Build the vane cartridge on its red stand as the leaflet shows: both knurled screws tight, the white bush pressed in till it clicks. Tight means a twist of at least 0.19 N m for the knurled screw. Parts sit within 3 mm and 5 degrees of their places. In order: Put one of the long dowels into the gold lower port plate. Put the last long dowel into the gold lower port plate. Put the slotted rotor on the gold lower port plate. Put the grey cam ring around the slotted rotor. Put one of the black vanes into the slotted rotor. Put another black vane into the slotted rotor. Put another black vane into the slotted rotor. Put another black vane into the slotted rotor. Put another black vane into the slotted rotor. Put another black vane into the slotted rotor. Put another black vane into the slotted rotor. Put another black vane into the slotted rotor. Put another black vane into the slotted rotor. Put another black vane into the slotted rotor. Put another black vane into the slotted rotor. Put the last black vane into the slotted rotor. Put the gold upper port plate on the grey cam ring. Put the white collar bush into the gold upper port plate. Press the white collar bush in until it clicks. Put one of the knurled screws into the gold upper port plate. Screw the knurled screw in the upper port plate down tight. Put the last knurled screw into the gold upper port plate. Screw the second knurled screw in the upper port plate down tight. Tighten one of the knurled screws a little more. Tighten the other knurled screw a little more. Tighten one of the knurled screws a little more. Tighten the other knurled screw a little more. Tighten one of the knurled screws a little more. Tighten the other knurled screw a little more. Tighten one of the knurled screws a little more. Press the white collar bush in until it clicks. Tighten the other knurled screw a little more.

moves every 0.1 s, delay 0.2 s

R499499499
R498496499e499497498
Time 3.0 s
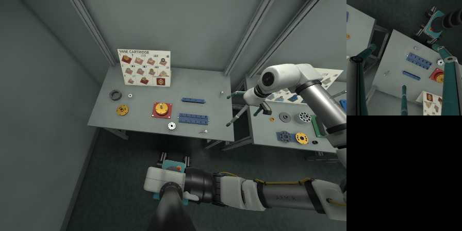C568 R590658314500600500402500518175t500404700i583548700m417548700e615581228

R498490498e494487496
R498481498e488474494
R498472498e485466494
R498466498e484462494
R499467499e487464496
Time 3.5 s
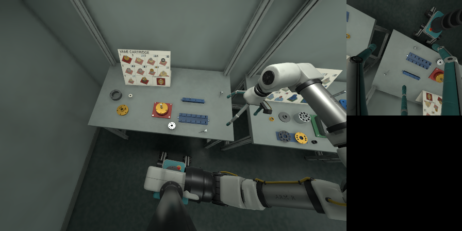C568 R590658316500600500402500517175t500404700i583548700m417548700e612579229

R499470500501500500500e490466497
R499472499e492468498
R499473499e493469498
R498474499e494470500
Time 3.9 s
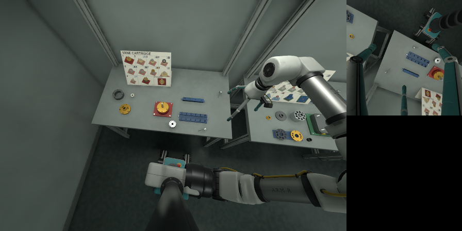C568 R591656322500600500402500518175t500404700i583548700m417548700e608575234

R498474500e495470501
R499473500e497471501
R499473500e499472502
R499477500e502474503
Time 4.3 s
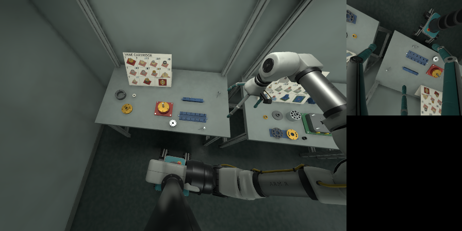C568 R592656327500600500402500517175t500404700i583548700m417548700e606573238

R499485500e503481503
R499492500499500500500e504491503
R499497499
hold
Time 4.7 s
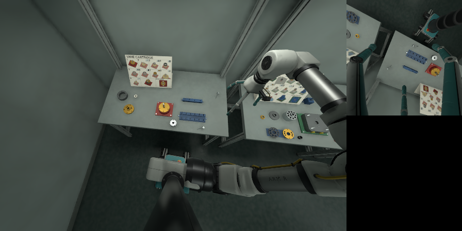C568 R593658330500600500402500517175t500404700i583548700m417548700e606573242

hold
hold
R497499500t500505500i495497500m505497500e505504500
R496501501t500511500i491495500m509495500e508506502
Rt500512500i490494500m510494500e508506502
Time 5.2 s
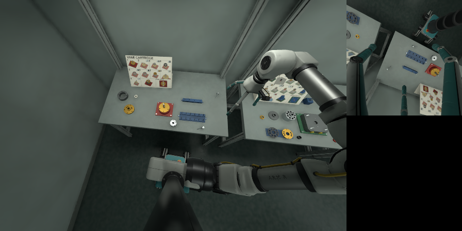C568 R593659330500600500402500517175t500404700i583548700m417548700e606573242

Rt500511500i491495500m509495500
Rt500511500i490495500m510495500
Rt500511500i491495500m509495500
Rt500511500i491494500m509494500
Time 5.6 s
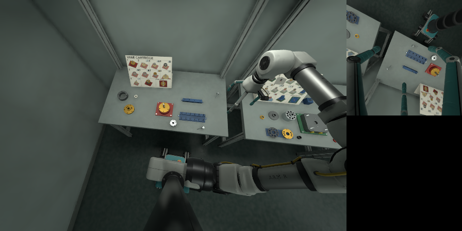C568 R592659331500600500402500517152t500418700i572541700m428541700e607574243

Rt500511500i491494500m509494500
Rt500511500i490494500m510494500
Rt500511500i490495500m510495500
R498497499t500511500i490495500m510495500
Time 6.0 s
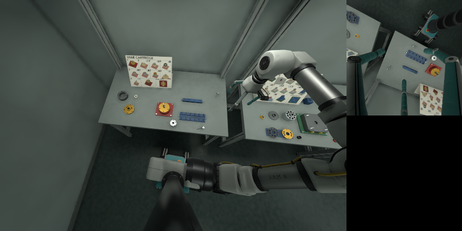C568 R592659331500600500402500517124t500432700i560534700m440534700e607574243

R497497498t500511500i490494500m510494500
Rt500511500i490494500m510494500
Rt500512500i490494500m510494500
Rt500512500i490494500m510494500
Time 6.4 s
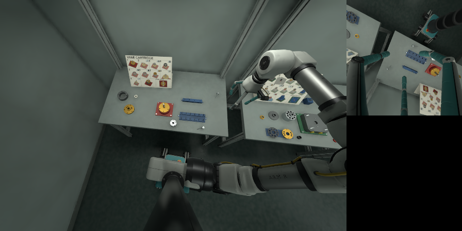C568 R592659331500600500402500517095t500447700i547527700m453527700e607574243

Rt500512500i490494500m510494500
Rt500512500i489494500m511494500
Rt500513500i489494500m511494500
R499499499t500513500i489494500m511494500
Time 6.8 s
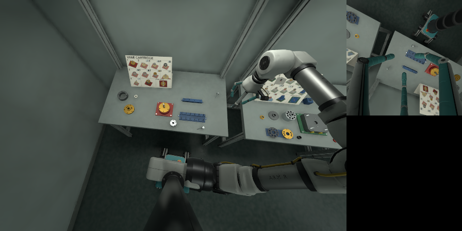C568 R592659331500600500402500517065t500463700i534520700m466520700e607574243

R500499499501500500500t500506500i490494500m510494500
R501499498501499501500t500504500i495497500m505497500
R503499497501499503500t500504499i497498499m503498499
R505499496501498505500t500502500i499499500m501499500
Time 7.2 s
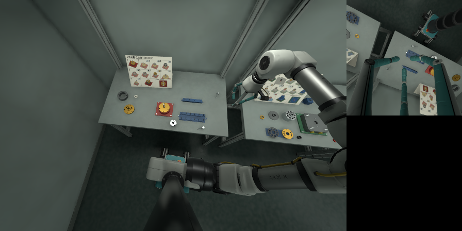C568 R592659331500600500402500517034t500478700i521512700m479512700e607574243

R508499495501497506500
R509500494502497507500
R510500493502496509500
R511501492503495510500
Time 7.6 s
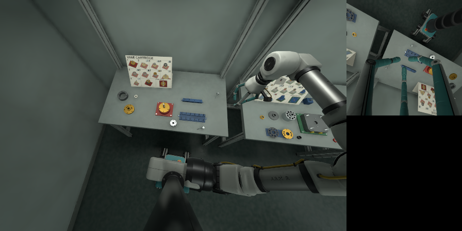C568 R594659330495600501401495515028t500480700i518510700m482510700e611577241

R513503492503494511500
R514505492504493513500
R514507491505493514500
R514508490506492515500e533539481
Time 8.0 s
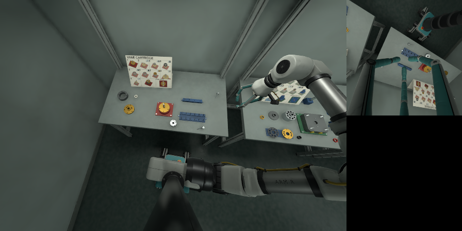C568 R597659328484599503402484510028t500480700i518510700m482510700e619583236

R513510490507491516500
R512512490507490517500
R510515491508489518500
R508518491510488519500
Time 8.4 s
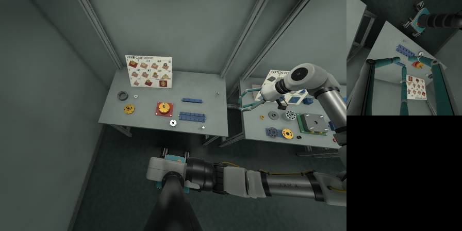C568 R601662325467594507406467500028t500480700i518510700m482510700e629595230

R505520492511488520500
R502522493512487521500e526568490
R499524495513486521500e522570493
R495526496515486522500e518573496
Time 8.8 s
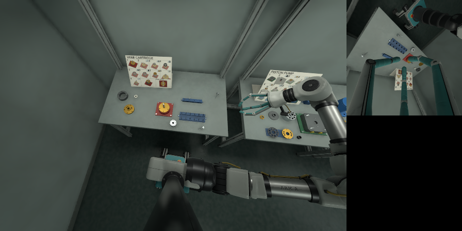C568 R603667323446584511416448483028t500480700i518510700m482510700e640614225

R490526498516485522500e515578499
R486527499518485523500e511581504
R481526502519485523500e505582508
R477527504519486523500e499584510
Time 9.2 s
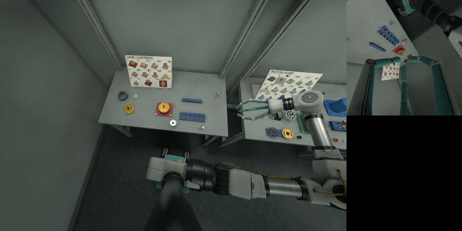C568 R600674322425565513435434461028t500480700i518510700m482510700e646637224

R475530507517488521500e494582517
R477544514506493514500e489579524
R478563525493500504500e484574534
R476576536481504495500e480567545
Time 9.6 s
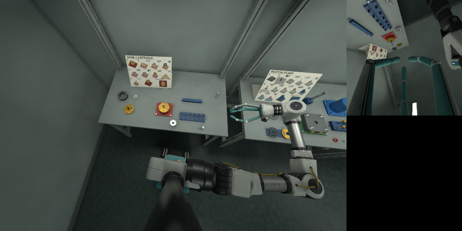C568 R593682323409541511462431438028t500480700i518510700m482510700e647665227

R469581543474506489500e476559555
R461578548472506486500e473549563
R454572550473506483500e469540568
R449564552475506481500e466530571
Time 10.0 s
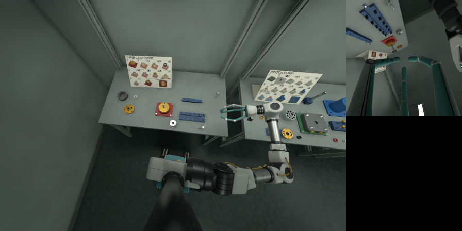C568 R586705333409541506462423449028t500480700i518510700m482510700e640688240

R446555552477506478500e464519572
R445547551480506476500e462510573
R447538549483506474500e461501571
R449530547486506473500e460495568
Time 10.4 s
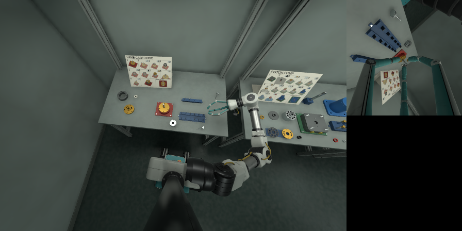C568 R571730349419558496444420477028t500480700i518510700m482510700e630700263

R453522545489507472500e459488565
R457515544493507471500e459483561
R463508542496508471500e460479555
R467502539498508472500
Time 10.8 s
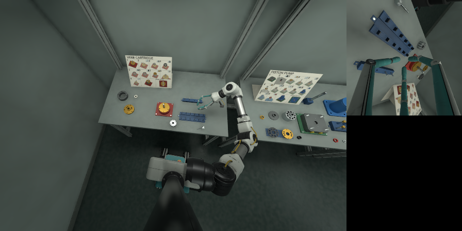C568 R556743364438578487422437494028t500480700i518510700m482510700e616700287

R472497537500509474500
R477493534502509476500
R481490531504508478500
R484488528505507480500
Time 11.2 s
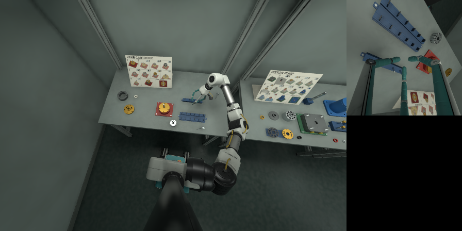C568 R547746378464593488407464504028t500480700i518510700m482510700e603692304

R487487525506507482500
R490487521505506484500
R492487517505505487500
R494489513504504490500
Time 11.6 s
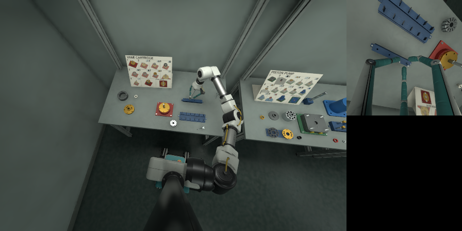C568 R543744388486599494402487512028t500480700i518510700m482510700e594684314

R495492508503503494500
R497495504502502496500
R498497501
hold
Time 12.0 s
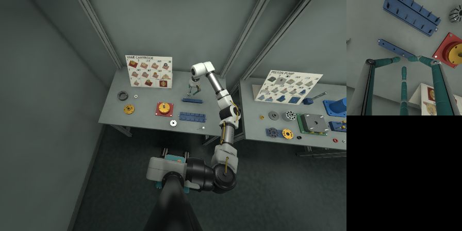C568 R542740394499600499401499517028t500480700i518510700m482510700e588679318

hold
hold
R499508499
R499520499
R499537499
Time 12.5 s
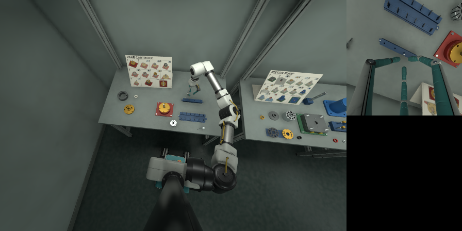C568 R542740394500600500402500518028t500480700i518510700m482510700e588678318

R498548500501500500500
R498548499
R499542499
R499531499
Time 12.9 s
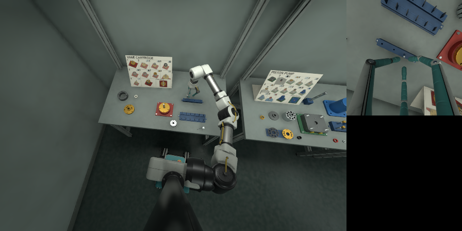C568 R542750395500600500402500518028t500480700i518510700m482510700e587682317

R499524499
R499514499
hold
hold
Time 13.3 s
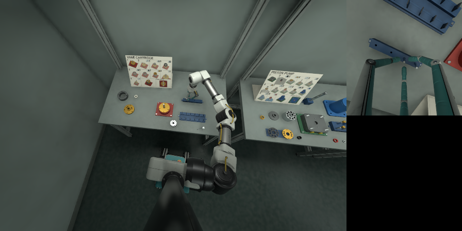C568 R542762395500600500402500518028t500480700i518510700m482510700e585688316

hold
hold
Rt500505501i495498501m505498501
hold
Rt500506500i495497500m505497500
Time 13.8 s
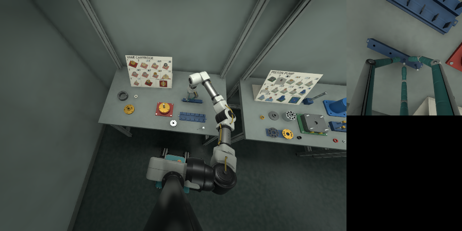C568 R542764395500600500402500518027t500480700i518510700m482510700e585689316

Rt500508499i494496499m506496499
Ri493496499m507496499
Ri494496499m506496499
hold
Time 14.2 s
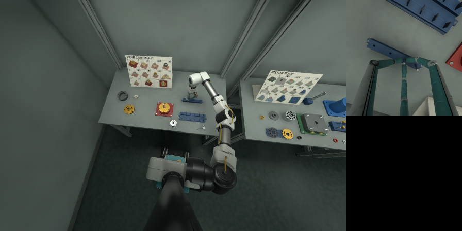C568 R542764395500600500402500518010t500489700i510506700m490506700e585688316

Ri495497499m505497499
Rt500502499i493497499m507497499
Ri492497498m508497498
Rt500503498i491497497m509497497
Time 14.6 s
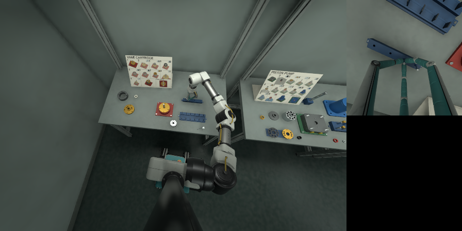C568 R542764395500600500402500518005t500490700i508504700m492504700e585688316

Rt500505497i490497496m510497496
Rm510498496
hold
R499492499
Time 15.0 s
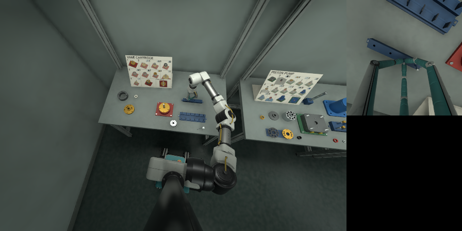C568 R542764395500600500402500518004t500491699i507504700m493504700e585688316

R499482499
R496464498
R491447494
R476444486
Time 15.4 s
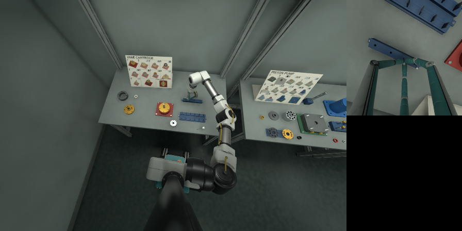C568 R542761395500600501402500518004t500491698i507504700m494505700e586688316

R454456474e491494505
R434473463
R423484458
R420488456499500500500
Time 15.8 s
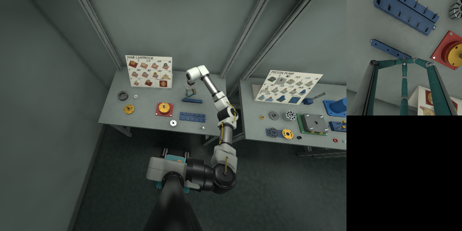C568 R533746390500600501402500518003t500491698i507504700m494505700e586683317

R421490455
R423495456
R427503459
R441514467
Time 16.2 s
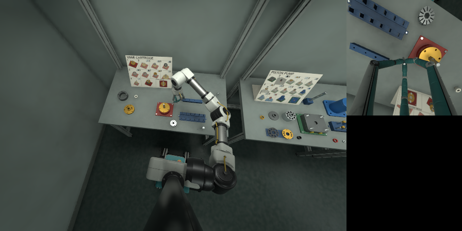C568 R507742376500600501402500518003t500491698i507504700m494505700e577686320

R463523479
R483524489
R495517496
hold
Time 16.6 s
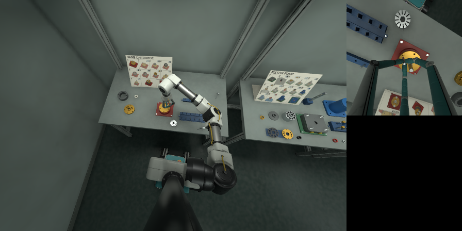C568 R490747366500600500402500518003t500491698i507504700m494505700e566690321

hold
hold
hold
R500499499
R502500500500500503500
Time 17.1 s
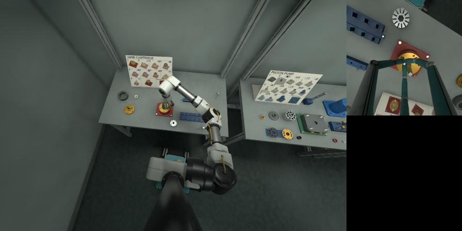C568 R489750365500600500402500518003t500491698i507504700m494505700e565692320

R504501500500500505500
R507502501501500507500
R507502502501500507500
R505503501
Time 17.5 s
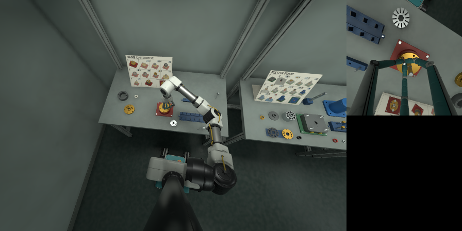C568 R490751365496600500402497518003t500491698i507504700m494505700e567693319

R502505500500500503500
R499506499
R499507499
R499507499
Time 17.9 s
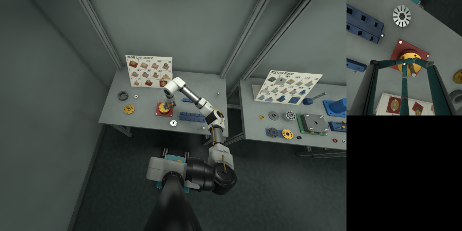C568 R491752366491600501402491517003t500491698i507504700m494505700e571695317

R499507499
R499507499
R499506500
hold
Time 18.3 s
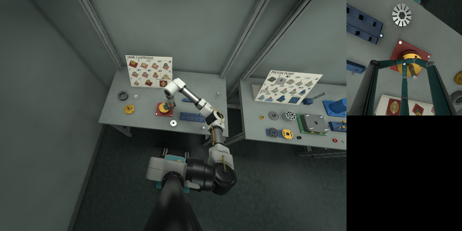C568 R491755366491600501402491517003t500491698i507504700m494505700e571697316

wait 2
R499499499t500500501i499500500m500499500
Rt500500501i499500500m500499500
R499498499t500499500i501500500m499500500
R499496499t500499499i501501500m499501500
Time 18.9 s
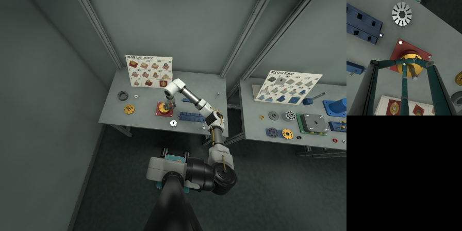C568 R491756366490600501402491518004t500491698i507504700m494505700e571697316

R499488499500499500500t500498499i502501500m499501500
R502478501500497500500t500497500i502502500m498502500
R514471510501489499500t500492500i508505499m492504499
R528471522502480498500t500491501i509505499m491504499
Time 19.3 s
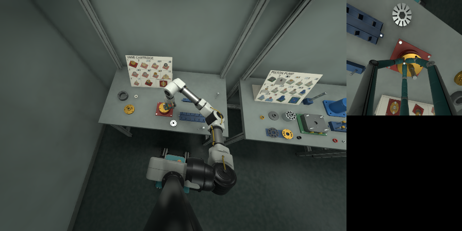C568 R491754366491600500402491517008t500489698i509505701m492506701e571697316

R544481533502469497500
R553493541502461496500t500498501i503501500
R559503545503455496500
R561507546503453496500
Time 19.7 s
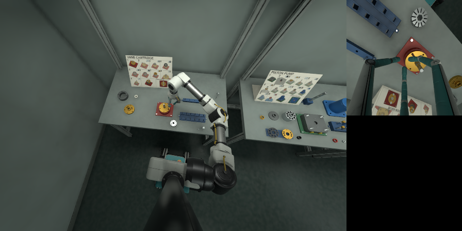C568 R502746374493600500401493493028t500480699i518510700m483510700e575690319

R561512546502454496500
R556518542502457496500
R542530531502466496500
R526538519502476497500
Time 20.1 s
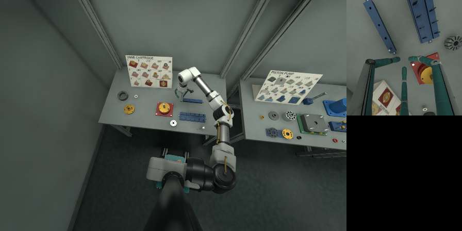C568 R522749389497600499417497444028t500480700i518510700m482511700e580683320

R511538508501487498500
R503531503
R499518500
hold
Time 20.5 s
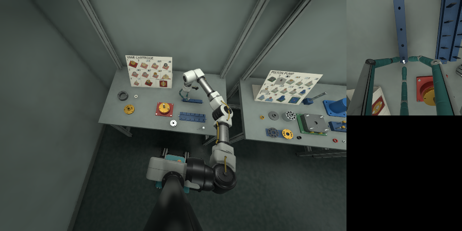C568 R531761396500600500435499424028t500480700i518510700m482511700e579683320

hold
hold
hold
Rt500505501i496498501m504497501
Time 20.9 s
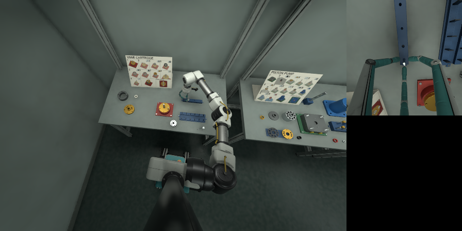C568 R531765396500600500435500424028t500480700i518510700m482511700e578685320

hold
Rt500506500i495497501m504497501
Rt500507499i494497500m506497500
Rt500506499i493496499m507496499
Ri493496499m507496499
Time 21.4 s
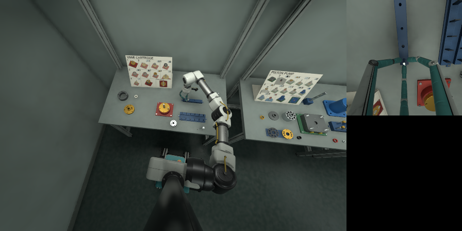C568 R531765396500600500435500424017t500486700i513508701m487508701e578685320

hold
Rt500501500i496498499m504498499
Rt500502500i494497498m506497498
Rt500503500i492496497m508496498
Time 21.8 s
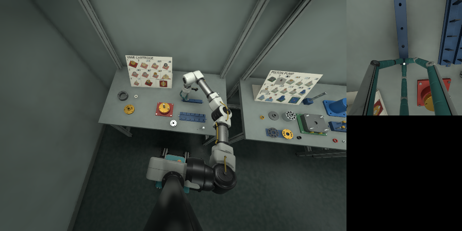C568 R531765396500600500435500424006t500490700i508504701m492504700e578685320

Rt500504499i490496496m509496497
Rt500505498i490496496m510496496
Rt500506497m509497496
hold
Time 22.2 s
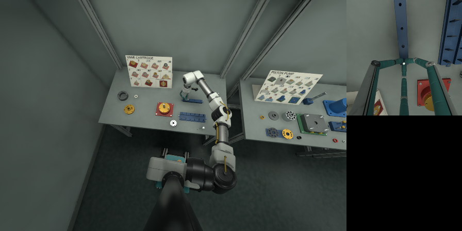C568 R531765396500600500435500424004t500490700i507504700m493503700e578685320

R499493499
R499482499
R497465498e504490503
R492446496
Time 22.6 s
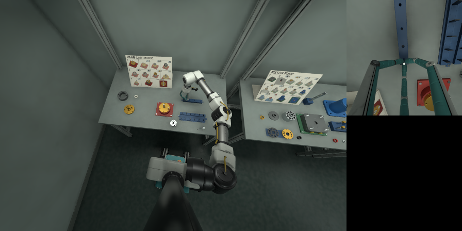C568 R531764396500600500435500424003t500491699i507504700m493504700e578685320

R476441489
R454448480
R434462471
R422471466
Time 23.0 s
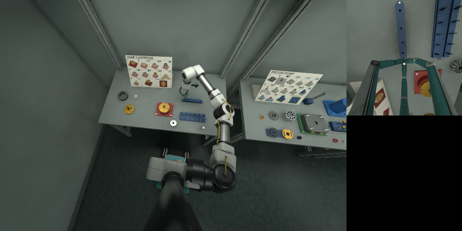C568 R527748394500600500435500424003t500491699i507504700m493504700e580679321

R419476464
R418477464
R419478464
R418479464
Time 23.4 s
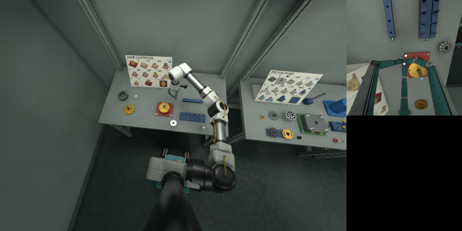C568 R502738384500600500435500424003t500491699i507504700m493504700e570677324

R429497468
R448526476
R470547486e478527492
R487550493
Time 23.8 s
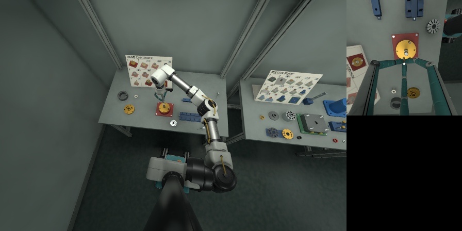C568 R478734373500600500435500424003t500491699i507504700m493504700e554674326

R494536497
R498520498
hold
hold
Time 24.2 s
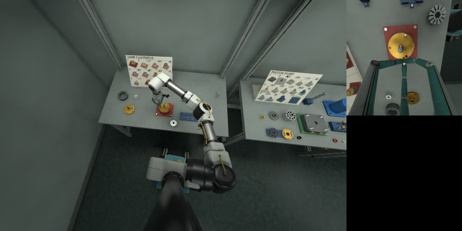C568 R473749370500600500435500424003t500491699i507504700m493504700e549682324

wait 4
R500499499
hold
hold
hold
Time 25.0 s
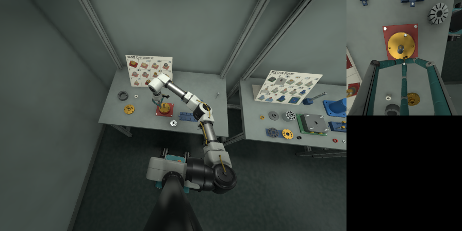C568 R473750370500600500435500424003t500491699i507504700m493504700e549683324

hold
R499500498499500501500
R498502496498500501500
R498503494497500502500
R498503493497500502500
R498503495
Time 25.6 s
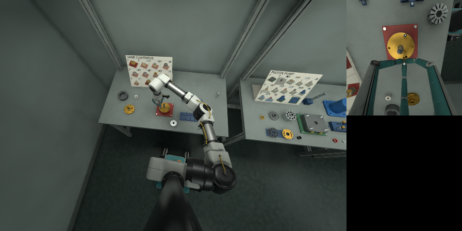C568 R473750370499600499435499424003t500491699i507504700m493504700e549684323

R499504497
R499506498
R499507498
R499507499
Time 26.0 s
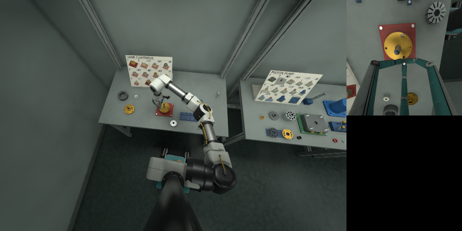C568 R472752368497600496435496424003t500491699i507504700m493504700e550685323

R499506499
R499506499
R499506499
hold
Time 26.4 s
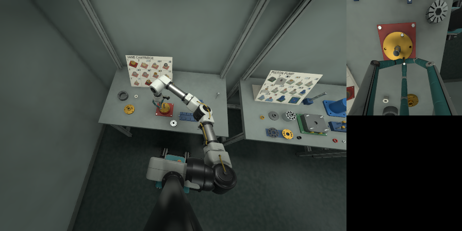C568 R472754368497600496435495424003t500491699i507504700m493504700e550686323

hold
hold
Rt500500501i499499500m501499500
R499499499t500500501i499500500m501500500
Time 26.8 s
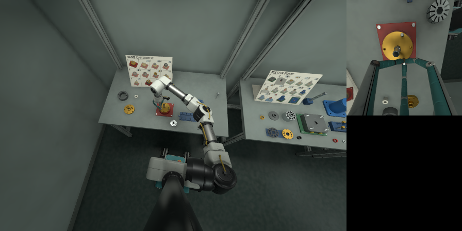C568 R472756368497600496435495424003t500491699i507504700m493504700e549687322

Rt500499500i501500500m499500500
R499496499t500499499i501501500m499501500
R499485499t500498499i502501500m498501500
R500471498t500498500i502501500m498501500
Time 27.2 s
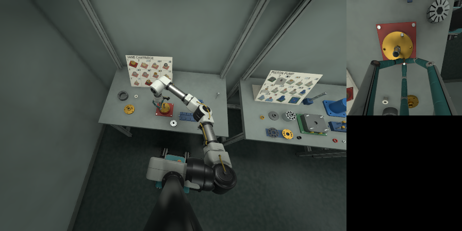C568 R472756368497600496435495424006t500490700i508505700m492505700e549687322

R505453493500502500500t500493500i507504499m493504499
R513446484501504499500t500488500i511506499m489506499
R528467469501506499500t500484500i514508499m486508499
R542499454501507498500t500483500i515508500m485509500e557509493
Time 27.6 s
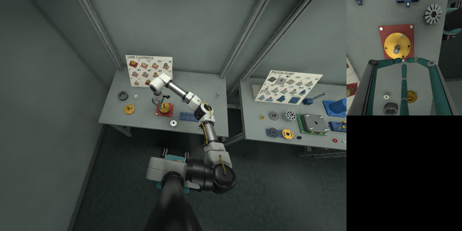C568 R473746367497600497435496424017t500484699i513508700m487507700e551684323

R552526444501508498500t500483500i515509500m485509500e567522485
R555537440501508498500t500483500i515509500m485509500
R554542439500508498500t500483500i515509500m485509500
R549543444500507499500t500490500
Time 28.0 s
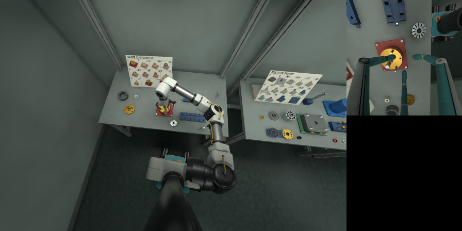C568 R485743356498600499429498429055t500465699i529517700m471517699e567685322

R536541459500505499500
R521536475
R508524488m499500500
R502513495499501499500
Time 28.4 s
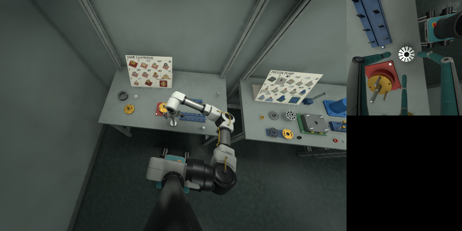C568 R502758337499600501424500435088t500449699i544525700m457526699e586694313

hold
hold
hold
hold
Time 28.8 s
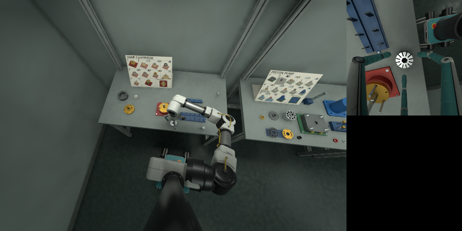C568 R503763335500600500423500436088t500449699i544525700m456525699e588697311

R498507499t500506500i495497500m505497500
R498514499t500510500i491495500m509495500
R498520499t500513499i484491498m516491498
R498520500t500501500i499499500m501500500
R498514499t500502500i498499500m502499500
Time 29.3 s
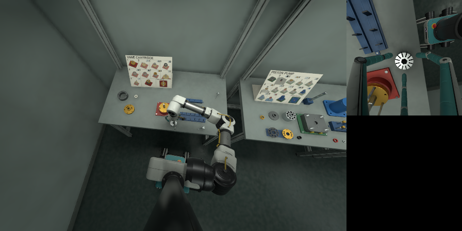C568 R503766335500600500423500436073t500457699i537522700m463522699e588698310

R499507499t500499500i504502501m497502501
Rt500501500
hold
hold
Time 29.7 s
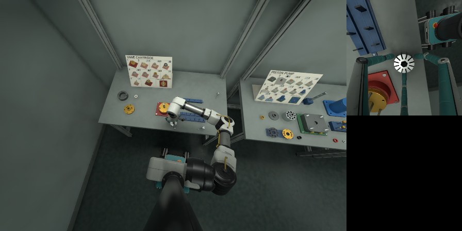C568 R503771335500600500423500436067t500460699i534520699m466520699e588700309

Rt500503500i498499500m502499500
Rt500508500i493496500m507496500
Rt500512500i490494500m510494500
Rt500512500i490494500m510494500
Rt500508499i490494498m510494498
Rt500526491i466480487m533480487
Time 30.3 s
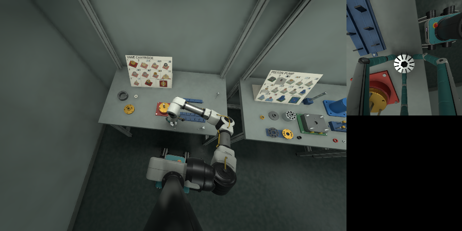C568 R503771335500600500423500436056t500466700i530517700m470518700e588700309

Rt500544482i446469472m554468472
Rt500550479i440465466m560465466
R499497499t500549480
R499489499t500547481
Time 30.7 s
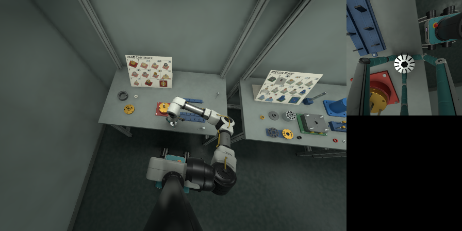C568 R503771335500600500423500436052t500469698i528517699m472517699e588700309

R498479501500501500500m559464466
R493464510500506500500i440465466
R486452521500511500500
R476446538500518500500
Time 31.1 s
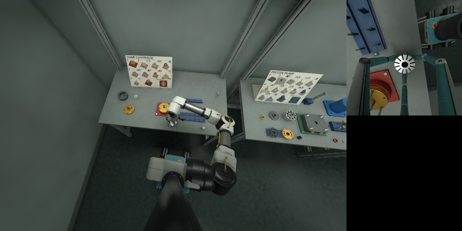C568 R503768335500600500422500437051t500469698i528517699m472517699e588700309

R468446551500523500500
R463447559500527500500e454460530
R462449561501528500500e451455529
R464454559501525500500e451457524
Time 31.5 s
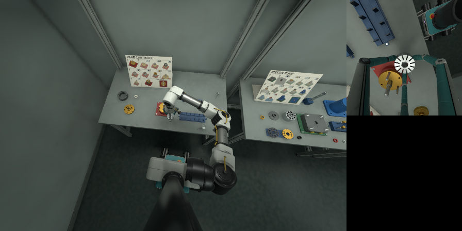C568 R495751348500600500411500454051t500469698i528517699m472517699e580693316

R467464553501521500500e452466517
R477485538501514500500e466481509
R486503522501508500500
R495511508
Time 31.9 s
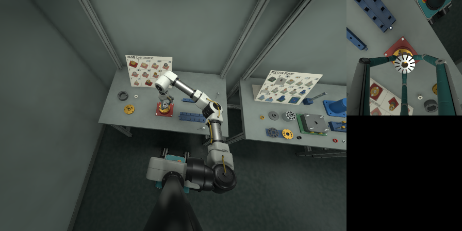C568 R484738367500600499402500480051t500469698i528518699m472517699e563680324

hold
hold
hold
hold
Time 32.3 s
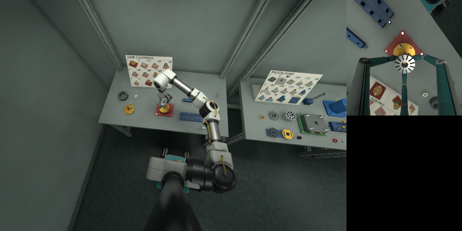C568 R483741371500600499401500485051t500469698i528518699m472517699e558678325

R500499499501499501500i441464466m560465466
R501500499500498502500
R501502499500498502500
R500504499
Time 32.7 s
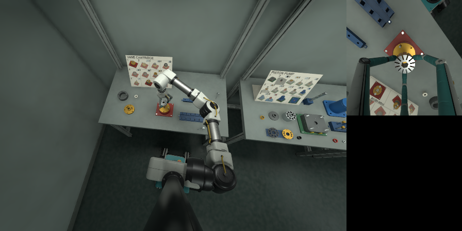C568 R483741371499600500401499484051t500470698i528517699m472517699e559679325

R499505499
R499505499
R499505499
R499505499
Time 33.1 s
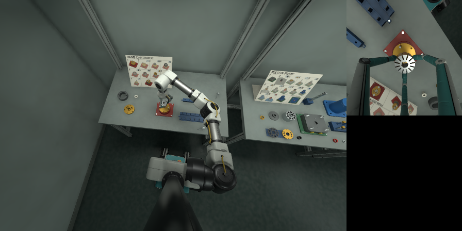C568 R483743371498600500401498483051t500470698i528517699m472518699e560680324

R499505499
R499505499
R499506499
R499506499
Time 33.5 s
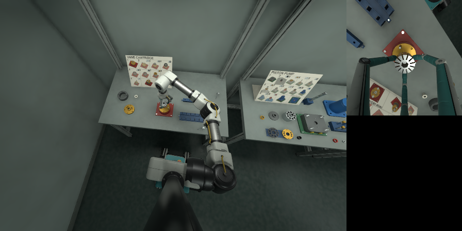C568 R483745371498600500401498483051t500470698i528517699m472518699e560681324

R499506499
R499505499t500546482i440464465m560464465
R499505499
R499505499
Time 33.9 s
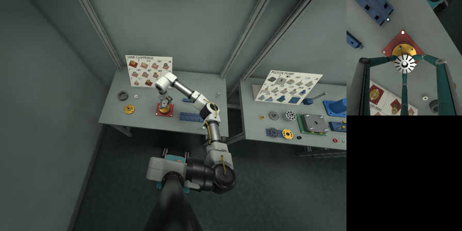C568 R483748371498600500401498483051t500470698i528517699m472518699e560682324

R499505499
R499505499
R499505499
R499505498
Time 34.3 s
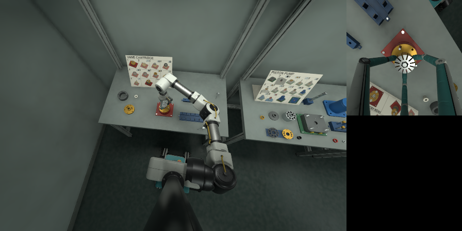C568 R483750371498600500401498483051t500469698i528517699m472518699e560683323

R499505498
R499505499
R499505499
R499506499
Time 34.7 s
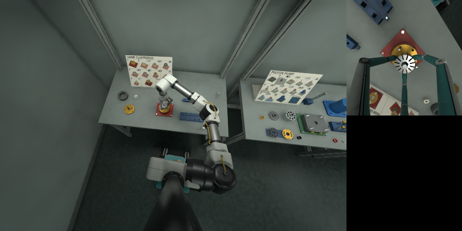C568 R483753371498600500401498483051t500469698i528517699m472517699e560684323

R499505499
R499505499
R499505499
R499505499
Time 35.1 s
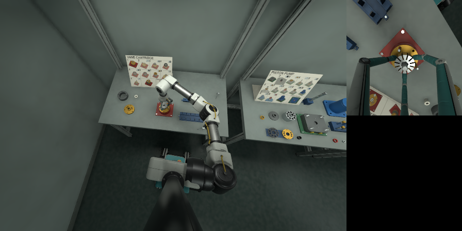C568 R483755371498600500401498483051t500469698i528517699m472517699e559686322

R499505499
R499505499
R499505499
hold
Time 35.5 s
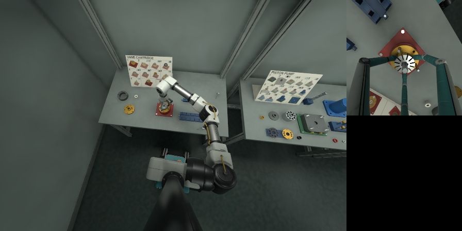C568 R483758371498600500401498483051t500469698i528517699m472517699e559687322

hold
Rt500543484i442466467m558466467
R499501499t500522494i470482489m530482489
R499500499t500499500i500500501m500500501
Ri501500500m499500500
R499498499t500499500i501501500m499501500
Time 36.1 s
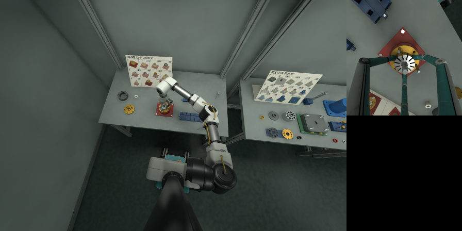C568 R483759371498600500401498483052t500469698i528517699m472518699e559687322

R499489499t500499500i501501500m499501500
R499477499t500498500i502501500m498501500
R499461499t500490501i508504500m492504500
R499452499t500483501i512506500m488506500
R499453499t500481501i515508500m485508500
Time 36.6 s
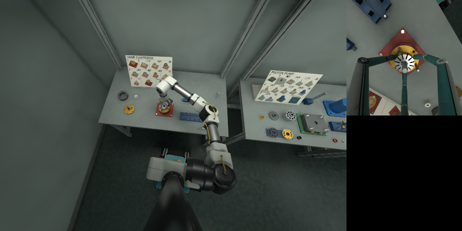C568 R483756371498600500401498483058t500465698i531519700m469519700e559686322

R499461499t500483501i515508500m485508500
R499476499t500484500i515508499m485508499
R499487499t500484500i515508500m486508500
Rt500490500i510506500
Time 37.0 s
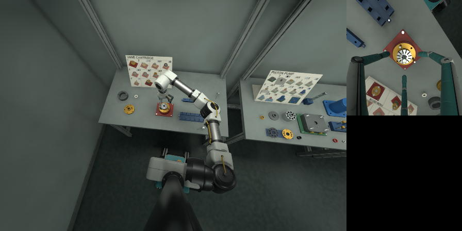C568 R483742371498600500401498483097t500444700i547527700m453528700e560679325

Ri505503500m495503500
hold
hold
B500502500
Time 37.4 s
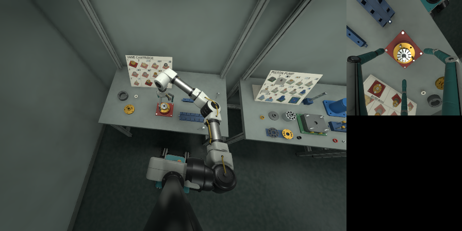C568 R483739371498600500401498483129t500429700i562536700m438536700e560678325

B500509500
B500518500
B500528500
B500538500
B500547500
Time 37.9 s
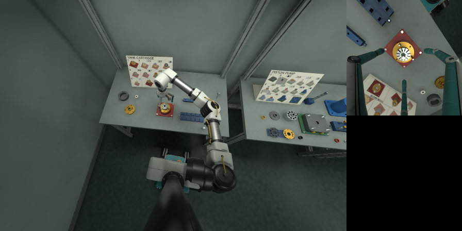C568 R481739372497600500401497483129t500429700i562536700m438536700e556678326

B500553500
B500558500
B500563500
R501499499 B500567500
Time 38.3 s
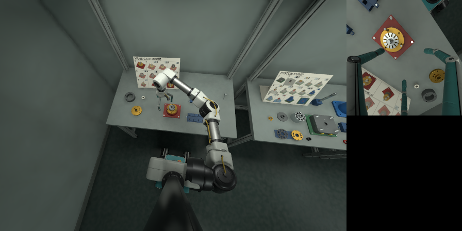C568 R480739372498600500401498483129t500429700i562536700m438536700e555677326

B500569500
B500570500
B500569500
B501567500
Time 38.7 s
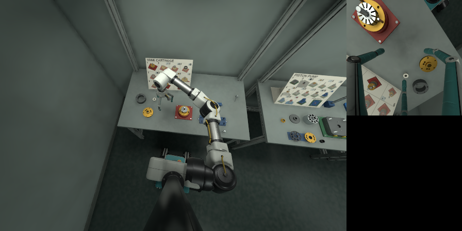C568 R481739371498600500401498483129t500429700i562536700m438536700e557678326

B501564500
B500560500
B500554500
B500546500
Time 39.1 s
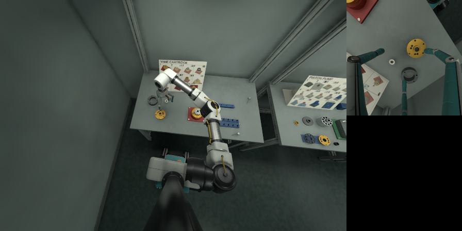C568 R483739371498600500401498483129t500429700i562536700m438536700e557678326

B500538500
B500529500
B500520500
B500510500
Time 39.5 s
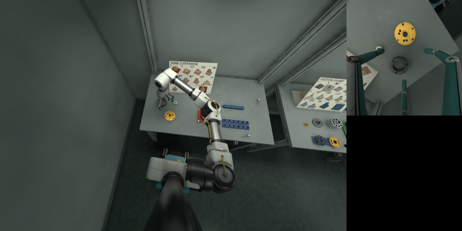C568 R484739371498600500401498483129t500429700i562536700m438536700e563678325

hold
hold
hold
hold
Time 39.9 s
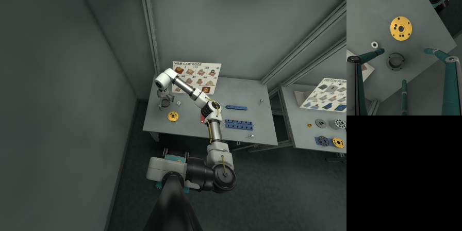C568 R485739371498600500401498483129t500429700i562536700m438536700e564678325

hold
R498507507500493500500
R497516516500485499500
R496527527501471499500
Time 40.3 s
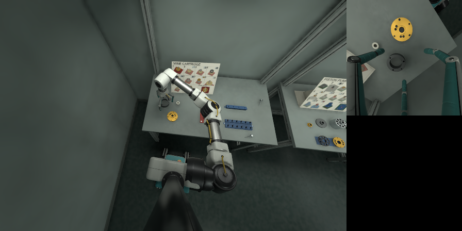C568 R483739371498600500401498483129t500429700i562536700m438536700e560678325

R494535534501460499500
R494540537501452499500
R494543536501451499500
R496541527502461499500
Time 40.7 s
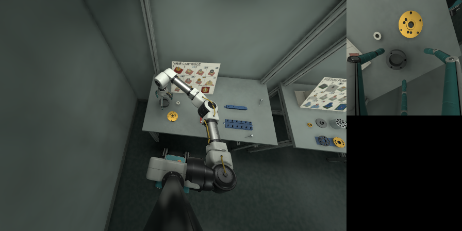C568 R482746379499600499410498457129t500429700i562536700m438536700e554678325

R498536516502474499500
R499523506
R499511502501494500500
hold
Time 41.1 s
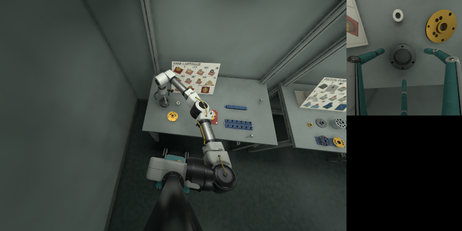C568 R481760388500600499438499421129t500429700i562536700m438536700e543678324

hold
hold
hold
R500507499t500505500i496497500m505497500
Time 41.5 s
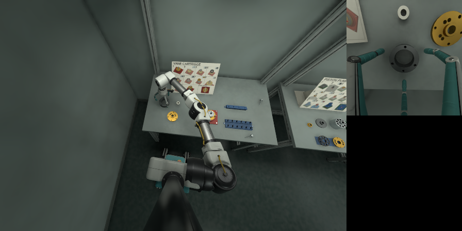C568 R481763389500600500443500418129t500429700i562536700m438536700e541679324

R500514498t500510500i491495500m509495500
R500520498t500512500i484491501m516491501
R500519498t500500499i499500500m501499500
R500514499501501500500t500501500i500500499m499500500
Ri503502499m497502499
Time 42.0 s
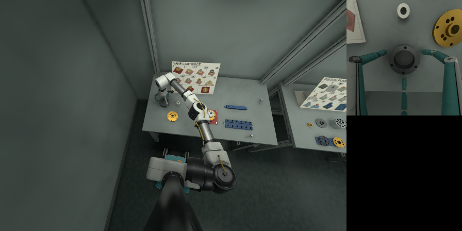C568 R481767389500600500443500418109t500438700i553530700m448530700e541681323

hold
R499499499500500500500
hold
hold
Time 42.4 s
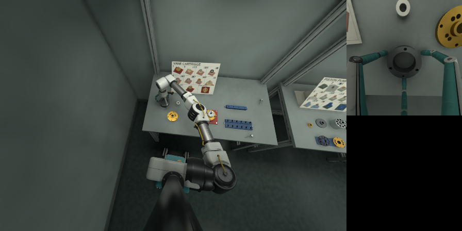C568 R481771389500600500442500418109t500439700i553531699m447531699e540683323

hold
Rt500505499i495497500m505497500
Rt500510499i490494500m510494500
Rt500512500i489494500m511493500
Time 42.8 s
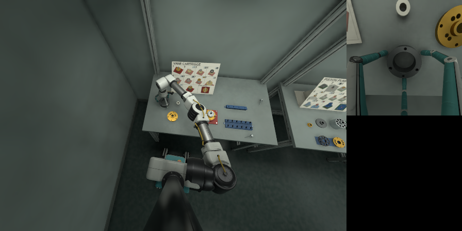C568 R481771389500600500442500418108t500439700i553531699m448531699e540682323

Rt500501500i496498500m503498500
Rt500520498i475486497m524486497
Rt500540492i451471487m548472487
Rt500555486i434461475m565462475
R499499498
R499494498
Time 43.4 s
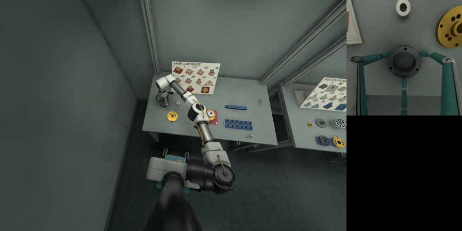C568 R481771389500600500442500418093t500448698i546527699m455527699e540682323

R499486497500499500500
R506474495500496500500
R519461492501492500500
R538458486501486500500
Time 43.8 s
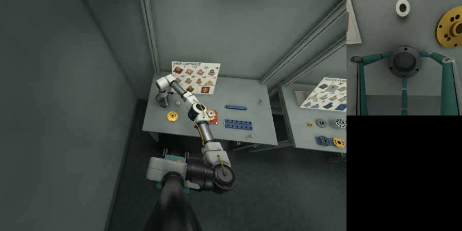C568 R482770388500600500443500418092t500448698i546528699m455527699e540682322

R558460479500479500500
R571466474499473500500
R577470472499469500500
R579473471499466500500e582497481
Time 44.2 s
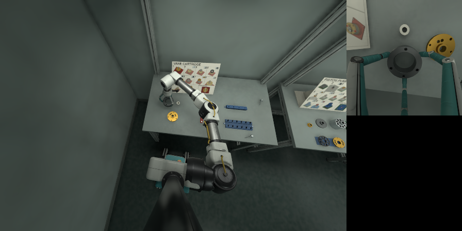C568 R495758384500600501458501409092t500448698i546528699m455527699e558680324

R579475470499464500500e579495476
R578475471499462500500e575491472
R578475471499461499500e572486468
R577475471499461499500e567484465
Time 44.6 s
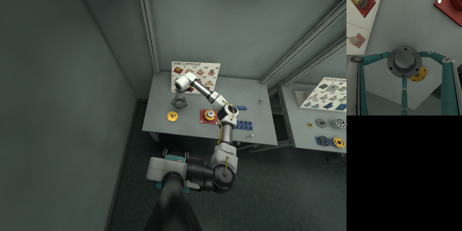C568 R520750375500600501495501400092t500448698i546528699m455527699e586679319

R577475471499461499500e564484460
R577475471499462499500e561483456
R577474471499463499500e557482453
R578475471499465499500e553482450
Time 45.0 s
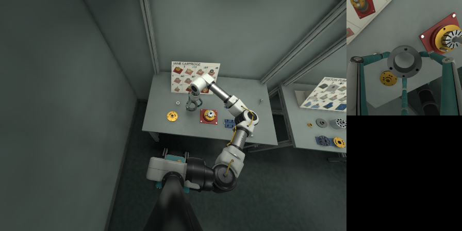C568 R546744366500600501539501408092t500448698i546528699m455527699e609674307

R578475471499467500500e549482447
R570486474500472500500e541487449
R557504479500477500500e531495456
R538520485500483499500e519503469
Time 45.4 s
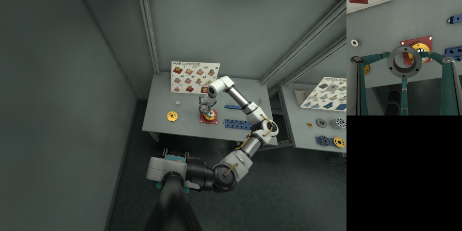C568 R571737357500600500572500430092t500448698i546528699m455527699e627669291

R520526492499489499500e508508484
R507520496e502508494
R500510498e500506498
Re501502498
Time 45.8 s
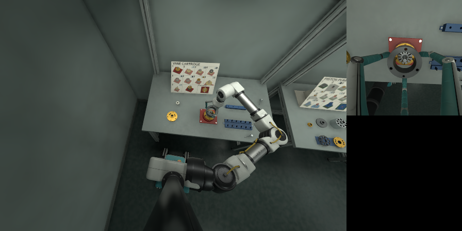C568 R584744353500600500584500445092t500448698i546528699m455527699e634668280

hold
hold
hold
hold
hold
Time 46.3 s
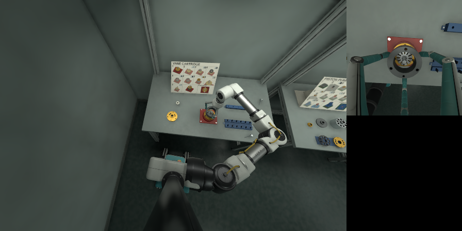C568 R584746353500600500584500446092t500448698i546528699m455527699e634670279

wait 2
R498496500
R498498500
R497500500500499499500
R498502500
R498503499
R499503499500500500500
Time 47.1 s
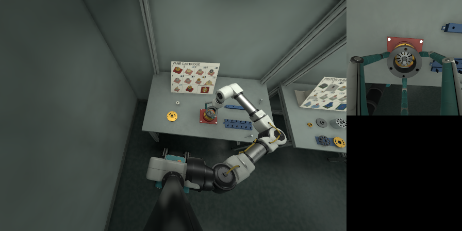C568 R584747353500600500584499446092t500448698i546528699m455527699e634670280

R499503499
R499502499
R498502499
R498503498
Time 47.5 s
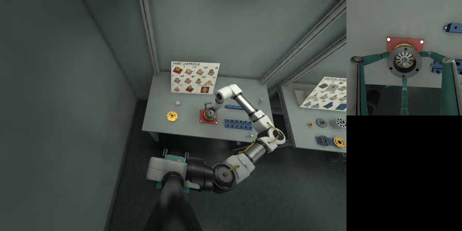C568 R584750353500600500584499446092t500448698i546528699m455527699e633671280

R498503498
R499503499
R499503499
R499503499
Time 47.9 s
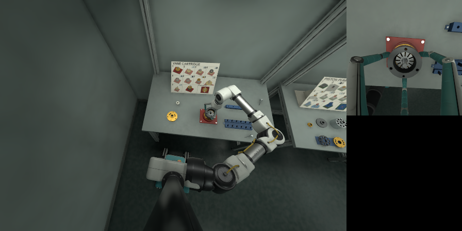C568 R584752353500600499584499446092t500448698i546528699m455527699e633672280

R498503499
R498502499
R498502499
R499502499
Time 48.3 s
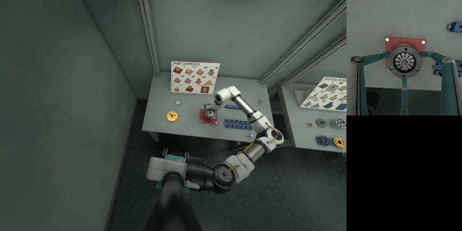C568 R584755353500600500584499446092t500448698i546528699m455527699e633673280

R499503499
R499503499
R498503499
hold
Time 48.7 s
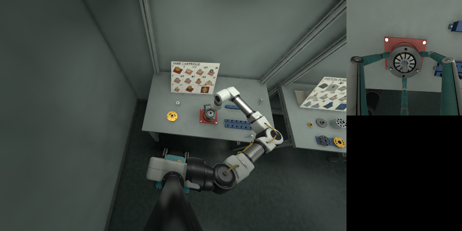C568 R584757353500600500584499446092t500448698i546528699m455527699e633674280

hold
Rt500547489i441464479m559465479
R499500499t500522497i472483495m528483495
R499499499t500499500i500500501m500500501
R499497499i501500500m499500500
R499487499t500498500i501500500m499500500
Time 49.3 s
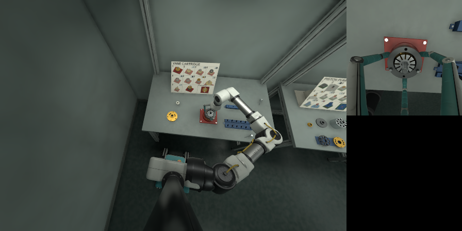C568 R584758353500600500584499446092t500449698i546528699m455528699e633674280

R499476499t500498500i501500500m499500500
R499468498t500497500i502501500m498501500
R499468498t500493501i506503500m494503500
R499476499t500495501i504501500m496502500
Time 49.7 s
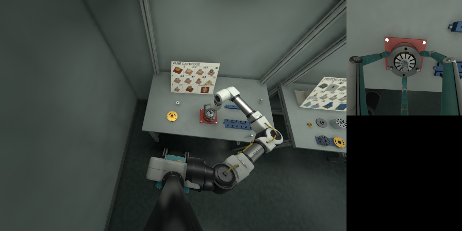C568 R584755353500600500584499447098t500446698i549529699m452529699e633673280

Ri502500500m497500500
hold
hold
hold
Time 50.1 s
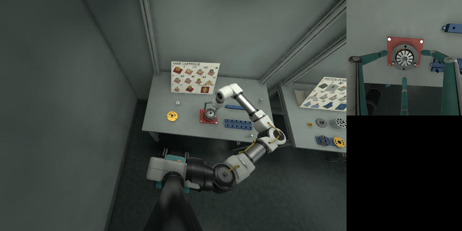C568 R584747353500600500584500446109t500439699i553531700m448531700e634670280

R499488499500503500500t500503500i498499500m502499500
R502479498500508500500t500509500i493496500m507496500
R511476496500522500500t500513500i490494500m510494500
R521481494500537500500t500512500i490494500m510494500
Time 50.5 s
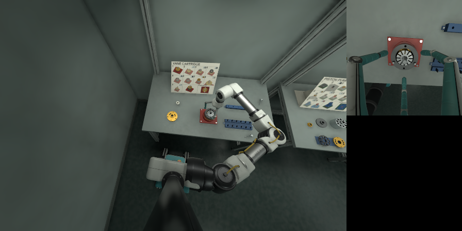C568 R584745353500600500584500445106t500441699i552530700m448530700e634670280

R528492492500548500500t500512500i490494500m510494500e511494481
R531501491500554500500t500512500i490494500m511494500e511496479
R529507492500556499500t500512500i490494500m511494500
R527510492500557499500t500512500i490494500m511494500
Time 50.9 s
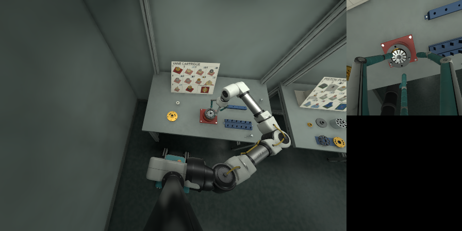C568 R591740352500600500555500416075t500458699i539522700m461522700e637668277

R525510493500557499500t500512500i489494500m511494500
R525509493501557500500t500512500i489494500m511494500
R524509493501557500500t500512500i489494500m511494500
R524509493501557500500t500505500i489494500m510494500
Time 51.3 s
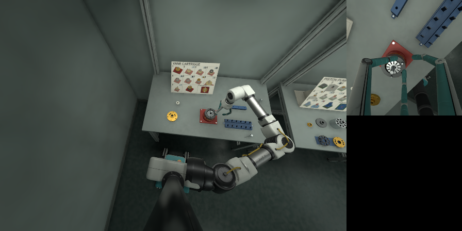C568 R600744350500600499493499400043t500474699i526515700m475514700e639668271

R524509493500557500500t500505500i495497500m505497500
R524509494500557500500t500501500i499499500m501499500
R524508494500557499500t500506499i495497498m505497498
R524509493500557499500t500501500i498499500m501499500
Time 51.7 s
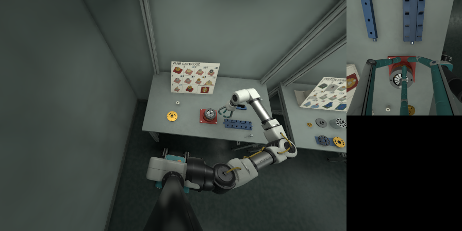C568 R609747348500600500433500425021t500483699i515509700m486508700e641669265

R525510493500557500500t500503499i495497498m505497498e505498486
R525512493500557500500t500498501i501501501m498501501
R525516493500557500500
R523521493500556500500i502501501
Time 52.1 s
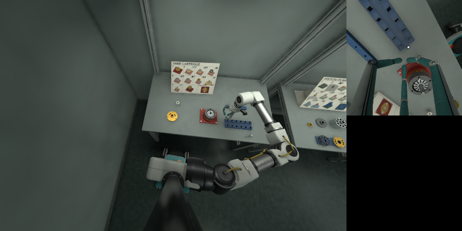C568 R617751346500600500402500481013t500487699i512507698m489506698e642669261

R517528494500552500500
R512532496501545500500
R506532497500530499500
R502528498500516499500
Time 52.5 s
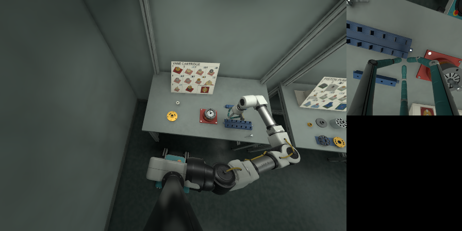C568 R625759344500600500409500542018t500485700i513508699m487508699e643670258

R499518499
hold
R498502500501500500500
hold
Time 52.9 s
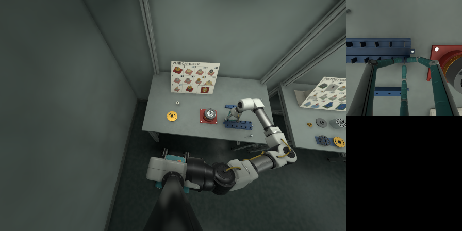C568 R626768343500600499420501560018t500485700i513508699m487508699e642673258

hold
R499498499
Rt500503501i497498501
hold
Rt500504500i497498501
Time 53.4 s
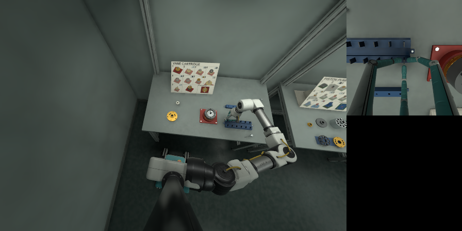C568 R626768344500600500420500560018t500485700i513508699m487508699e642674258

Rt500506499i495497499
Rt500506499i495497499
hold
Ri497499500
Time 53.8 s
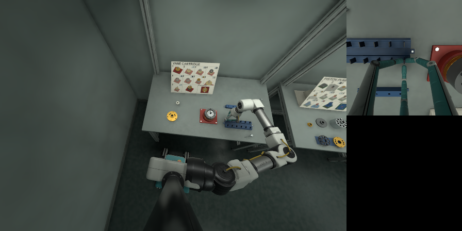C568 R626768343500600500420500560010t500491700i508505700m487508699e642674258

Rt500503499i496498499
Ri495496499
Rt500504498i495496498
Rt500504498i495495497
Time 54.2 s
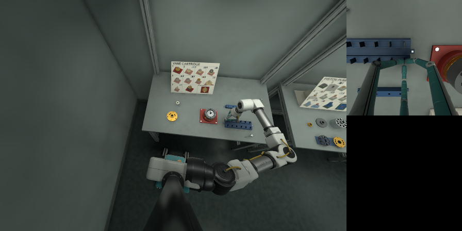C568 R626768343500600500420500560007t500493700i506505700m487508699e642674258

Rt500505498i496494497
hold
hold
R499489499
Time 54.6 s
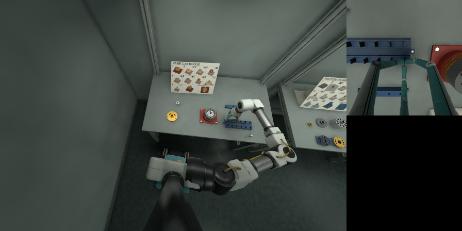C568 R626768343500600500420500560006t500494699i506504700m487508699e642674258

R497478500500501500500
R489463504499505500500
R478454509499511501500
R461454516498517501500
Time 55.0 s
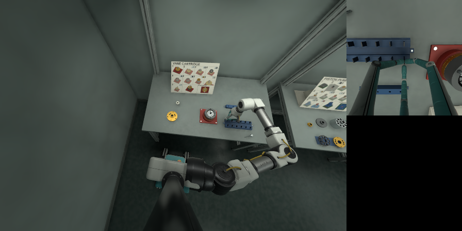C568 R625764344500600500420500560006t500494699i506504700m487508699e642673258

R446460523497522501500
R436466527496526501500e483501545
R435471527496526501500
R450478520497520501500
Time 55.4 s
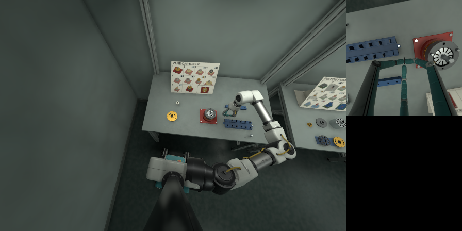C568 R613750349499600498433500574006t500494699i506504700m487508699e641671264

R467486512498512501500
R481492507499507501500
R487495504500504501500
R488496504500503500500
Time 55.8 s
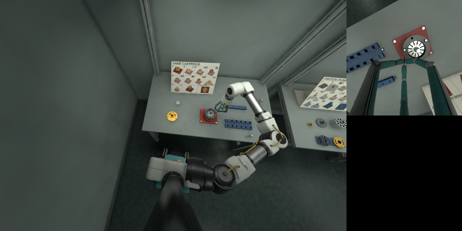C568 R598744355497600495451503587006t500494699i506504700m487508699e636671277

R484494507e489519510
R483494508e480544510
R487497505500503500500e473563507
R491499501499505500500e475556504
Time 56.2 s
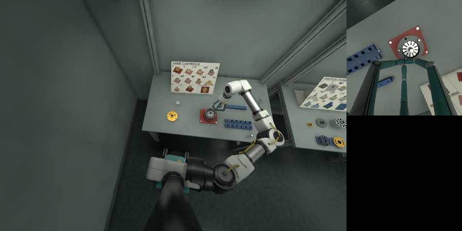C568 R593742358497600495453503588006t500494699i506504700m487508699e634673280

R493498500499506500500e480539504
R491500502e485523505
R490508503500503500500e487518504
R491513502500502499500e490515501
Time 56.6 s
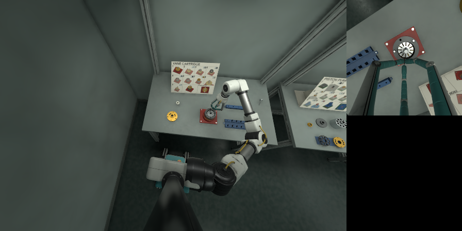C568 R590742359496600495458503591006t500494699i506504700m487508699e626690282

R494511501
R497505500500501499500
hold
hold
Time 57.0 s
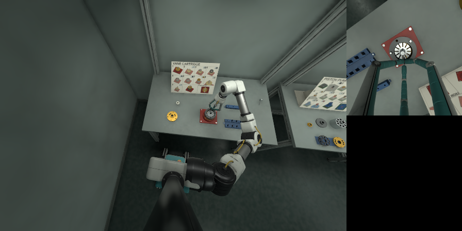C568 R588746360496600495460503591006t500494699i506504700m487508699e622696283

hold
R500500497501499501500
R502501496503499501500
R503502494504498501500
R503503495504499501500
R501504497
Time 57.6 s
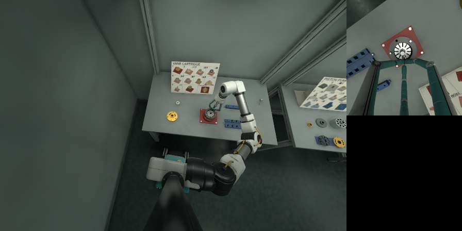C568 R588746359495600495460502591006t500494699i506504700m487508699e622696282

R499506498
R499506499
R499506499
R499506499
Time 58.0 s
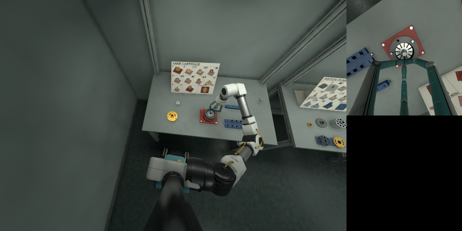C568 R589748359494600499459499591006t500494699i506504700m487508699e624697279

R499506499
R499506499
R499506499
R499507499
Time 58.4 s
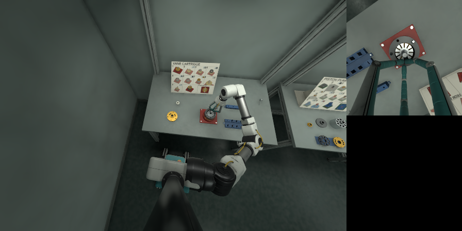C568 R589751359495600499459499591006t500494699i506504700m487508699e624698278

R498505499
R498503499
hold
hold
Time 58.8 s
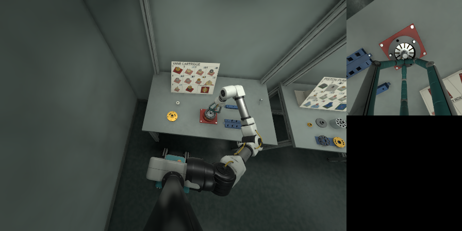C568 R589753359494600499459499591006t500494699i506504700m487508699e624699278

hold
Rt500494501i503500500
Ri504500500
Rt500494501i504500500
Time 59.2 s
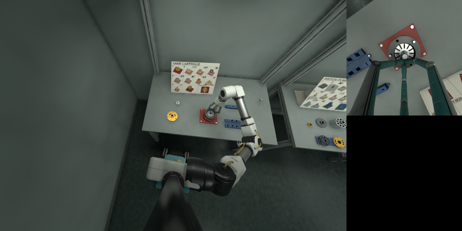C568 R589753359494600499459499591006t500494699i506504700m487508699e624699278

Ri501500500
Rt500501500i499500500
Ri498500500
hold
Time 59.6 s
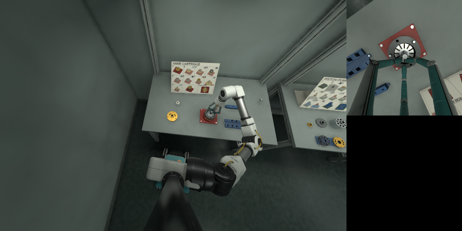C568 R589753359494600499459499591013t500487700i510504700m487508699e624699278

hold
Rt500501500
Rt500502500
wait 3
R499487499500499500500t500494500i505504500
R502476499500498500500
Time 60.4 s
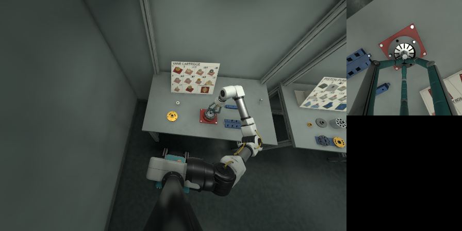C568 R589753359494600499459499591009t500491700i508504700m487508699e624699278

R513465495501494499500
R528464489501490499500i502501500
R547480482501486498500
R561500477501482498500
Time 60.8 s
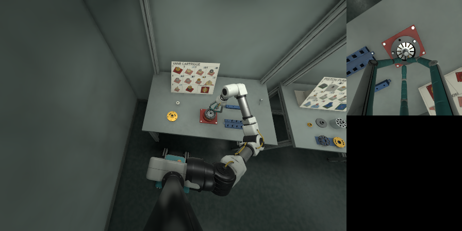C568 R591746358495600499455499589017t500485700i513508700m487508699e625697278

R570516474501479498500
R573522473501478498500
R573526473501479498500
R569529475501480497500
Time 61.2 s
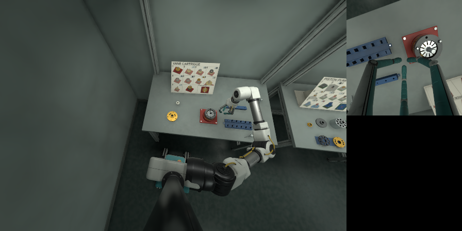C568 R611746351497600499438498578018t500485700i513508700m487508699e633691268

R554537480501484498500
R536544486501488498500
R518542492500493499500
R507533496
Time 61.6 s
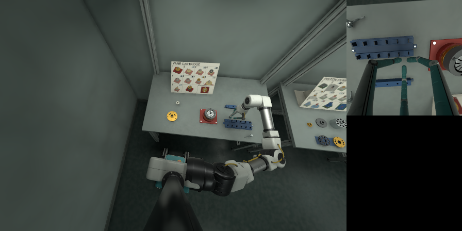C568 R632757344499600500423499563018t500485700i513508700m487508699e639687256

R501519499
hold
R498502499501500499500
R498499499
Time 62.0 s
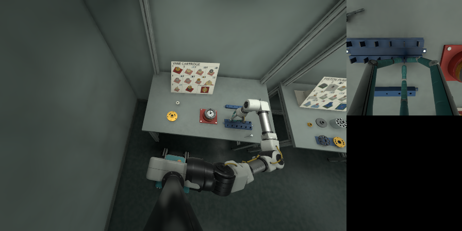C568 R636768343499600500420500560018t500485700i513508700m487508699e638689253

hold
hold
Rt500504500i497498501
hold
Rt500504500i497498500
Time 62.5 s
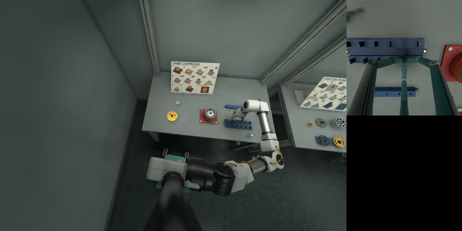C568 R636768343500600500420500560018t500485700i513508700m487508699e638689253

Rt500505500i495497499
Rt500505500i495497499
hold
Rt500502499
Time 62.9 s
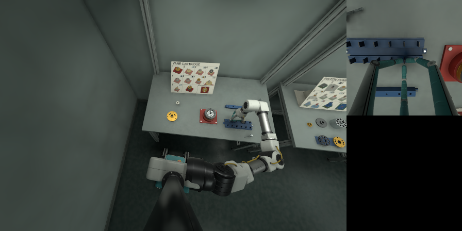C568 R636768343500600500420500560011t500490700i509506700m487508699e638689253

Rt500502498i496497499
Rt500503498i495496499
hold
Rt500504499i496495498
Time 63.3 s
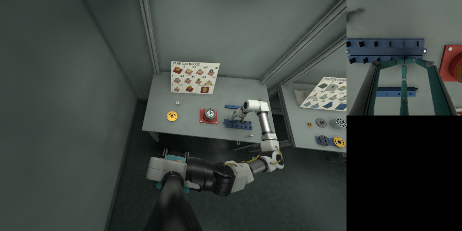C568 R636768343500600500420500560007t500493699i507504700m487508699e638689253

Rt500504500
Rt500503500i497495498
hold
R499492500
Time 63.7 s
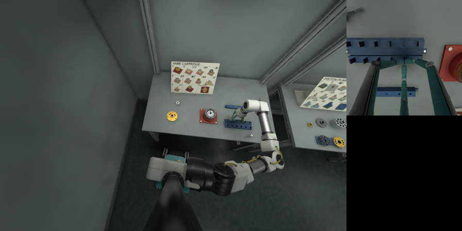C568 R636768343500600500420500560006t500493699i506504700m487508699e638689253

R499481500500499500500
R490465502500497500500
R475452507499493499500
R455447512498489499500
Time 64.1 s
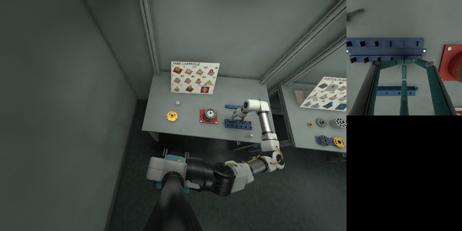C568 R636767343500600500420500560007t500493700i506504700m487508699e639689253

R437451518497485499500
R426456522497482499500
R421460524497479499500e481498551
R419461524497479500500e482483555
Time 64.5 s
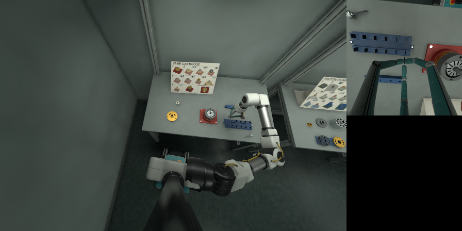C568 R624751346501600499414501551007t500493700i506504700m487508699e638687259

R419461524497479500500e483469556
R425474521497481500500e481471552
R435498518497483500500e478487542
R453521512498486500500
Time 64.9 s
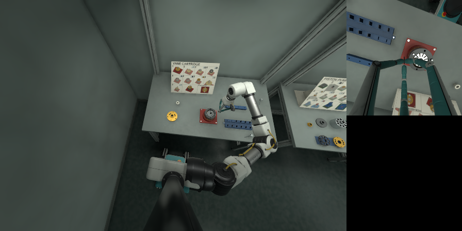C568 R598738354502600496404503529007t500493700i506504700m487508699e632683277

R473532507499491501500
R489529502500495501500
R497518499
hold
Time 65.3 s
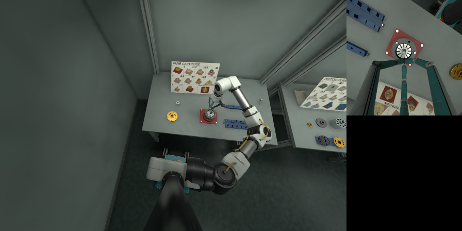C568 R582741359503600494401504512007t500493700i506504700m487508699e626681288

hold
hold
hold
R500499500
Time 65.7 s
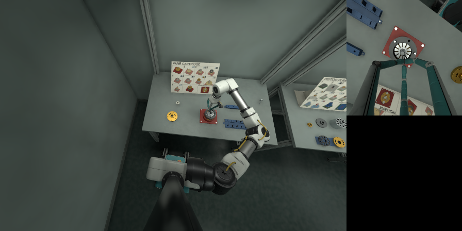C568 R581746359503600494401503510007t500493700i506504700m487508699e625683288

R501501501501500500500
R502502502501500501500
R502504501
R501505500
R500506499
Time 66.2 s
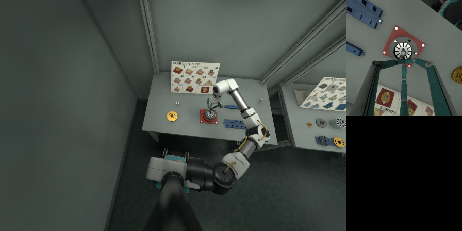C568 R581747360502600494401503510007t500493700i506504700m487508699e625683288

R499506499
R499506499
R498506499
R498506500
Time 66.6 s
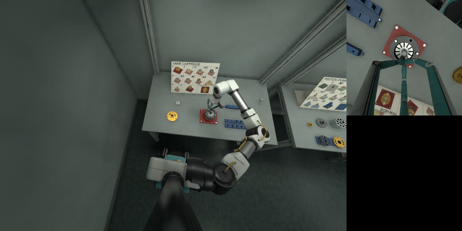C568 R582749360502600495401502510007t500493700i506504700m487508699e625684287

R498506500
R499506500
R499506499
hold
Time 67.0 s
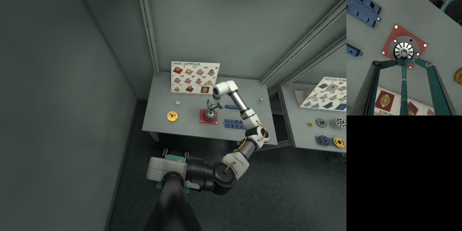C568 R582751360502600495401502510007t500493700i506504700m487508699e625685287

R499502499
R499500499
hold
hold
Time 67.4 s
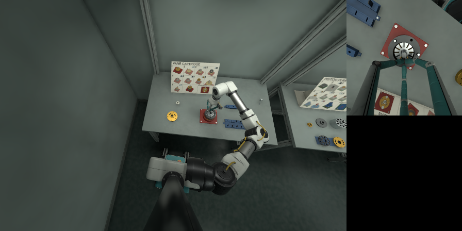C568 R582753360502600495401502510007t500493700i506504700m487508699e625685287

Rt500498499i502501499
Ri503501499
Rt500497499i503501499
hold
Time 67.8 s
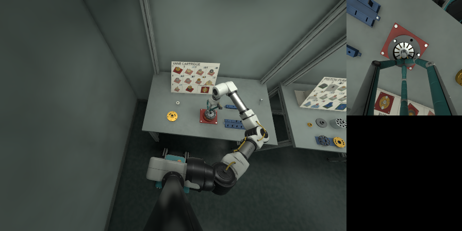C568 R582753360502600495401502510008t500492699i507504700m487508699e625685287

Rt500500501i499500500
hold
hold
Rt500501500
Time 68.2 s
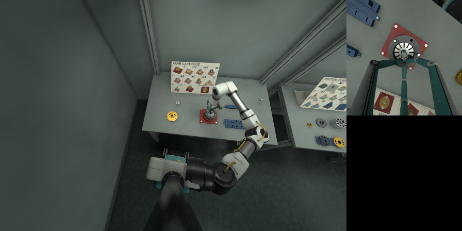C568 R582753360502600495401502510010t500490700i509505699m487508699e625685287

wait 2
R499486499t500493500i506503501
R500472499501501500500
R508453497501505500500t500495500i505503500
R519446493501508500500
R541463486501512500500
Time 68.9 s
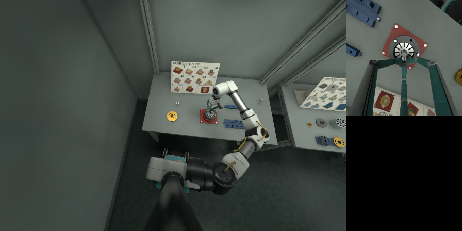C568 R582750360502600495401502511016t500486700i512507700m487508699e625684287

R562490480501515500500
R576512476501517500500
R582522474502518500500
R582524474502519500500
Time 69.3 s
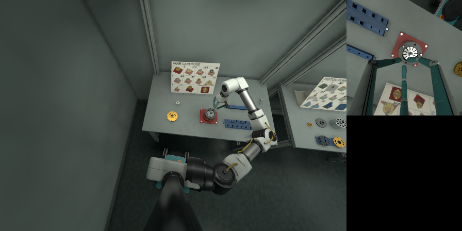C568 R593738357501600496403502522018t500485700i514508699m487508699e632678280

R582525474502519499500
R581526475502518499500
R578529476502517499500
R564538480502514500500
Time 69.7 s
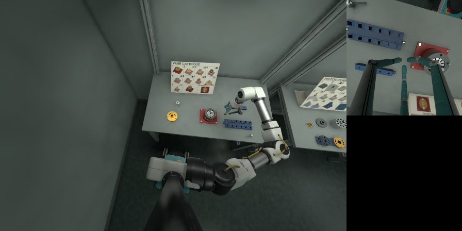C568 R617745350500600498408501540018t500485700i514508699m487508699e640677263

R546546485502511500500
R525545491
R511536495
R502521498500501499500
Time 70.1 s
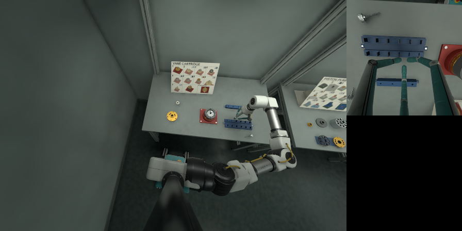C568 R642758343499600500418500557018t500485700i514508699m487508699e643676254

hold
hold
hold
R499499499
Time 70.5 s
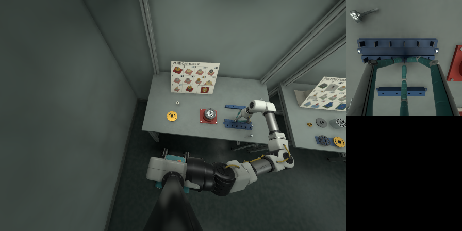C568 R645768342500600500420500560018t500485700i514508699m487508699e642679253

hold
Rt500503501i497498501
hold
Rt500504500
Rt500506499i496498500
Rt500506499i495497499
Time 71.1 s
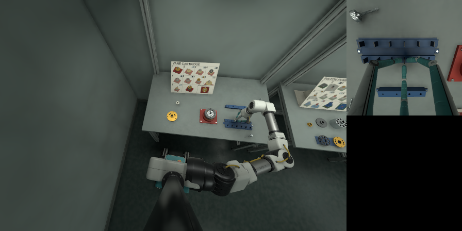C568 R646768342500600500420500560015t500487701i512507700m487508699e642679253

hold
hold
Rt500502499i496497499
Ri495497499
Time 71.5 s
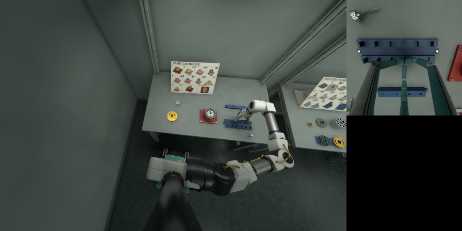C568 R646768342500600500420500560008t500493700i508505700m487508699e642679253

Rt500503499
Ri495496499
Rt500504499i495496498
Ri495495497
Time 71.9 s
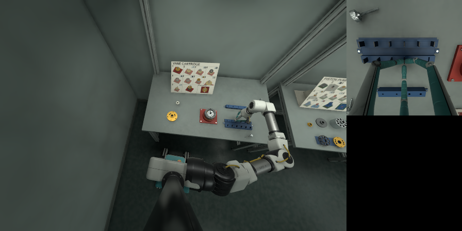C568 R646768342500600500420500560007t500493700i506504700m487508699e642679253

hold
R498497499
R498487499500499500500
R495475500500497500500
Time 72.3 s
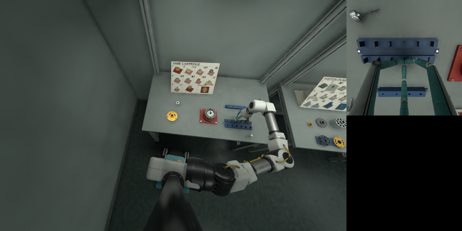C568 R646768342500600500420500560006t500493700i506504700m487508699e642679253

R483459502500489499500
R466451504500480499500
R446451508500468498500
R431458510499460498500
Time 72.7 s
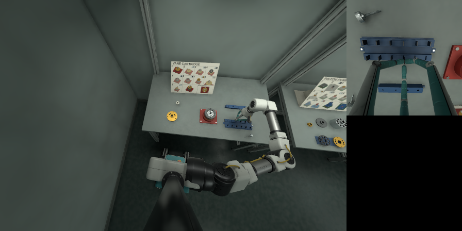C568 R644762342500600500417500556006t500493700i506504700m487508699e642677253

R421465512498453498500
R418467513498449498500e489501535
R417468513498447498500e486500541
R417467512498446498500
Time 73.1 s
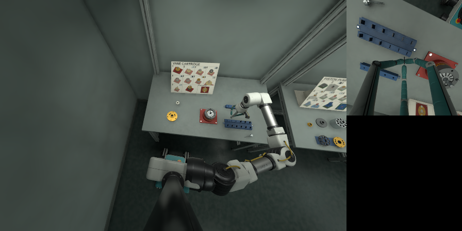C568 R624748345502600500402502518006t500493700i506504700m487508699e642675258

R417468512497448498500
R419472512497450498500
R430493510497456499500
R445517507497463499500
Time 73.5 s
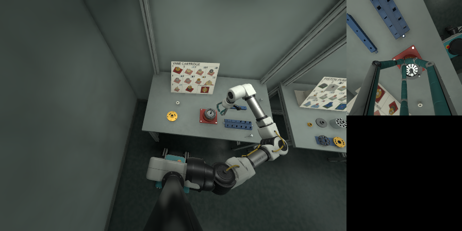C568 R598737350505600500409505459006t500493700i506504700m487508699e636676272

R466532504498475499500
R483535501499485500500
R494524500500493500500
hold
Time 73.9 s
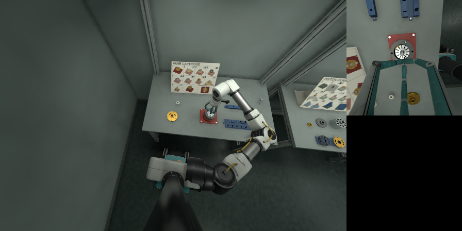C568 R579740352507600499436504423006t500493700i506504700m487508699e629679285

hold
hold
hold
hold
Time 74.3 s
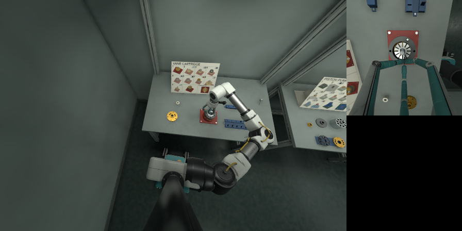C568 R577746353507600499441504419006t500493700i506504700m487508699e628681285

R499500501500499501500
R500501503500498501500
R501503504500497502500
R500504503
R499505501
R499506499
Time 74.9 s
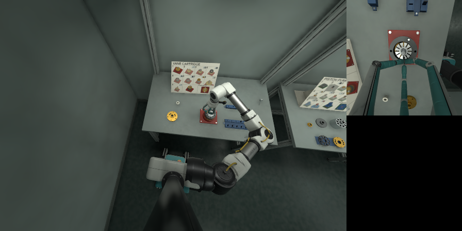C568 R578747354506600499443503418006t500493700i506504700m487508699e628681285

R499506499
R499507499
R499506499
R498507499
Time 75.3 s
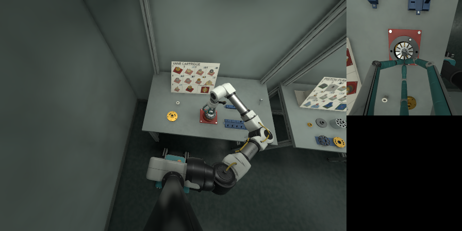C568 R578749354505600499444502417006t500493700i506504700m487508699e628682284

R499506499
R499506499
R499506499
hold
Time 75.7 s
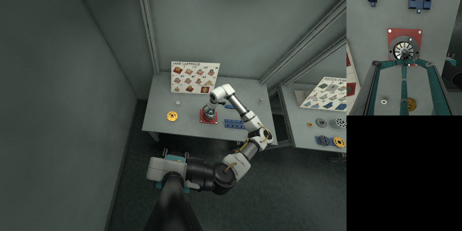C568 R578751354505600499444502417006t500493700i506504700m487508699e628683284

hold
hold
hold
R499499500
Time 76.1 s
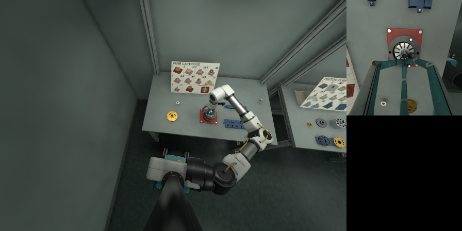C568 R578753354505600499444502417006t500493700i506504700m487508699e628684284

hold
hold
hold
Rt500497500i503500500
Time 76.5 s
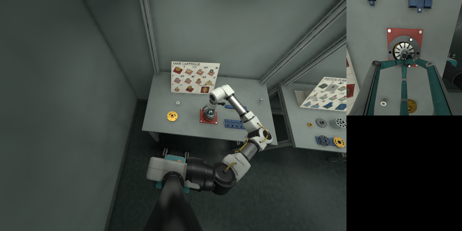C568 R578753354505600499444502417006t500493700i506504700m487508699e628684284

Rt500497499i504501500
Ri504500499
Ri501500500
Rt500500501i499500500
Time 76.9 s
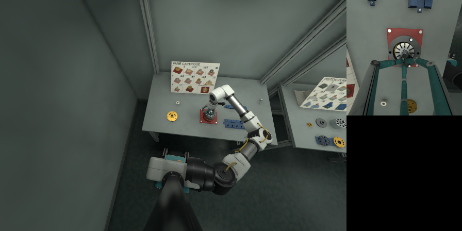C568 R578753354505600499444502417010t500491699i509505700m487508699e628684284

hold
Rt500501501i498500500
Rt500501500
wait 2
R499486500500499500500t500493500i506503500
R500472499500496500500
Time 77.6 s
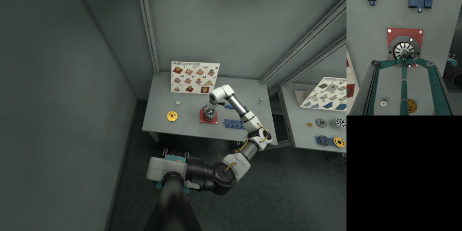C568 R578753354505600499444502417009t500491700i507504699m487508699e628684284

R507453498500489500500
R517445495499481500500
R539461490499472501500
R560486486498466501500
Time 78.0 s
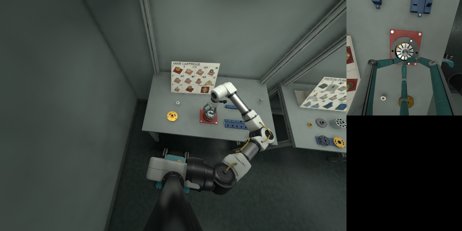C568 R579744354505600500450502414018t500485700i513507699m487508699e629681284

R577508483498460501500
R582517482498457502500
R583520481499454502500
R583520481499453501500
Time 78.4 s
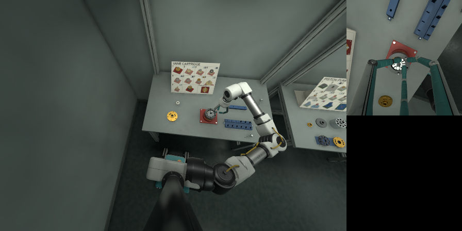C568 R599739350504600500486500401018t500484700i513507699m487508699e637674274

R583521481500452501500
R583521482500453501500
R583522482500457501500
R580524482500461501500
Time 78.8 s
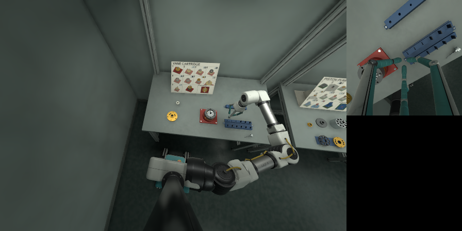C568 R626747344501600499539499408018t500484700i513507699m487508699e643671259

R565534485501467500500
R546544488501474500500
R525544493501484499500
R511536496
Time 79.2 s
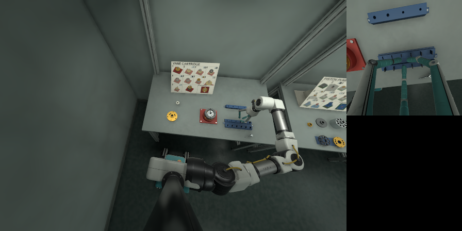C568 R650756339499600500574500432018t500484700i513507699m487508699e644670251

R502521499501497499500
R499509499
hold
hold
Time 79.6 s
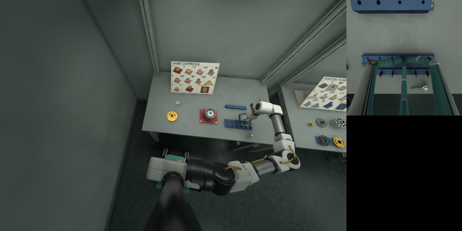C568 R655768338500600500580500440018t500484700i513507699m487508699e644673251

hold
Rt500503501i497499501
hold
Rt500504500i497498500
Rt500506499i495497499
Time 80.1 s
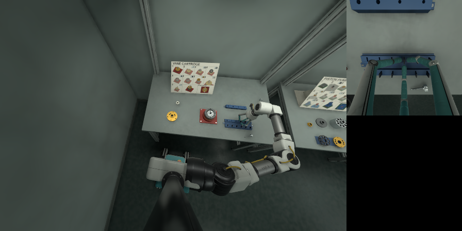C568 R655768338500600501580500440016t500486700i512507700m487508699e644674251

Rt500506499i495497499
hold
hold
Rt500503499i496497500
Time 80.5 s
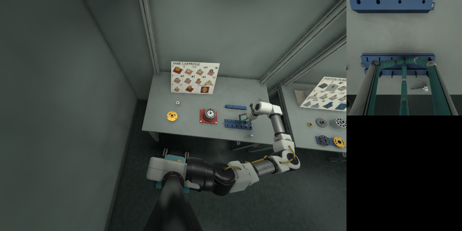C568 R655768338500600501580500440008t500492700i507504700m487508699e644674251

hold
Rt500504499i496496499
Rt500504499
Rt500505499i497495498
hold
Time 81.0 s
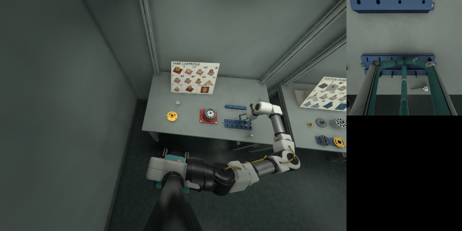C568 R655768338500600501580500440007t500493700i506504701m487508699e644674251

hold
R498487499
R496475500500501500500
R483460501500503500500
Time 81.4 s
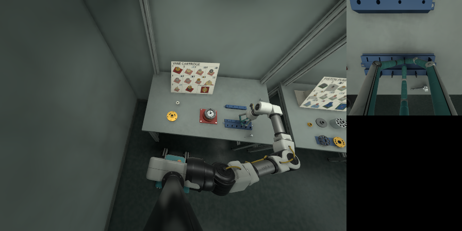C568 R655768338500600501580500440006t500494700i506504700m487508699e644674251

R465453503500507499500
R444456505501510499500
R429464507501513499500e500493506
R420471508501515499500
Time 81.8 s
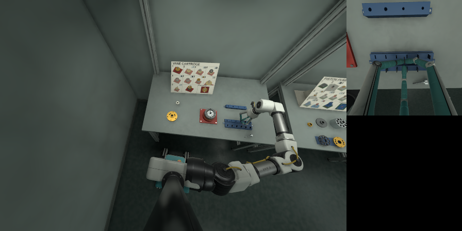C568 R651758339500600501578500438006t500494700i506504700m487508699e644671250

R416474508502517500500
R415476508502518500500
R415475507502518500500
R415476507502517500500
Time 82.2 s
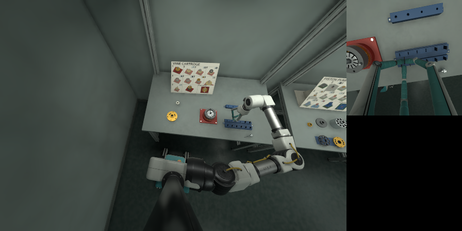C568 R627748342502600503567500426006t500494700i506504700m487508699e644669253

R416478508502516500500
R422488508502514500500
R430501506501512500500
R452515504501509500500
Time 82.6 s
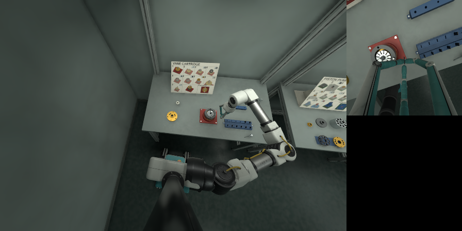C568 R599740345503600505552503414006t500494700i506504700m487508699e641672264

R474523501e492510511
R491519500
R497510499
hold
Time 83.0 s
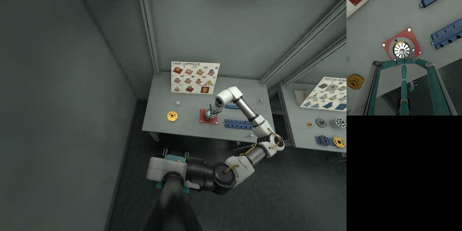C568 R582743346504600506541503409006t500494700i506504700m487508699e636677274

hold
hold
R499499499500501500500
R498500500499502499500
R496501502498503498500
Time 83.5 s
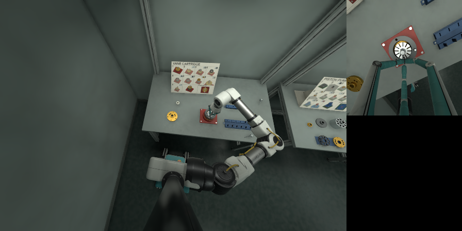C568 R581746347504600506541504409006t500494700i506504700m487508699e635677275

R494502504498504497500
R495504504498504498500
R496505502
R498506499
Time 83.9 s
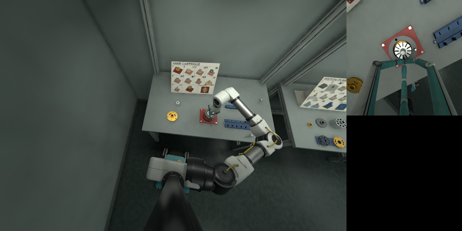C568 R581747347506600504538502408006t500494700i506504701m487508699e634678277

R499506499
R499507499
R499507499
R499507499
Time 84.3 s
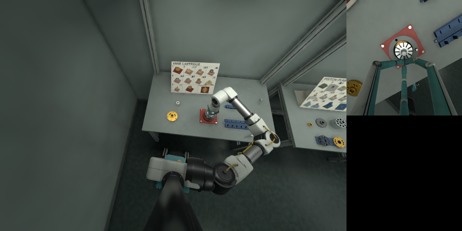C568 R580749348506600503536500407006t500494700i506504700m487508699e633679278

R499506499
R499506500
R499506500
hold
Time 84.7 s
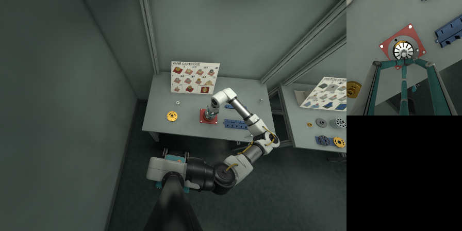C568 R580752348506600503536500407006t500494700i507504701m487508699e633680278

hold
hold
R499499499t500499499i498499498
hold
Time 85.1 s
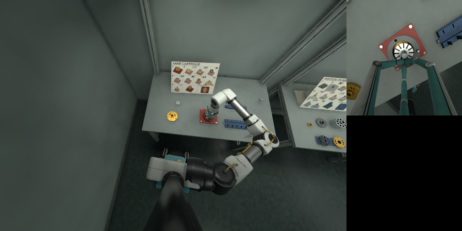C568 R580753348506600503536500407006t500494700i507504701m487508699e633681278

Rt500499499i498498498
Ri497497498
Rt500502500i496496499m500501501
Rt500504500
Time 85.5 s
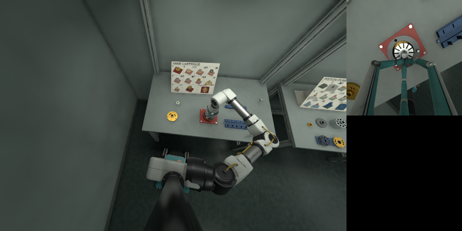C568 R580753348506600503536500407008t500492699i507504699m487507699e633681278

R499500500
hold
hold
R500499499t500501499i499499499m500500499
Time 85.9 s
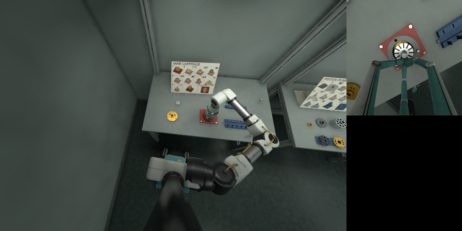C568 R580753348506600503536500407007t500493700i506504700m487507700e633681278

Rt500502499i498498499
Rt500502498m499500499
Rt500503498i497496498m499500500
Ri496495498
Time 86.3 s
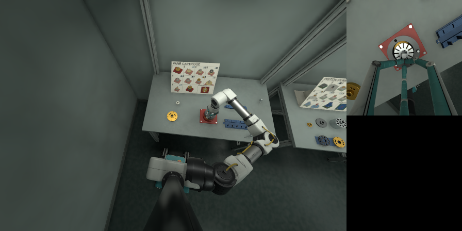C568 R581753348506600503536500407007t500493700i506504700m487508699e633681278

Rt500504500i495494498m500500501
Rt500502500i498497499
R499497499t500500499i500501500m500500499
Rt500499499i501501500m499500499
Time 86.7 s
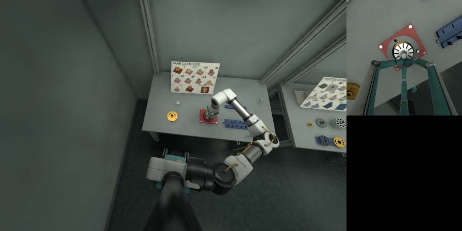C568 R581753348506600503536500407007t500493699i506504699m486508699e633681278

R499497500t500498500i502501500m498501500
R499491499t500497500i502501500m497502500
R499481499t500497500i503501500m497502500
R501465499500498500500t500495500i505503500
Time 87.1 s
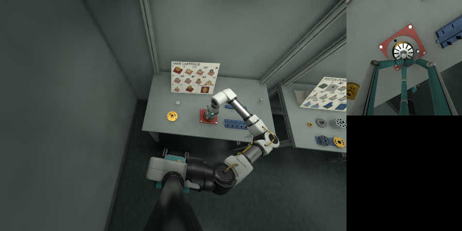C568 R581753348506600503536500407009t500492699i507505700m485508699e633681278

R506449498499495500500m500500501
R522450496499493500500t500497501i503501500m502499501
R545469493499490501500m503499501
R564492491499488501500m503498500
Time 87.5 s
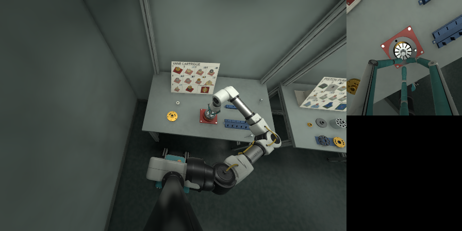C568 R581744348506600503538500408019t500486699i512508700m483510699e634677278

R576509489498487501500t500499500
R579516489498486501500
R580518489499485501500m501500500
R580518489499485501500
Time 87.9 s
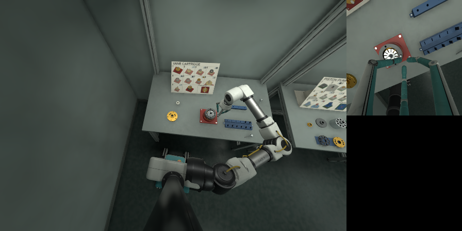C568 R599738346505600502549500413018t500485700i513508700m486508700e640671267

R580519488499485501500
R579519488499485501500
R580519489500485501500
R579520489500486501500
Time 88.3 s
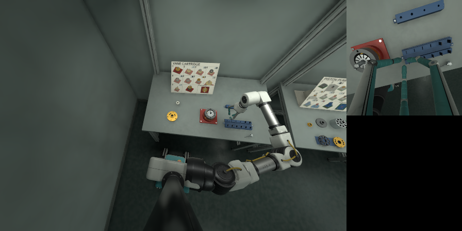C568 R626744342503600501563499423018t500484700i513508700m487508700e644669255

R579522489500487501500
R567529490500489500500
R549539493500491500500
R528542495
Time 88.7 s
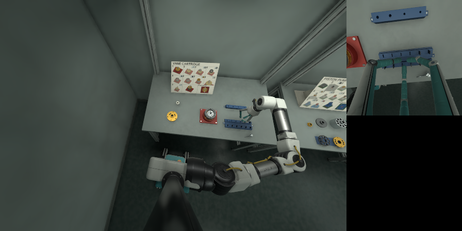C568 R652751339500600500575500434018t500484700i513508700m487508700e645669250

R512537497500497499500
R504525498
hold
R499504499
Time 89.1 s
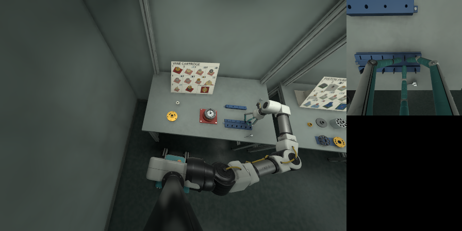C568 R665765337499600500580500440018t500484700i513508700m487508700e644673252

hold
hold
hold
hold
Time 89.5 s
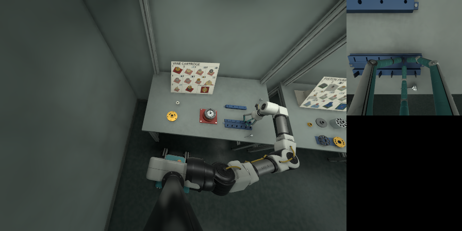C568 R665768337500600500580500440018t500484700i513508700m487508700e643674252

hold
R498498499
hold
hold
R498498499
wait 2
Rt500503501i496498500
hold
Rt500503500
Rt500505499i496497500
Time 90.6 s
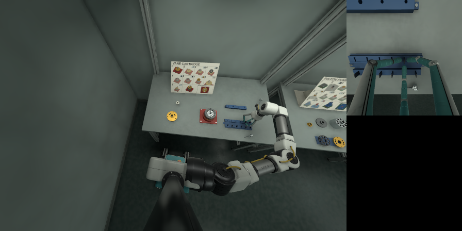C568 R665768337500600500580500440017t500485700i512507700m487508700e643674252

Rt500505499i496498500
Rt500505500
Rt500503500
Rt500504500i498498499
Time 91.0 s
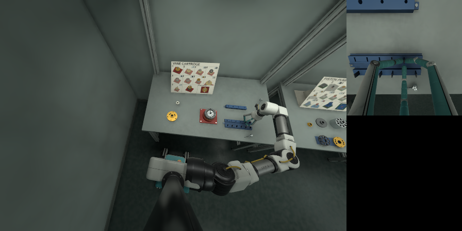C568 R665768337500600500580500440009t500491700i507504700m487508700e643674252

Rt500504499i497497498
Rt500505498i497495498
Ri496494498
Ri496493498
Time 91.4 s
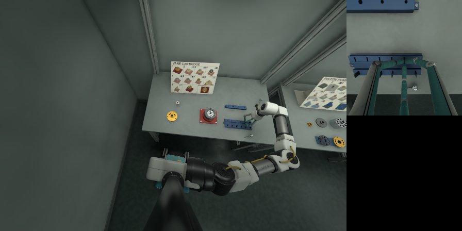C568 R665768337500600500580500440007t500493700i506505700m487508700e643674252

Rt500503499i496492498
hold
R499492499
R498482499
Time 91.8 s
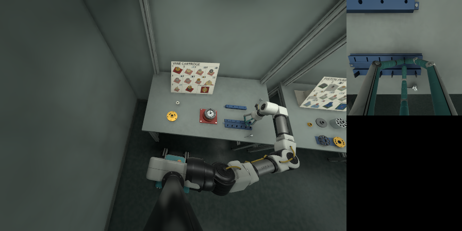C568 R665768337500600500580500440006t500494700i506504700m487508700e643674252

R490468501501498500500
R475457503501494500500
R455457505501491501500
R437464507501488501500
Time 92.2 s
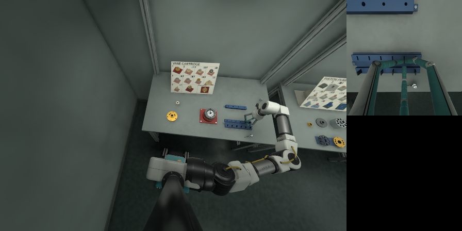C568 R664764337500600500580500441007t500493700i506503700m487508700e644672251

R425474509502485501500e501493501
R419479509502483501500
R417481509502482501500
R416481509502482501500
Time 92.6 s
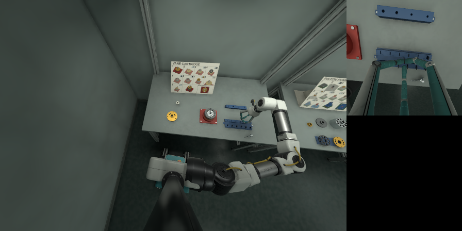C568 R647752340500600502587501451007t500493700i506503700m487508700e645669249

R416482509502482501500
R416482509502483501500
R418483509502484501500
R420486509502486501500
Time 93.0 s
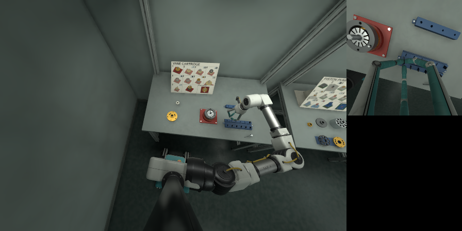C568 R620746343499600505595502470007t500493700i506503700m487508700e644669254

R434495507501489500500
R454507504
R475513502500497500500
hold
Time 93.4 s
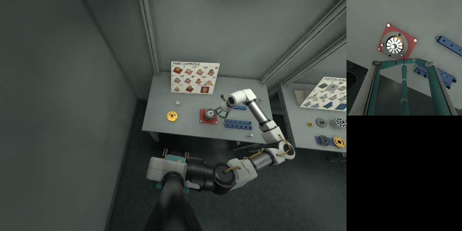C568 R594742347498600506599503487007t500493700i506503700m487508700e640673265

R497505499500499501500
hold
hold
hold
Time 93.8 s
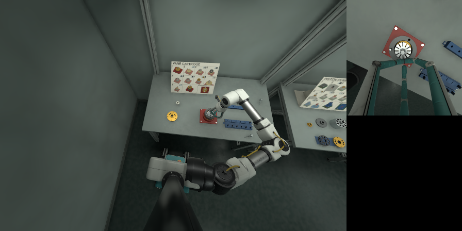C568 R589746347497600506599503489007t500493700i506503700m487508700e639675268

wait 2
R498500499500501499500
R496501499500503498500
R494503498499504497500
R494504499499504497500
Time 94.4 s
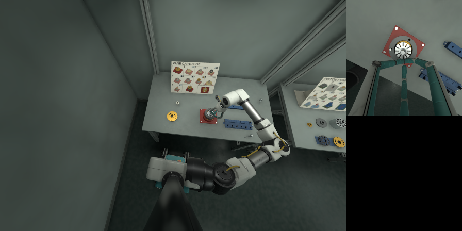C568 R589746347497600506599504489007t500493700i506503700m487508700e639675268

R496505499
R498505499
R499506498
R499506499
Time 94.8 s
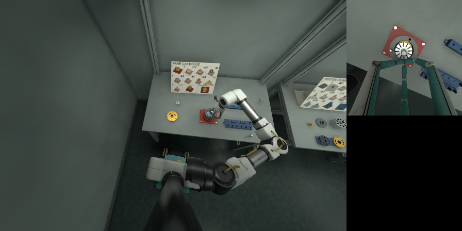C568 R588747347500600505599501485007t500493700i506503700m487508700e638676270

R499507499
R499506500
R498506500
R498506500
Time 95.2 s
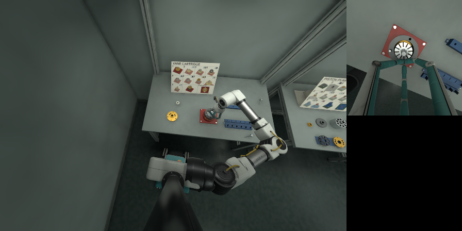C568 R588750347500600505599500485007t500493700i506503700m487508700e638677270

R498506500
R499505499
R499503499
hold
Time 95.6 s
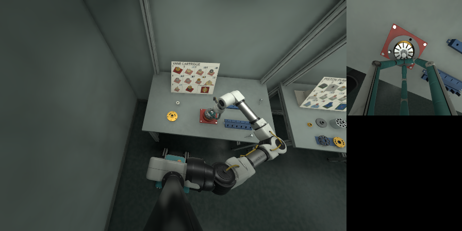C568 R587752347500600505599501485007t500493700i506503700m487508700e637678270

hold
hold
hold
hold
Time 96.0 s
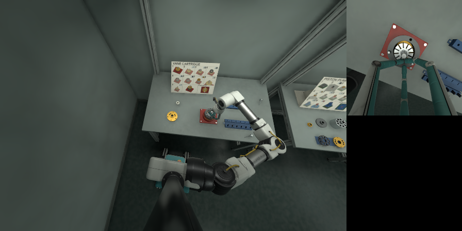C568 R587753347500600505599501485007t500493700i507503700m487508700e637678270

hold
hold
R499500499
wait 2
R499499499t500501500i499500500
R499498499t500501500i499500500
Rt500499500i501500500m499501500
R499495499t500498499i501500499m498501500
R499485499t500498499i502501499m497502500
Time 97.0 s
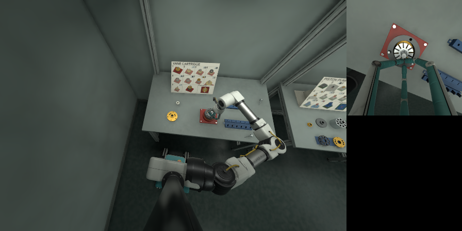C568 R588753347500600505599500485008t500492700i507504700m487508699e637678270

R502473499500501500500t500497500i503501500m497502500
R517463497500503500500t500494500i506504500m496502500
R536462495499506500500m499501500
R559476492499509501500m501499500
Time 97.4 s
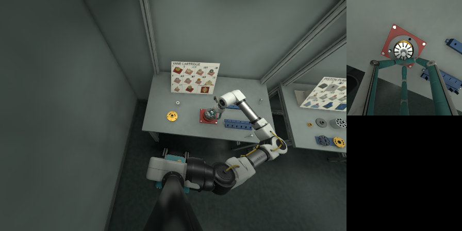C568 R588749347500600505599501485014t500489700i510504700m484510699e638677270

R574494490498511501500m503498500
R583508489499513501500m503498500
R586513488499514500500i499500500m503498500
R587515488499515500500
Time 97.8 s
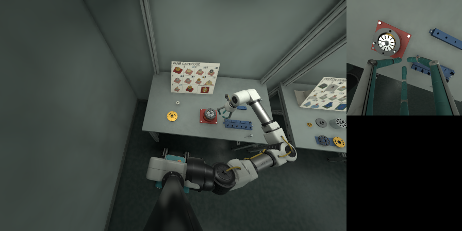C568 R608742345500600504597501475020t500484700i514508700m484509699e642671262

R587514488499515500500
R588515488499515499500
R588515488499514499500e502497490
R587516488499514499500e500500498
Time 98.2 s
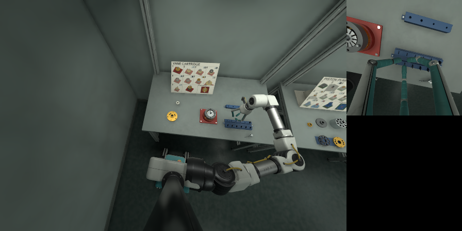C568 R633747342499600502592502461018t500484700i513508700m487508699e645669251

R584518488499512499500e498503505
R569529490499510499500e496509512
R550540492499508499500
R527542495
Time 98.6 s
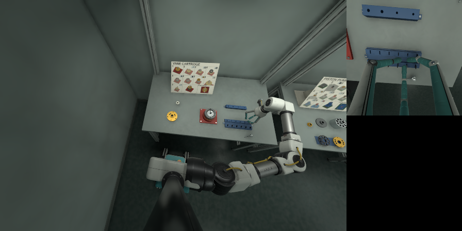C568 R665754337499600501584501445018t500484700i513508700m487508699e645668250

R512535498
R502521499
hold
R498502499
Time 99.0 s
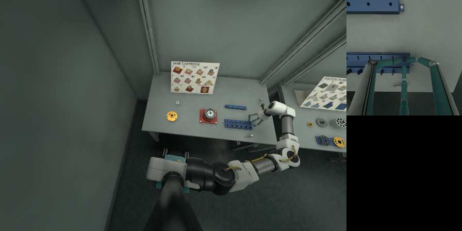C568 R675766336499600499581500441018t500484700i513508700m487508699e643672254

hold
hold
hold
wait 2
R498497500
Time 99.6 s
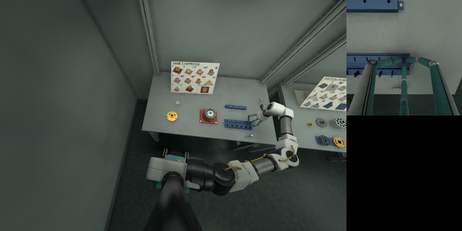C568 R675768336500600500581500441018t500484700i513508700m487508699e643673254

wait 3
Rt500503501i497498501
hold
Rt500503500i496498500
Rt500505499i495497499
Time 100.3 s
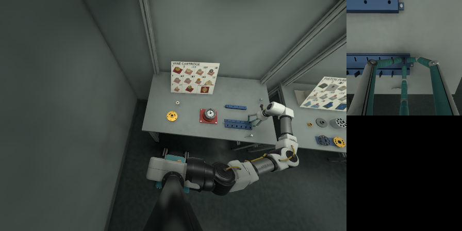C568 R675768336500600500581500441017t500485700i513507700m487508699e643673255

Rt500505499i495497499
Rt500504500
Rt500503500
Rt500504500i498499499
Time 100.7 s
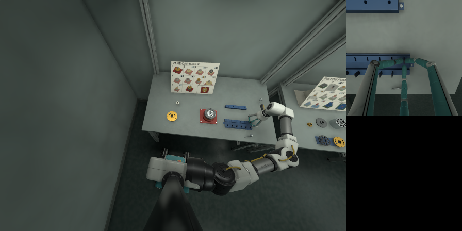C568 R675768336500600500581500441009t500491700i507504700m487508699e643673255

Rt500505499i497498499
Ri496497498
Rt500504498i496495498
Ri496494497
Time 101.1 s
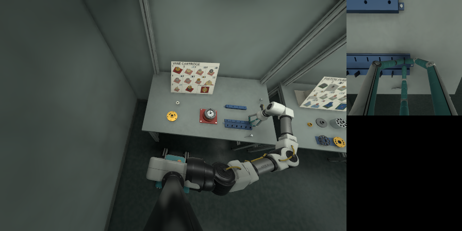C568 R675768336500600500581500441007t500493700i506505700m487508699e643673255

Ri496493498
hold
R498492499
R498480499501499500500
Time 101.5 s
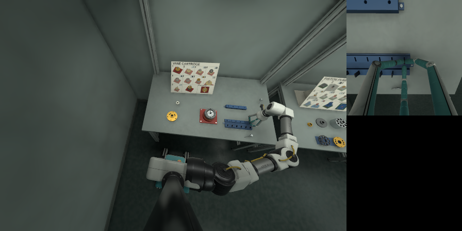C568 R675768336500600500581500441006t500494699i506504699m487508699e643673254

R488467502501493500500
R470457505501484501500
R448457510500473501500
R430465514500464501500
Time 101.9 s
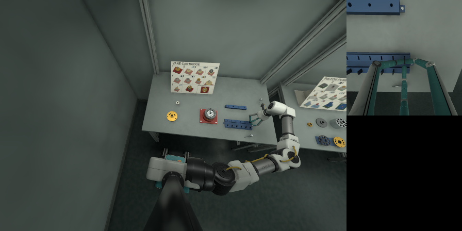C568 R674763336500600500582500442006t500493699i506504700m487508699e643672253

R419474516500456501500
R413479517501451502500
R412481517501448503500
R412482517501447503500
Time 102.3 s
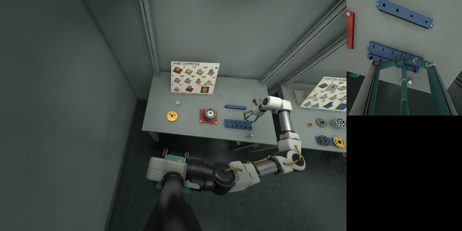C568 R658752340499600501595501469006t500493699i506504700m487508699e644668252

R412482518502448503500
R412482518502449502500
R413483517502454502500
R415485517502459502500
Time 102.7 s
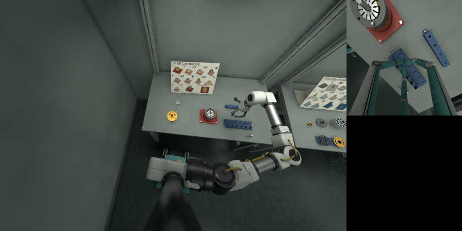C568 R626746347496600501594503535006t500493699i506504700m487508699e643670258

R429494513502469502500
R450507509501480501500
R473514504501489501500
R488511501e497503504
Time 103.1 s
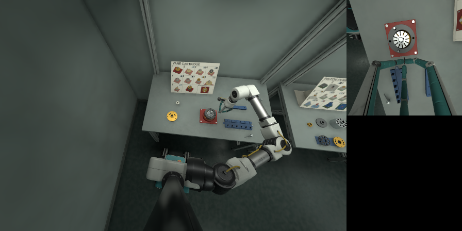C568 R598741353494600501566503575006t500493699i506504700m487508699e638673270

hold
R498500499
hold
hold
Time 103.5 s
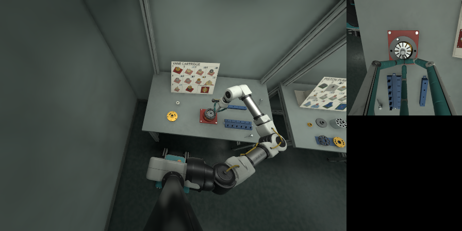C568 R592745354493600501559503581006t500493699i506504700m487508699e636675273

hold
hold
R499499499
R500499499
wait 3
R498499499
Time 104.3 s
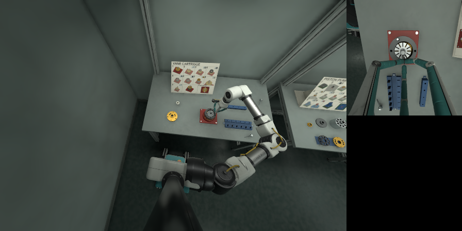C568 R592746354493600501559503581006t500493699i506504700m487508699e637675273

R497500497501500498500
R496502495502499497500
R496503494502499497500
R497504496
R498505498
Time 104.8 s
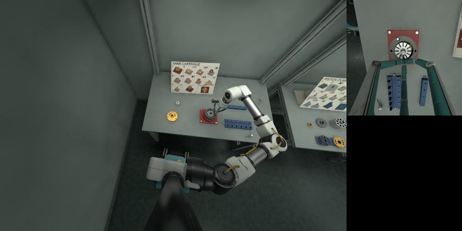C568 R592746353494600502559502581006t500493699i506504700m487508699e637675273

R499506499
R499507499
R499507499
R499507499
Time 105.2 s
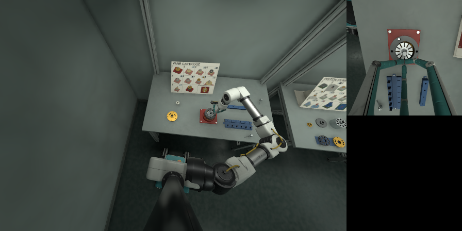C568 R592748353496600503558500581006t500493699i506504700m487508699e637675272

R498506499
R498506499
R499506499
R499506499
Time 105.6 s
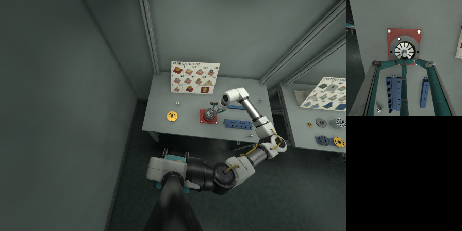C568 R592751353496600503558500581006t500493699i506504700m487508699e637676272

hold
hold
R499500499500500499500
hold
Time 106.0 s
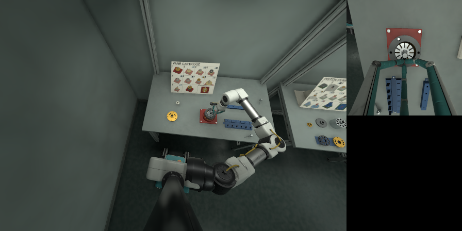C568 R592753353496600503558500581006t500493699i506504700m487508699e637677272

hold
hold
Rt500496500i503501499
hold
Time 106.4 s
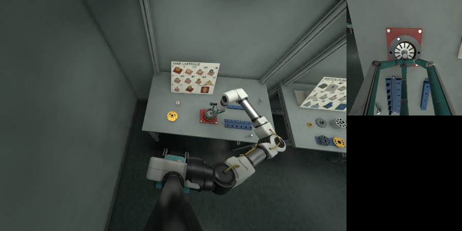C568 R592754352496600503558500581006t500493699i506504700m487507699e636677272

Rt500496500i504501499
Rt500499500i502500500
Rt500501500i499500501
Rt500502500
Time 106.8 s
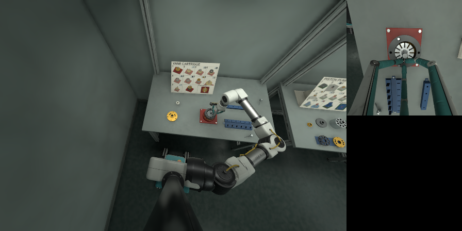C568 R592754352496600503558500581011t500489699i509505699m487507699e636677272

hold
Rt500501500
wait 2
R500487499500503500500t500493500i505503500
R503476496500508500500
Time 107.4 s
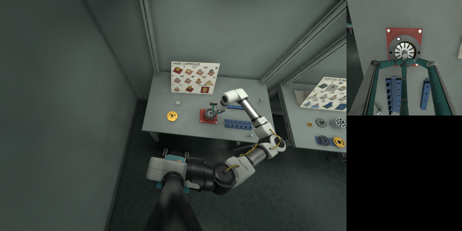C568 R592754352496600503558500581009t500491699i508505700m487507699e636677272

R516475487499522500500t500495500
R531483476498536500500i502501500
R541496469498548500500
R543505468498554500500
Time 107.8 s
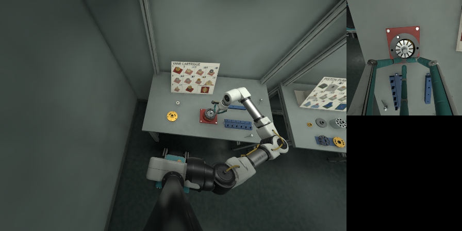C568 R595748350497600503569500572017t500485699i513507700m487507699e638675270

R541510469498557500500
R540512470498558500500
R540514470498558500500
R539518470498557499500
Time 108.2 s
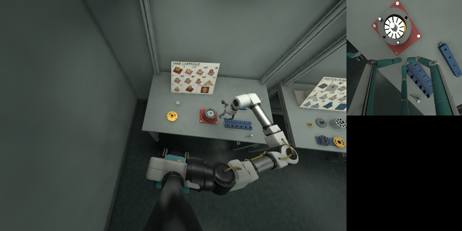C568 R609749340498600502598501520018t500485699i513508700m487507699e643672258

R533529475498553499500
R525540480499545499500
R515541488499530499500
R506534494
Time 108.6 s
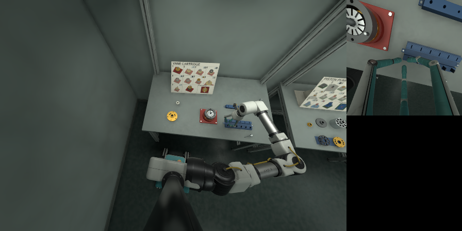C568 R621757332499600500590501457018t500485699i513508700m487507699e645670247

R501520498
hold
R499502499
hold
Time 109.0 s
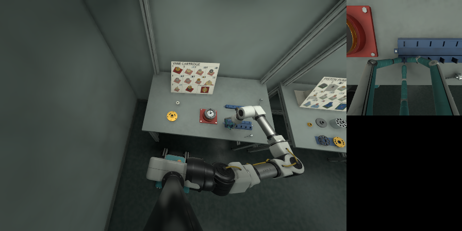C568 R624768330500600500580500441018t500485699i513508700m487507699e645672246

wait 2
Rt500503501i497498500
hold
Rt500503500i497498500
Rt500505499i496498500
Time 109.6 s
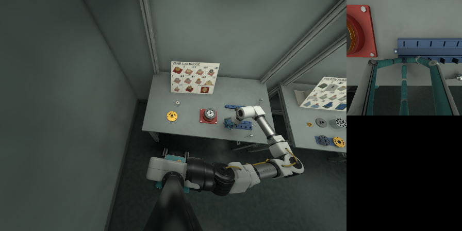C568 R624768329500600500581500441017t500485700i513507700m487507699e645673246

Rt500505499i496498500
Rt500504500i496498500
Rt500502500
Rt500502500i498498499
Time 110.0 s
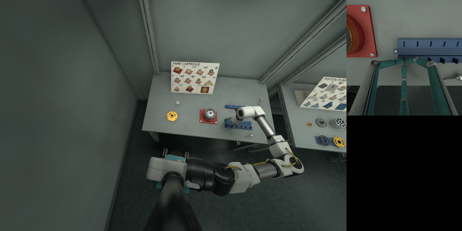C568 R624768329500600500581500441008t500492699i508505700m487507699e645673246

Rt500504500i497497499
Rt500505499i495496498
Ri495495498
hold
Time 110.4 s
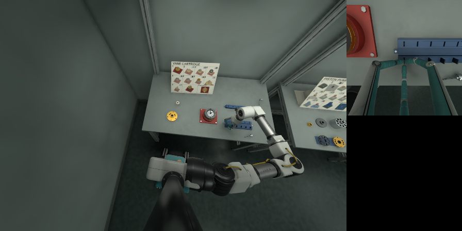C568 R624768329500600500581500441007t500493700i507504700m487507699e645673246

Rt500504498i495494497
Rt500502498
R498492499500499500500
R498481499500497500500
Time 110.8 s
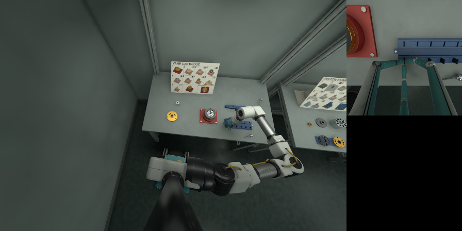C568 R624768329500600500581500441006t500494700i506504700m487507699e645673246

R494468503500487500500
R487458509500471501500
R479458517500456501500e499494516
R472466523500447502500
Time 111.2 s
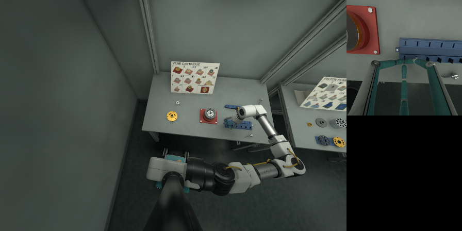C568 R623762330500600500585500447006t500493699i505503699m487507699e645671245

R468475526500443502500
R468481526500442502500
R468483526500441502500
R469484525501441502500
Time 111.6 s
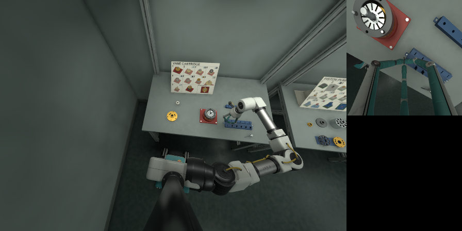C568 R615751337498600500600502504006t500493699i505503699m487507699e644670252

R469484525501441503500
R468483526502441503500
R465483527502442503500
R462484530503443503500
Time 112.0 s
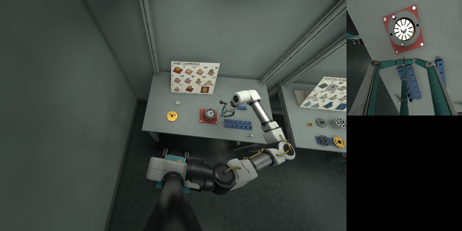C568 R605746346496600498575505565006t500493699i505503699m487507699e641672263

R465492527502451502500
R473504521502464501500
R484511512501479501500
R492510505
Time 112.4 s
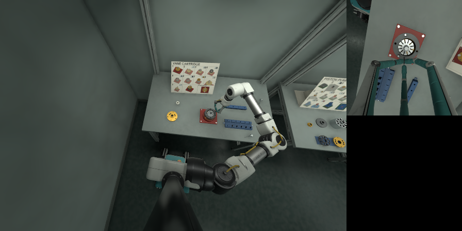C568 R594743355494600497524504597006t500493699i505503699m487507699e636674275

hold
R498500500501499500500
hold
hold
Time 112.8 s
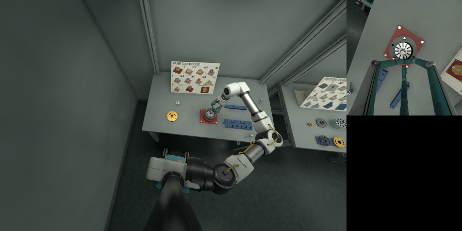C568 R591746357493600497511504599006t500493699i505503699m487507699e633675279

R499499499
R499501497501498500500
R499502496502495500500
R499504495502494500500
R499505496
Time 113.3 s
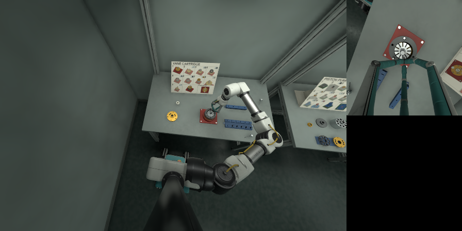C568 R591746357494600498509503600006t500493699i505503699m487507699e634675278

R499506497
R499506499
R499506499
R499506499
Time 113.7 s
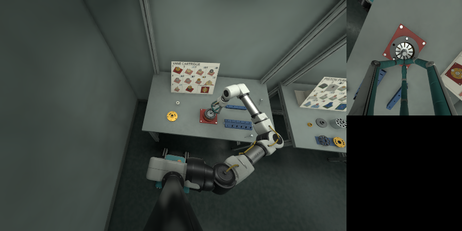C568 R591748356494600499505501600006t500493699i505503699m487507699e634676277

R499506499
R499506499
R499506499
R498506499
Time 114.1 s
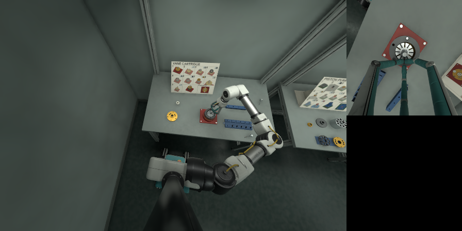C568 R591751356493600499505501600006t500493699i505503699m487507699e634677277

R498505499
hold
R499501500
hold
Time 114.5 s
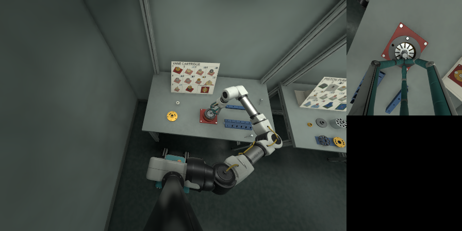C568 R591753356493600499505501600006t500493699i505503699m487507699e634678277

hold
hold
Rt500498500i503501500
Rt500497501i505502501m499501501
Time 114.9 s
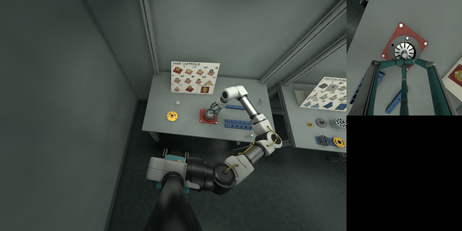C568 R591753356493600499505501600006t500493699i505503699m487507699e634678277

Ri505502501
Ri502501501m498502501
Rt500501500i499500500
R499499499i498499499m498502500
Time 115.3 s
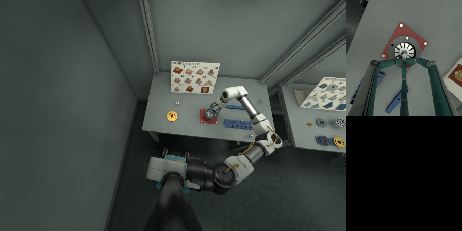C568 R591753357494600499505501600011t500490700i510505700m487507700e634678277

Rm498502500
Ri498499500
Rt500501500i499500500
Rm500499500
Rm501498500
Rm502497500
Rm502497500
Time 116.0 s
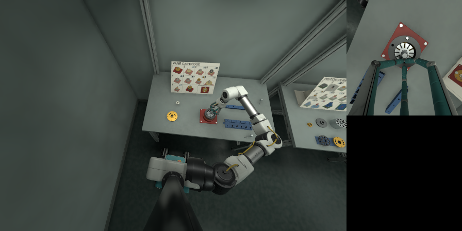C568 R591753356494600499505501600009t500492700i507504699m486509699e634678277

Rm502498500
R499492499500501500500t500493500i506503500m500501500
R500482498500504499500m499502500
R508475493499513499500
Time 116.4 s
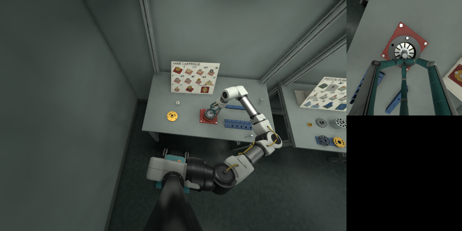C568 R591753356494600499505501600007t500491700i508504699m488506699e634678277

R522477484498528499500m499501500
R534485476498541499500
R541495471498550498500
R541503471498554498500
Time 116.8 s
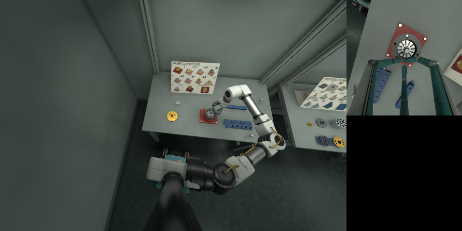C568 R596747354494600499524502597018t500485700i513507699m487508700e636675274

R538507473498555498500
R536508475498556498500e512492467
R535509475498556498500e511490469
R535508475498556498500
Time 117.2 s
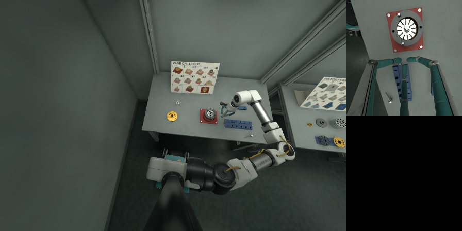C568 R609748345496600500575503566018t500485700i513507699m487508700e641673262

R536509474499555498500
R537510473499555498500
R539512472500556498500
R535521475500553498500
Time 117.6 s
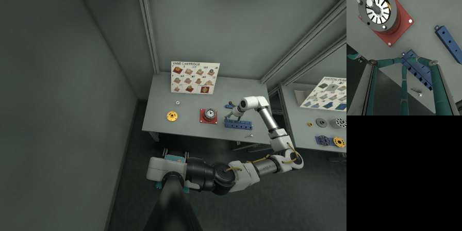C568 R621751337498600500600502508018t500485700i513507699m487508700e645670252

R528533480500548499500
R518539487500536499500
R509536493500521499500
R503525497
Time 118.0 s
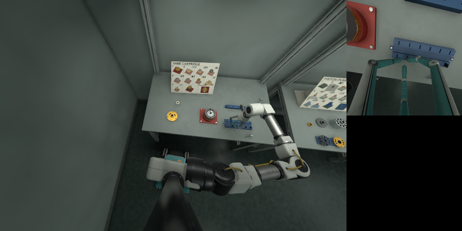C568 R632759330499600500587501451018t500485700i513507699m487508700e646668244

R499513498
hold
hold
hold
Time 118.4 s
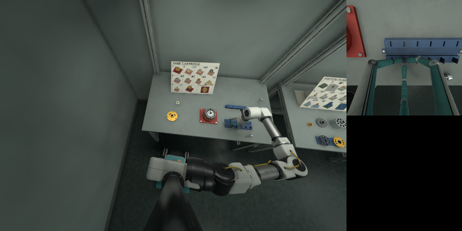C568 R634768328500600500580500440018t500485700i513507699m487508700e646670243

R499499500
Rt500504501i497499501m496502500
hold
Rt500504500i497498501m496502500
Rt500506499i495497500m496502500
Ri495497499m495502500
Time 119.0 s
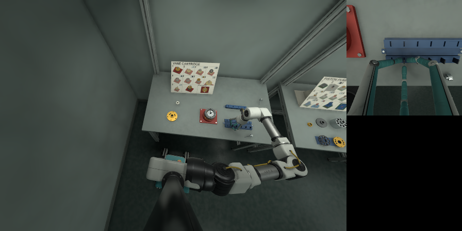C568 R634768328500600500580500441016t500488701i511507700m484510700e646670243

Rm495502500
Ri497498499m495503500
Rt500502499i496497498m495503500
Rt500503498i495496497m495503500
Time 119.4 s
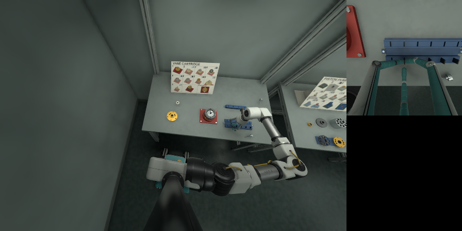C568 R634768328500600500580500441014t500493700i507505700m478512700e646670243

Ri494495497m495503500
Rm495503500
Rt500504499i496495499m495503500
hold
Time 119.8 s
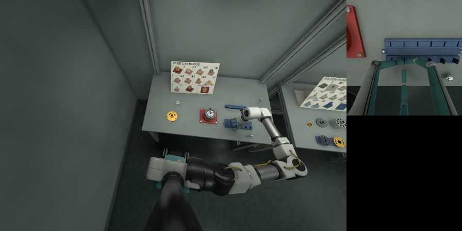C568 R634768328500600500581500441017t500493699i506504699m472516700e646670243

hold
R498488499
R496476500500497500500
R486460506501488501500
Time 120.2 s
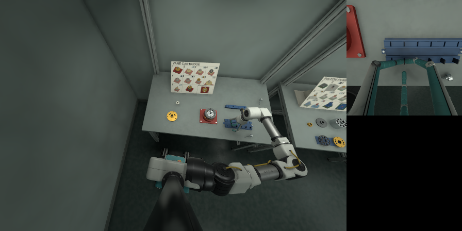C568 R634768328500600500581500441021t500493699i506504700m468518700e646670243

R472452513501477501500
R454454522501465502500
R440462529502456502500
R431468534503450502500
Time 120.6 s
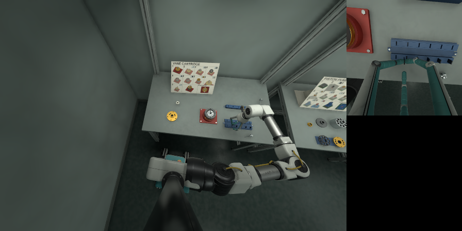C568 R631758330499600501587501450021t500493699i506504700m468518700e646668243

R429471536503448501500e488509546
R429475535503452501500
R434480533503459501500
R450494524503472501500
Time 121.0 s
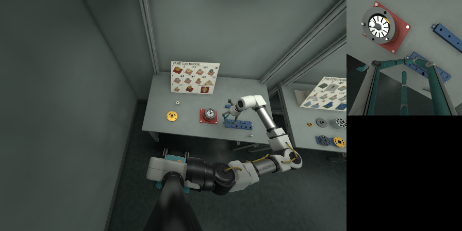C568 R610747341496600503600504501021t500493699i506504700m468518700e643671256

R469507514502483500500
R486511505
hold
R498502500
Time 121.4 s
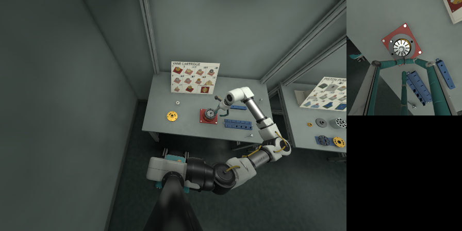C568 R593744350495600504592503538021t500493699i506504700m468518700e639674269

hold
hold
R498499499
R497500498501499499500
R495502496502499497500
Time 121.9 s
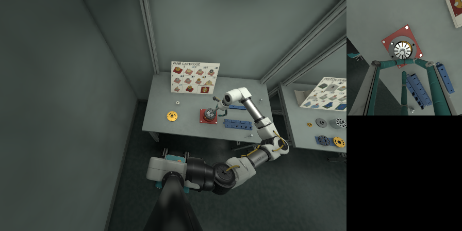C568 R591746350495600504591503541021t500493699i506504700m468518700e638675270

R494502495503498496500
R494503495503499496500
R496504497
R497506498
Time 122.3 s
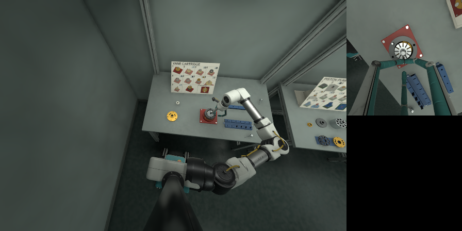C568 R591747350497600506591501542021t500493699i506504700m468518700e638675269

R498506499
R499506499
R499506499
R499506499
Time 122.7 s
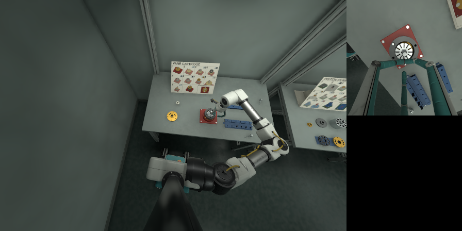C568 R590749349499600507591498542021t500493699i506504700m468518700e638676269

R498506500
R498506500
R497506500
R498505499
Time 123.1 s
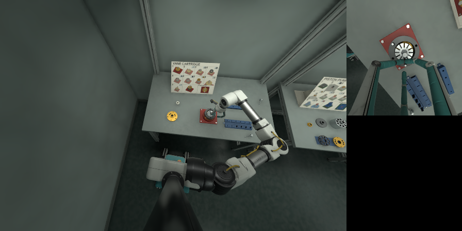C568 R590751349499600507591498542021t500493699i506504700m468518700e638676269

R498503499
hold
hold
hold
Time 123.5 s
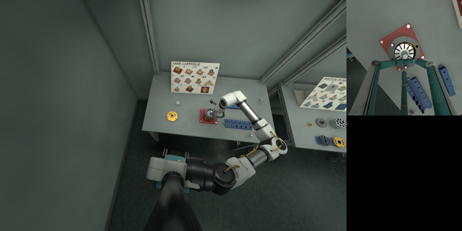C568 R590753350499600507591498542021t500493699i506504700m468518700e638677269

R499498500t500500501i500499500m498501500
Rt500500501m499500500
R499497500t500500499i501500500
R499495499t500499499i501500500m499500500
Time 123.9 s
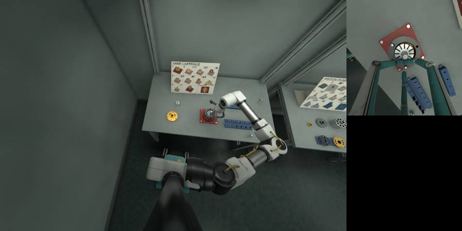C568 R590754350499600507591498542022t500493700i506504700m467519700e638677269

R500485498500501500500t500498499i501501499m499501500
R504476496500503500500t500497500i502501499m498502500
R522475490499511500500t500494500i505503500m496503500
R543482482498520501500t500484500i514508500m491505500
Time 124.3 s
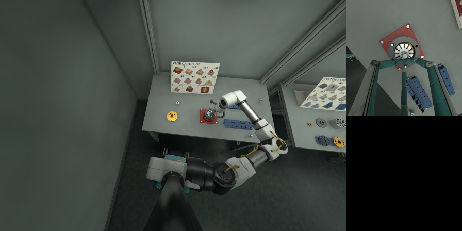C568 R590751349499600507591498542025t500491699i508505700m466519700e638677269

R562495474498531502500t500484500i514508500m493504500
R572505469497539502500m497502500
R576512467497544502500m502499500
R577515467497546501500m503498500
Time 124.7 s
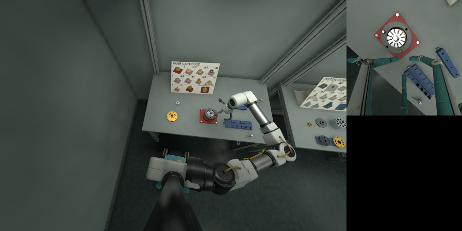C568 R605747344499600506598500518053t500474699i521513700m458524700e642673261

R577517467497545500500m504498500
R574520469497542500500m504498500
R559530475497535500500m504498500
R541540482498527500500m504498500
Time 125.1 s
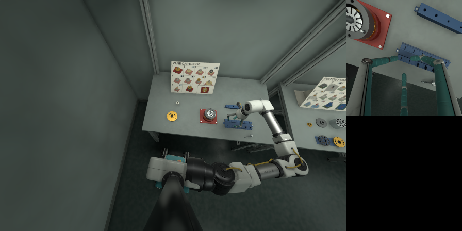C568 R630752333500600502594501467053t500473699i523514700m462522700e646668246

R522541490499516499500m504498500
R509533495m504498500
R502520498m504497500
Rm504497500
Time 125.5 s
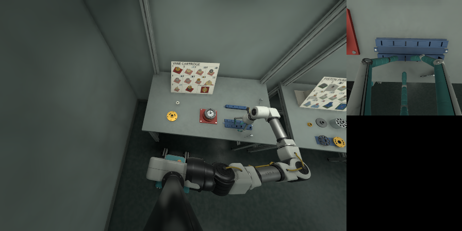C568 R643765327499600500581500441049t500473699i523514700m466520700e646668241

Rm504497500
Rm504498500
R498498499500500500500m504498500
Rm504498500
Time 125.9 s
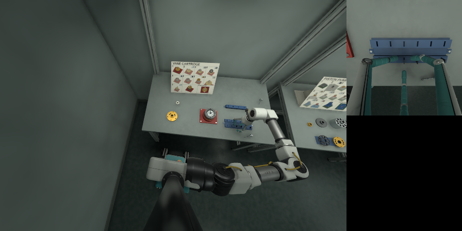C568 R644768327500600500580500441046t500473699i523514700m471516700e646670241

Rt500502501i497498501m495503500
Rm495503500
Rt500502501
Rt500502501i497498501m495503500
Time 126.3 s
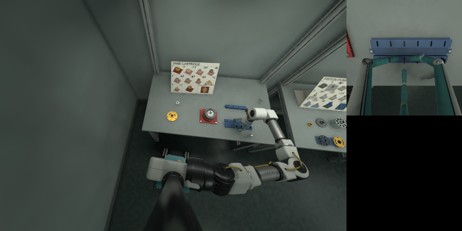C568 R644768327500600500580500440043t500474700i522513700m472516700e646670241

Rt500503501i497498501
Rt500503501i496497500
Rt500504500i495497499
Rt500505500i495497499
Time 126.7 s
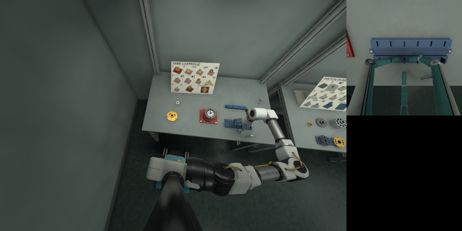C568 R644768327500600500580500440043t500477701i518511702m466520700e646670241

Rt500506500i495497500
Rt500506500i495497500
Rt500506499i495497499
Rt500507499i494497499
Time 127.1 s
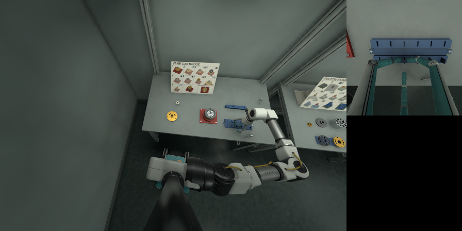C568 R644768327500600500580500440034t500483701i512507701m465520700e646670241

Rt500507499
Rt500505499
hold
Rt500504499i498498499
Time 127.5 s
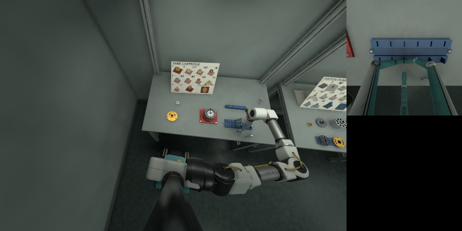C568 R644768327500600500580500440024t500492700i507504700m465520700e646670241

Rt500505498i497496498
R499497500t500505498i497495498
R499487500i497494498
R496475500500502500500i497493498
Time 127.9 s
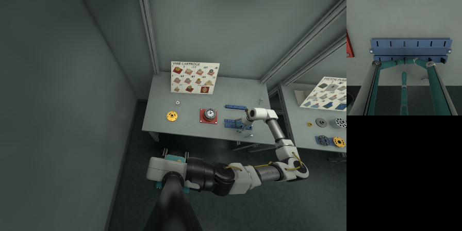C568 R644768327500600500580500441023t500494699i506505700m465520700e646670241

R484460504500507499500i496492498
R467451509500514499500
R448453516501521499500e499495516
R433459521501526499500
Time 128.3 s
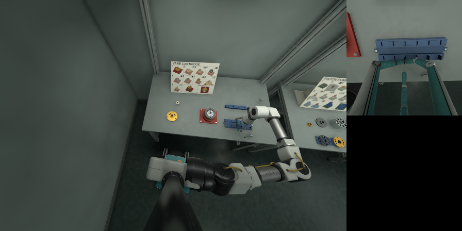C568 R641760328500600500578500437023t500493699i506504700m465520700e646668241

R424465524501531499500
R421467525501534498500
R421468525502535498500
R421468525502536498500
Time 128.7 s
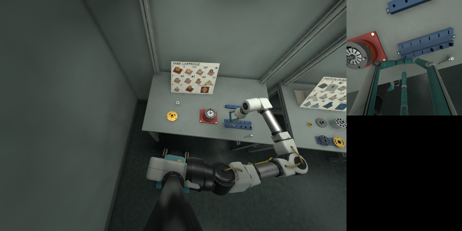C568 R620747335502600501556500417023t500493699i506503700m465520700e645668248

R421468525502535499500
R423472524502533499500
R433493521502529499500
R447517516502524499500
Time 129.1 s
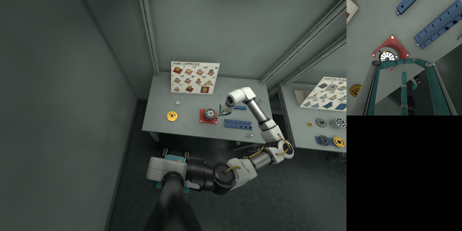C568 R595737344505600502519501402023t500493699i506503700m465520700e640672265

R467532509501517500500
R484534503501511500500
R494524500
hold
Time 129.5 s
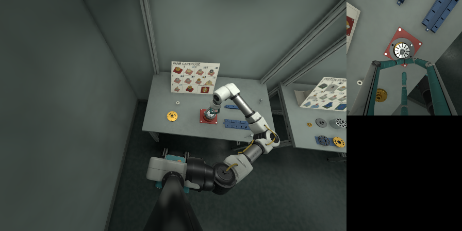C568 R580742349506600502493503400023t500493699i506503700m465520700e633678280

hold
hold
hold
hold
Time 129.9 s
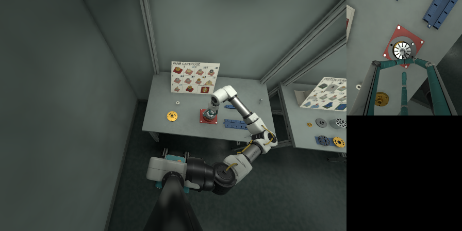C568 R579746349506600503489503401023t500493699i506503700m465520700e631681280

R499500501499501500500
R498501504497503500500
R497503506495504501500
R496504505
R497505502
R498505499
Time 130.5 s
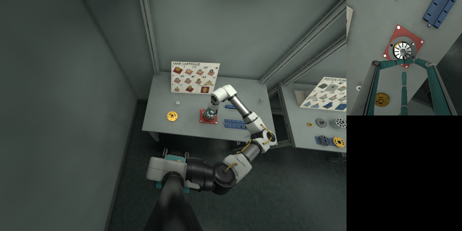C568 R578747350506600500487501401023t500493699i506503700m465520700e630681282

R498506499
R499506499
R499506499
R500506499
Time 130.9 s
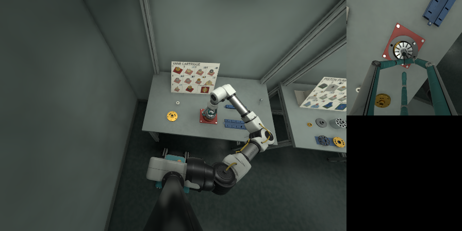C568 R578749351505600498486499401023t500493699i506503700m465520700e629682283

R500506500
R500507500
R500506500
hold
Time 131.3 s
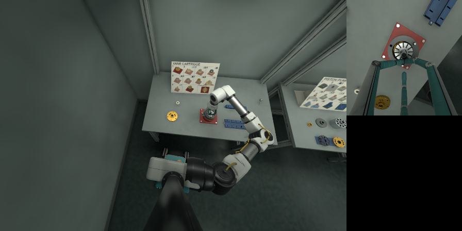C568 R578752351505600498486499401023t500493699i506503700m465520700e629683282

hold
hold
Rt500501500i499500500
R499498499t500501500i499500500
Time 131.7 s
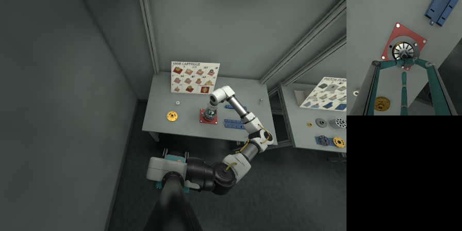C568 R579754351505600498486499401023t500493699i506503700m465520700e629684282

R498497499t500499500i500499500
R498494499i501500500m499501500
R498484499500502500500t500498500i502500500m498501500
R500471499500505500500t500498500i502501500m497502500
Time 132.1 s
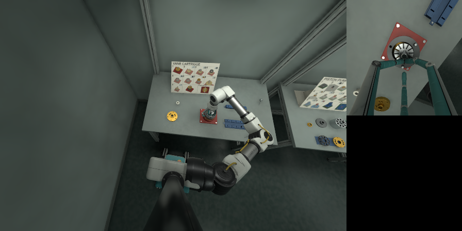C568 R579753351505600498486499401024t500492700i506505700m465520700e629684282

R508454497501515500500t500495500i504502499m495503500
R520446493501527500500t500485500i513507499m492505500e514475491
R542462486502540500500t500484500i515509500e523479472
R562487480502549500500t500488500i512507500m497501500
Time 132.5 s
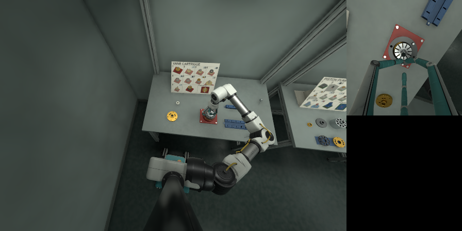C568 R579746350505600498480499402030t500489700i509505700m462522700e630681282

R575509476502554500500i505503500m501499500
R578518476503557500500m503498500
R577520476503559500500m504498500
R575520476503559500500m504498500
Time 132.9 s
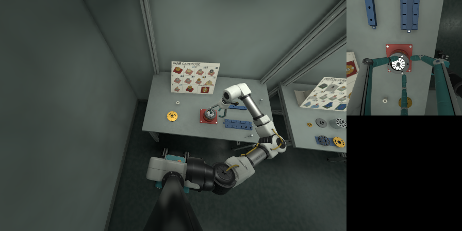C568 R593737346504600498441501419056t500473700i523514700m456525700e638675270

R575520476502559501500m504498500
R577520476502559501500m504498500
R579522475502557501500m504497500
R578524475501553500500m504497500
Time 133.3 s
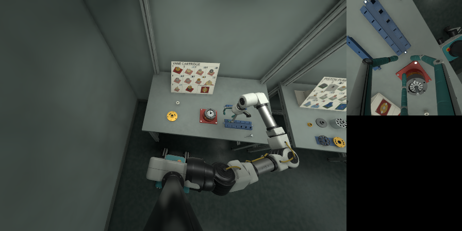C568 R621745338502600499402502482053t500473700i524514700m461522700e644672253

R566535478501545500500m504497500
R549544484501536500500m504498500
R527545491501523500500m504498500
R512537495m505498500
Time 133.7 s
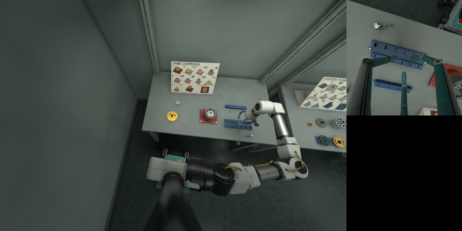C568 R647754331500600500409500542049t500473700i524514700m466519700e646669242

R502522498m505498500
Rm504498500
Rm504498500
R499499499m504498500
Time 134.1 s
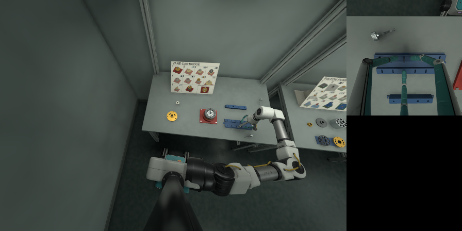C568 R654767328499600500420500560045t500473700i524514700m471517700e645672242

hold
hold
Rt500502501i497498501m504497500
hold
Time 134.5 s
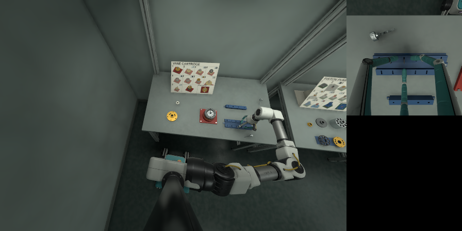C568 R654768328500600500420500560042t500473700i524514700m476514700e645673242

Rt500502501m504497500
Rt500503501i497498501m504498500
Rt500504501i496498501m504498500
Rt500505500i496498500m505497500
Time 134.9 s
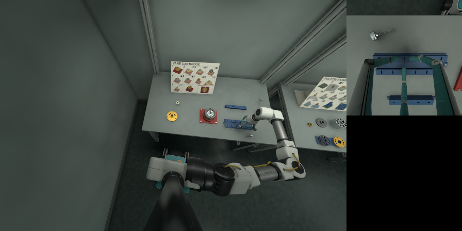C568 R654768328500600500420500559035t500475701i521512701m481511700e645673242

Rt500506499i495497499
Rt500506499i494497499
Rt500506500
Rt500505500i495497500
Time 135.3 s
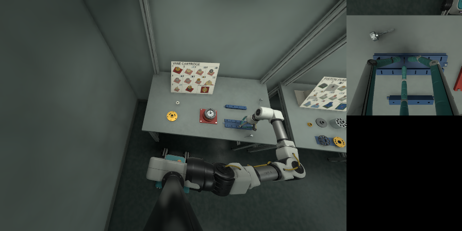C568 R654768328500600500420500559022t500482701i516509701m486508700e645673242

Rt500506499i495497499
Rt500506499i495497499
Rt500506499i496497499
hold
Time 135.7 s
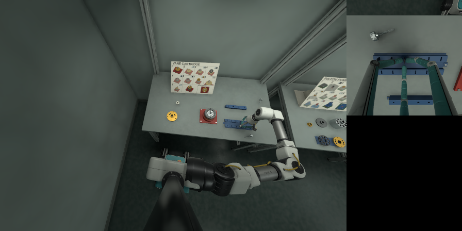C568 R654768328500600500420500559012t500489700i509505700m486508700e645673242

Ri498498500
Rt500503499i497498499
R498493499t500504499i495497499
R498482500t500505498i495496498
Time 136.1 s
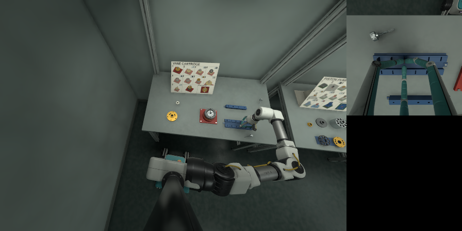C568 R654768328500600500420500559008t500493700i507504700m486508700e645673242

R491468503500496500500i495495498
R477455508499491499500t500503498i496494497
R458453514499485499500i496493498
R441458520499480499500
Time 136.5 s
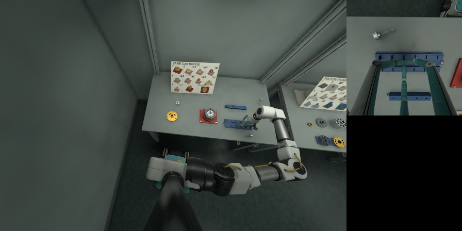C568 R653762329500600500418500558006t500494699i506505700m486508700e645671241

R430466525499476499500e495505529
R424470527498473499500
R422472528498471499500
R421473528498469499500
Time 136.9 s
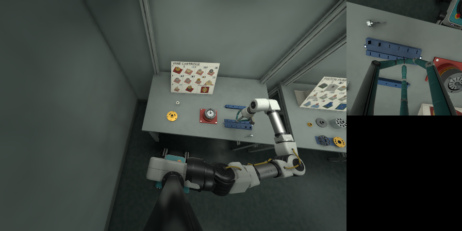C568 R634749336501600500407501538007t500493699i506503700m486508700e645671246

R422473527498469499500
R422473527497469499500
R422473527497470499500
R422473528498471499500e470499561
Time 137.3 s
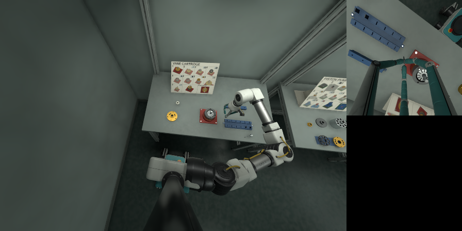C568 R609741345503600498400503504007t500493699i506503700m486508700e641675262

R429486525498474500500e472494553
R442510520498478500500
R461530512498483500500
R479537506499489500500
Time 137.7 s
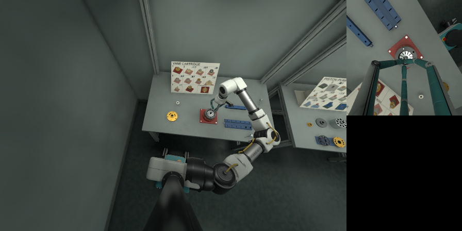C568 R585734354505600496404504472007t500493699i506503700m486508700e632675282

R491530502
R497517500501498500500
hold
hold
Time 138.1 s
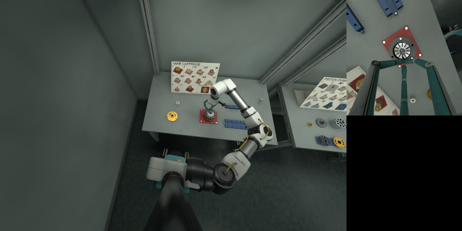C568 R578745356506600495409503460007t500493699i506503700m486508700e627679288

hold
hold
R500499500499500501500
R501501502498499503500
R502502504496499505500
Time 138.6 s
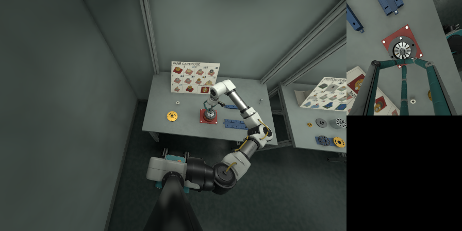C568 R578746356506600496409503459007t500493699i506503700m486508700e627680288

R502503504496499505500
R501504503
R500505501
R499506500
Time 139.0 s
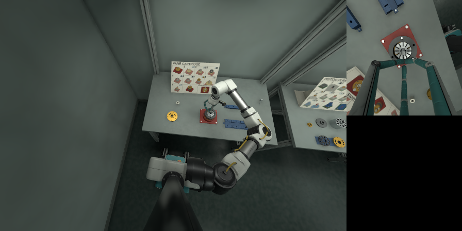C568 R578747357502600493409499459007t500493699i506503700m486508700e626680288

R499506499
R499507499
R499506499
R498506499
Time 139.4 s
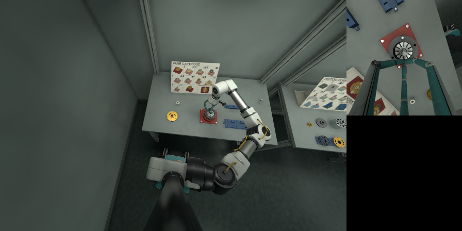C568 R579749358500600491409496458007t500493699i506503700m486508700e625681288

R498506499
R499507499
R499505499
hold
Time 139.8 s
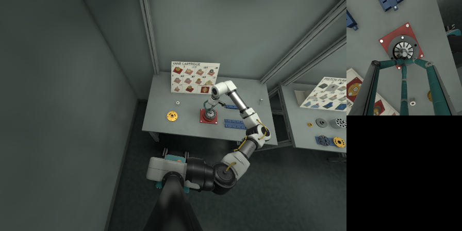C568 R579752358500600491409496458007t500493699i506503700m486508700e625682288

R499500499
hold
hold
Rt500497501i503502500m501500500
Rt500496501i503502499
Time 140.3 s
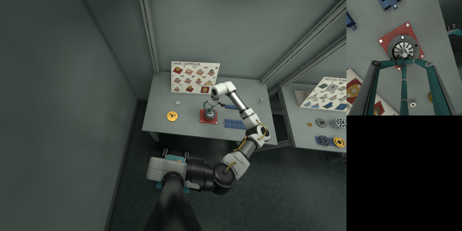C568 R579753358500600491409496458007t500493699i506503700m486508700e625683288

Rt500496501
Rt500499500m501500499
Rt500501499i499500500
Rt500502499
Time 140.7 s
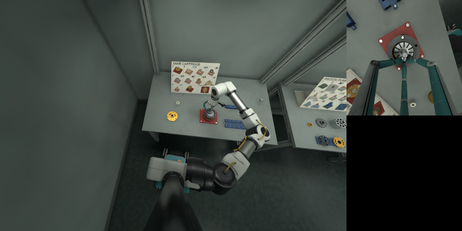C568 R579753358500600491409496458011t500489700i508505699m487508700e625683288

Rt500502500m499500501
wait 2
Rm499500500
Rm498500500
Rm497501500
Rm499501501
hold
R499493499t500493500i506503500m501500500
R499482499500501500500m501500500
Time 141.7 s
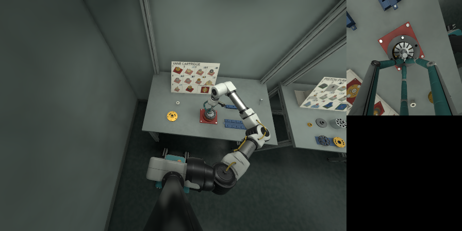C568 R579753358500600491409496458009t500491700i507505699m486508699e625683288

R502465498500504499500
R507447496500509499500
R523449490501514499500
R546469482501518499500
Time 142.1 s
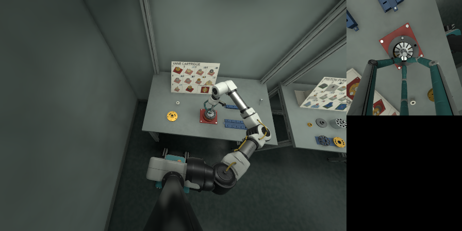C568 R579749358500600492409497460017t500485700i513508699m487508700e626681288

R565493475501522498500
R575509471502525498500
R578515470502527498500
R578518470502528498500
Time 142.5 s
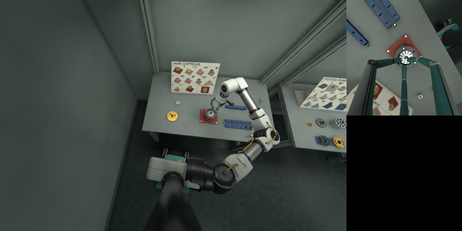C568 R592737353500600493403498477018t500484700i513508699m487508700e633675280

R578518470502528498500
R578518470503528499500
R578518470503528499500
R578517470503528499500
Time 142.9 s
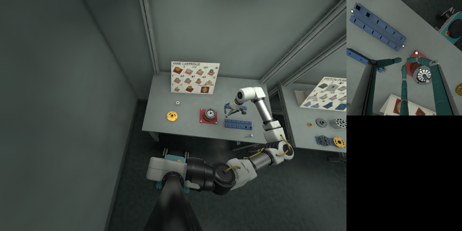C568 R617743344500600495400500508018t500484700i513508699m487508700e641673262

R577518470502526499500
R577519470502524499500
R568527474502521499500
R552538480502517499500
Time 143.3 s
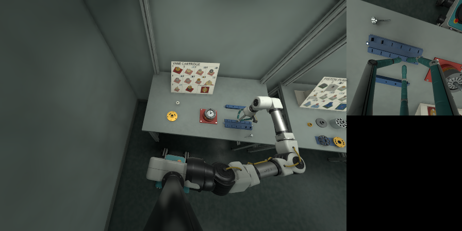C568 R643750335499600498408500539018t500484700i513508699m487508700e645669247

R532543487501511499500
R516539493501506499500
R505527497
hold
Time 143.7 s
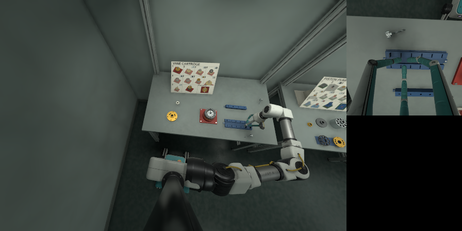C568 R662761328499600500418499558018t500484700i513508699m487508700e646669242

hold
R498500499500500499500
hold
hold
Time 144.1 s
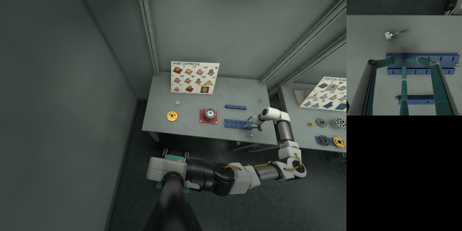C568 R664768327500600500420499559018t500484700i513508699m487508700e645671242

Rt500503501i497498501
hold
Rt500504500
Rt500506499i496498500
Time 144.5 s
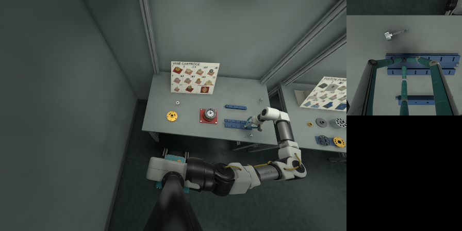C568 R664768327500600500420500559017t500485700i513508699m487508700e645671242

Rt500506499i495497500
hold
hold
Rt500502500i497498499
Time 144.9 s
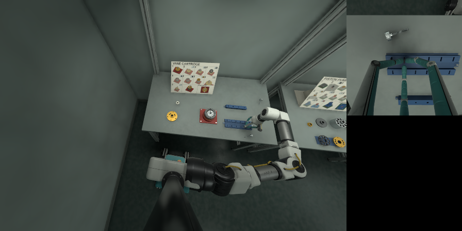C568 R664768327500600500420500559009t500492700i508505700m487508700e645671242

Rt500503499i496497498
Rt500504499
Rt500504498
Rt500504498i496496498
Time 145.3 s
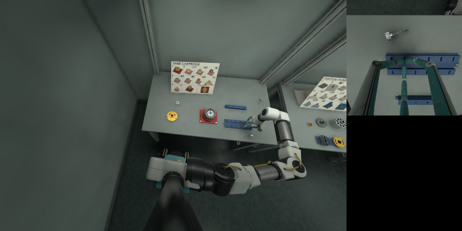C568 R664768327500600500420500559007t500493700i507504700m487508700e645671242

Ri496495498
hold
R499492499
R499482499
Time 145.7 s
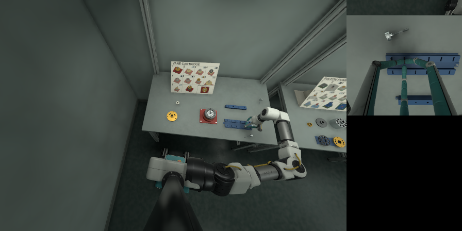C568 R664768327500600500420500559006t500494699i506505700m487508700e645671242

R491468503
R476457509e502488503
R458456517499500500500
R441463524498500500500
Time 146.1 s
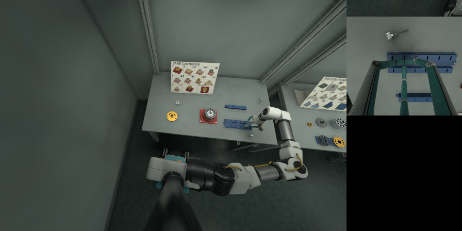C568 R663764328500600500420500559006t500494699i506505700m487508700e646670242

R430472528
R424477531498500501500
R423478531498500501500
R422478531497500501500
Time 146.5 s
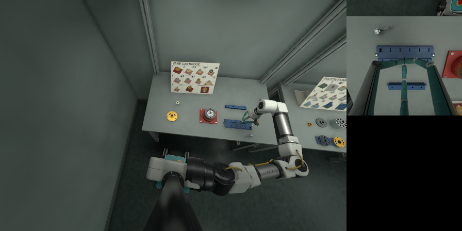C568 R647752335500600499420501559006t500494699i506505700m487508700e645669246

R422478532
R422479532497500500500
R423479531
R423479531498499500500
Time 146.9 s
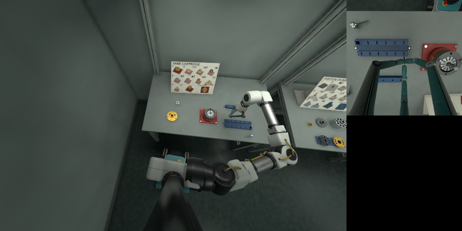C568 R625746344499600497420501559006t500494699i506505700m487508700e641673261

R426485530e471505553
R431498527
R446512521499500500500
R467522512
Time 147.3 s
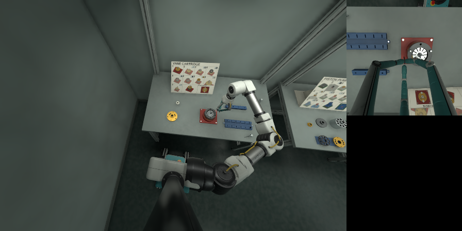C568 R597739355499600494419503559006t500494699i506505700m487508700e633676279

R486522505
R496515500
hold
hold
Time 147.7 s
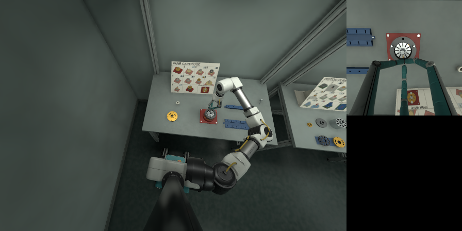C568 R584744361500600493419504559006t500494699i506505700m487508700e627680287

hold
hold
R500499499501500502500
R503500499501501504500
R505501498502501506500
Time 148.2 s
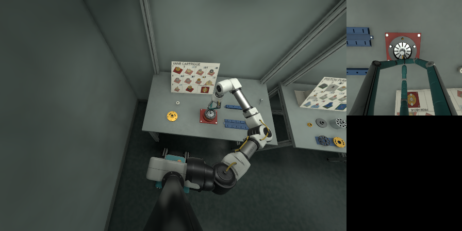C568 R584746361499600493419504559006t500494699i506505700m487508700e627680287

R506502498502501507500
R505503499502501505500
R502505499
R500506499
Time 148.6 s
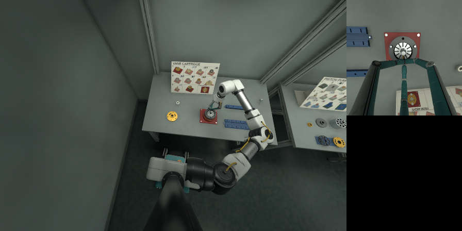C568 R585747361494600495420498559006t500494699i506505700m487508700e628681284

R499507499
R499506499
R499506499
R498506499
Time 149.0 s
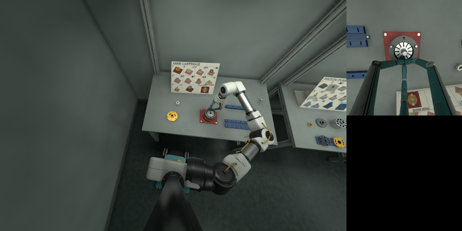C568 R586749361491600496420495560006t500494699i506505700m487508700e629682283

R498506499
R498506499
R499505499
R499503499
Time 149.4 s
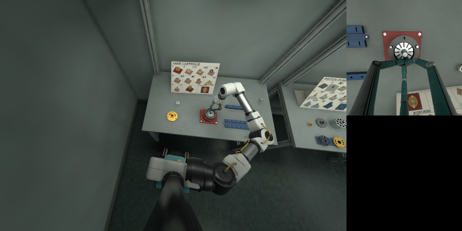C568 R586752361491600496420496560006t500494699i506505700m487508700e629683282

hold
hold
hold
hold
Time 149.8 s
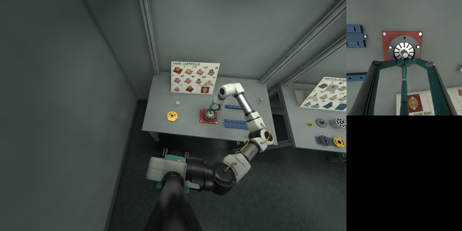C568 R586753361491600496420495560006t500494699i506505700m487508700e629684282

R499499498
hold
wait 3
Rt500494501i503500499m499500500
Ri504500499
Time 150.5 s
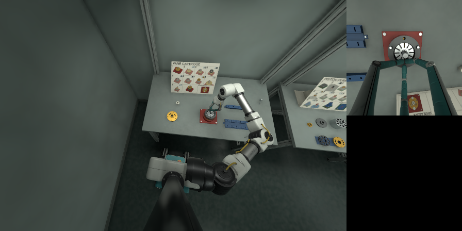C568 R586753360491600496420495560006t500494699i506505700m487508700e629684282

Rt500494501i504500499m499500499
Ri501500500
Rt500501500i499500500
Rt500503500i498500501m500500501
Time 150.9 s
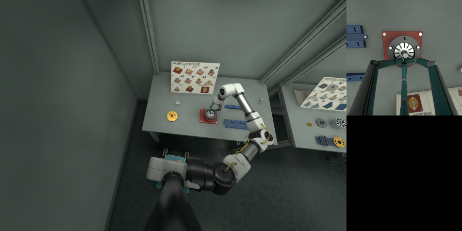C568 R586753360491600496420496560012t500488700i510504699m487508699e629684282

hold
hold
Rt500501499m501500500
R498499499
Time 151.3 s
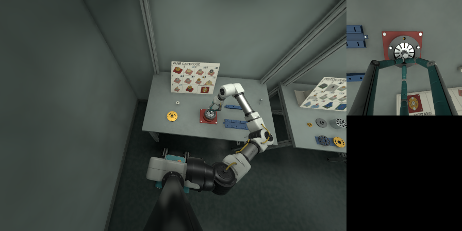C568 R586753360491600496420496560010t500490700i508504700m486508700e629684282

Rm502500500
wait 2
R499486499500498500500t500495501i504502500m500499500
R500472499501494500500t500494501i505503500m499500500
R506453497502482500500t500495500
R515444492503469500500
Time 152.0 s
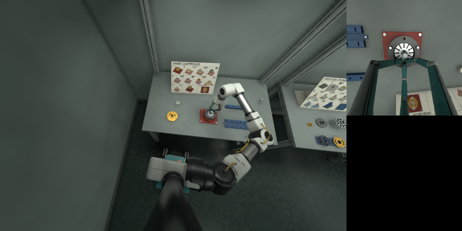C568 R586752360491600496419496559012t500488700i510505700m488507700e629683282

R533457485504456501500
R550480477505448501500
R560501473504444500500
R561510473505443500500
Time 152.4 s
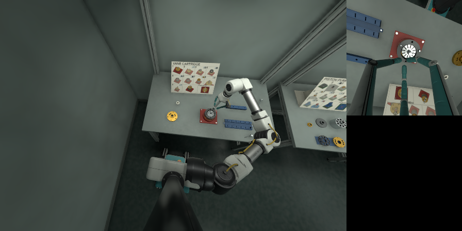C568 R593737358492600497404493527017t500485699i513507700m487508700e633677280

R558512475504442500500
R555512475504442500500
R553511476504442499500
R552511476504442499500
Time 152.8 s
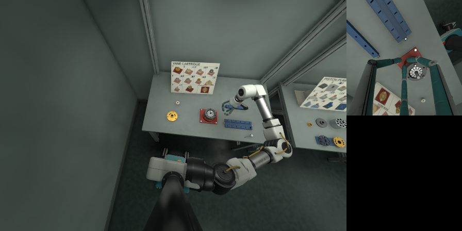C568 R613740349494600497408493462017t500485699i513507700m487508700e640673267

R553511476504442499500
R553511477504442499500
R553512476503441499500
R554512476503441499500
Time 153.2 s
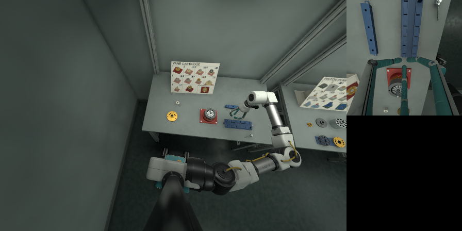C568 R630744342495600498450496413017t500485699i513507700m487508700e644670256

R556513475502442499500
R559513473502442498500
R564515472502442498500
R566519471502443498500
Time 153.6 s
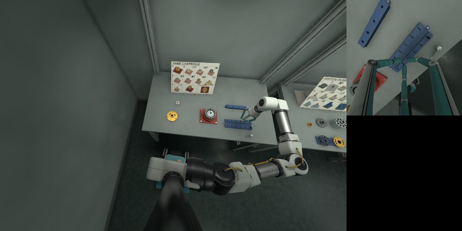C568 R649749334497600499514499401017t500485699i513507700m487508700e646667247

R556530475502450499500
R541541481502459499500
R523542488501473498500
R509535494
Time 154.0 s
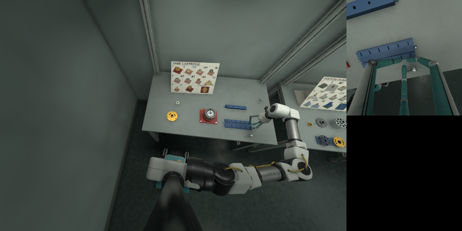C568 R669757326499600500569501428017t500485699i513507700m487508700e646666241

R502520498
R499509499
hold
hold
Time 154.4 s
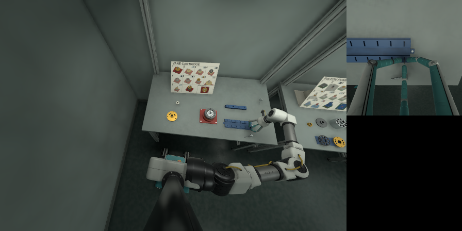C568 R673768324500600500580500441017t500485699i513507700m487508700e646670242

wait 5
R498497500
hold
hold
hold
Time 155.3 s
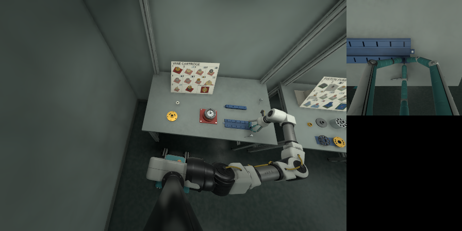C568 R674768324500600500580500441017t500485699i513507700m487508700e646670242

Rt500503501i496498500
hold
Rt500503501i496498500
Rt500505500i495498500
Rt500505499
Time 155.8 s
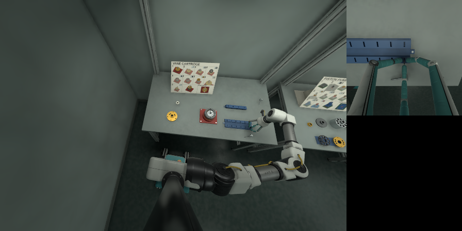C568 R673768324500600500580500441013t500487700i510506700m487508700e646670242

Rt500504499
Rt500503499i499499499
Rt500504499i498497498
Rt500505499i498496498
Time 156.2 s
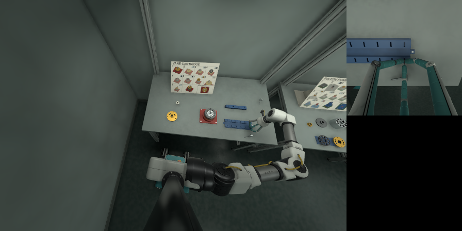C568 R673768324500600500580500441008t500492700i506505700m487508700e646670242

Rt500505499i497495498
Ri497494498
Ri497493499
hold
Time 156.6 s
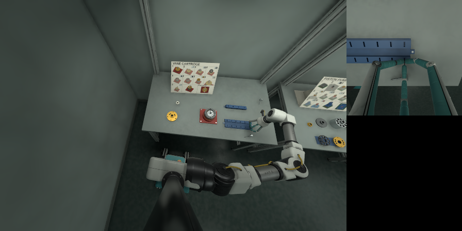C568 R673768324500600500580500441006t500494700i506505699m487508700e646670242

hold
R498488499
R496476499
R483462503
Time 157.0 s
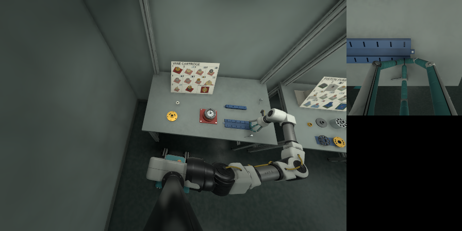C568 R673768324500600500580500441006t500494700i506504700m487508700e646670242

R466456507501500500500
R445462513
R431471516501500500500
R422480518501500501500e500498509
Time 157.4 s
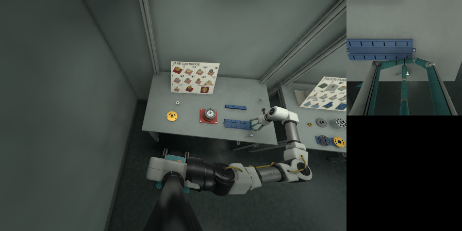C568 R669759325500600501580500441006t500494700i507504700m487508700e646666240

R419483519502500501500e499500512
R418484519e498504517
R418484518502500500500e496509522
R417484519
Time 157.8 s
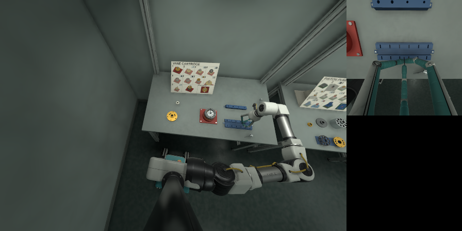C568 R646751331501600502580501441006t500494700i507504700m487508700e646664241

R418483519502500500500
R418484519
R418485519502499501500
R420487519
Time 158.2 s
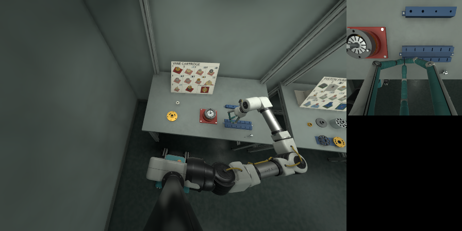C568 R619746338501600505580502441006t500494700i507504700m487508700e645668250

R426491517
R445503512501500500500
R466512507
R485514502
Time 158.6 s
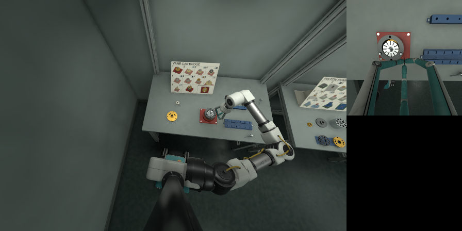C568 R593742345500600506581504441006t500494700i507504700m487508700e640674265

hold
hold
hold
hold
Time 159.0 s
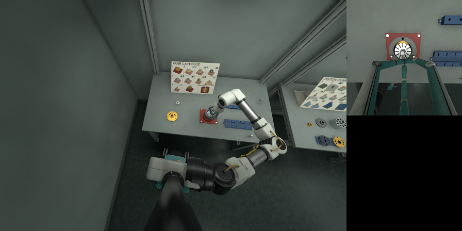C568 R585746346500600507581504441006t500494700i507504700m487508700e638677270

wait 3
R499499499
hold
hold
R498500499500501499500
R496501500499504498500
R493502501497506497500
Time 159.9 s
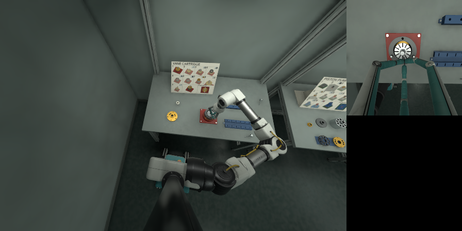C568 R585746346500600507581504441006t500494700i507504700m487508700e637677270

R493503502497507497500
R494504501
R497505500
R498506499
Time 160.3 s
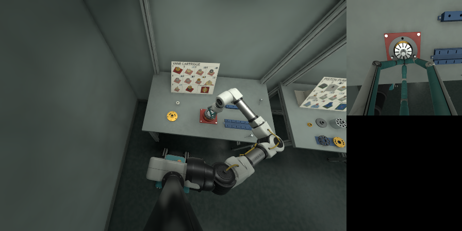C568 R584747347503600504577500436006t500494700i507504700m487508700e636678273

R499506499
R499507499
R499506499
R499507499
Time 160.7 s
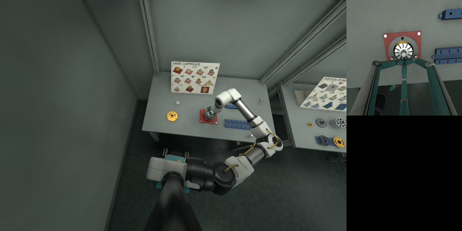C568 R584750347504600504576500435006t500494700i507504700m487508700e635679274

R499506500
R499507500
R499506500
hold
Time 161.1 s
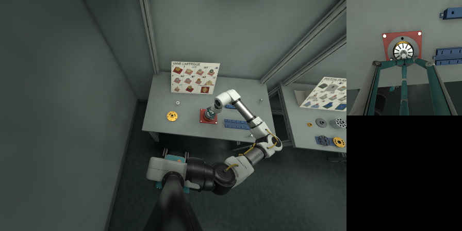C568 R584752347504600504576500435006t500494700i507503700m487508700e635680274

hold
hold
Rt500500499i499500499
R499498499t500500499i499500500
R499497499t500501500i501500500
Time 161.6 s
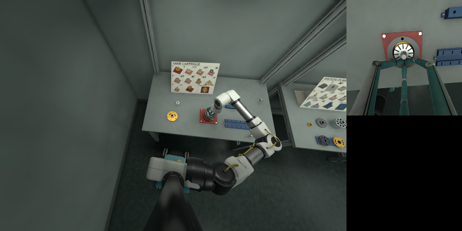C568 R584754347504600504576500435006t500494700i507503700m487508700e635681274

R498495499t500499500i501500500m499501500
R498486499i502500500m498501500
R497475499t500497500i502501500m497502500
R488462501t500495500i504502500m496502500
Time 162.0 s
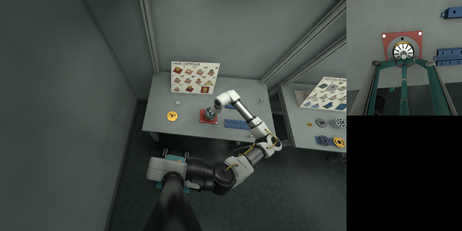C568 R584753347504600504576500435008t500492700i508504701m487508700e635681274

R475458501t500489500i509505499m492505500
R453471504499500500500t500485500i512507499m488507500e484496531
R435492505499500501500t500483500i514509499m485508500
R424509506498500501500t500484500i514509500m485508500
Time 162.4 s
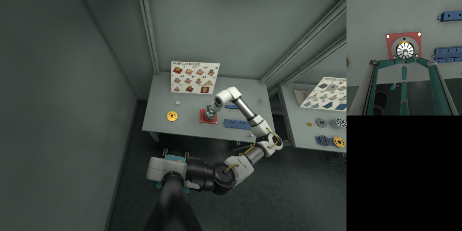C568 R581743347504600504576500435020t500486700i513507700m482511700e634678276

R420516506t500484500i515509500m485508500
R420518505499500501500t500484500i515509500m485509500
R419519505499500501500t500483500i515509500m484509500
R419519505t500483500i515509500m484509500
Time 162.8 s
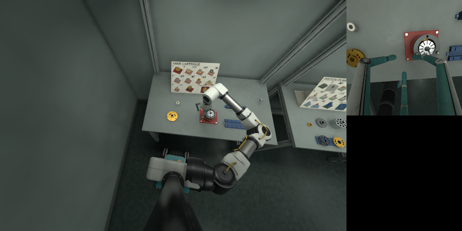C568 R559743349503600502576499435063t500464700i531518700m464521700e623681291

R419519505499500501500t500483500i515509500m485509500
R419519505500500502500t500483500i515509500m485509500
R420519505500500502500t500487500i512507500
R424521505m496502499
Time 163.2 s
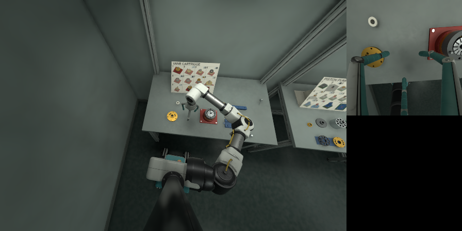C568 R532750351502600501576499435108t500441700i550529700m443533700e606688305

R431523504500500501500m501499499
R450526502m503498500
R470526501m503498500
R488519500
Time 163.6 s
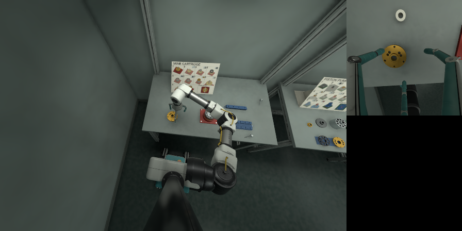C568 R508757353501600500576499435132t500429700i562536700m435538699e586693314

hold
hold
hold
hold
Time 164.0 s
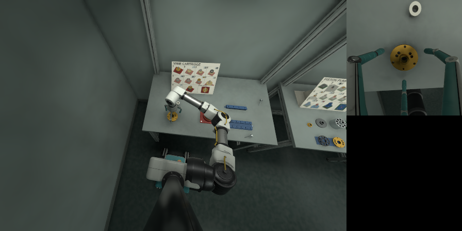C568 R501764353500600500576500435130t500429700i562536700m438536699e581696314

R498508499t500501499i499499499m503499500
R498517499t500507499i494496499m508496500
R498524499t500500499i499500500m502499500
R499524499t500515501i482490501m519489501
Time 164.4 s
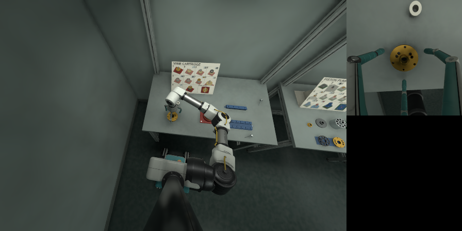C568 R501766353500600500576500435127t500430700i561535699m440535699e581696314

R499517499t500504500i497498500m502498500
Rt500505500i497498500m502499500
hold
hold
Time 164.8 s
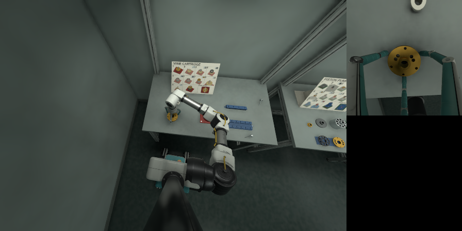C568 R501773353500600500576500435104t500440700i550529700m450529700e580699313

hold
Rt500506500i496497500m504497500
Rt500511500i491495500m509494500
Rt500512500i490494500m510494500
Rt500504500i490494500m510494500
Rt500519498i477487497m523487497
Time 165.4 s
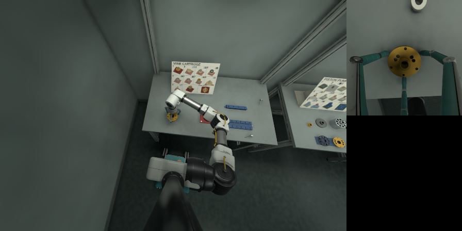C568 R501773353500600500576500435099t500445699i549528700m452528700e580699313

Rt500539493i453473488m547473488
Rt500555485i435463475m565462474
Ri435462475
R500494499
R500485499t500552486
R507473499m565462474
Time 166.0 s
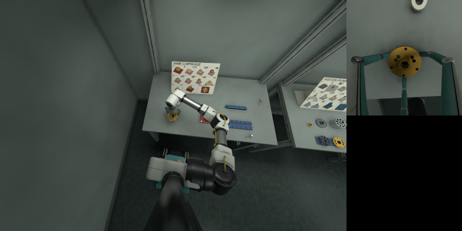C568 R501773353500600500576500435092t500449699i546527700m454527700e580699313

R518460499
R537454499500499500500e535484495
R557458499500498500500e549483487
R571463499500497500500
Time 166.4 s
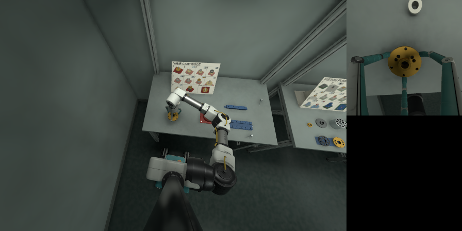C568 R503768353500600500576500435092t500449699i546527700m455527700e583697313

R578468498500496500500
R580469498499496500500
R580469498499496499500
R580469499499496499500
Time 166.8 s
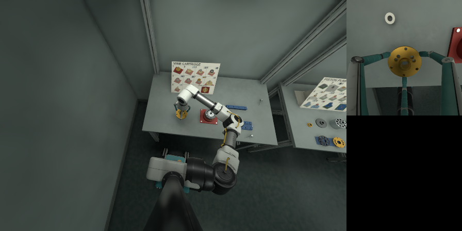C568 R524756353500600501578501438092t500449699i546527700m455527700e600691307

R579469499500496499500
R579469499500496500500
R580469498500496500500
R577473498
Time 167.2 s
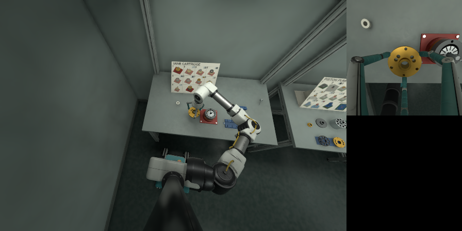C568 R550747353500600500581500441092t500449699i546527700m455527700e618683296

R571481498500498499500
R554493499500498499500
R533506499
R514511499m564460474
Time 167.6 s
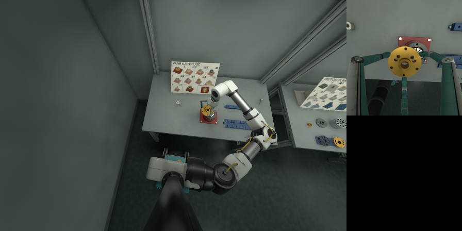C568 R573740353499600500583501444092t500449699i546527700m455527700e631676283

R503508499
hold
hold
hold
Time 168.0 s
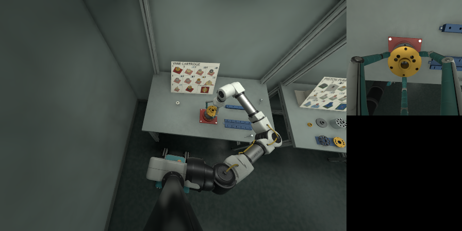C568 R584743353500600500584500446092t500449699i546527700m454527700e633676279

hold
R498497499500500499500
R497499499500499499500
R497501499
R497503499
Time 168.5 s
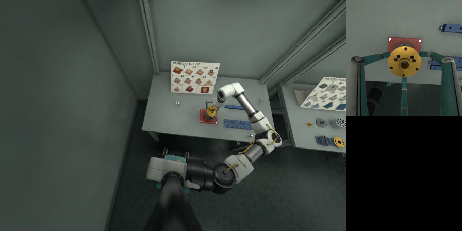C568 R584743353500600500584500446092t500449699i546527700m454527700e633676279

R498503499
R499503499
R499503499
R499503499
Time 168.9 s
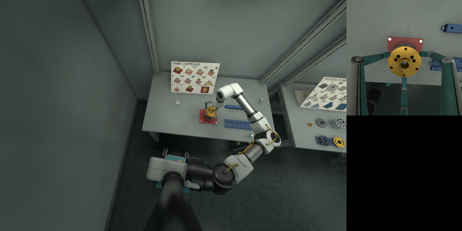C568 R584745353500600500584499446092t500449699i546527700m454527700e632677279

R499503499
R498503499
R498504499
R498504499
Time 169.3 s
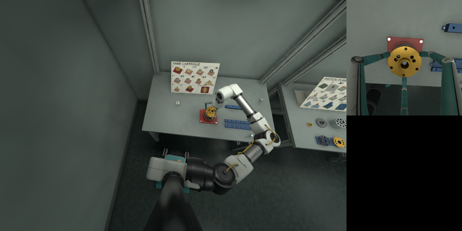C568 R584748353501600500584499446092t500449699i546527700m454527700e632678279

R499503499
R499503499
R499503499
R498503499
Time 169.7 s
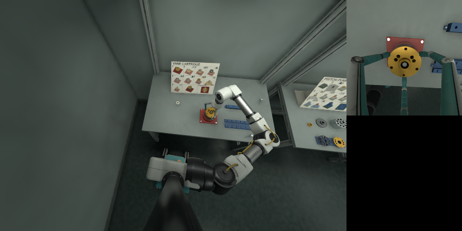C568 R584750353501600500584499446092t500449699i546527700m454527700e632679279

R498504499
R499503498
R499501498
R499499498
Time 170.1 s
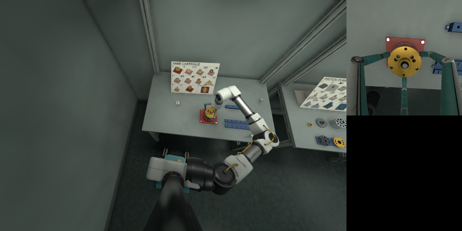C568 R584753353500600500584499446092t500449699i546527700m454527700e632680278

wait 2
R499501499t500532494i458476490m541476490
R499500499t500506500i493496500m507496500
Rt500499500i501500500m499500500
R499497498t500498500i501500500m499500500
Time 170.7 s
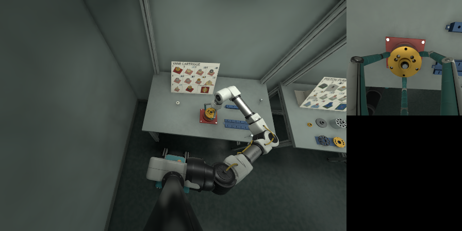C568 R584753353501600500584499446093t500449698i546528700m454527700e632680279

R499488498t500498500i501500500m499500500
R499476499t500498500i501501500m498501500
R499468499t500493500i505503500m495503500
R499467499t500494501m496502500
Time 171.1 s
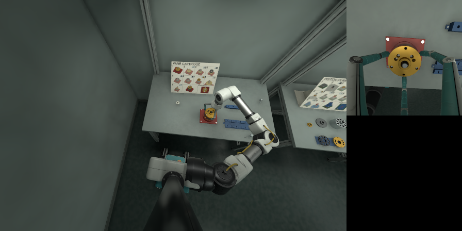C568 R584752353501600500584499446098t500445699i549529700m452528700e632680279

R499476499t500496501i502501500
hold
Rt500501500
hold
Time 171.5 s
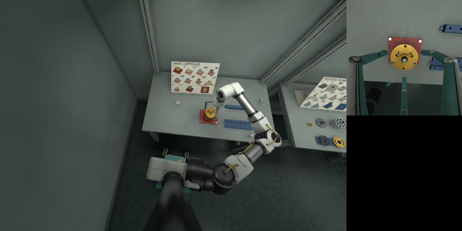C568 R584743353501600500584500446108t500439699i553531700m448530700e633677279

hold
hold
R498487500t500506500i496497500m504497500
R494477502t500511500i491494500m509494500
R477475510t500512500i490494500m510494500
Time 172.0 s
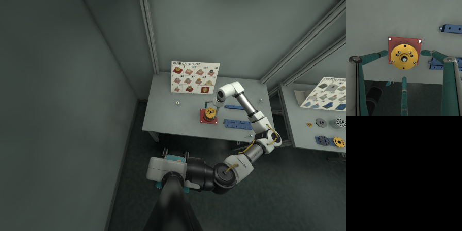C568 R584742353501600500584499446107t500440699i552531700m448530700e633676280

R457484518t500512500i490494500m510494500
R440500527t500512500i490494500m510494500
R431514532t500501500i499499500m501500500
R426523534t500506499i491495499m509495499
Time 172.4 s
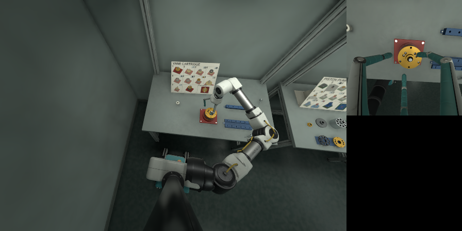C568 R576736357500600500584500446078t500455699i540523700m460523700e630675285

R425526534t500502500i498499500m502499500
R425528534t500505500i496498500m504498500
R425528534t500506500i493496499m507496499
R425528534t500514497i482490496m518490496
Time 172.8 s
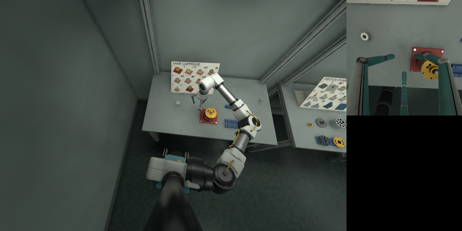C568 R553743368501600499584499446064t500462699i534519699m467519699e614679302

R426528534t500499500i500500501m499500500
R429529532t500494501i506504501
R435531529502500501500i510506502
R452531521
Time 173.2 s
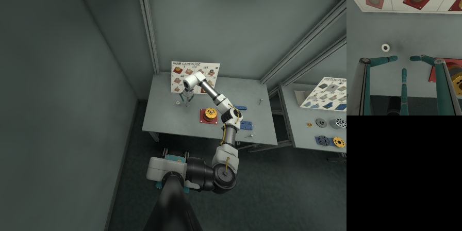C568 R532752379501600499584499446040t500471698i522513697m478513697e592683315

R472530512
R489520505
R496510501
hold
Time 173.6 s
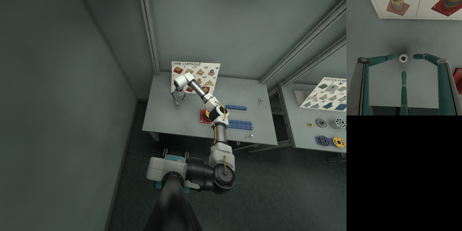C568 R515764387500600499584499446061t500463699i532519699m468518699e575686320

hold
hold
R500505499t500502500i498498500m502499500
R500511499t500508500i493496500m507496500
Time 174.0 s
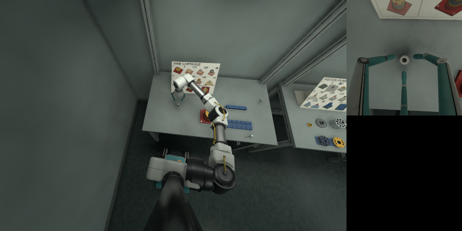C568 R514765387500600500584500446061t500463699i532519699m468518699e574687320

R500515498t500502500i497498500m503499500
R499515498t500509498i489494497m512494497
R499510499t500503500i497498500m503499500
Rt500504501i497498501m503498501
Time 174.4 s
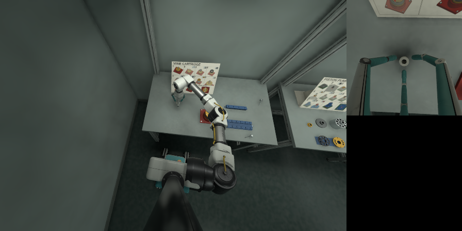C568 R514769387500600500584500446051t500467699i527516699m472516699e573688320

Rt500500501i499499501m501499501
Rt500510497i487492496m513492496
Rt500501500i500501500m500500501
Rm496502501
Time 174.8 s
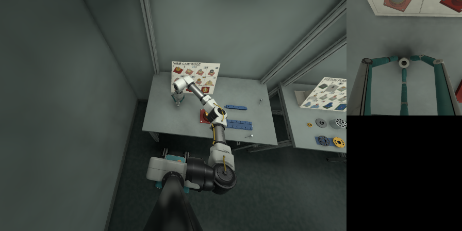C568 R514771387500600500584500446039t500472699i522512699m478513699e573689319

Ri507504502m494504502
Rt500501500i499499500m502499500
R498499499t500508500i492495500m509495500
R497499500t500512500i490494500m510494500
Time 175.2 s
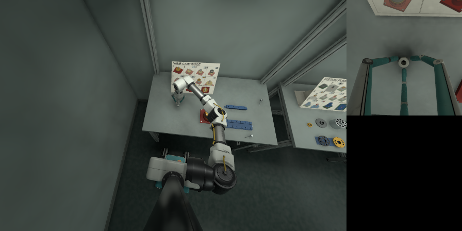C568 R514771387500600500584500446041t500473700i523514699m477513699e573689319

Rt500512500i490494500m510494500
Rt500503499i495497498m505497498
Rt500509495i485490493m515490493
Rt500517492i476485488m524485488
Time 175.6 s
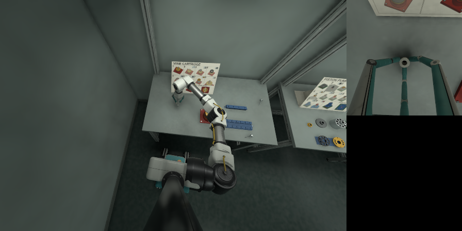C568 R514771387500600500584500446027t500481701i518511701m483511701e572689320

Rt500521492i474485488m526485488
R499497499t500520493i475486489
R499491499
R501483498t500519494
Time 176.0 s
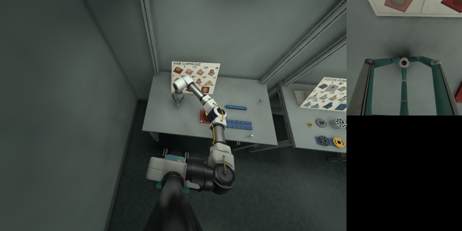C568 R514771387500600500584500446025t500480698i517510699m484509699e572689320

R508471495i475485489m526485489
R519463490
R536461482e543491491
R552465474e557494482
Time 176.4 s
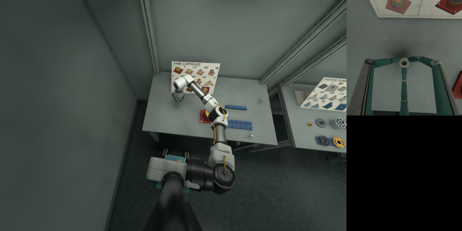C568 R515765386500600501584500446025t500480698i517510699m484509699e574687320

R563468469499500500500e564495475
R568471466
R569471465
R569472465
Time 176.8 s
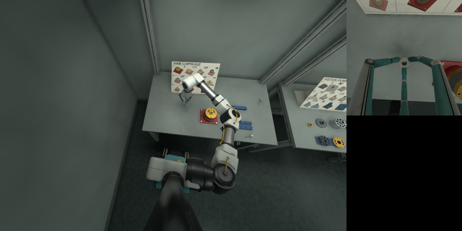C568 R532754379500600501584501446025t500480698i517510699m484509699e592685315

R569471465
R569471465
R569472465
R568473466
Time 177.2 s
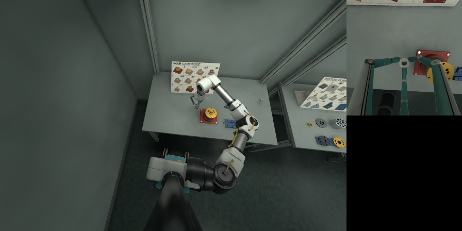C568 R552746369499600501584501446025t500480698i517510699m484510699e612681303

R563479469
R555488472
R537501480
R520512489
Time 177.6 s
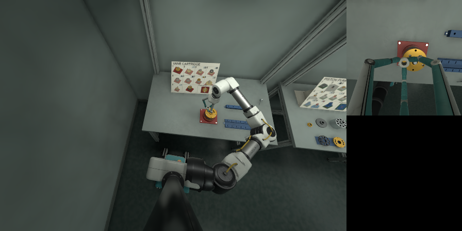C568 R577737357500600501584501446025t500480698i517510699m484510699e628676287

R507513495
R501509498
hold
R499500499
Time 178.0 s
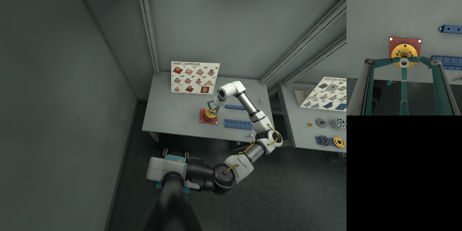C568 R584740353499600500584500446025t500480698i517510699m484510699e633675279

hold
hold
R498499500500500499500
R498501500500500498500
R498503500
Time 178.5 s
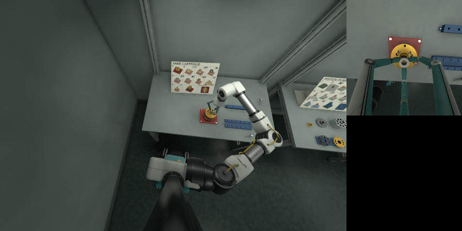C568 R585741353500600500584500446025t500480698i517510699m484510699e633675279

R498505499t500518494i474486489m527485488
R498506499
R499506499
R499506499
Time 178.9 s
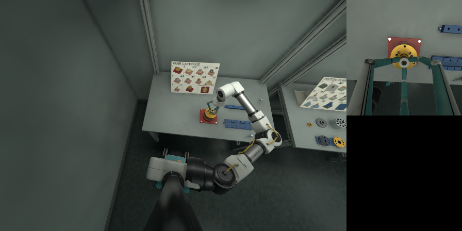C568 R585742353501600500584499446025t500480698i517510699m484510699e633676280

R499506499
R499507499
R499507499
R499506499
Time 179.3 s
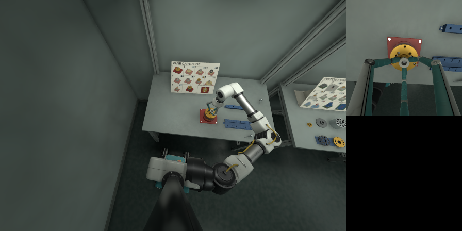C568 R585745353501600500584499446025t500480698i516510699m484510699e633676280

R499506499
R499506499
hold
hold
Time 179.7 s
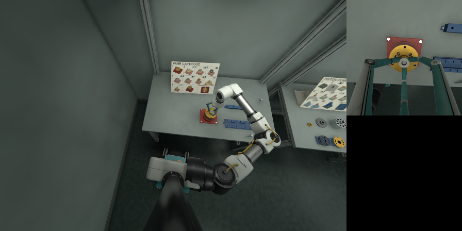C568 R585747353501600500584499446025t500480698i516510699m484509699e633677279

hold
Rt500511497i484491494m516491494
Rt500502499i497498499m503498499
R498499500t500499500i501500500m499500500
R498498499t500499500i501501500m499501500
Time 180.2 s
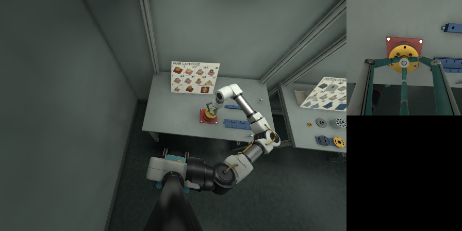C568 R585748353501600500584499446026t500480698i517510699m484510699e633678279

R499494499t500498500i501501500m499501500
R499489499500500501500t500498500i502501500m499501500
R499486499t500495500i505503500m495503500
R499485499t500496501i504502500
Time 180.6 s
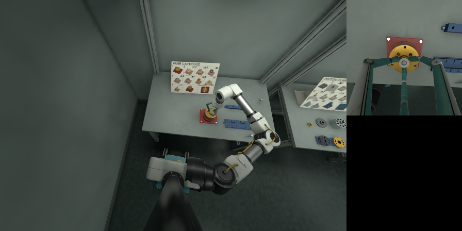C568 R585748353501600500584499446031t500478698i519511699m482511700e633678279

R499489499i503501500
Ri501500500
hold
hold
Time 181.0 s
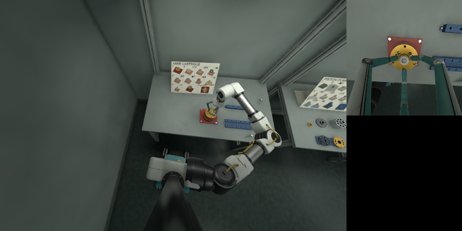C568 R585743353500600500584499446041t500473699i523513699m477514700e633676279

hold
Rt500516500i488493500m512493500
hold
hold
hold
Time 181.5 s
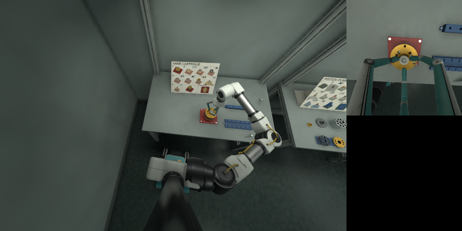C568 R585743353500600500584499446026t500482700i518510700m482510700e633676279

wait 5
R499502500
R499505500
R499508500
R499509499
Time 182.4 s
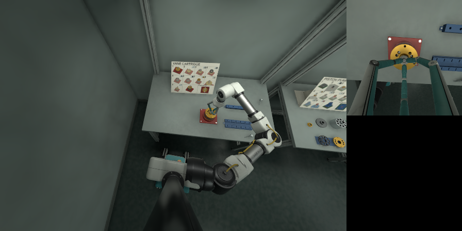C568 R585743353500600500584499446012t500489699i511507699m488507700e633676279

R499509499
R499512499
R499514499500500500500t500500501i500499501m500499501
R499516499m500498502
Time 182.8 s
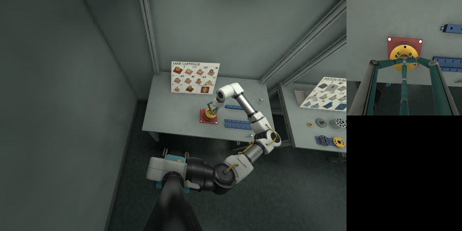C568 R585745354500600500584500446012t500489699i511507699m489507699e633677280

Rt500499502i500498502m500497502
Rt500498502i500497502m500495502
Rt500497502i501496502m500494502
hold
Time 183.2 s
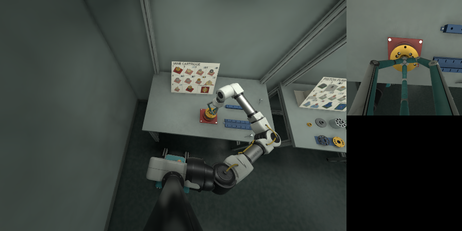C568 R585745355500600501584500446012t500490699i511507699m489508699e634677281

hold
hold
R499509499
R499501499
R498495499
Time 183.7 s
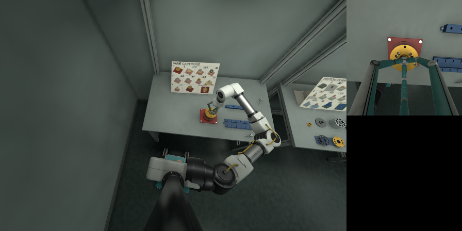C568 R586745355500600501584500446012t500489700i511506700m489507700e634677281

R498491499t500501499i500502499m500501499
R497490499t500503497i500504497m499503497
R498491499t500502498i500503498m500504498
Ri501500500
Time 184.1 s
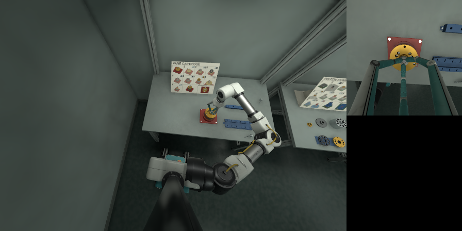C568 R585744354500600500584500446011t500488701i512504701m489503701e633677280

Rt500499501m500500501
Ri500499501
hold
R499496499t500494500i503502500m497501500
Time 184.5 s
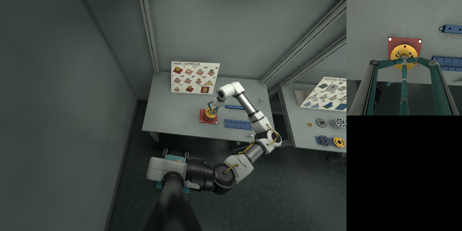C568 R585742353500600500584500446012t500489699i512507699m489507699e633676279

R499487499t500488500i508504500m492504500
R499477499t500485500i511507500m488506500
R498471499i509505500m491505500
R499472499
R499481499
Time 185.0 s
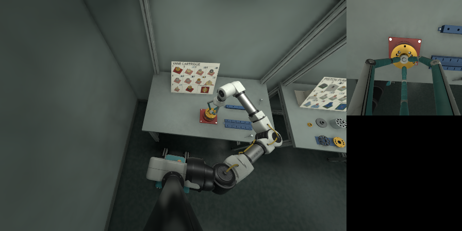C568 R585739353500600500584500446031t500478700i519511700m481511699e633675280

hold
hold
hold
hold
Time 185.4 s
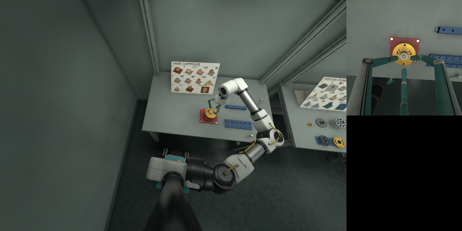C568 R585733353500600500584500446041t500473700i524514700m477513699e634672280

B500499500
B502495500
B506487500
B510478500
B513470500
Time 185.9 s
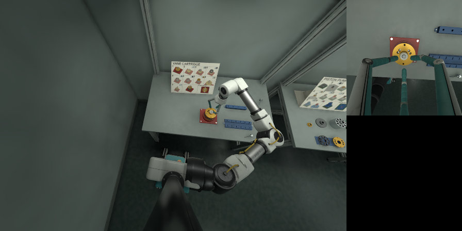C568 R585732353500600500584500446041t500473700i524514700m477513699e634672280

B515462500
B518456500
B521450500
B523446500
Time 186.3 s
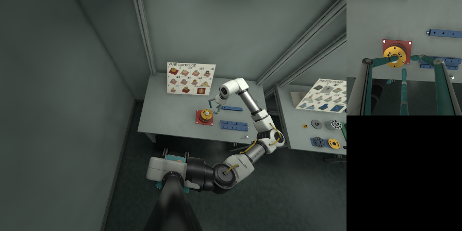C568 R587732353501600500584499446041t500473700i524514700m477513699e637672279

B525441500
B526438499
B527436499
B528435500
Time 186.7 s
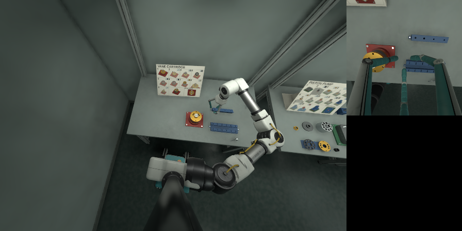C568 R587732353500600500584500446041t500473700i524514700m477513699e636672279

B528435500
B527436500
R497498499 B526438500
B525441500
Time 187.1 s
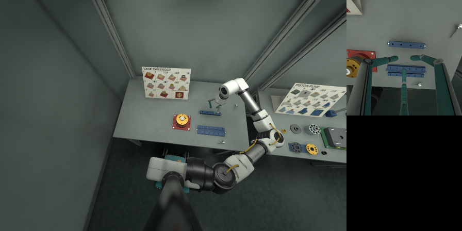C568 R586733353500600500584500446041t500473700i524514700m477513699e634672280

B523446500
B520451500
B518457500
B515464500
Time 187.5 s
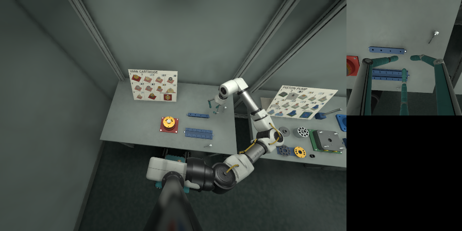C568 R584733353500600500584500446041t500473700i524514700m477513699e632672280

B512472499
B508480500
B505488500
hold
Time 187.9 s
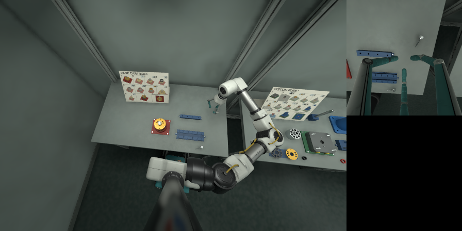C568 R583733353500600500584500446041t500473700i524514700m477513699e631672281

hold
hold
hold
hold
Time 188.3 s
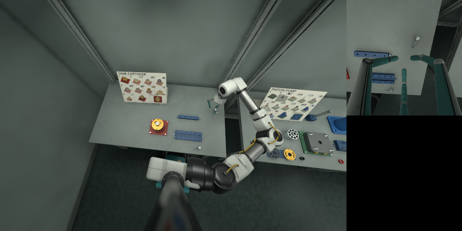C568 R583732354500600500584500446041t500473700i524514700m477513699e631672282

R508509505498503501500
R516519512495507502500
R527536524489515504500
R535547532484523506500
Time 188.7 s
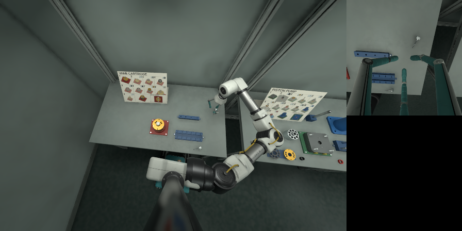C568 R585733354500600500584500446041t500473700i524514700m477513699e633673281

R538553534482526506500
R536553532483524504500
R530549526485520502500
R520543517490514501500
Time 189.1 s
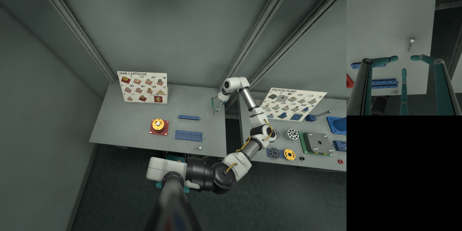C568 R595746362492598484571494430041t500473700i524514700m477513699e627677288

R511535509495508500500
R504522503
R501510500
hold
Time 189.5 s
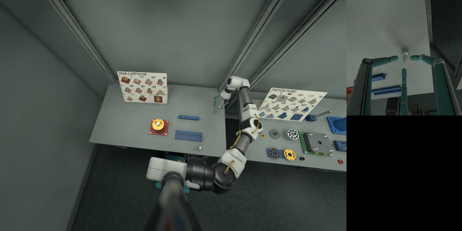C568 R602762368485595472557485419041t500473700i524514700m477513699e615681299

hold
R499499499500500499500
hold
R499498499
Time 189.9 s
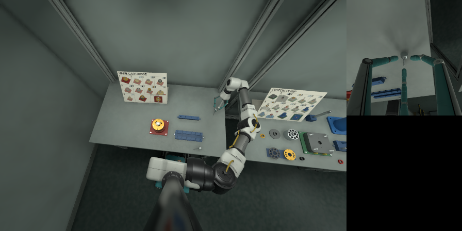C568 R603765369485595472556485419041t500473700i524514700m477513699e614682300

hold
hold
hold
R498498499
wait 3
R498505498
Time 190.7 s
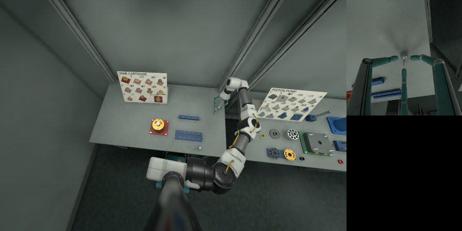C568 R603765369486595472556484419041t500473700i524514700m477513699e614682300

R497512497500501500500
R497518496
R498518497
R498512498
R499506499
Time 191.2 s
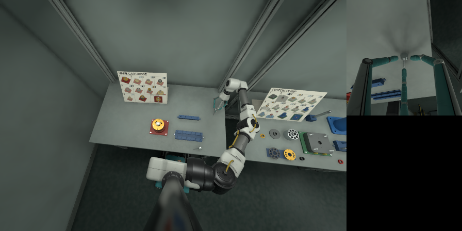C568 R603768368485595472555484418041t500473700i524514700m477513699e614684300

hold
hold
hold
Rt500506500i494497500m493504500
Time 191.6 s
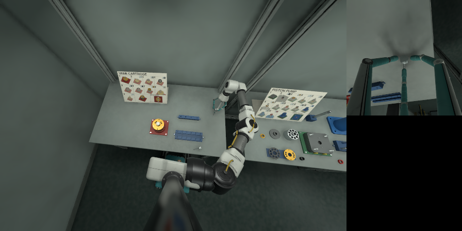C568 R603771368485595472555484418041t500473700i524514700m477513699e613685300

hold
Rt500506500i494497500m494504500
Rt500505500i496498500
Ri497498500
Rt500505500i497497500
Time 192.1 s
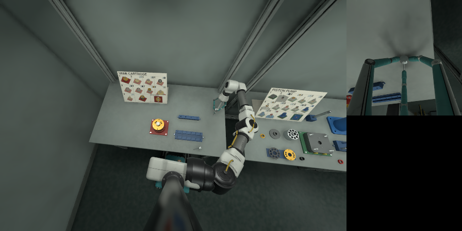C568 R603772368485595472555484418038t500479700i518511700m470517699e613685300

Rt500506499i495496499
Rt500507498i494494498
Rt500507498i493492497
Rt500506498i493490497
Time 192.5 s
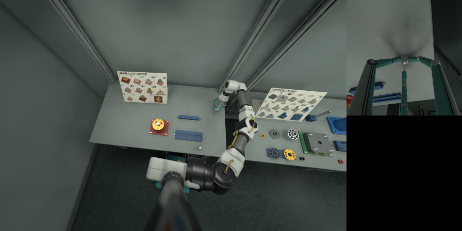C568 R603772368485595472555484418036t500482700i517511700m469518699e613685300

Ri494489497
hold
hold
R498488499
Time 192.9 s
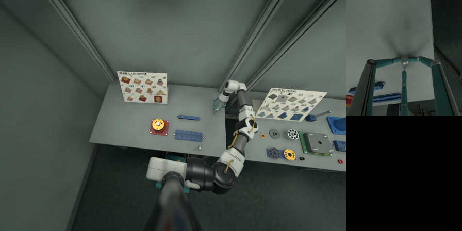C568 R603772368485595472555484418035t500483700i517511700m469518699e613685300

R497477498
R489459496
R477449493
R455453489500498501500
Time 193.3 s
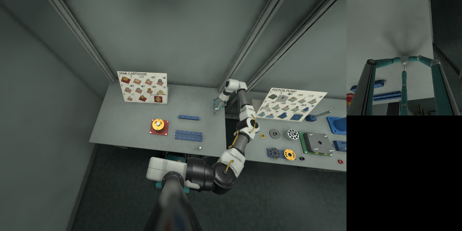C568 R602768368485595472555485418036t500482700i518509700m469518699e614684299

R435464484500495503500
R422475481500485509500
R419481480501475516500
R423483481502466522500
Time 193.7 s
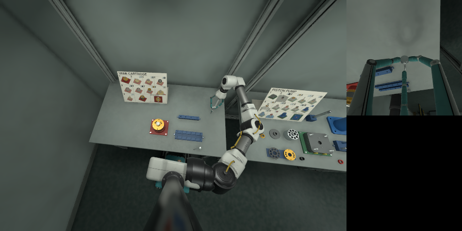C568 R587754365485595473558486420036t500482700i518509700m469518699e617681297

R427485482504462526500
R433486483506460528500
R437487485507460529500
R442488486509461529500
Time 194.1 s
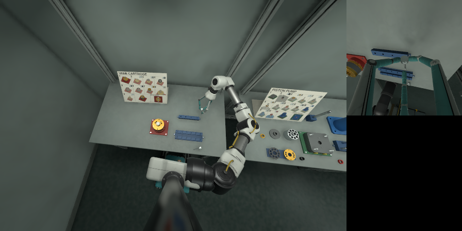C568 R562748358474591468585506447036t500482700i518509700m469518699e614684299

R444489486510462530500
R446489487512463531500
R446490486514464531500
R447489487515465532500
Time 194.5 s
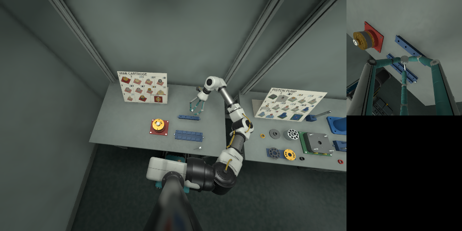C568 R544745354462585463593535485036t500482700i518509700m469518699e609690301

R447490487517466532500
R446490487518467533500
R445490487519468533500
R443490486520469534500
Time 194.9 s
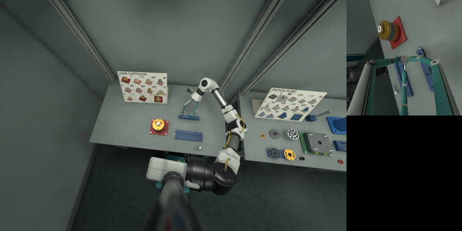C568 R523740349448574457567566534036t500482700i518509700m469518699e603696302

R442489486521471534500
R438489485523473535500
R434488484524475535500e464528498
R430489482524477533500
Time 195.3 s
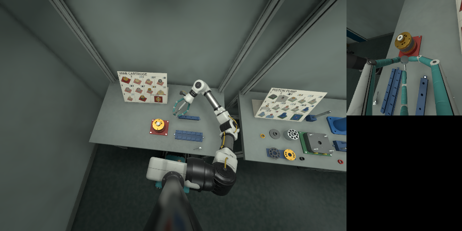C568 R504737345438562453522572566036t500482700i518509700m469518699e595703303

R429492482522480530500
R445503486516486522500
R464513491510492514500
R483514495
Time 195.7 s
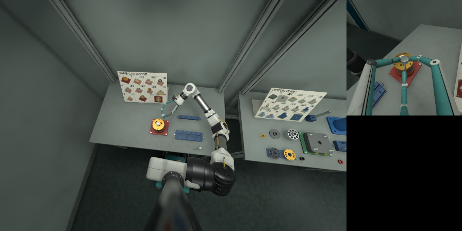C568 R481733339430551450478551583036t500482700i518509700m469518699e583712303

R493509498502499503500
hold
hold
hold
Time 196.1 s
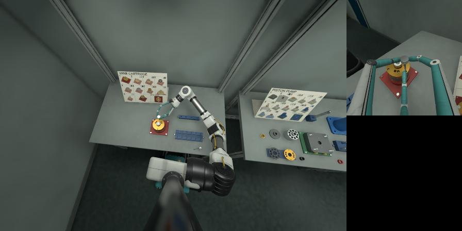C568 R475737338428547450470544585036t500482700i518509700m469518699e578716301

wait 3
R499500499
hold
hold
R499500500499500499500
R497501501498500497500
R495502502497500496500
R495504502497500496500
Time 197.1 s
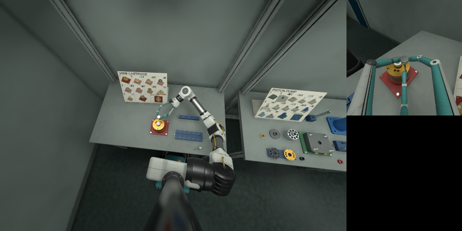C568 R475737338428547449470545584036t500482700i518509700m469518699e577716301

R497505501
R499506501
R499506500
R498507499
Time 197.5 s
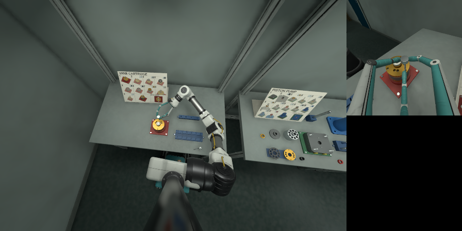C568 R475739339430548448472548583036t500482700i518509700m469518699e575715303

R498507499
R499507499
R499507499
R499505499
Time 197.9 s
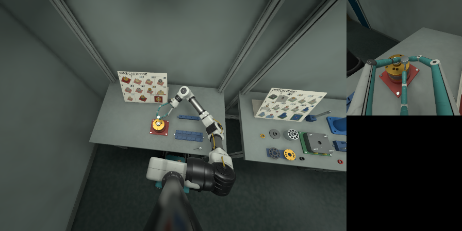C568 R474742339430548448472548583036t500482700i518509700m469518699e575715303

hold
hold
hold
R498498499505497494500
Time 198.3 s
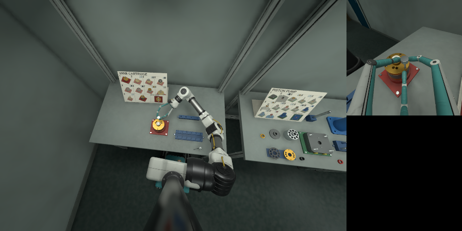C568 R474743339430548448472548583036t500482700i518509700m469518699e575716302

R497496500511494487500
R495493500517490479500
R494493499522488475500
R492494498526487472500
R492496497529486471500
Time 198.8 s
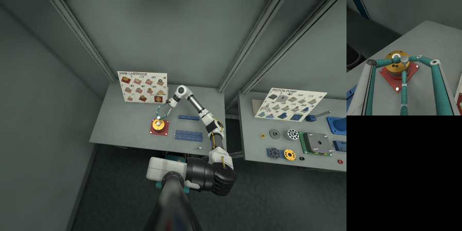C568 R474744339439561449472544586036t500482700i518509700m469518699e574711306

R492498496532486471500
R492500494533485472500
R492502493533486475500e475465520
R493503493530486478500e475472515
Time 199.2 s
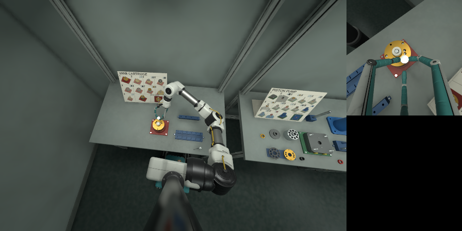C568 R474744339470589466470525592036t500482700i518509700m469518699e570697317

R494504495521488486500
R497504498512490493500
R499504499504493497500
hold
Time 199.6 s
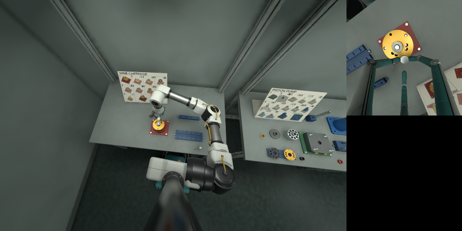C568 R474746339498600497458502591036t500482700i518509700m469518699e562686323

hold
hold
Rt500500499i498500499
R499498499t500499500i499500500
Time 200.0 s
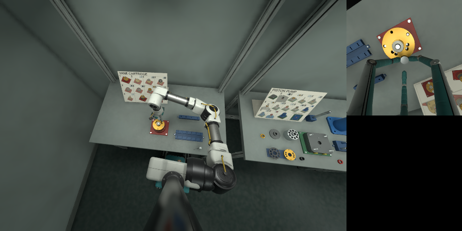C568 R475747340500600500453500588036t500482700i518509700m469518699e561685323

R499495499i501500500
R498490499m499500500
R496486496m501500500
R493484493m502499500e497488504
R494488493t500499500m503498500e498489504
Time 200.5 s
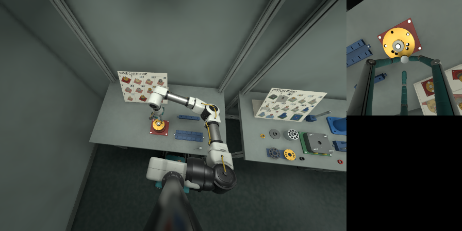C568 R475746339500600500453500588038t500481700i519511701m469518699e561685323

R496493496t500495500i502502500m503498500
Ri502502499m504498500
Rt500497500i501502499m504498500
Rm504497500
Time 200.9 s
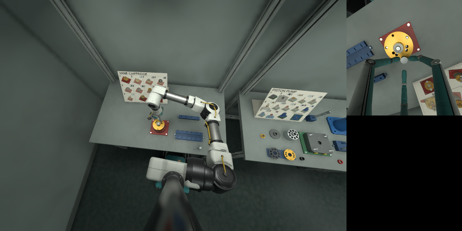C568 R473742338500600500453500588038t500478700i520511700m472516699e560681324

Rm504497500
R499500499500499500500t500506500i495497500m504498500
R499502500500495500500t500512500i490494500m507496500
R499503500500492500500t500513500i490494500m510494500
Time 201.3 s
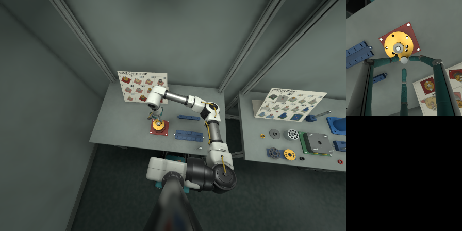C568 R473742338500600500453500588036t500476700i521512699m477513699e560681324

R499502500500491500500t500506500i496497500m510494500
R499500499500490500500t500503500i496498500m509495500
R499499499500490500500t500505498i494497498m504498498
R499499499500490500500t500501500i498499500m501499500
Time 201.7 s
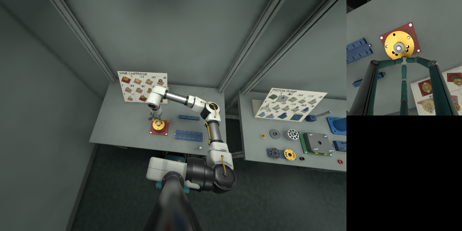C568 R473743338500600500446500584012t500489700i511506699m488507700e560681324

R499499499500490500500m501499500
R499499499500490500500t500498501i501501501
R499499499500490500500
R499501499500490500500
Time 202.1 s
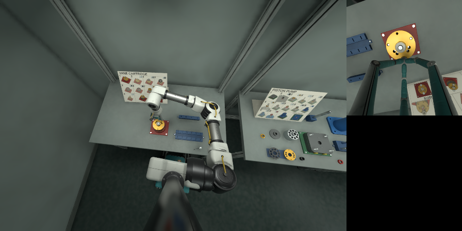C568 R473743338500600500436500577006t500491700i508505699m491505699e560680325

R499503499500490500500
R499506499500505500500
R499508499500532500500
R499509499500557500500e498519494
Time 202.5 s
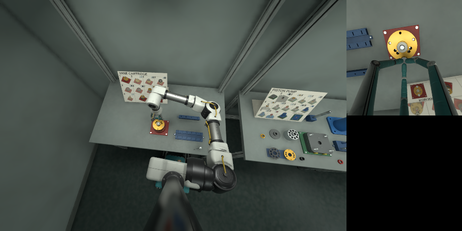C568 R473744338500600500428500570006t500491700i508505699m492504699e561680325

R499507499500571500500
R499507500500577500500e499511496
R499507500500579499500m500500501
R498507500500579499500i500499501e500503499
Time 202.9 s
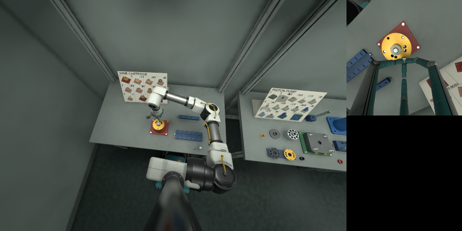C568 R473745338500600500480500598005t500491699i508505699m492505699e560684324

R498507500500579500500e501503499
R498507500500579500500t500499501
R499507500500579500500e502502499
R498507500500580500500m500501501e501505498
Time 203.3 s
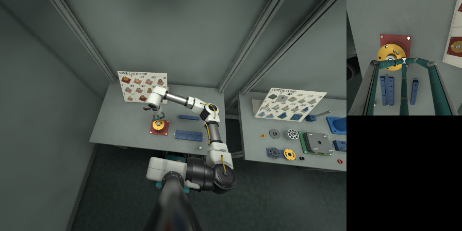C568 R473745339500600500564500577005t500491699i508505699m492504699e559684324

R499507500500580499500e501504499
R499507500500580500500t500498501e501503499
R499507500500579500500i501499501
R499507500500579500500e502502499
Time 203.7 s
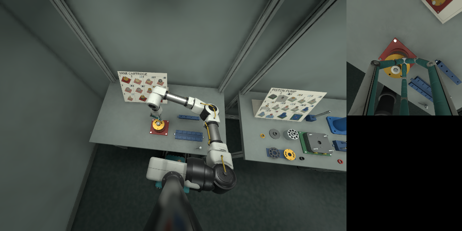C568 R473745339500600500600500498005t500492699i508505699m492505699e559685324

R499507500500579500500e501505498
R499507500500579499500t500497501e501501500
R499507500500579499500e501502499
R499507500500580500500e501506498
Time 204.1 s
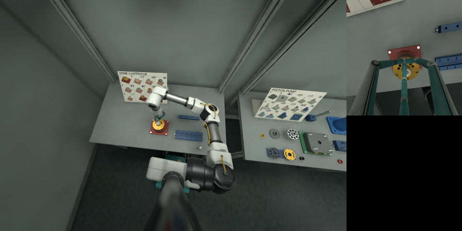C568 R472745339499600500569501428005t500492699i508505699m492505699e559685324

R499507500500580500500t500497501e502502499
R499507500500580500500e502505498
R499507501500579500500t500497501m499500501e502504498
R499507500500579500500m498500502e502503499
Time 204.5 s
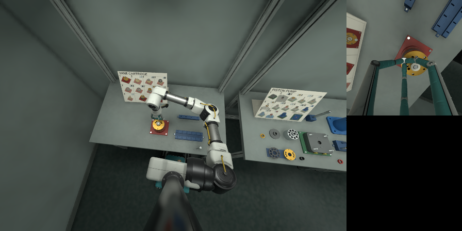C568 R472745339500600500476500403005t500491699i508504699m493505699e559685324

R500507500500579500500i500500502
R500503500500553500500
R500498500499505500500i500501501
R500495500500461499500t500498501
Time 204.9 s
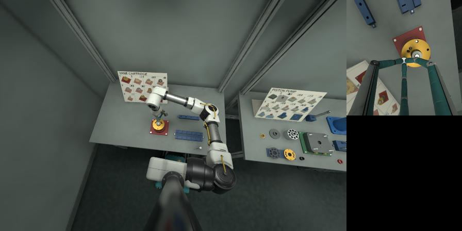C568 R472745339500600501410500457005t500490700i508503699m493504700e559685324

R500495500500435499500t500499500i501502501m497501501
R499495499500425500500t500502500i500501500m498501500
R499497499500422500500t500502499i500500499m501500499
R499499499500422500500
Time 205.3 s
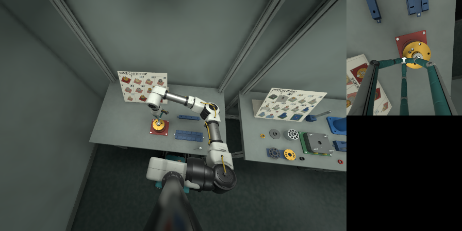C568 R473743338500600500432500427008t500488700i509505701m490505701e560683324

R499499499500422500500
R499499499500422500500
R499499499500421500500
R499499499500421500500
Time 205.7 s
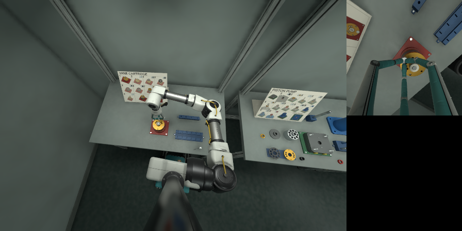C568 R473743338500600500514500401006t500490699i508504699m492505700e561677326

R499499499500421500500
R499500499500435500500
R499500500500459500500
hold
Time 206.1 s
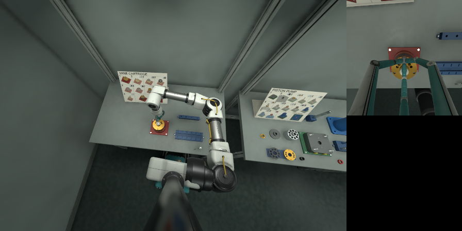C568 R473743338500600500586500449006t500490699i508504699m492505700e561672327

hold
R499499499
hold
R499499499500496500500
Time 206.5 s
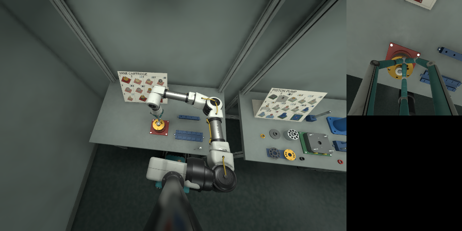C568 R473743338500600500596500472006t500490699i508504699m492505700e561670327

R499499499500475500500
R499499499500451500500
R499499499500433500500
R499499500500425500500
R499499499500423500500e499494501
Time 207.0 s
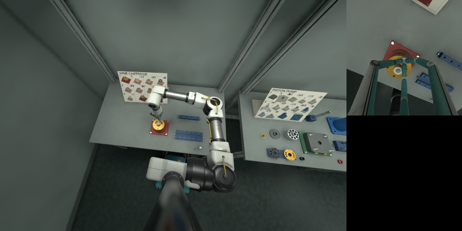C568 R473743338500600500600500495006t500490699i508504699m492505700e561669327

R499499499500422500500
R499499499500421500500
R499499500500421500500
R499500500500421500500
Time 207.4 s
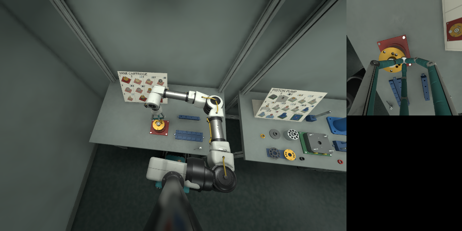C568 R473743338500600500569500572006t500490699i508504699m492505700e561667327

R499500499500422500500
R499501499500422500500
R499503499500430500500
R499507499500471500500
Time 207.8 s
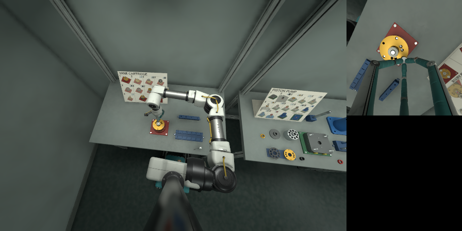C568 R473743338500600500486500599006t500490699i508504699m492505700e561664328

R499510499500519500500
R498508499500556500500
R499507499500572500500e500514498
R498507499500578500500
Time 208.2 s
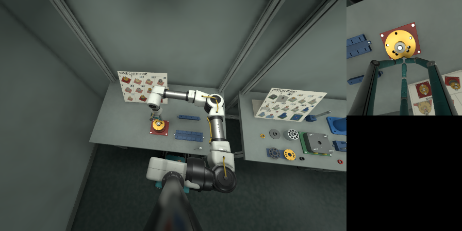C568 R473745338500600500445500583006t500490699i508504699m492505699e561664328

R498507499500579500500t500500501i500501501
R498506499500580500500i500502501
R498507500500580500500
R498507500500580500500
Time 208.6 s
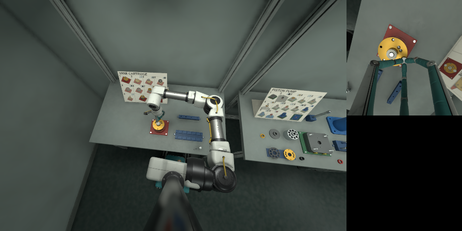C568 R473745339500600500524500597005t500490699i508504699m492505699e560667328

R498507500500579500500
R498507500500579500500
R499507501500580500500
R499507501500580500500e502518496
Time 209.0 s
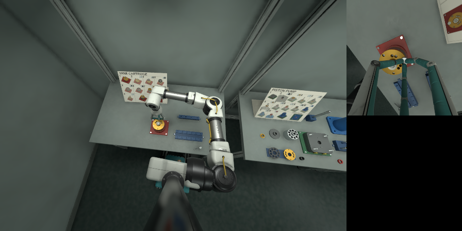C568 R473745339500600500591500542005t500492699i507505699m492506699e560670328

R499507501501580500500m500498501e502519496
R499507501501580499500t500498501i501500501
R499507501500580499500m500497501
R499507501500580500500t500497501i502500501
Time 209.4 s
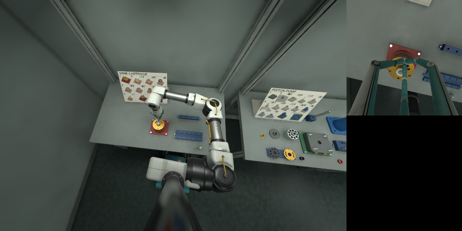C568 R472745339500600500589500455005t500492699i507505699m492506699e560674327

R499507501500580500500
R500507501501580500500m500496501
R500507501500580499500t500497501
R500507501500580499500e499522493
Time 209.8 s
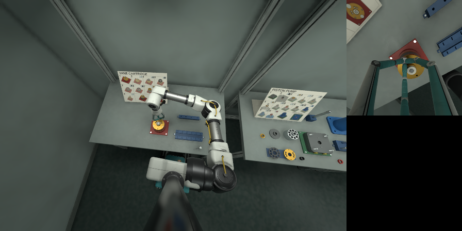C568 R472745339499600500521500402005t500492699i508505699m492506699e560678326

R500507501500580499500t500497500m499496500e498524492
R500507501500580499500m499496500
R500506500500572499500t500497501
R501500500500530499500m498496501
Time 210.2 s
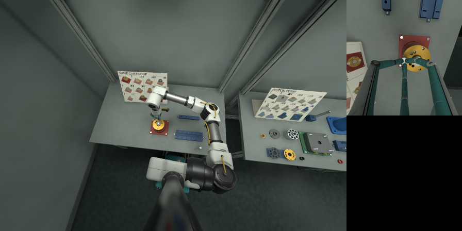C568 R472745339499600500437500423005t500491699i508504699m493506699e559684324

R501495500500482499500t500499500i499501500m501498500e505482506
R501494500500445499500t500501500i498500500e506469510
R500494500500429500500m501501499
R499496499500424500500t500501500i500501500m499502500
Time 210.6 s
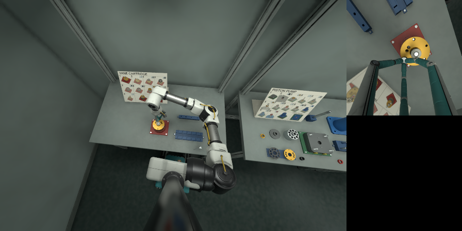C568 R473745338500600500409500458006t500489700i508504700m492503700e559686323

R499498499500422500500i501501500
R499499499500422500500
R499499499500422500500
R499499499500422500500
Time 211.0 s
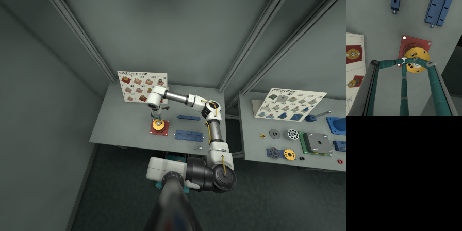C568 R473743338500600500470500405005t500491699i507505699m493504699e561677326

R499499499500421500500
R499500499500421500500
R499500499500425500500
R499500499500447500500
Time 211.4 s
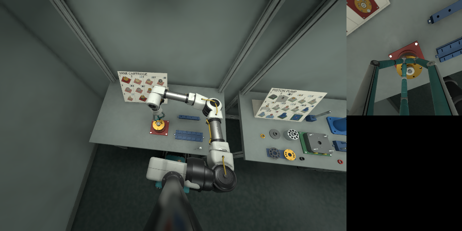C568 R473743338500600500556500417005t500491699i508505699m492505699e561672327

R499499499500471500500
R499499499500489500500
hold
hold
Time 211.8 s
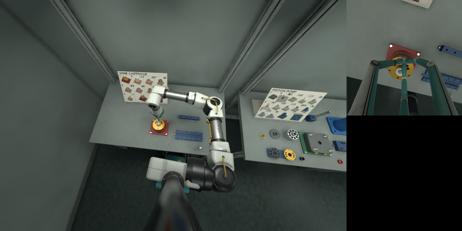C568 R473743338500600500595500470005t500491699i508505699m492505699e561670327

hold
R499499500500475500500
R499499500500450500500
R499499500500431500500
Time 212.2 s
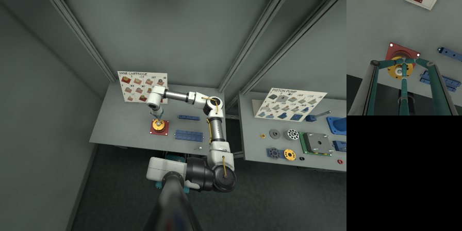C568 R473743338500600500596500473005t500491699i508505699m492505699e561669327

R499500499500425499500
R498500499500423500500
R498499499500422500500
R499499499500421500500
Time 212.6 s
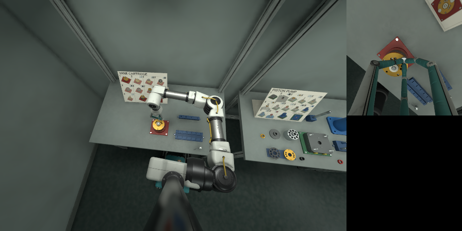C568 R473743338500600500593500536005t500491699i508505699m492505699e561667327

R500499499500421500500e501498500
R499499499500421500500
R499500499500422500500
R499501499500422500500
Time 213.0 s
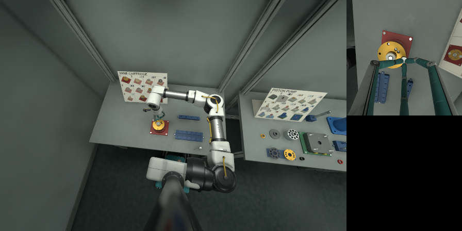C568 R473743338500600500530500595005t500491699i508505699m492505699e561665328

R499503499500430499500
R499507500500471499500
R499510500500519500500
R499508499500556500500
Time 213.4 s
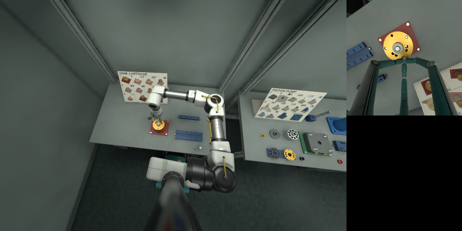C568 R473744338500600500446500584005t500491699i508505699m492505699e561664328

R499506499500572500500
R498506499500577500500
R498506499500579500500t500500501m499500501
R498506500500580500500i501501501
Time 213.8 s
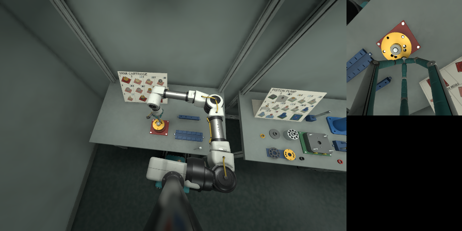C568 R473745339500600500480500598005t500491699i508504699m492505699e561665328

R498506500500580500500
R498506500501580500500e500514498
R498506501501580500500t500499501e502517497
R498506501501579500500i502500501m500500501e501516497
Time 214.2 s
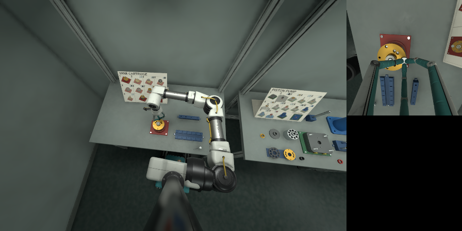C568 R473745339500600500564500577005t500491699i507505699m492505699e560667328

R498506501500579500500t500498501
R499506501500580500500i503499502
R499506501500580500500m500499502
R499506501500580499500t500497502
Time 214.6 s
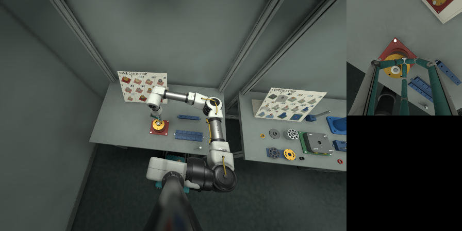C568 R472745339500600500600500499005t500492699i507505699m492506699e560671328

R499507501500580499500m500498502
R499507501500580499500t500497501m499498501
R499507501501580499500i503500501m499497501
R500507501501579499500
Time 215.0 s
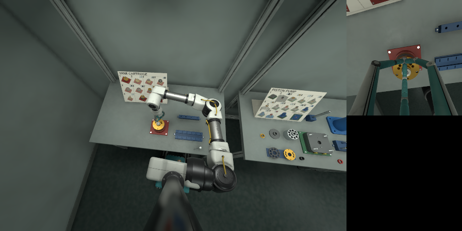C568 R472745339500600499561500421005t500492700i507505700m493506700e560675327

R500507501501579500500t500496501i504500501m498496501e501521494
R500507501500580500500
R500507501500580500500i503501501
R500507501500580499500m496496500
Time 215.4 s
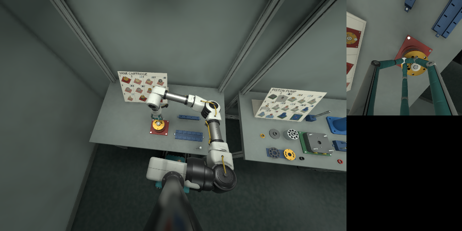C568 R472745339500600500477500403005t500491700i508504700m493506700e560679326

R500506501500572499500
R501501501500530499500t500498500i502503501m495496500
R500495500500482500500m497499501
R500494500500445500500m498500501
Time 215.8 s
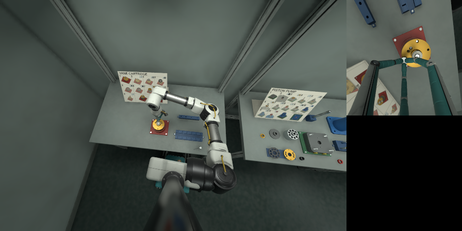C568 R472745339500600500410500456005t500490700i509503699m492503699e559685324

R500494499500429500500t500500501m500502500
R500497498500424500500t500502500i499500500m502503500
R499498498500422499500i498499499
R499499499500422500500
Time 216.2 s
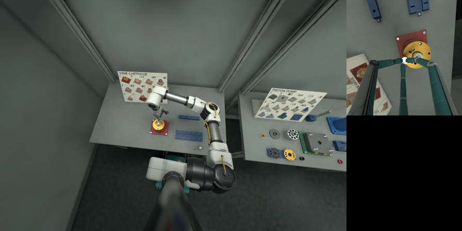C568 R473744338500600500432500427010t500488700i510506700m489502700e560682324

R499499499500422500500m501500499
R499499499500422500500e501489503
R499499499500421500500
R499499499500421500500
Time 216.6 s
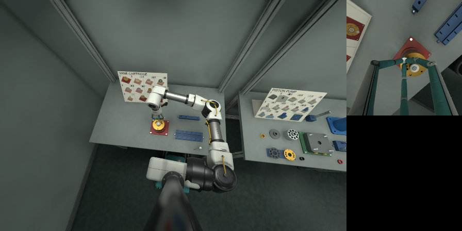C568 R473744338500600500514500401007t500490700i509505700m491505700e561676326

R499499500500426500500
R499500500500447500500
R499500500500470500500
R499500499
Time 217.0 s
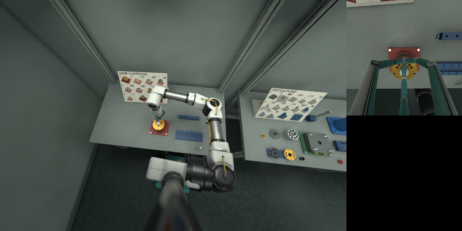C568 R473743338500600500580500440006t500490700i509505700m492504699e561672327

hold
hold
hold
R499499499500476500500
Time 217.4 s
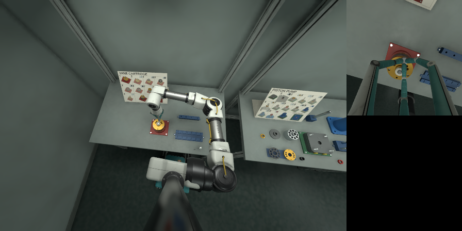C568 R473743338500600500596500473006t500490700i509505700m492504699e561671327

R499499499500451500500
R499499499500431500500
R499499499500424500500
R499499499500422500500
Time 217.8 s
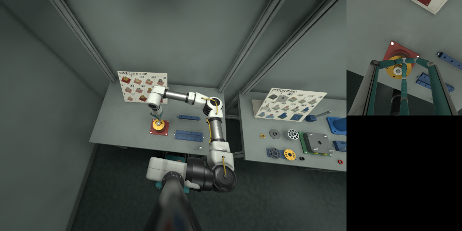C568 R473743338500600500600500494006t500490700i509505700m492504699e561670327

R499500499500422500500
R498499499500422500500
R498499500500422500500
R499500500500421500500
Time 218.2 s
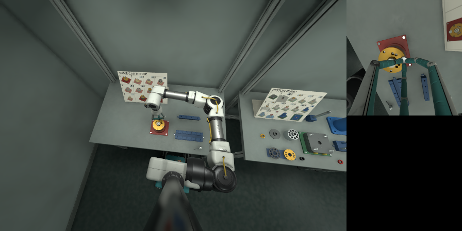C568 R473743338500600500569500573006t500490700i509505700m492504699e561667328

R499500499500421500500
R499501499500422500500
R499503499500430499500
R499507499500471499500e500507499
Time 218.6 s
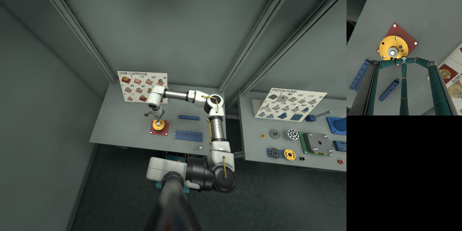C568 R473744338500600500486500599006t500490700i509505700m492504699e561664328

R499509499500519500500e501512498
R499508499500556500500
R499507500500572500500
R499507500500578500500
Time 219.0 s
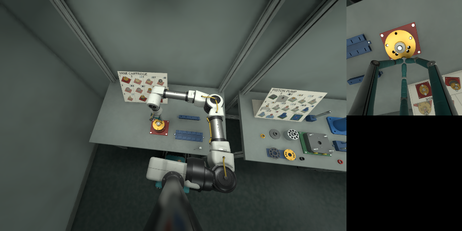C568 R473745338500600500445500583006t500490699i508505699m492504699e561665328

R499507500500579500500m500500501
R499506500500580500500
R498506500500580500500
R498506500500580499500
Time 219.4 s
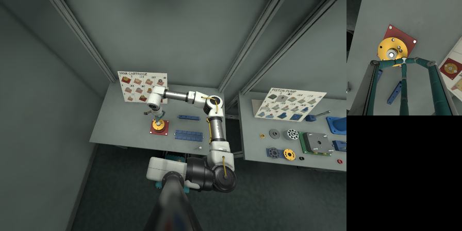C568 R473746339500600500524500597006t500491699i508505699m492504699e561668328

R498506500500580499500i500500501
R498506500501579500500
R498507501501579500500m500500501
R499507500501580500500t500499501e503519496
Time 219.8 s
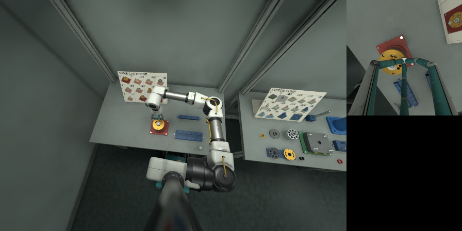C568 R473746339500600499591500542006t500491699i508505699m492505699e560670328

R499506500500580500500
R499506500500580500500m500498501
R499507501500580500500t500498501i501500501
R499507500500580499500
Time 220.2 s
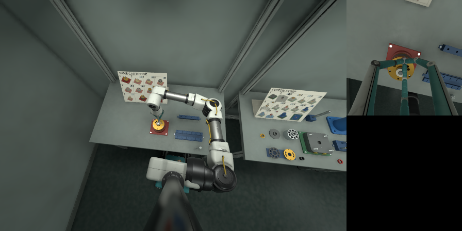C568 R473745339500600500589500455005t500492699i507505699m492506699e560674327

R499507500500580499500t500497501m500497501
R499507501500580499500
R499507501500580500500t500497501m499496501
R499507501500580500500t500497501i501500501
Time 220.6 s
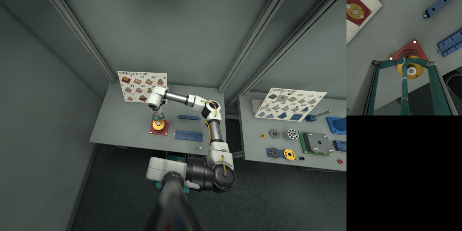C568 R473745339500600500521500402005t500492699i508504699m493507699e560679326

R499507501500580500500e499523492
R499507501500580499500t500497501m497495501e497523492
R500506501500571499500t500497501e497522492
R500501501500530499500t500497501i500502501
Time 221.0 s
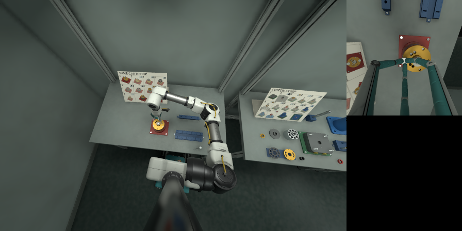C568 R472745339499600500437499423005t500491699i509503699m494506699e559684324

R500495501500482499500i500503501m496497501e505483506
R500494501501446500500m496497501e507470510
R500495500500429500500i500502501m497500501
R500497498500424500500t500502500i500500499m501503500
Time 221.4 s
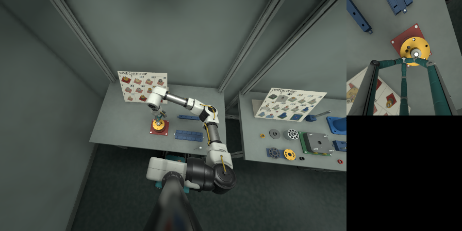C568 R473745339500600500409500458006t500489700i509504700m492502700e559687323

R500498498500422500500t500502499m502503499
R499499499500422500500t500502499
R499499499500422500500m501501499
R499499499500422500500
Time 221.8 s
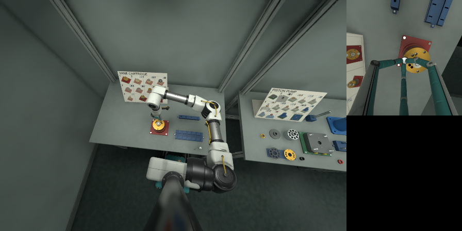C568 R473744338500600500470500405007t500490700i508505700m491504700e561678325

R499499499500421500500
R499499499500421500500
R499499499500425500500
R499499500500447500500
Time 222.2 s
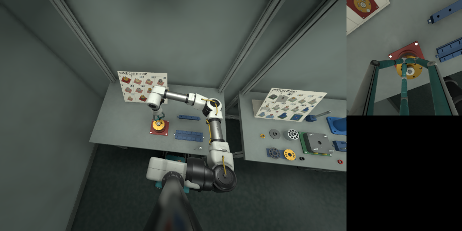C568 R473744338500600500556500417006t500490699i508505699m492504699e561673326

R499500499500471500500
R499499499500489500500
R499499499
hold
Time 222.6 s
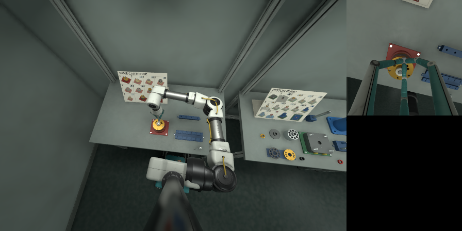C568 R473744338500600500595500470006t500490699i508505699m492505699e561670327

hold
R498500500500475500500
R498500500500450500500
R499499499500431500500
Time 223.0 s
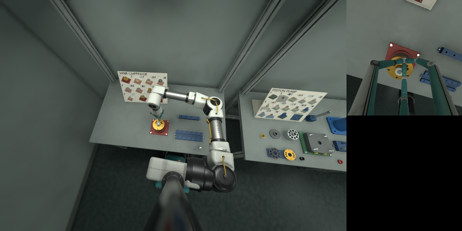C568 R473744338500600500596500473006t500490699i508505699m492505699e561670327

R499499499500425500500
R499499499500423500500
R499499499500422500500
R499500499500421500500
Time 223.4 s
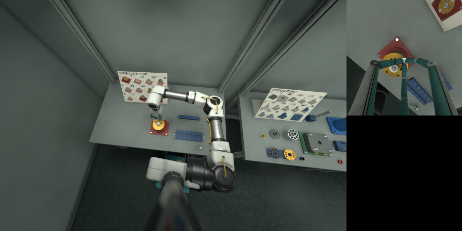C568 R473744338500600500593500536006t500490699i508505699m492505699e561667327

R499500499500421500500
R499499499500421500500
R499499499500422500500
R499501499500422500500
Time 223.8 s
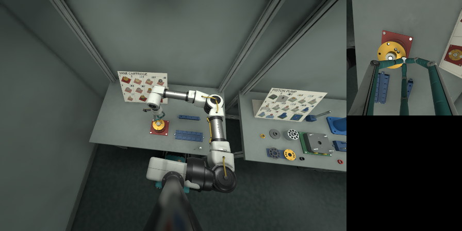C568 R473744338500600500530500595006t500490699i508505699m492505699e561665328

R499504499500430500500
R499507500500471500500
R499509500500519500500e499510499
R499508499500556500500e501514498
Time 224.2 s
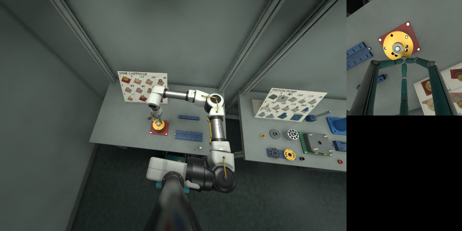C568 R473744338500600500455500589006t500490699i508505699m492505699e561663328

R499507499500572500500
R498507499500577500500m499500501
R498506499500579500500
R498506499500580500500t500500501i500500501
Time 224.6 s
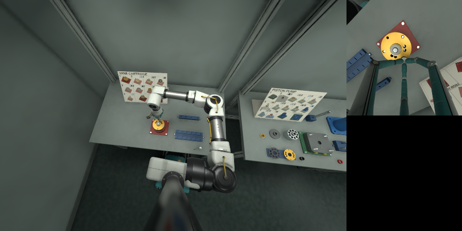C568 R473745339500600500480500598006t500491699i508505699m492505699e561665328

R498506500500580500500
R498507500500580500500
R498507500500580500500i501499501
R498507500500580500500t500499501
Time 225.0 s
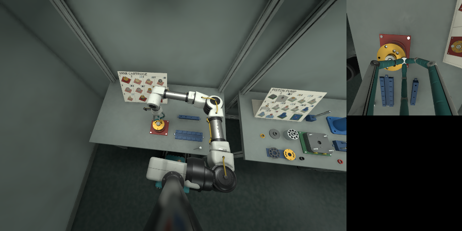C568 R473746339500600500564500577005t500491699i507505699m492505699e560668328

R498507501500579500500m500499501
R498507501500579499500t500498501e500516497
R498507501500580499500e500518496
R498507501500580499500t500497501m500498501
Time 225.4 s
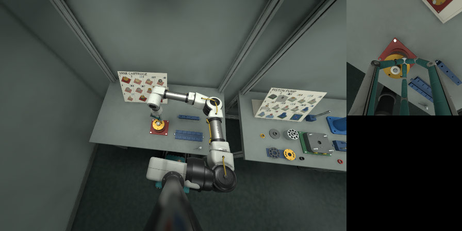C568 R472746339499600500600501498005t500492699i507506699m491506699e560671328

R499507501501580500500i502498501
R499507501501580500500t500496501m500497501
R499507501501580500500i502497501
R499507502500580499500m499496501
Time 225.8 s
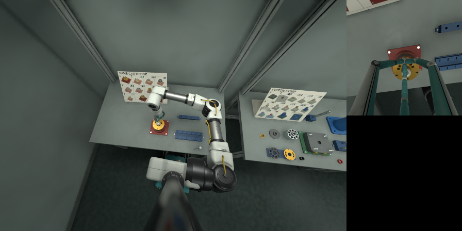C568 R472746339500600499561500421005t500492699i508506699m492507699e560675327

R499507502500580499500t500496501
R500507502500580499500i501499502
R500507502501580500500e500523493
R501507502501580500500m497496502
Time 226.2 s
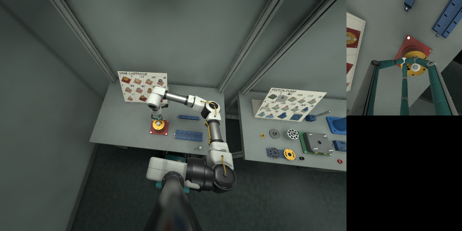C568 R472746339500600500476500403005t500491699i508504699m493506699e560680326

R501506502500571499500m497496501
R501501502500530499500t500498501
R501496501500482499500i501501501m496497501
R501495501501446499500t500499501
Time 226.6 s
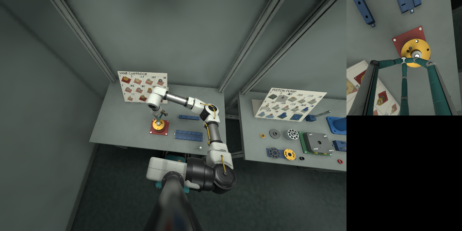C568 R472745339499600500410499456005t500489700i508503700m493505700e559686324

R501495499501429500500t500502500i501500500m500501500
R500496498500424500500t500503499i500501499m501503499
R499498498500422500500i499501499m502503499
R499499500500422500500
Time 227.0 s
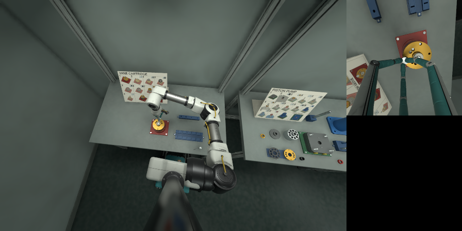C568 R473744338500600500432500427008t500488701i509504701m490502701e560682324

R499499500500422500500
R499499499500422500500
R499499499500421500500
R499500499500421500500
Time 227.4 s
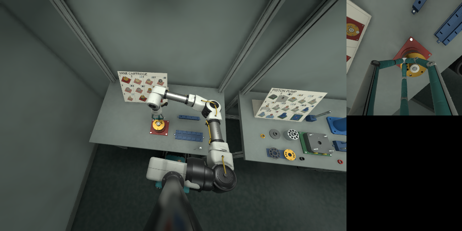C568 R473744338500600500514500401006t500491700i508505700m492505700e561676326

R499500499500425500500
R499500499500446500500
hold
hold
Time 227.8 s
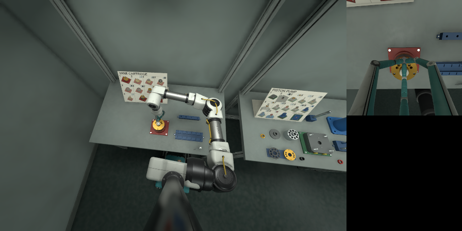C568 R473744338500600500586500449006t500491700i508505700m492505700e561672327

hold
hold
hold
R499499499500475500500e500500500
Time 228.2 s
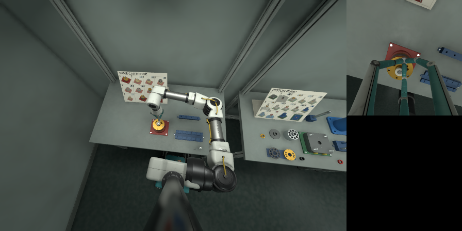C568 R473744338500600500596500472006t500491700i508505700m492505700e561671327

R499499499500450500500
R499499499500431500500
R499499499500424500500
R498499499500422500500
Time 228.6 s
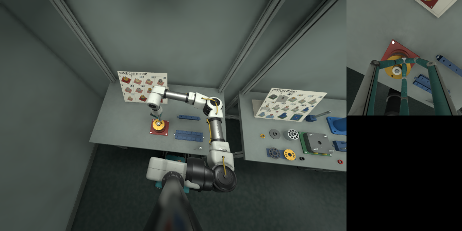C568 R473744338500600500600500504006t500491700i508505700m492505700e561671327

R499499499500422500500
R499499499500422500500
R499499500500422500500
R499500500500421500500
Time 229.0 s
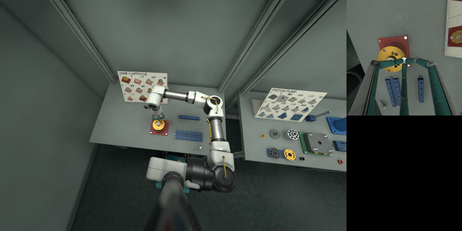C568 R473744338500600500560500580006t500491700i508505700m492505700e561667327

R499500499500421500500
R499501499500421500500
R499503499500430500500
R499507499500471500500
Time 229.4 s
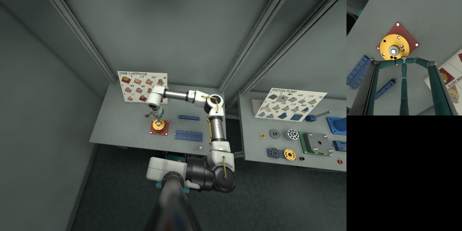C568 R473744338500600500475500597006t500491700i508505700m492505700e561665328

R499509500500519500500
R499508499500556500500e501514498
R499507499500573500500
R499507499500578500500
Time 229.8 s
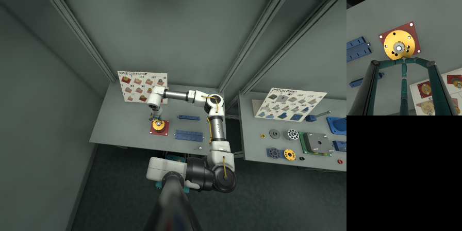C568 R473745338500600500451500587005t500491699i508504699m492505699e561664328

R498507500500579500500
R498507500500579500500
R498507500500580500500
R498507500500580500500m500500501
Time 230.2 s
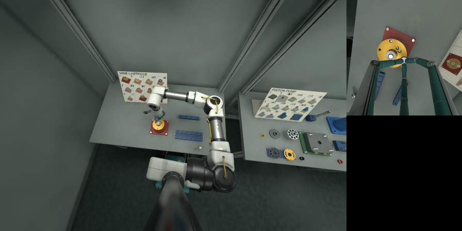C568 R473746339500600500535500594005t500491699i508504699m492505699e561667328

R498507500500580500500t500499501
R498507500500580500500i501501501
R498507501500580500500
R498507501500580500500t500498501m501499501e501518496
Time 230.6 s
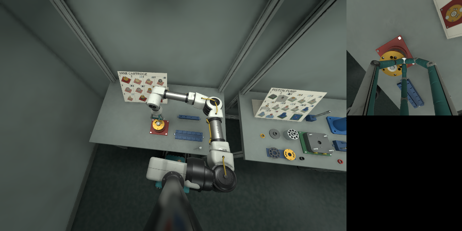C568 R473746339500600500595500531005t500492699i507505699m491505699e560670328

R498507501500580500500t500497501e500518496
R499507501500580499500i502500501m501498501e502520495
R499507501500580499500
R499507501501580499500t500496501m501497501
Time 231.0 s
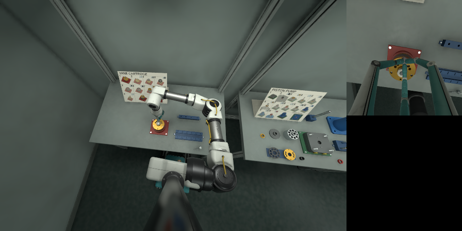C568 R472746339500600500584500445005t500492699i507505699m492507699e560674327

R499507501501580499500i502500501m501496501
R499507501501580499500t500496501m500496501
R500507501500580500500t500496501
R500507501500580500500i501501501m499495501
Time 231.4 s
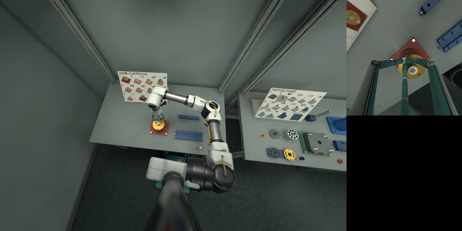C568 R472746339500600500510500400006t500491699i508504699m493507699e560679326

R500507501500580500500
R500507501500580499500m498495501e497524491
R501506501500572499500
R501501501500530499500i501503502
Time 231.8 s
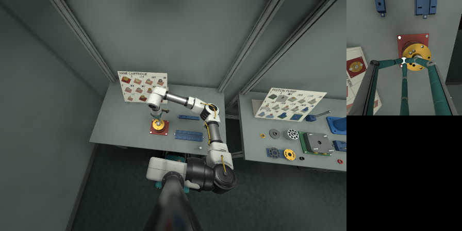C568 R472746339499600500428499430006t500490699i509503699m494505699e560684324

R501495501500482499500m497496501e504483506
R501494500500445499500t500499501i501503501e505469511
R500495500500429499500t500501500
R499497498500424500500t500503499i499499499m501503499
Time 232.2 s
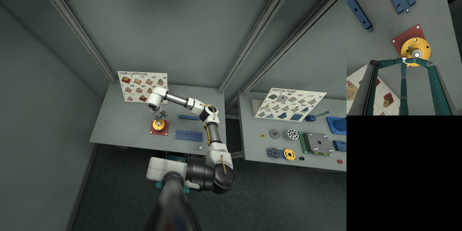C568 R473745339500600500413500450008t500488700i509506701m491501700e559687323

R499498499500422500500
R499499499500422500500i499499499
R499499499500422500500m500501500
R499499499500422500500
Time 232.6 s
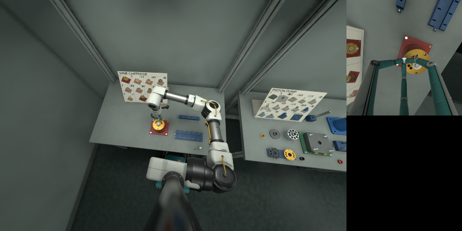C568 R473744338500600500481500402006t500490699i509505700m492504699e561678325

R499499499500422500500
R499499499500421500500
R499500499500425500500
R499499499500446500500
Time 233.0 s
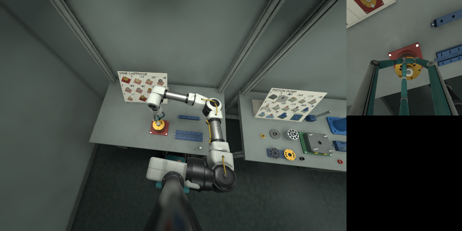C568 R473744338500600500565500424006t500490699i508505699m492504699e561673326

hold
R499499500500489500500
hold
hold
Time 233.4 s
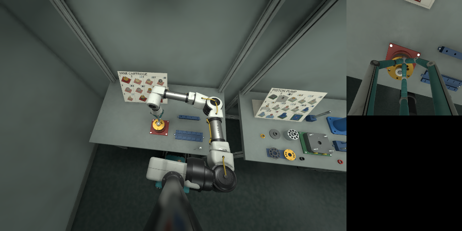C568 R473744338500600500596500471006t500490699i508505699m492504699e561670327

hold
R499499499500475500500
R499499499500450500500
R499499499500431500500
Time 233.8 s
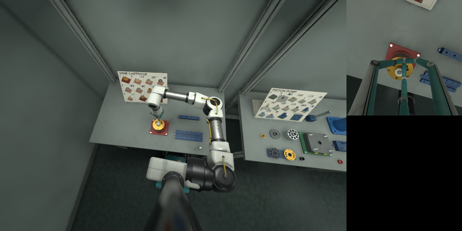C568 R473744338500600500596500473006t500490699i508505699m492504699e561670327

R499500499500425500500
R499500499500423500500
R499499499500422500500
R499499499500421500500
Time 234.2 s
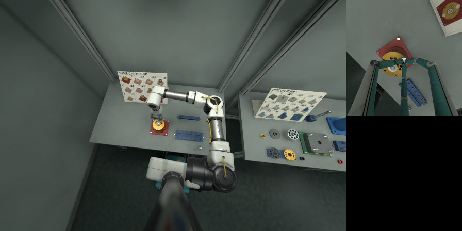C568 R473744338500600500589500546006t500490699i508505699m492504699e561668327

R499500499500421500500
R498500499500421500500
R499500499500422499500
R499501499500422499500
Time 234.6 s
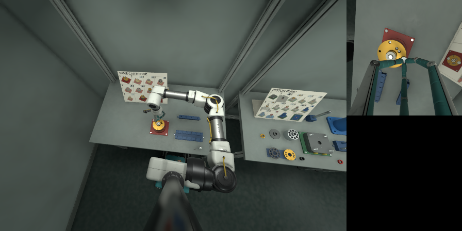C568 R473744338500600500519500598006t500490699i508505699m492504699e561665328

R499503499500430500500
R499507499500471500500e501507499
R499510500500519500500
R499511499500556500500
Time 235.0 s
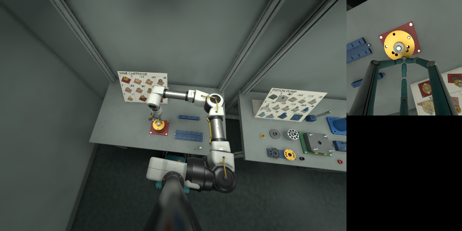C568 R473745338500600500440500580006t500490699i508505699m492504699e561663328

R499513499500572500500
R499513499500578500500
R499513500500579500500t500500501
R498513500500580500500
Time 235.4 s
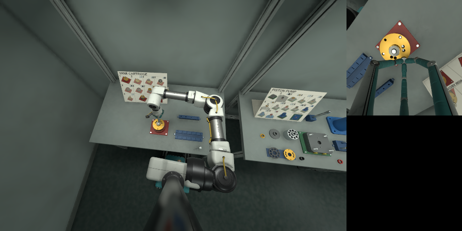C568 R473746339500600500491500600005t500491699i508505699m492505699e560666329

R498513500500580500500i500500502
R498513501500580500500t500499502m499500502
R498513501500580500500
R499513501500580499500
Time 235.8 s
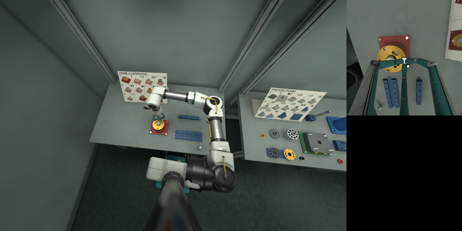C568 R472746339499600500572500569005t500492699i507505699m492505699e560668329

R499514501500580499500i502499502e501520496
R499514501500579499500t500497502m501499502e502522495
R499514501500579500500
R499514501500580500500t500496502i503498502m501498502
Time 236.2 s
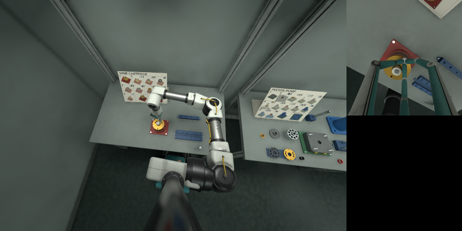C568 R472746340500600500599500487005t500493699i507506699m491506699e560671329

R499514501500580500500
R499514501500580499500t500495501m500497501
R499514501500580499500i502498501
R499514501500580499500t500495501m499496501
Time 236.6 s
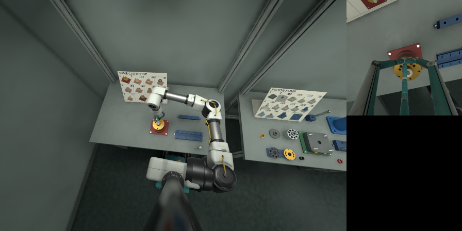C568 R472746340499600500552500415005t500493700i508505699m493506700e560676327

R500514502500580499500t500495502i502499502
R500513502500580500500m497496502
R501513502500580500500t500495502e501526491
R501513501500580499500i500502502m495497502e500528490
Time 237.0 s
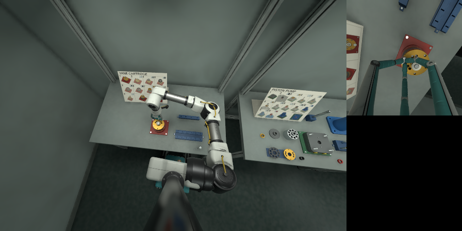C568 R472746339499600500466500406004t500491699i509503699m495505699e559681326

R502512501500576499500m494497502
R502507500500555499500i498505502m493497502
R502500499500532499500m492498502
R501495500i498508502m491497502
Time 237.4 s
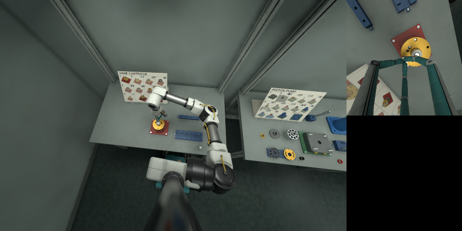C568 R472746340500600500406500465004t500491699i511498699m496505699e559687324

R500491500i498509502
R499491499t500499500i499507501m495501501
Rt500503499i500500499m502503499
Rt500504498i501497498m504503498
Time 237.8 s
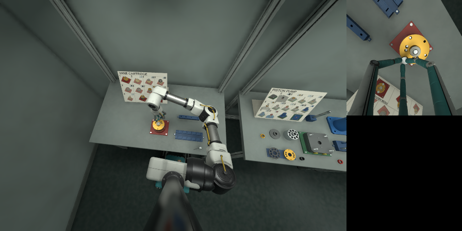C568 R473744339500600500402500483011t500486701i508507701m487501701e559689322

Rt500503499m504502499
hold
Rm501500500
R500494499t500494500i505503500m496503500
R500483499500499501500t500489500i510506500m491506500e503489504
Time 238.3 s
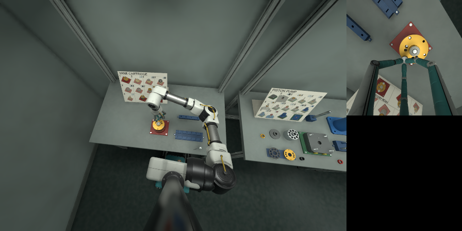C568 R473743338500600500401500483007t500490700i508505699m491505700e559688322

R510477492500496502500t500484500i514508500m486508500e517480506
R527479481499492504500i511506500e539485501
R547490470499487506500
R560503462498482508500
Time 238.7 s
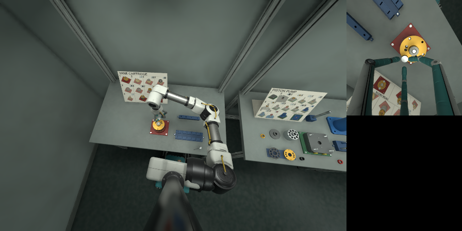C568 R475738337499600500402499481034t500476700i520511699m480512700e561685323

R567512457499478510500
R569517455499475512500
R569518455500474513500
R569519455501472513500
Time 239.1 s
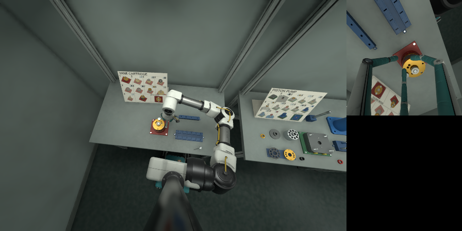C568 R494739325489599499409489461041t500473700i524513699m477513700e584686318

R568519455502472514500e591510415
R568519455504472514500
R568519455505472515500
R568519455506473515500
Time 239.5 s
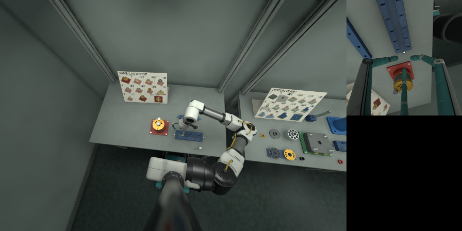C568 R515745310474596495428477435041t500473700i524513699m477513700e614691296

R568520456506475514500
R568519456507477513500
R566520458507479512500
R562522460507482510500
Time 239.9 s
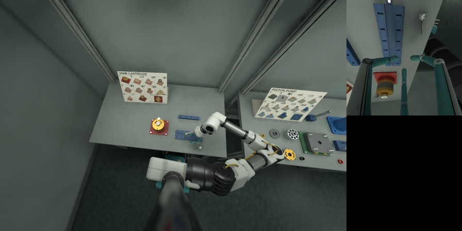C568 R536752296460591491455472415041t500473700i524513699m477513700e638686261

R551525468506487508500
R533527479
R516523489502496502500
R505515495
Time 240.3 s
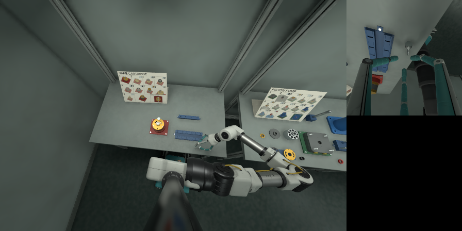C568 R555759284452587489475474407041t500473700i524513699m477513700e647669233

hold
hold
hold
hold
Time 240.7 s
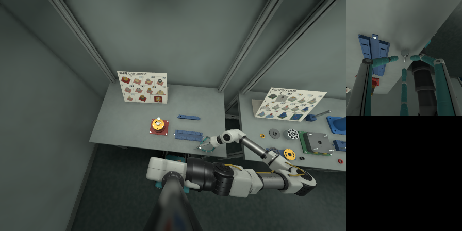C568 R558764282451586489478475406041t500473700i524513699m477513700e647667229

R498506499500498500500
R497513498500497500500
R497518498
R498518498
R499513499
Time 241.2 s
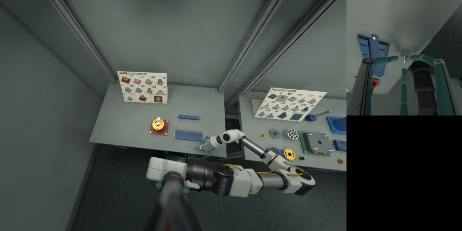C568 R558766282451586488479475405041t500473700i524513699m477513700e647668230

hold
hold
hold
hold
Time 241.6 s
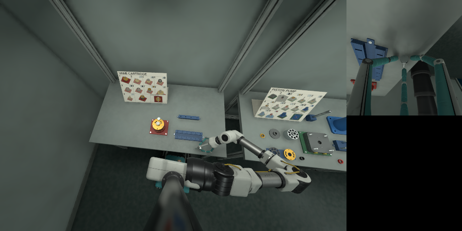C568 R558771282451586487480475405041t500473700i524513699m477513700e646671231

Rt500506500i494497500m498501499
hold
Rt500507500i494497500m499501500
Rt500505500i496498500
Rt500503500i497498500
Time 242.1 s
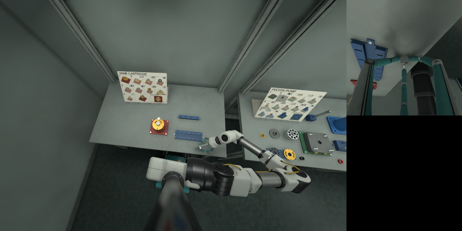C568 R558771282451586487480475405035t500478700i519511699m475514699e646671231

Rt500503500i495497500
Rt500504499i494495499
Rt500506498i494494499
Rt500507498i494493498
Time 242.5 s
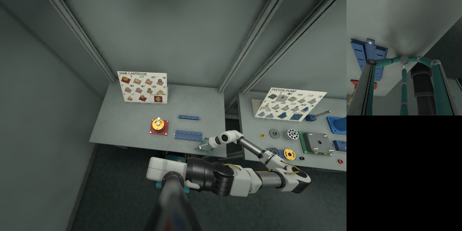C568 R558771282451586487480475405032t500481700i517511700m475514700e646671231

Rt500507498i493491497
Rt500507498i494491497
hold
hold
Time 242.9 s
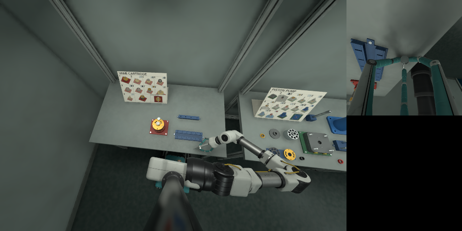C568 R558771282451586487480475405031t500482700i516511701m475514700e646671231

R499489499
R497477500501498500500
R490460503506492502500
R480449507511484505500
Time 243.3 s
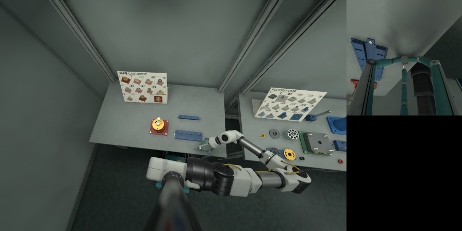C568 R558770282451586487480475405031t500482699i517510701m475514700e646671231

R465453514519474507500
R451463519524467509500
R444474522529462510500e495525531
R444480523531461510500
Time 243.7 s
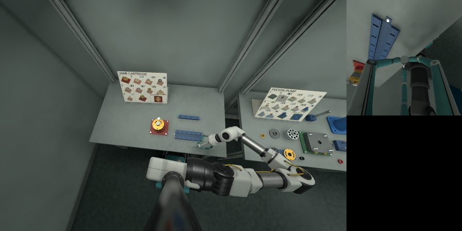C568 R550755285449585490501489401031t500482699i517510701m475514700e647667231

R447483521532461510500
R450485519533462509500
R452485518533462508500
R453486518534463507500
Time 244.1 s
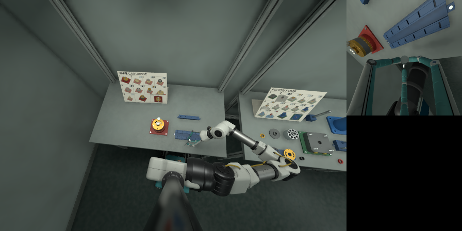C568 R532749293443582495543524413031t500483699i517510701m475514700e645677243

R453486519535463507500
R453486518536464507500
R454486518537465506500
R454486518537465505500
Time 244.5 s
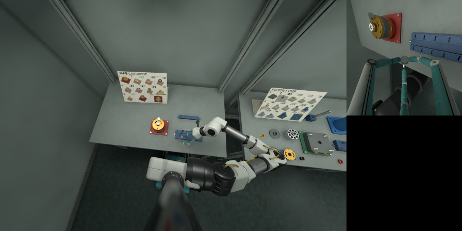C568 R517744299437578500569556454031t500483699i517510701m475514700e640687254

R452485519538466504500e479516535
R450485520538466503500e477515538
R447484521539467503500e472513541
R444484522539468502500
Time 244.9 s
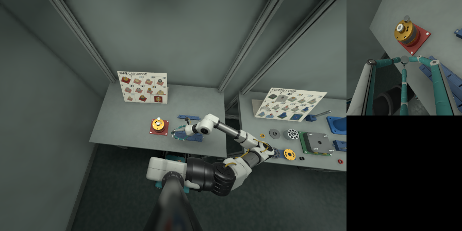C568 R501739306432573506573568511031t500483699i517510701m475514700e633694266

R439484524539470502500
R438487524536473501500
R451499519527480500500
R468510512517488500500
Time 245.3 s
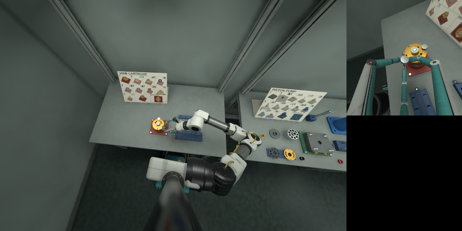C568 R483734314427567511557553563031t500483699i517510701m475514700e622699281

R485513505
hold
hold
hold
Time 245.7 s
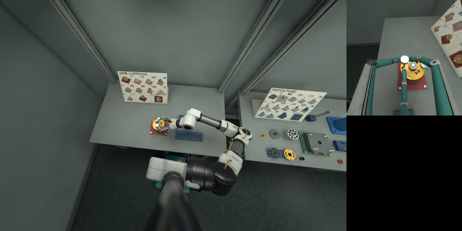C568 R473737319425565513547538579031t500483699i517510701m475514700e613703290

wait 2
R498500497501500500500
R497501495502500500500
R496502493503500499500
R496503492504500499500
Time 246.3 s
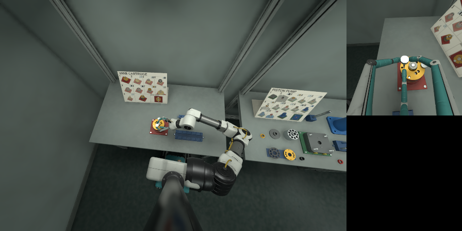C568 R473737319425565513547538580031t500483699i517510701m475514700e612703289

R496503494
R498505496
R499506498
R499507499
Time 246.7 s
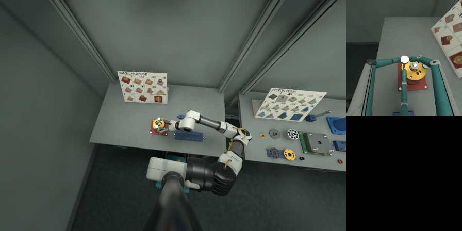C568 R472738317425565516547535581031t500483699i517510701m475514700e612704289

R499507499
R499507499
R499506499
R499505499
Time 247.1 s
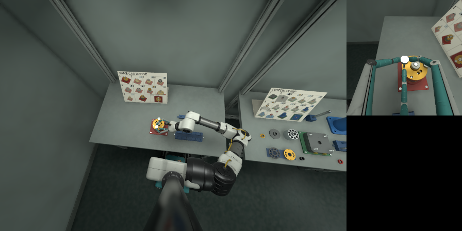C568 R472740317425564516547535581031t500483699i517510701m475514700e612705288

hold
hold
R498500499
hold
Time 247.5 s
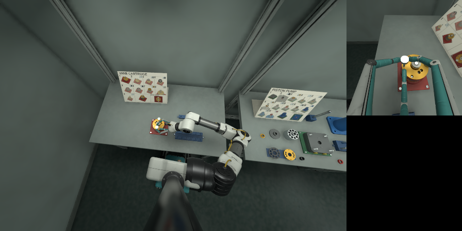C568 R472743317425565516547535581031t500483699i517510701m475514700e612706287

hold
R498498500499497493500
R497497501498494486500
R495496503497490478500
R494497503496488473500
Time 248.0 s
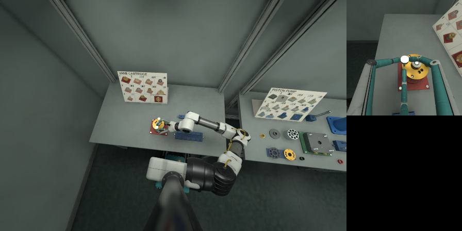C568 R472743317427567515547534582031t500483699i517510701m475514700e611706288

R494497503497487469500
R493499502498486466500
R492500501500485465500
R491502501501485464500
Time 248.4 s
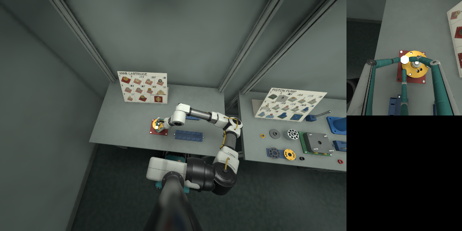C568 R472744317449586503544523587031t500483699i517510701m475514700e598697305

R491503500503485466500
R492504500503486469500
R494505500503488479500
R497505500502490489500
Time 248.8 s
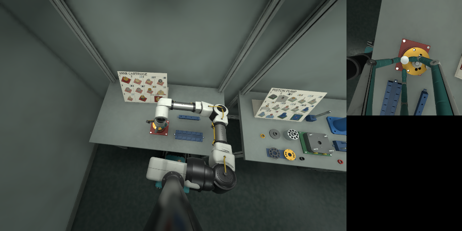C568 R472746317486599499534506594031t500483699i517510701m475514700e573684322

R499504500
hold
hold
hold
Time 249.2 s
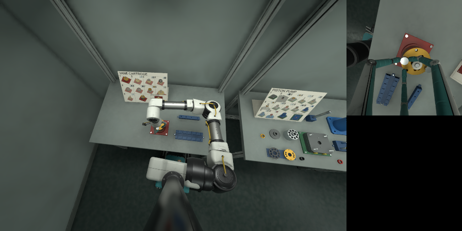C568 R473747317500600500525500597031t500482700i517509700m475514700e561678325

Rt500501500i498500499
R500498500t500501500i499500500
R500495499t500499500i501500500
R499490499i501500500m499501500
R495486499t500499500i502500500m498501500
R491485498
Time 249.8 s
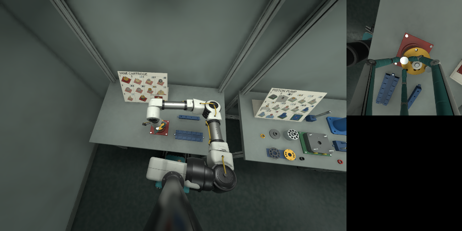C568 R473747317500600500525500597033t500480700i518510701m475514700e561678325

R491489498t500498500i502501500m501500500
Rt500497499i502502499m502498500
Ri501501499m504498500
Rm504497500
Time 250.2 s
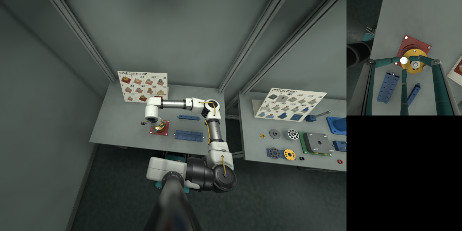C568 R471743317500600500525500597036t500479700i520511701m474515700e559676326

Rm504498500
Ri499500500
R499499499500493500500t500504501i495497500m504498500
R500501499500481500500t500510501i490495500m508495500
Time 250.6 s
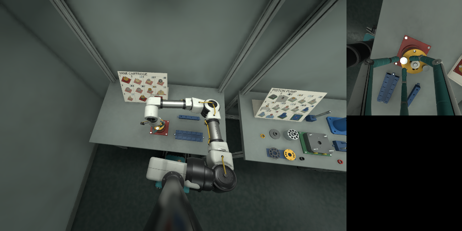C568 R471743317500600500525500597034t500477699i521512700m479512700e559676326

R500501499500470500500t500511500i489494500m510494500
R500501499500464500500t500502499i498499499m502499499
R499500499500462500500t500506498i493496498m507496498
R499500499500461499500t500502500i498499500m502499500
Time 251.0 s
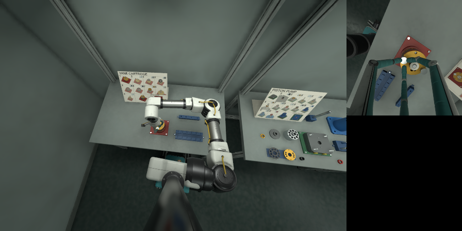C568 R471743317500600500503500600013t500487700i511506700m488507700e559675326

R499499500500461500500t500503501
R499499500500461500500t500499501
R499499499500461500500t500505499i494496498m506497498
R499500499500461500500t500502500i499500500m501499500
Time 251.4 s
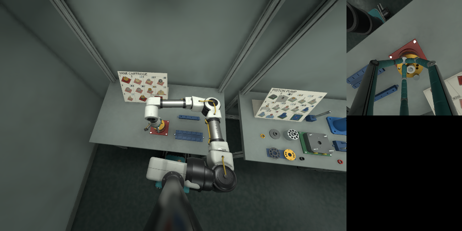C568 R471743317500600500459500591009t500489699i509505699m490506699e559672327

R499500499500461500500t500503499i497498499m503498499
R498502499500461500500t500498500i503502501m499501501
R499505499500481500500i502501501
R499509499500517500500t500499501e500511498
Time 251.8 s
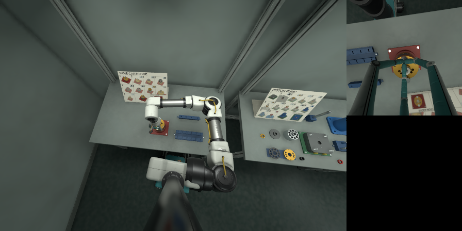C568 R471743317500600500424500565002t500492699i506503699m493504698e559669327

R499509499500550500500e502516497
R499506499500569500500e501519496
R499506500500576499500m499500501e500519496
R499506500500579499500m499499501e500520495
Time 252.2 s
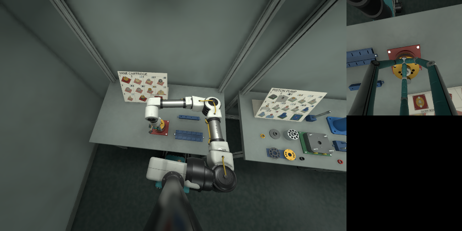C568 R471744317499600500437500578005t500491699i508504699m493505699e559671327

R499506500500579499500t500499501i501501501e500521495
R499506500500580500500
R499506500501580500500m498499501
R499506500501580500500
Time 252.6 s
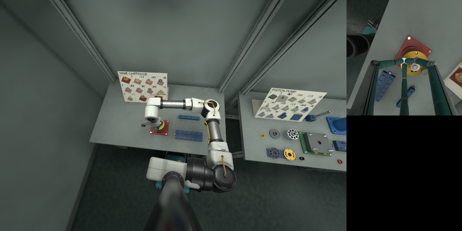C568 R471745318500600500520500598005t500491699i508504699m493505699e559676327

R498506500500579499500
R498506500500579500500i502502501e501512496
R498506501500580500500e501510496
R499506500501580499500e501506498
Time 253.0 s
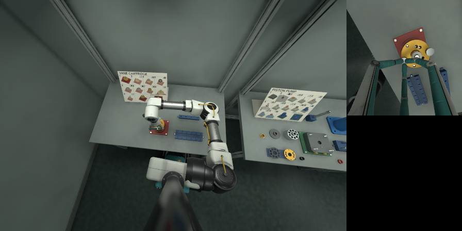C568 R470744317500600500589500545005t500491699i507504699m492505699e558682325

R499506500500580499500t500498501e501503499
R499506501500580499500m498498501e501506498
R499506501500580500500e502502499
R499506500500580499500t500497501i503501502e502503499
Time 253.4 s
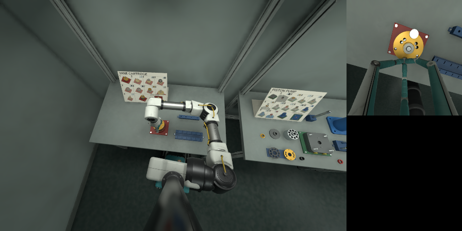C568 R470745317500600500591500459005t500492699i507505699m492506699e558683325

R499506500500579499500m498497502e502503499
R499506500500579499500e502501500
R499506501500579499500t500497501e502506498
R500507501500580500500m497497501e503502499
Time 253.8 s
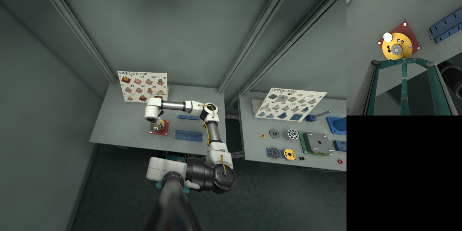C568 R470745317500600500525500403005t500491699i508504699m493505699e558684325

R500507501500580500500m496497501e503502499
R500507501500580499500e502508497
R500503501500553499500
R500497501500505499500i503503501
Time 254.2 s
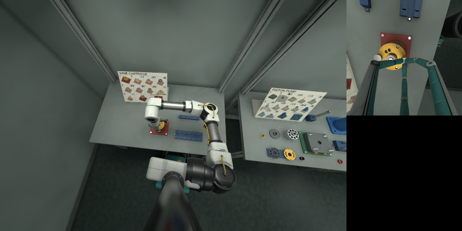C568 R470745318499600500440499420005t500491699i508504699m493505699e558683325

R500494500500461500500m496497501
R500494500500435500500t500498501i503502501
R499495498500426500500t500501500i500499500m501501500
R499498499501423500500t500502499i498498499m502503499
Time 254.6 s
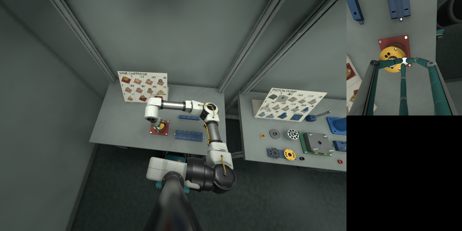C568 R471744317500600500436500423010t500489700i510506700m489502700e558683324

R499499499500422500500m502503499
R499499499500421500500
R499499499500421500500
R499499499500421500500
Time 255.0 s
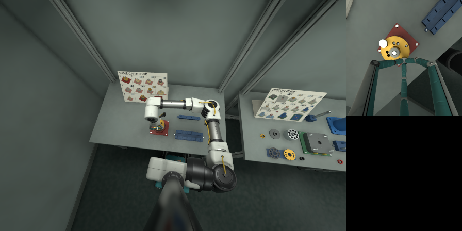C568 R471743317500600500518500402006t500491699i509505699m491505699e559676326

R499499499500422500500
R499500499500422500500
R499500499500435500500
R499499499500459500500
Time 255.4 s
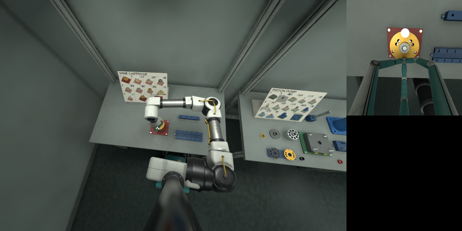C568 R471743317500600500588500453006t500491699i509505699m491505699e559671327

R499499499500481500500
hold
hold
hold
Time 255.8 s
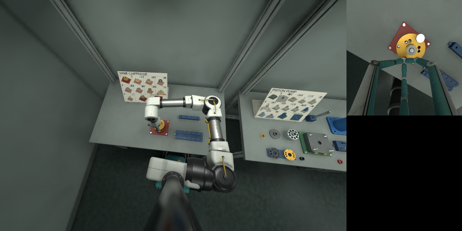C568 R471743317500600500600500498006t500491699i509505699m491505699e559668328

R499500500500475500500
R499500500500450500500
R499500500500431500500
R499499499500425500500
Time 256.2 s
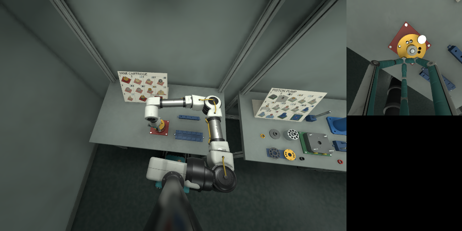C568 R471743317500600500599500511006t500491699i509505699m491505699e559668328

R499500499500422500500
R499500499500422500500
R499499499500421500500
R499499499500422500500
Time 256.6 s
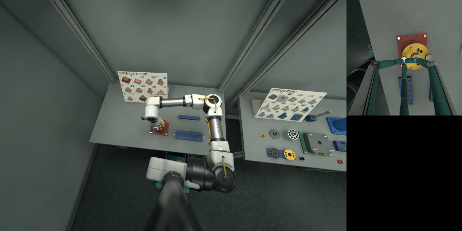C568 R471743317500600500557500582006t500491699i509505699m491505699e559664328

R499499499500421500500
R499500499500422500500
R499501499500421500500
R499504499500430500500
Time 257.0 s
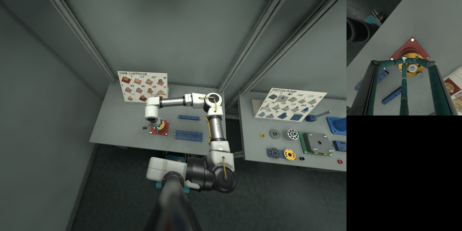C568 R471743317500600500471500596006t500491699i509505699m491505699e559661328

R499507499500471500500
R499510500500519500500e500511499
R499508500500556499500e501513499
R499507499500572499500e501514499
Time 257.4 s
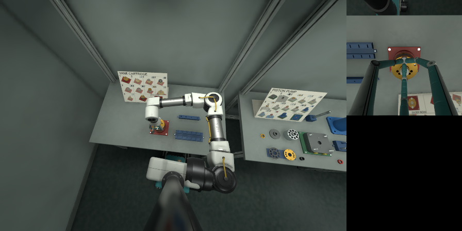C568 R471745317500600500421500562006t500491699i509504699m491505699e558660329

R499507500500578500500i499500500m501499500e501515498
R498506500500579500500
R498506500500580500500
R498506500500580500500
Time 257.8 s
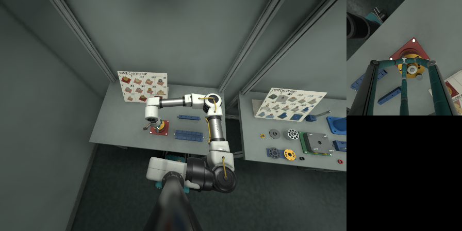C568 R471745318500600500487500599006t500490699i509504699m492505699e558663329

R498506500500580500500
R498506500501580500500
R498506501501580500500
R498506501500580499500
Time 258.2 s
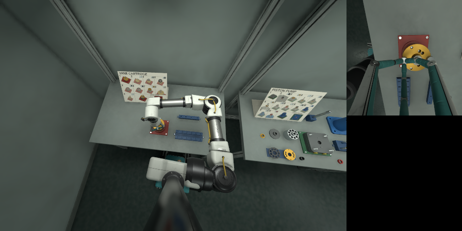C568 R470745318500600500569501572006t500491699i508504699m491505699e558667329

R498506501500580500500
R499506501500580500500
R499506501501580499500e503520496
R499506501500580499500e502522495
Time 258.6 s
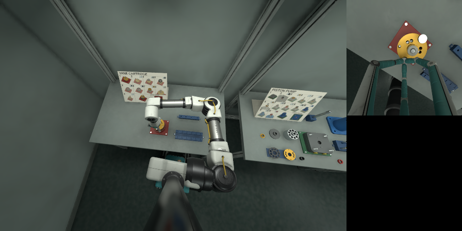C568 R470745317500600500600500491006t500492699i508505699m491506699e558671328

R499506501500579499500
R500506501500579499500
R500506501501580499500
R500506501501580499500
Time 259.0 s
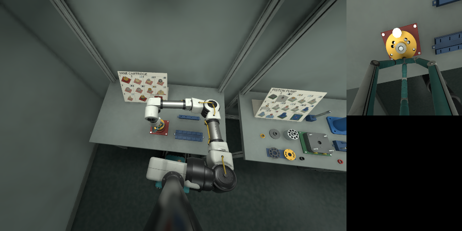C568 R470745317500600499555500417006t500492699i508505699m491506699e558676327

R500506501500580499500
R500506501500580500500e502516495
R500506501500580500500e502511496
R500505500500572499500e501509497
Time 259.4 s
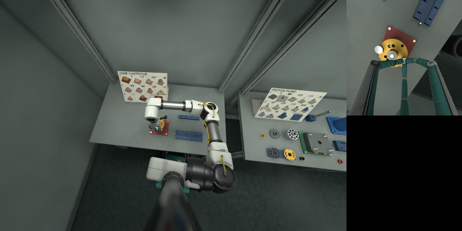C568 R470745318500600500470500405006t500492699i508504699m492506699e558682325

R500500500500530499500
R500495500500482499500
R500494500500445500500i499500500
R500494499500429500500
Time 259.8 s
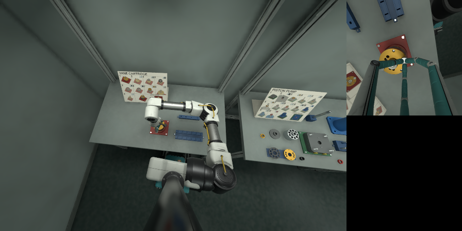C568 R471745317500600500420500440005t500492699i508504699m492506699e558684324

R499496499500424500500i500500501m499501501
R499498499500422500500
R499499499500422500500
R499499499500422500500
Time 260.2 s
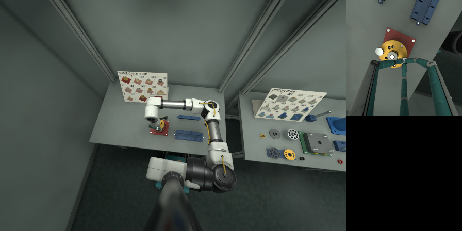C568 R471743317500600500485500401005t500491699i508504699m492505699e559678326

R499499499500422500500
R499499499500421500500
R498500499500421500500
R499500499500425500500
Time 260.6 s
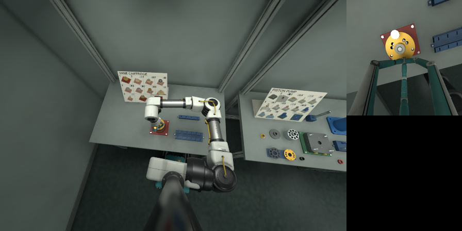C568 R471743317500600500567500426006t500491699i508504700m492505700e559672327

R499499499500446500500
hold
hold
hold
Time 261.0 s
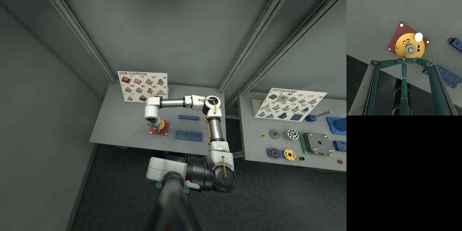C568 R471743317500600500600500493006t500491699i508504700m492505700e559668328

hold
hold
R498500499500475500500
R498500499500450500500
R498500500500431500500
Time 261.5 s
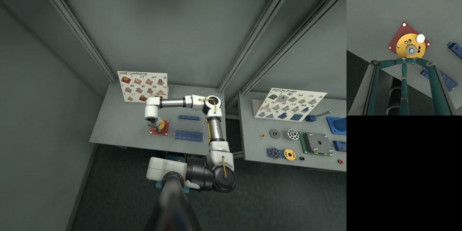C568 R471743317500600500600500498006t500491699i508504700m492505700e559667328

R499499500500424500500
R500500499500422500500
R499499499500422500500
R499499499500422500500
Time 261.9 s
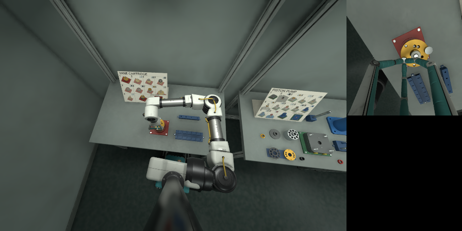C568 R471743317500600500581500559006t500491699i508504700m492505700e558665328

R499499499500422500500
R499500499500421500500
R499500500500421500500
R499501499500421499500
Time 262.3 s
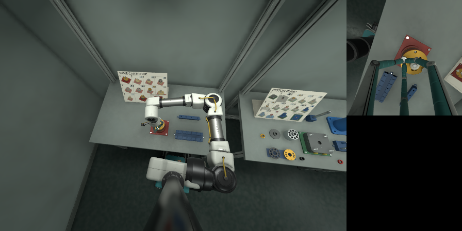C568 R471743317500600500505500600006t500491699i508504700m492505700e558662328

R499503499500430499500
R499507499500471500500
R499510500500519500500
R499508500500556500500e502513499
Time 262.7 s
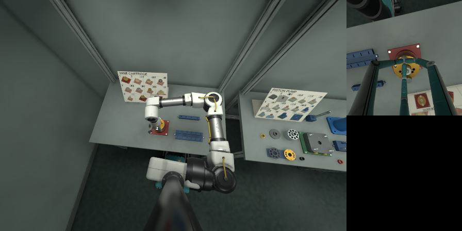C568 R471744317500600500426500567006t500491699i508504700m492505700e558660329

R500507499500573500500i500502500e502516498
R499507499500578500500
R499507499500579500500m500500501
R499507500500580500500
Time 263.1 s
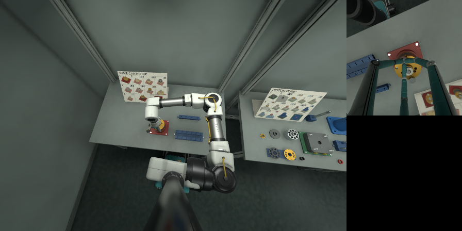C568 R471745318500600500455500589005t500491699i508503699m492505699e558662329

R498507500500580500500i501503501
R498507500500580500500t500499501
R498507500500580500500
R498507501500580500500m500499501
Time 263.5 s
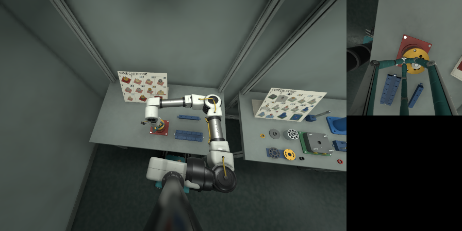C568 R471745318500600500542500591005t500491699i508503699m492505699e558666329

R498507501500580500500
R498507501500580500500t500498502i501503502
R499507501501580500500
R499507501501580499500
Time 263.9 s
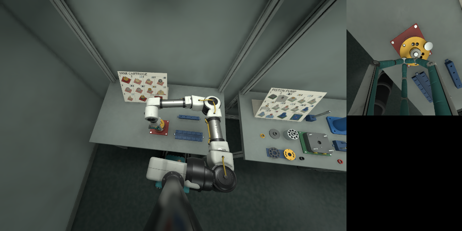C568 R470745318500600500594500535005t500492699i508504699m492506699e558669328

R499507501500580499500m501497501
R499507501500580499500t500496501
R500507501500580500500i502502501e502524494
R500507501500580499500m500496501
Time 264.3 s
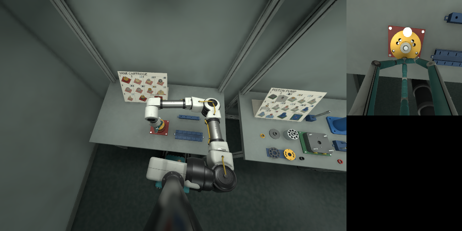C568 R470745318500600500580500439005t500493700i508505699m492506700e558674327

R500507501500580499500t500496501m500496501
R500507501500580499500t500496501
R500507501501580499500
R500507501501580499500t500496501e501514495
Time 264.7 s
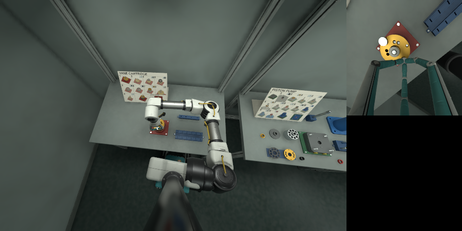C568 R470745317499600499502499400005t500491700i508504699m492506700e558680326

R500506501500571499500i502503501e501507497
R501501501500530499500m499496500e502495501
R501496501500482499500
R501494500500446499500i501503501
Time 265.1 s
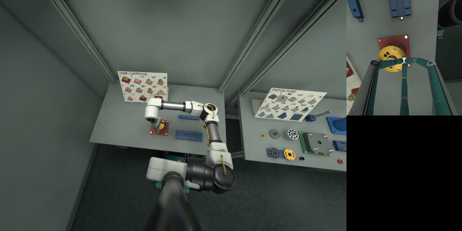C568 R470745318499600500425500434005t500490699i508504699m493505700e558684324

R500495499500429500500t500499500m500500501
R499497498500424500500t500502499i499498499m500503500
R499498499500422500500t500503499
R499499499500421500500m500502499
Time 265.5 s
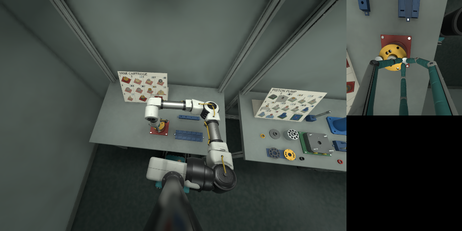C568 R471744317500600500453500412009t500487700i509507700m491502700e559679325

R499499499500421500500
R499500499500421500500
R499499499500422500500
R499499500500422500500
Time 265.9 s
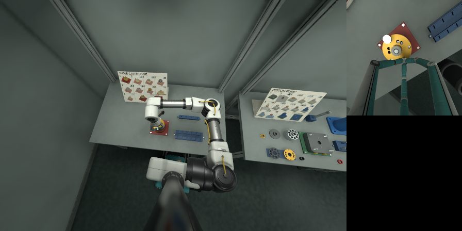C568 R471744317500600500540500408007t500490699i509505699m492504699e559673327

R498499499500426500500
R499499499500446500500
R499500499
hold
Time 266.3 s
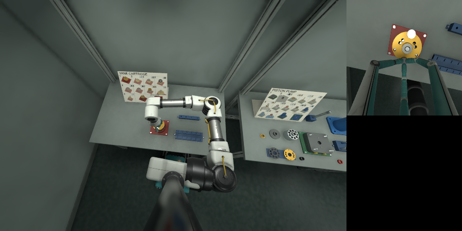C568 R471744317500600500596500473007t500490699i509505699m492505699e559669328

R499500499500497500500
hold
hold
hold
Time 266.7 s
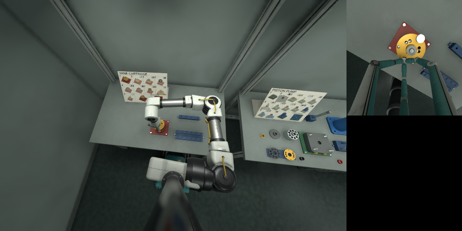C568 R471744317500600500600500498007t500490699i509505699m492505699e559667328

R499499500500475500500
R499499500500450500500
R499499500500431500500
R499499499500425500500
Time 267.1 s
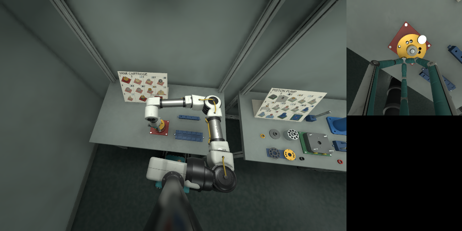C568 R471744317500600500599500512007t500490699i509505699m492505699e559667328

R499499499500423500500
R499499499500422500500
R499499499500421500500
R499500499500421500500
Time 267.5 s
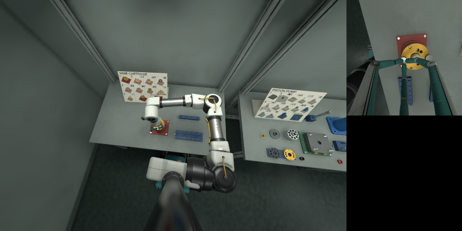C568 R471744317500600500557500582007t500490699i509505699m492505699e559664328

R498500499500421500500
R499500499500422500500
R499501499500422500500
R499503499500430500500
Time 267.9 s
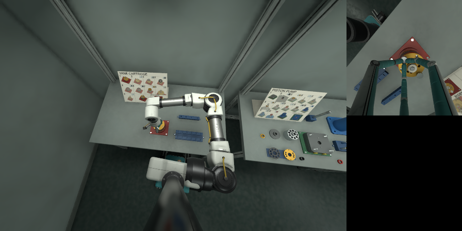C568 R471744317500600500471500596007t500490699i509505699m492505699e558661329

R499507499500471500500
R499509500500519499500e499512499
R499508500500556499500e501514499
R499507499500572500500
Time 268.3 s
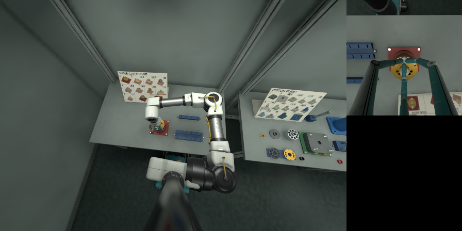C568 R471745317500600500421500562006t500490699i509505699m492505699e558660329

R499506500500578500500i499500501m500500501
R499506500500579500500
R498506500500580500500
R498507500500580500500t500501501
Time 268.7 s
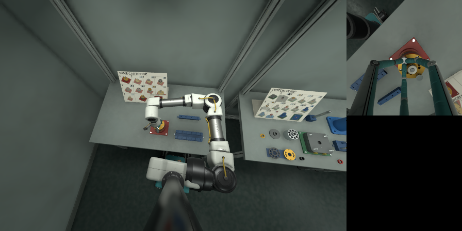C568 R471745318500600500487500599006t500490699i509505699m492504699e558663329

R498507500500580500500
R498507500500579500500m501501501
R498507500500579499500
R499507501500580499500
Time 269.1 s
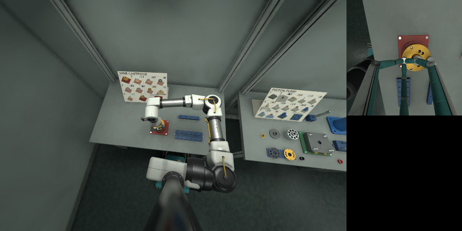C568 R470745318500600500569500572005t500491699i508505699m491505699e558666329

R499507501500580499500t500499501i500500501e501520496
R499507501501580500500t500498501
R499507501501580500500m502499501
R499507501501580500500
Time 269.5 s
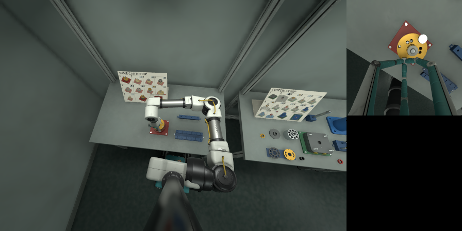C568 R470745318500600499600500491005t500492700i508505699m491506699e558670328

R499507501500580499500t500497501
R499507501500580499500i501499501
R499507501500580499500
R500507501500580499500m501498501
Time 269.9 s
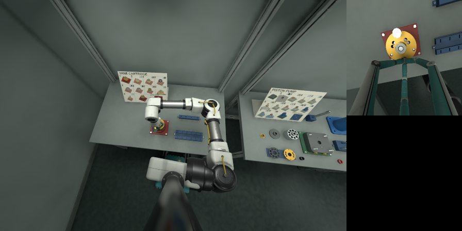C568 R470745318500600500555500417005t500492700i508505700m492506700e558675327

R500507501500580500500t500497500m501497500
R500507501501580499500t500497500m500497500
R500507501501580499500i500501500
R500506501500571499500
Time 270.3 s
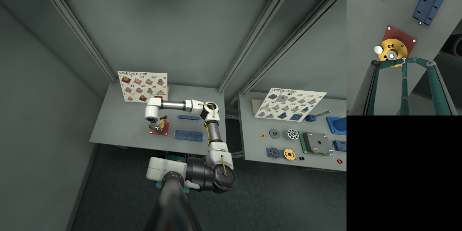C568 R470745318499600499469499405005t500491699i508504700m493506700e558681325

R500501501500530499500i500502501
R500495501500482500500m499497501e503483506
R500494500501445499500t500499501e503469510
R500494500501429500500t500501500m499499500e504467510
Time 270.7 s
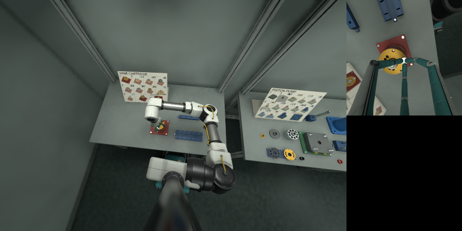C568 R470745318500600500420500440006t500489699i508504700m493505699e558687323

R499497498500424500500t500502500m500501500e503474507
R499498499500422500500i499499499m500502499
R499499499500422500500
R499499499500422500500
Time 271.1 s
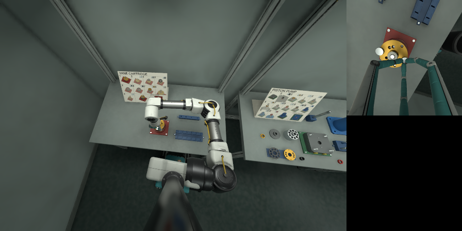C568 R471744317500600500485500401006t500490700i509505700m492503700e559677326

R499499498500422500500
R499500499500421500500
R499500500500421500500
R499499500500425500500
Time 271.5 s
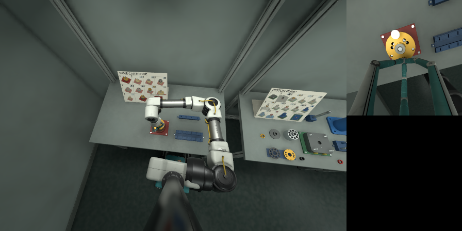C568 R471744317500600500567500426005t500490700i508505699m492505699e559671327

R499499499500446500500
R499499499
R499500499500489500500
R499500499
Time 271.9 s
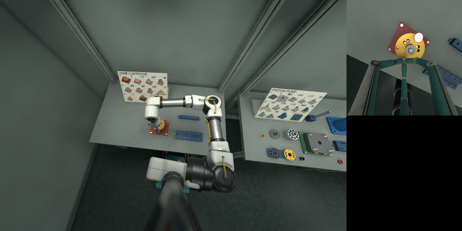C568 R471744317500600500600500493005t500490700i508505699m492505699e559667328

hold
hold
R499499499500475500500
R499499499500450500500
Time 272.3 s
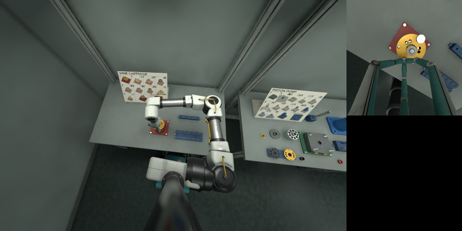C568 R471744317500600500600500499005t500490700i508505699m492505699e559667328

R499499499500431500500
R499500499500425500500
R499500500500423500500
R499499500500422500500
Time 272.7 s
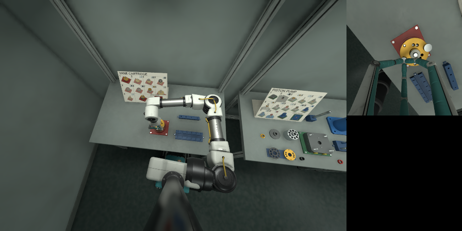C568 R471744317500600500587500550005t500490700i508505699m492505699e559665328

R499499499500421500500
R499499499500421500500
R499499499500421500500
R499500499500422500500
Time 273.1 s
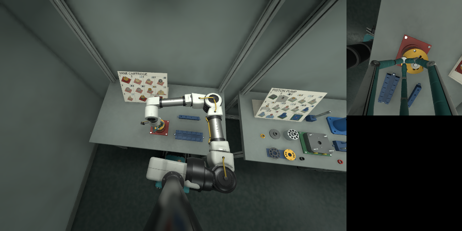C568 R471744317500600500516500599005t500490700i508504699m492505699e558662328

R499502499500422500500
R499504499500430500500
R499507499500471500500
R499509500500519500500
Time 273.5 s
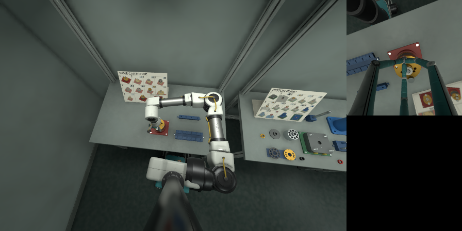C568 R471744317500600500433500574005t500490700i508504699m492505699e558660329

R499508500500556500500
R499507500500572500500e502516498
R498507500500578500500e501517498
R498507500500580500500i501500501m500500501
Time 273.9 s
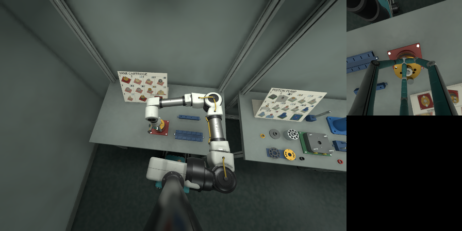C568 R471745318500600500446500584005t500491699i508504699m492505699e558661329

R498507500500580500500
R498507500500580500500
R498507501500580499500i501501501
R498507501501580499500
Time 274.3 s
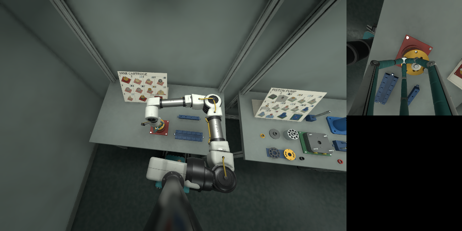C568 R470745318500600499531501595005t500491699i507504699m492504699e558665329

R498507501501580499500
R498507501501580500500i502501501
R499507502501580500500
R499507502500580500500m500500501
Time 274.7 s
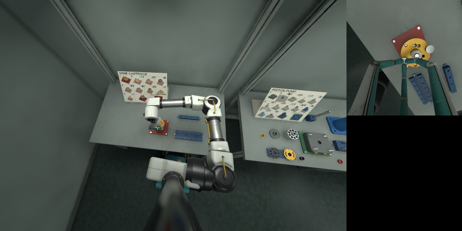C568 R470745318500600500594500535005t500491699i507505699m492505699e558668329

R499507502500580499500
R500507502500580499500i503501501
R500507501500580499500t500498501i503501502
R500507501501580499500e503522495
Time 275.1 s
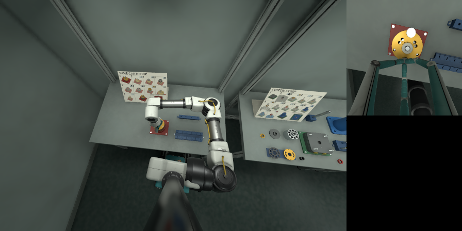C568 R470745318500600499586500449005t500492699i507505699m492505699e558672328

R500507501501580499500i503500502
R500507501500580499500
R500507501500580499500t500497501m500499501
R500507501500580499500i504501502
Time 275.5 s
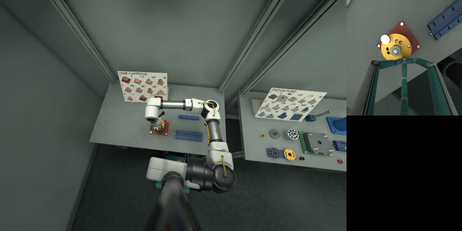C568 R470745318500600500514500401005t500492699i507505699m492506699e559677326

R500507500500580499500m499498502
R500506500500571499500i504501502
R501501500500530500500
R501495500500482499500
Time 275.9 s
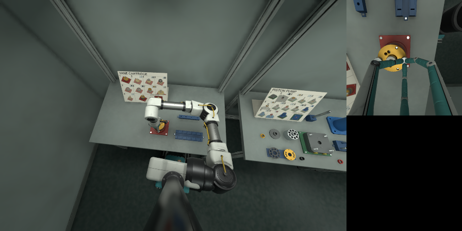C568 R470745318500600500431500427005t500491699i508504699m493505699e558683325

R501494499501445499500t500498501
R500495499501429500500t500501500i501501500m498498500
R499497498500424500500i498500499m500500499
R499499499500422500500t500502499i497499498m501501498
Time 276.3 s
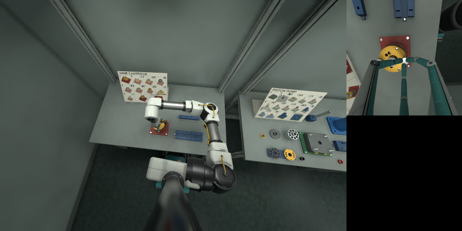C568 R471744317500600500444500417009t500489700i511505701m491504701e559683324

R499499499500422500500
R498499500500422500500
R499499499500422500500
R499500499500421500500
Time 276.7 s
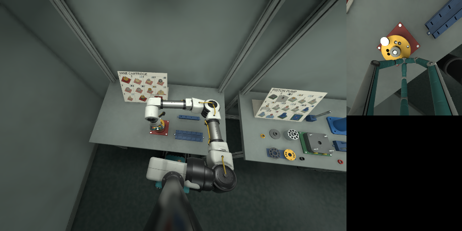C568 R471744317500600500529500404005t500491700i508504699m492504699e559676326

R499500499500421500500e501489502
R499500499500425500500
R499499499500447500500
R499499499500471500500
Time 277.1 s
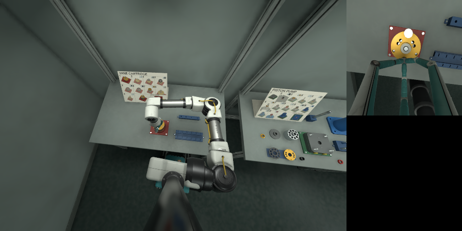C568 R471744317500600500593500463005t500491699i508504699m492504699e559671327

R499499499500489500500
hold
hold
hold
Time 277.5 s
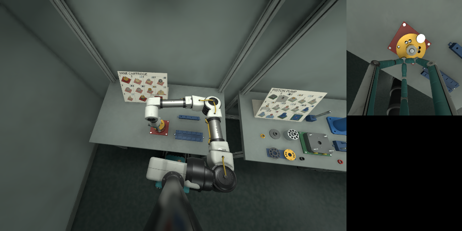C568 R471744317500600500600500498005t500491699i508504699m492504699e559669327

R499500500500475500500
R499500500500450500500
R499500500500431500500
R498499499500425500500
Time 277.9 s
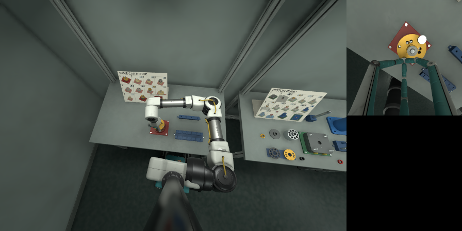C568 R471744317500600500599500512005t500491699i508504699m492504699e559669327

R499499499500423500500
R499499499500422500500
R499499499500421500500
R499499499500421500500
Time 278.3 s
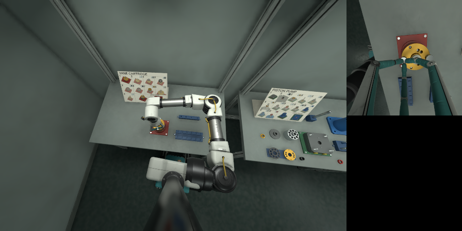C568 R471744317500600500557500582005t500491699i508504699m492504699e559665328

R499500499500421500500
R499500499500422500500
R499501499500422500500
R499503499500430500500
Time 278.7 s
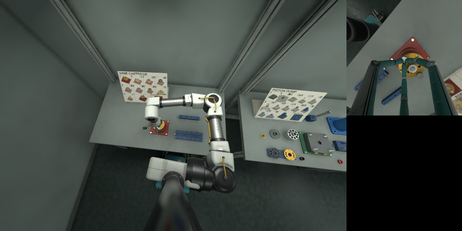C568 R471744317500600500471500596005t500491699i508504699m492504699e558662328

R499507499500471500500
R499510499500519500500
R499508499500556500500
R499507499500572500500e501515498
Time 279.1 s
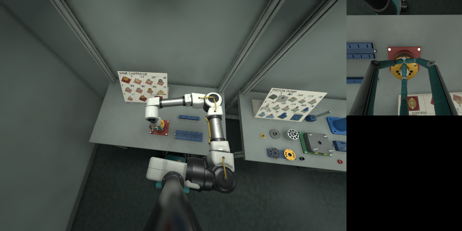C568 R471745317500600500421500562005t500491699i508504699m492504699e558661329

R498507500500577500500i500500501e502517498
R498507500500579500500t500499501m499500501
R498506500500580500500
R498507500500580500500i500501501
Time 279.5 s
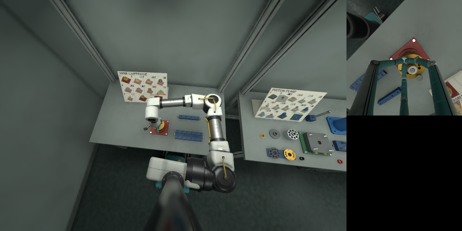C568 R471746318500600500487500599005t500491699i508504699m492504699e558664329

R498507501500580500500
R498507501500580500500
R498507501500580499500
R499507501500580499500m501500501
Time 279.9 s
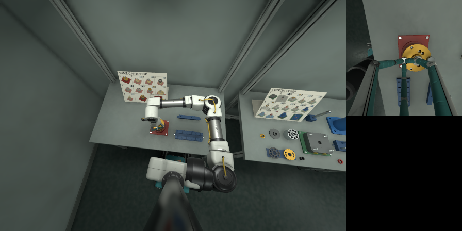C568 R470746318500600500561500580005t500491699i507504699m491504699e558667329

R499507501501580499500i501501502m501501502
R499507501501580500500i502501502m501500502e502521495
R499507501501580500500t500498502
R499507501500580500500t500498501
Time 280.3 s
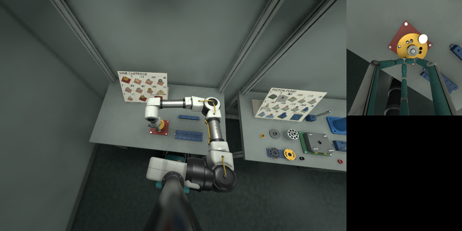C568 R470746318500600500600500491005t500491699i507504699m491505699e558671328

R499507501500580499500t500497501
R500507501500579499500
R500507501500579499500i502502501
R500507501501580499500i502502501m500499501
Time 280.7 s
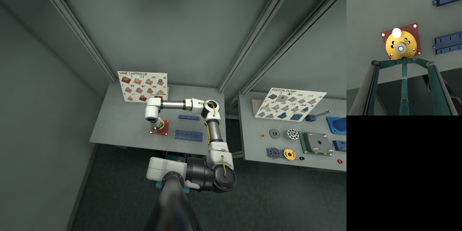C568 R470746318500600500555500417005t500492700i507504700m492506700e558677326

R500507501500580499500t500497501
R500507501500580499500i502502501m499498501e501514495
R500507501500580499500e502511496
R500506501500572499500t500497501i502503501e501510496
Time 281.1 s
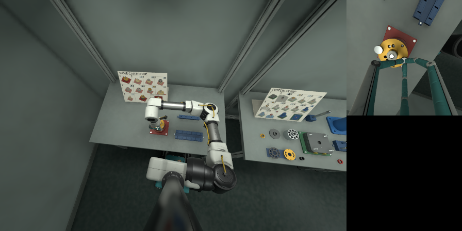C568 R470746318499600500470500405005t500491700i508504700m493506700e558683325

R500501500500530499500
R500496500500482499500t500496501m498497501
R500495500501445499500i502503501
R500495500501429500500t500499500i500501500m498498500
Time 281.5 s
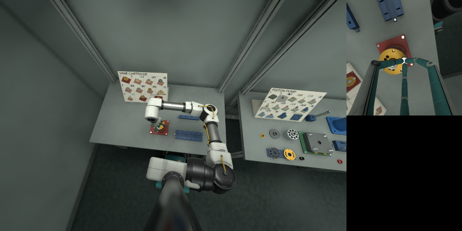C568 R470746318500600500420500440006t500490700i509505700m493506700e558686324

R499496499500424500500t500502499i499499499m500501499
R499498499500422500500t500503499
R499499499500422500500i499498499m501501499
R499499499500422500500
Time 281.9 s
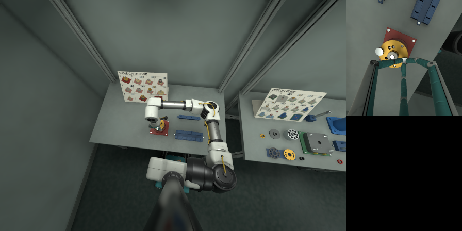C568 R471744317500600500485500401008t500489700i509506700m491504700e559679325

R499499499500422500500
R499499499500421500500m500501500
R499500499500421500500
R499500499500425500500
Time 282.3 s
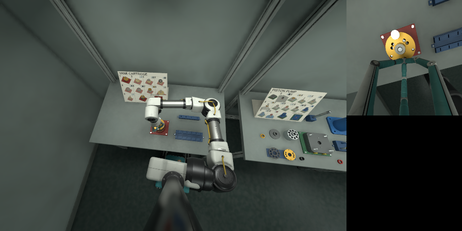C568 R471744317500600500567500426006t500490700i509505699m492504699e559673327

R499500499500446500500
hold
hold
hold
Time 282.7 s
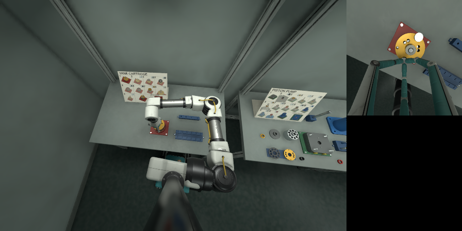C568 R471745317500600500600500493006t500490700i509505699m492505699e559669328

hold
hold
R499499499500475500500
R499499499500450500500
R499499499500431500500e500493501
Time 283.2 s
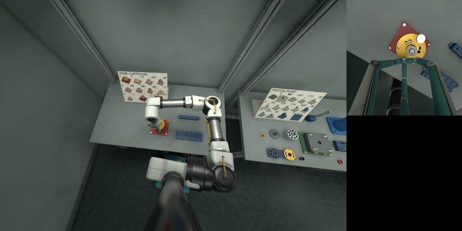C568 R471745317500600500600500498006t500490700i509505699m492505699e559669328

R499499499500424500500
R499499499500422500500
R499499500500422500500
R499499500500422500500
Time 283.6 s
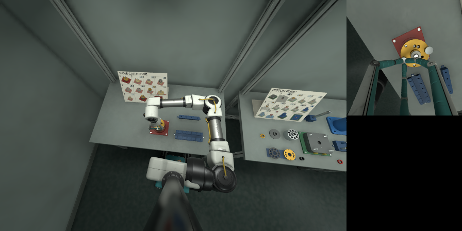C568 R471744317500600500581500559006t500490700i509505699m492505699e559666328

R499499500500422500500
R499500499500421500500
R499500499500421500500
R499501499500421500500
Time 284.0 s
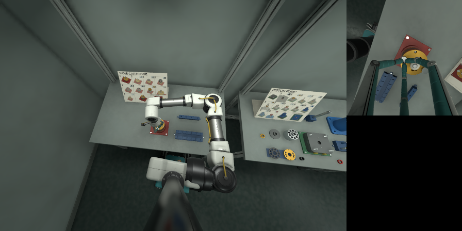C568 R471744317500600500505500600006t500490700i509505699m492505699e559663328

R499503499500430500500
R499507499500471500500
R499510499500519500500
R499511499500556500500
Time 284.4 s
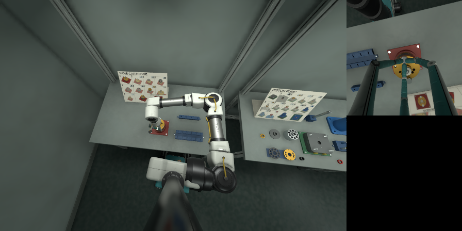C568 R471745317500600500426500567006t500490700i509505699m492505699e558661329

R499513499500572500500
R498513500500578499500e501520498
R498513500500579499500m500499501
R498513500500580499500i499500501
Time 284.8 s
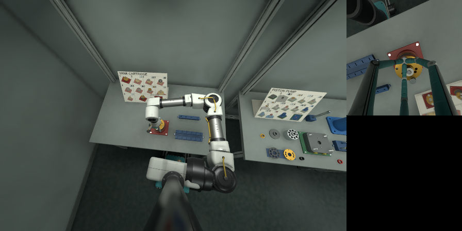C568 R471746318500600500446500584006t500491699i508505699m492505699e558663329

R498513501500580500500m500499502
R498513501501580500500t500500502i500500502
R498513501501580500500
R498513502501580499500
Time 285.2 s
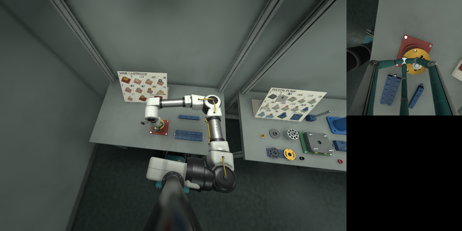C568 R470746318500600499541501591006t500491699i508505698m492505698e557667329

R498513502500580499500i500499502
R499514503500580499500
R499514503500580500500t500498501e504524494
R500514502500580499500m500498501e504525494
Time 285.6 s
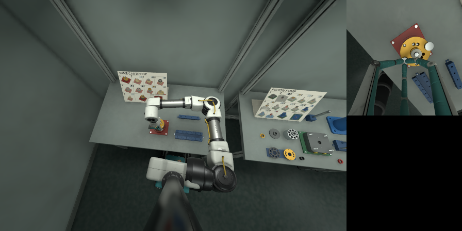C568 R470746318500600500597500525006t500492699i508506699m492506699e557670329

R500514502500580499500i501498501e504526493
R500514502500580499500m501497501e503526493
R500513502501580499500t500498501
R500513502500580499500m499496502
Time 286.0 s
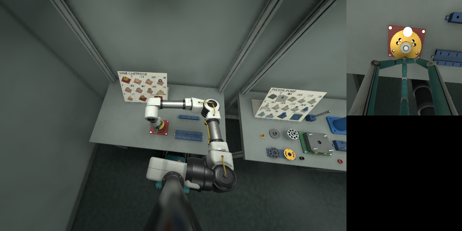C568 R470746318499600499580500440005t500491699i508505699m492506699e558676327

R501513502500580499500t500497502i500501502m497495502
R501513502500580499500i500502502
R502513501500580499500t500496502m495494502e502516494
R502513501500581499500i499504502m494494502e502514495
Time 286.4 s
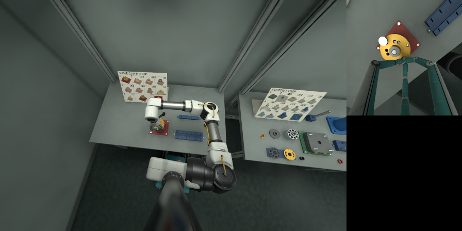C568 R470746318499600500503500400004t500492699i509502699m495507699e558683326

R502512500500577499500i499505502m493494502e502515494
R501507500499556499500i499507502m492494502
R501500500t500495502i499508502m491495502
R501495500i499509502m491497502
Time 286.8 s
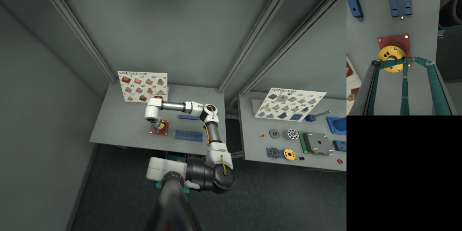C568 R470746318499600501424500435002t500492699i509500699m496505699e558686324

R500491500t500495501
R500491499m496501500
Rt500502499i501497499m503503499
Rt500503499m505504499
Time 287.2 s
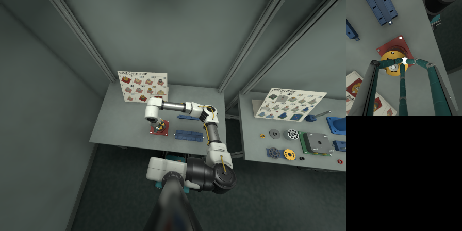C568 R471745317500600500410500457011t500488701i507508701m487500701e558687323

R499499499t500503499i501497499m505503499
hold
hold
R500496507500496500500t500495500i504502500m496503500
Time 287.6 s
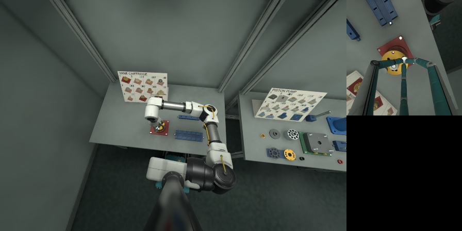C568 R471743317500600500410500457007t500490700i508505700m491504700e558687323

R501493516500490500500t500490500i509505500m491506500
R501493524500474500500t500489500i510505500m490506500
R502496527501458500500
R502498527501447500500
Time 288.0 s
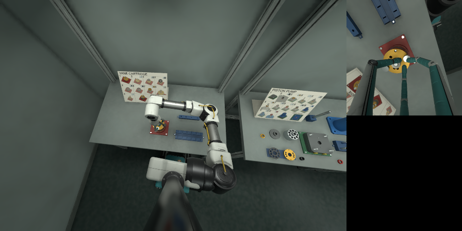C568 R471742320500600500413500451020t500483700i514508700m486508700e559686323

R502499525501442500500
R501499524500440500500
R501500524500439500500
R501504524500440500500
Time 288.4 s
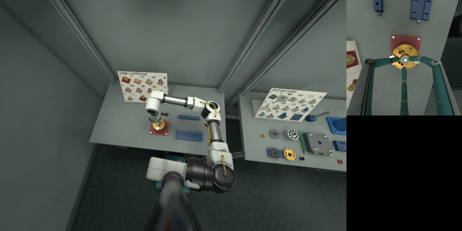C568 R472741329500600500454500411030t500478700i519510700m481511700e560679325

R502509522500443500500
R501517515501456500500
R500522508501471500500
R499518502501485500500
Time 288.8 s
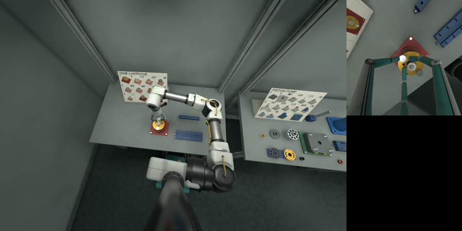C568 R473743337500600499519499402030t500478700i519510700m481511700e561675326

hold
hold
hold
hold
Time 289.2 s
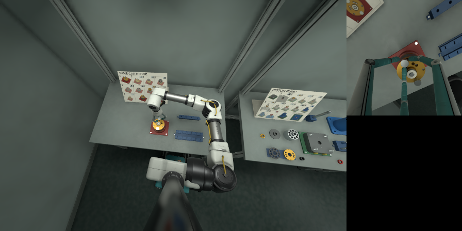C568 R473749338500600500537500407030t500478700i519510700m481511700e561676326

Rt500505500i494497500m505497500
hold
Rt500505500
Rt500505500i499500499m500500499
Rt500505500i499500499m500500499
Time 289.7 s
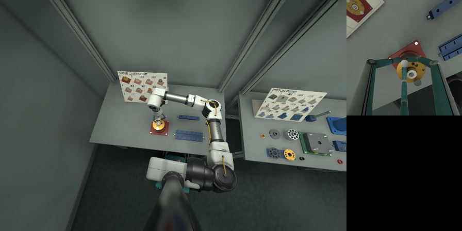C568 R473749338500600500538500407023t500483700i515509700m484510700e561676326

Rt500505498i491495497m508495497
Rt500515494i476486491m524486491
Rt500521491i469482486m531482487
Ri470484487
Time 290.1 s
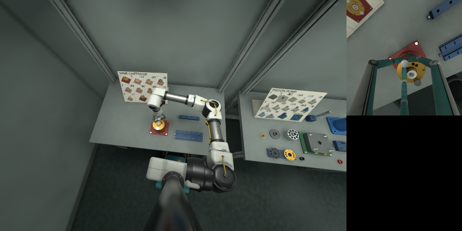C568 R473749338500600500537500407020t500486699i515508700m484509699e561676326

R499499499i471486487m530484487
R499499499500501500500i470486486m531484486
R499499498500504500500t500521492i469485486m531483486
R499499498500509500500
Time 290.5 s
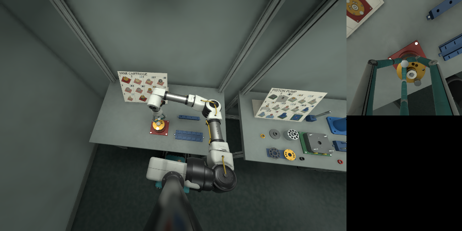C568 R473749338500600500537500407018t500487699i514506699m485508699e561676326

R499499498500516500500t500522491i467485485m533482485
R499499499500520500500t500524490i464485483m534481484
R500499499500523500500t500527488i460484480m537478481
R500499499500524500500t500529487i457484478m538475479
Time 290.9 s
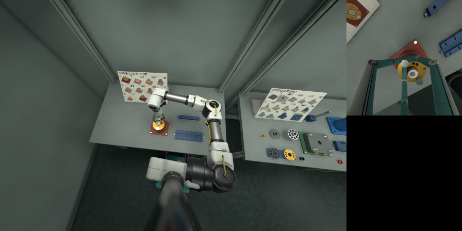C568 R473749338500600500529500404017t500487699i515505699m486509699e561677325

R500499498500525500500
R499499498500525500500t500528488i456485478m537474479
R499499498500525500500m537473479
R499499498500525500500i456486478
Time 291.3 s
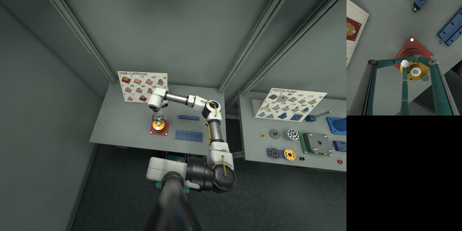C568 R473749338500600500500500400017t500488698i515505699m487511699e561678325

R499499498500525500500
R499499498500525500500i455488478m536472479
R499499498500525500500
R498499498500525500500
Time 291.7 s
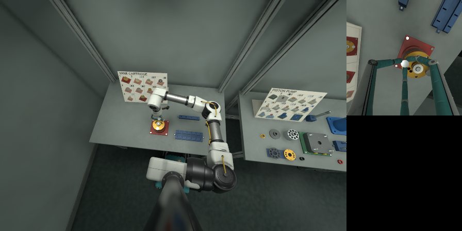C568 R473749338500600500472500404017t500488698i515505699m487510699e561679325

R498499498500525500500
R498499498500525500500i454489478
R498499498500525500500e498509497
R498499499500521500500i454490478m536471479
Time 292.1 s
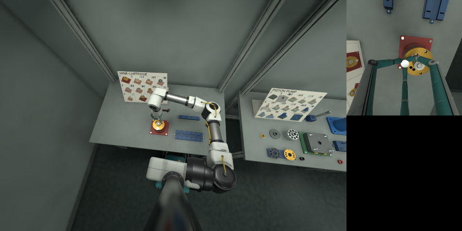C568 R474749338500600500450500414017t500488698i515505699m487511699e561681324

R497499499501514500500
R497499499501508500500
R497499499501505500500t500527488i453491478m535471479
R497499499500504500500
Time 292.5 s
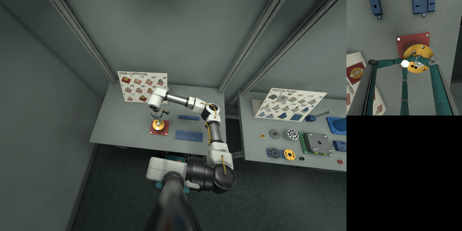C568 R474749338500600500430500429017t500488698i515505699m486510699e561683324

R497499499500504500500
hold
hold
hold
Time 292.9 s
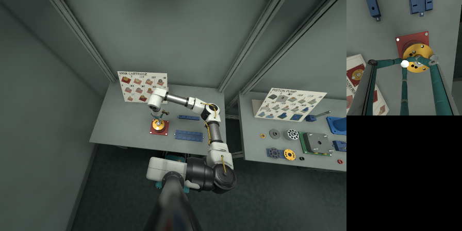C568 R473749338500600500427500432017t500488698i514506699m486510699e561684323

R497498499500487500500t500520492i466487485m528478486
R497498499500472500500t500507498i487498497m510492497
R497498499500459500500t500499500i501500500m500501500
R497497500501453500500i502500500m500502500
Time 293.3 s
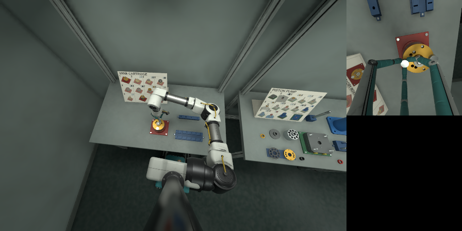C568 R473749338500600500431500428017t500487698i514506699m485509699e560684324

R497498500501456500500t500499499i502499499m500503499
R498499499500460500500t500499499i501500499m499502499
R499500499500458500500t500497500i502501500m497502500
R500500499500453500500t500498500i502501500m499501500
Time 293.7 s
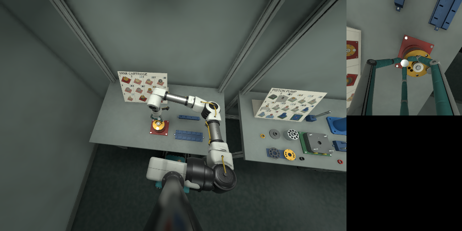C568 R473749338500600500474500403023t500484698i517508700m484510699e561680325

R500500499500455500500
R499500499500463500500t500498500i501501500m500500501
R499500499500477500500t500498501i500502500m499500500
Rt500498501
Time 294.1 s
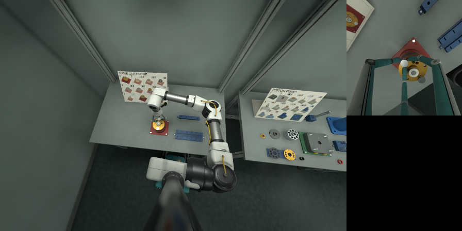C568 R473749338500600500524500403027t500482698i519509700m482511699e561677325

Rt500498501
hold
hold
Rt500502500i497498500m501499500
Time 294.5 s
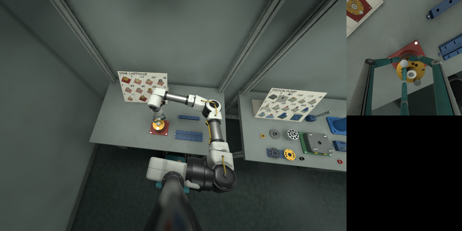C568 R473749338500600500537500407030t500479699i519511700m481511699e561676326

Rt500505500i495497500m503497500
hold
Rt500505500i495497500m503498500
Rt500505500i499500499m500501500
Rt500505498i492496497m507496498
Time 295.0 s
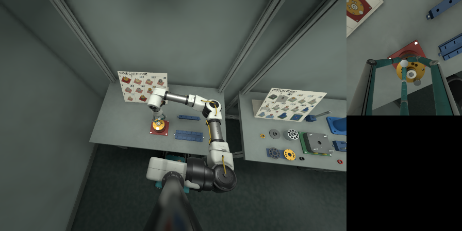C568 R473749338500600500537500407023t500483699i515508700m483509699e561676326

Rt500516493i477487490m522487491
Rt500527488i464480482m535479483
Rt500530487i461478479m538478480
Rt500522492i470484486m529483487
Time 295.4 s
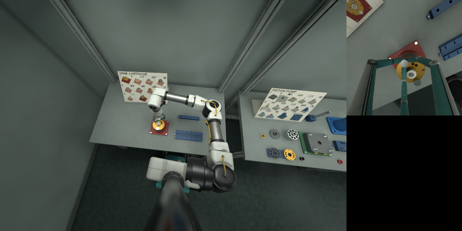C568 R473749338500600500537500407019t500485698i514507699m485509699e561676326

R499499499t500519493i472487487m526484488
R499499499500502500500i471488487
R499499500500506500500t500522492i467486485m530481486
R499499500500513500500t500525490i463484482m533479483
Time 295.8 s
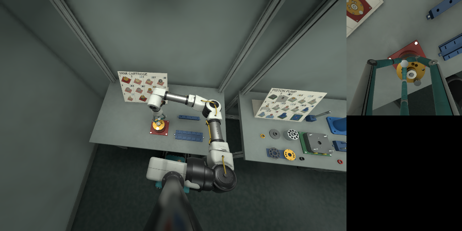C568 R473749338500600500537500407018t500486698i514506699m485509699e561676325

R499499499500519500500t500528488i460482479m536476480
R499499499501522500500i459482479
R499499500501524500500m534475481
R499499500500524500500i459484479m533474481
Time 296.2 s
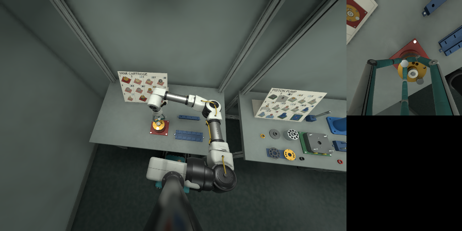C568 R473749338500600499527500404018t500486698i514506699m487510699e561677325

R499499500500525500500
R499499499500525500500i457486479m531471481
R500499499500524499500i456488479m529469481
R499499499500519500500i455489479m528467481
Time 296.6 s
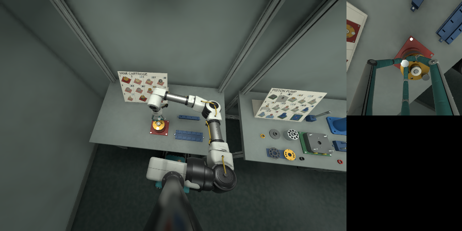C568 R473749338500600500496500400018t500487698i516503699m490513698e561678325

R498499499500514500500i456492480m528465481
R498499499500511500500i456494480m527464480
R498499499500509500500i456495480m526462480
R497499500501508500500
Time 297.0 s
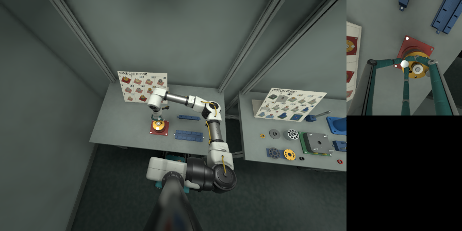C568 R473749338500600500475500403017t500487697i514501698m490514698e561680325

R497498500501508500500t501527489i456498481m525459480
R497498500501508500500
R497499500500509500500t501527489i456500481m524457479
R497499500500509500500t501527489i455501481m523456479
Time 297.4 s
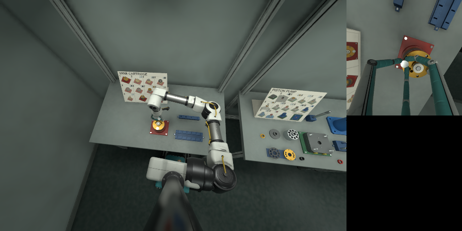C568 R473749338500600500466500406016t500487697i513501698m490515698e561680325

R497499500500509500500
R497498500500509500500t501527489i455503481m522454479
R499499499500499500500t501527489i455505481
Rt501527489
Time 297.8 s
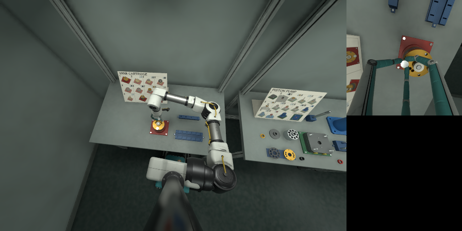C568 R473749338500600500457500410016t500487697i513501698m490515698e560681325

Rt501526489
Rt501526489
Rt501526489i455504481
R498499500500499500500t501519493i468496487m523470485
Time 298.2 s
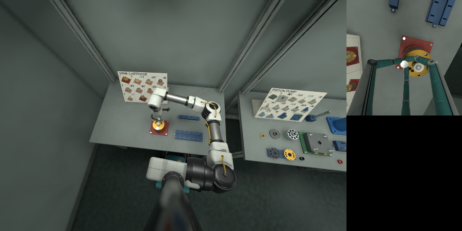C568 R474749338500600500460500409016t500487697i513501698m490515698e561680325

R498499500500497500500t500506498i491500497m506491497
R498498500500493500500t500499500i501500500m500501500
R498498499500490500500t500499500i501501500m499500500
R498495499500488500500t500498500i500501500m498500500
R498485498501486499500t500498500i500502500m498500500
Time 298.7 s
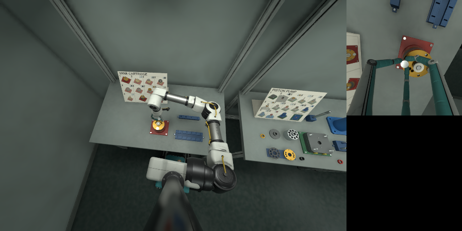C568 R473749338500600500463500407019t500486698i515502699m489516698e561680325

R498477495501480499500t500498500i501502500m498501500
R497477486500466500500i501501499
R496484477500451500500t500498500i503504500m498498500
R496492471500441500500t500497501i502505500m497496500
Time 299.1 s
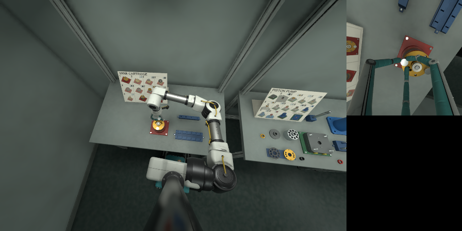C568 R473746338500600500478500402023t500483698i516504699m487517699e561677325

R495496469500437499500i502505501m496495501
R495498470500435499500t500497502i501503501
R495500470499435499500t500498501i500502501m498498501
R495503469499435500500m499499500
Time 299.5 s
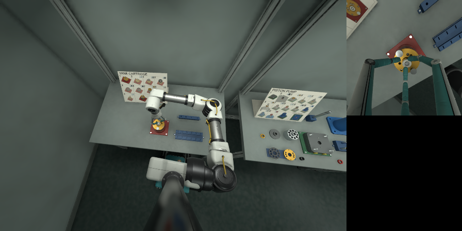C568 R472742330500600501538501407028t500480699i519508699m483513699e561673327

R495508470499438500500i500501500
R496517478500452500500
R497522487500468500500
R499519495500484500500
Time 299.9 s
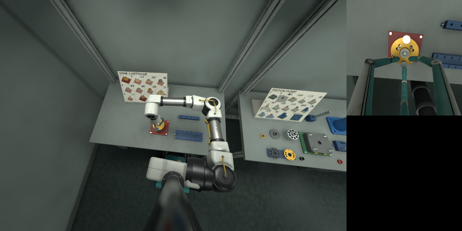C568 R471743320500600500590500457030t500478700i519510700m481511700e559671327

hold
hold
hold
hold
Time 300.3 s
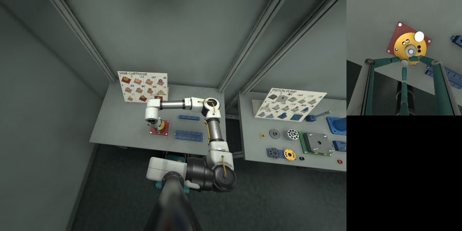C568 R471749317500600501599500484031t500478700i519511700m481511700e559673327

Rt500502500i498499500m501499500
Rt500505500i496497500m504497500
Rt500505500i496497500
Rt500505500i496497500m504497500
Rt500505500i495498500m500500499
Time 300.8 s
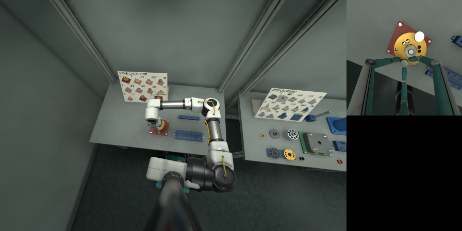C568 R471749317500600501599500484027t500481700i517510700m482510700e559673327

Rt500501500i495498500
Rt500509497i489494496m512493496
Rt500519492i478487489m526485490
Rt500523490i473484486m530482487
Rt500522491
hold
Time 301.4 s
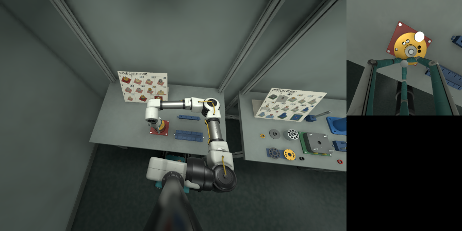C568 R471749317500600501599500484018t500485699i512507699m485509699e559673327

R499499499500502500500
R499499499500505500500
R499499499500511500500
R499499499500517500500
R499499500500521500500
R499499500500524500500t500524490i468484484m529479485
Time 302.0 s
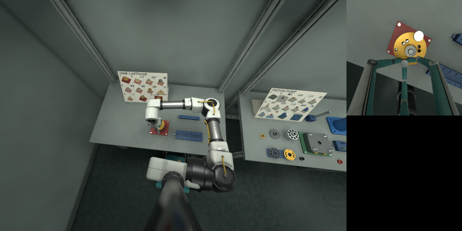C568 R471749317500600500598500479018t500486699i513507699m486510699e559673327

R499499500500524500500t500527489i463483481m532475483
R499499500500525500500t500521492i470489487m524477488
R499499499500525500500i470491488m523476488e500508498
R499499499501525500500t500523491i466491485m525472485
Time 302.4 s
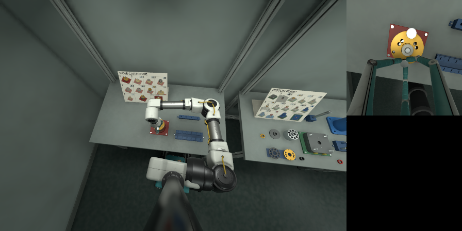C568 R471749317500600500589500455017t500486698i514504699m488512699e559675326

R498499499501524500500t500526489i462489482m528469482
R498499499500524499500t500529488i458488479m532466480
R498499499500524500500m531465480
R498499499500525500500i457489479
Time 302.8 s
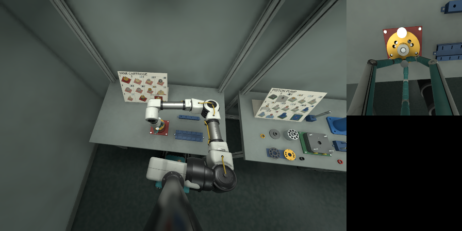C568 R471749317500600500573500432017t500486698i514503699m488513699e559677326

R498499499500525500500i457490479m530464480
R498499499500525500500
R498499499500524500500i457491480m529463480
R498499499501524500500
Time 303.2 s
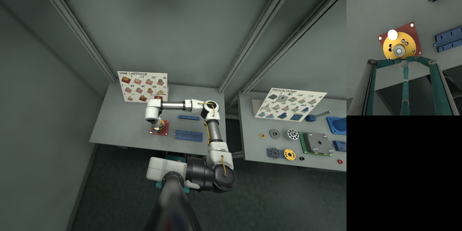C568 R471749317500600500552500415017t500487698i514503699m488513699e559679325

R497499499501519500500i457492479m529462479
R497499499500512500500
R497499499500507500500i456493480m528461479
R497499499500504500500
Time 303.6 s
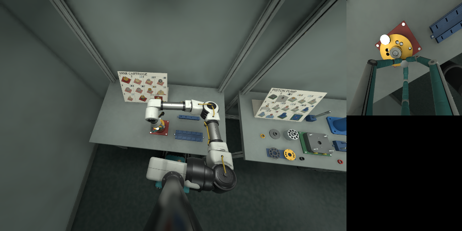C568 R471749317500600500528500404017t500487698i513504699m488513699e558680325

R497499499500503500500t501529488i456494480m528460479
R497499499500503500500
hold
hold
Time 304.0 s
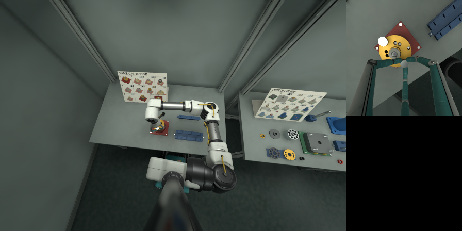C568 R471749317501600500521500402017t500487698i513505699m487512699e558681325

Rt501529488i456495480m528459479
R496499499
hold
hold
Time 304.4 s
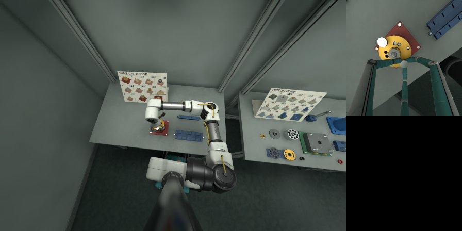C568 R471749317501600500520499402017t500487698i511506699m485510699e558681325

R498499499500500500500t501528488i459491480m533463478
hold
Rt500524489i468474480m529503489
hold
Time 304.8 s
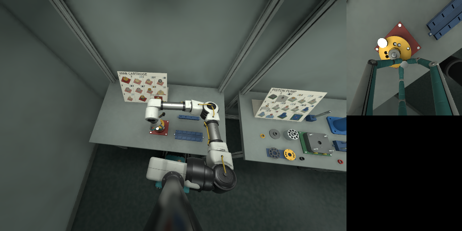C568 R471749318501600500519500402014t500491697i507512698m493484692e558681325

hold
R492498494500486501500t500519492i474479485m524503491
R491497494500472501500t500508497i489491495m510500497
R491496494500458501500t500499500i501500500m499500500
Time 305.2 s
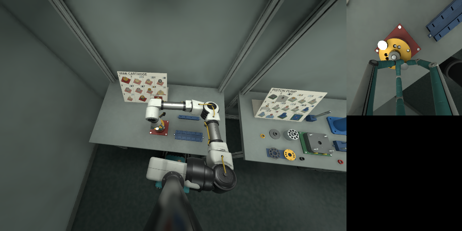C568 R471749318501600500519500402012t500493696i506511698m493483691e558681324

R491494494499454500500t500499500i501500500m499501500
R493485495499465500500t500499500i501500500m499503501
R496477499499482500500t500500499i499500499m500504500
R501477518500502500500t500498499i500500498m497506501
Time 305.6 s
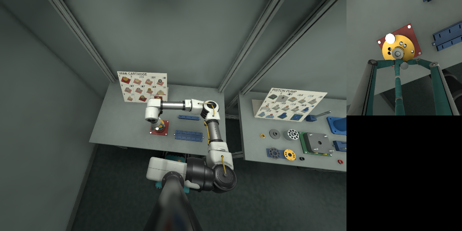C568 R470749318501600501553500415019t500489697i509512699m490481691e557678325

R505484540500516500500t500492502i506500500m490511504
R507495555500525500500t500491503i508499501m492519506
R506504557500526501500t500493503i507498502m495519506
R504515541500520500500m499515503
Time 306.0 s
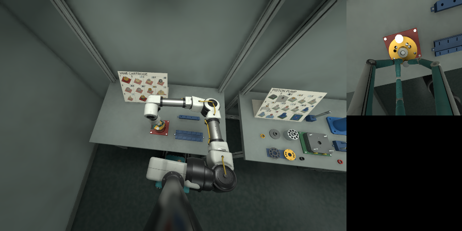C568 R471742323501600500560500420020t500486696i511513698m486487693e559673327

R502522522501512500500t500498501m500508502
R500519507t500499500i501500500m499505501
Rt500499500
hold
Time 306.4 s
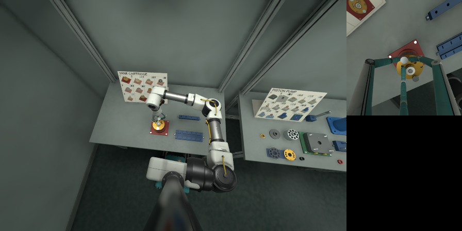C568 R473746338501600499539499408028t500479699i518511700m482508699e560674326

R499500499500500500500
hold
hold
Rt500504500i496497500m505498500
hold
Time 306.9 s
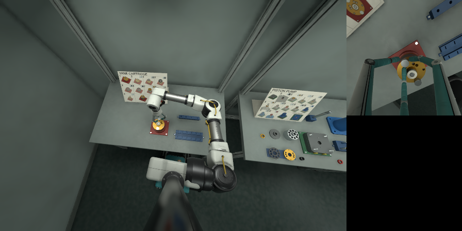C568 R473749338501600500538500407030t500479699i519511699m481511700e560676326

Rt500504500i496497500m505498500
Rt500504500i500500499m500500499
Rt500504500i500500499m500500499
Rt500504501
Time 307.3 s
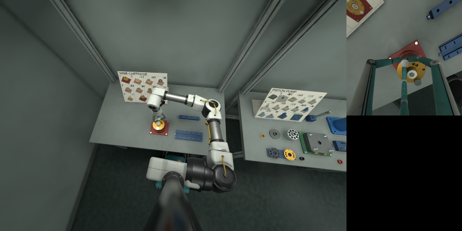C568 R473749338501600500538500407023t500483699i516509700m484509700e560676326

Rt500504498i493496498m507496498
Rt500515494i478488492m522487492
Rt500526488i465480483m535480483
Rt500529487i462479480m538478480
hold
R500499498
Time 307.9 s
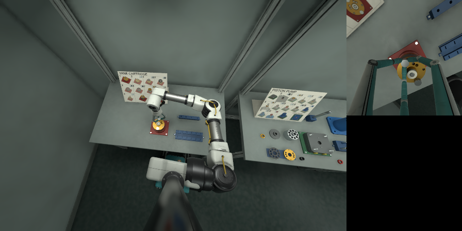C568 R473749338501600500538500407018t500488698i515508699m486508699e560676326

R500499498500501500500
R500499498500504500500m538481481
R500499498500509500500
R500499498500516500500
R500499498500521500500
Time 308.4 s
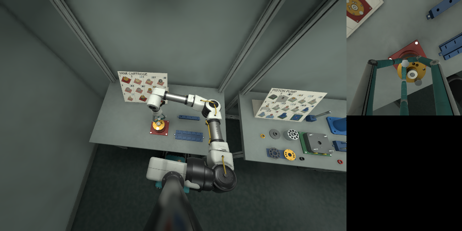C568 R473749338500600500535500407017t500488698i515508698m486507699e561676326

R501499498500524500500
R501499498500524500500i460483481m535479481
R501499498500525499500i459485481m534477481
R502499498500525499500i457487481m532476482
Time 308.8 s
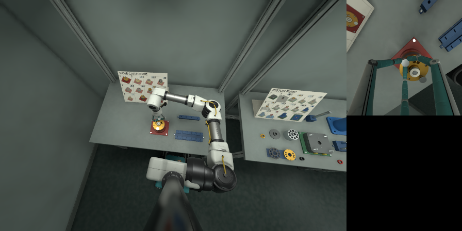C568 R473749338500600500514500401017t500488698i517505699m489510698e561677325

R502499498500525499500i456489480m530474482
R501499498500525500500
R501499497500525500500i456492480m530470481
R500499497500525500500i455494480m528468481
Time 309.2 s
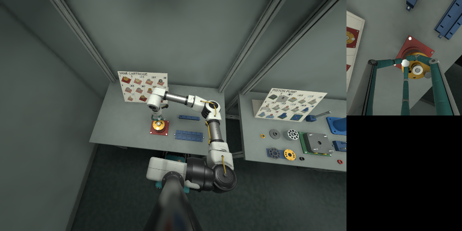C568 R473749338501600500486500401017t500488698i517502698m490513698e561678325

R500498497500525500500i454496481m527466481
R500498497500522500500i454498481m526464481
R500498497500518500500t501527488i454500481m525462480
R499499497500513500500t501527488i454502481m524460480e500507498
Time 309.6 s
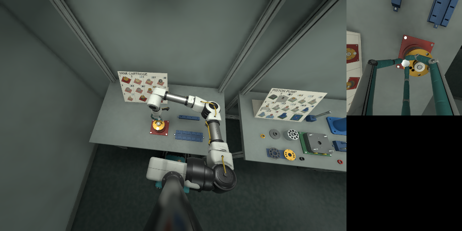C568 R473749338500600500460500409017t500488698i516500698m492515698e561680324

R499499497500510500500
R499498497500509500500t501526489i453504481m523458480
R498498497500509500500t501527489i453505481m523457480
R498498497500509500500t501527488i453506481m522456479
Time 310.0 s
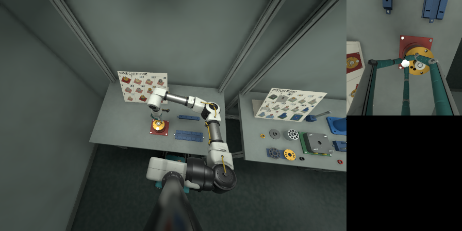C568 R473749338500600500448500415017t500488698i516500698m491514698e561681324

R498499497500509500500t501527489m522455479
R498499497500509500500t502527489i453507481
R498499497500509500500t502527488
R499499499500498500500t502527488
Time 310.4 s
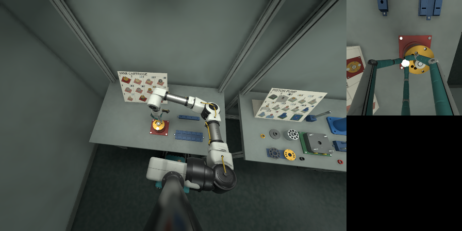C568 R473749338500600500439500421017t500488698i516500698m491514698e561682324

Rt502527488
Rt502527489
Rt502526489
Rt502526489i452505480m527459477
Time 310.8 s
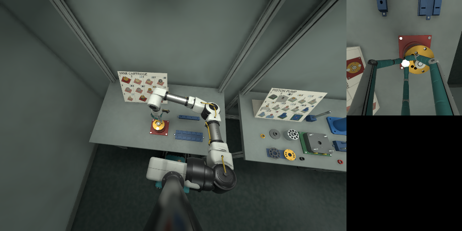C568 R473749338500600500440500420017t500488697i516500698m490513698e561682324

R489497497500495501500t501506498i482495494m501505502
R485496498501486501500t500489504i507497502m482526514
R485496499500477501500t500487504i509499502m478528515
R488497500500470501500t500490502i509499501m484521509
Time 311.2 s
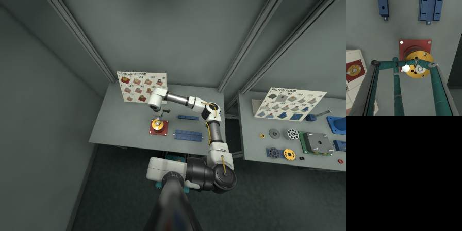C568 R473749339501600499442500419012t500499694i505508696m501473685e558682324

R494492499500470500500t500497500i506498500m493510503
R498481497500473501500t500498500m499509501
R499475491500470501500t500498500i501499499
R499478481500458500500i500501499
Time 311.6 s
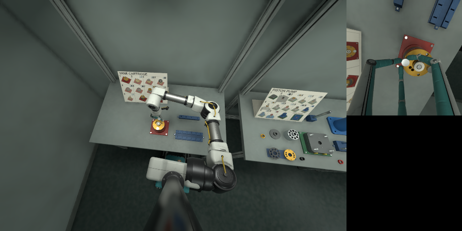C568 R473748338501600500470500405024t500485697i521504699m481500698e559680325

R497487473500446500500t500496501i500504500m500504500
R496494469500438500500t500496502i499506501m500504501
R495498469500436500500t500496502
R495499470500435500500i500504501m499502501
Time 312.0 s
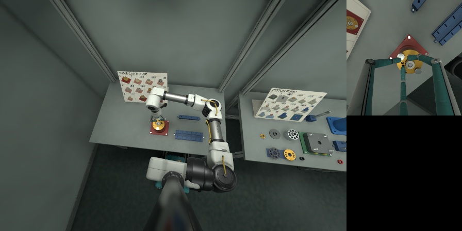C568 R473741333500600500518500402026t500482698i520506698m482507698e561675326

R495501469500435500500t500499500i500502501
R495504468500435499500t500499500m500501500
R496511472500443499500
R497520481499458499500
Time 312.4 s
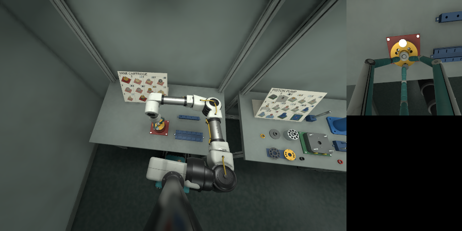C568 R471741323500600501580501440030t500479699i519511699m481510699e560672327

R498522491499475500500
R499516496
hold
R499502499500499500500
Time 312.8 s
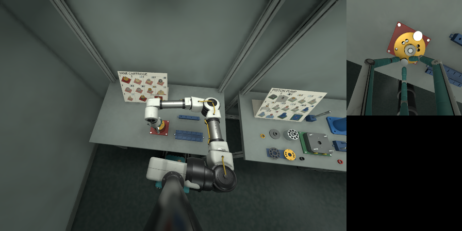C568 R471747317501600500598500482030t500478699i519511700m481511699e558672327

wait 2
Rt500502500i497499500m502499500
Rt500505500i495498500m504498500
Ri495498500m504498500
Rt500505500i495497500m504498500
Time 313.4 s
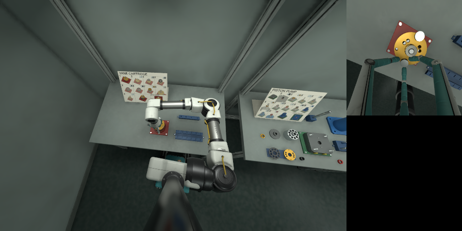C568 R471749317500600500599500484029t500479699i519510700m482510699e559673327

Rt500505500i495497500m500500499
Rt500505498i493496497m507496497
Rt500516494i479487490m522487491
Rt500521491i472483486m529483487
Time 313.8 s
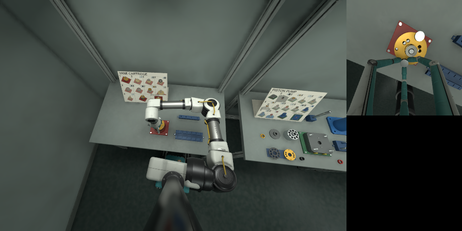C568 R471749317500600500599500484021t500484700i514509700m484509699e559673327

Ri473484487m528484488
Rt500521492i472484487
R499499500t500521492i472484486m529484487
R499499500500503500500i471483486m529483487
R499499500500506500500t500522491i470483485m530483486
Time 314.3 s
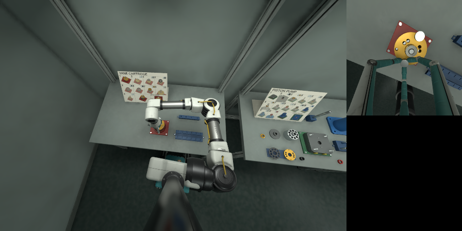C568 R471749317500600500599500484018t500486698i513508699m486508699e559673327

R499499500500513500500t500523491i469482485m531482486
R499499500500518500500i468482484m531481485
R499498500501522500500t500525490i466482483m533479484
R499498500501524500500t500528488i461481480m535476481e501508498
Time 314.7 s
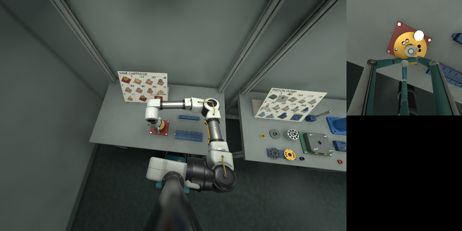C568 R471749317500600500598500478018t500486698i513507699m486509699e559674327

R499499501501525500500i459482479m534474481
R499499501500525500500i458483479
R500498501500525500500i457485479m531471481
R500498501500524500500
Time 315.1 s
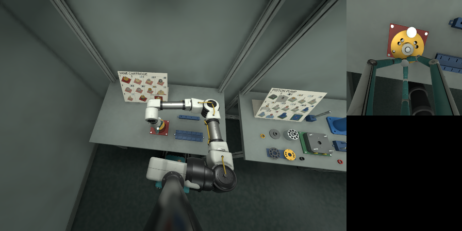C568 R471749317500600500589500454018t500486698i516505699m490512698e559676326

R500499501500520500500i457486479m530470481
R500499501501515500500
R500498501501511500500i456487479m530469481
R499498500501509500500
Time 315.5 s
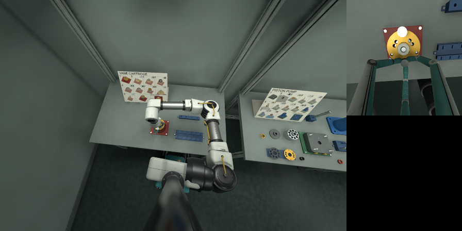C568 R471749317500600500574500433017t500486698i515505699m489511698e559678326

R499498500500509500500
R499499500500510500500
R499499500500514500500i456487478m531469480
R499499500500518500500
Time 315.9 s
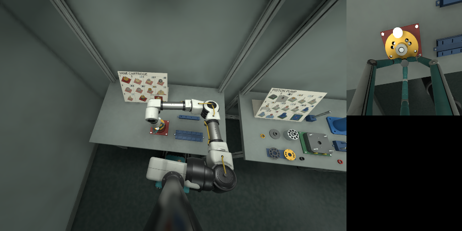C568 R471749317500600500566500425017t500486698i515506699m488510699e559678325

R499498500500517500500i456488478m530468480
R499498500500514500500
R499498500500511500500
R499499500501509500500
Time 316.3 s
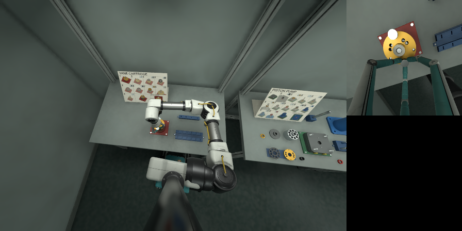C568 R471749317500600500552500415017t500486698i514506699m488510699e559680325

R499499500501509500500i456488478m531468480
R499498500500509500500
R499498500500509500500
R499499500500509500500t501527488i456488478m531467480
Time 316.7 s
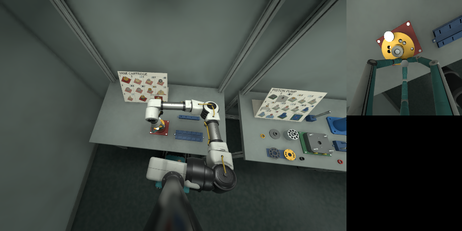C568 R471749317500600500543500410017t500486698i514507699m487510699e559680325

R498499499500508500500
R498499499500509500500
R498498499500509500500
R499498500501509500500t501527489i455489478m530466480
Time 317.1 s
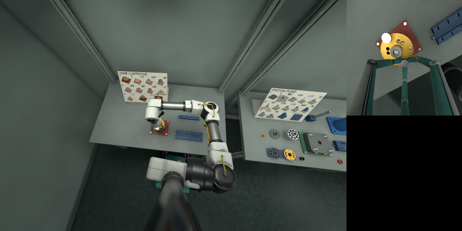C568 R471749317500600500534500406017t500486698i514507699m487510699e559681325

R498498500501507500500
R498498500501506500500
hold
R498499500500504500500
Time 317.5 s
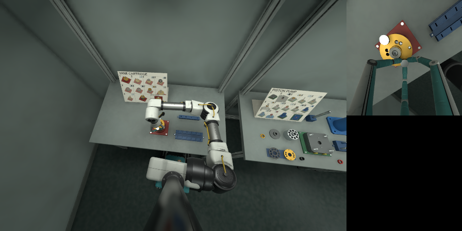C568 R471749317500600500525500403017t500486698i514507699m487510699e559682324

R499499499500500500500t501527489i454490478m530465480
hold
hold
hold
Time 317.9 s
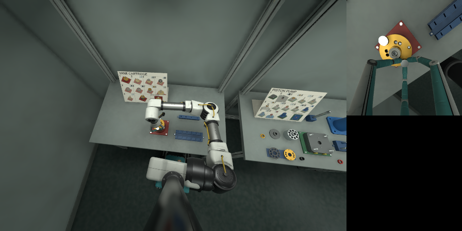C568 R471749317500600500523500403017t500486698i514507699m487510699e559682324

hold
R498499499500488500500t501522492i463488483m528474485
R498498499500475500500t500508497i485497495m510489496
R498498499500463500500t500499500i501500500m500501500
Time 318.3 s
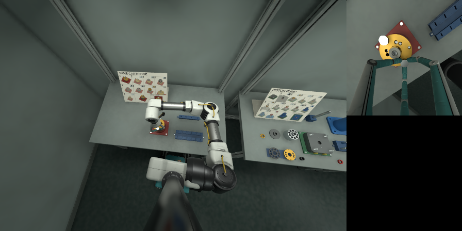C568 R471749317500600500524500403017t500486698i513508699m487509699e559682324

R498496499500459500500t500499500i502500500m500501500
R498487499500469500500t500498500m500502500
R500478504501485500500t500498500i502499500m500502500
R502477521501505500500t500498500m499502500
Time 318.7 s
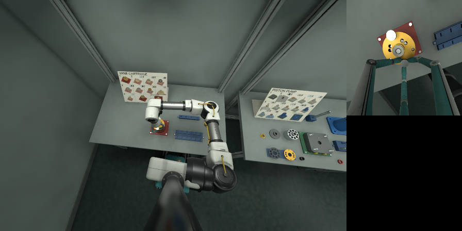C568 R470749317500600500555500417022t500484698i515510700m484509700e559679325

R504483540500518500500t500498500i503502500
R505495555500526500500t500497501m498500500
R506504557500527500500
R504515541500520500500t500498501
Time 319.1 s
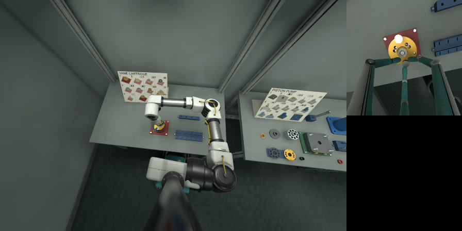C568 R471742323500600500560500420026t500482698i517510700m483512700e560674327

R502522522500512500500t500499500m499500500
R500519507t500499500
hold
hold
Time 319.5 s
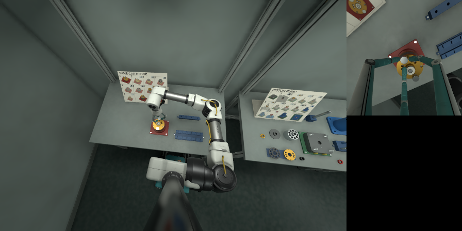C568 R473746338500600499539499408030t500479699i519511699m482511700e561675326

hold
hold
Rt500502500i498499500m503498500
Rt500504500i496497500m505497500
Rt500504500
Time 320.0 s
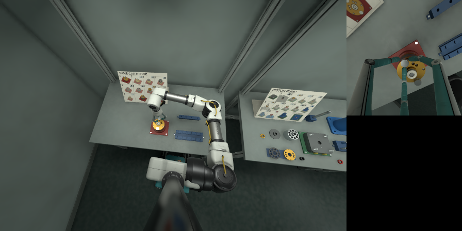C568 R473749338500600500537500407030t500479699i519511699m481511700e561677326

Rt500504500i496498500m501499500
Rt500504500i499500500
Rt500504500
Rt500501500i498499499m503498499
Rt500511496i483490494m517490494
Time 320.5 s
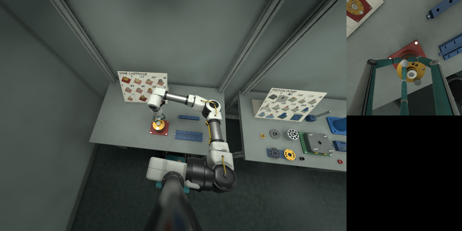C568 R473749338500600500537500407022t500485700i516509700m483510700e561677326

Rt500522491i469482486m531482486
Rt500530486i461477479m540477478
hold
R499499499
Rt500528488
R500499498501503500500
R500499498501506500500
R499499499500513500500
R499499499500518500500
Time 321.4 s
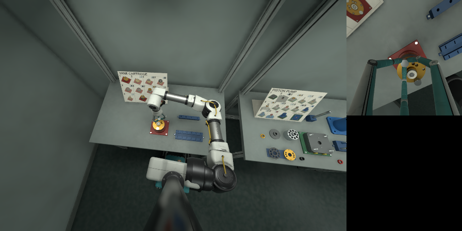C568 R473749338500600500537500407017t500487698i514508699m486508699e561677325

R500499499500522500500i461480479m538477479
R500499499500524500500
R500499499500525499500i459483479m535474480
R501499499500525499500i457485479m533473480
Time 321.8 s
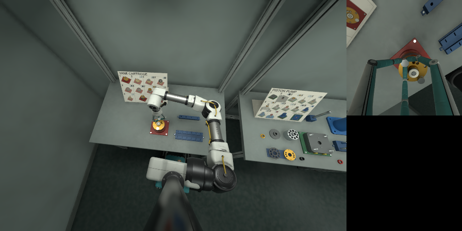C568 R473749338500600500520500402017t500487698i516505699m488510699e561678325

R501499499500525499500i456487479m531471481
R502499499500524500500i454489479m529469481
R500499498500520500500i455490479m529467480
R500499498500515500500i455492480m528464480
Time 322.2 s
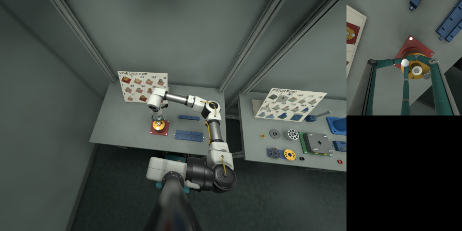C568 R473749338500600500492500400018t500487698i516502699m491513699e561679325

R499499498500511500500i455494480m527462480
R499499499500509500500t501528488i455496480m526461480
R499499499501508500500t501528488i455498480m526459479
R499499499501508500500t501528488i455500481m525458479
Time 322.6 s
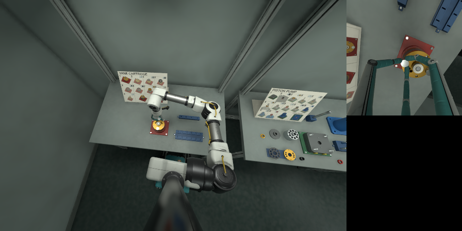C568 R473749338500600500473500404017t500487698i515500698m491515699e561680324

R499499499500509500500t501528488i454501481m524456479
R499499499500509500500
R499499498500509500500t501527488i453502480
R499499498500499500500t501527488i452503479m533466477
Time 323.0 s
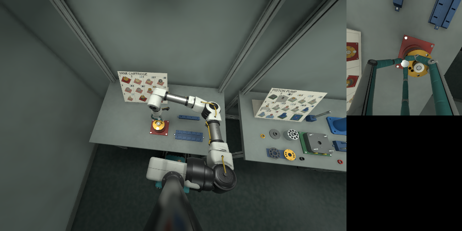C568 R473749338500600500465500406016t500487698i515500698m488511699e561681324

Rt500519492i468481482m527507491
R486497497t500518493i470478482m522512496
hold
Ri470478482
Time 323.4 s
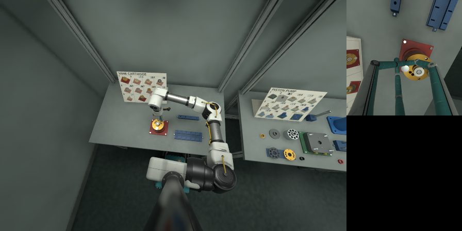C568 R474750339501600500462500408009t500501692i503507696m503476686e559681324

Rt500517493m522509493
Rt500510496i481486490m510500496
R485497497500496501500t500502499i497498498m502501499
R485496497500493501500t500499500i500501500m500501500
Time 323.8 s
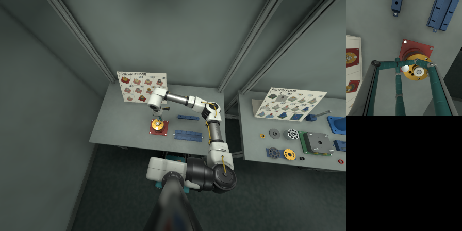C568 R473749339501600500463500407008t500501693i503506697m503477688e557681325

R486496497500491502500t500500499i500502499m500503500
R487494498500491502500t500500499i500502499m500504500
R488489498t500500499i500502499m499506501
R488484498t500492501i507504500m490515505
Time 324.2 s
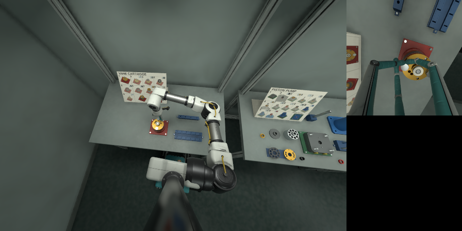C568 R473749339502600500467500405013t500496694i506506698m500473688e557680325

R490481497t500484503i510505501m486527509
R497484498t500482505i510505502m486525509
Rt500489504i506501502m490517506
Ri501499501m496512503
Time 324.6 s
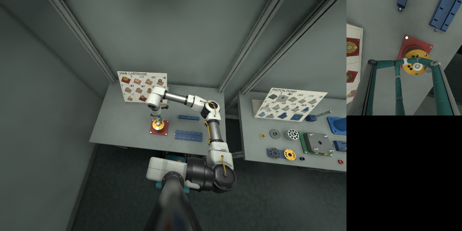C568 R472745338500600500472500404017t500490695i514510698m489486692e559678325

Rt500501501m499509502
Rm500507501
R499499499
R498499499501499500500
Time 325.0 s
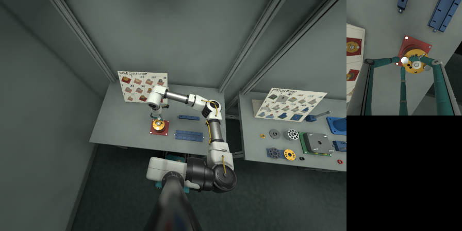C568 R473743338500600500472500404030t500478699i519511699m482508699e561677325

R498503499501493500500
R498507499500484500500
R498510499500468499500
R498509499500454499500
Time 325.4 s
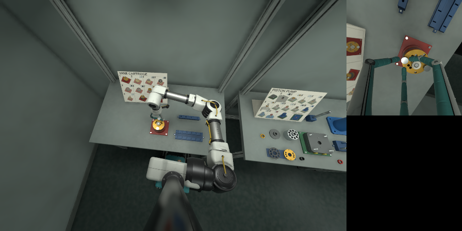C568 R473743338500600500474500403030t500479699i519511699m481510699e561677325

R498509499500453500500
R499511499500461500500
R499509499500475500500
hold
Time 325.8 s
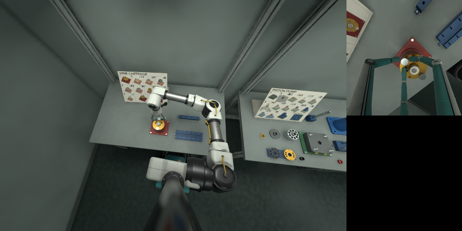C568 R473746338500600500517500401030t500479699i519511699m481511699e561676326

R499501499
hold
hold
hold
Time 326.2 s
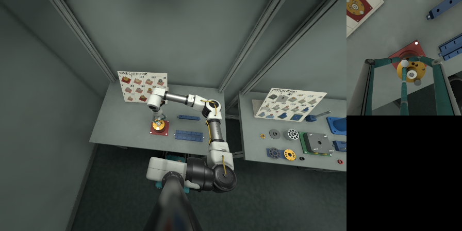C568 R473749338500600500538500407030t500479699i519511699m481510699e561676326

Rt500504500i496497500m504498500
Rt500505500
Rt500505500i496497500m504498500
Rt500505500i496498500m500501500
Rt500505500i499500500
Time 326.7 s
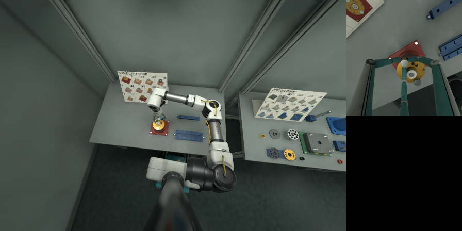C568 R473749338500600500538500407024t500482699i516509699m483509699e561676326

Rt500504498i494497498m506497498
Rt500515494i480488491m521488492
Rt500522490i471483486m529483487
Rt500521492
R499499499i473484487m527485488
R499499499500501500500
R499499499500504500500i473483487
R499499499500508500500
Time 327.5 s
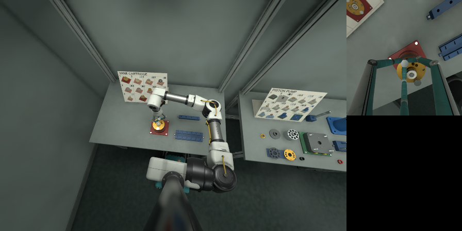C568 R473749338500600500538500407018t500486698i513508699m485509699e561676325

R499499499500514500500
R499499499500519500500
R500499499500523500500
R500499499500524500500t500522491i468484485m528481486
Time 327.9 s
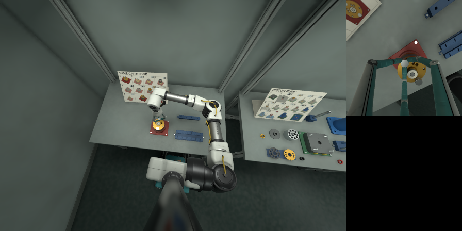C568 R473749338500600500531500405018t500486698i514507699m486509699e561677325

R500499499500525500500t500525489i463484482m530477484
R500499499500525499500t500528488i459483480m531474482
R501499499500525499500t500529487i457485479m530472482
R501499499500523500500t500529488i456487479m528470482
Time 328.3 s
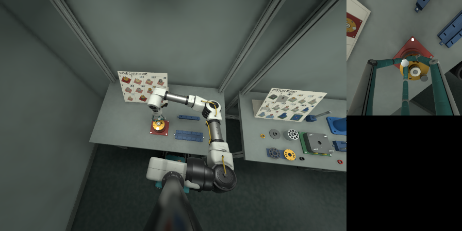C568 R473749338499600500505500400018t500486698i517504699m490512698e562678325

R499499499501518500500i457489480m528468481
R499499499501513500500i457491480m527466481
R499499499500510500500t501528488i457493480m526464481
R499499499500508500500t501528488i456494480m525462481
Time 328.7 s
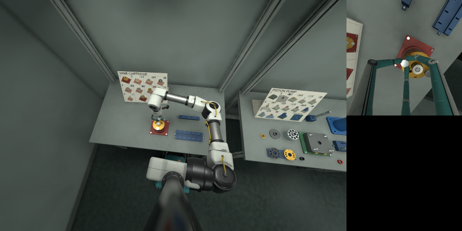C568 R473749338500600500479500402017t500487698i515501698m491514698e562679325

R499499499500508500500t501528488i456496480m524461481
R499499499500508500500t501528488i455497480m523459480
R498499499500509500500t501528488i455498481m523458480
R498499499500509500500t501528488i455499481m523456479
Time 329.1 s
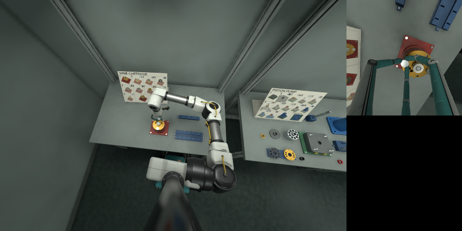C568 R473749338500600500469500405017t500487698i515500698m491515698e561680325

R499499499500500500500t501528488i455501481m522455479
Rt501528488i455502481m521453479
Rt502528488i455503481
Rt502528488i455504481
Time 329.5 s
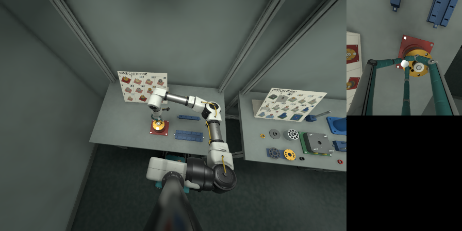C568 R473749338499600500462500407017t500487698i514500698m492515698e561680324

Rt502528488i454505481
Rt502528488
Rt502524490i460497483m526463481
R498499499500499500500t501510497i483502495m511487495
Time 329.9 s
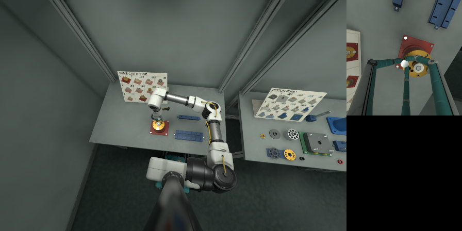C568 R473749338499600500466500406017t500487698i514501698m491515698e561680324

R498498499500497500500t500499500i501500500m500500501
R498498499500495500500t500499500i501501500m499500500
R499497499500494499500t500498500i501501500m498500500
R499489498500490499500t500499500i500502500m498500500
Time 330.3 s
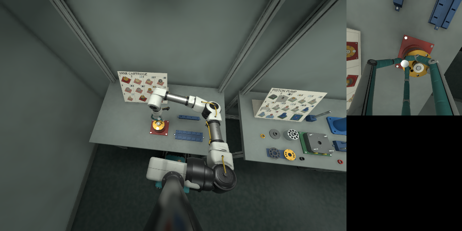C568 R473749338499600500468500405020t500485698i516501698m490516699e561680324

R499478497500486500500t500498500i501502500m497501500
R497476489500472500500t500498500
R496481479500456500500t500497500i502504500m497499500
R495490472500443500500i501506500m496496500
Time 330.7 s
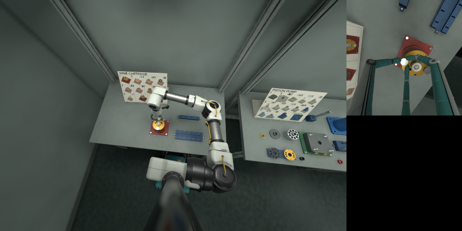C568 R473745338499600500480500402024t500483698i518503699m488517699e561678325

R495495470500437500500t500497501i501506501m496495501
R496498470500436500500i500504501m497496500
R495499470499435500500m498498500
R495502469499435499500i500501500
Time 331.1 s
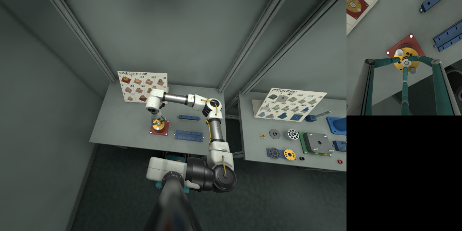C568 R472741329500600500541500409029t500479699i519509699m483513699e561674326

R495506469500436499500i500501500
R496515475500448500500
R497522485500463500500
R499521493499480500500
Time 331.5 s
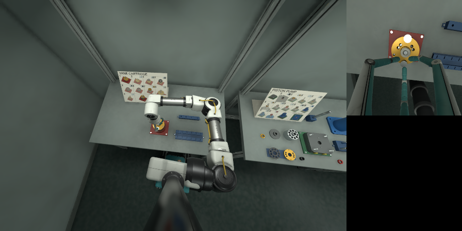C568 R471743320501600500592499460030t500479699i519511699m482511699e559671327

R499513498
R499505499500497500500
hold
hold
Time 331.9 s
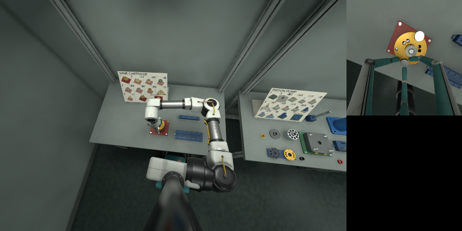C568 R471749317501600499599499484030t500479699i519511699m482511699e558673327

Rt500501500i499499500m501499500
Rt500504500i496498500m503497500
hold
Rt500504500i496498500m504498500
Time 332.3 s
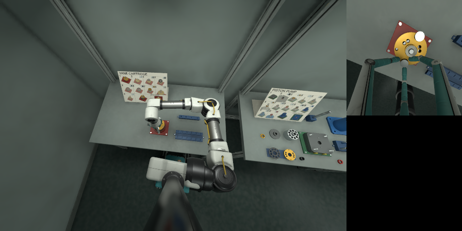C568 R471749317501600499599499484029t500479699i518511699m482511699e558673327

Rt500504500i496497500m499500500
Rt500504500i496497500
Rt500503499i495497498m506496498
Rt500513495i482490492m520489493
Rt500518493i476486489m525486490
Rt500521491i473484487m527484488
R499499500t500521492i473484487m528484488
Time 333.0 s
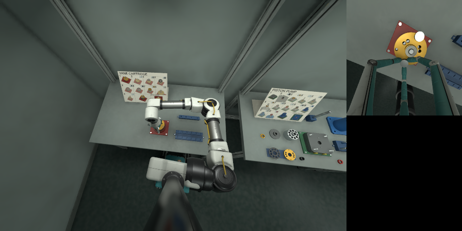C568 R471749317501600499599499484019t500485699i513508699m485509699e558673327

R499499500500502500500i472483486m528484487
R499499500500505500500t500522492m529483487
R499499500500511500500t500522491i471482485m530482486
R499499500500517500500t500523491i470482485
R499499500500522500500t500524490i467481483m532480484
R499499500500524500500t500527488i463480480m535477481
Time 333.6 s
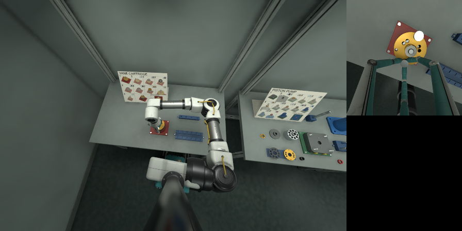C568 R471749317501600499598499479018t500486698i513507699m485509699e558674327

R499499500500525500500t500528487i461481479m535475480
R500499500501525500500t500528488i459482479m533473481
R499499499501525500500t500526490i462485482m531471482
R499499499501525500500t500518494i470492488m520474488e501508498
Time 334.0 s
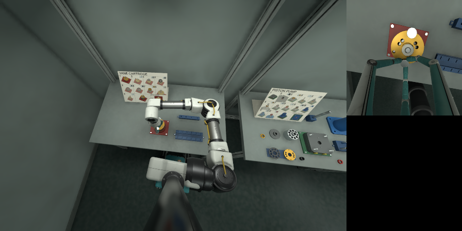C568 R471749317500600499589499455017t500486698i514504699m488512699e559675326

R499499499500524500500t500520493i468494487m521472487
R499499499500524500500t500523491i463493484m523468484
R499499499500524500500t501526489i460493482m526464481
R499499499500525500500t501528489i458494481m526461480
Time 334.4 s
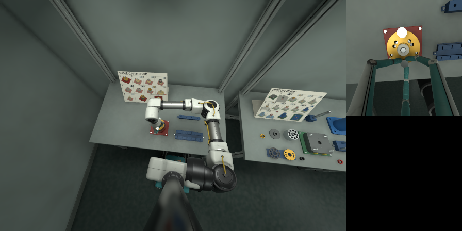C568 R471749317500600499573500432017t500486698i514501698m490515699e559677326

R497498498500521500500i460497482m526458480
R496498498500516500500t501528488i461500483m525457479
R496498498500511500500t501528488i462502483m524455478
R496498498500509500500t501528488i461504483m522452478
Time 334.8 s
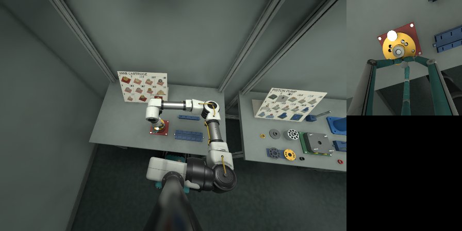C568 R471749317500600499553499415015t500487698i511498697m491516698e559679325

R496498497500508500500t501527488i461505484
R496498497500508500500t501527488i461507484
R496498497500512500500t501527489i461508485
R496498497500517500500t501526489i460509484
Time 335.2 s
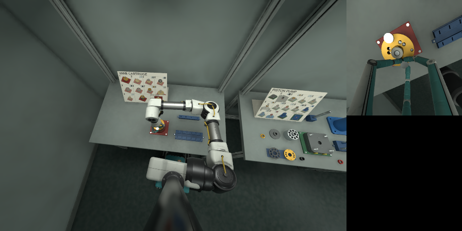C568 R471749318500600499542499409015t500488697i510498697m493518698e559680325

R496498497500516501500t501526489
R496498496500511501500i467489482m529467481
R495498496500506501500
R495497496500504500500
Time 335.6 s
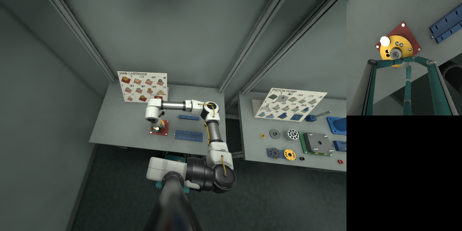C568 R471749318500600499527499404014t500490696i509497697m495519697e558681324

R495498496500503500500i470493485m510475491
R497498495500502500500t500526490i468495486m507482494
Rt500492503i503515506m477499511
Ri499513506m481497511
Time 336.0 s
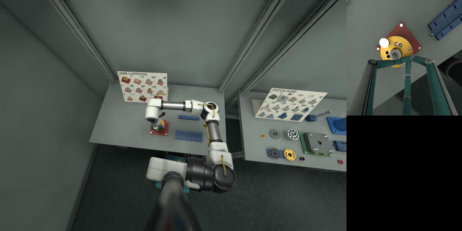C568 R471749318500600500520500402012t500491696i507490694m515505688e558681324

R497499495499500500500i497512504m483496510
Ri494511503
Rt500502500i491510500m487496506
Rt500515495i477502492m500489499
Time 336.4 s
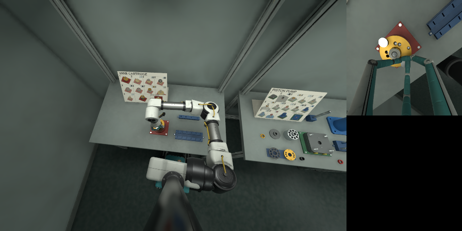C568 R471748318500600500519500402015t500486699i509490697m514503691e558681325

Rt500526489i464495483m512482490
R498499499500500500500t500529486i460492479m517479486
R499499498t500529487i461493480m517479486
hold
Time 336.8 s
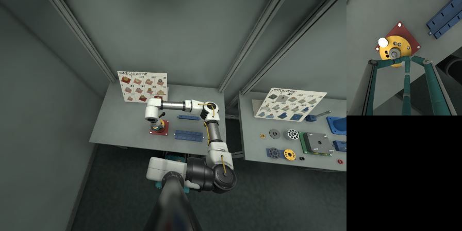C568 R470748318500600499518499402014t500488698i507489696m515502692e558681325

hold
R498499495500485501500i465488481m517484487
R497499495500470501500t500521491i471491485m510488491
R497499495500456501500t500505497i492503496m490500501
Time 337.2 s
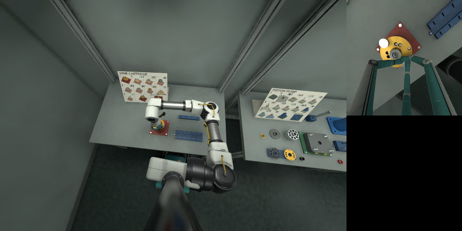C568 R471748318501600499518499402015t500490697i506488696m518501692e559681324

R496497496500452500500t500491502i512514503m469511507
R497492496500463500500t500488502i518517504m465513508
R497487496t500489502m467512508
R498486497i504513502m470510508
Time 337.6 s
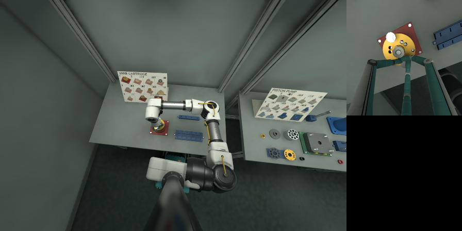C568 R471748318500600500554500416014t500487697i509490695m514505691e559678325

R498485499m478503504
R499488500t500500501m495496501
R499493499t500501500m504495499
Rt500501500m508497499
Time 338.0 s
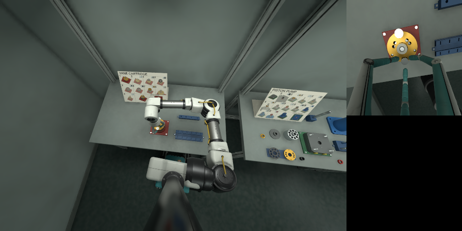C568 R471745317500600500568500426036t500477699i522509700m479516700e559675326

Rt500501500i499499499
Rm502499500
hold
R499502499500495500500
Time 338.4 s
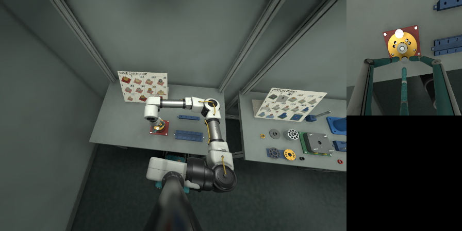C568 R471742317500600500568500427032t500478699i519511699m481511700e559674326

R500507499500487500500
R500510499500473500500
R500509499500457500500
R499509499500452500500
R499510499500458500500
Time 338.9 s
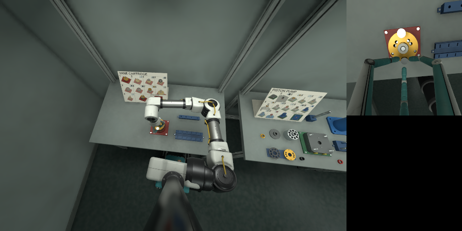C568 R471744317500600500577500436031t500478700i519511699m481511700e559674326

R499510499500471500500
R499507499500484500500
R499503499
hold
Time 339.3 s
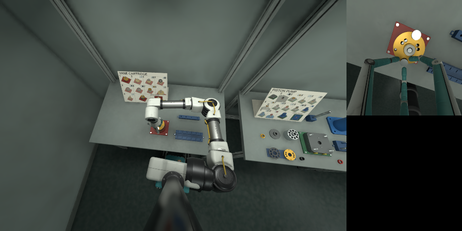C568 R471748317500600499598500479031t500478700i519511699m481511700e559673327

hold
hold
Rt500505500i496498501m505497500
hold
Rt500505500i496498500m505497500
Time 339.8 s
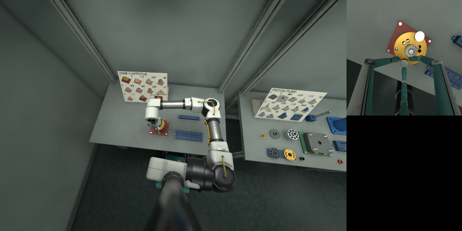C568 R471749317500600499599500485031t500478700i519511699m481511700e559673327

Rt500505500i495497500m501500500
Rt500501500i495497500
Rt500501499i499499499m502499499
Rt500512495i486492493m517490493
Rt500522491i475485487m529483487
Rt500523491i473485487m530483486
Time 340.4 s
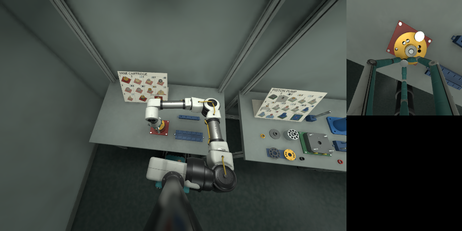C568 R471749317500600499599500485021t500483699i514508700m484509700e559673327

R499499500t500523492i473484488
R499499500500502500500t500523492i472484487m530482486
R499499500500504500500m531481485
R499499500500509500500t500524491i471483486
R499499500500515500500i470483486m532480485
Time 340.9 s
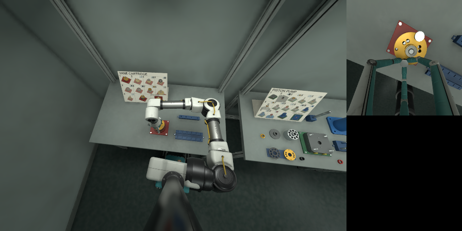C568 R471749317500600499599500484018t500485698i513507699m486509699e559673327

R499499500500521500500t500526490i467482484m534478483
R499499500500524500500t500529488i463481481m536476480
R499499500500525500500t500530487i461481479m536474479
R499499501501525499500i459483480m534472480
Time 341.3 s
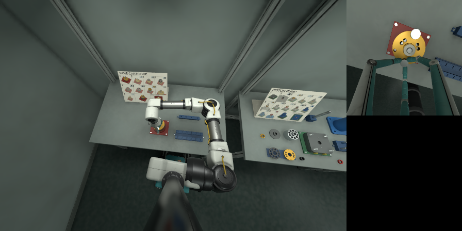C568 R471749317500600499595500467018t500485698i514506699m488510699e559674327

R499499500500525499500t500530488i459484480m533470480
R499499499500524500500t500526490i463489483m529470482
R499499499500524500500t500522493i468494487m523471486
R499499499501524500500t500524491i463493484m525467483
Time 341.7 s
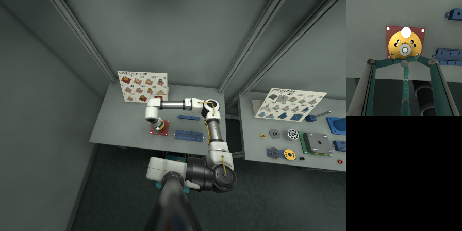C568 R471749317500600499582499442017t500486698i514502698m490513699e559676326

R499499499501525500500t500528489i459493482m528463480
R499499499500525500500t500529488i458494481m529460478e501510497
R498499498500522500500i459496482m527458479
R496499498500517500500i461499483m526456478
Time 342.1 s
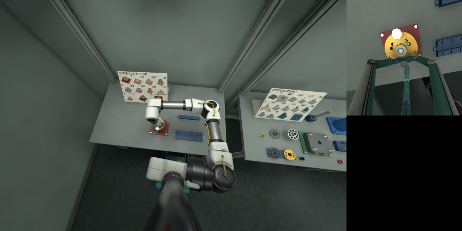C568 R471749317500600500563500422016t500487698i512499698m491515699e559677326

R496498498500512500500t501529488i461502484m525454478
R496498498500510500500t501529488i462504484m524452478
R496498497500509500500t501529488i462506484m523451477
R496498497500508500500t501529487i461507484
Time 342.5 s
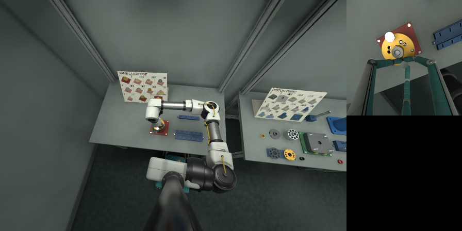C568 R471749318500600499547499412015t500487698i510498697m493517699e559680325

R496498497500511500500t501528488i461509485
R496498497500516500500
R496498496500518501500t501527489i460509484
R495498496500515501500i467488482m530467480
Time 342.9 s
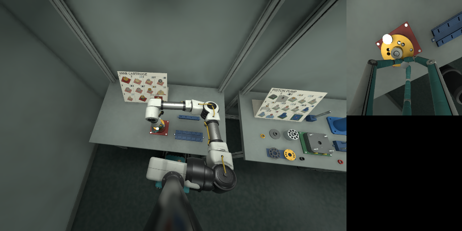C568 R471749318501600500536499407014t500489697i509498697m494519698e558680324

R495498496500510501500
hold
Rt500527488i468492484m509479492
R497498495499500500500t500527489
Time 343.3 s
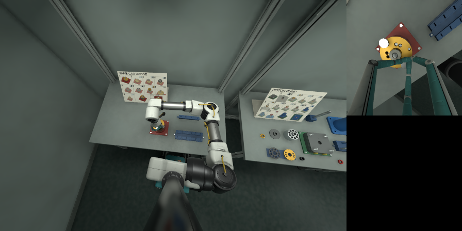C568 R470749318500600500520500402011t500491697i507491694m515505689e558681324

Rt500493503i501514505m479498511
Ri498512505m482496510
hold
Rt500497501i506514503m471506509
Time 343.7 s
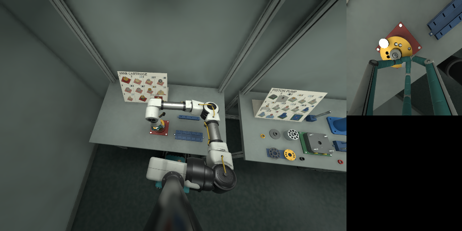C568 R471749318500600500519500402013t500489698i508491696m515505691e559681324

Rt500491500i510518502m460510509
R496499498t500488500i511518502m452513509
R496493498t500487500i505513500m449513510
R496488500t500488501i501505500m449516511
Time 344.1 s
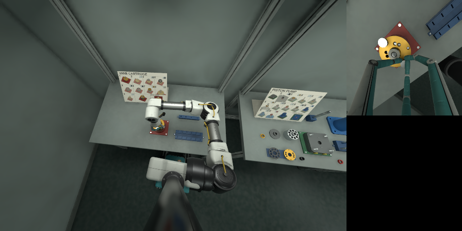C568 R471748317501600499519499402015t500486699i517503699m509504690e558681325

R497486501t500488502m461514507
R499485501t500493501m508498500
R500489499t500496501m523493498
Rt500504500m524492498
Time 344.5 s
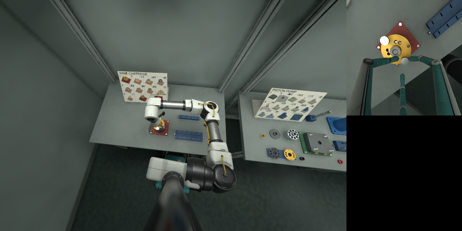C568 R470745317500600499519499402053t500473699i519511699m454519701e558680325

R499497499t500506500m512496499
hold
hold
R499503499500493500500t500501500
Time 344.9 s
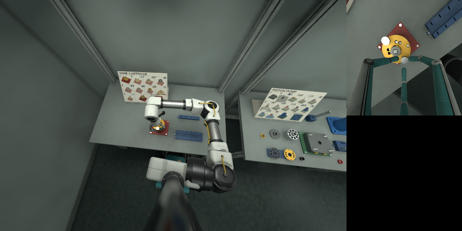C568 R471743317500600499520499402033t500477700i519511699m480511700e559679325

R500507498500485500500
R500508498500470500500
R500506499500457500500
R499504499500448500500
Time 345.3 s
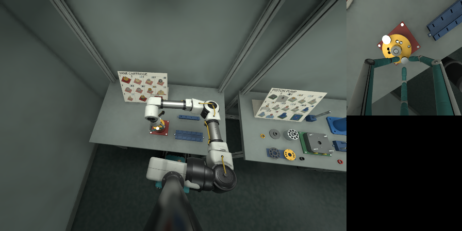C568 R471744317500600499529499404031t500478700i519511699m481511700e559679325

R499503499500444500500
R498503499500442500500
R499504499500444500500
R499506499500455500500
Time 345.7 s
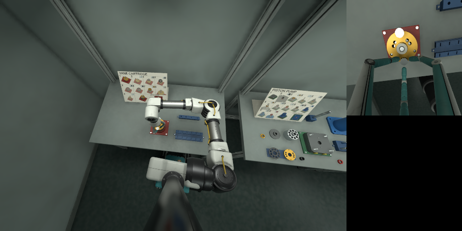C568 R471746317500600499577499436031t500478700i519511699m481511700e559676326

R499509499500468500500
R499507500500482500500
hold
hold
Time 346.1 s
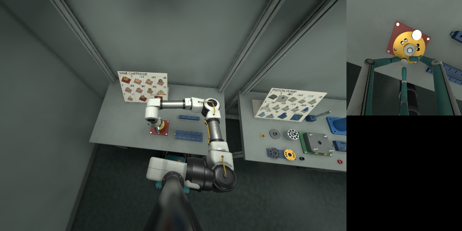C568 R471748317501600499598499480031t500478700i519511699m481511700e559674327

hold
R499499499
hold
Rt500505500i496497500m505498500
hold
Rt500505500i496498500m505497500
Rt500501500i496498500m501499500
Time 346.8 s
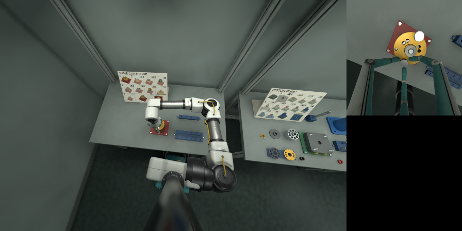C568 R471749317501600499599499484029t500479700i518510699m482511700e559674327

Ri496498500
Ri496497500
Rt500512496i487493495m515491494
Rt500522492i476486489m527484488
Rt500524491i473485487m529483487
R498500499i474485487
R498499499500501500500t500522492
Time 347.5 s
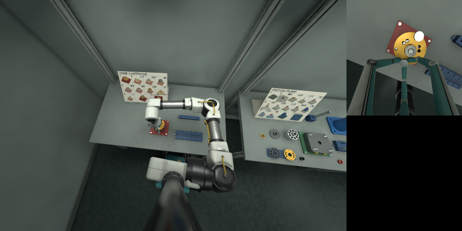C568 R471749317501600499599499484018t500484699i512507699m486509699e559674326

R498499499500504500500m528483487
R498499499500509500500
R498499499500516500500
R498499499500521500500
R499499499500523500500t500522491i470485485m528480486
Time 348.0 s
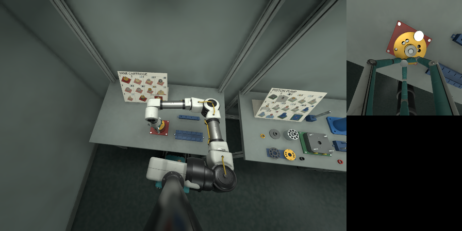C568 R471749317501600499598499480018t500485699i513507699m486509699e558674326

R499499500501524500500t500525490i465483483m530476484
R499499500501524500500t500528488i460483479m532473481
R499499499500525500500t500526490i463486482m530472483
R499499499500525500500t500520493i469492487m521474487
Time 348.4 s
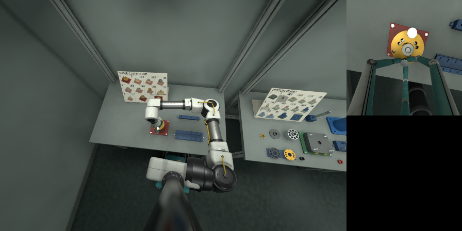C568 R471749317501600499590499457018t500485698i514504699m489512699e559675326

R499499499500525500500t500522492i465491485m523470485
R499499499500524500500t500526490i460491482m525466482
R498499499500524500500t500529488i456491479m528463479
R498499499500524500500i456494479m527461479
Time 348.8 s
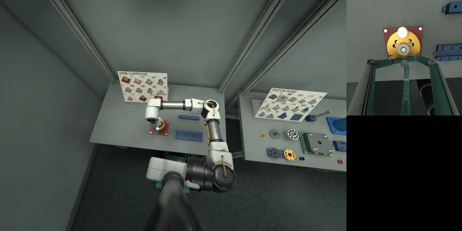C568 R471749317500600499575499434017t500486698i514502699m491514699e559677326

R497499498500522500500i458496481m526459479
R496498497500517500500i460499482m525457479
R496498497500512500500i460501483m523455479
R496498497500509500500t501528488i460503483m522453479e500506498
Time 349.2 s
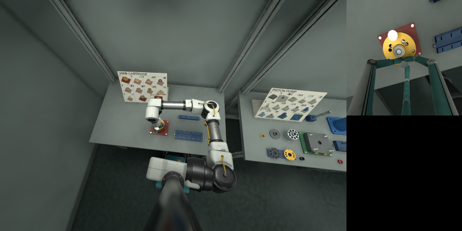C568 R471749317500600499554499416015t500487698i511498697m492516698e559679325

R496498497500508500500t501528488i460505483m521451478
R496498497500508500500t501528488i459507483
R496498497500511500500
R496498497500516500500t501527489i459509483
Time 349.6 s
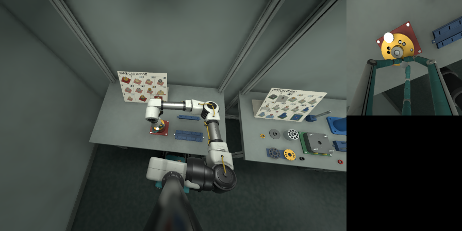C568 R471749317500600499543499410015t500487697i511498697m494517698e558680324

R496498497500518500500t501527489i458509483
R496498496500516501500t501526489
R495498496500510501500t501525490
R495498496500505501500t502524490
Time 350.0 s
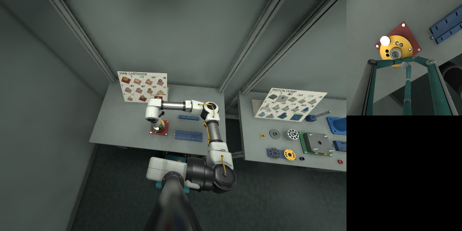C568 R471749318501600499528499404013t500489697i509497697m496519698e558682324

Rt500523490i470490484m507479492
Rt500526489i468491484m510479491
hold
Rt500492503i499511505m482496510
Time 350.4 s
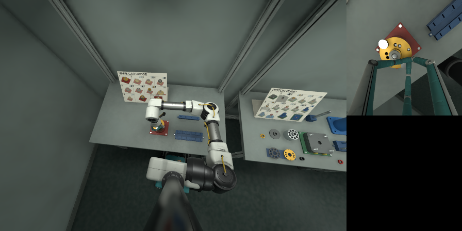C568 R471749318500600500519500402009t500491696i506494695m514507690e558682324

Rm483496510
R495499495i511512504m473509509
R495500497t500489501i513515502m465514508
R495498498t500488501m459515508
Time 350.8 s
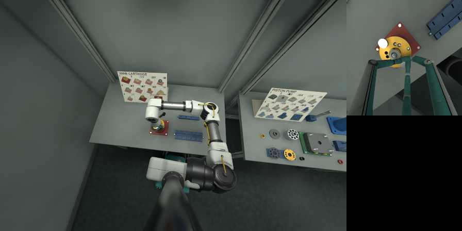C568 R471749318500600499519499402014t500487698i508491697m514504692e558682324

R495492499t500488502i504508501m456514510
R494486500t500488502i499507501m454514511
R497486502m469504506
R500485502i499503500m505493500
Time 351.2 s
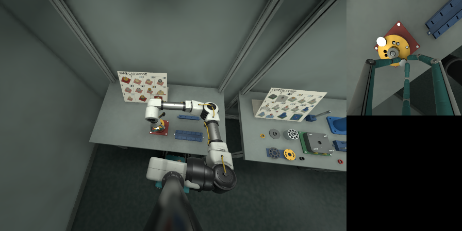C568 R470748317500600499519499402019t500482699i521505699m501509691e557682325

R501489499t500499500m517491499
Rt500504499m518494498
Rt500506500
Rt500505500m503499499
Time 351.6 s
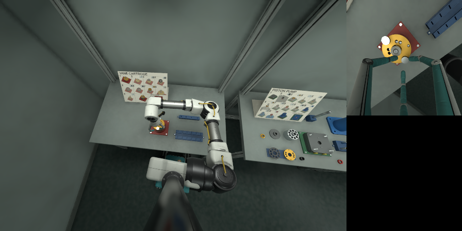C568 R471744317500600499519499402044t500472700i519511700m467515701e559679325

hold
Rm501500500
R499503500500495500500
R499507500500488500500
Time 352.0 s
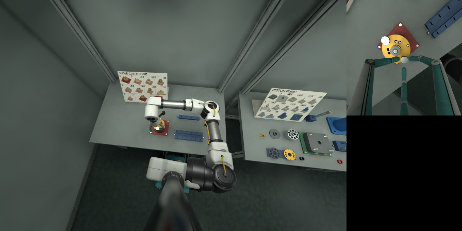C568 R471743317500600499520499402031t500478700i519511700m480511699e559679325

R499508500500474500500
R499507500500459500500
R499505500500449500500
R499503499500444499500
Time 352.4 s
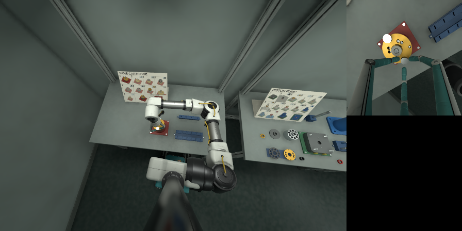C568 R471745317500600499537499407031t500478700i519511700m481511700e559679325

R499503499500442500500
R499503499500443500500
R499506500500452500500
R499508499500465500500
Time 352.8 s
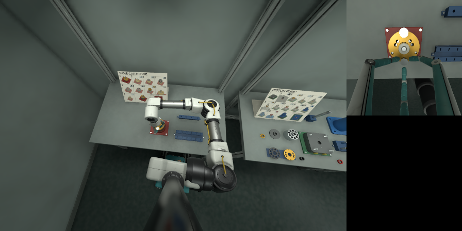C568 R471746317501600499585499447031t500478700i519511700m481511700e559676326

R499508499500480500500
R499504499500490500500
hold
hold
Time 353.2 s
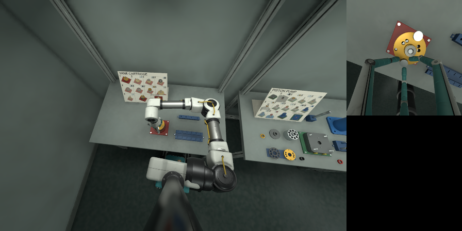C568 R471749317501600499598499483031t500478700i519511700m481511700e559674327

hold
Rt500503500i498499500m502499500
Rt500506500i495497500m504498500
Rt500506500m504498500
Rt500506500i495497500m504498500
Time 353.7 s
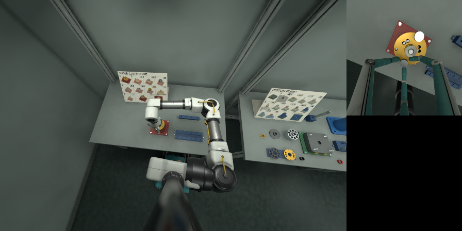C568 R471749317501600499599499485030t500479700i519511700m481511700e559674326

Rt500501499i495497500m500500499
Ri495497500
Rt500512496i489493496m512492496
R499500499t500523492i478487489m525485490
Rt500526490i473485486m529483487
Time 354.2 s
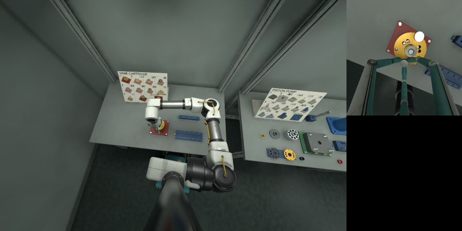C568 R471749317501600499599499485022t500482700i513507700m483510699e559674326

Rt500525491
R498500499t500524491m528483488
R498500499500503500500i474484487
R498500499500506500500
R499499499500511500500i473484487m527482488
R499499499500517500500t500523492
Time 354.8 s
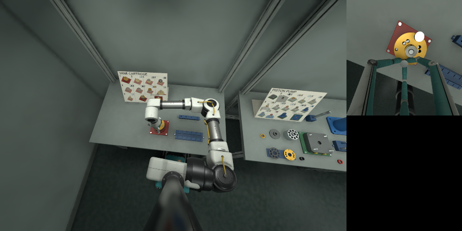C568 R471749317501600499599499483018t500485699i512507699m485510699e558674326

R499500499500522500500t500524491i470484485m528479487
R499500499500524500500t500523492i472486487m526480488
R499499499501524500500m525478488
R499499499501524500500t500526490i466487483m527475485
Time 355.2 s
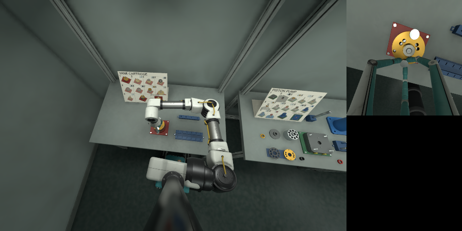C568 R471749317501600499594499465018t500485699i513505699m487512699e559675326

R499499499500524500500t500529488i462486481m529471483
R499499500500525500500t500531487i458486478m531467480
R498499499500525500500i457488479m529465481
R499499499500525499500t500531487i457490479m528463480e500509498
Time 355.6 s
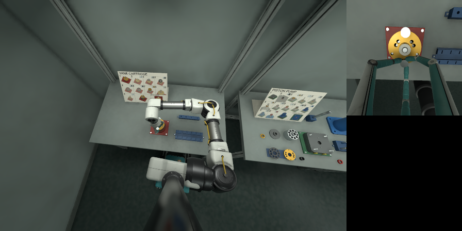C568 R471749317500600499580499441017t500486699i514502699m490514698e559677326

R499499499500525500500i456492479m526461480
R498499499500524500500i457495480m524459480
R497499498500520500500i459498481m524457480
R496499498500515500500t501531487i460500482m523455479
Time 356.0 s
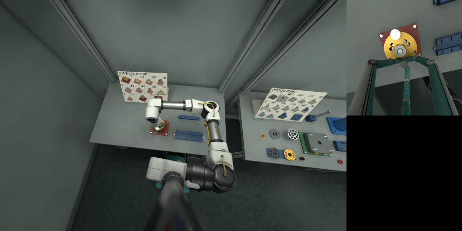C568 R471749317500600499560499420015t500487698i511498698m492516698e559679325

R496498497500511500500t501531487i460502482m521453479
R496498497500509500500t501530487i460504483m520451479
R496498497500508500500t501530487i459505483
R496498497500508500500t501530487i459507483
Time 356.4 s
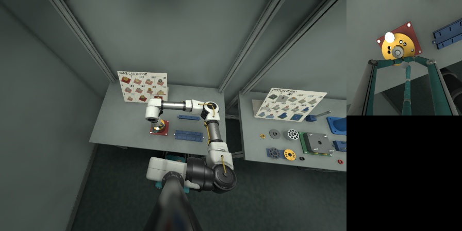C568 R471749318500600499545499411015t500488698i511498697m494518698e559680324

R497498496500512500500t501529487i458508482
R496498496500517500500i465488481m529467481
R495498495500517501500
R494498496500514501500
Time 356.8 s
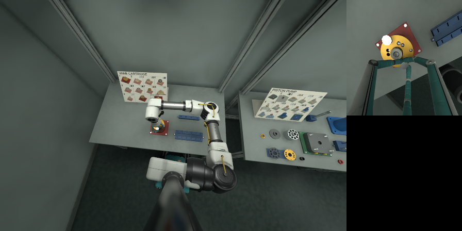C568 R471749318501600499534499406012t500490697i508497697m495519698e558681324

R495498495500508501500i469492484m507477491
R497498495500504500500t500529488i468494485m507481493
Rt500493503i503514506m478498511
Ri499512506m481496511
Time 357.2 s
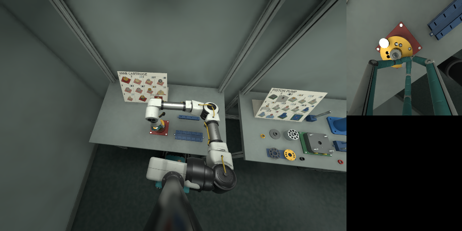C568 R471749318500600500519500402012t500491697i507491694m516506688e558682324

Ri498512505m482496510
Ri494511503
Rt500499500i507511502m472510509
Rt500493500i512514501m461514509
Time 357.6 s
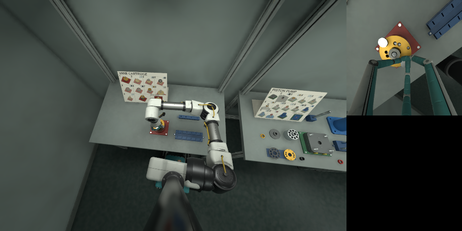C568 R471748318500600500519499402015t500486700i509490698m515504692e558682324

R496498498t500489500i514514501m453517509
R496493498t500488500i507510501m449517510
R496488500t500488500i500509500m449516510
R499486501t500491501m484501502
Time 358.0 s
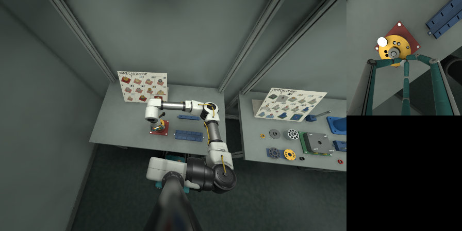C568 R470747317500600499519499402021t500482699i521503699m493509694e558682325

R500484501t500495501i498505500m513492500
Rm522491499
R500494499t500504500m517494498
Rt500505500m508498499
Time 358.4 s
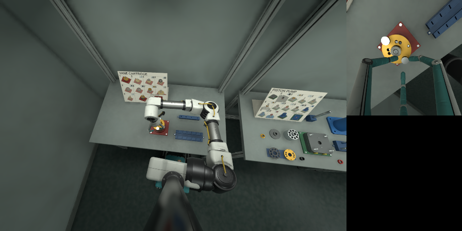C568 R471743317500600499519500402043t500473699i519511699m469515701e559680325

hold
Rm501500500
hold
R499503499500495500500
R499507498500488500500
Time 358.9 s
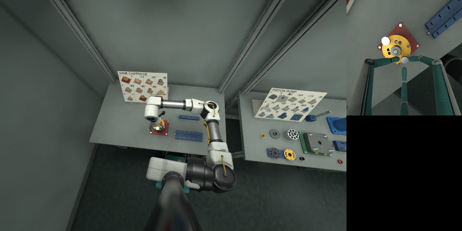C568 R471742317500600499519500402031t500478699i519511699m481511699e559679325

R499508498500473500500
R499506499500459500500
R499504499500448500500
R499503499500444500500
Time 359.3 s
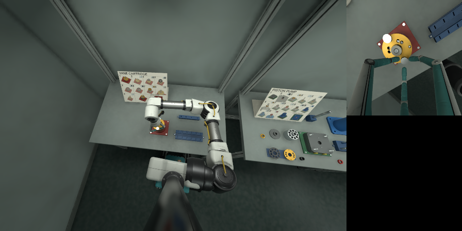C568 R471744317500600499537499407031t500478699i519511699m481511699e559679325

R499503499500442500500
R499504499500443500500
R499506499500452500500
R499508499500465500500
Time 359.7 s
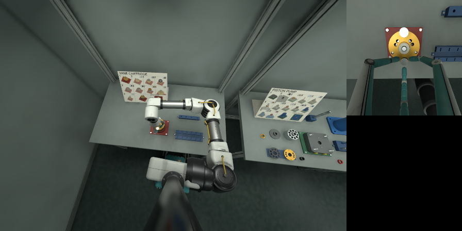C568 R471746317500600499585499447031t500478699i519511699m481511699e559676326

R499507499500480500500
R499504499500490500500
hold
hold
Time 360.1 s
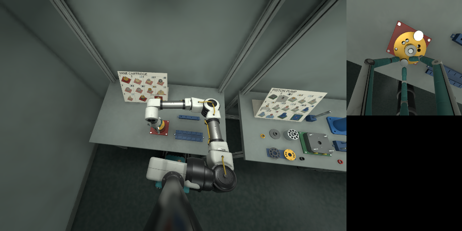C568 R471748317501600500599499483031t500478699i519511699m481511699e559674326

hold
Rt500501500i499499500m501499500
Rt500505500i496498500m504498500
Ri496498500
Rt500505500i496498500m504498500
Rt500505500i496498500m504498500
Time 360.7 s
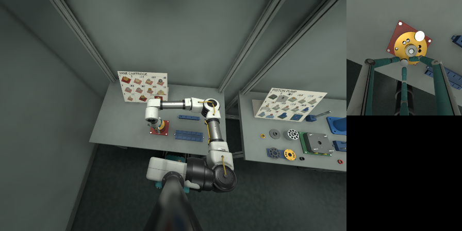C568 R471749317500600500599499485028t500480699i518510699m482510699e559674326

Rt500500499i496498500m500499500
Rt500504498i496497498m504497498
Rt500516494i481489492m519488492
Rt500524491i473484487m528483487
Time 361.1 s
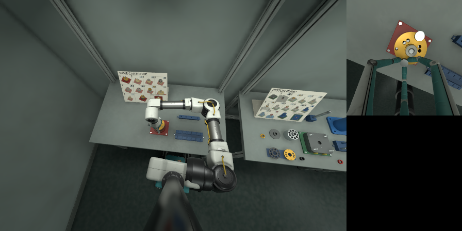C568 R471749317500600500599499485022t500483700i514509700m485509700e559674326

Ri474485488
Rt500525490i470484485m530481485
R499499500t500527489i466482483m533479483
Rt500530488i462480480m536477480
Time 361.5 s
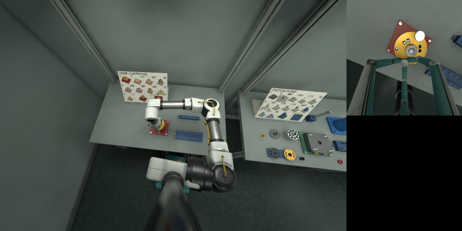C568 R471749317500600500599499485018t500485698i514507699m487509699e559674326

R499499501500503500500
R499499501500506500500m536476480
R499499501500512500500
R499499501500518500500
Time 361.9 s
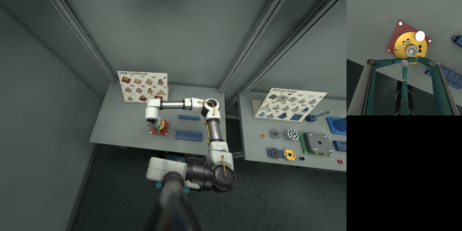C568 R471749317501600499599499484018t500485698i513507699m487509699e559674326

R499499501500522500500
R499499501501524500500i461482480m534473480
R499499500501520500500t500527489i463485482m532472481
R499499500501515500500i462487482m531470481
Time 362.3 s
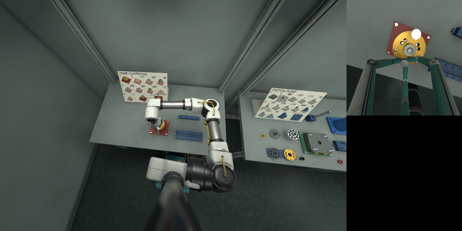C568 R471749317500600499595499468017t500486698i514505699m488511699e559675326

R499499500500511500500t500528488i460487480m532468479
R499499500500510500500i459488480m531466479
R499499499500509500500i459489480m530465479
R499499499500509500500t500528489i459491481m529464480e500506498
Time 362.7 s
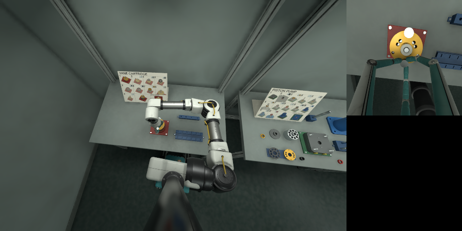C568 R471749317500600500587500451017t500486698i514503698m489513699e559676326

R499499499500508500500
R499499499500509500500i458493481m528462480
R499499499500509499500
R499499499500509499500i458495481m527460479
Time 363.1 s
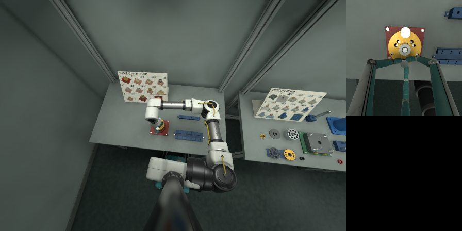C568 R471749317500600499582500442017t500486698i514503698m490514699e559678325

R499499499500499500500
Ri458497481m526458478
Rt501528489i460499482m527457478
hold
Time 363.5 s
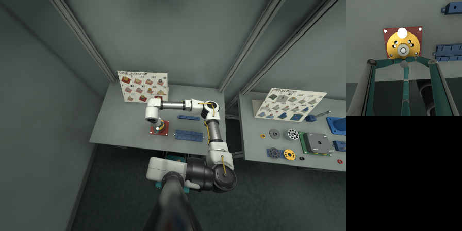C568 R471749318501600499577499437016t500486698i512502698m488514699e559678325

Rt501528489i461501483m528457478
Rm528456477
Rt500519493i475497490m522471487
Rt500504499i494500498m505492498
R497495497500501500500t500499500i501500500m499500500
R497485497500502500500t500499500i501501500m499500500
R498477504500507500500t500499500i500501500m498500500
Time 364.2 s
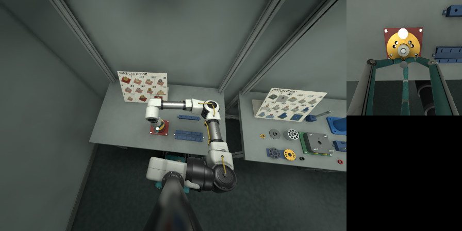C568 R471749318500600499580499439017t500486698i511502698m487514699e559678325

R500477522500518500500t500498500i500502500m498500500
R502485542500530500500t500497500i504504500m498499500
R504496555500538500500t500496501i505505501m497498500
R504506554500538500500t500497501i504505501m498497500
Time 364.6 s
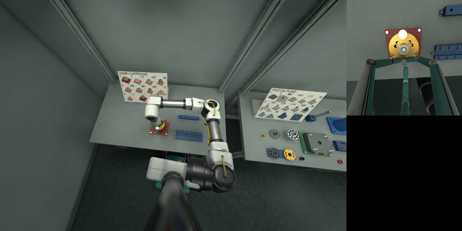C568 R471743320500600499575499433021t500484698i513504698m485515699e559676326

R503517536500527500500m498498500
R501521518501515500500t500498500
R500517505t500499500i501501500
hold
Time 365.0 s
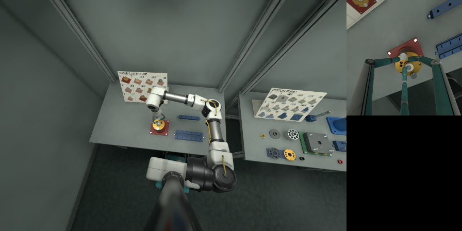C568 R472744336500600498543499410029t500479699i518509699m482512699e561676326

hold
hold
hold
R498492499
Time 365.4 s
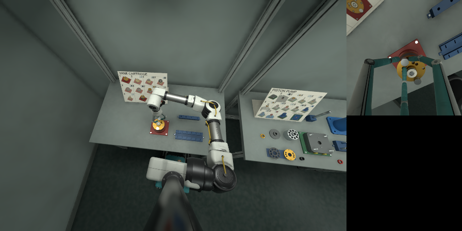C568 R473749338499600499538499407030t500478699i519510699m481511699e561678325

R498484499
R498478500
R499478499
R499484499
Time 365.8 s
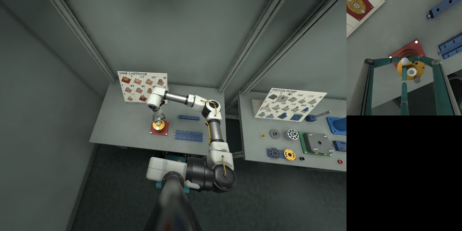C568 R472747338499600499538500408030t500478699i519510699m481511699e561677325

hold
hold
hold
hold
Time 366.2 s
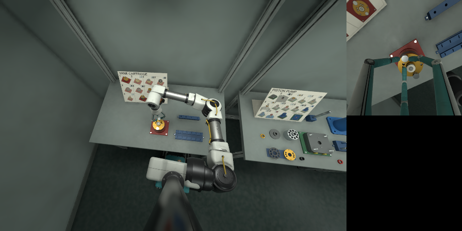C568 R472741338499600499538500408030t500478699i519510699m481511699e561674326

R501506501
R503514502500501500500
R503520501
R501521500
R499515499
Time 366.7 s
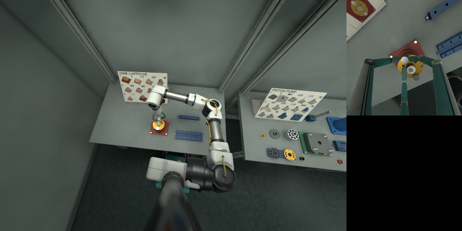C568 R473744338499600499538500407030t500478699i519510699m481511699e561675326

hold
R499502499
hold
hold
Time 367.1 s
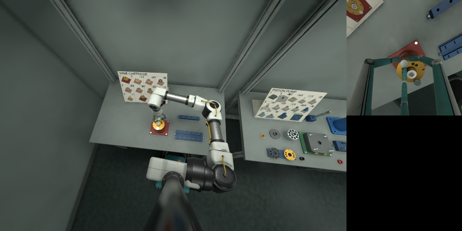C568 R473749338499600499537499407030t500478699i519510699m481511699e562678325

hold
Rt500502500i498499500m502498500
Rt500504500i496498500m504497500
hold
Rt500504500i496498500m504498500
Rt500504500i496498500m499500500
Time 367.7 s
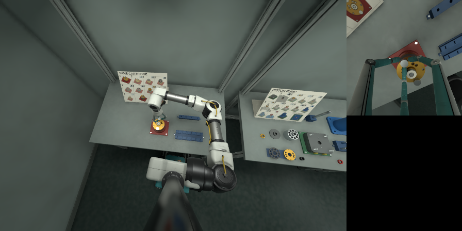C568 R473749338499600499537500407025t500481699i516509699m483510700e562678325

Rt500504500i500501500
Rt500504499i493497498m508495498
Rt500513495i482489492m521488492
Rt500518493i475485489m526485489
Rt500520492i473484487m528484487
hold
R498499499500503500500
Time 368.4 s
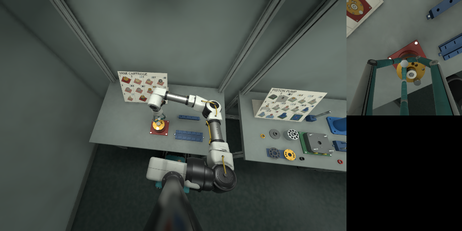C568 R473749338499600499537500407018t500486698i513507699m485508699e562678325

R498499499500506500500m528485488
R499499499500513500500i473486488
R499499499500518500500
R499499499500522499500
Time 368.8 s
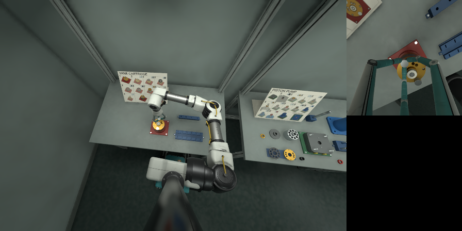C568 R473749338499600499533499406018t500486698i514506699m485509699e562678325

R499499499500524499500i471488488m526482488
R499499499500525499500t500522491i466487485m528479485
R500499499501525500500t500525489i462485482m530475483
R500499499501525500500t500528488i457485479m532472481
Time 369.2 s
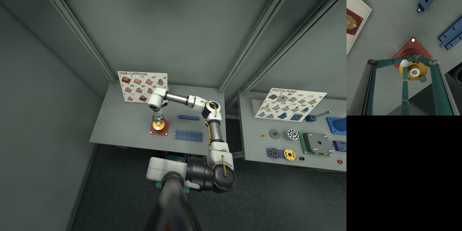C568 R473749338499600499510499400018t500486698i516505699m488512699e562679325

R500499499500524500500i456486479m530470481
R500499499500519500500i456489479m528469481
R499499499500514500500t501524490i461493483m525468484
R498499499500510500500t501520492i466498487m518469487
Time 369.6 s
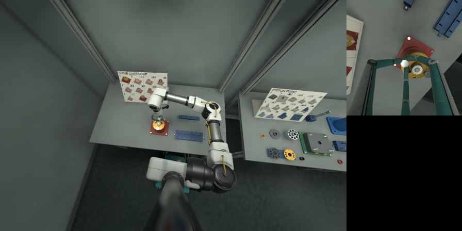C568 R473749338499600500482500402017t500487698i515501698m490514699e562680324

R498499499500509500500t501523491i462497485m521466485
R498499500500509500500t501526489i458496481m525463481
R498499500500509500500t501527488i456496480m526461480
R498499500500509500500t501527488m525459479
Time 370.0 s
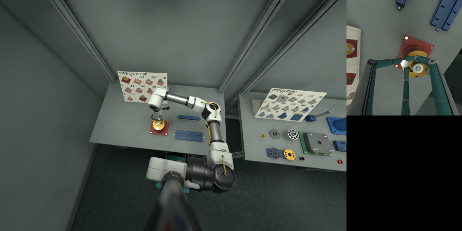C568 R473749338499600500470499405017t500487698i514501698m490514699e561681324

R498499499501508500500t501527488i456497480m525458479
R498499500501508500500t501527489i455498481m525457479
R498499500501508500500
R497499500500509500500t501527488i455499480m525456478e500506498
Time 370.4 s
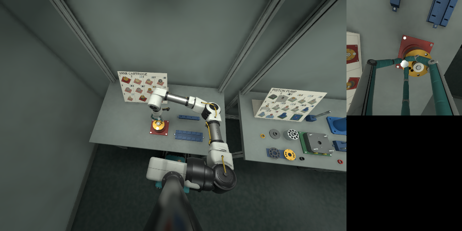C568 R473749338499600500461500408017t500487697i514501698m489514699e561682324

R497499500500510500500t501527489i455500481
R497499501500514500500t501527489m526456478
R496499501501518500500t501527489
R496499502501517500500t501527489i459495481
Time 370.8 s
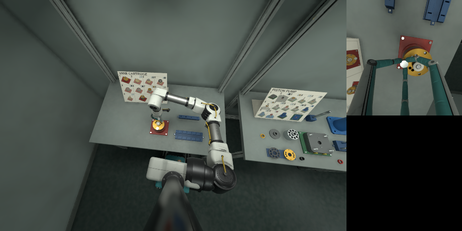C568 R473749338499600500452499412017t500487698i512505698m485511699e561683324

R495499502501514500500t501527489i460493481m532462477
R492498501500510501500i469475481m529505490
R489498500501509501500m521516497
R488498500501509501500
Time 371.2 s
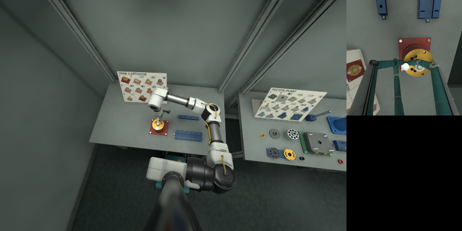C568 R474749338500600500437500422018t500495695i506514697m499473686e559684323

R487497501501508501500
R487497501501508501500
R487497500500508501500t500515493i472484484m521511495
hold
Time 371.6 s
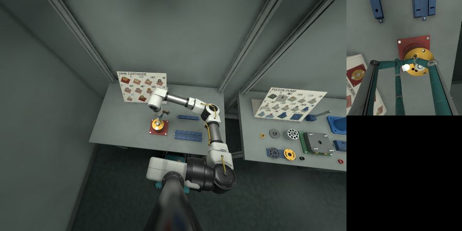C568 R473749339501600500430501429008t500498694i506503696m499477687e558685324

hold
hold
hold
hold
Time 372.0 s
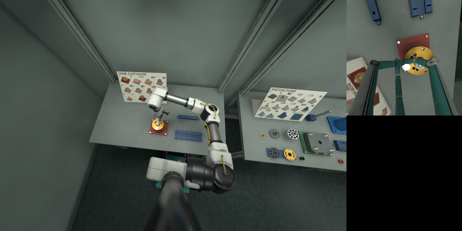C568 R473749339501600500425501433008t500497694i506502696m499477688e557685324

R487497499501485502500t500510496i482491492m509501497
R487496499500471502500t500502499i497499499m502501500
R488496498500457502500t500499500i500501500m500501500
R489495498500453501500i500502500m500504501
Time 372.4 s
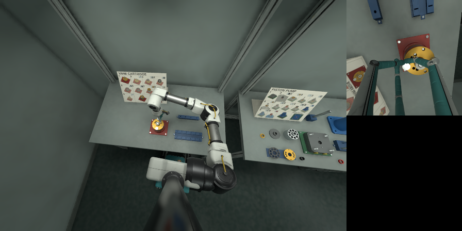C568 R472749339501600500430501428011t500496695i507500696m499475687e557685324

R491491498500463501500t500501499i500503500m500505501
R493486496t500501499i498503499m499506501
R495482495t500493500i502508499m490515505
R497482496t500487503i504510500m488524508
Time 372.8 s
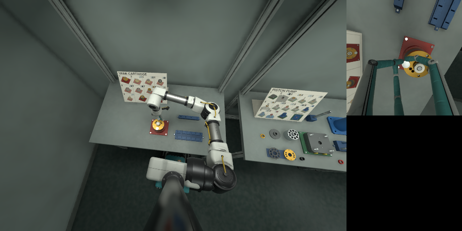C568 R472748339500600500468500405021t500491695i514501698m496473687e559681324

R500488499t500487505i505508502m487522509
Ri504503502m493520506
R501497500t500498502m497514504
hold
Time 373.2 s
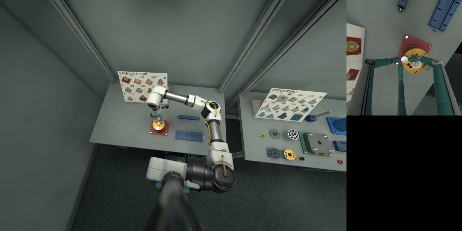C568 R473743338499600500473500404026t500480699i518511698m483498697e560679325

Rt500499500m500505501
hold
R499502499500495500500i500500501
R499506498500487500500
R499509498500473500500
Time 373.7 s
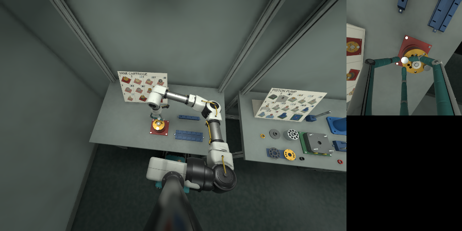C568 R473743338499600500473500404030t500479699i519511699m482510699e561678325

R499509498500457500500
R499510499500452500500
R499511499500458500500
R499510500500471500500
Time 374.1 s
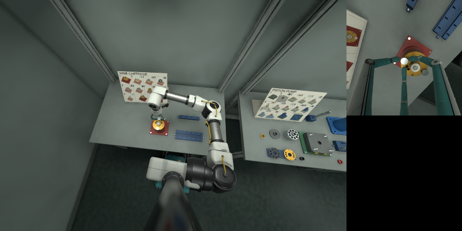C568 R473745338499600500498500400030t500479699i519511700m482511699e561678325

R499507499500484500500
hold
hold
hold
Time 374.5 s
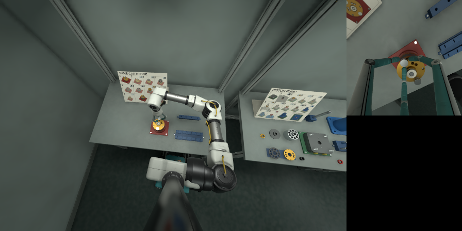C568 R473748338500600499537499407030t500479699i519511700m482511699e561678325

hold
Rt500505500i495497500m504498500
hold
Rt500505500i495497500m504498500
Rt500501500i495497500m499500500
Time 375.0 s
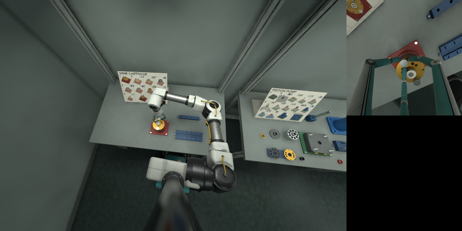C568 R473749338500600499538499408025t500481699i517509700m483510699e561678325

Rt500506498i492496497m507496498
Rt500518494i478487490m522487491
Rt500523491i472484486m529483487
hold
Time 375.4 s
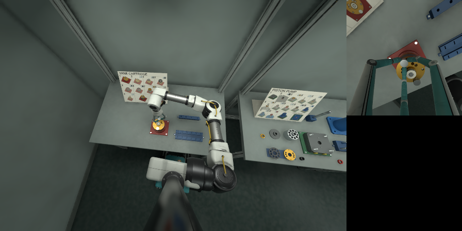C568 R473749338500600499538499408021t500483700i514508700m484509700e561678325

hold
R499499500m526483488
R499499500500502500500
R499499500501504500500
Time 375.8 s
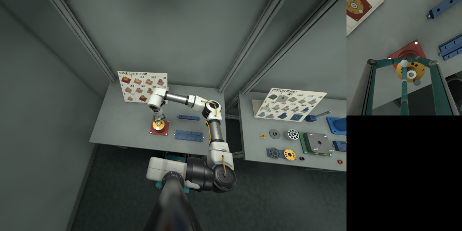C568 R473749338500600499538499408018t500485699i513507699m486509699e562678325

R499499500501509500500t500523491i468483484m530480485
R499499500500516500500t500526489i465481481m533478482
R499499500500521500500t500529488i461480479m537475480
R499499500500523500500t500525490i465483482m532476482
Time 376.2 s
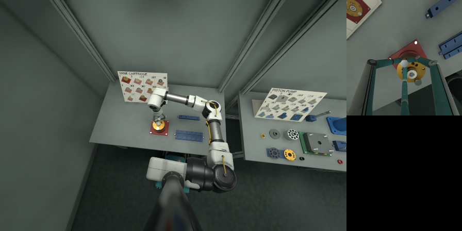C568 R473749338499600500533500405018t500485698i513507699m486510699e562678325

R499498499500524500500t500520492i469488486m526477486
R499498499500524500500t500523491i464487483m528473483
R499499499500525500500t500526489i460487480m531470481
R499499499501525500500t500528489i458487479m532468480
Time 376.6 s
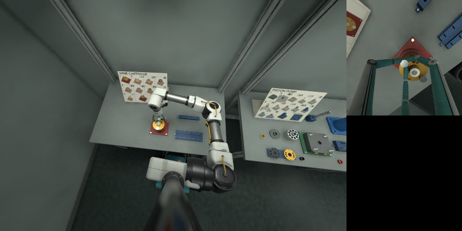C568 R473749338499600499507499400018t500486698i514504699m489513699e562679325

R498498499501525499500i457488479m531467480
R498498499500525499500m530465480
R498498499500522500500i456491479m528463479
R499498500500517500500i456492480m527463480
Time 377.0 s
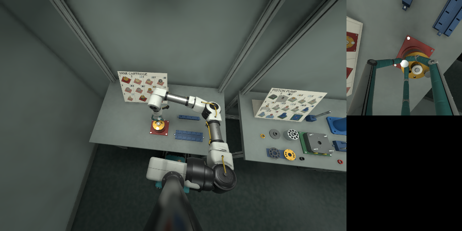C568 R473749338499600500479500402017t500486698i515503699m490514698e562681324

R499498500500512500500i455494480m527462480
R498498500500509500500m526461479
R498498500500509500500i455494479m526460479
R498498500500509500500t501527489i455495480m526460479
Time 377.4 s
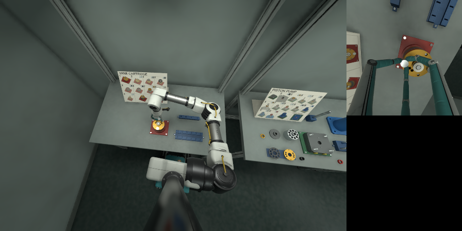C568 R473749338499600500462500407017t500486698i514503699m490514699e561682324

R498499500501509500500
R498499500501508500500e500505498
R498498500501508500500t501527489i455495480m528460479
R498498501500508500500
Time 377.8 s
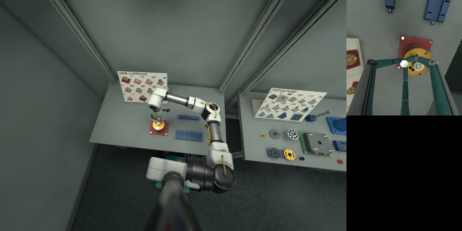C568 R473749338499600500452500412017t500486698i513505699m488512699e561682324

R497498501500509500500t501527489i456496480m527459478
R497499501500509500500
R499499499500499500500t501527489i455498480m527458478
R498499498t501525490i453495478m535476480
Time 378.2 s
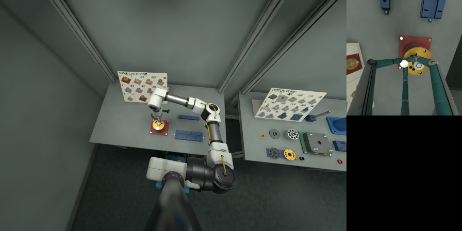C568 R473749338499600500445500417017t500486698i513505699m487511699e561684324

Rt500520491i467476480m526510493
Rt500515493i472475482m519515497
Rt500516494i471474482m521510496
Ri470477482m518503495
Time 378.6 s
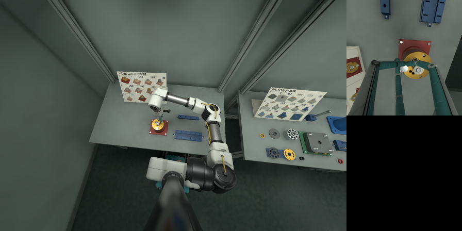C568 R474750338500600499446500416009t500501692i501509696m502477686e559684324

R486496500501493501500t500509498i479482488m511506499
R486497501501485501500t500492503i498493497m494516506
R486497501501478502500t500480506i514502502m479525511
R487496501500474502500t500477505i518504502m477527510
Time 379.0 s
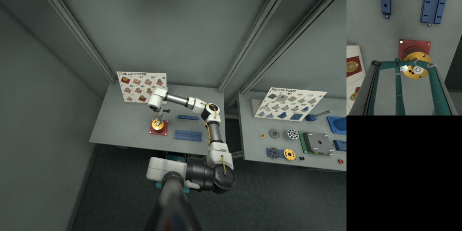C568 R473750338501600499449500414008t500500694i502508697m501477688e557684324

R488492501501479502500t500477505i516505503m483521507
R495489497t500492501m489517504
R501484498t500501500i501501500m501512501
R503482499i499500500m504508501
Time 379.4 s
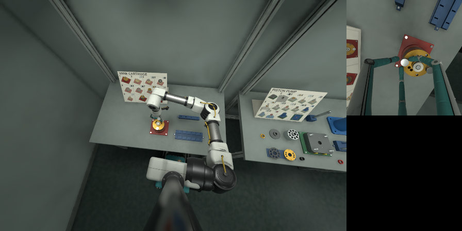C568 R472748338500600500472500404033t500475700i519511700m478503699e559682324

R503487499m504503500
hold
hold
hold
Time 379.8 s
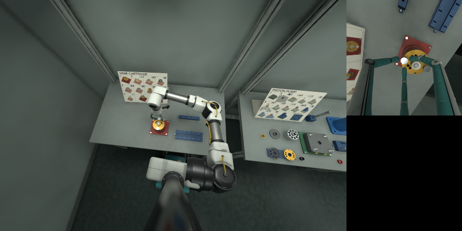C568 R474743338499600501474500403032t500478700i519511700m481511700e562679325

hold
R497503500500492499500
R496507500500482499500
R496509500499465500500
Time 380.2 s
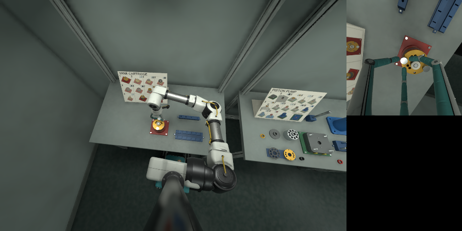C568 R474743338499600500474500403031t500478700i519511700m481511699e562679325

R497509500499453500500
R499510500500454500500
R500511500500464500500
R499509499500479500500
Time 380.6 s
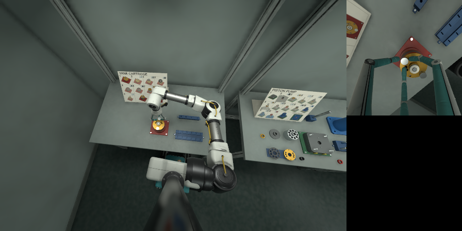C568 R473746338500600499513499401031t500478700i519511700m481511699e561678325

R499504499500490500500
R499501499
hold
hold
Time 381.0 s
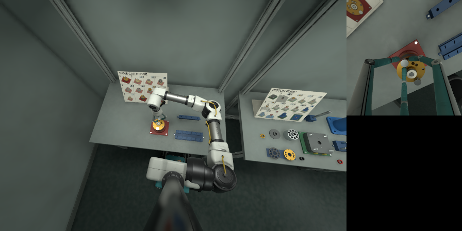C568 R473749338500600499537499407031t500478700i519511700m481511699e561678325

Rt500503500i497498500m502499500
Rt500505500i495497500m504498500
Rt500505500i495497500m504498500
Rt500505500i495497500m504498500
Rt500505500i499500500m501500500
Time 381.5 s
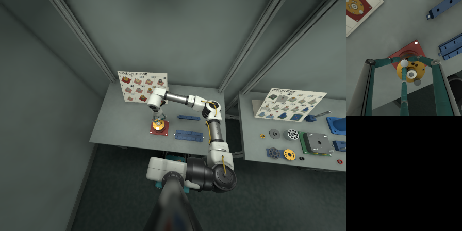C568 R473749338500600499538499407026t500481700i517509700m482510699e561678325

Rt500502500i497498499m502499500
Rt500512495i483490493m516491494
Rt500523490i469482485m530482486
Rt500531486i460477478m539477479
Rt500530487
R499499499
R499499499500503500500i461478479
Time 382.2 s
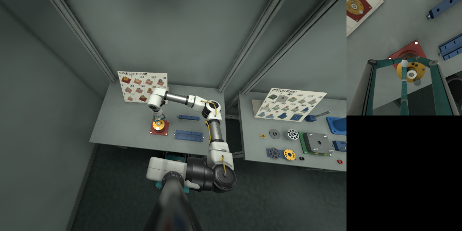C568 R473749338500600499538499407017t500486698i513508699m486509699e561678325

R499499499500506500500
R499499499500513500500
R500499499500518500500
R500499499500522500500
R500499499501524500500t500529488i459481479m535475480
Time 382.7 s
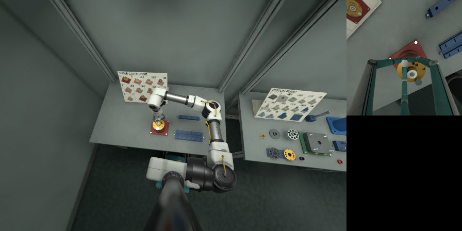C568 R473749338500600499532499405017t500486698i514507699m487509699e561678325

R500499499501525500500
R500499499500525500500i457485479m532472481
R500499499500525500500i456486479m531470480
R499499499500525499500i456488479m530468480
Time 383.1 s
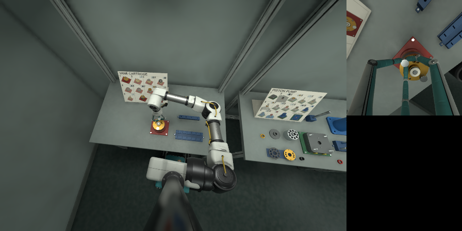C568 R473749338499600500507500400017t500486698i515504699m489512699e562680325

R499499499500524499500i456490479m529466480
R499499499500524500500i456492480m528464480
R499499499500525500500i455495480m526462480
R499499499501524500500t501528488i454497480m524459480
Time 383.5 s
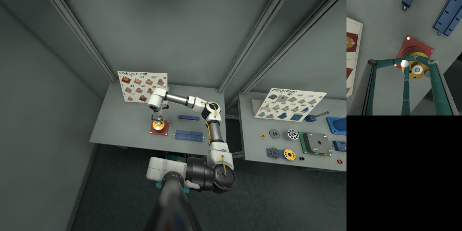C568 R473749338500600500479500402017t500487698i515500699m491515698e561681324

R497498499501520500500i457500481m524457479
R496498500501514500500t501528488i458503482m523455479
R496498500500511500500t501528488i459505483m522453479
R496498500500509500500t501528488i459507483m521451479
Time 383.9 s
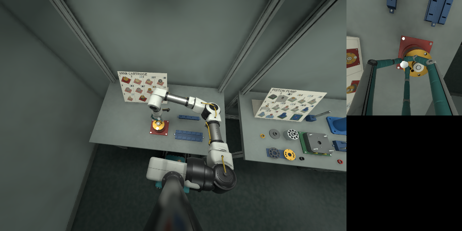C568 R473749338500600500454500411015t500487698i511498698m492517698e561683324

R495498500500509500500t501528488i458508483
R495498500500509500500t501528488i458509483
R495498500501513500500t501527488e499506498
R496498500501517500500i464489481m528468481
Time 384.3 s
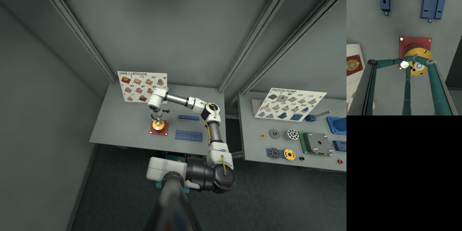C568 R473749338500600500444500417015t500488697i511497698m494518698e560683324

R496498499501517501500
R496498499501514501500
Ri469496485m519468485
R497497498500504500500
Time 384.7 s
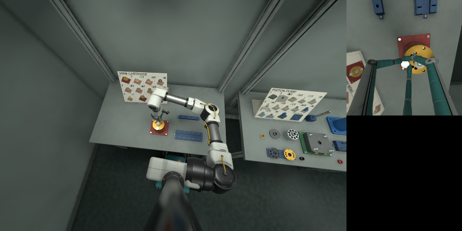C568 R473750339500600501431501428016t500489697i507490694m504519695e560685323

hold
Rt500528489i467496485m504482495
hold
Rt500491504i498515506m479497513
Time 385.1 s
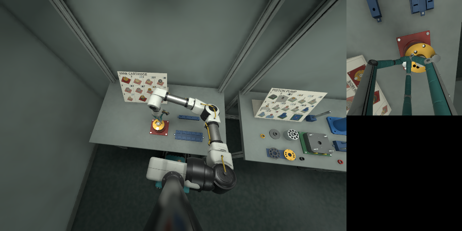C568 R473750339500600501425501433014t500491696i507488694m518505687e560685322

Rt500490503i513514505m470512511
Rt500488502i516516504m467514510
R496498499m464514509
R496493501t500496500i502512501m464512509
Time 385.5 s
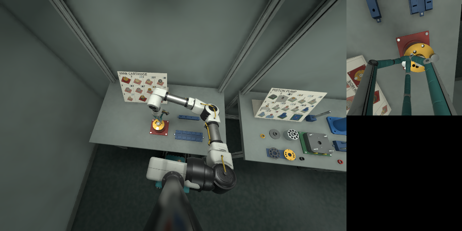C568 R473748338500600501425501433016t500486699i509489697m515504691e560685323

R497489501m466510508
R498486500m470506506
R499485499m499496501
Rm511494499
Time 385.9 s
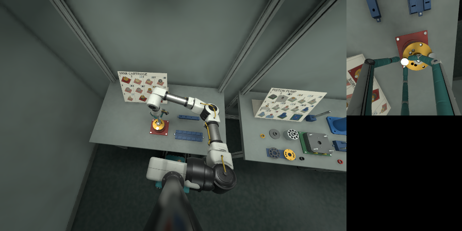C568 R473746339500600501426500433035t500478699i520509700m476516700e559684324

Rm514495499
hold
hold
hold
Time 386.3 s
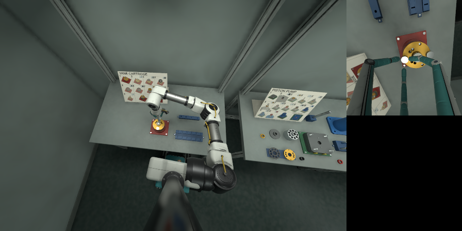C568 R473743338500600501426501433033t500478699i519510700m478512700e560683324

R499503499500493500500
R500507498500485500500
R500508498500470500500
R500506498500456500500
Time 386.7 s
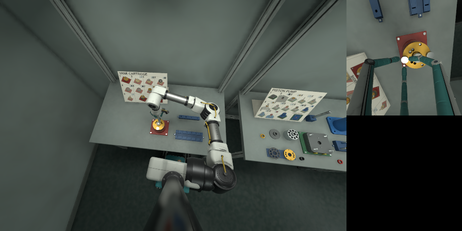C568 R473743338500600501428500430031t500478699i519511700m481511700e560683324

R499503499500447500500
R499503499500443500500
R499503500500442500500
R499503499500444500500
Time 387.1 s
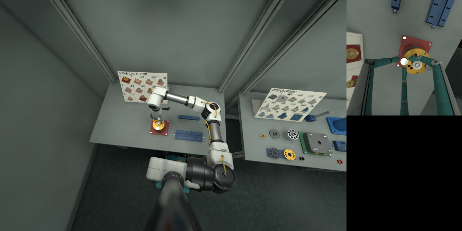C568 R473746338500600501469500405031t500478699i519511700m481511700e561681324

R499506499500455500500
R498508499500468500500
R499507499500482500500
hold
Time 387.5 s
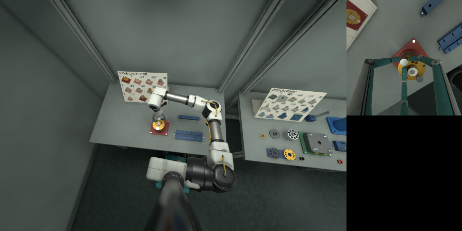C568 R473747338499600500527500404031t500478699i519511700m481511700e562678325

hold
hold
hold
Rt500503500i497499500m503498500
Rt500505500i495498500m505497500
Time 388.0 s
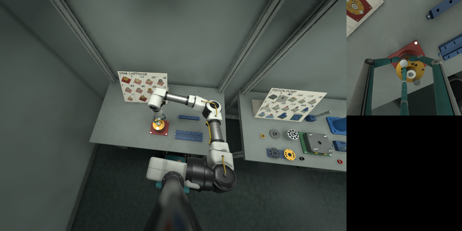C568 R473749338499600500538500407031t500478699i519511700m481511700e562678325

Ri495498500m505497500
Rt500505500i496497500m505497500
Rt500501500i496497500m501499499
Rt500502499i498499499m504498498
Rt500513495i484491493m518490492
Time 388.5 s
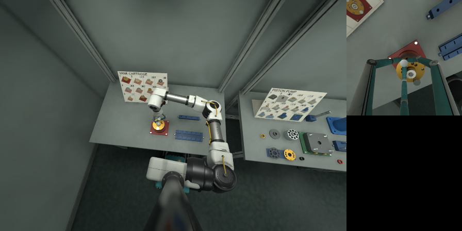C568 R473749338499600500538500407022t500482700i514508700m484509700e562678325

Rt500522491i473485487m529483487
Rt500522492i473484487m529482487
R498499500
R498500500
R498500500500502500500i473485487
R498500500500506500500
R498500500500513500500t500522492i471484486m530481486
R498500500500519500500t500525490i467482483m533478483
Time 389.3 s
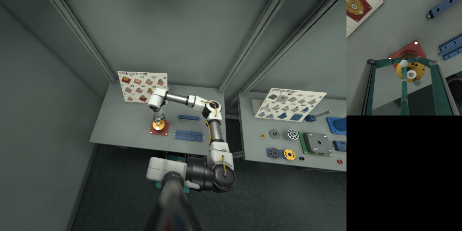C568 R473749338499600500537500407018t500485698i513508699m486509699e562678325

R499500500500522500500t500528489i463480481m536475481
R499500500500524500500t500529488i460480479m536473480
R499499500501524500500i458482479m534472480
R499499500501525499500i458484479m533470480
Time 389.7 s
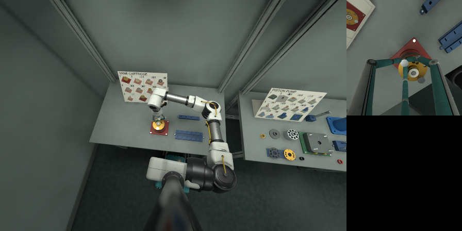C568 R473749338499600500517500402018t500485698i515505699m489511699e561679325

R499499500500524499500i457485479m532468480
R499499500500525500500i457487479m531466480
R499499500500525500500i456489479m529464480
R499499500501525500500i455491479m527462480
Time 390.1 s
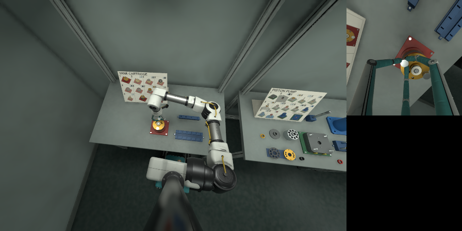C568 R473749338500600500490500401017t500486698i515502699m492514699e561680325

R499499499500524500500i455494479m526460479
R498499499500524500500i454496479m525458479e500509497
R497499500500519500500t501528489i457499481m524456479
R496499501501514500500t501528489i458502482m523454479
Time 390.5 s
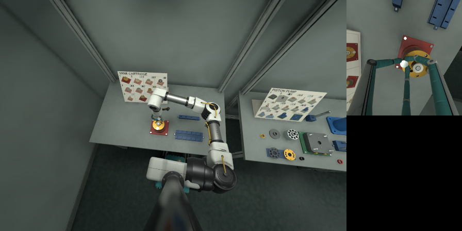C568 R473749338500600500462500407016t500486698i512499698m493516699e561682324

R496499501501510500500t501528488i458504482m522452478
R496499500501509500500t501527488i457505482m521450478
R495499500500509500500t501527488i457507482
R495499500500509500500t501527489i457508482
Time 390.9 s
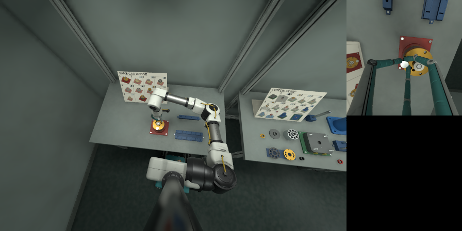C568 R473749338500600500448500415016t500488697i512498698m495518698e560684324

R495498500500513500500t502526489i456508482
R495498499501517500500t502526489
R495498499501517500500t502526489
R496498499500514500500t502526489i455508481
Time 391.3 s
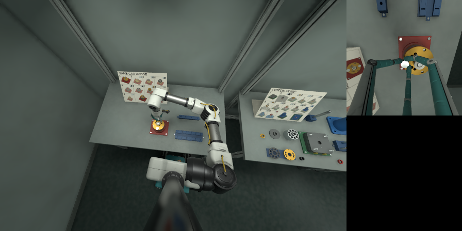C568 R473749338500600500437500422016t500488697i512497697m498519698e560685323

Rt502526489
Rt500526490i467490484m509477491
Rm509477491
R492498500501500501500t500492503i503511505m479495509
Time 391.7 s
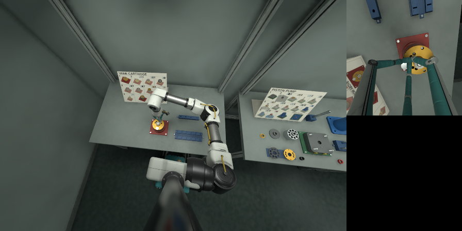C568 R473750338501600500427501432010t500491696i506494694m516508690e559686323

Rt500492503i499511505m480495510
hold
Ri496510503
Rt500501500i498510502m484498506
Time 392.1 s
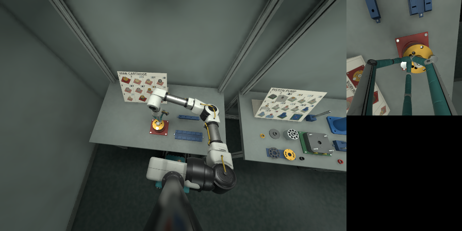C568 R473749338501600501426501433018t500484699i507491697m518506692e558686324

R494500502t500500499i501511502m481500507
R494499502t500498500i507515502m473504507
R494494501t500495500i511517502m467508507
R494488501i512518502m464509507
R495482502i508515502m462506507
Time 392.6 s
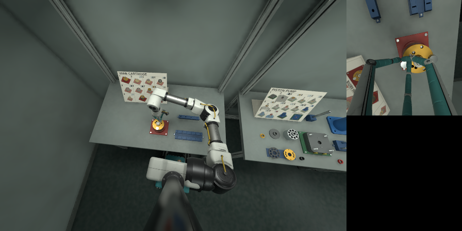C568 R473749338501600500426501433020t500482699i509492697m518507692e558686324

R499484501i502506500m472502503
R500486499i500502500m494497500
Rm503495499
Rm507496500
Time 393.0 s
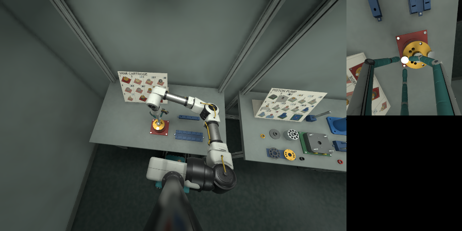C568 R473745338500600501426500433035t500478699i520511699m477516700e559684324

Rm505498500
hold
hold
R500503498500494500500
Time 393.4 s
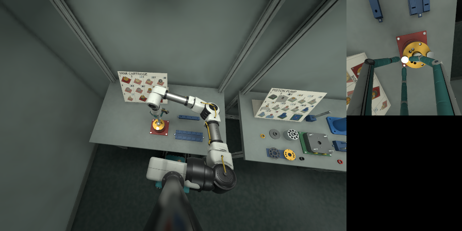C568 R473743338500600501426500432031t500478699i519511699m481511700e560683324

R500507498500485500500
R500508498500470500500
R499506498500457500500
R499504499500448500500
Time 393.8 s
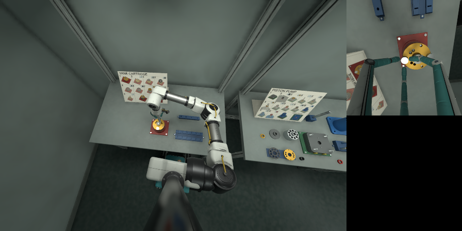C568 R473744338500600501433500426031t500478699i519511699m481511699e561683324

R499503499500443500500
R499503499500442500500
R499503499500444500500
R499506499500455500500
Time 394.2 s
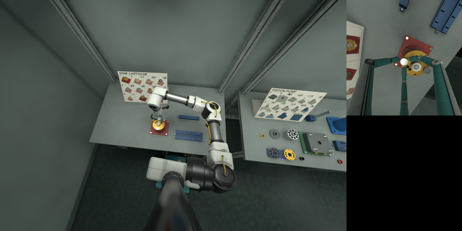C568 R473746338499600500485500401031t500478699i519511699m481511699e561680325

R499508499500468500500
R499507499500482500500
hold
hold
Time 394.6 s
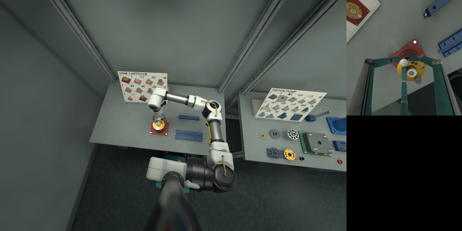C568 R473748338499600500534500406031t500478699i519511699m481511699e562678325

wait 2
Rt500502500i498499500m502499500
Rt500504500i496498500m504498500
Rt500504500m504498500
Rt500504500i496498500m504498500
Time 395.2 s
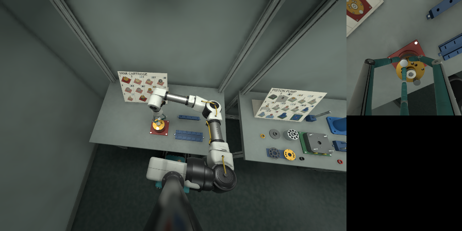C568 R473749338499600500538500407029t500479699i518511699m482510699e562678325

Rt500501500i496498500m504497500
Rt500499500i496498500m500500499
Rt500501500i500499500m502499499
Rt500513496i486492495m516491494
Rt500523492i475485488m528484488
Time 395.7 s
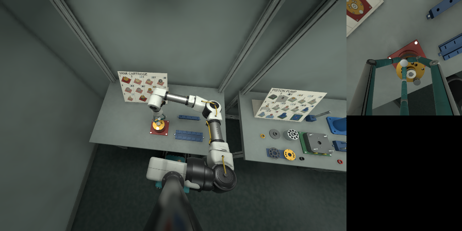C568 R473749338499600500538500407022t500481700i514508700m484509700e562678325

Rt500523491i473484487m529483487
hold
R499500500t500521492m527483487
hold
R499500501500503500500
R499500501500506499500
R499500500500513499500
R499500500500519500500t500523491i469483485m531480484
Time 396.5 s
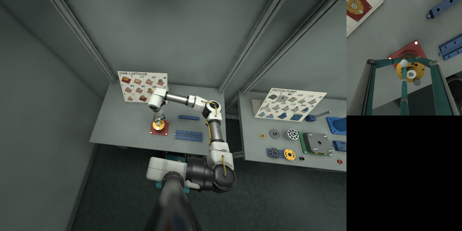C568 R473749338499600500537500407018t500485698i513508699m487509699e562678325

R499500500501523500500t500526490i465482482m534477482
R500499500501524500500t500529488i460481479m536474480
R499499500500524500500m535472480
R499499500500525500500i460484479m534471479
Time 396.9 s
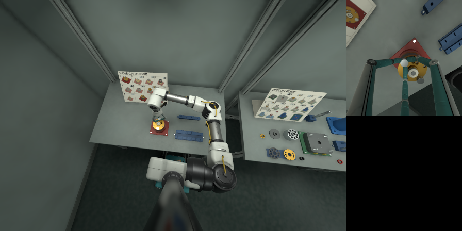C568 R473749338499600500520500402018t500485698i514506699m489511699e562679325

R499499500500525500500t500525490i462488482m529471482
R499499500500525499500t500527489i458488480m531467480
R499499499500524500500i457490480m530465480e498508498
R499499499500524500500i456491480m528463479
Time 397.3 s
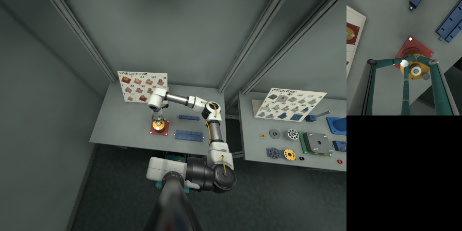C568 R473749338499600500492500400017t500486698i515503698m491514698e562681325

R499499499501525500500i455494480m526461480
R499499499501524499500t501528489i455496480m525459479
R497499500501520500500t501527489i458500481m525457479
R496499501500514500500t501527489i459502482m524455479
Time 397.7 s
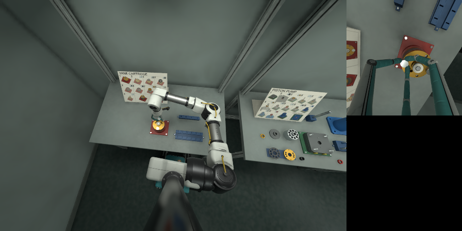C568 R474749338500600500465500406016t500486698i513499698m493516698e561683324

R496499501500511500500t501527489i458504483m522453479
R496499500500509500500t501527489i458506483m521451478
R496499500500508500500t501527489i458508483
R496499500501509500500t501527489i458509483
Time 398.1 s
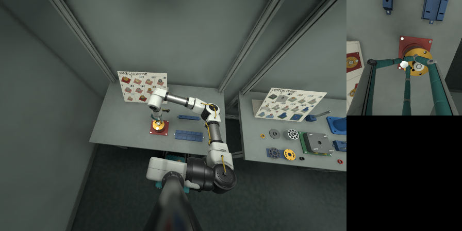C568 R473749338500600500448500415016t500487697i512498697m495517698e560684324

R496498500501513500500i465489482m529468481
R496498499501517500500
R496498499500517500500i464489482m526467482
R496498498500514500500i469496486m519468484
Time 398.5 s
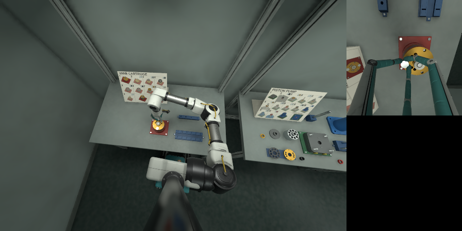C568 R473749338500600500439500421016t500488697i512497697m497519697e560685323

Rt500527489i468496487m506481494
hold
Rt500492503i499515506m480497512
Ri498514505
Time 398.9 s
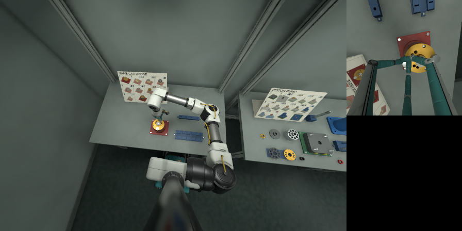C568 R473749339500600501426501432014t500491696i507489693m518505688e560685322

Ri496514504
Rt500502500i494513502m486496506
R496503500t500512496i486504496m497492500
Rt500508497i491506498m492494502
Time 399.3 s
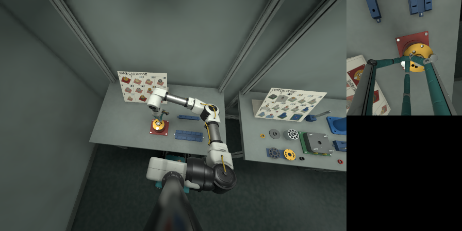C568 R473748339500600501426501433017t500484699i507488696m515502693e559685324

R496502499t500500499i502512501m479502505
R496497499t500493501i511518503m468508507
R496490499t500492501i513519504m465509508
R496486500i510516503m464513509
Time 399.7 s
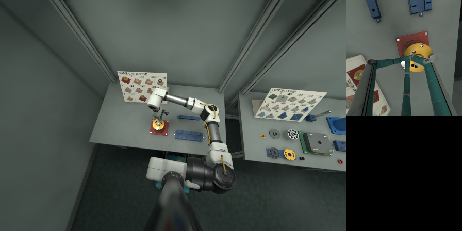C568 R473748339501600501426501433016t500486698i508488696m516502692e559685324

R498485499i503511501m474510505
R499487499i500505500m491503501
Ri499502500m503497499
R500496499m508497499
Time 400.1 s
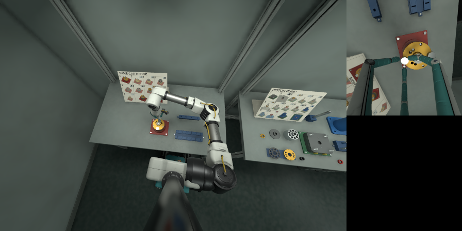C568 R473745338500600501426501433035t500478699i520509699m476514700e559683324

Rm507498499
hold
hold
R499503498500494500500
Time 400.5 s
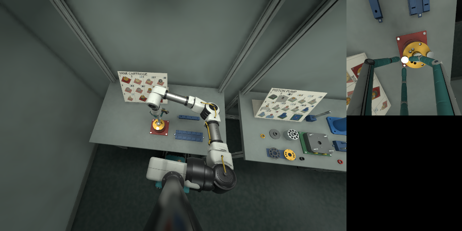C568 R473743338500600501426501433032t500478699i519511699m479512699e560682324

R500507498500485500500
R500508498500470500500
R499506498500457500500
R499504498500447500500
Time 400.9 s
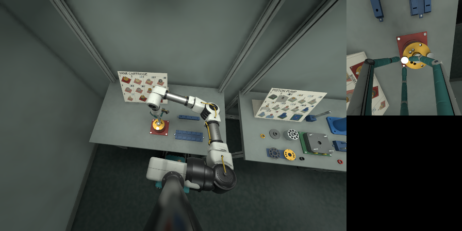C568 R473744338500600501430501428031t500478699i519511699m481511699e561683324

R499503499500443500500
R499503499500442500500
R499503499500444500500
R499506499500455500500
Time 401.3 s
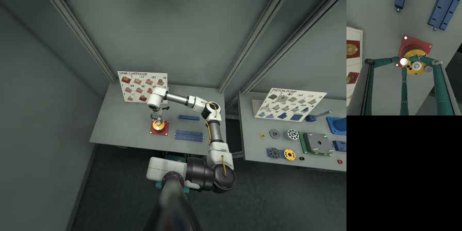C568 R474746338500600501477500403031t500478699i519511699m481512699e562680325

R499508500500468500500
R499507499500482500500
hold
hold
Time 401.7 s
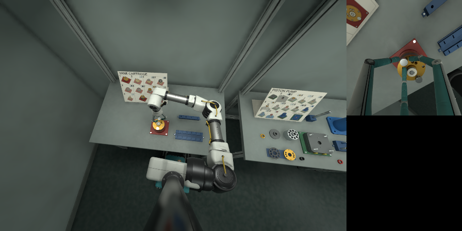C568 R473748338499600500531500405031t500478699i519511699m481512699e562678325

hold
hold
R499500500t500505500i496498500m504498500
hold
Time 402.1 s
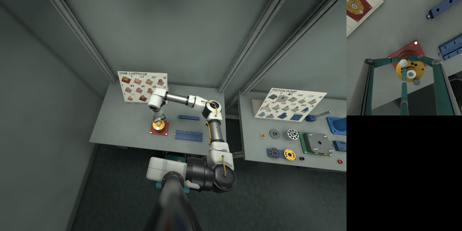C568 R473749338499600500538500407031t500478699i519511699m481511699e562678325

Rt500505500m503498500
Rt500499500i496498500m503497500
Rt500499500m504497500
Ri496498500m499500500
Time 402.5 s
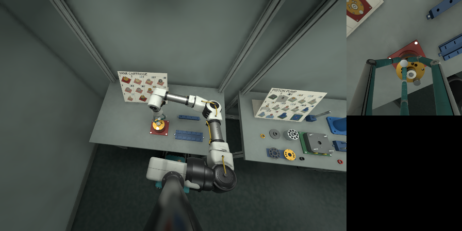C568 R473749338499600500538500407023t500482700i516509699m484510699e562678325

Rt500507498i493496497m507496497
Rt500519494i479488491m522487491
Rt500523491i473485487m528484487
Rt500521492m527484488
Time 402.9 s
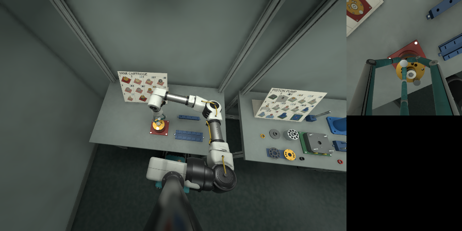C568 R473749338499600500538500407020t500483699i513507699m485509699e562678325

Rm526483488
R498499499
R498499500500502500500t500521492i472485487m528482487
R498499500500505500500t500525490i468483484m531480484
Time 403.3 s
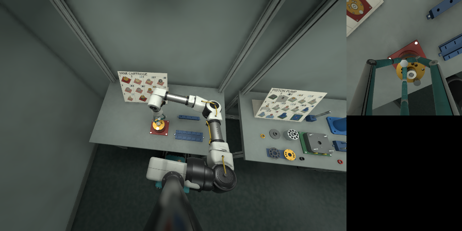C568 R473749338499600500538500407018t500484698i513507699m486509699e562678325

R499499500500510500500t500527489i464481481m534477482
R499499500500515500500t500528488i462480479m536475480
R499499499500519500500t500525490i465483483m532477483
R498499499500520500500t500519494i472488488m524480488
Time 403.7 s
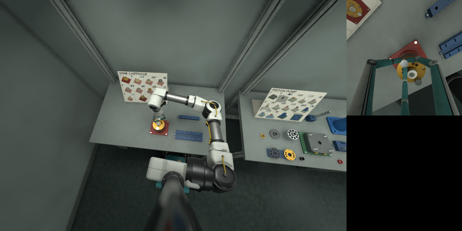C568 R473749338499600500531500405018t500485698i513506699m487511699e562678325

R498499499500520500500t500520493i469489487m525477487
R498499499500520500500t500523491i465488484m528474484e499507498
R499499499501519500500t500526489i460487481m530471481
R499499499501518499500t500528488i458488479m530468480
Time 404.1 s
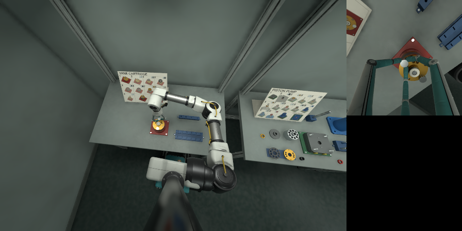C568 R473749338499600500510500400018t500485698i514504698m489513699e562679325

R499499499500516499500t500527489i457490480m528467481
R498499499500513500500i456491480m527465481
R499499499500510500500i456493480m526464481
Rt501527489i456495480m525462480
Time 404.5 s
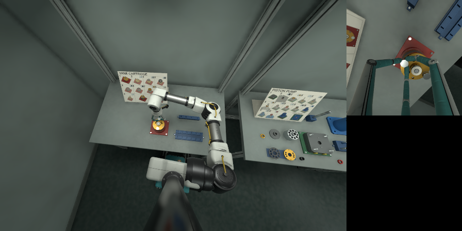C568 R473749338500600500490500401017t500486698i515502698m492514698e561681324

Rt501527489i455496480m525461480
Rt501527489i455497480m524460480
Rt501527489i457499481m525459480
Rt501527489i458500481m525458479
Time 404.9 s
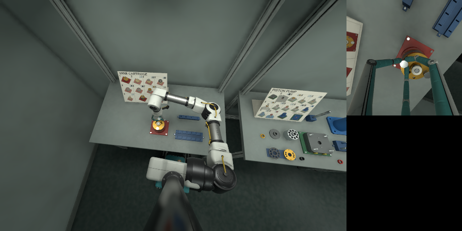C568 R474749338500600500484500401016t500486698i512501698m490514698e561682324

R496499500500501500500t501527489i458501482m525457479
R495499500500506500500
R495499500500513500500t501527489i458503482m524455479
R495499500501518500500
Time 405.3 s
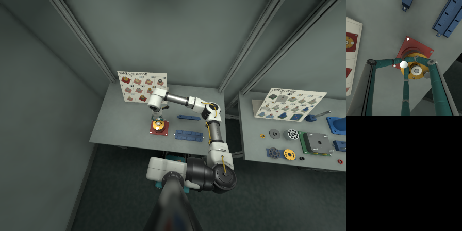C568 R473749338500600500483500401016t500486698i511501698m489514698e561682324

R495499500501519500500t501527489i457505482m523454478
R495499501501514500500t501528489m523454478
Rt501527489
Rt501527489
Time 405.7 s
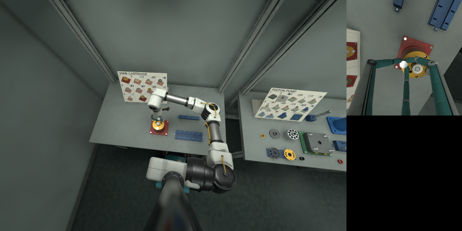C568 R473749338500600500466500406015t500486698i510504698m491515698e560683324

Rt501527489
Rt502527489
Rt502527489
R498500500500500500500t502527489
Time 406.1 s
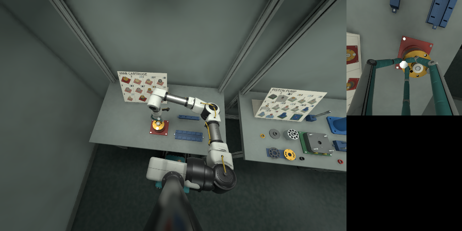C568 R473749338500600500462500407015t500486697i510504698m491516698e559683324

Rt502527489
Rt502527489
Rt502527489
R499499499500500500500t502527489
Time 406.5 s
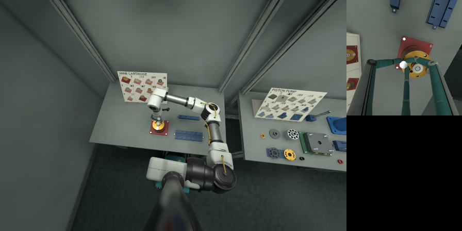C568 R473749338500600500463500407015t500486697i510504698m491515698e560683324

Rt502527489
Rt502527489
R498500500t502527489
Rt502527489i468491484
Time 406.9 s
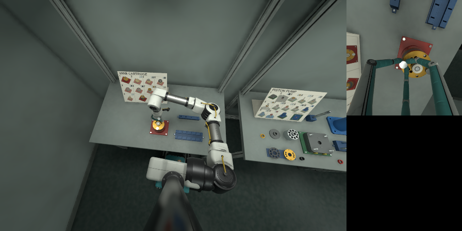C568 R474749338500600500463500407015t500486697i508507698m489515698e560683324

Rt501528489i492473491m530466481
Rt500525490i505480501m530509493
Rt500523491
Rt500523491i499494500m522506495
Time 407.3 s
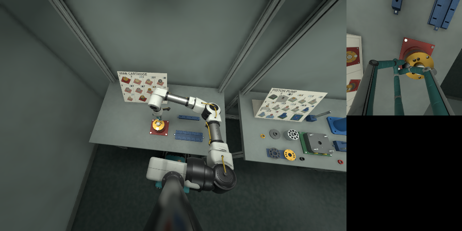C568 R475750338501600500462501408024t500495694i476495682m499473686e561683323

R493496492499497501500t500514495i506499503m515508498
R491496492500494501500t500496501i523509510m497517506
R491495492500492501500t500483504i536517513m481526510
R492495493500490501500t500481504i536519512m479528510
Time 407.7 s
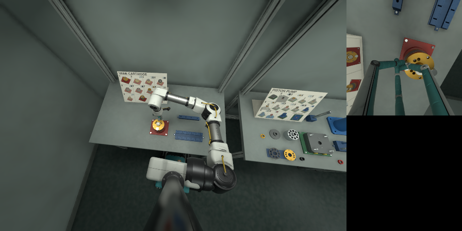C568 R474749339501600501463501407018t500496696i483493688m499476689e561683323

R494492495499492500500t500482503i538521511
R499489498t500494501i533520509m497514502
R501485499t500501500i529518507
R501482499500499500500i509506502
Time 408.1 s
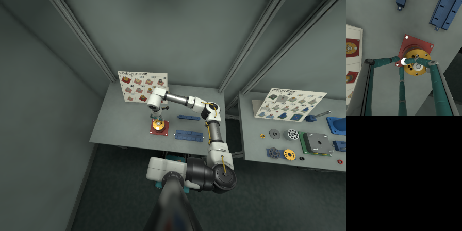C568 R473747338499600501471501404027t500475700i512506696m478503699e561681325

R500485499i491495499
R499491499i486492498
hold
Ri495497499
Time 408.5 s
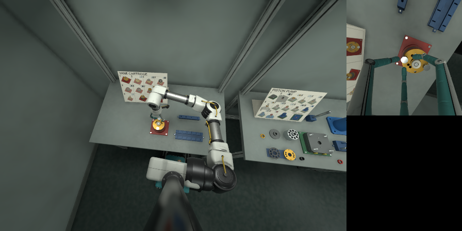C568 R473742338500600500472500404037t500478700i527515701m481511699e561679325

hold
hold
R498500495500494500500t500495500i504502500m496503500
R498501490500486500500m495503500
R497502485500475500500i504502500
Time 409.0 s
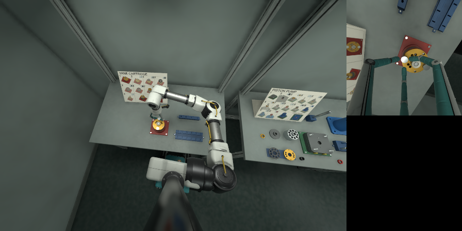C568 R473741338500600500473500404031t500478700i519511700m481511699e561678325

R497502482500467499500
R496502481500462499500
R496503480500461499500
R497503482500467500500
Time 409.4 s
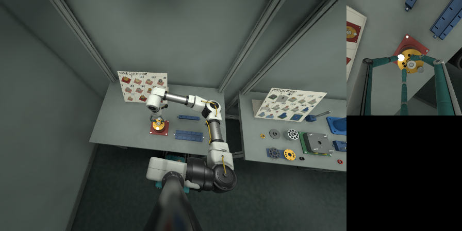C568 R473742334500600500501500400041t500473700i524513700m476514700e561678325

R497502485499475500500
R498501490499485500500
hold
hold
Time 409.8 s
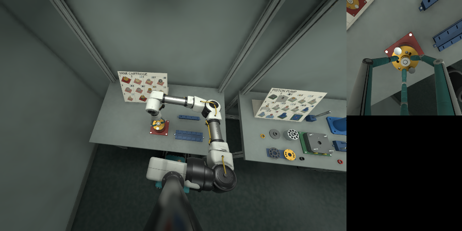C568 R472743328500600500536500407041t500473700i524513700m476514700e560677326

hold
hold
Rt500516500i488493500m512493500
hold
Rm510494500
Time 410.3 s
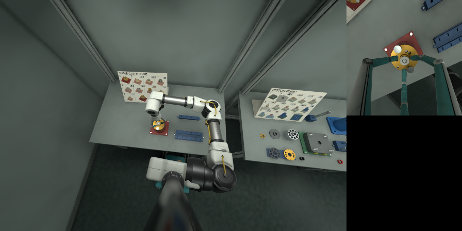C568 R472743327500600500540500408041t500473700i523513700m476514700e560677326

hold
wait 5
R499502499
R499506499
R499509499
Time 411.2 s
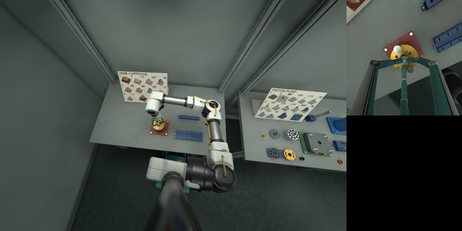C568 R472743327500600499540500408012t500489700i512507700m488507700e560677326

R499510499
R500509499
R500512499i499500500
R500514499
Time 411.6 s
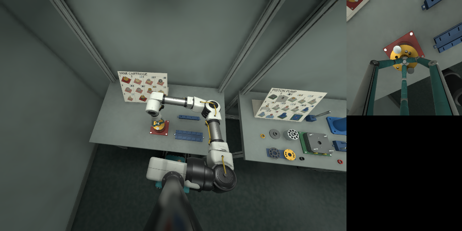C568 R472745328500600500540500408012t500489700i512507699m488507699e560678326

R499516499i499500501m501500501
R500516499
Ri498501502m501500502
Ri498501503
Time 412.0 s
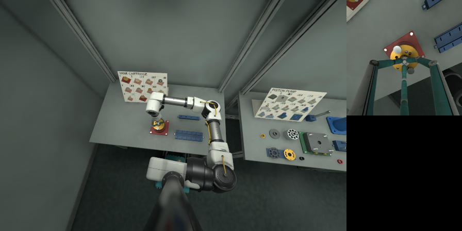C568 R471746328499600500540500408012t500489699i512506699m488507699e560678326

hold
hold
Rt500501500i500501500m500501500
Rt500502500i500502500m500502500
Ri500503500
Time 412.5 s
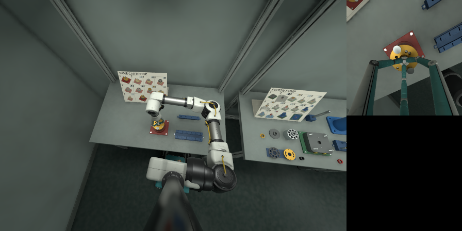C568 R471745329499600500540500408012t500488699i512506699m488506699e559678327

R500511499t500502502i499502502m501502502
R500504498i499502503m501501503
R500497498t500500503i499501504m501500504
R500492498
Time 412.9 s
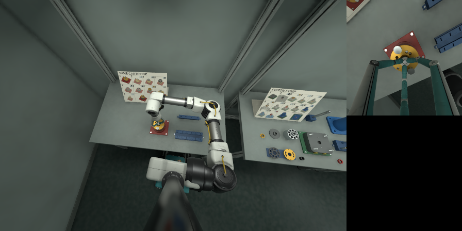C568 R471745329499600500540500408012t500490699i512508699m488508699e560678326

R500490498t500498498i500499498m500499498
Rm500499496
Rt500499498m499499497
Ri501500500m499500500
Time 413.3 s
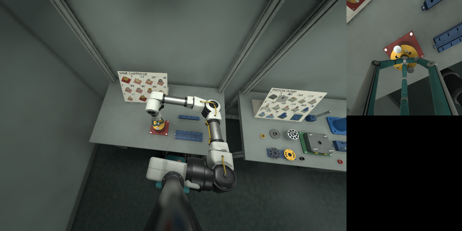C568 R472743327500600500540500408011t500489700i511507700m490506700e560677326

hold
hold
R498497490500493500500t500497500i501501500m499501500
R497495482500484500500t500491500i506504500m494504500
R496495476500466500500t500490500i507504500m493505500
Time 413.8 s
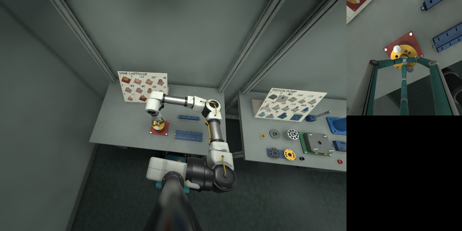C568 R472742327500600499540500408012t500489699i512506699m488506699e561676326

R496498477500450500500
R496503480500438500500
R497509483500436499500
R497517488500448500500
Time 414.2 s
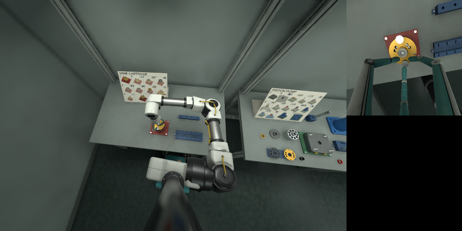C568 R471741321500600500573500431030t500478699i518510699m482511699e560675326

R498522493500464500500
R499518497500480500500
hold
hold
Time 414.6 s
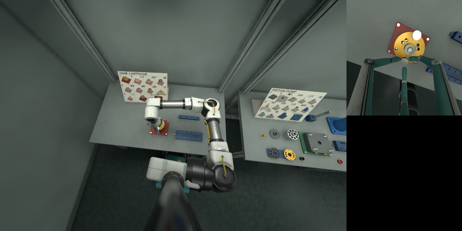C568 R471747317500600500598500481030t500478699i519511699m481511699e559674327

R499501499
hold
hold
hold
Rt500502500i498499500m502499500
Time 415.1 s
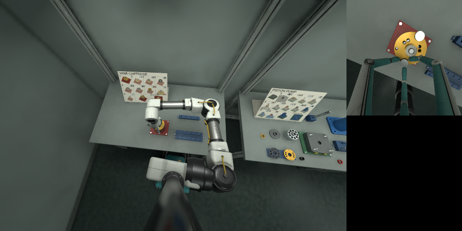C568 R471749317501600500599499485030t500478699i519511699m481511699e559675326

Rt500504500i496498500m503498500
Rm503498500
Rt500504500i496498500m503498500
Rt500504500i496498500m503498500
Rt500499500i500500501m504498500
Rt500505498i492496497m507496497
Rt500517494i477487490m521487491
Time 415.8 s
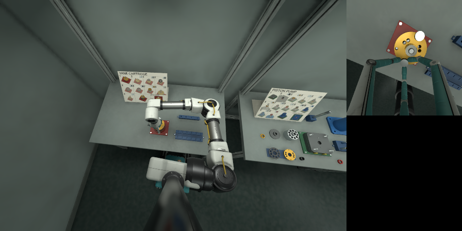C568 R471749317501600500599499485022t500482699i515509700m485509699e559675326

Rt500522491i471484486m526484487
Rt500521492i473484487
Rt500522492i471484486m527483487
R499499499t500524491i468482484m531481485
R498500499t500526490i466481482m532480483
R498500499500503500500t500528489i462479480m536478481
R499500499500508500500
R499500499500514500500m535477481
R499500500500519500500
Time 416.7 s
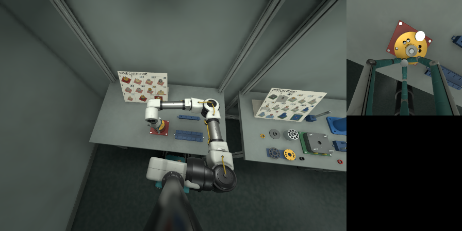C568 R471749317501600500599499485018t500485698i514508699m487509698e558675326

R499500500500522500500
R499500500500523500500i460482479m532475481
R499500500500523500500
R499500499500523500500i459485480m531472481
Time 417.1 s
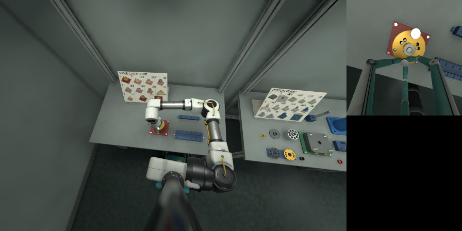C568 R471749317500600500594500467018t500485698i515505699m489511698e559676326

R499500499500522500500i459487480m530470481
R499499499500520500500i458489480m528468481
R499499499500517500500i457491480m527467481
R499499499500514500500i456493480m525465481
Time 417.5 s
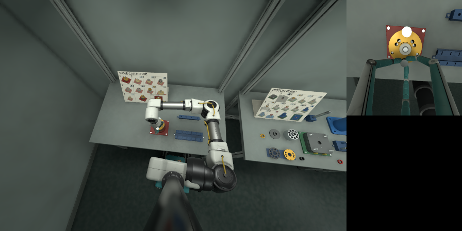C568 R471749317500600500583500444018t500485698i515502698m491513698e559678326

R499499499500510500500i455494480m524463481
Ri455496480m523462481
Rt501529488i456496481m523460481
hold
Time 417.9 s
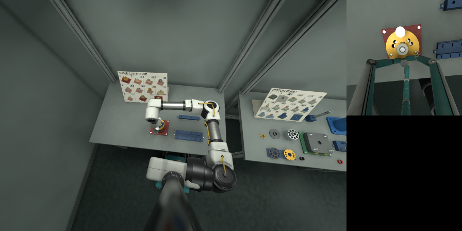C568 R471749317500600500572500431018t500485698i515501698m492514698e559679325

Rt501529488i459498482m524458480
hold
R496499498500503500500t501529488i459500482m523456479
R496499497500508500500
R496499497500513500500t501529488i459502483m522455479
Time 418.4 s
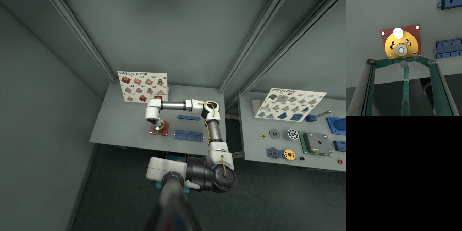C568 R471749317500600499571500429016t500485698i512501698m491514698e559679325

R496499497500516500500
R496499497500514500500t501529488i458503483
R496499497500509500500t501528488i458504483
Rt501528488i458505482
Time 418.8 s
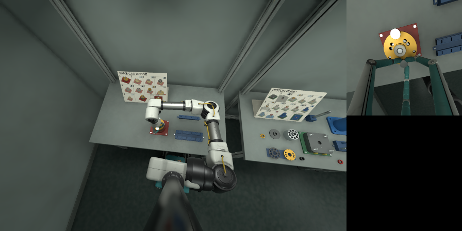C568 R471749317500600499562499421016t500485698i512502698m492515698e558679325

R496499497t501528488
Rt501527489i457505482
Rt501527489
R499499499500500500500t502527489
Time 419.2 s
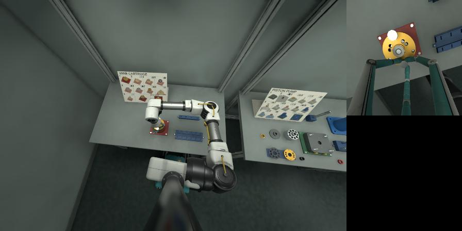C568 R471749317501600500556499417016t500486697i512501697m493516698e558680325

Rt502527489
Rt502527489
Rt502527489
Rt502526489i461505484
Rt502524490i465505485
Rt501524490
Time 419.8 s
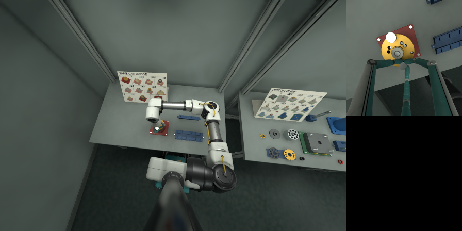C568 R472749318501600500556499417010t500489696i505502696m492516698e558680325

Rt501521492i471504488m525463481
R492498495500494501500t501509497i489499496m511488495
R491497494500486501500t500499500i500501500m499500500
R491497494500478501500t500499500i500501500m499500500
R492496494500473501500t500499500i499501500m498500500
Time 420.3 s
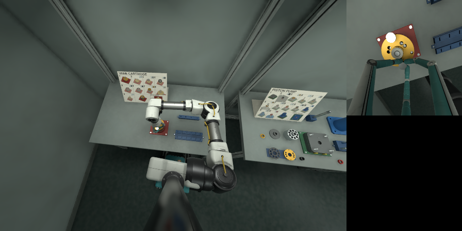C568 R471749318501600500556499417010t500488696i505502696m492516698e558680325

R495491495500478500500t500500499i497501499m497499500
R497484497500486500500t500499499i496500498m496500500
R498478497i494499497
R499476498i492498496m499500500
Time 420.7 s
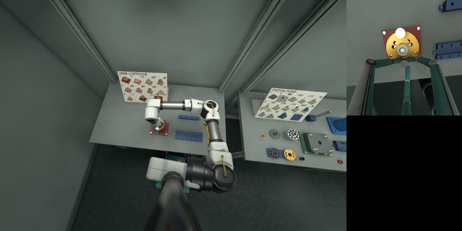C568 R470748317501600500575500434021t500484697i514506699m490518698e558677326

R499482499t500499501i502502500m498498500
Rt500497502i508505502m496496501
Rt500496502i509505503m495495501
Rt500496502i507504502m496496501
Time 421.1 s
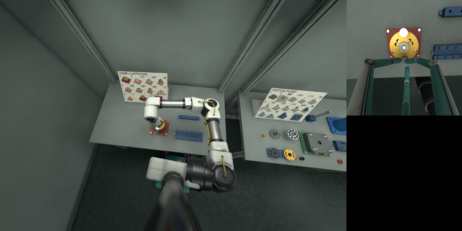C568 R471742317500600500578500438019t500484696i508505696m487517698e558674327

hold
Ri502501501m498499500
R499495499t500495500i505503501m495502500
R499483499t500489500i510505500m490505500
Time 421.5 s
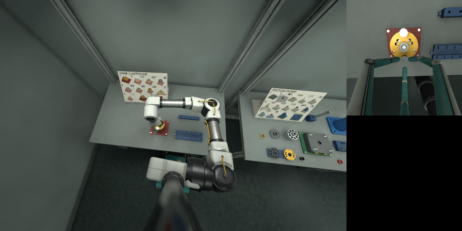C568 R471741317500600500578500438029t500479699i518511699m482512699e558673327

R499467499t500485500i513508500m486507500
R499448500t500483500i515508500m485508500
R499440499t500486500i513507500m487507500e499455506
R499443499e499454505
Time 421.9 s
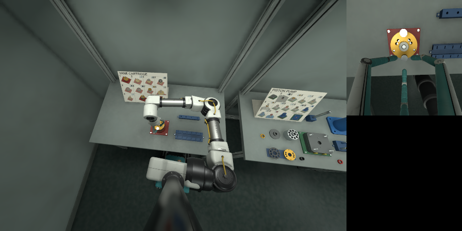C568 R471736317500600500578500438051t500468699i527516699m473516699e558671327

R499457498
R499475498499500500500i501501500
hold
hold
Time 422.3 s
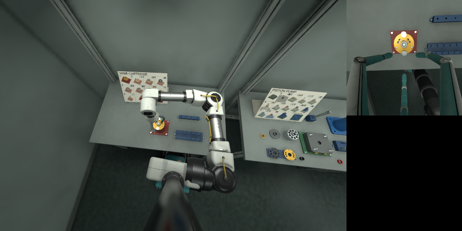C568 R471719317500600500579500438079t500454699i540523699m460523699e557658329

hold
hold
hold
hold
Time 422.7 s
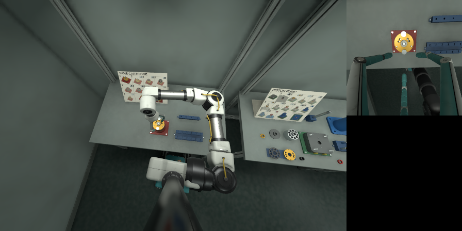C568 R471716317500600499579500438079t500454699i540523699m460523699e557656329

hold
hold
hold
hold
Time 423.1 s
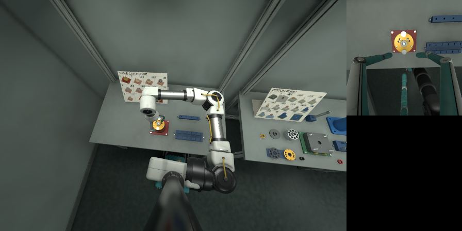C568 R471716317500600499579500438079t500454699i540523699m460523699e557656329

hold
hold
hold
hold
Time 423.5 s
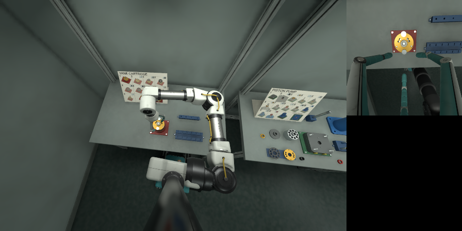C568 R471716317500600499579500438079t500454699i540523699m460523699e557656329

done
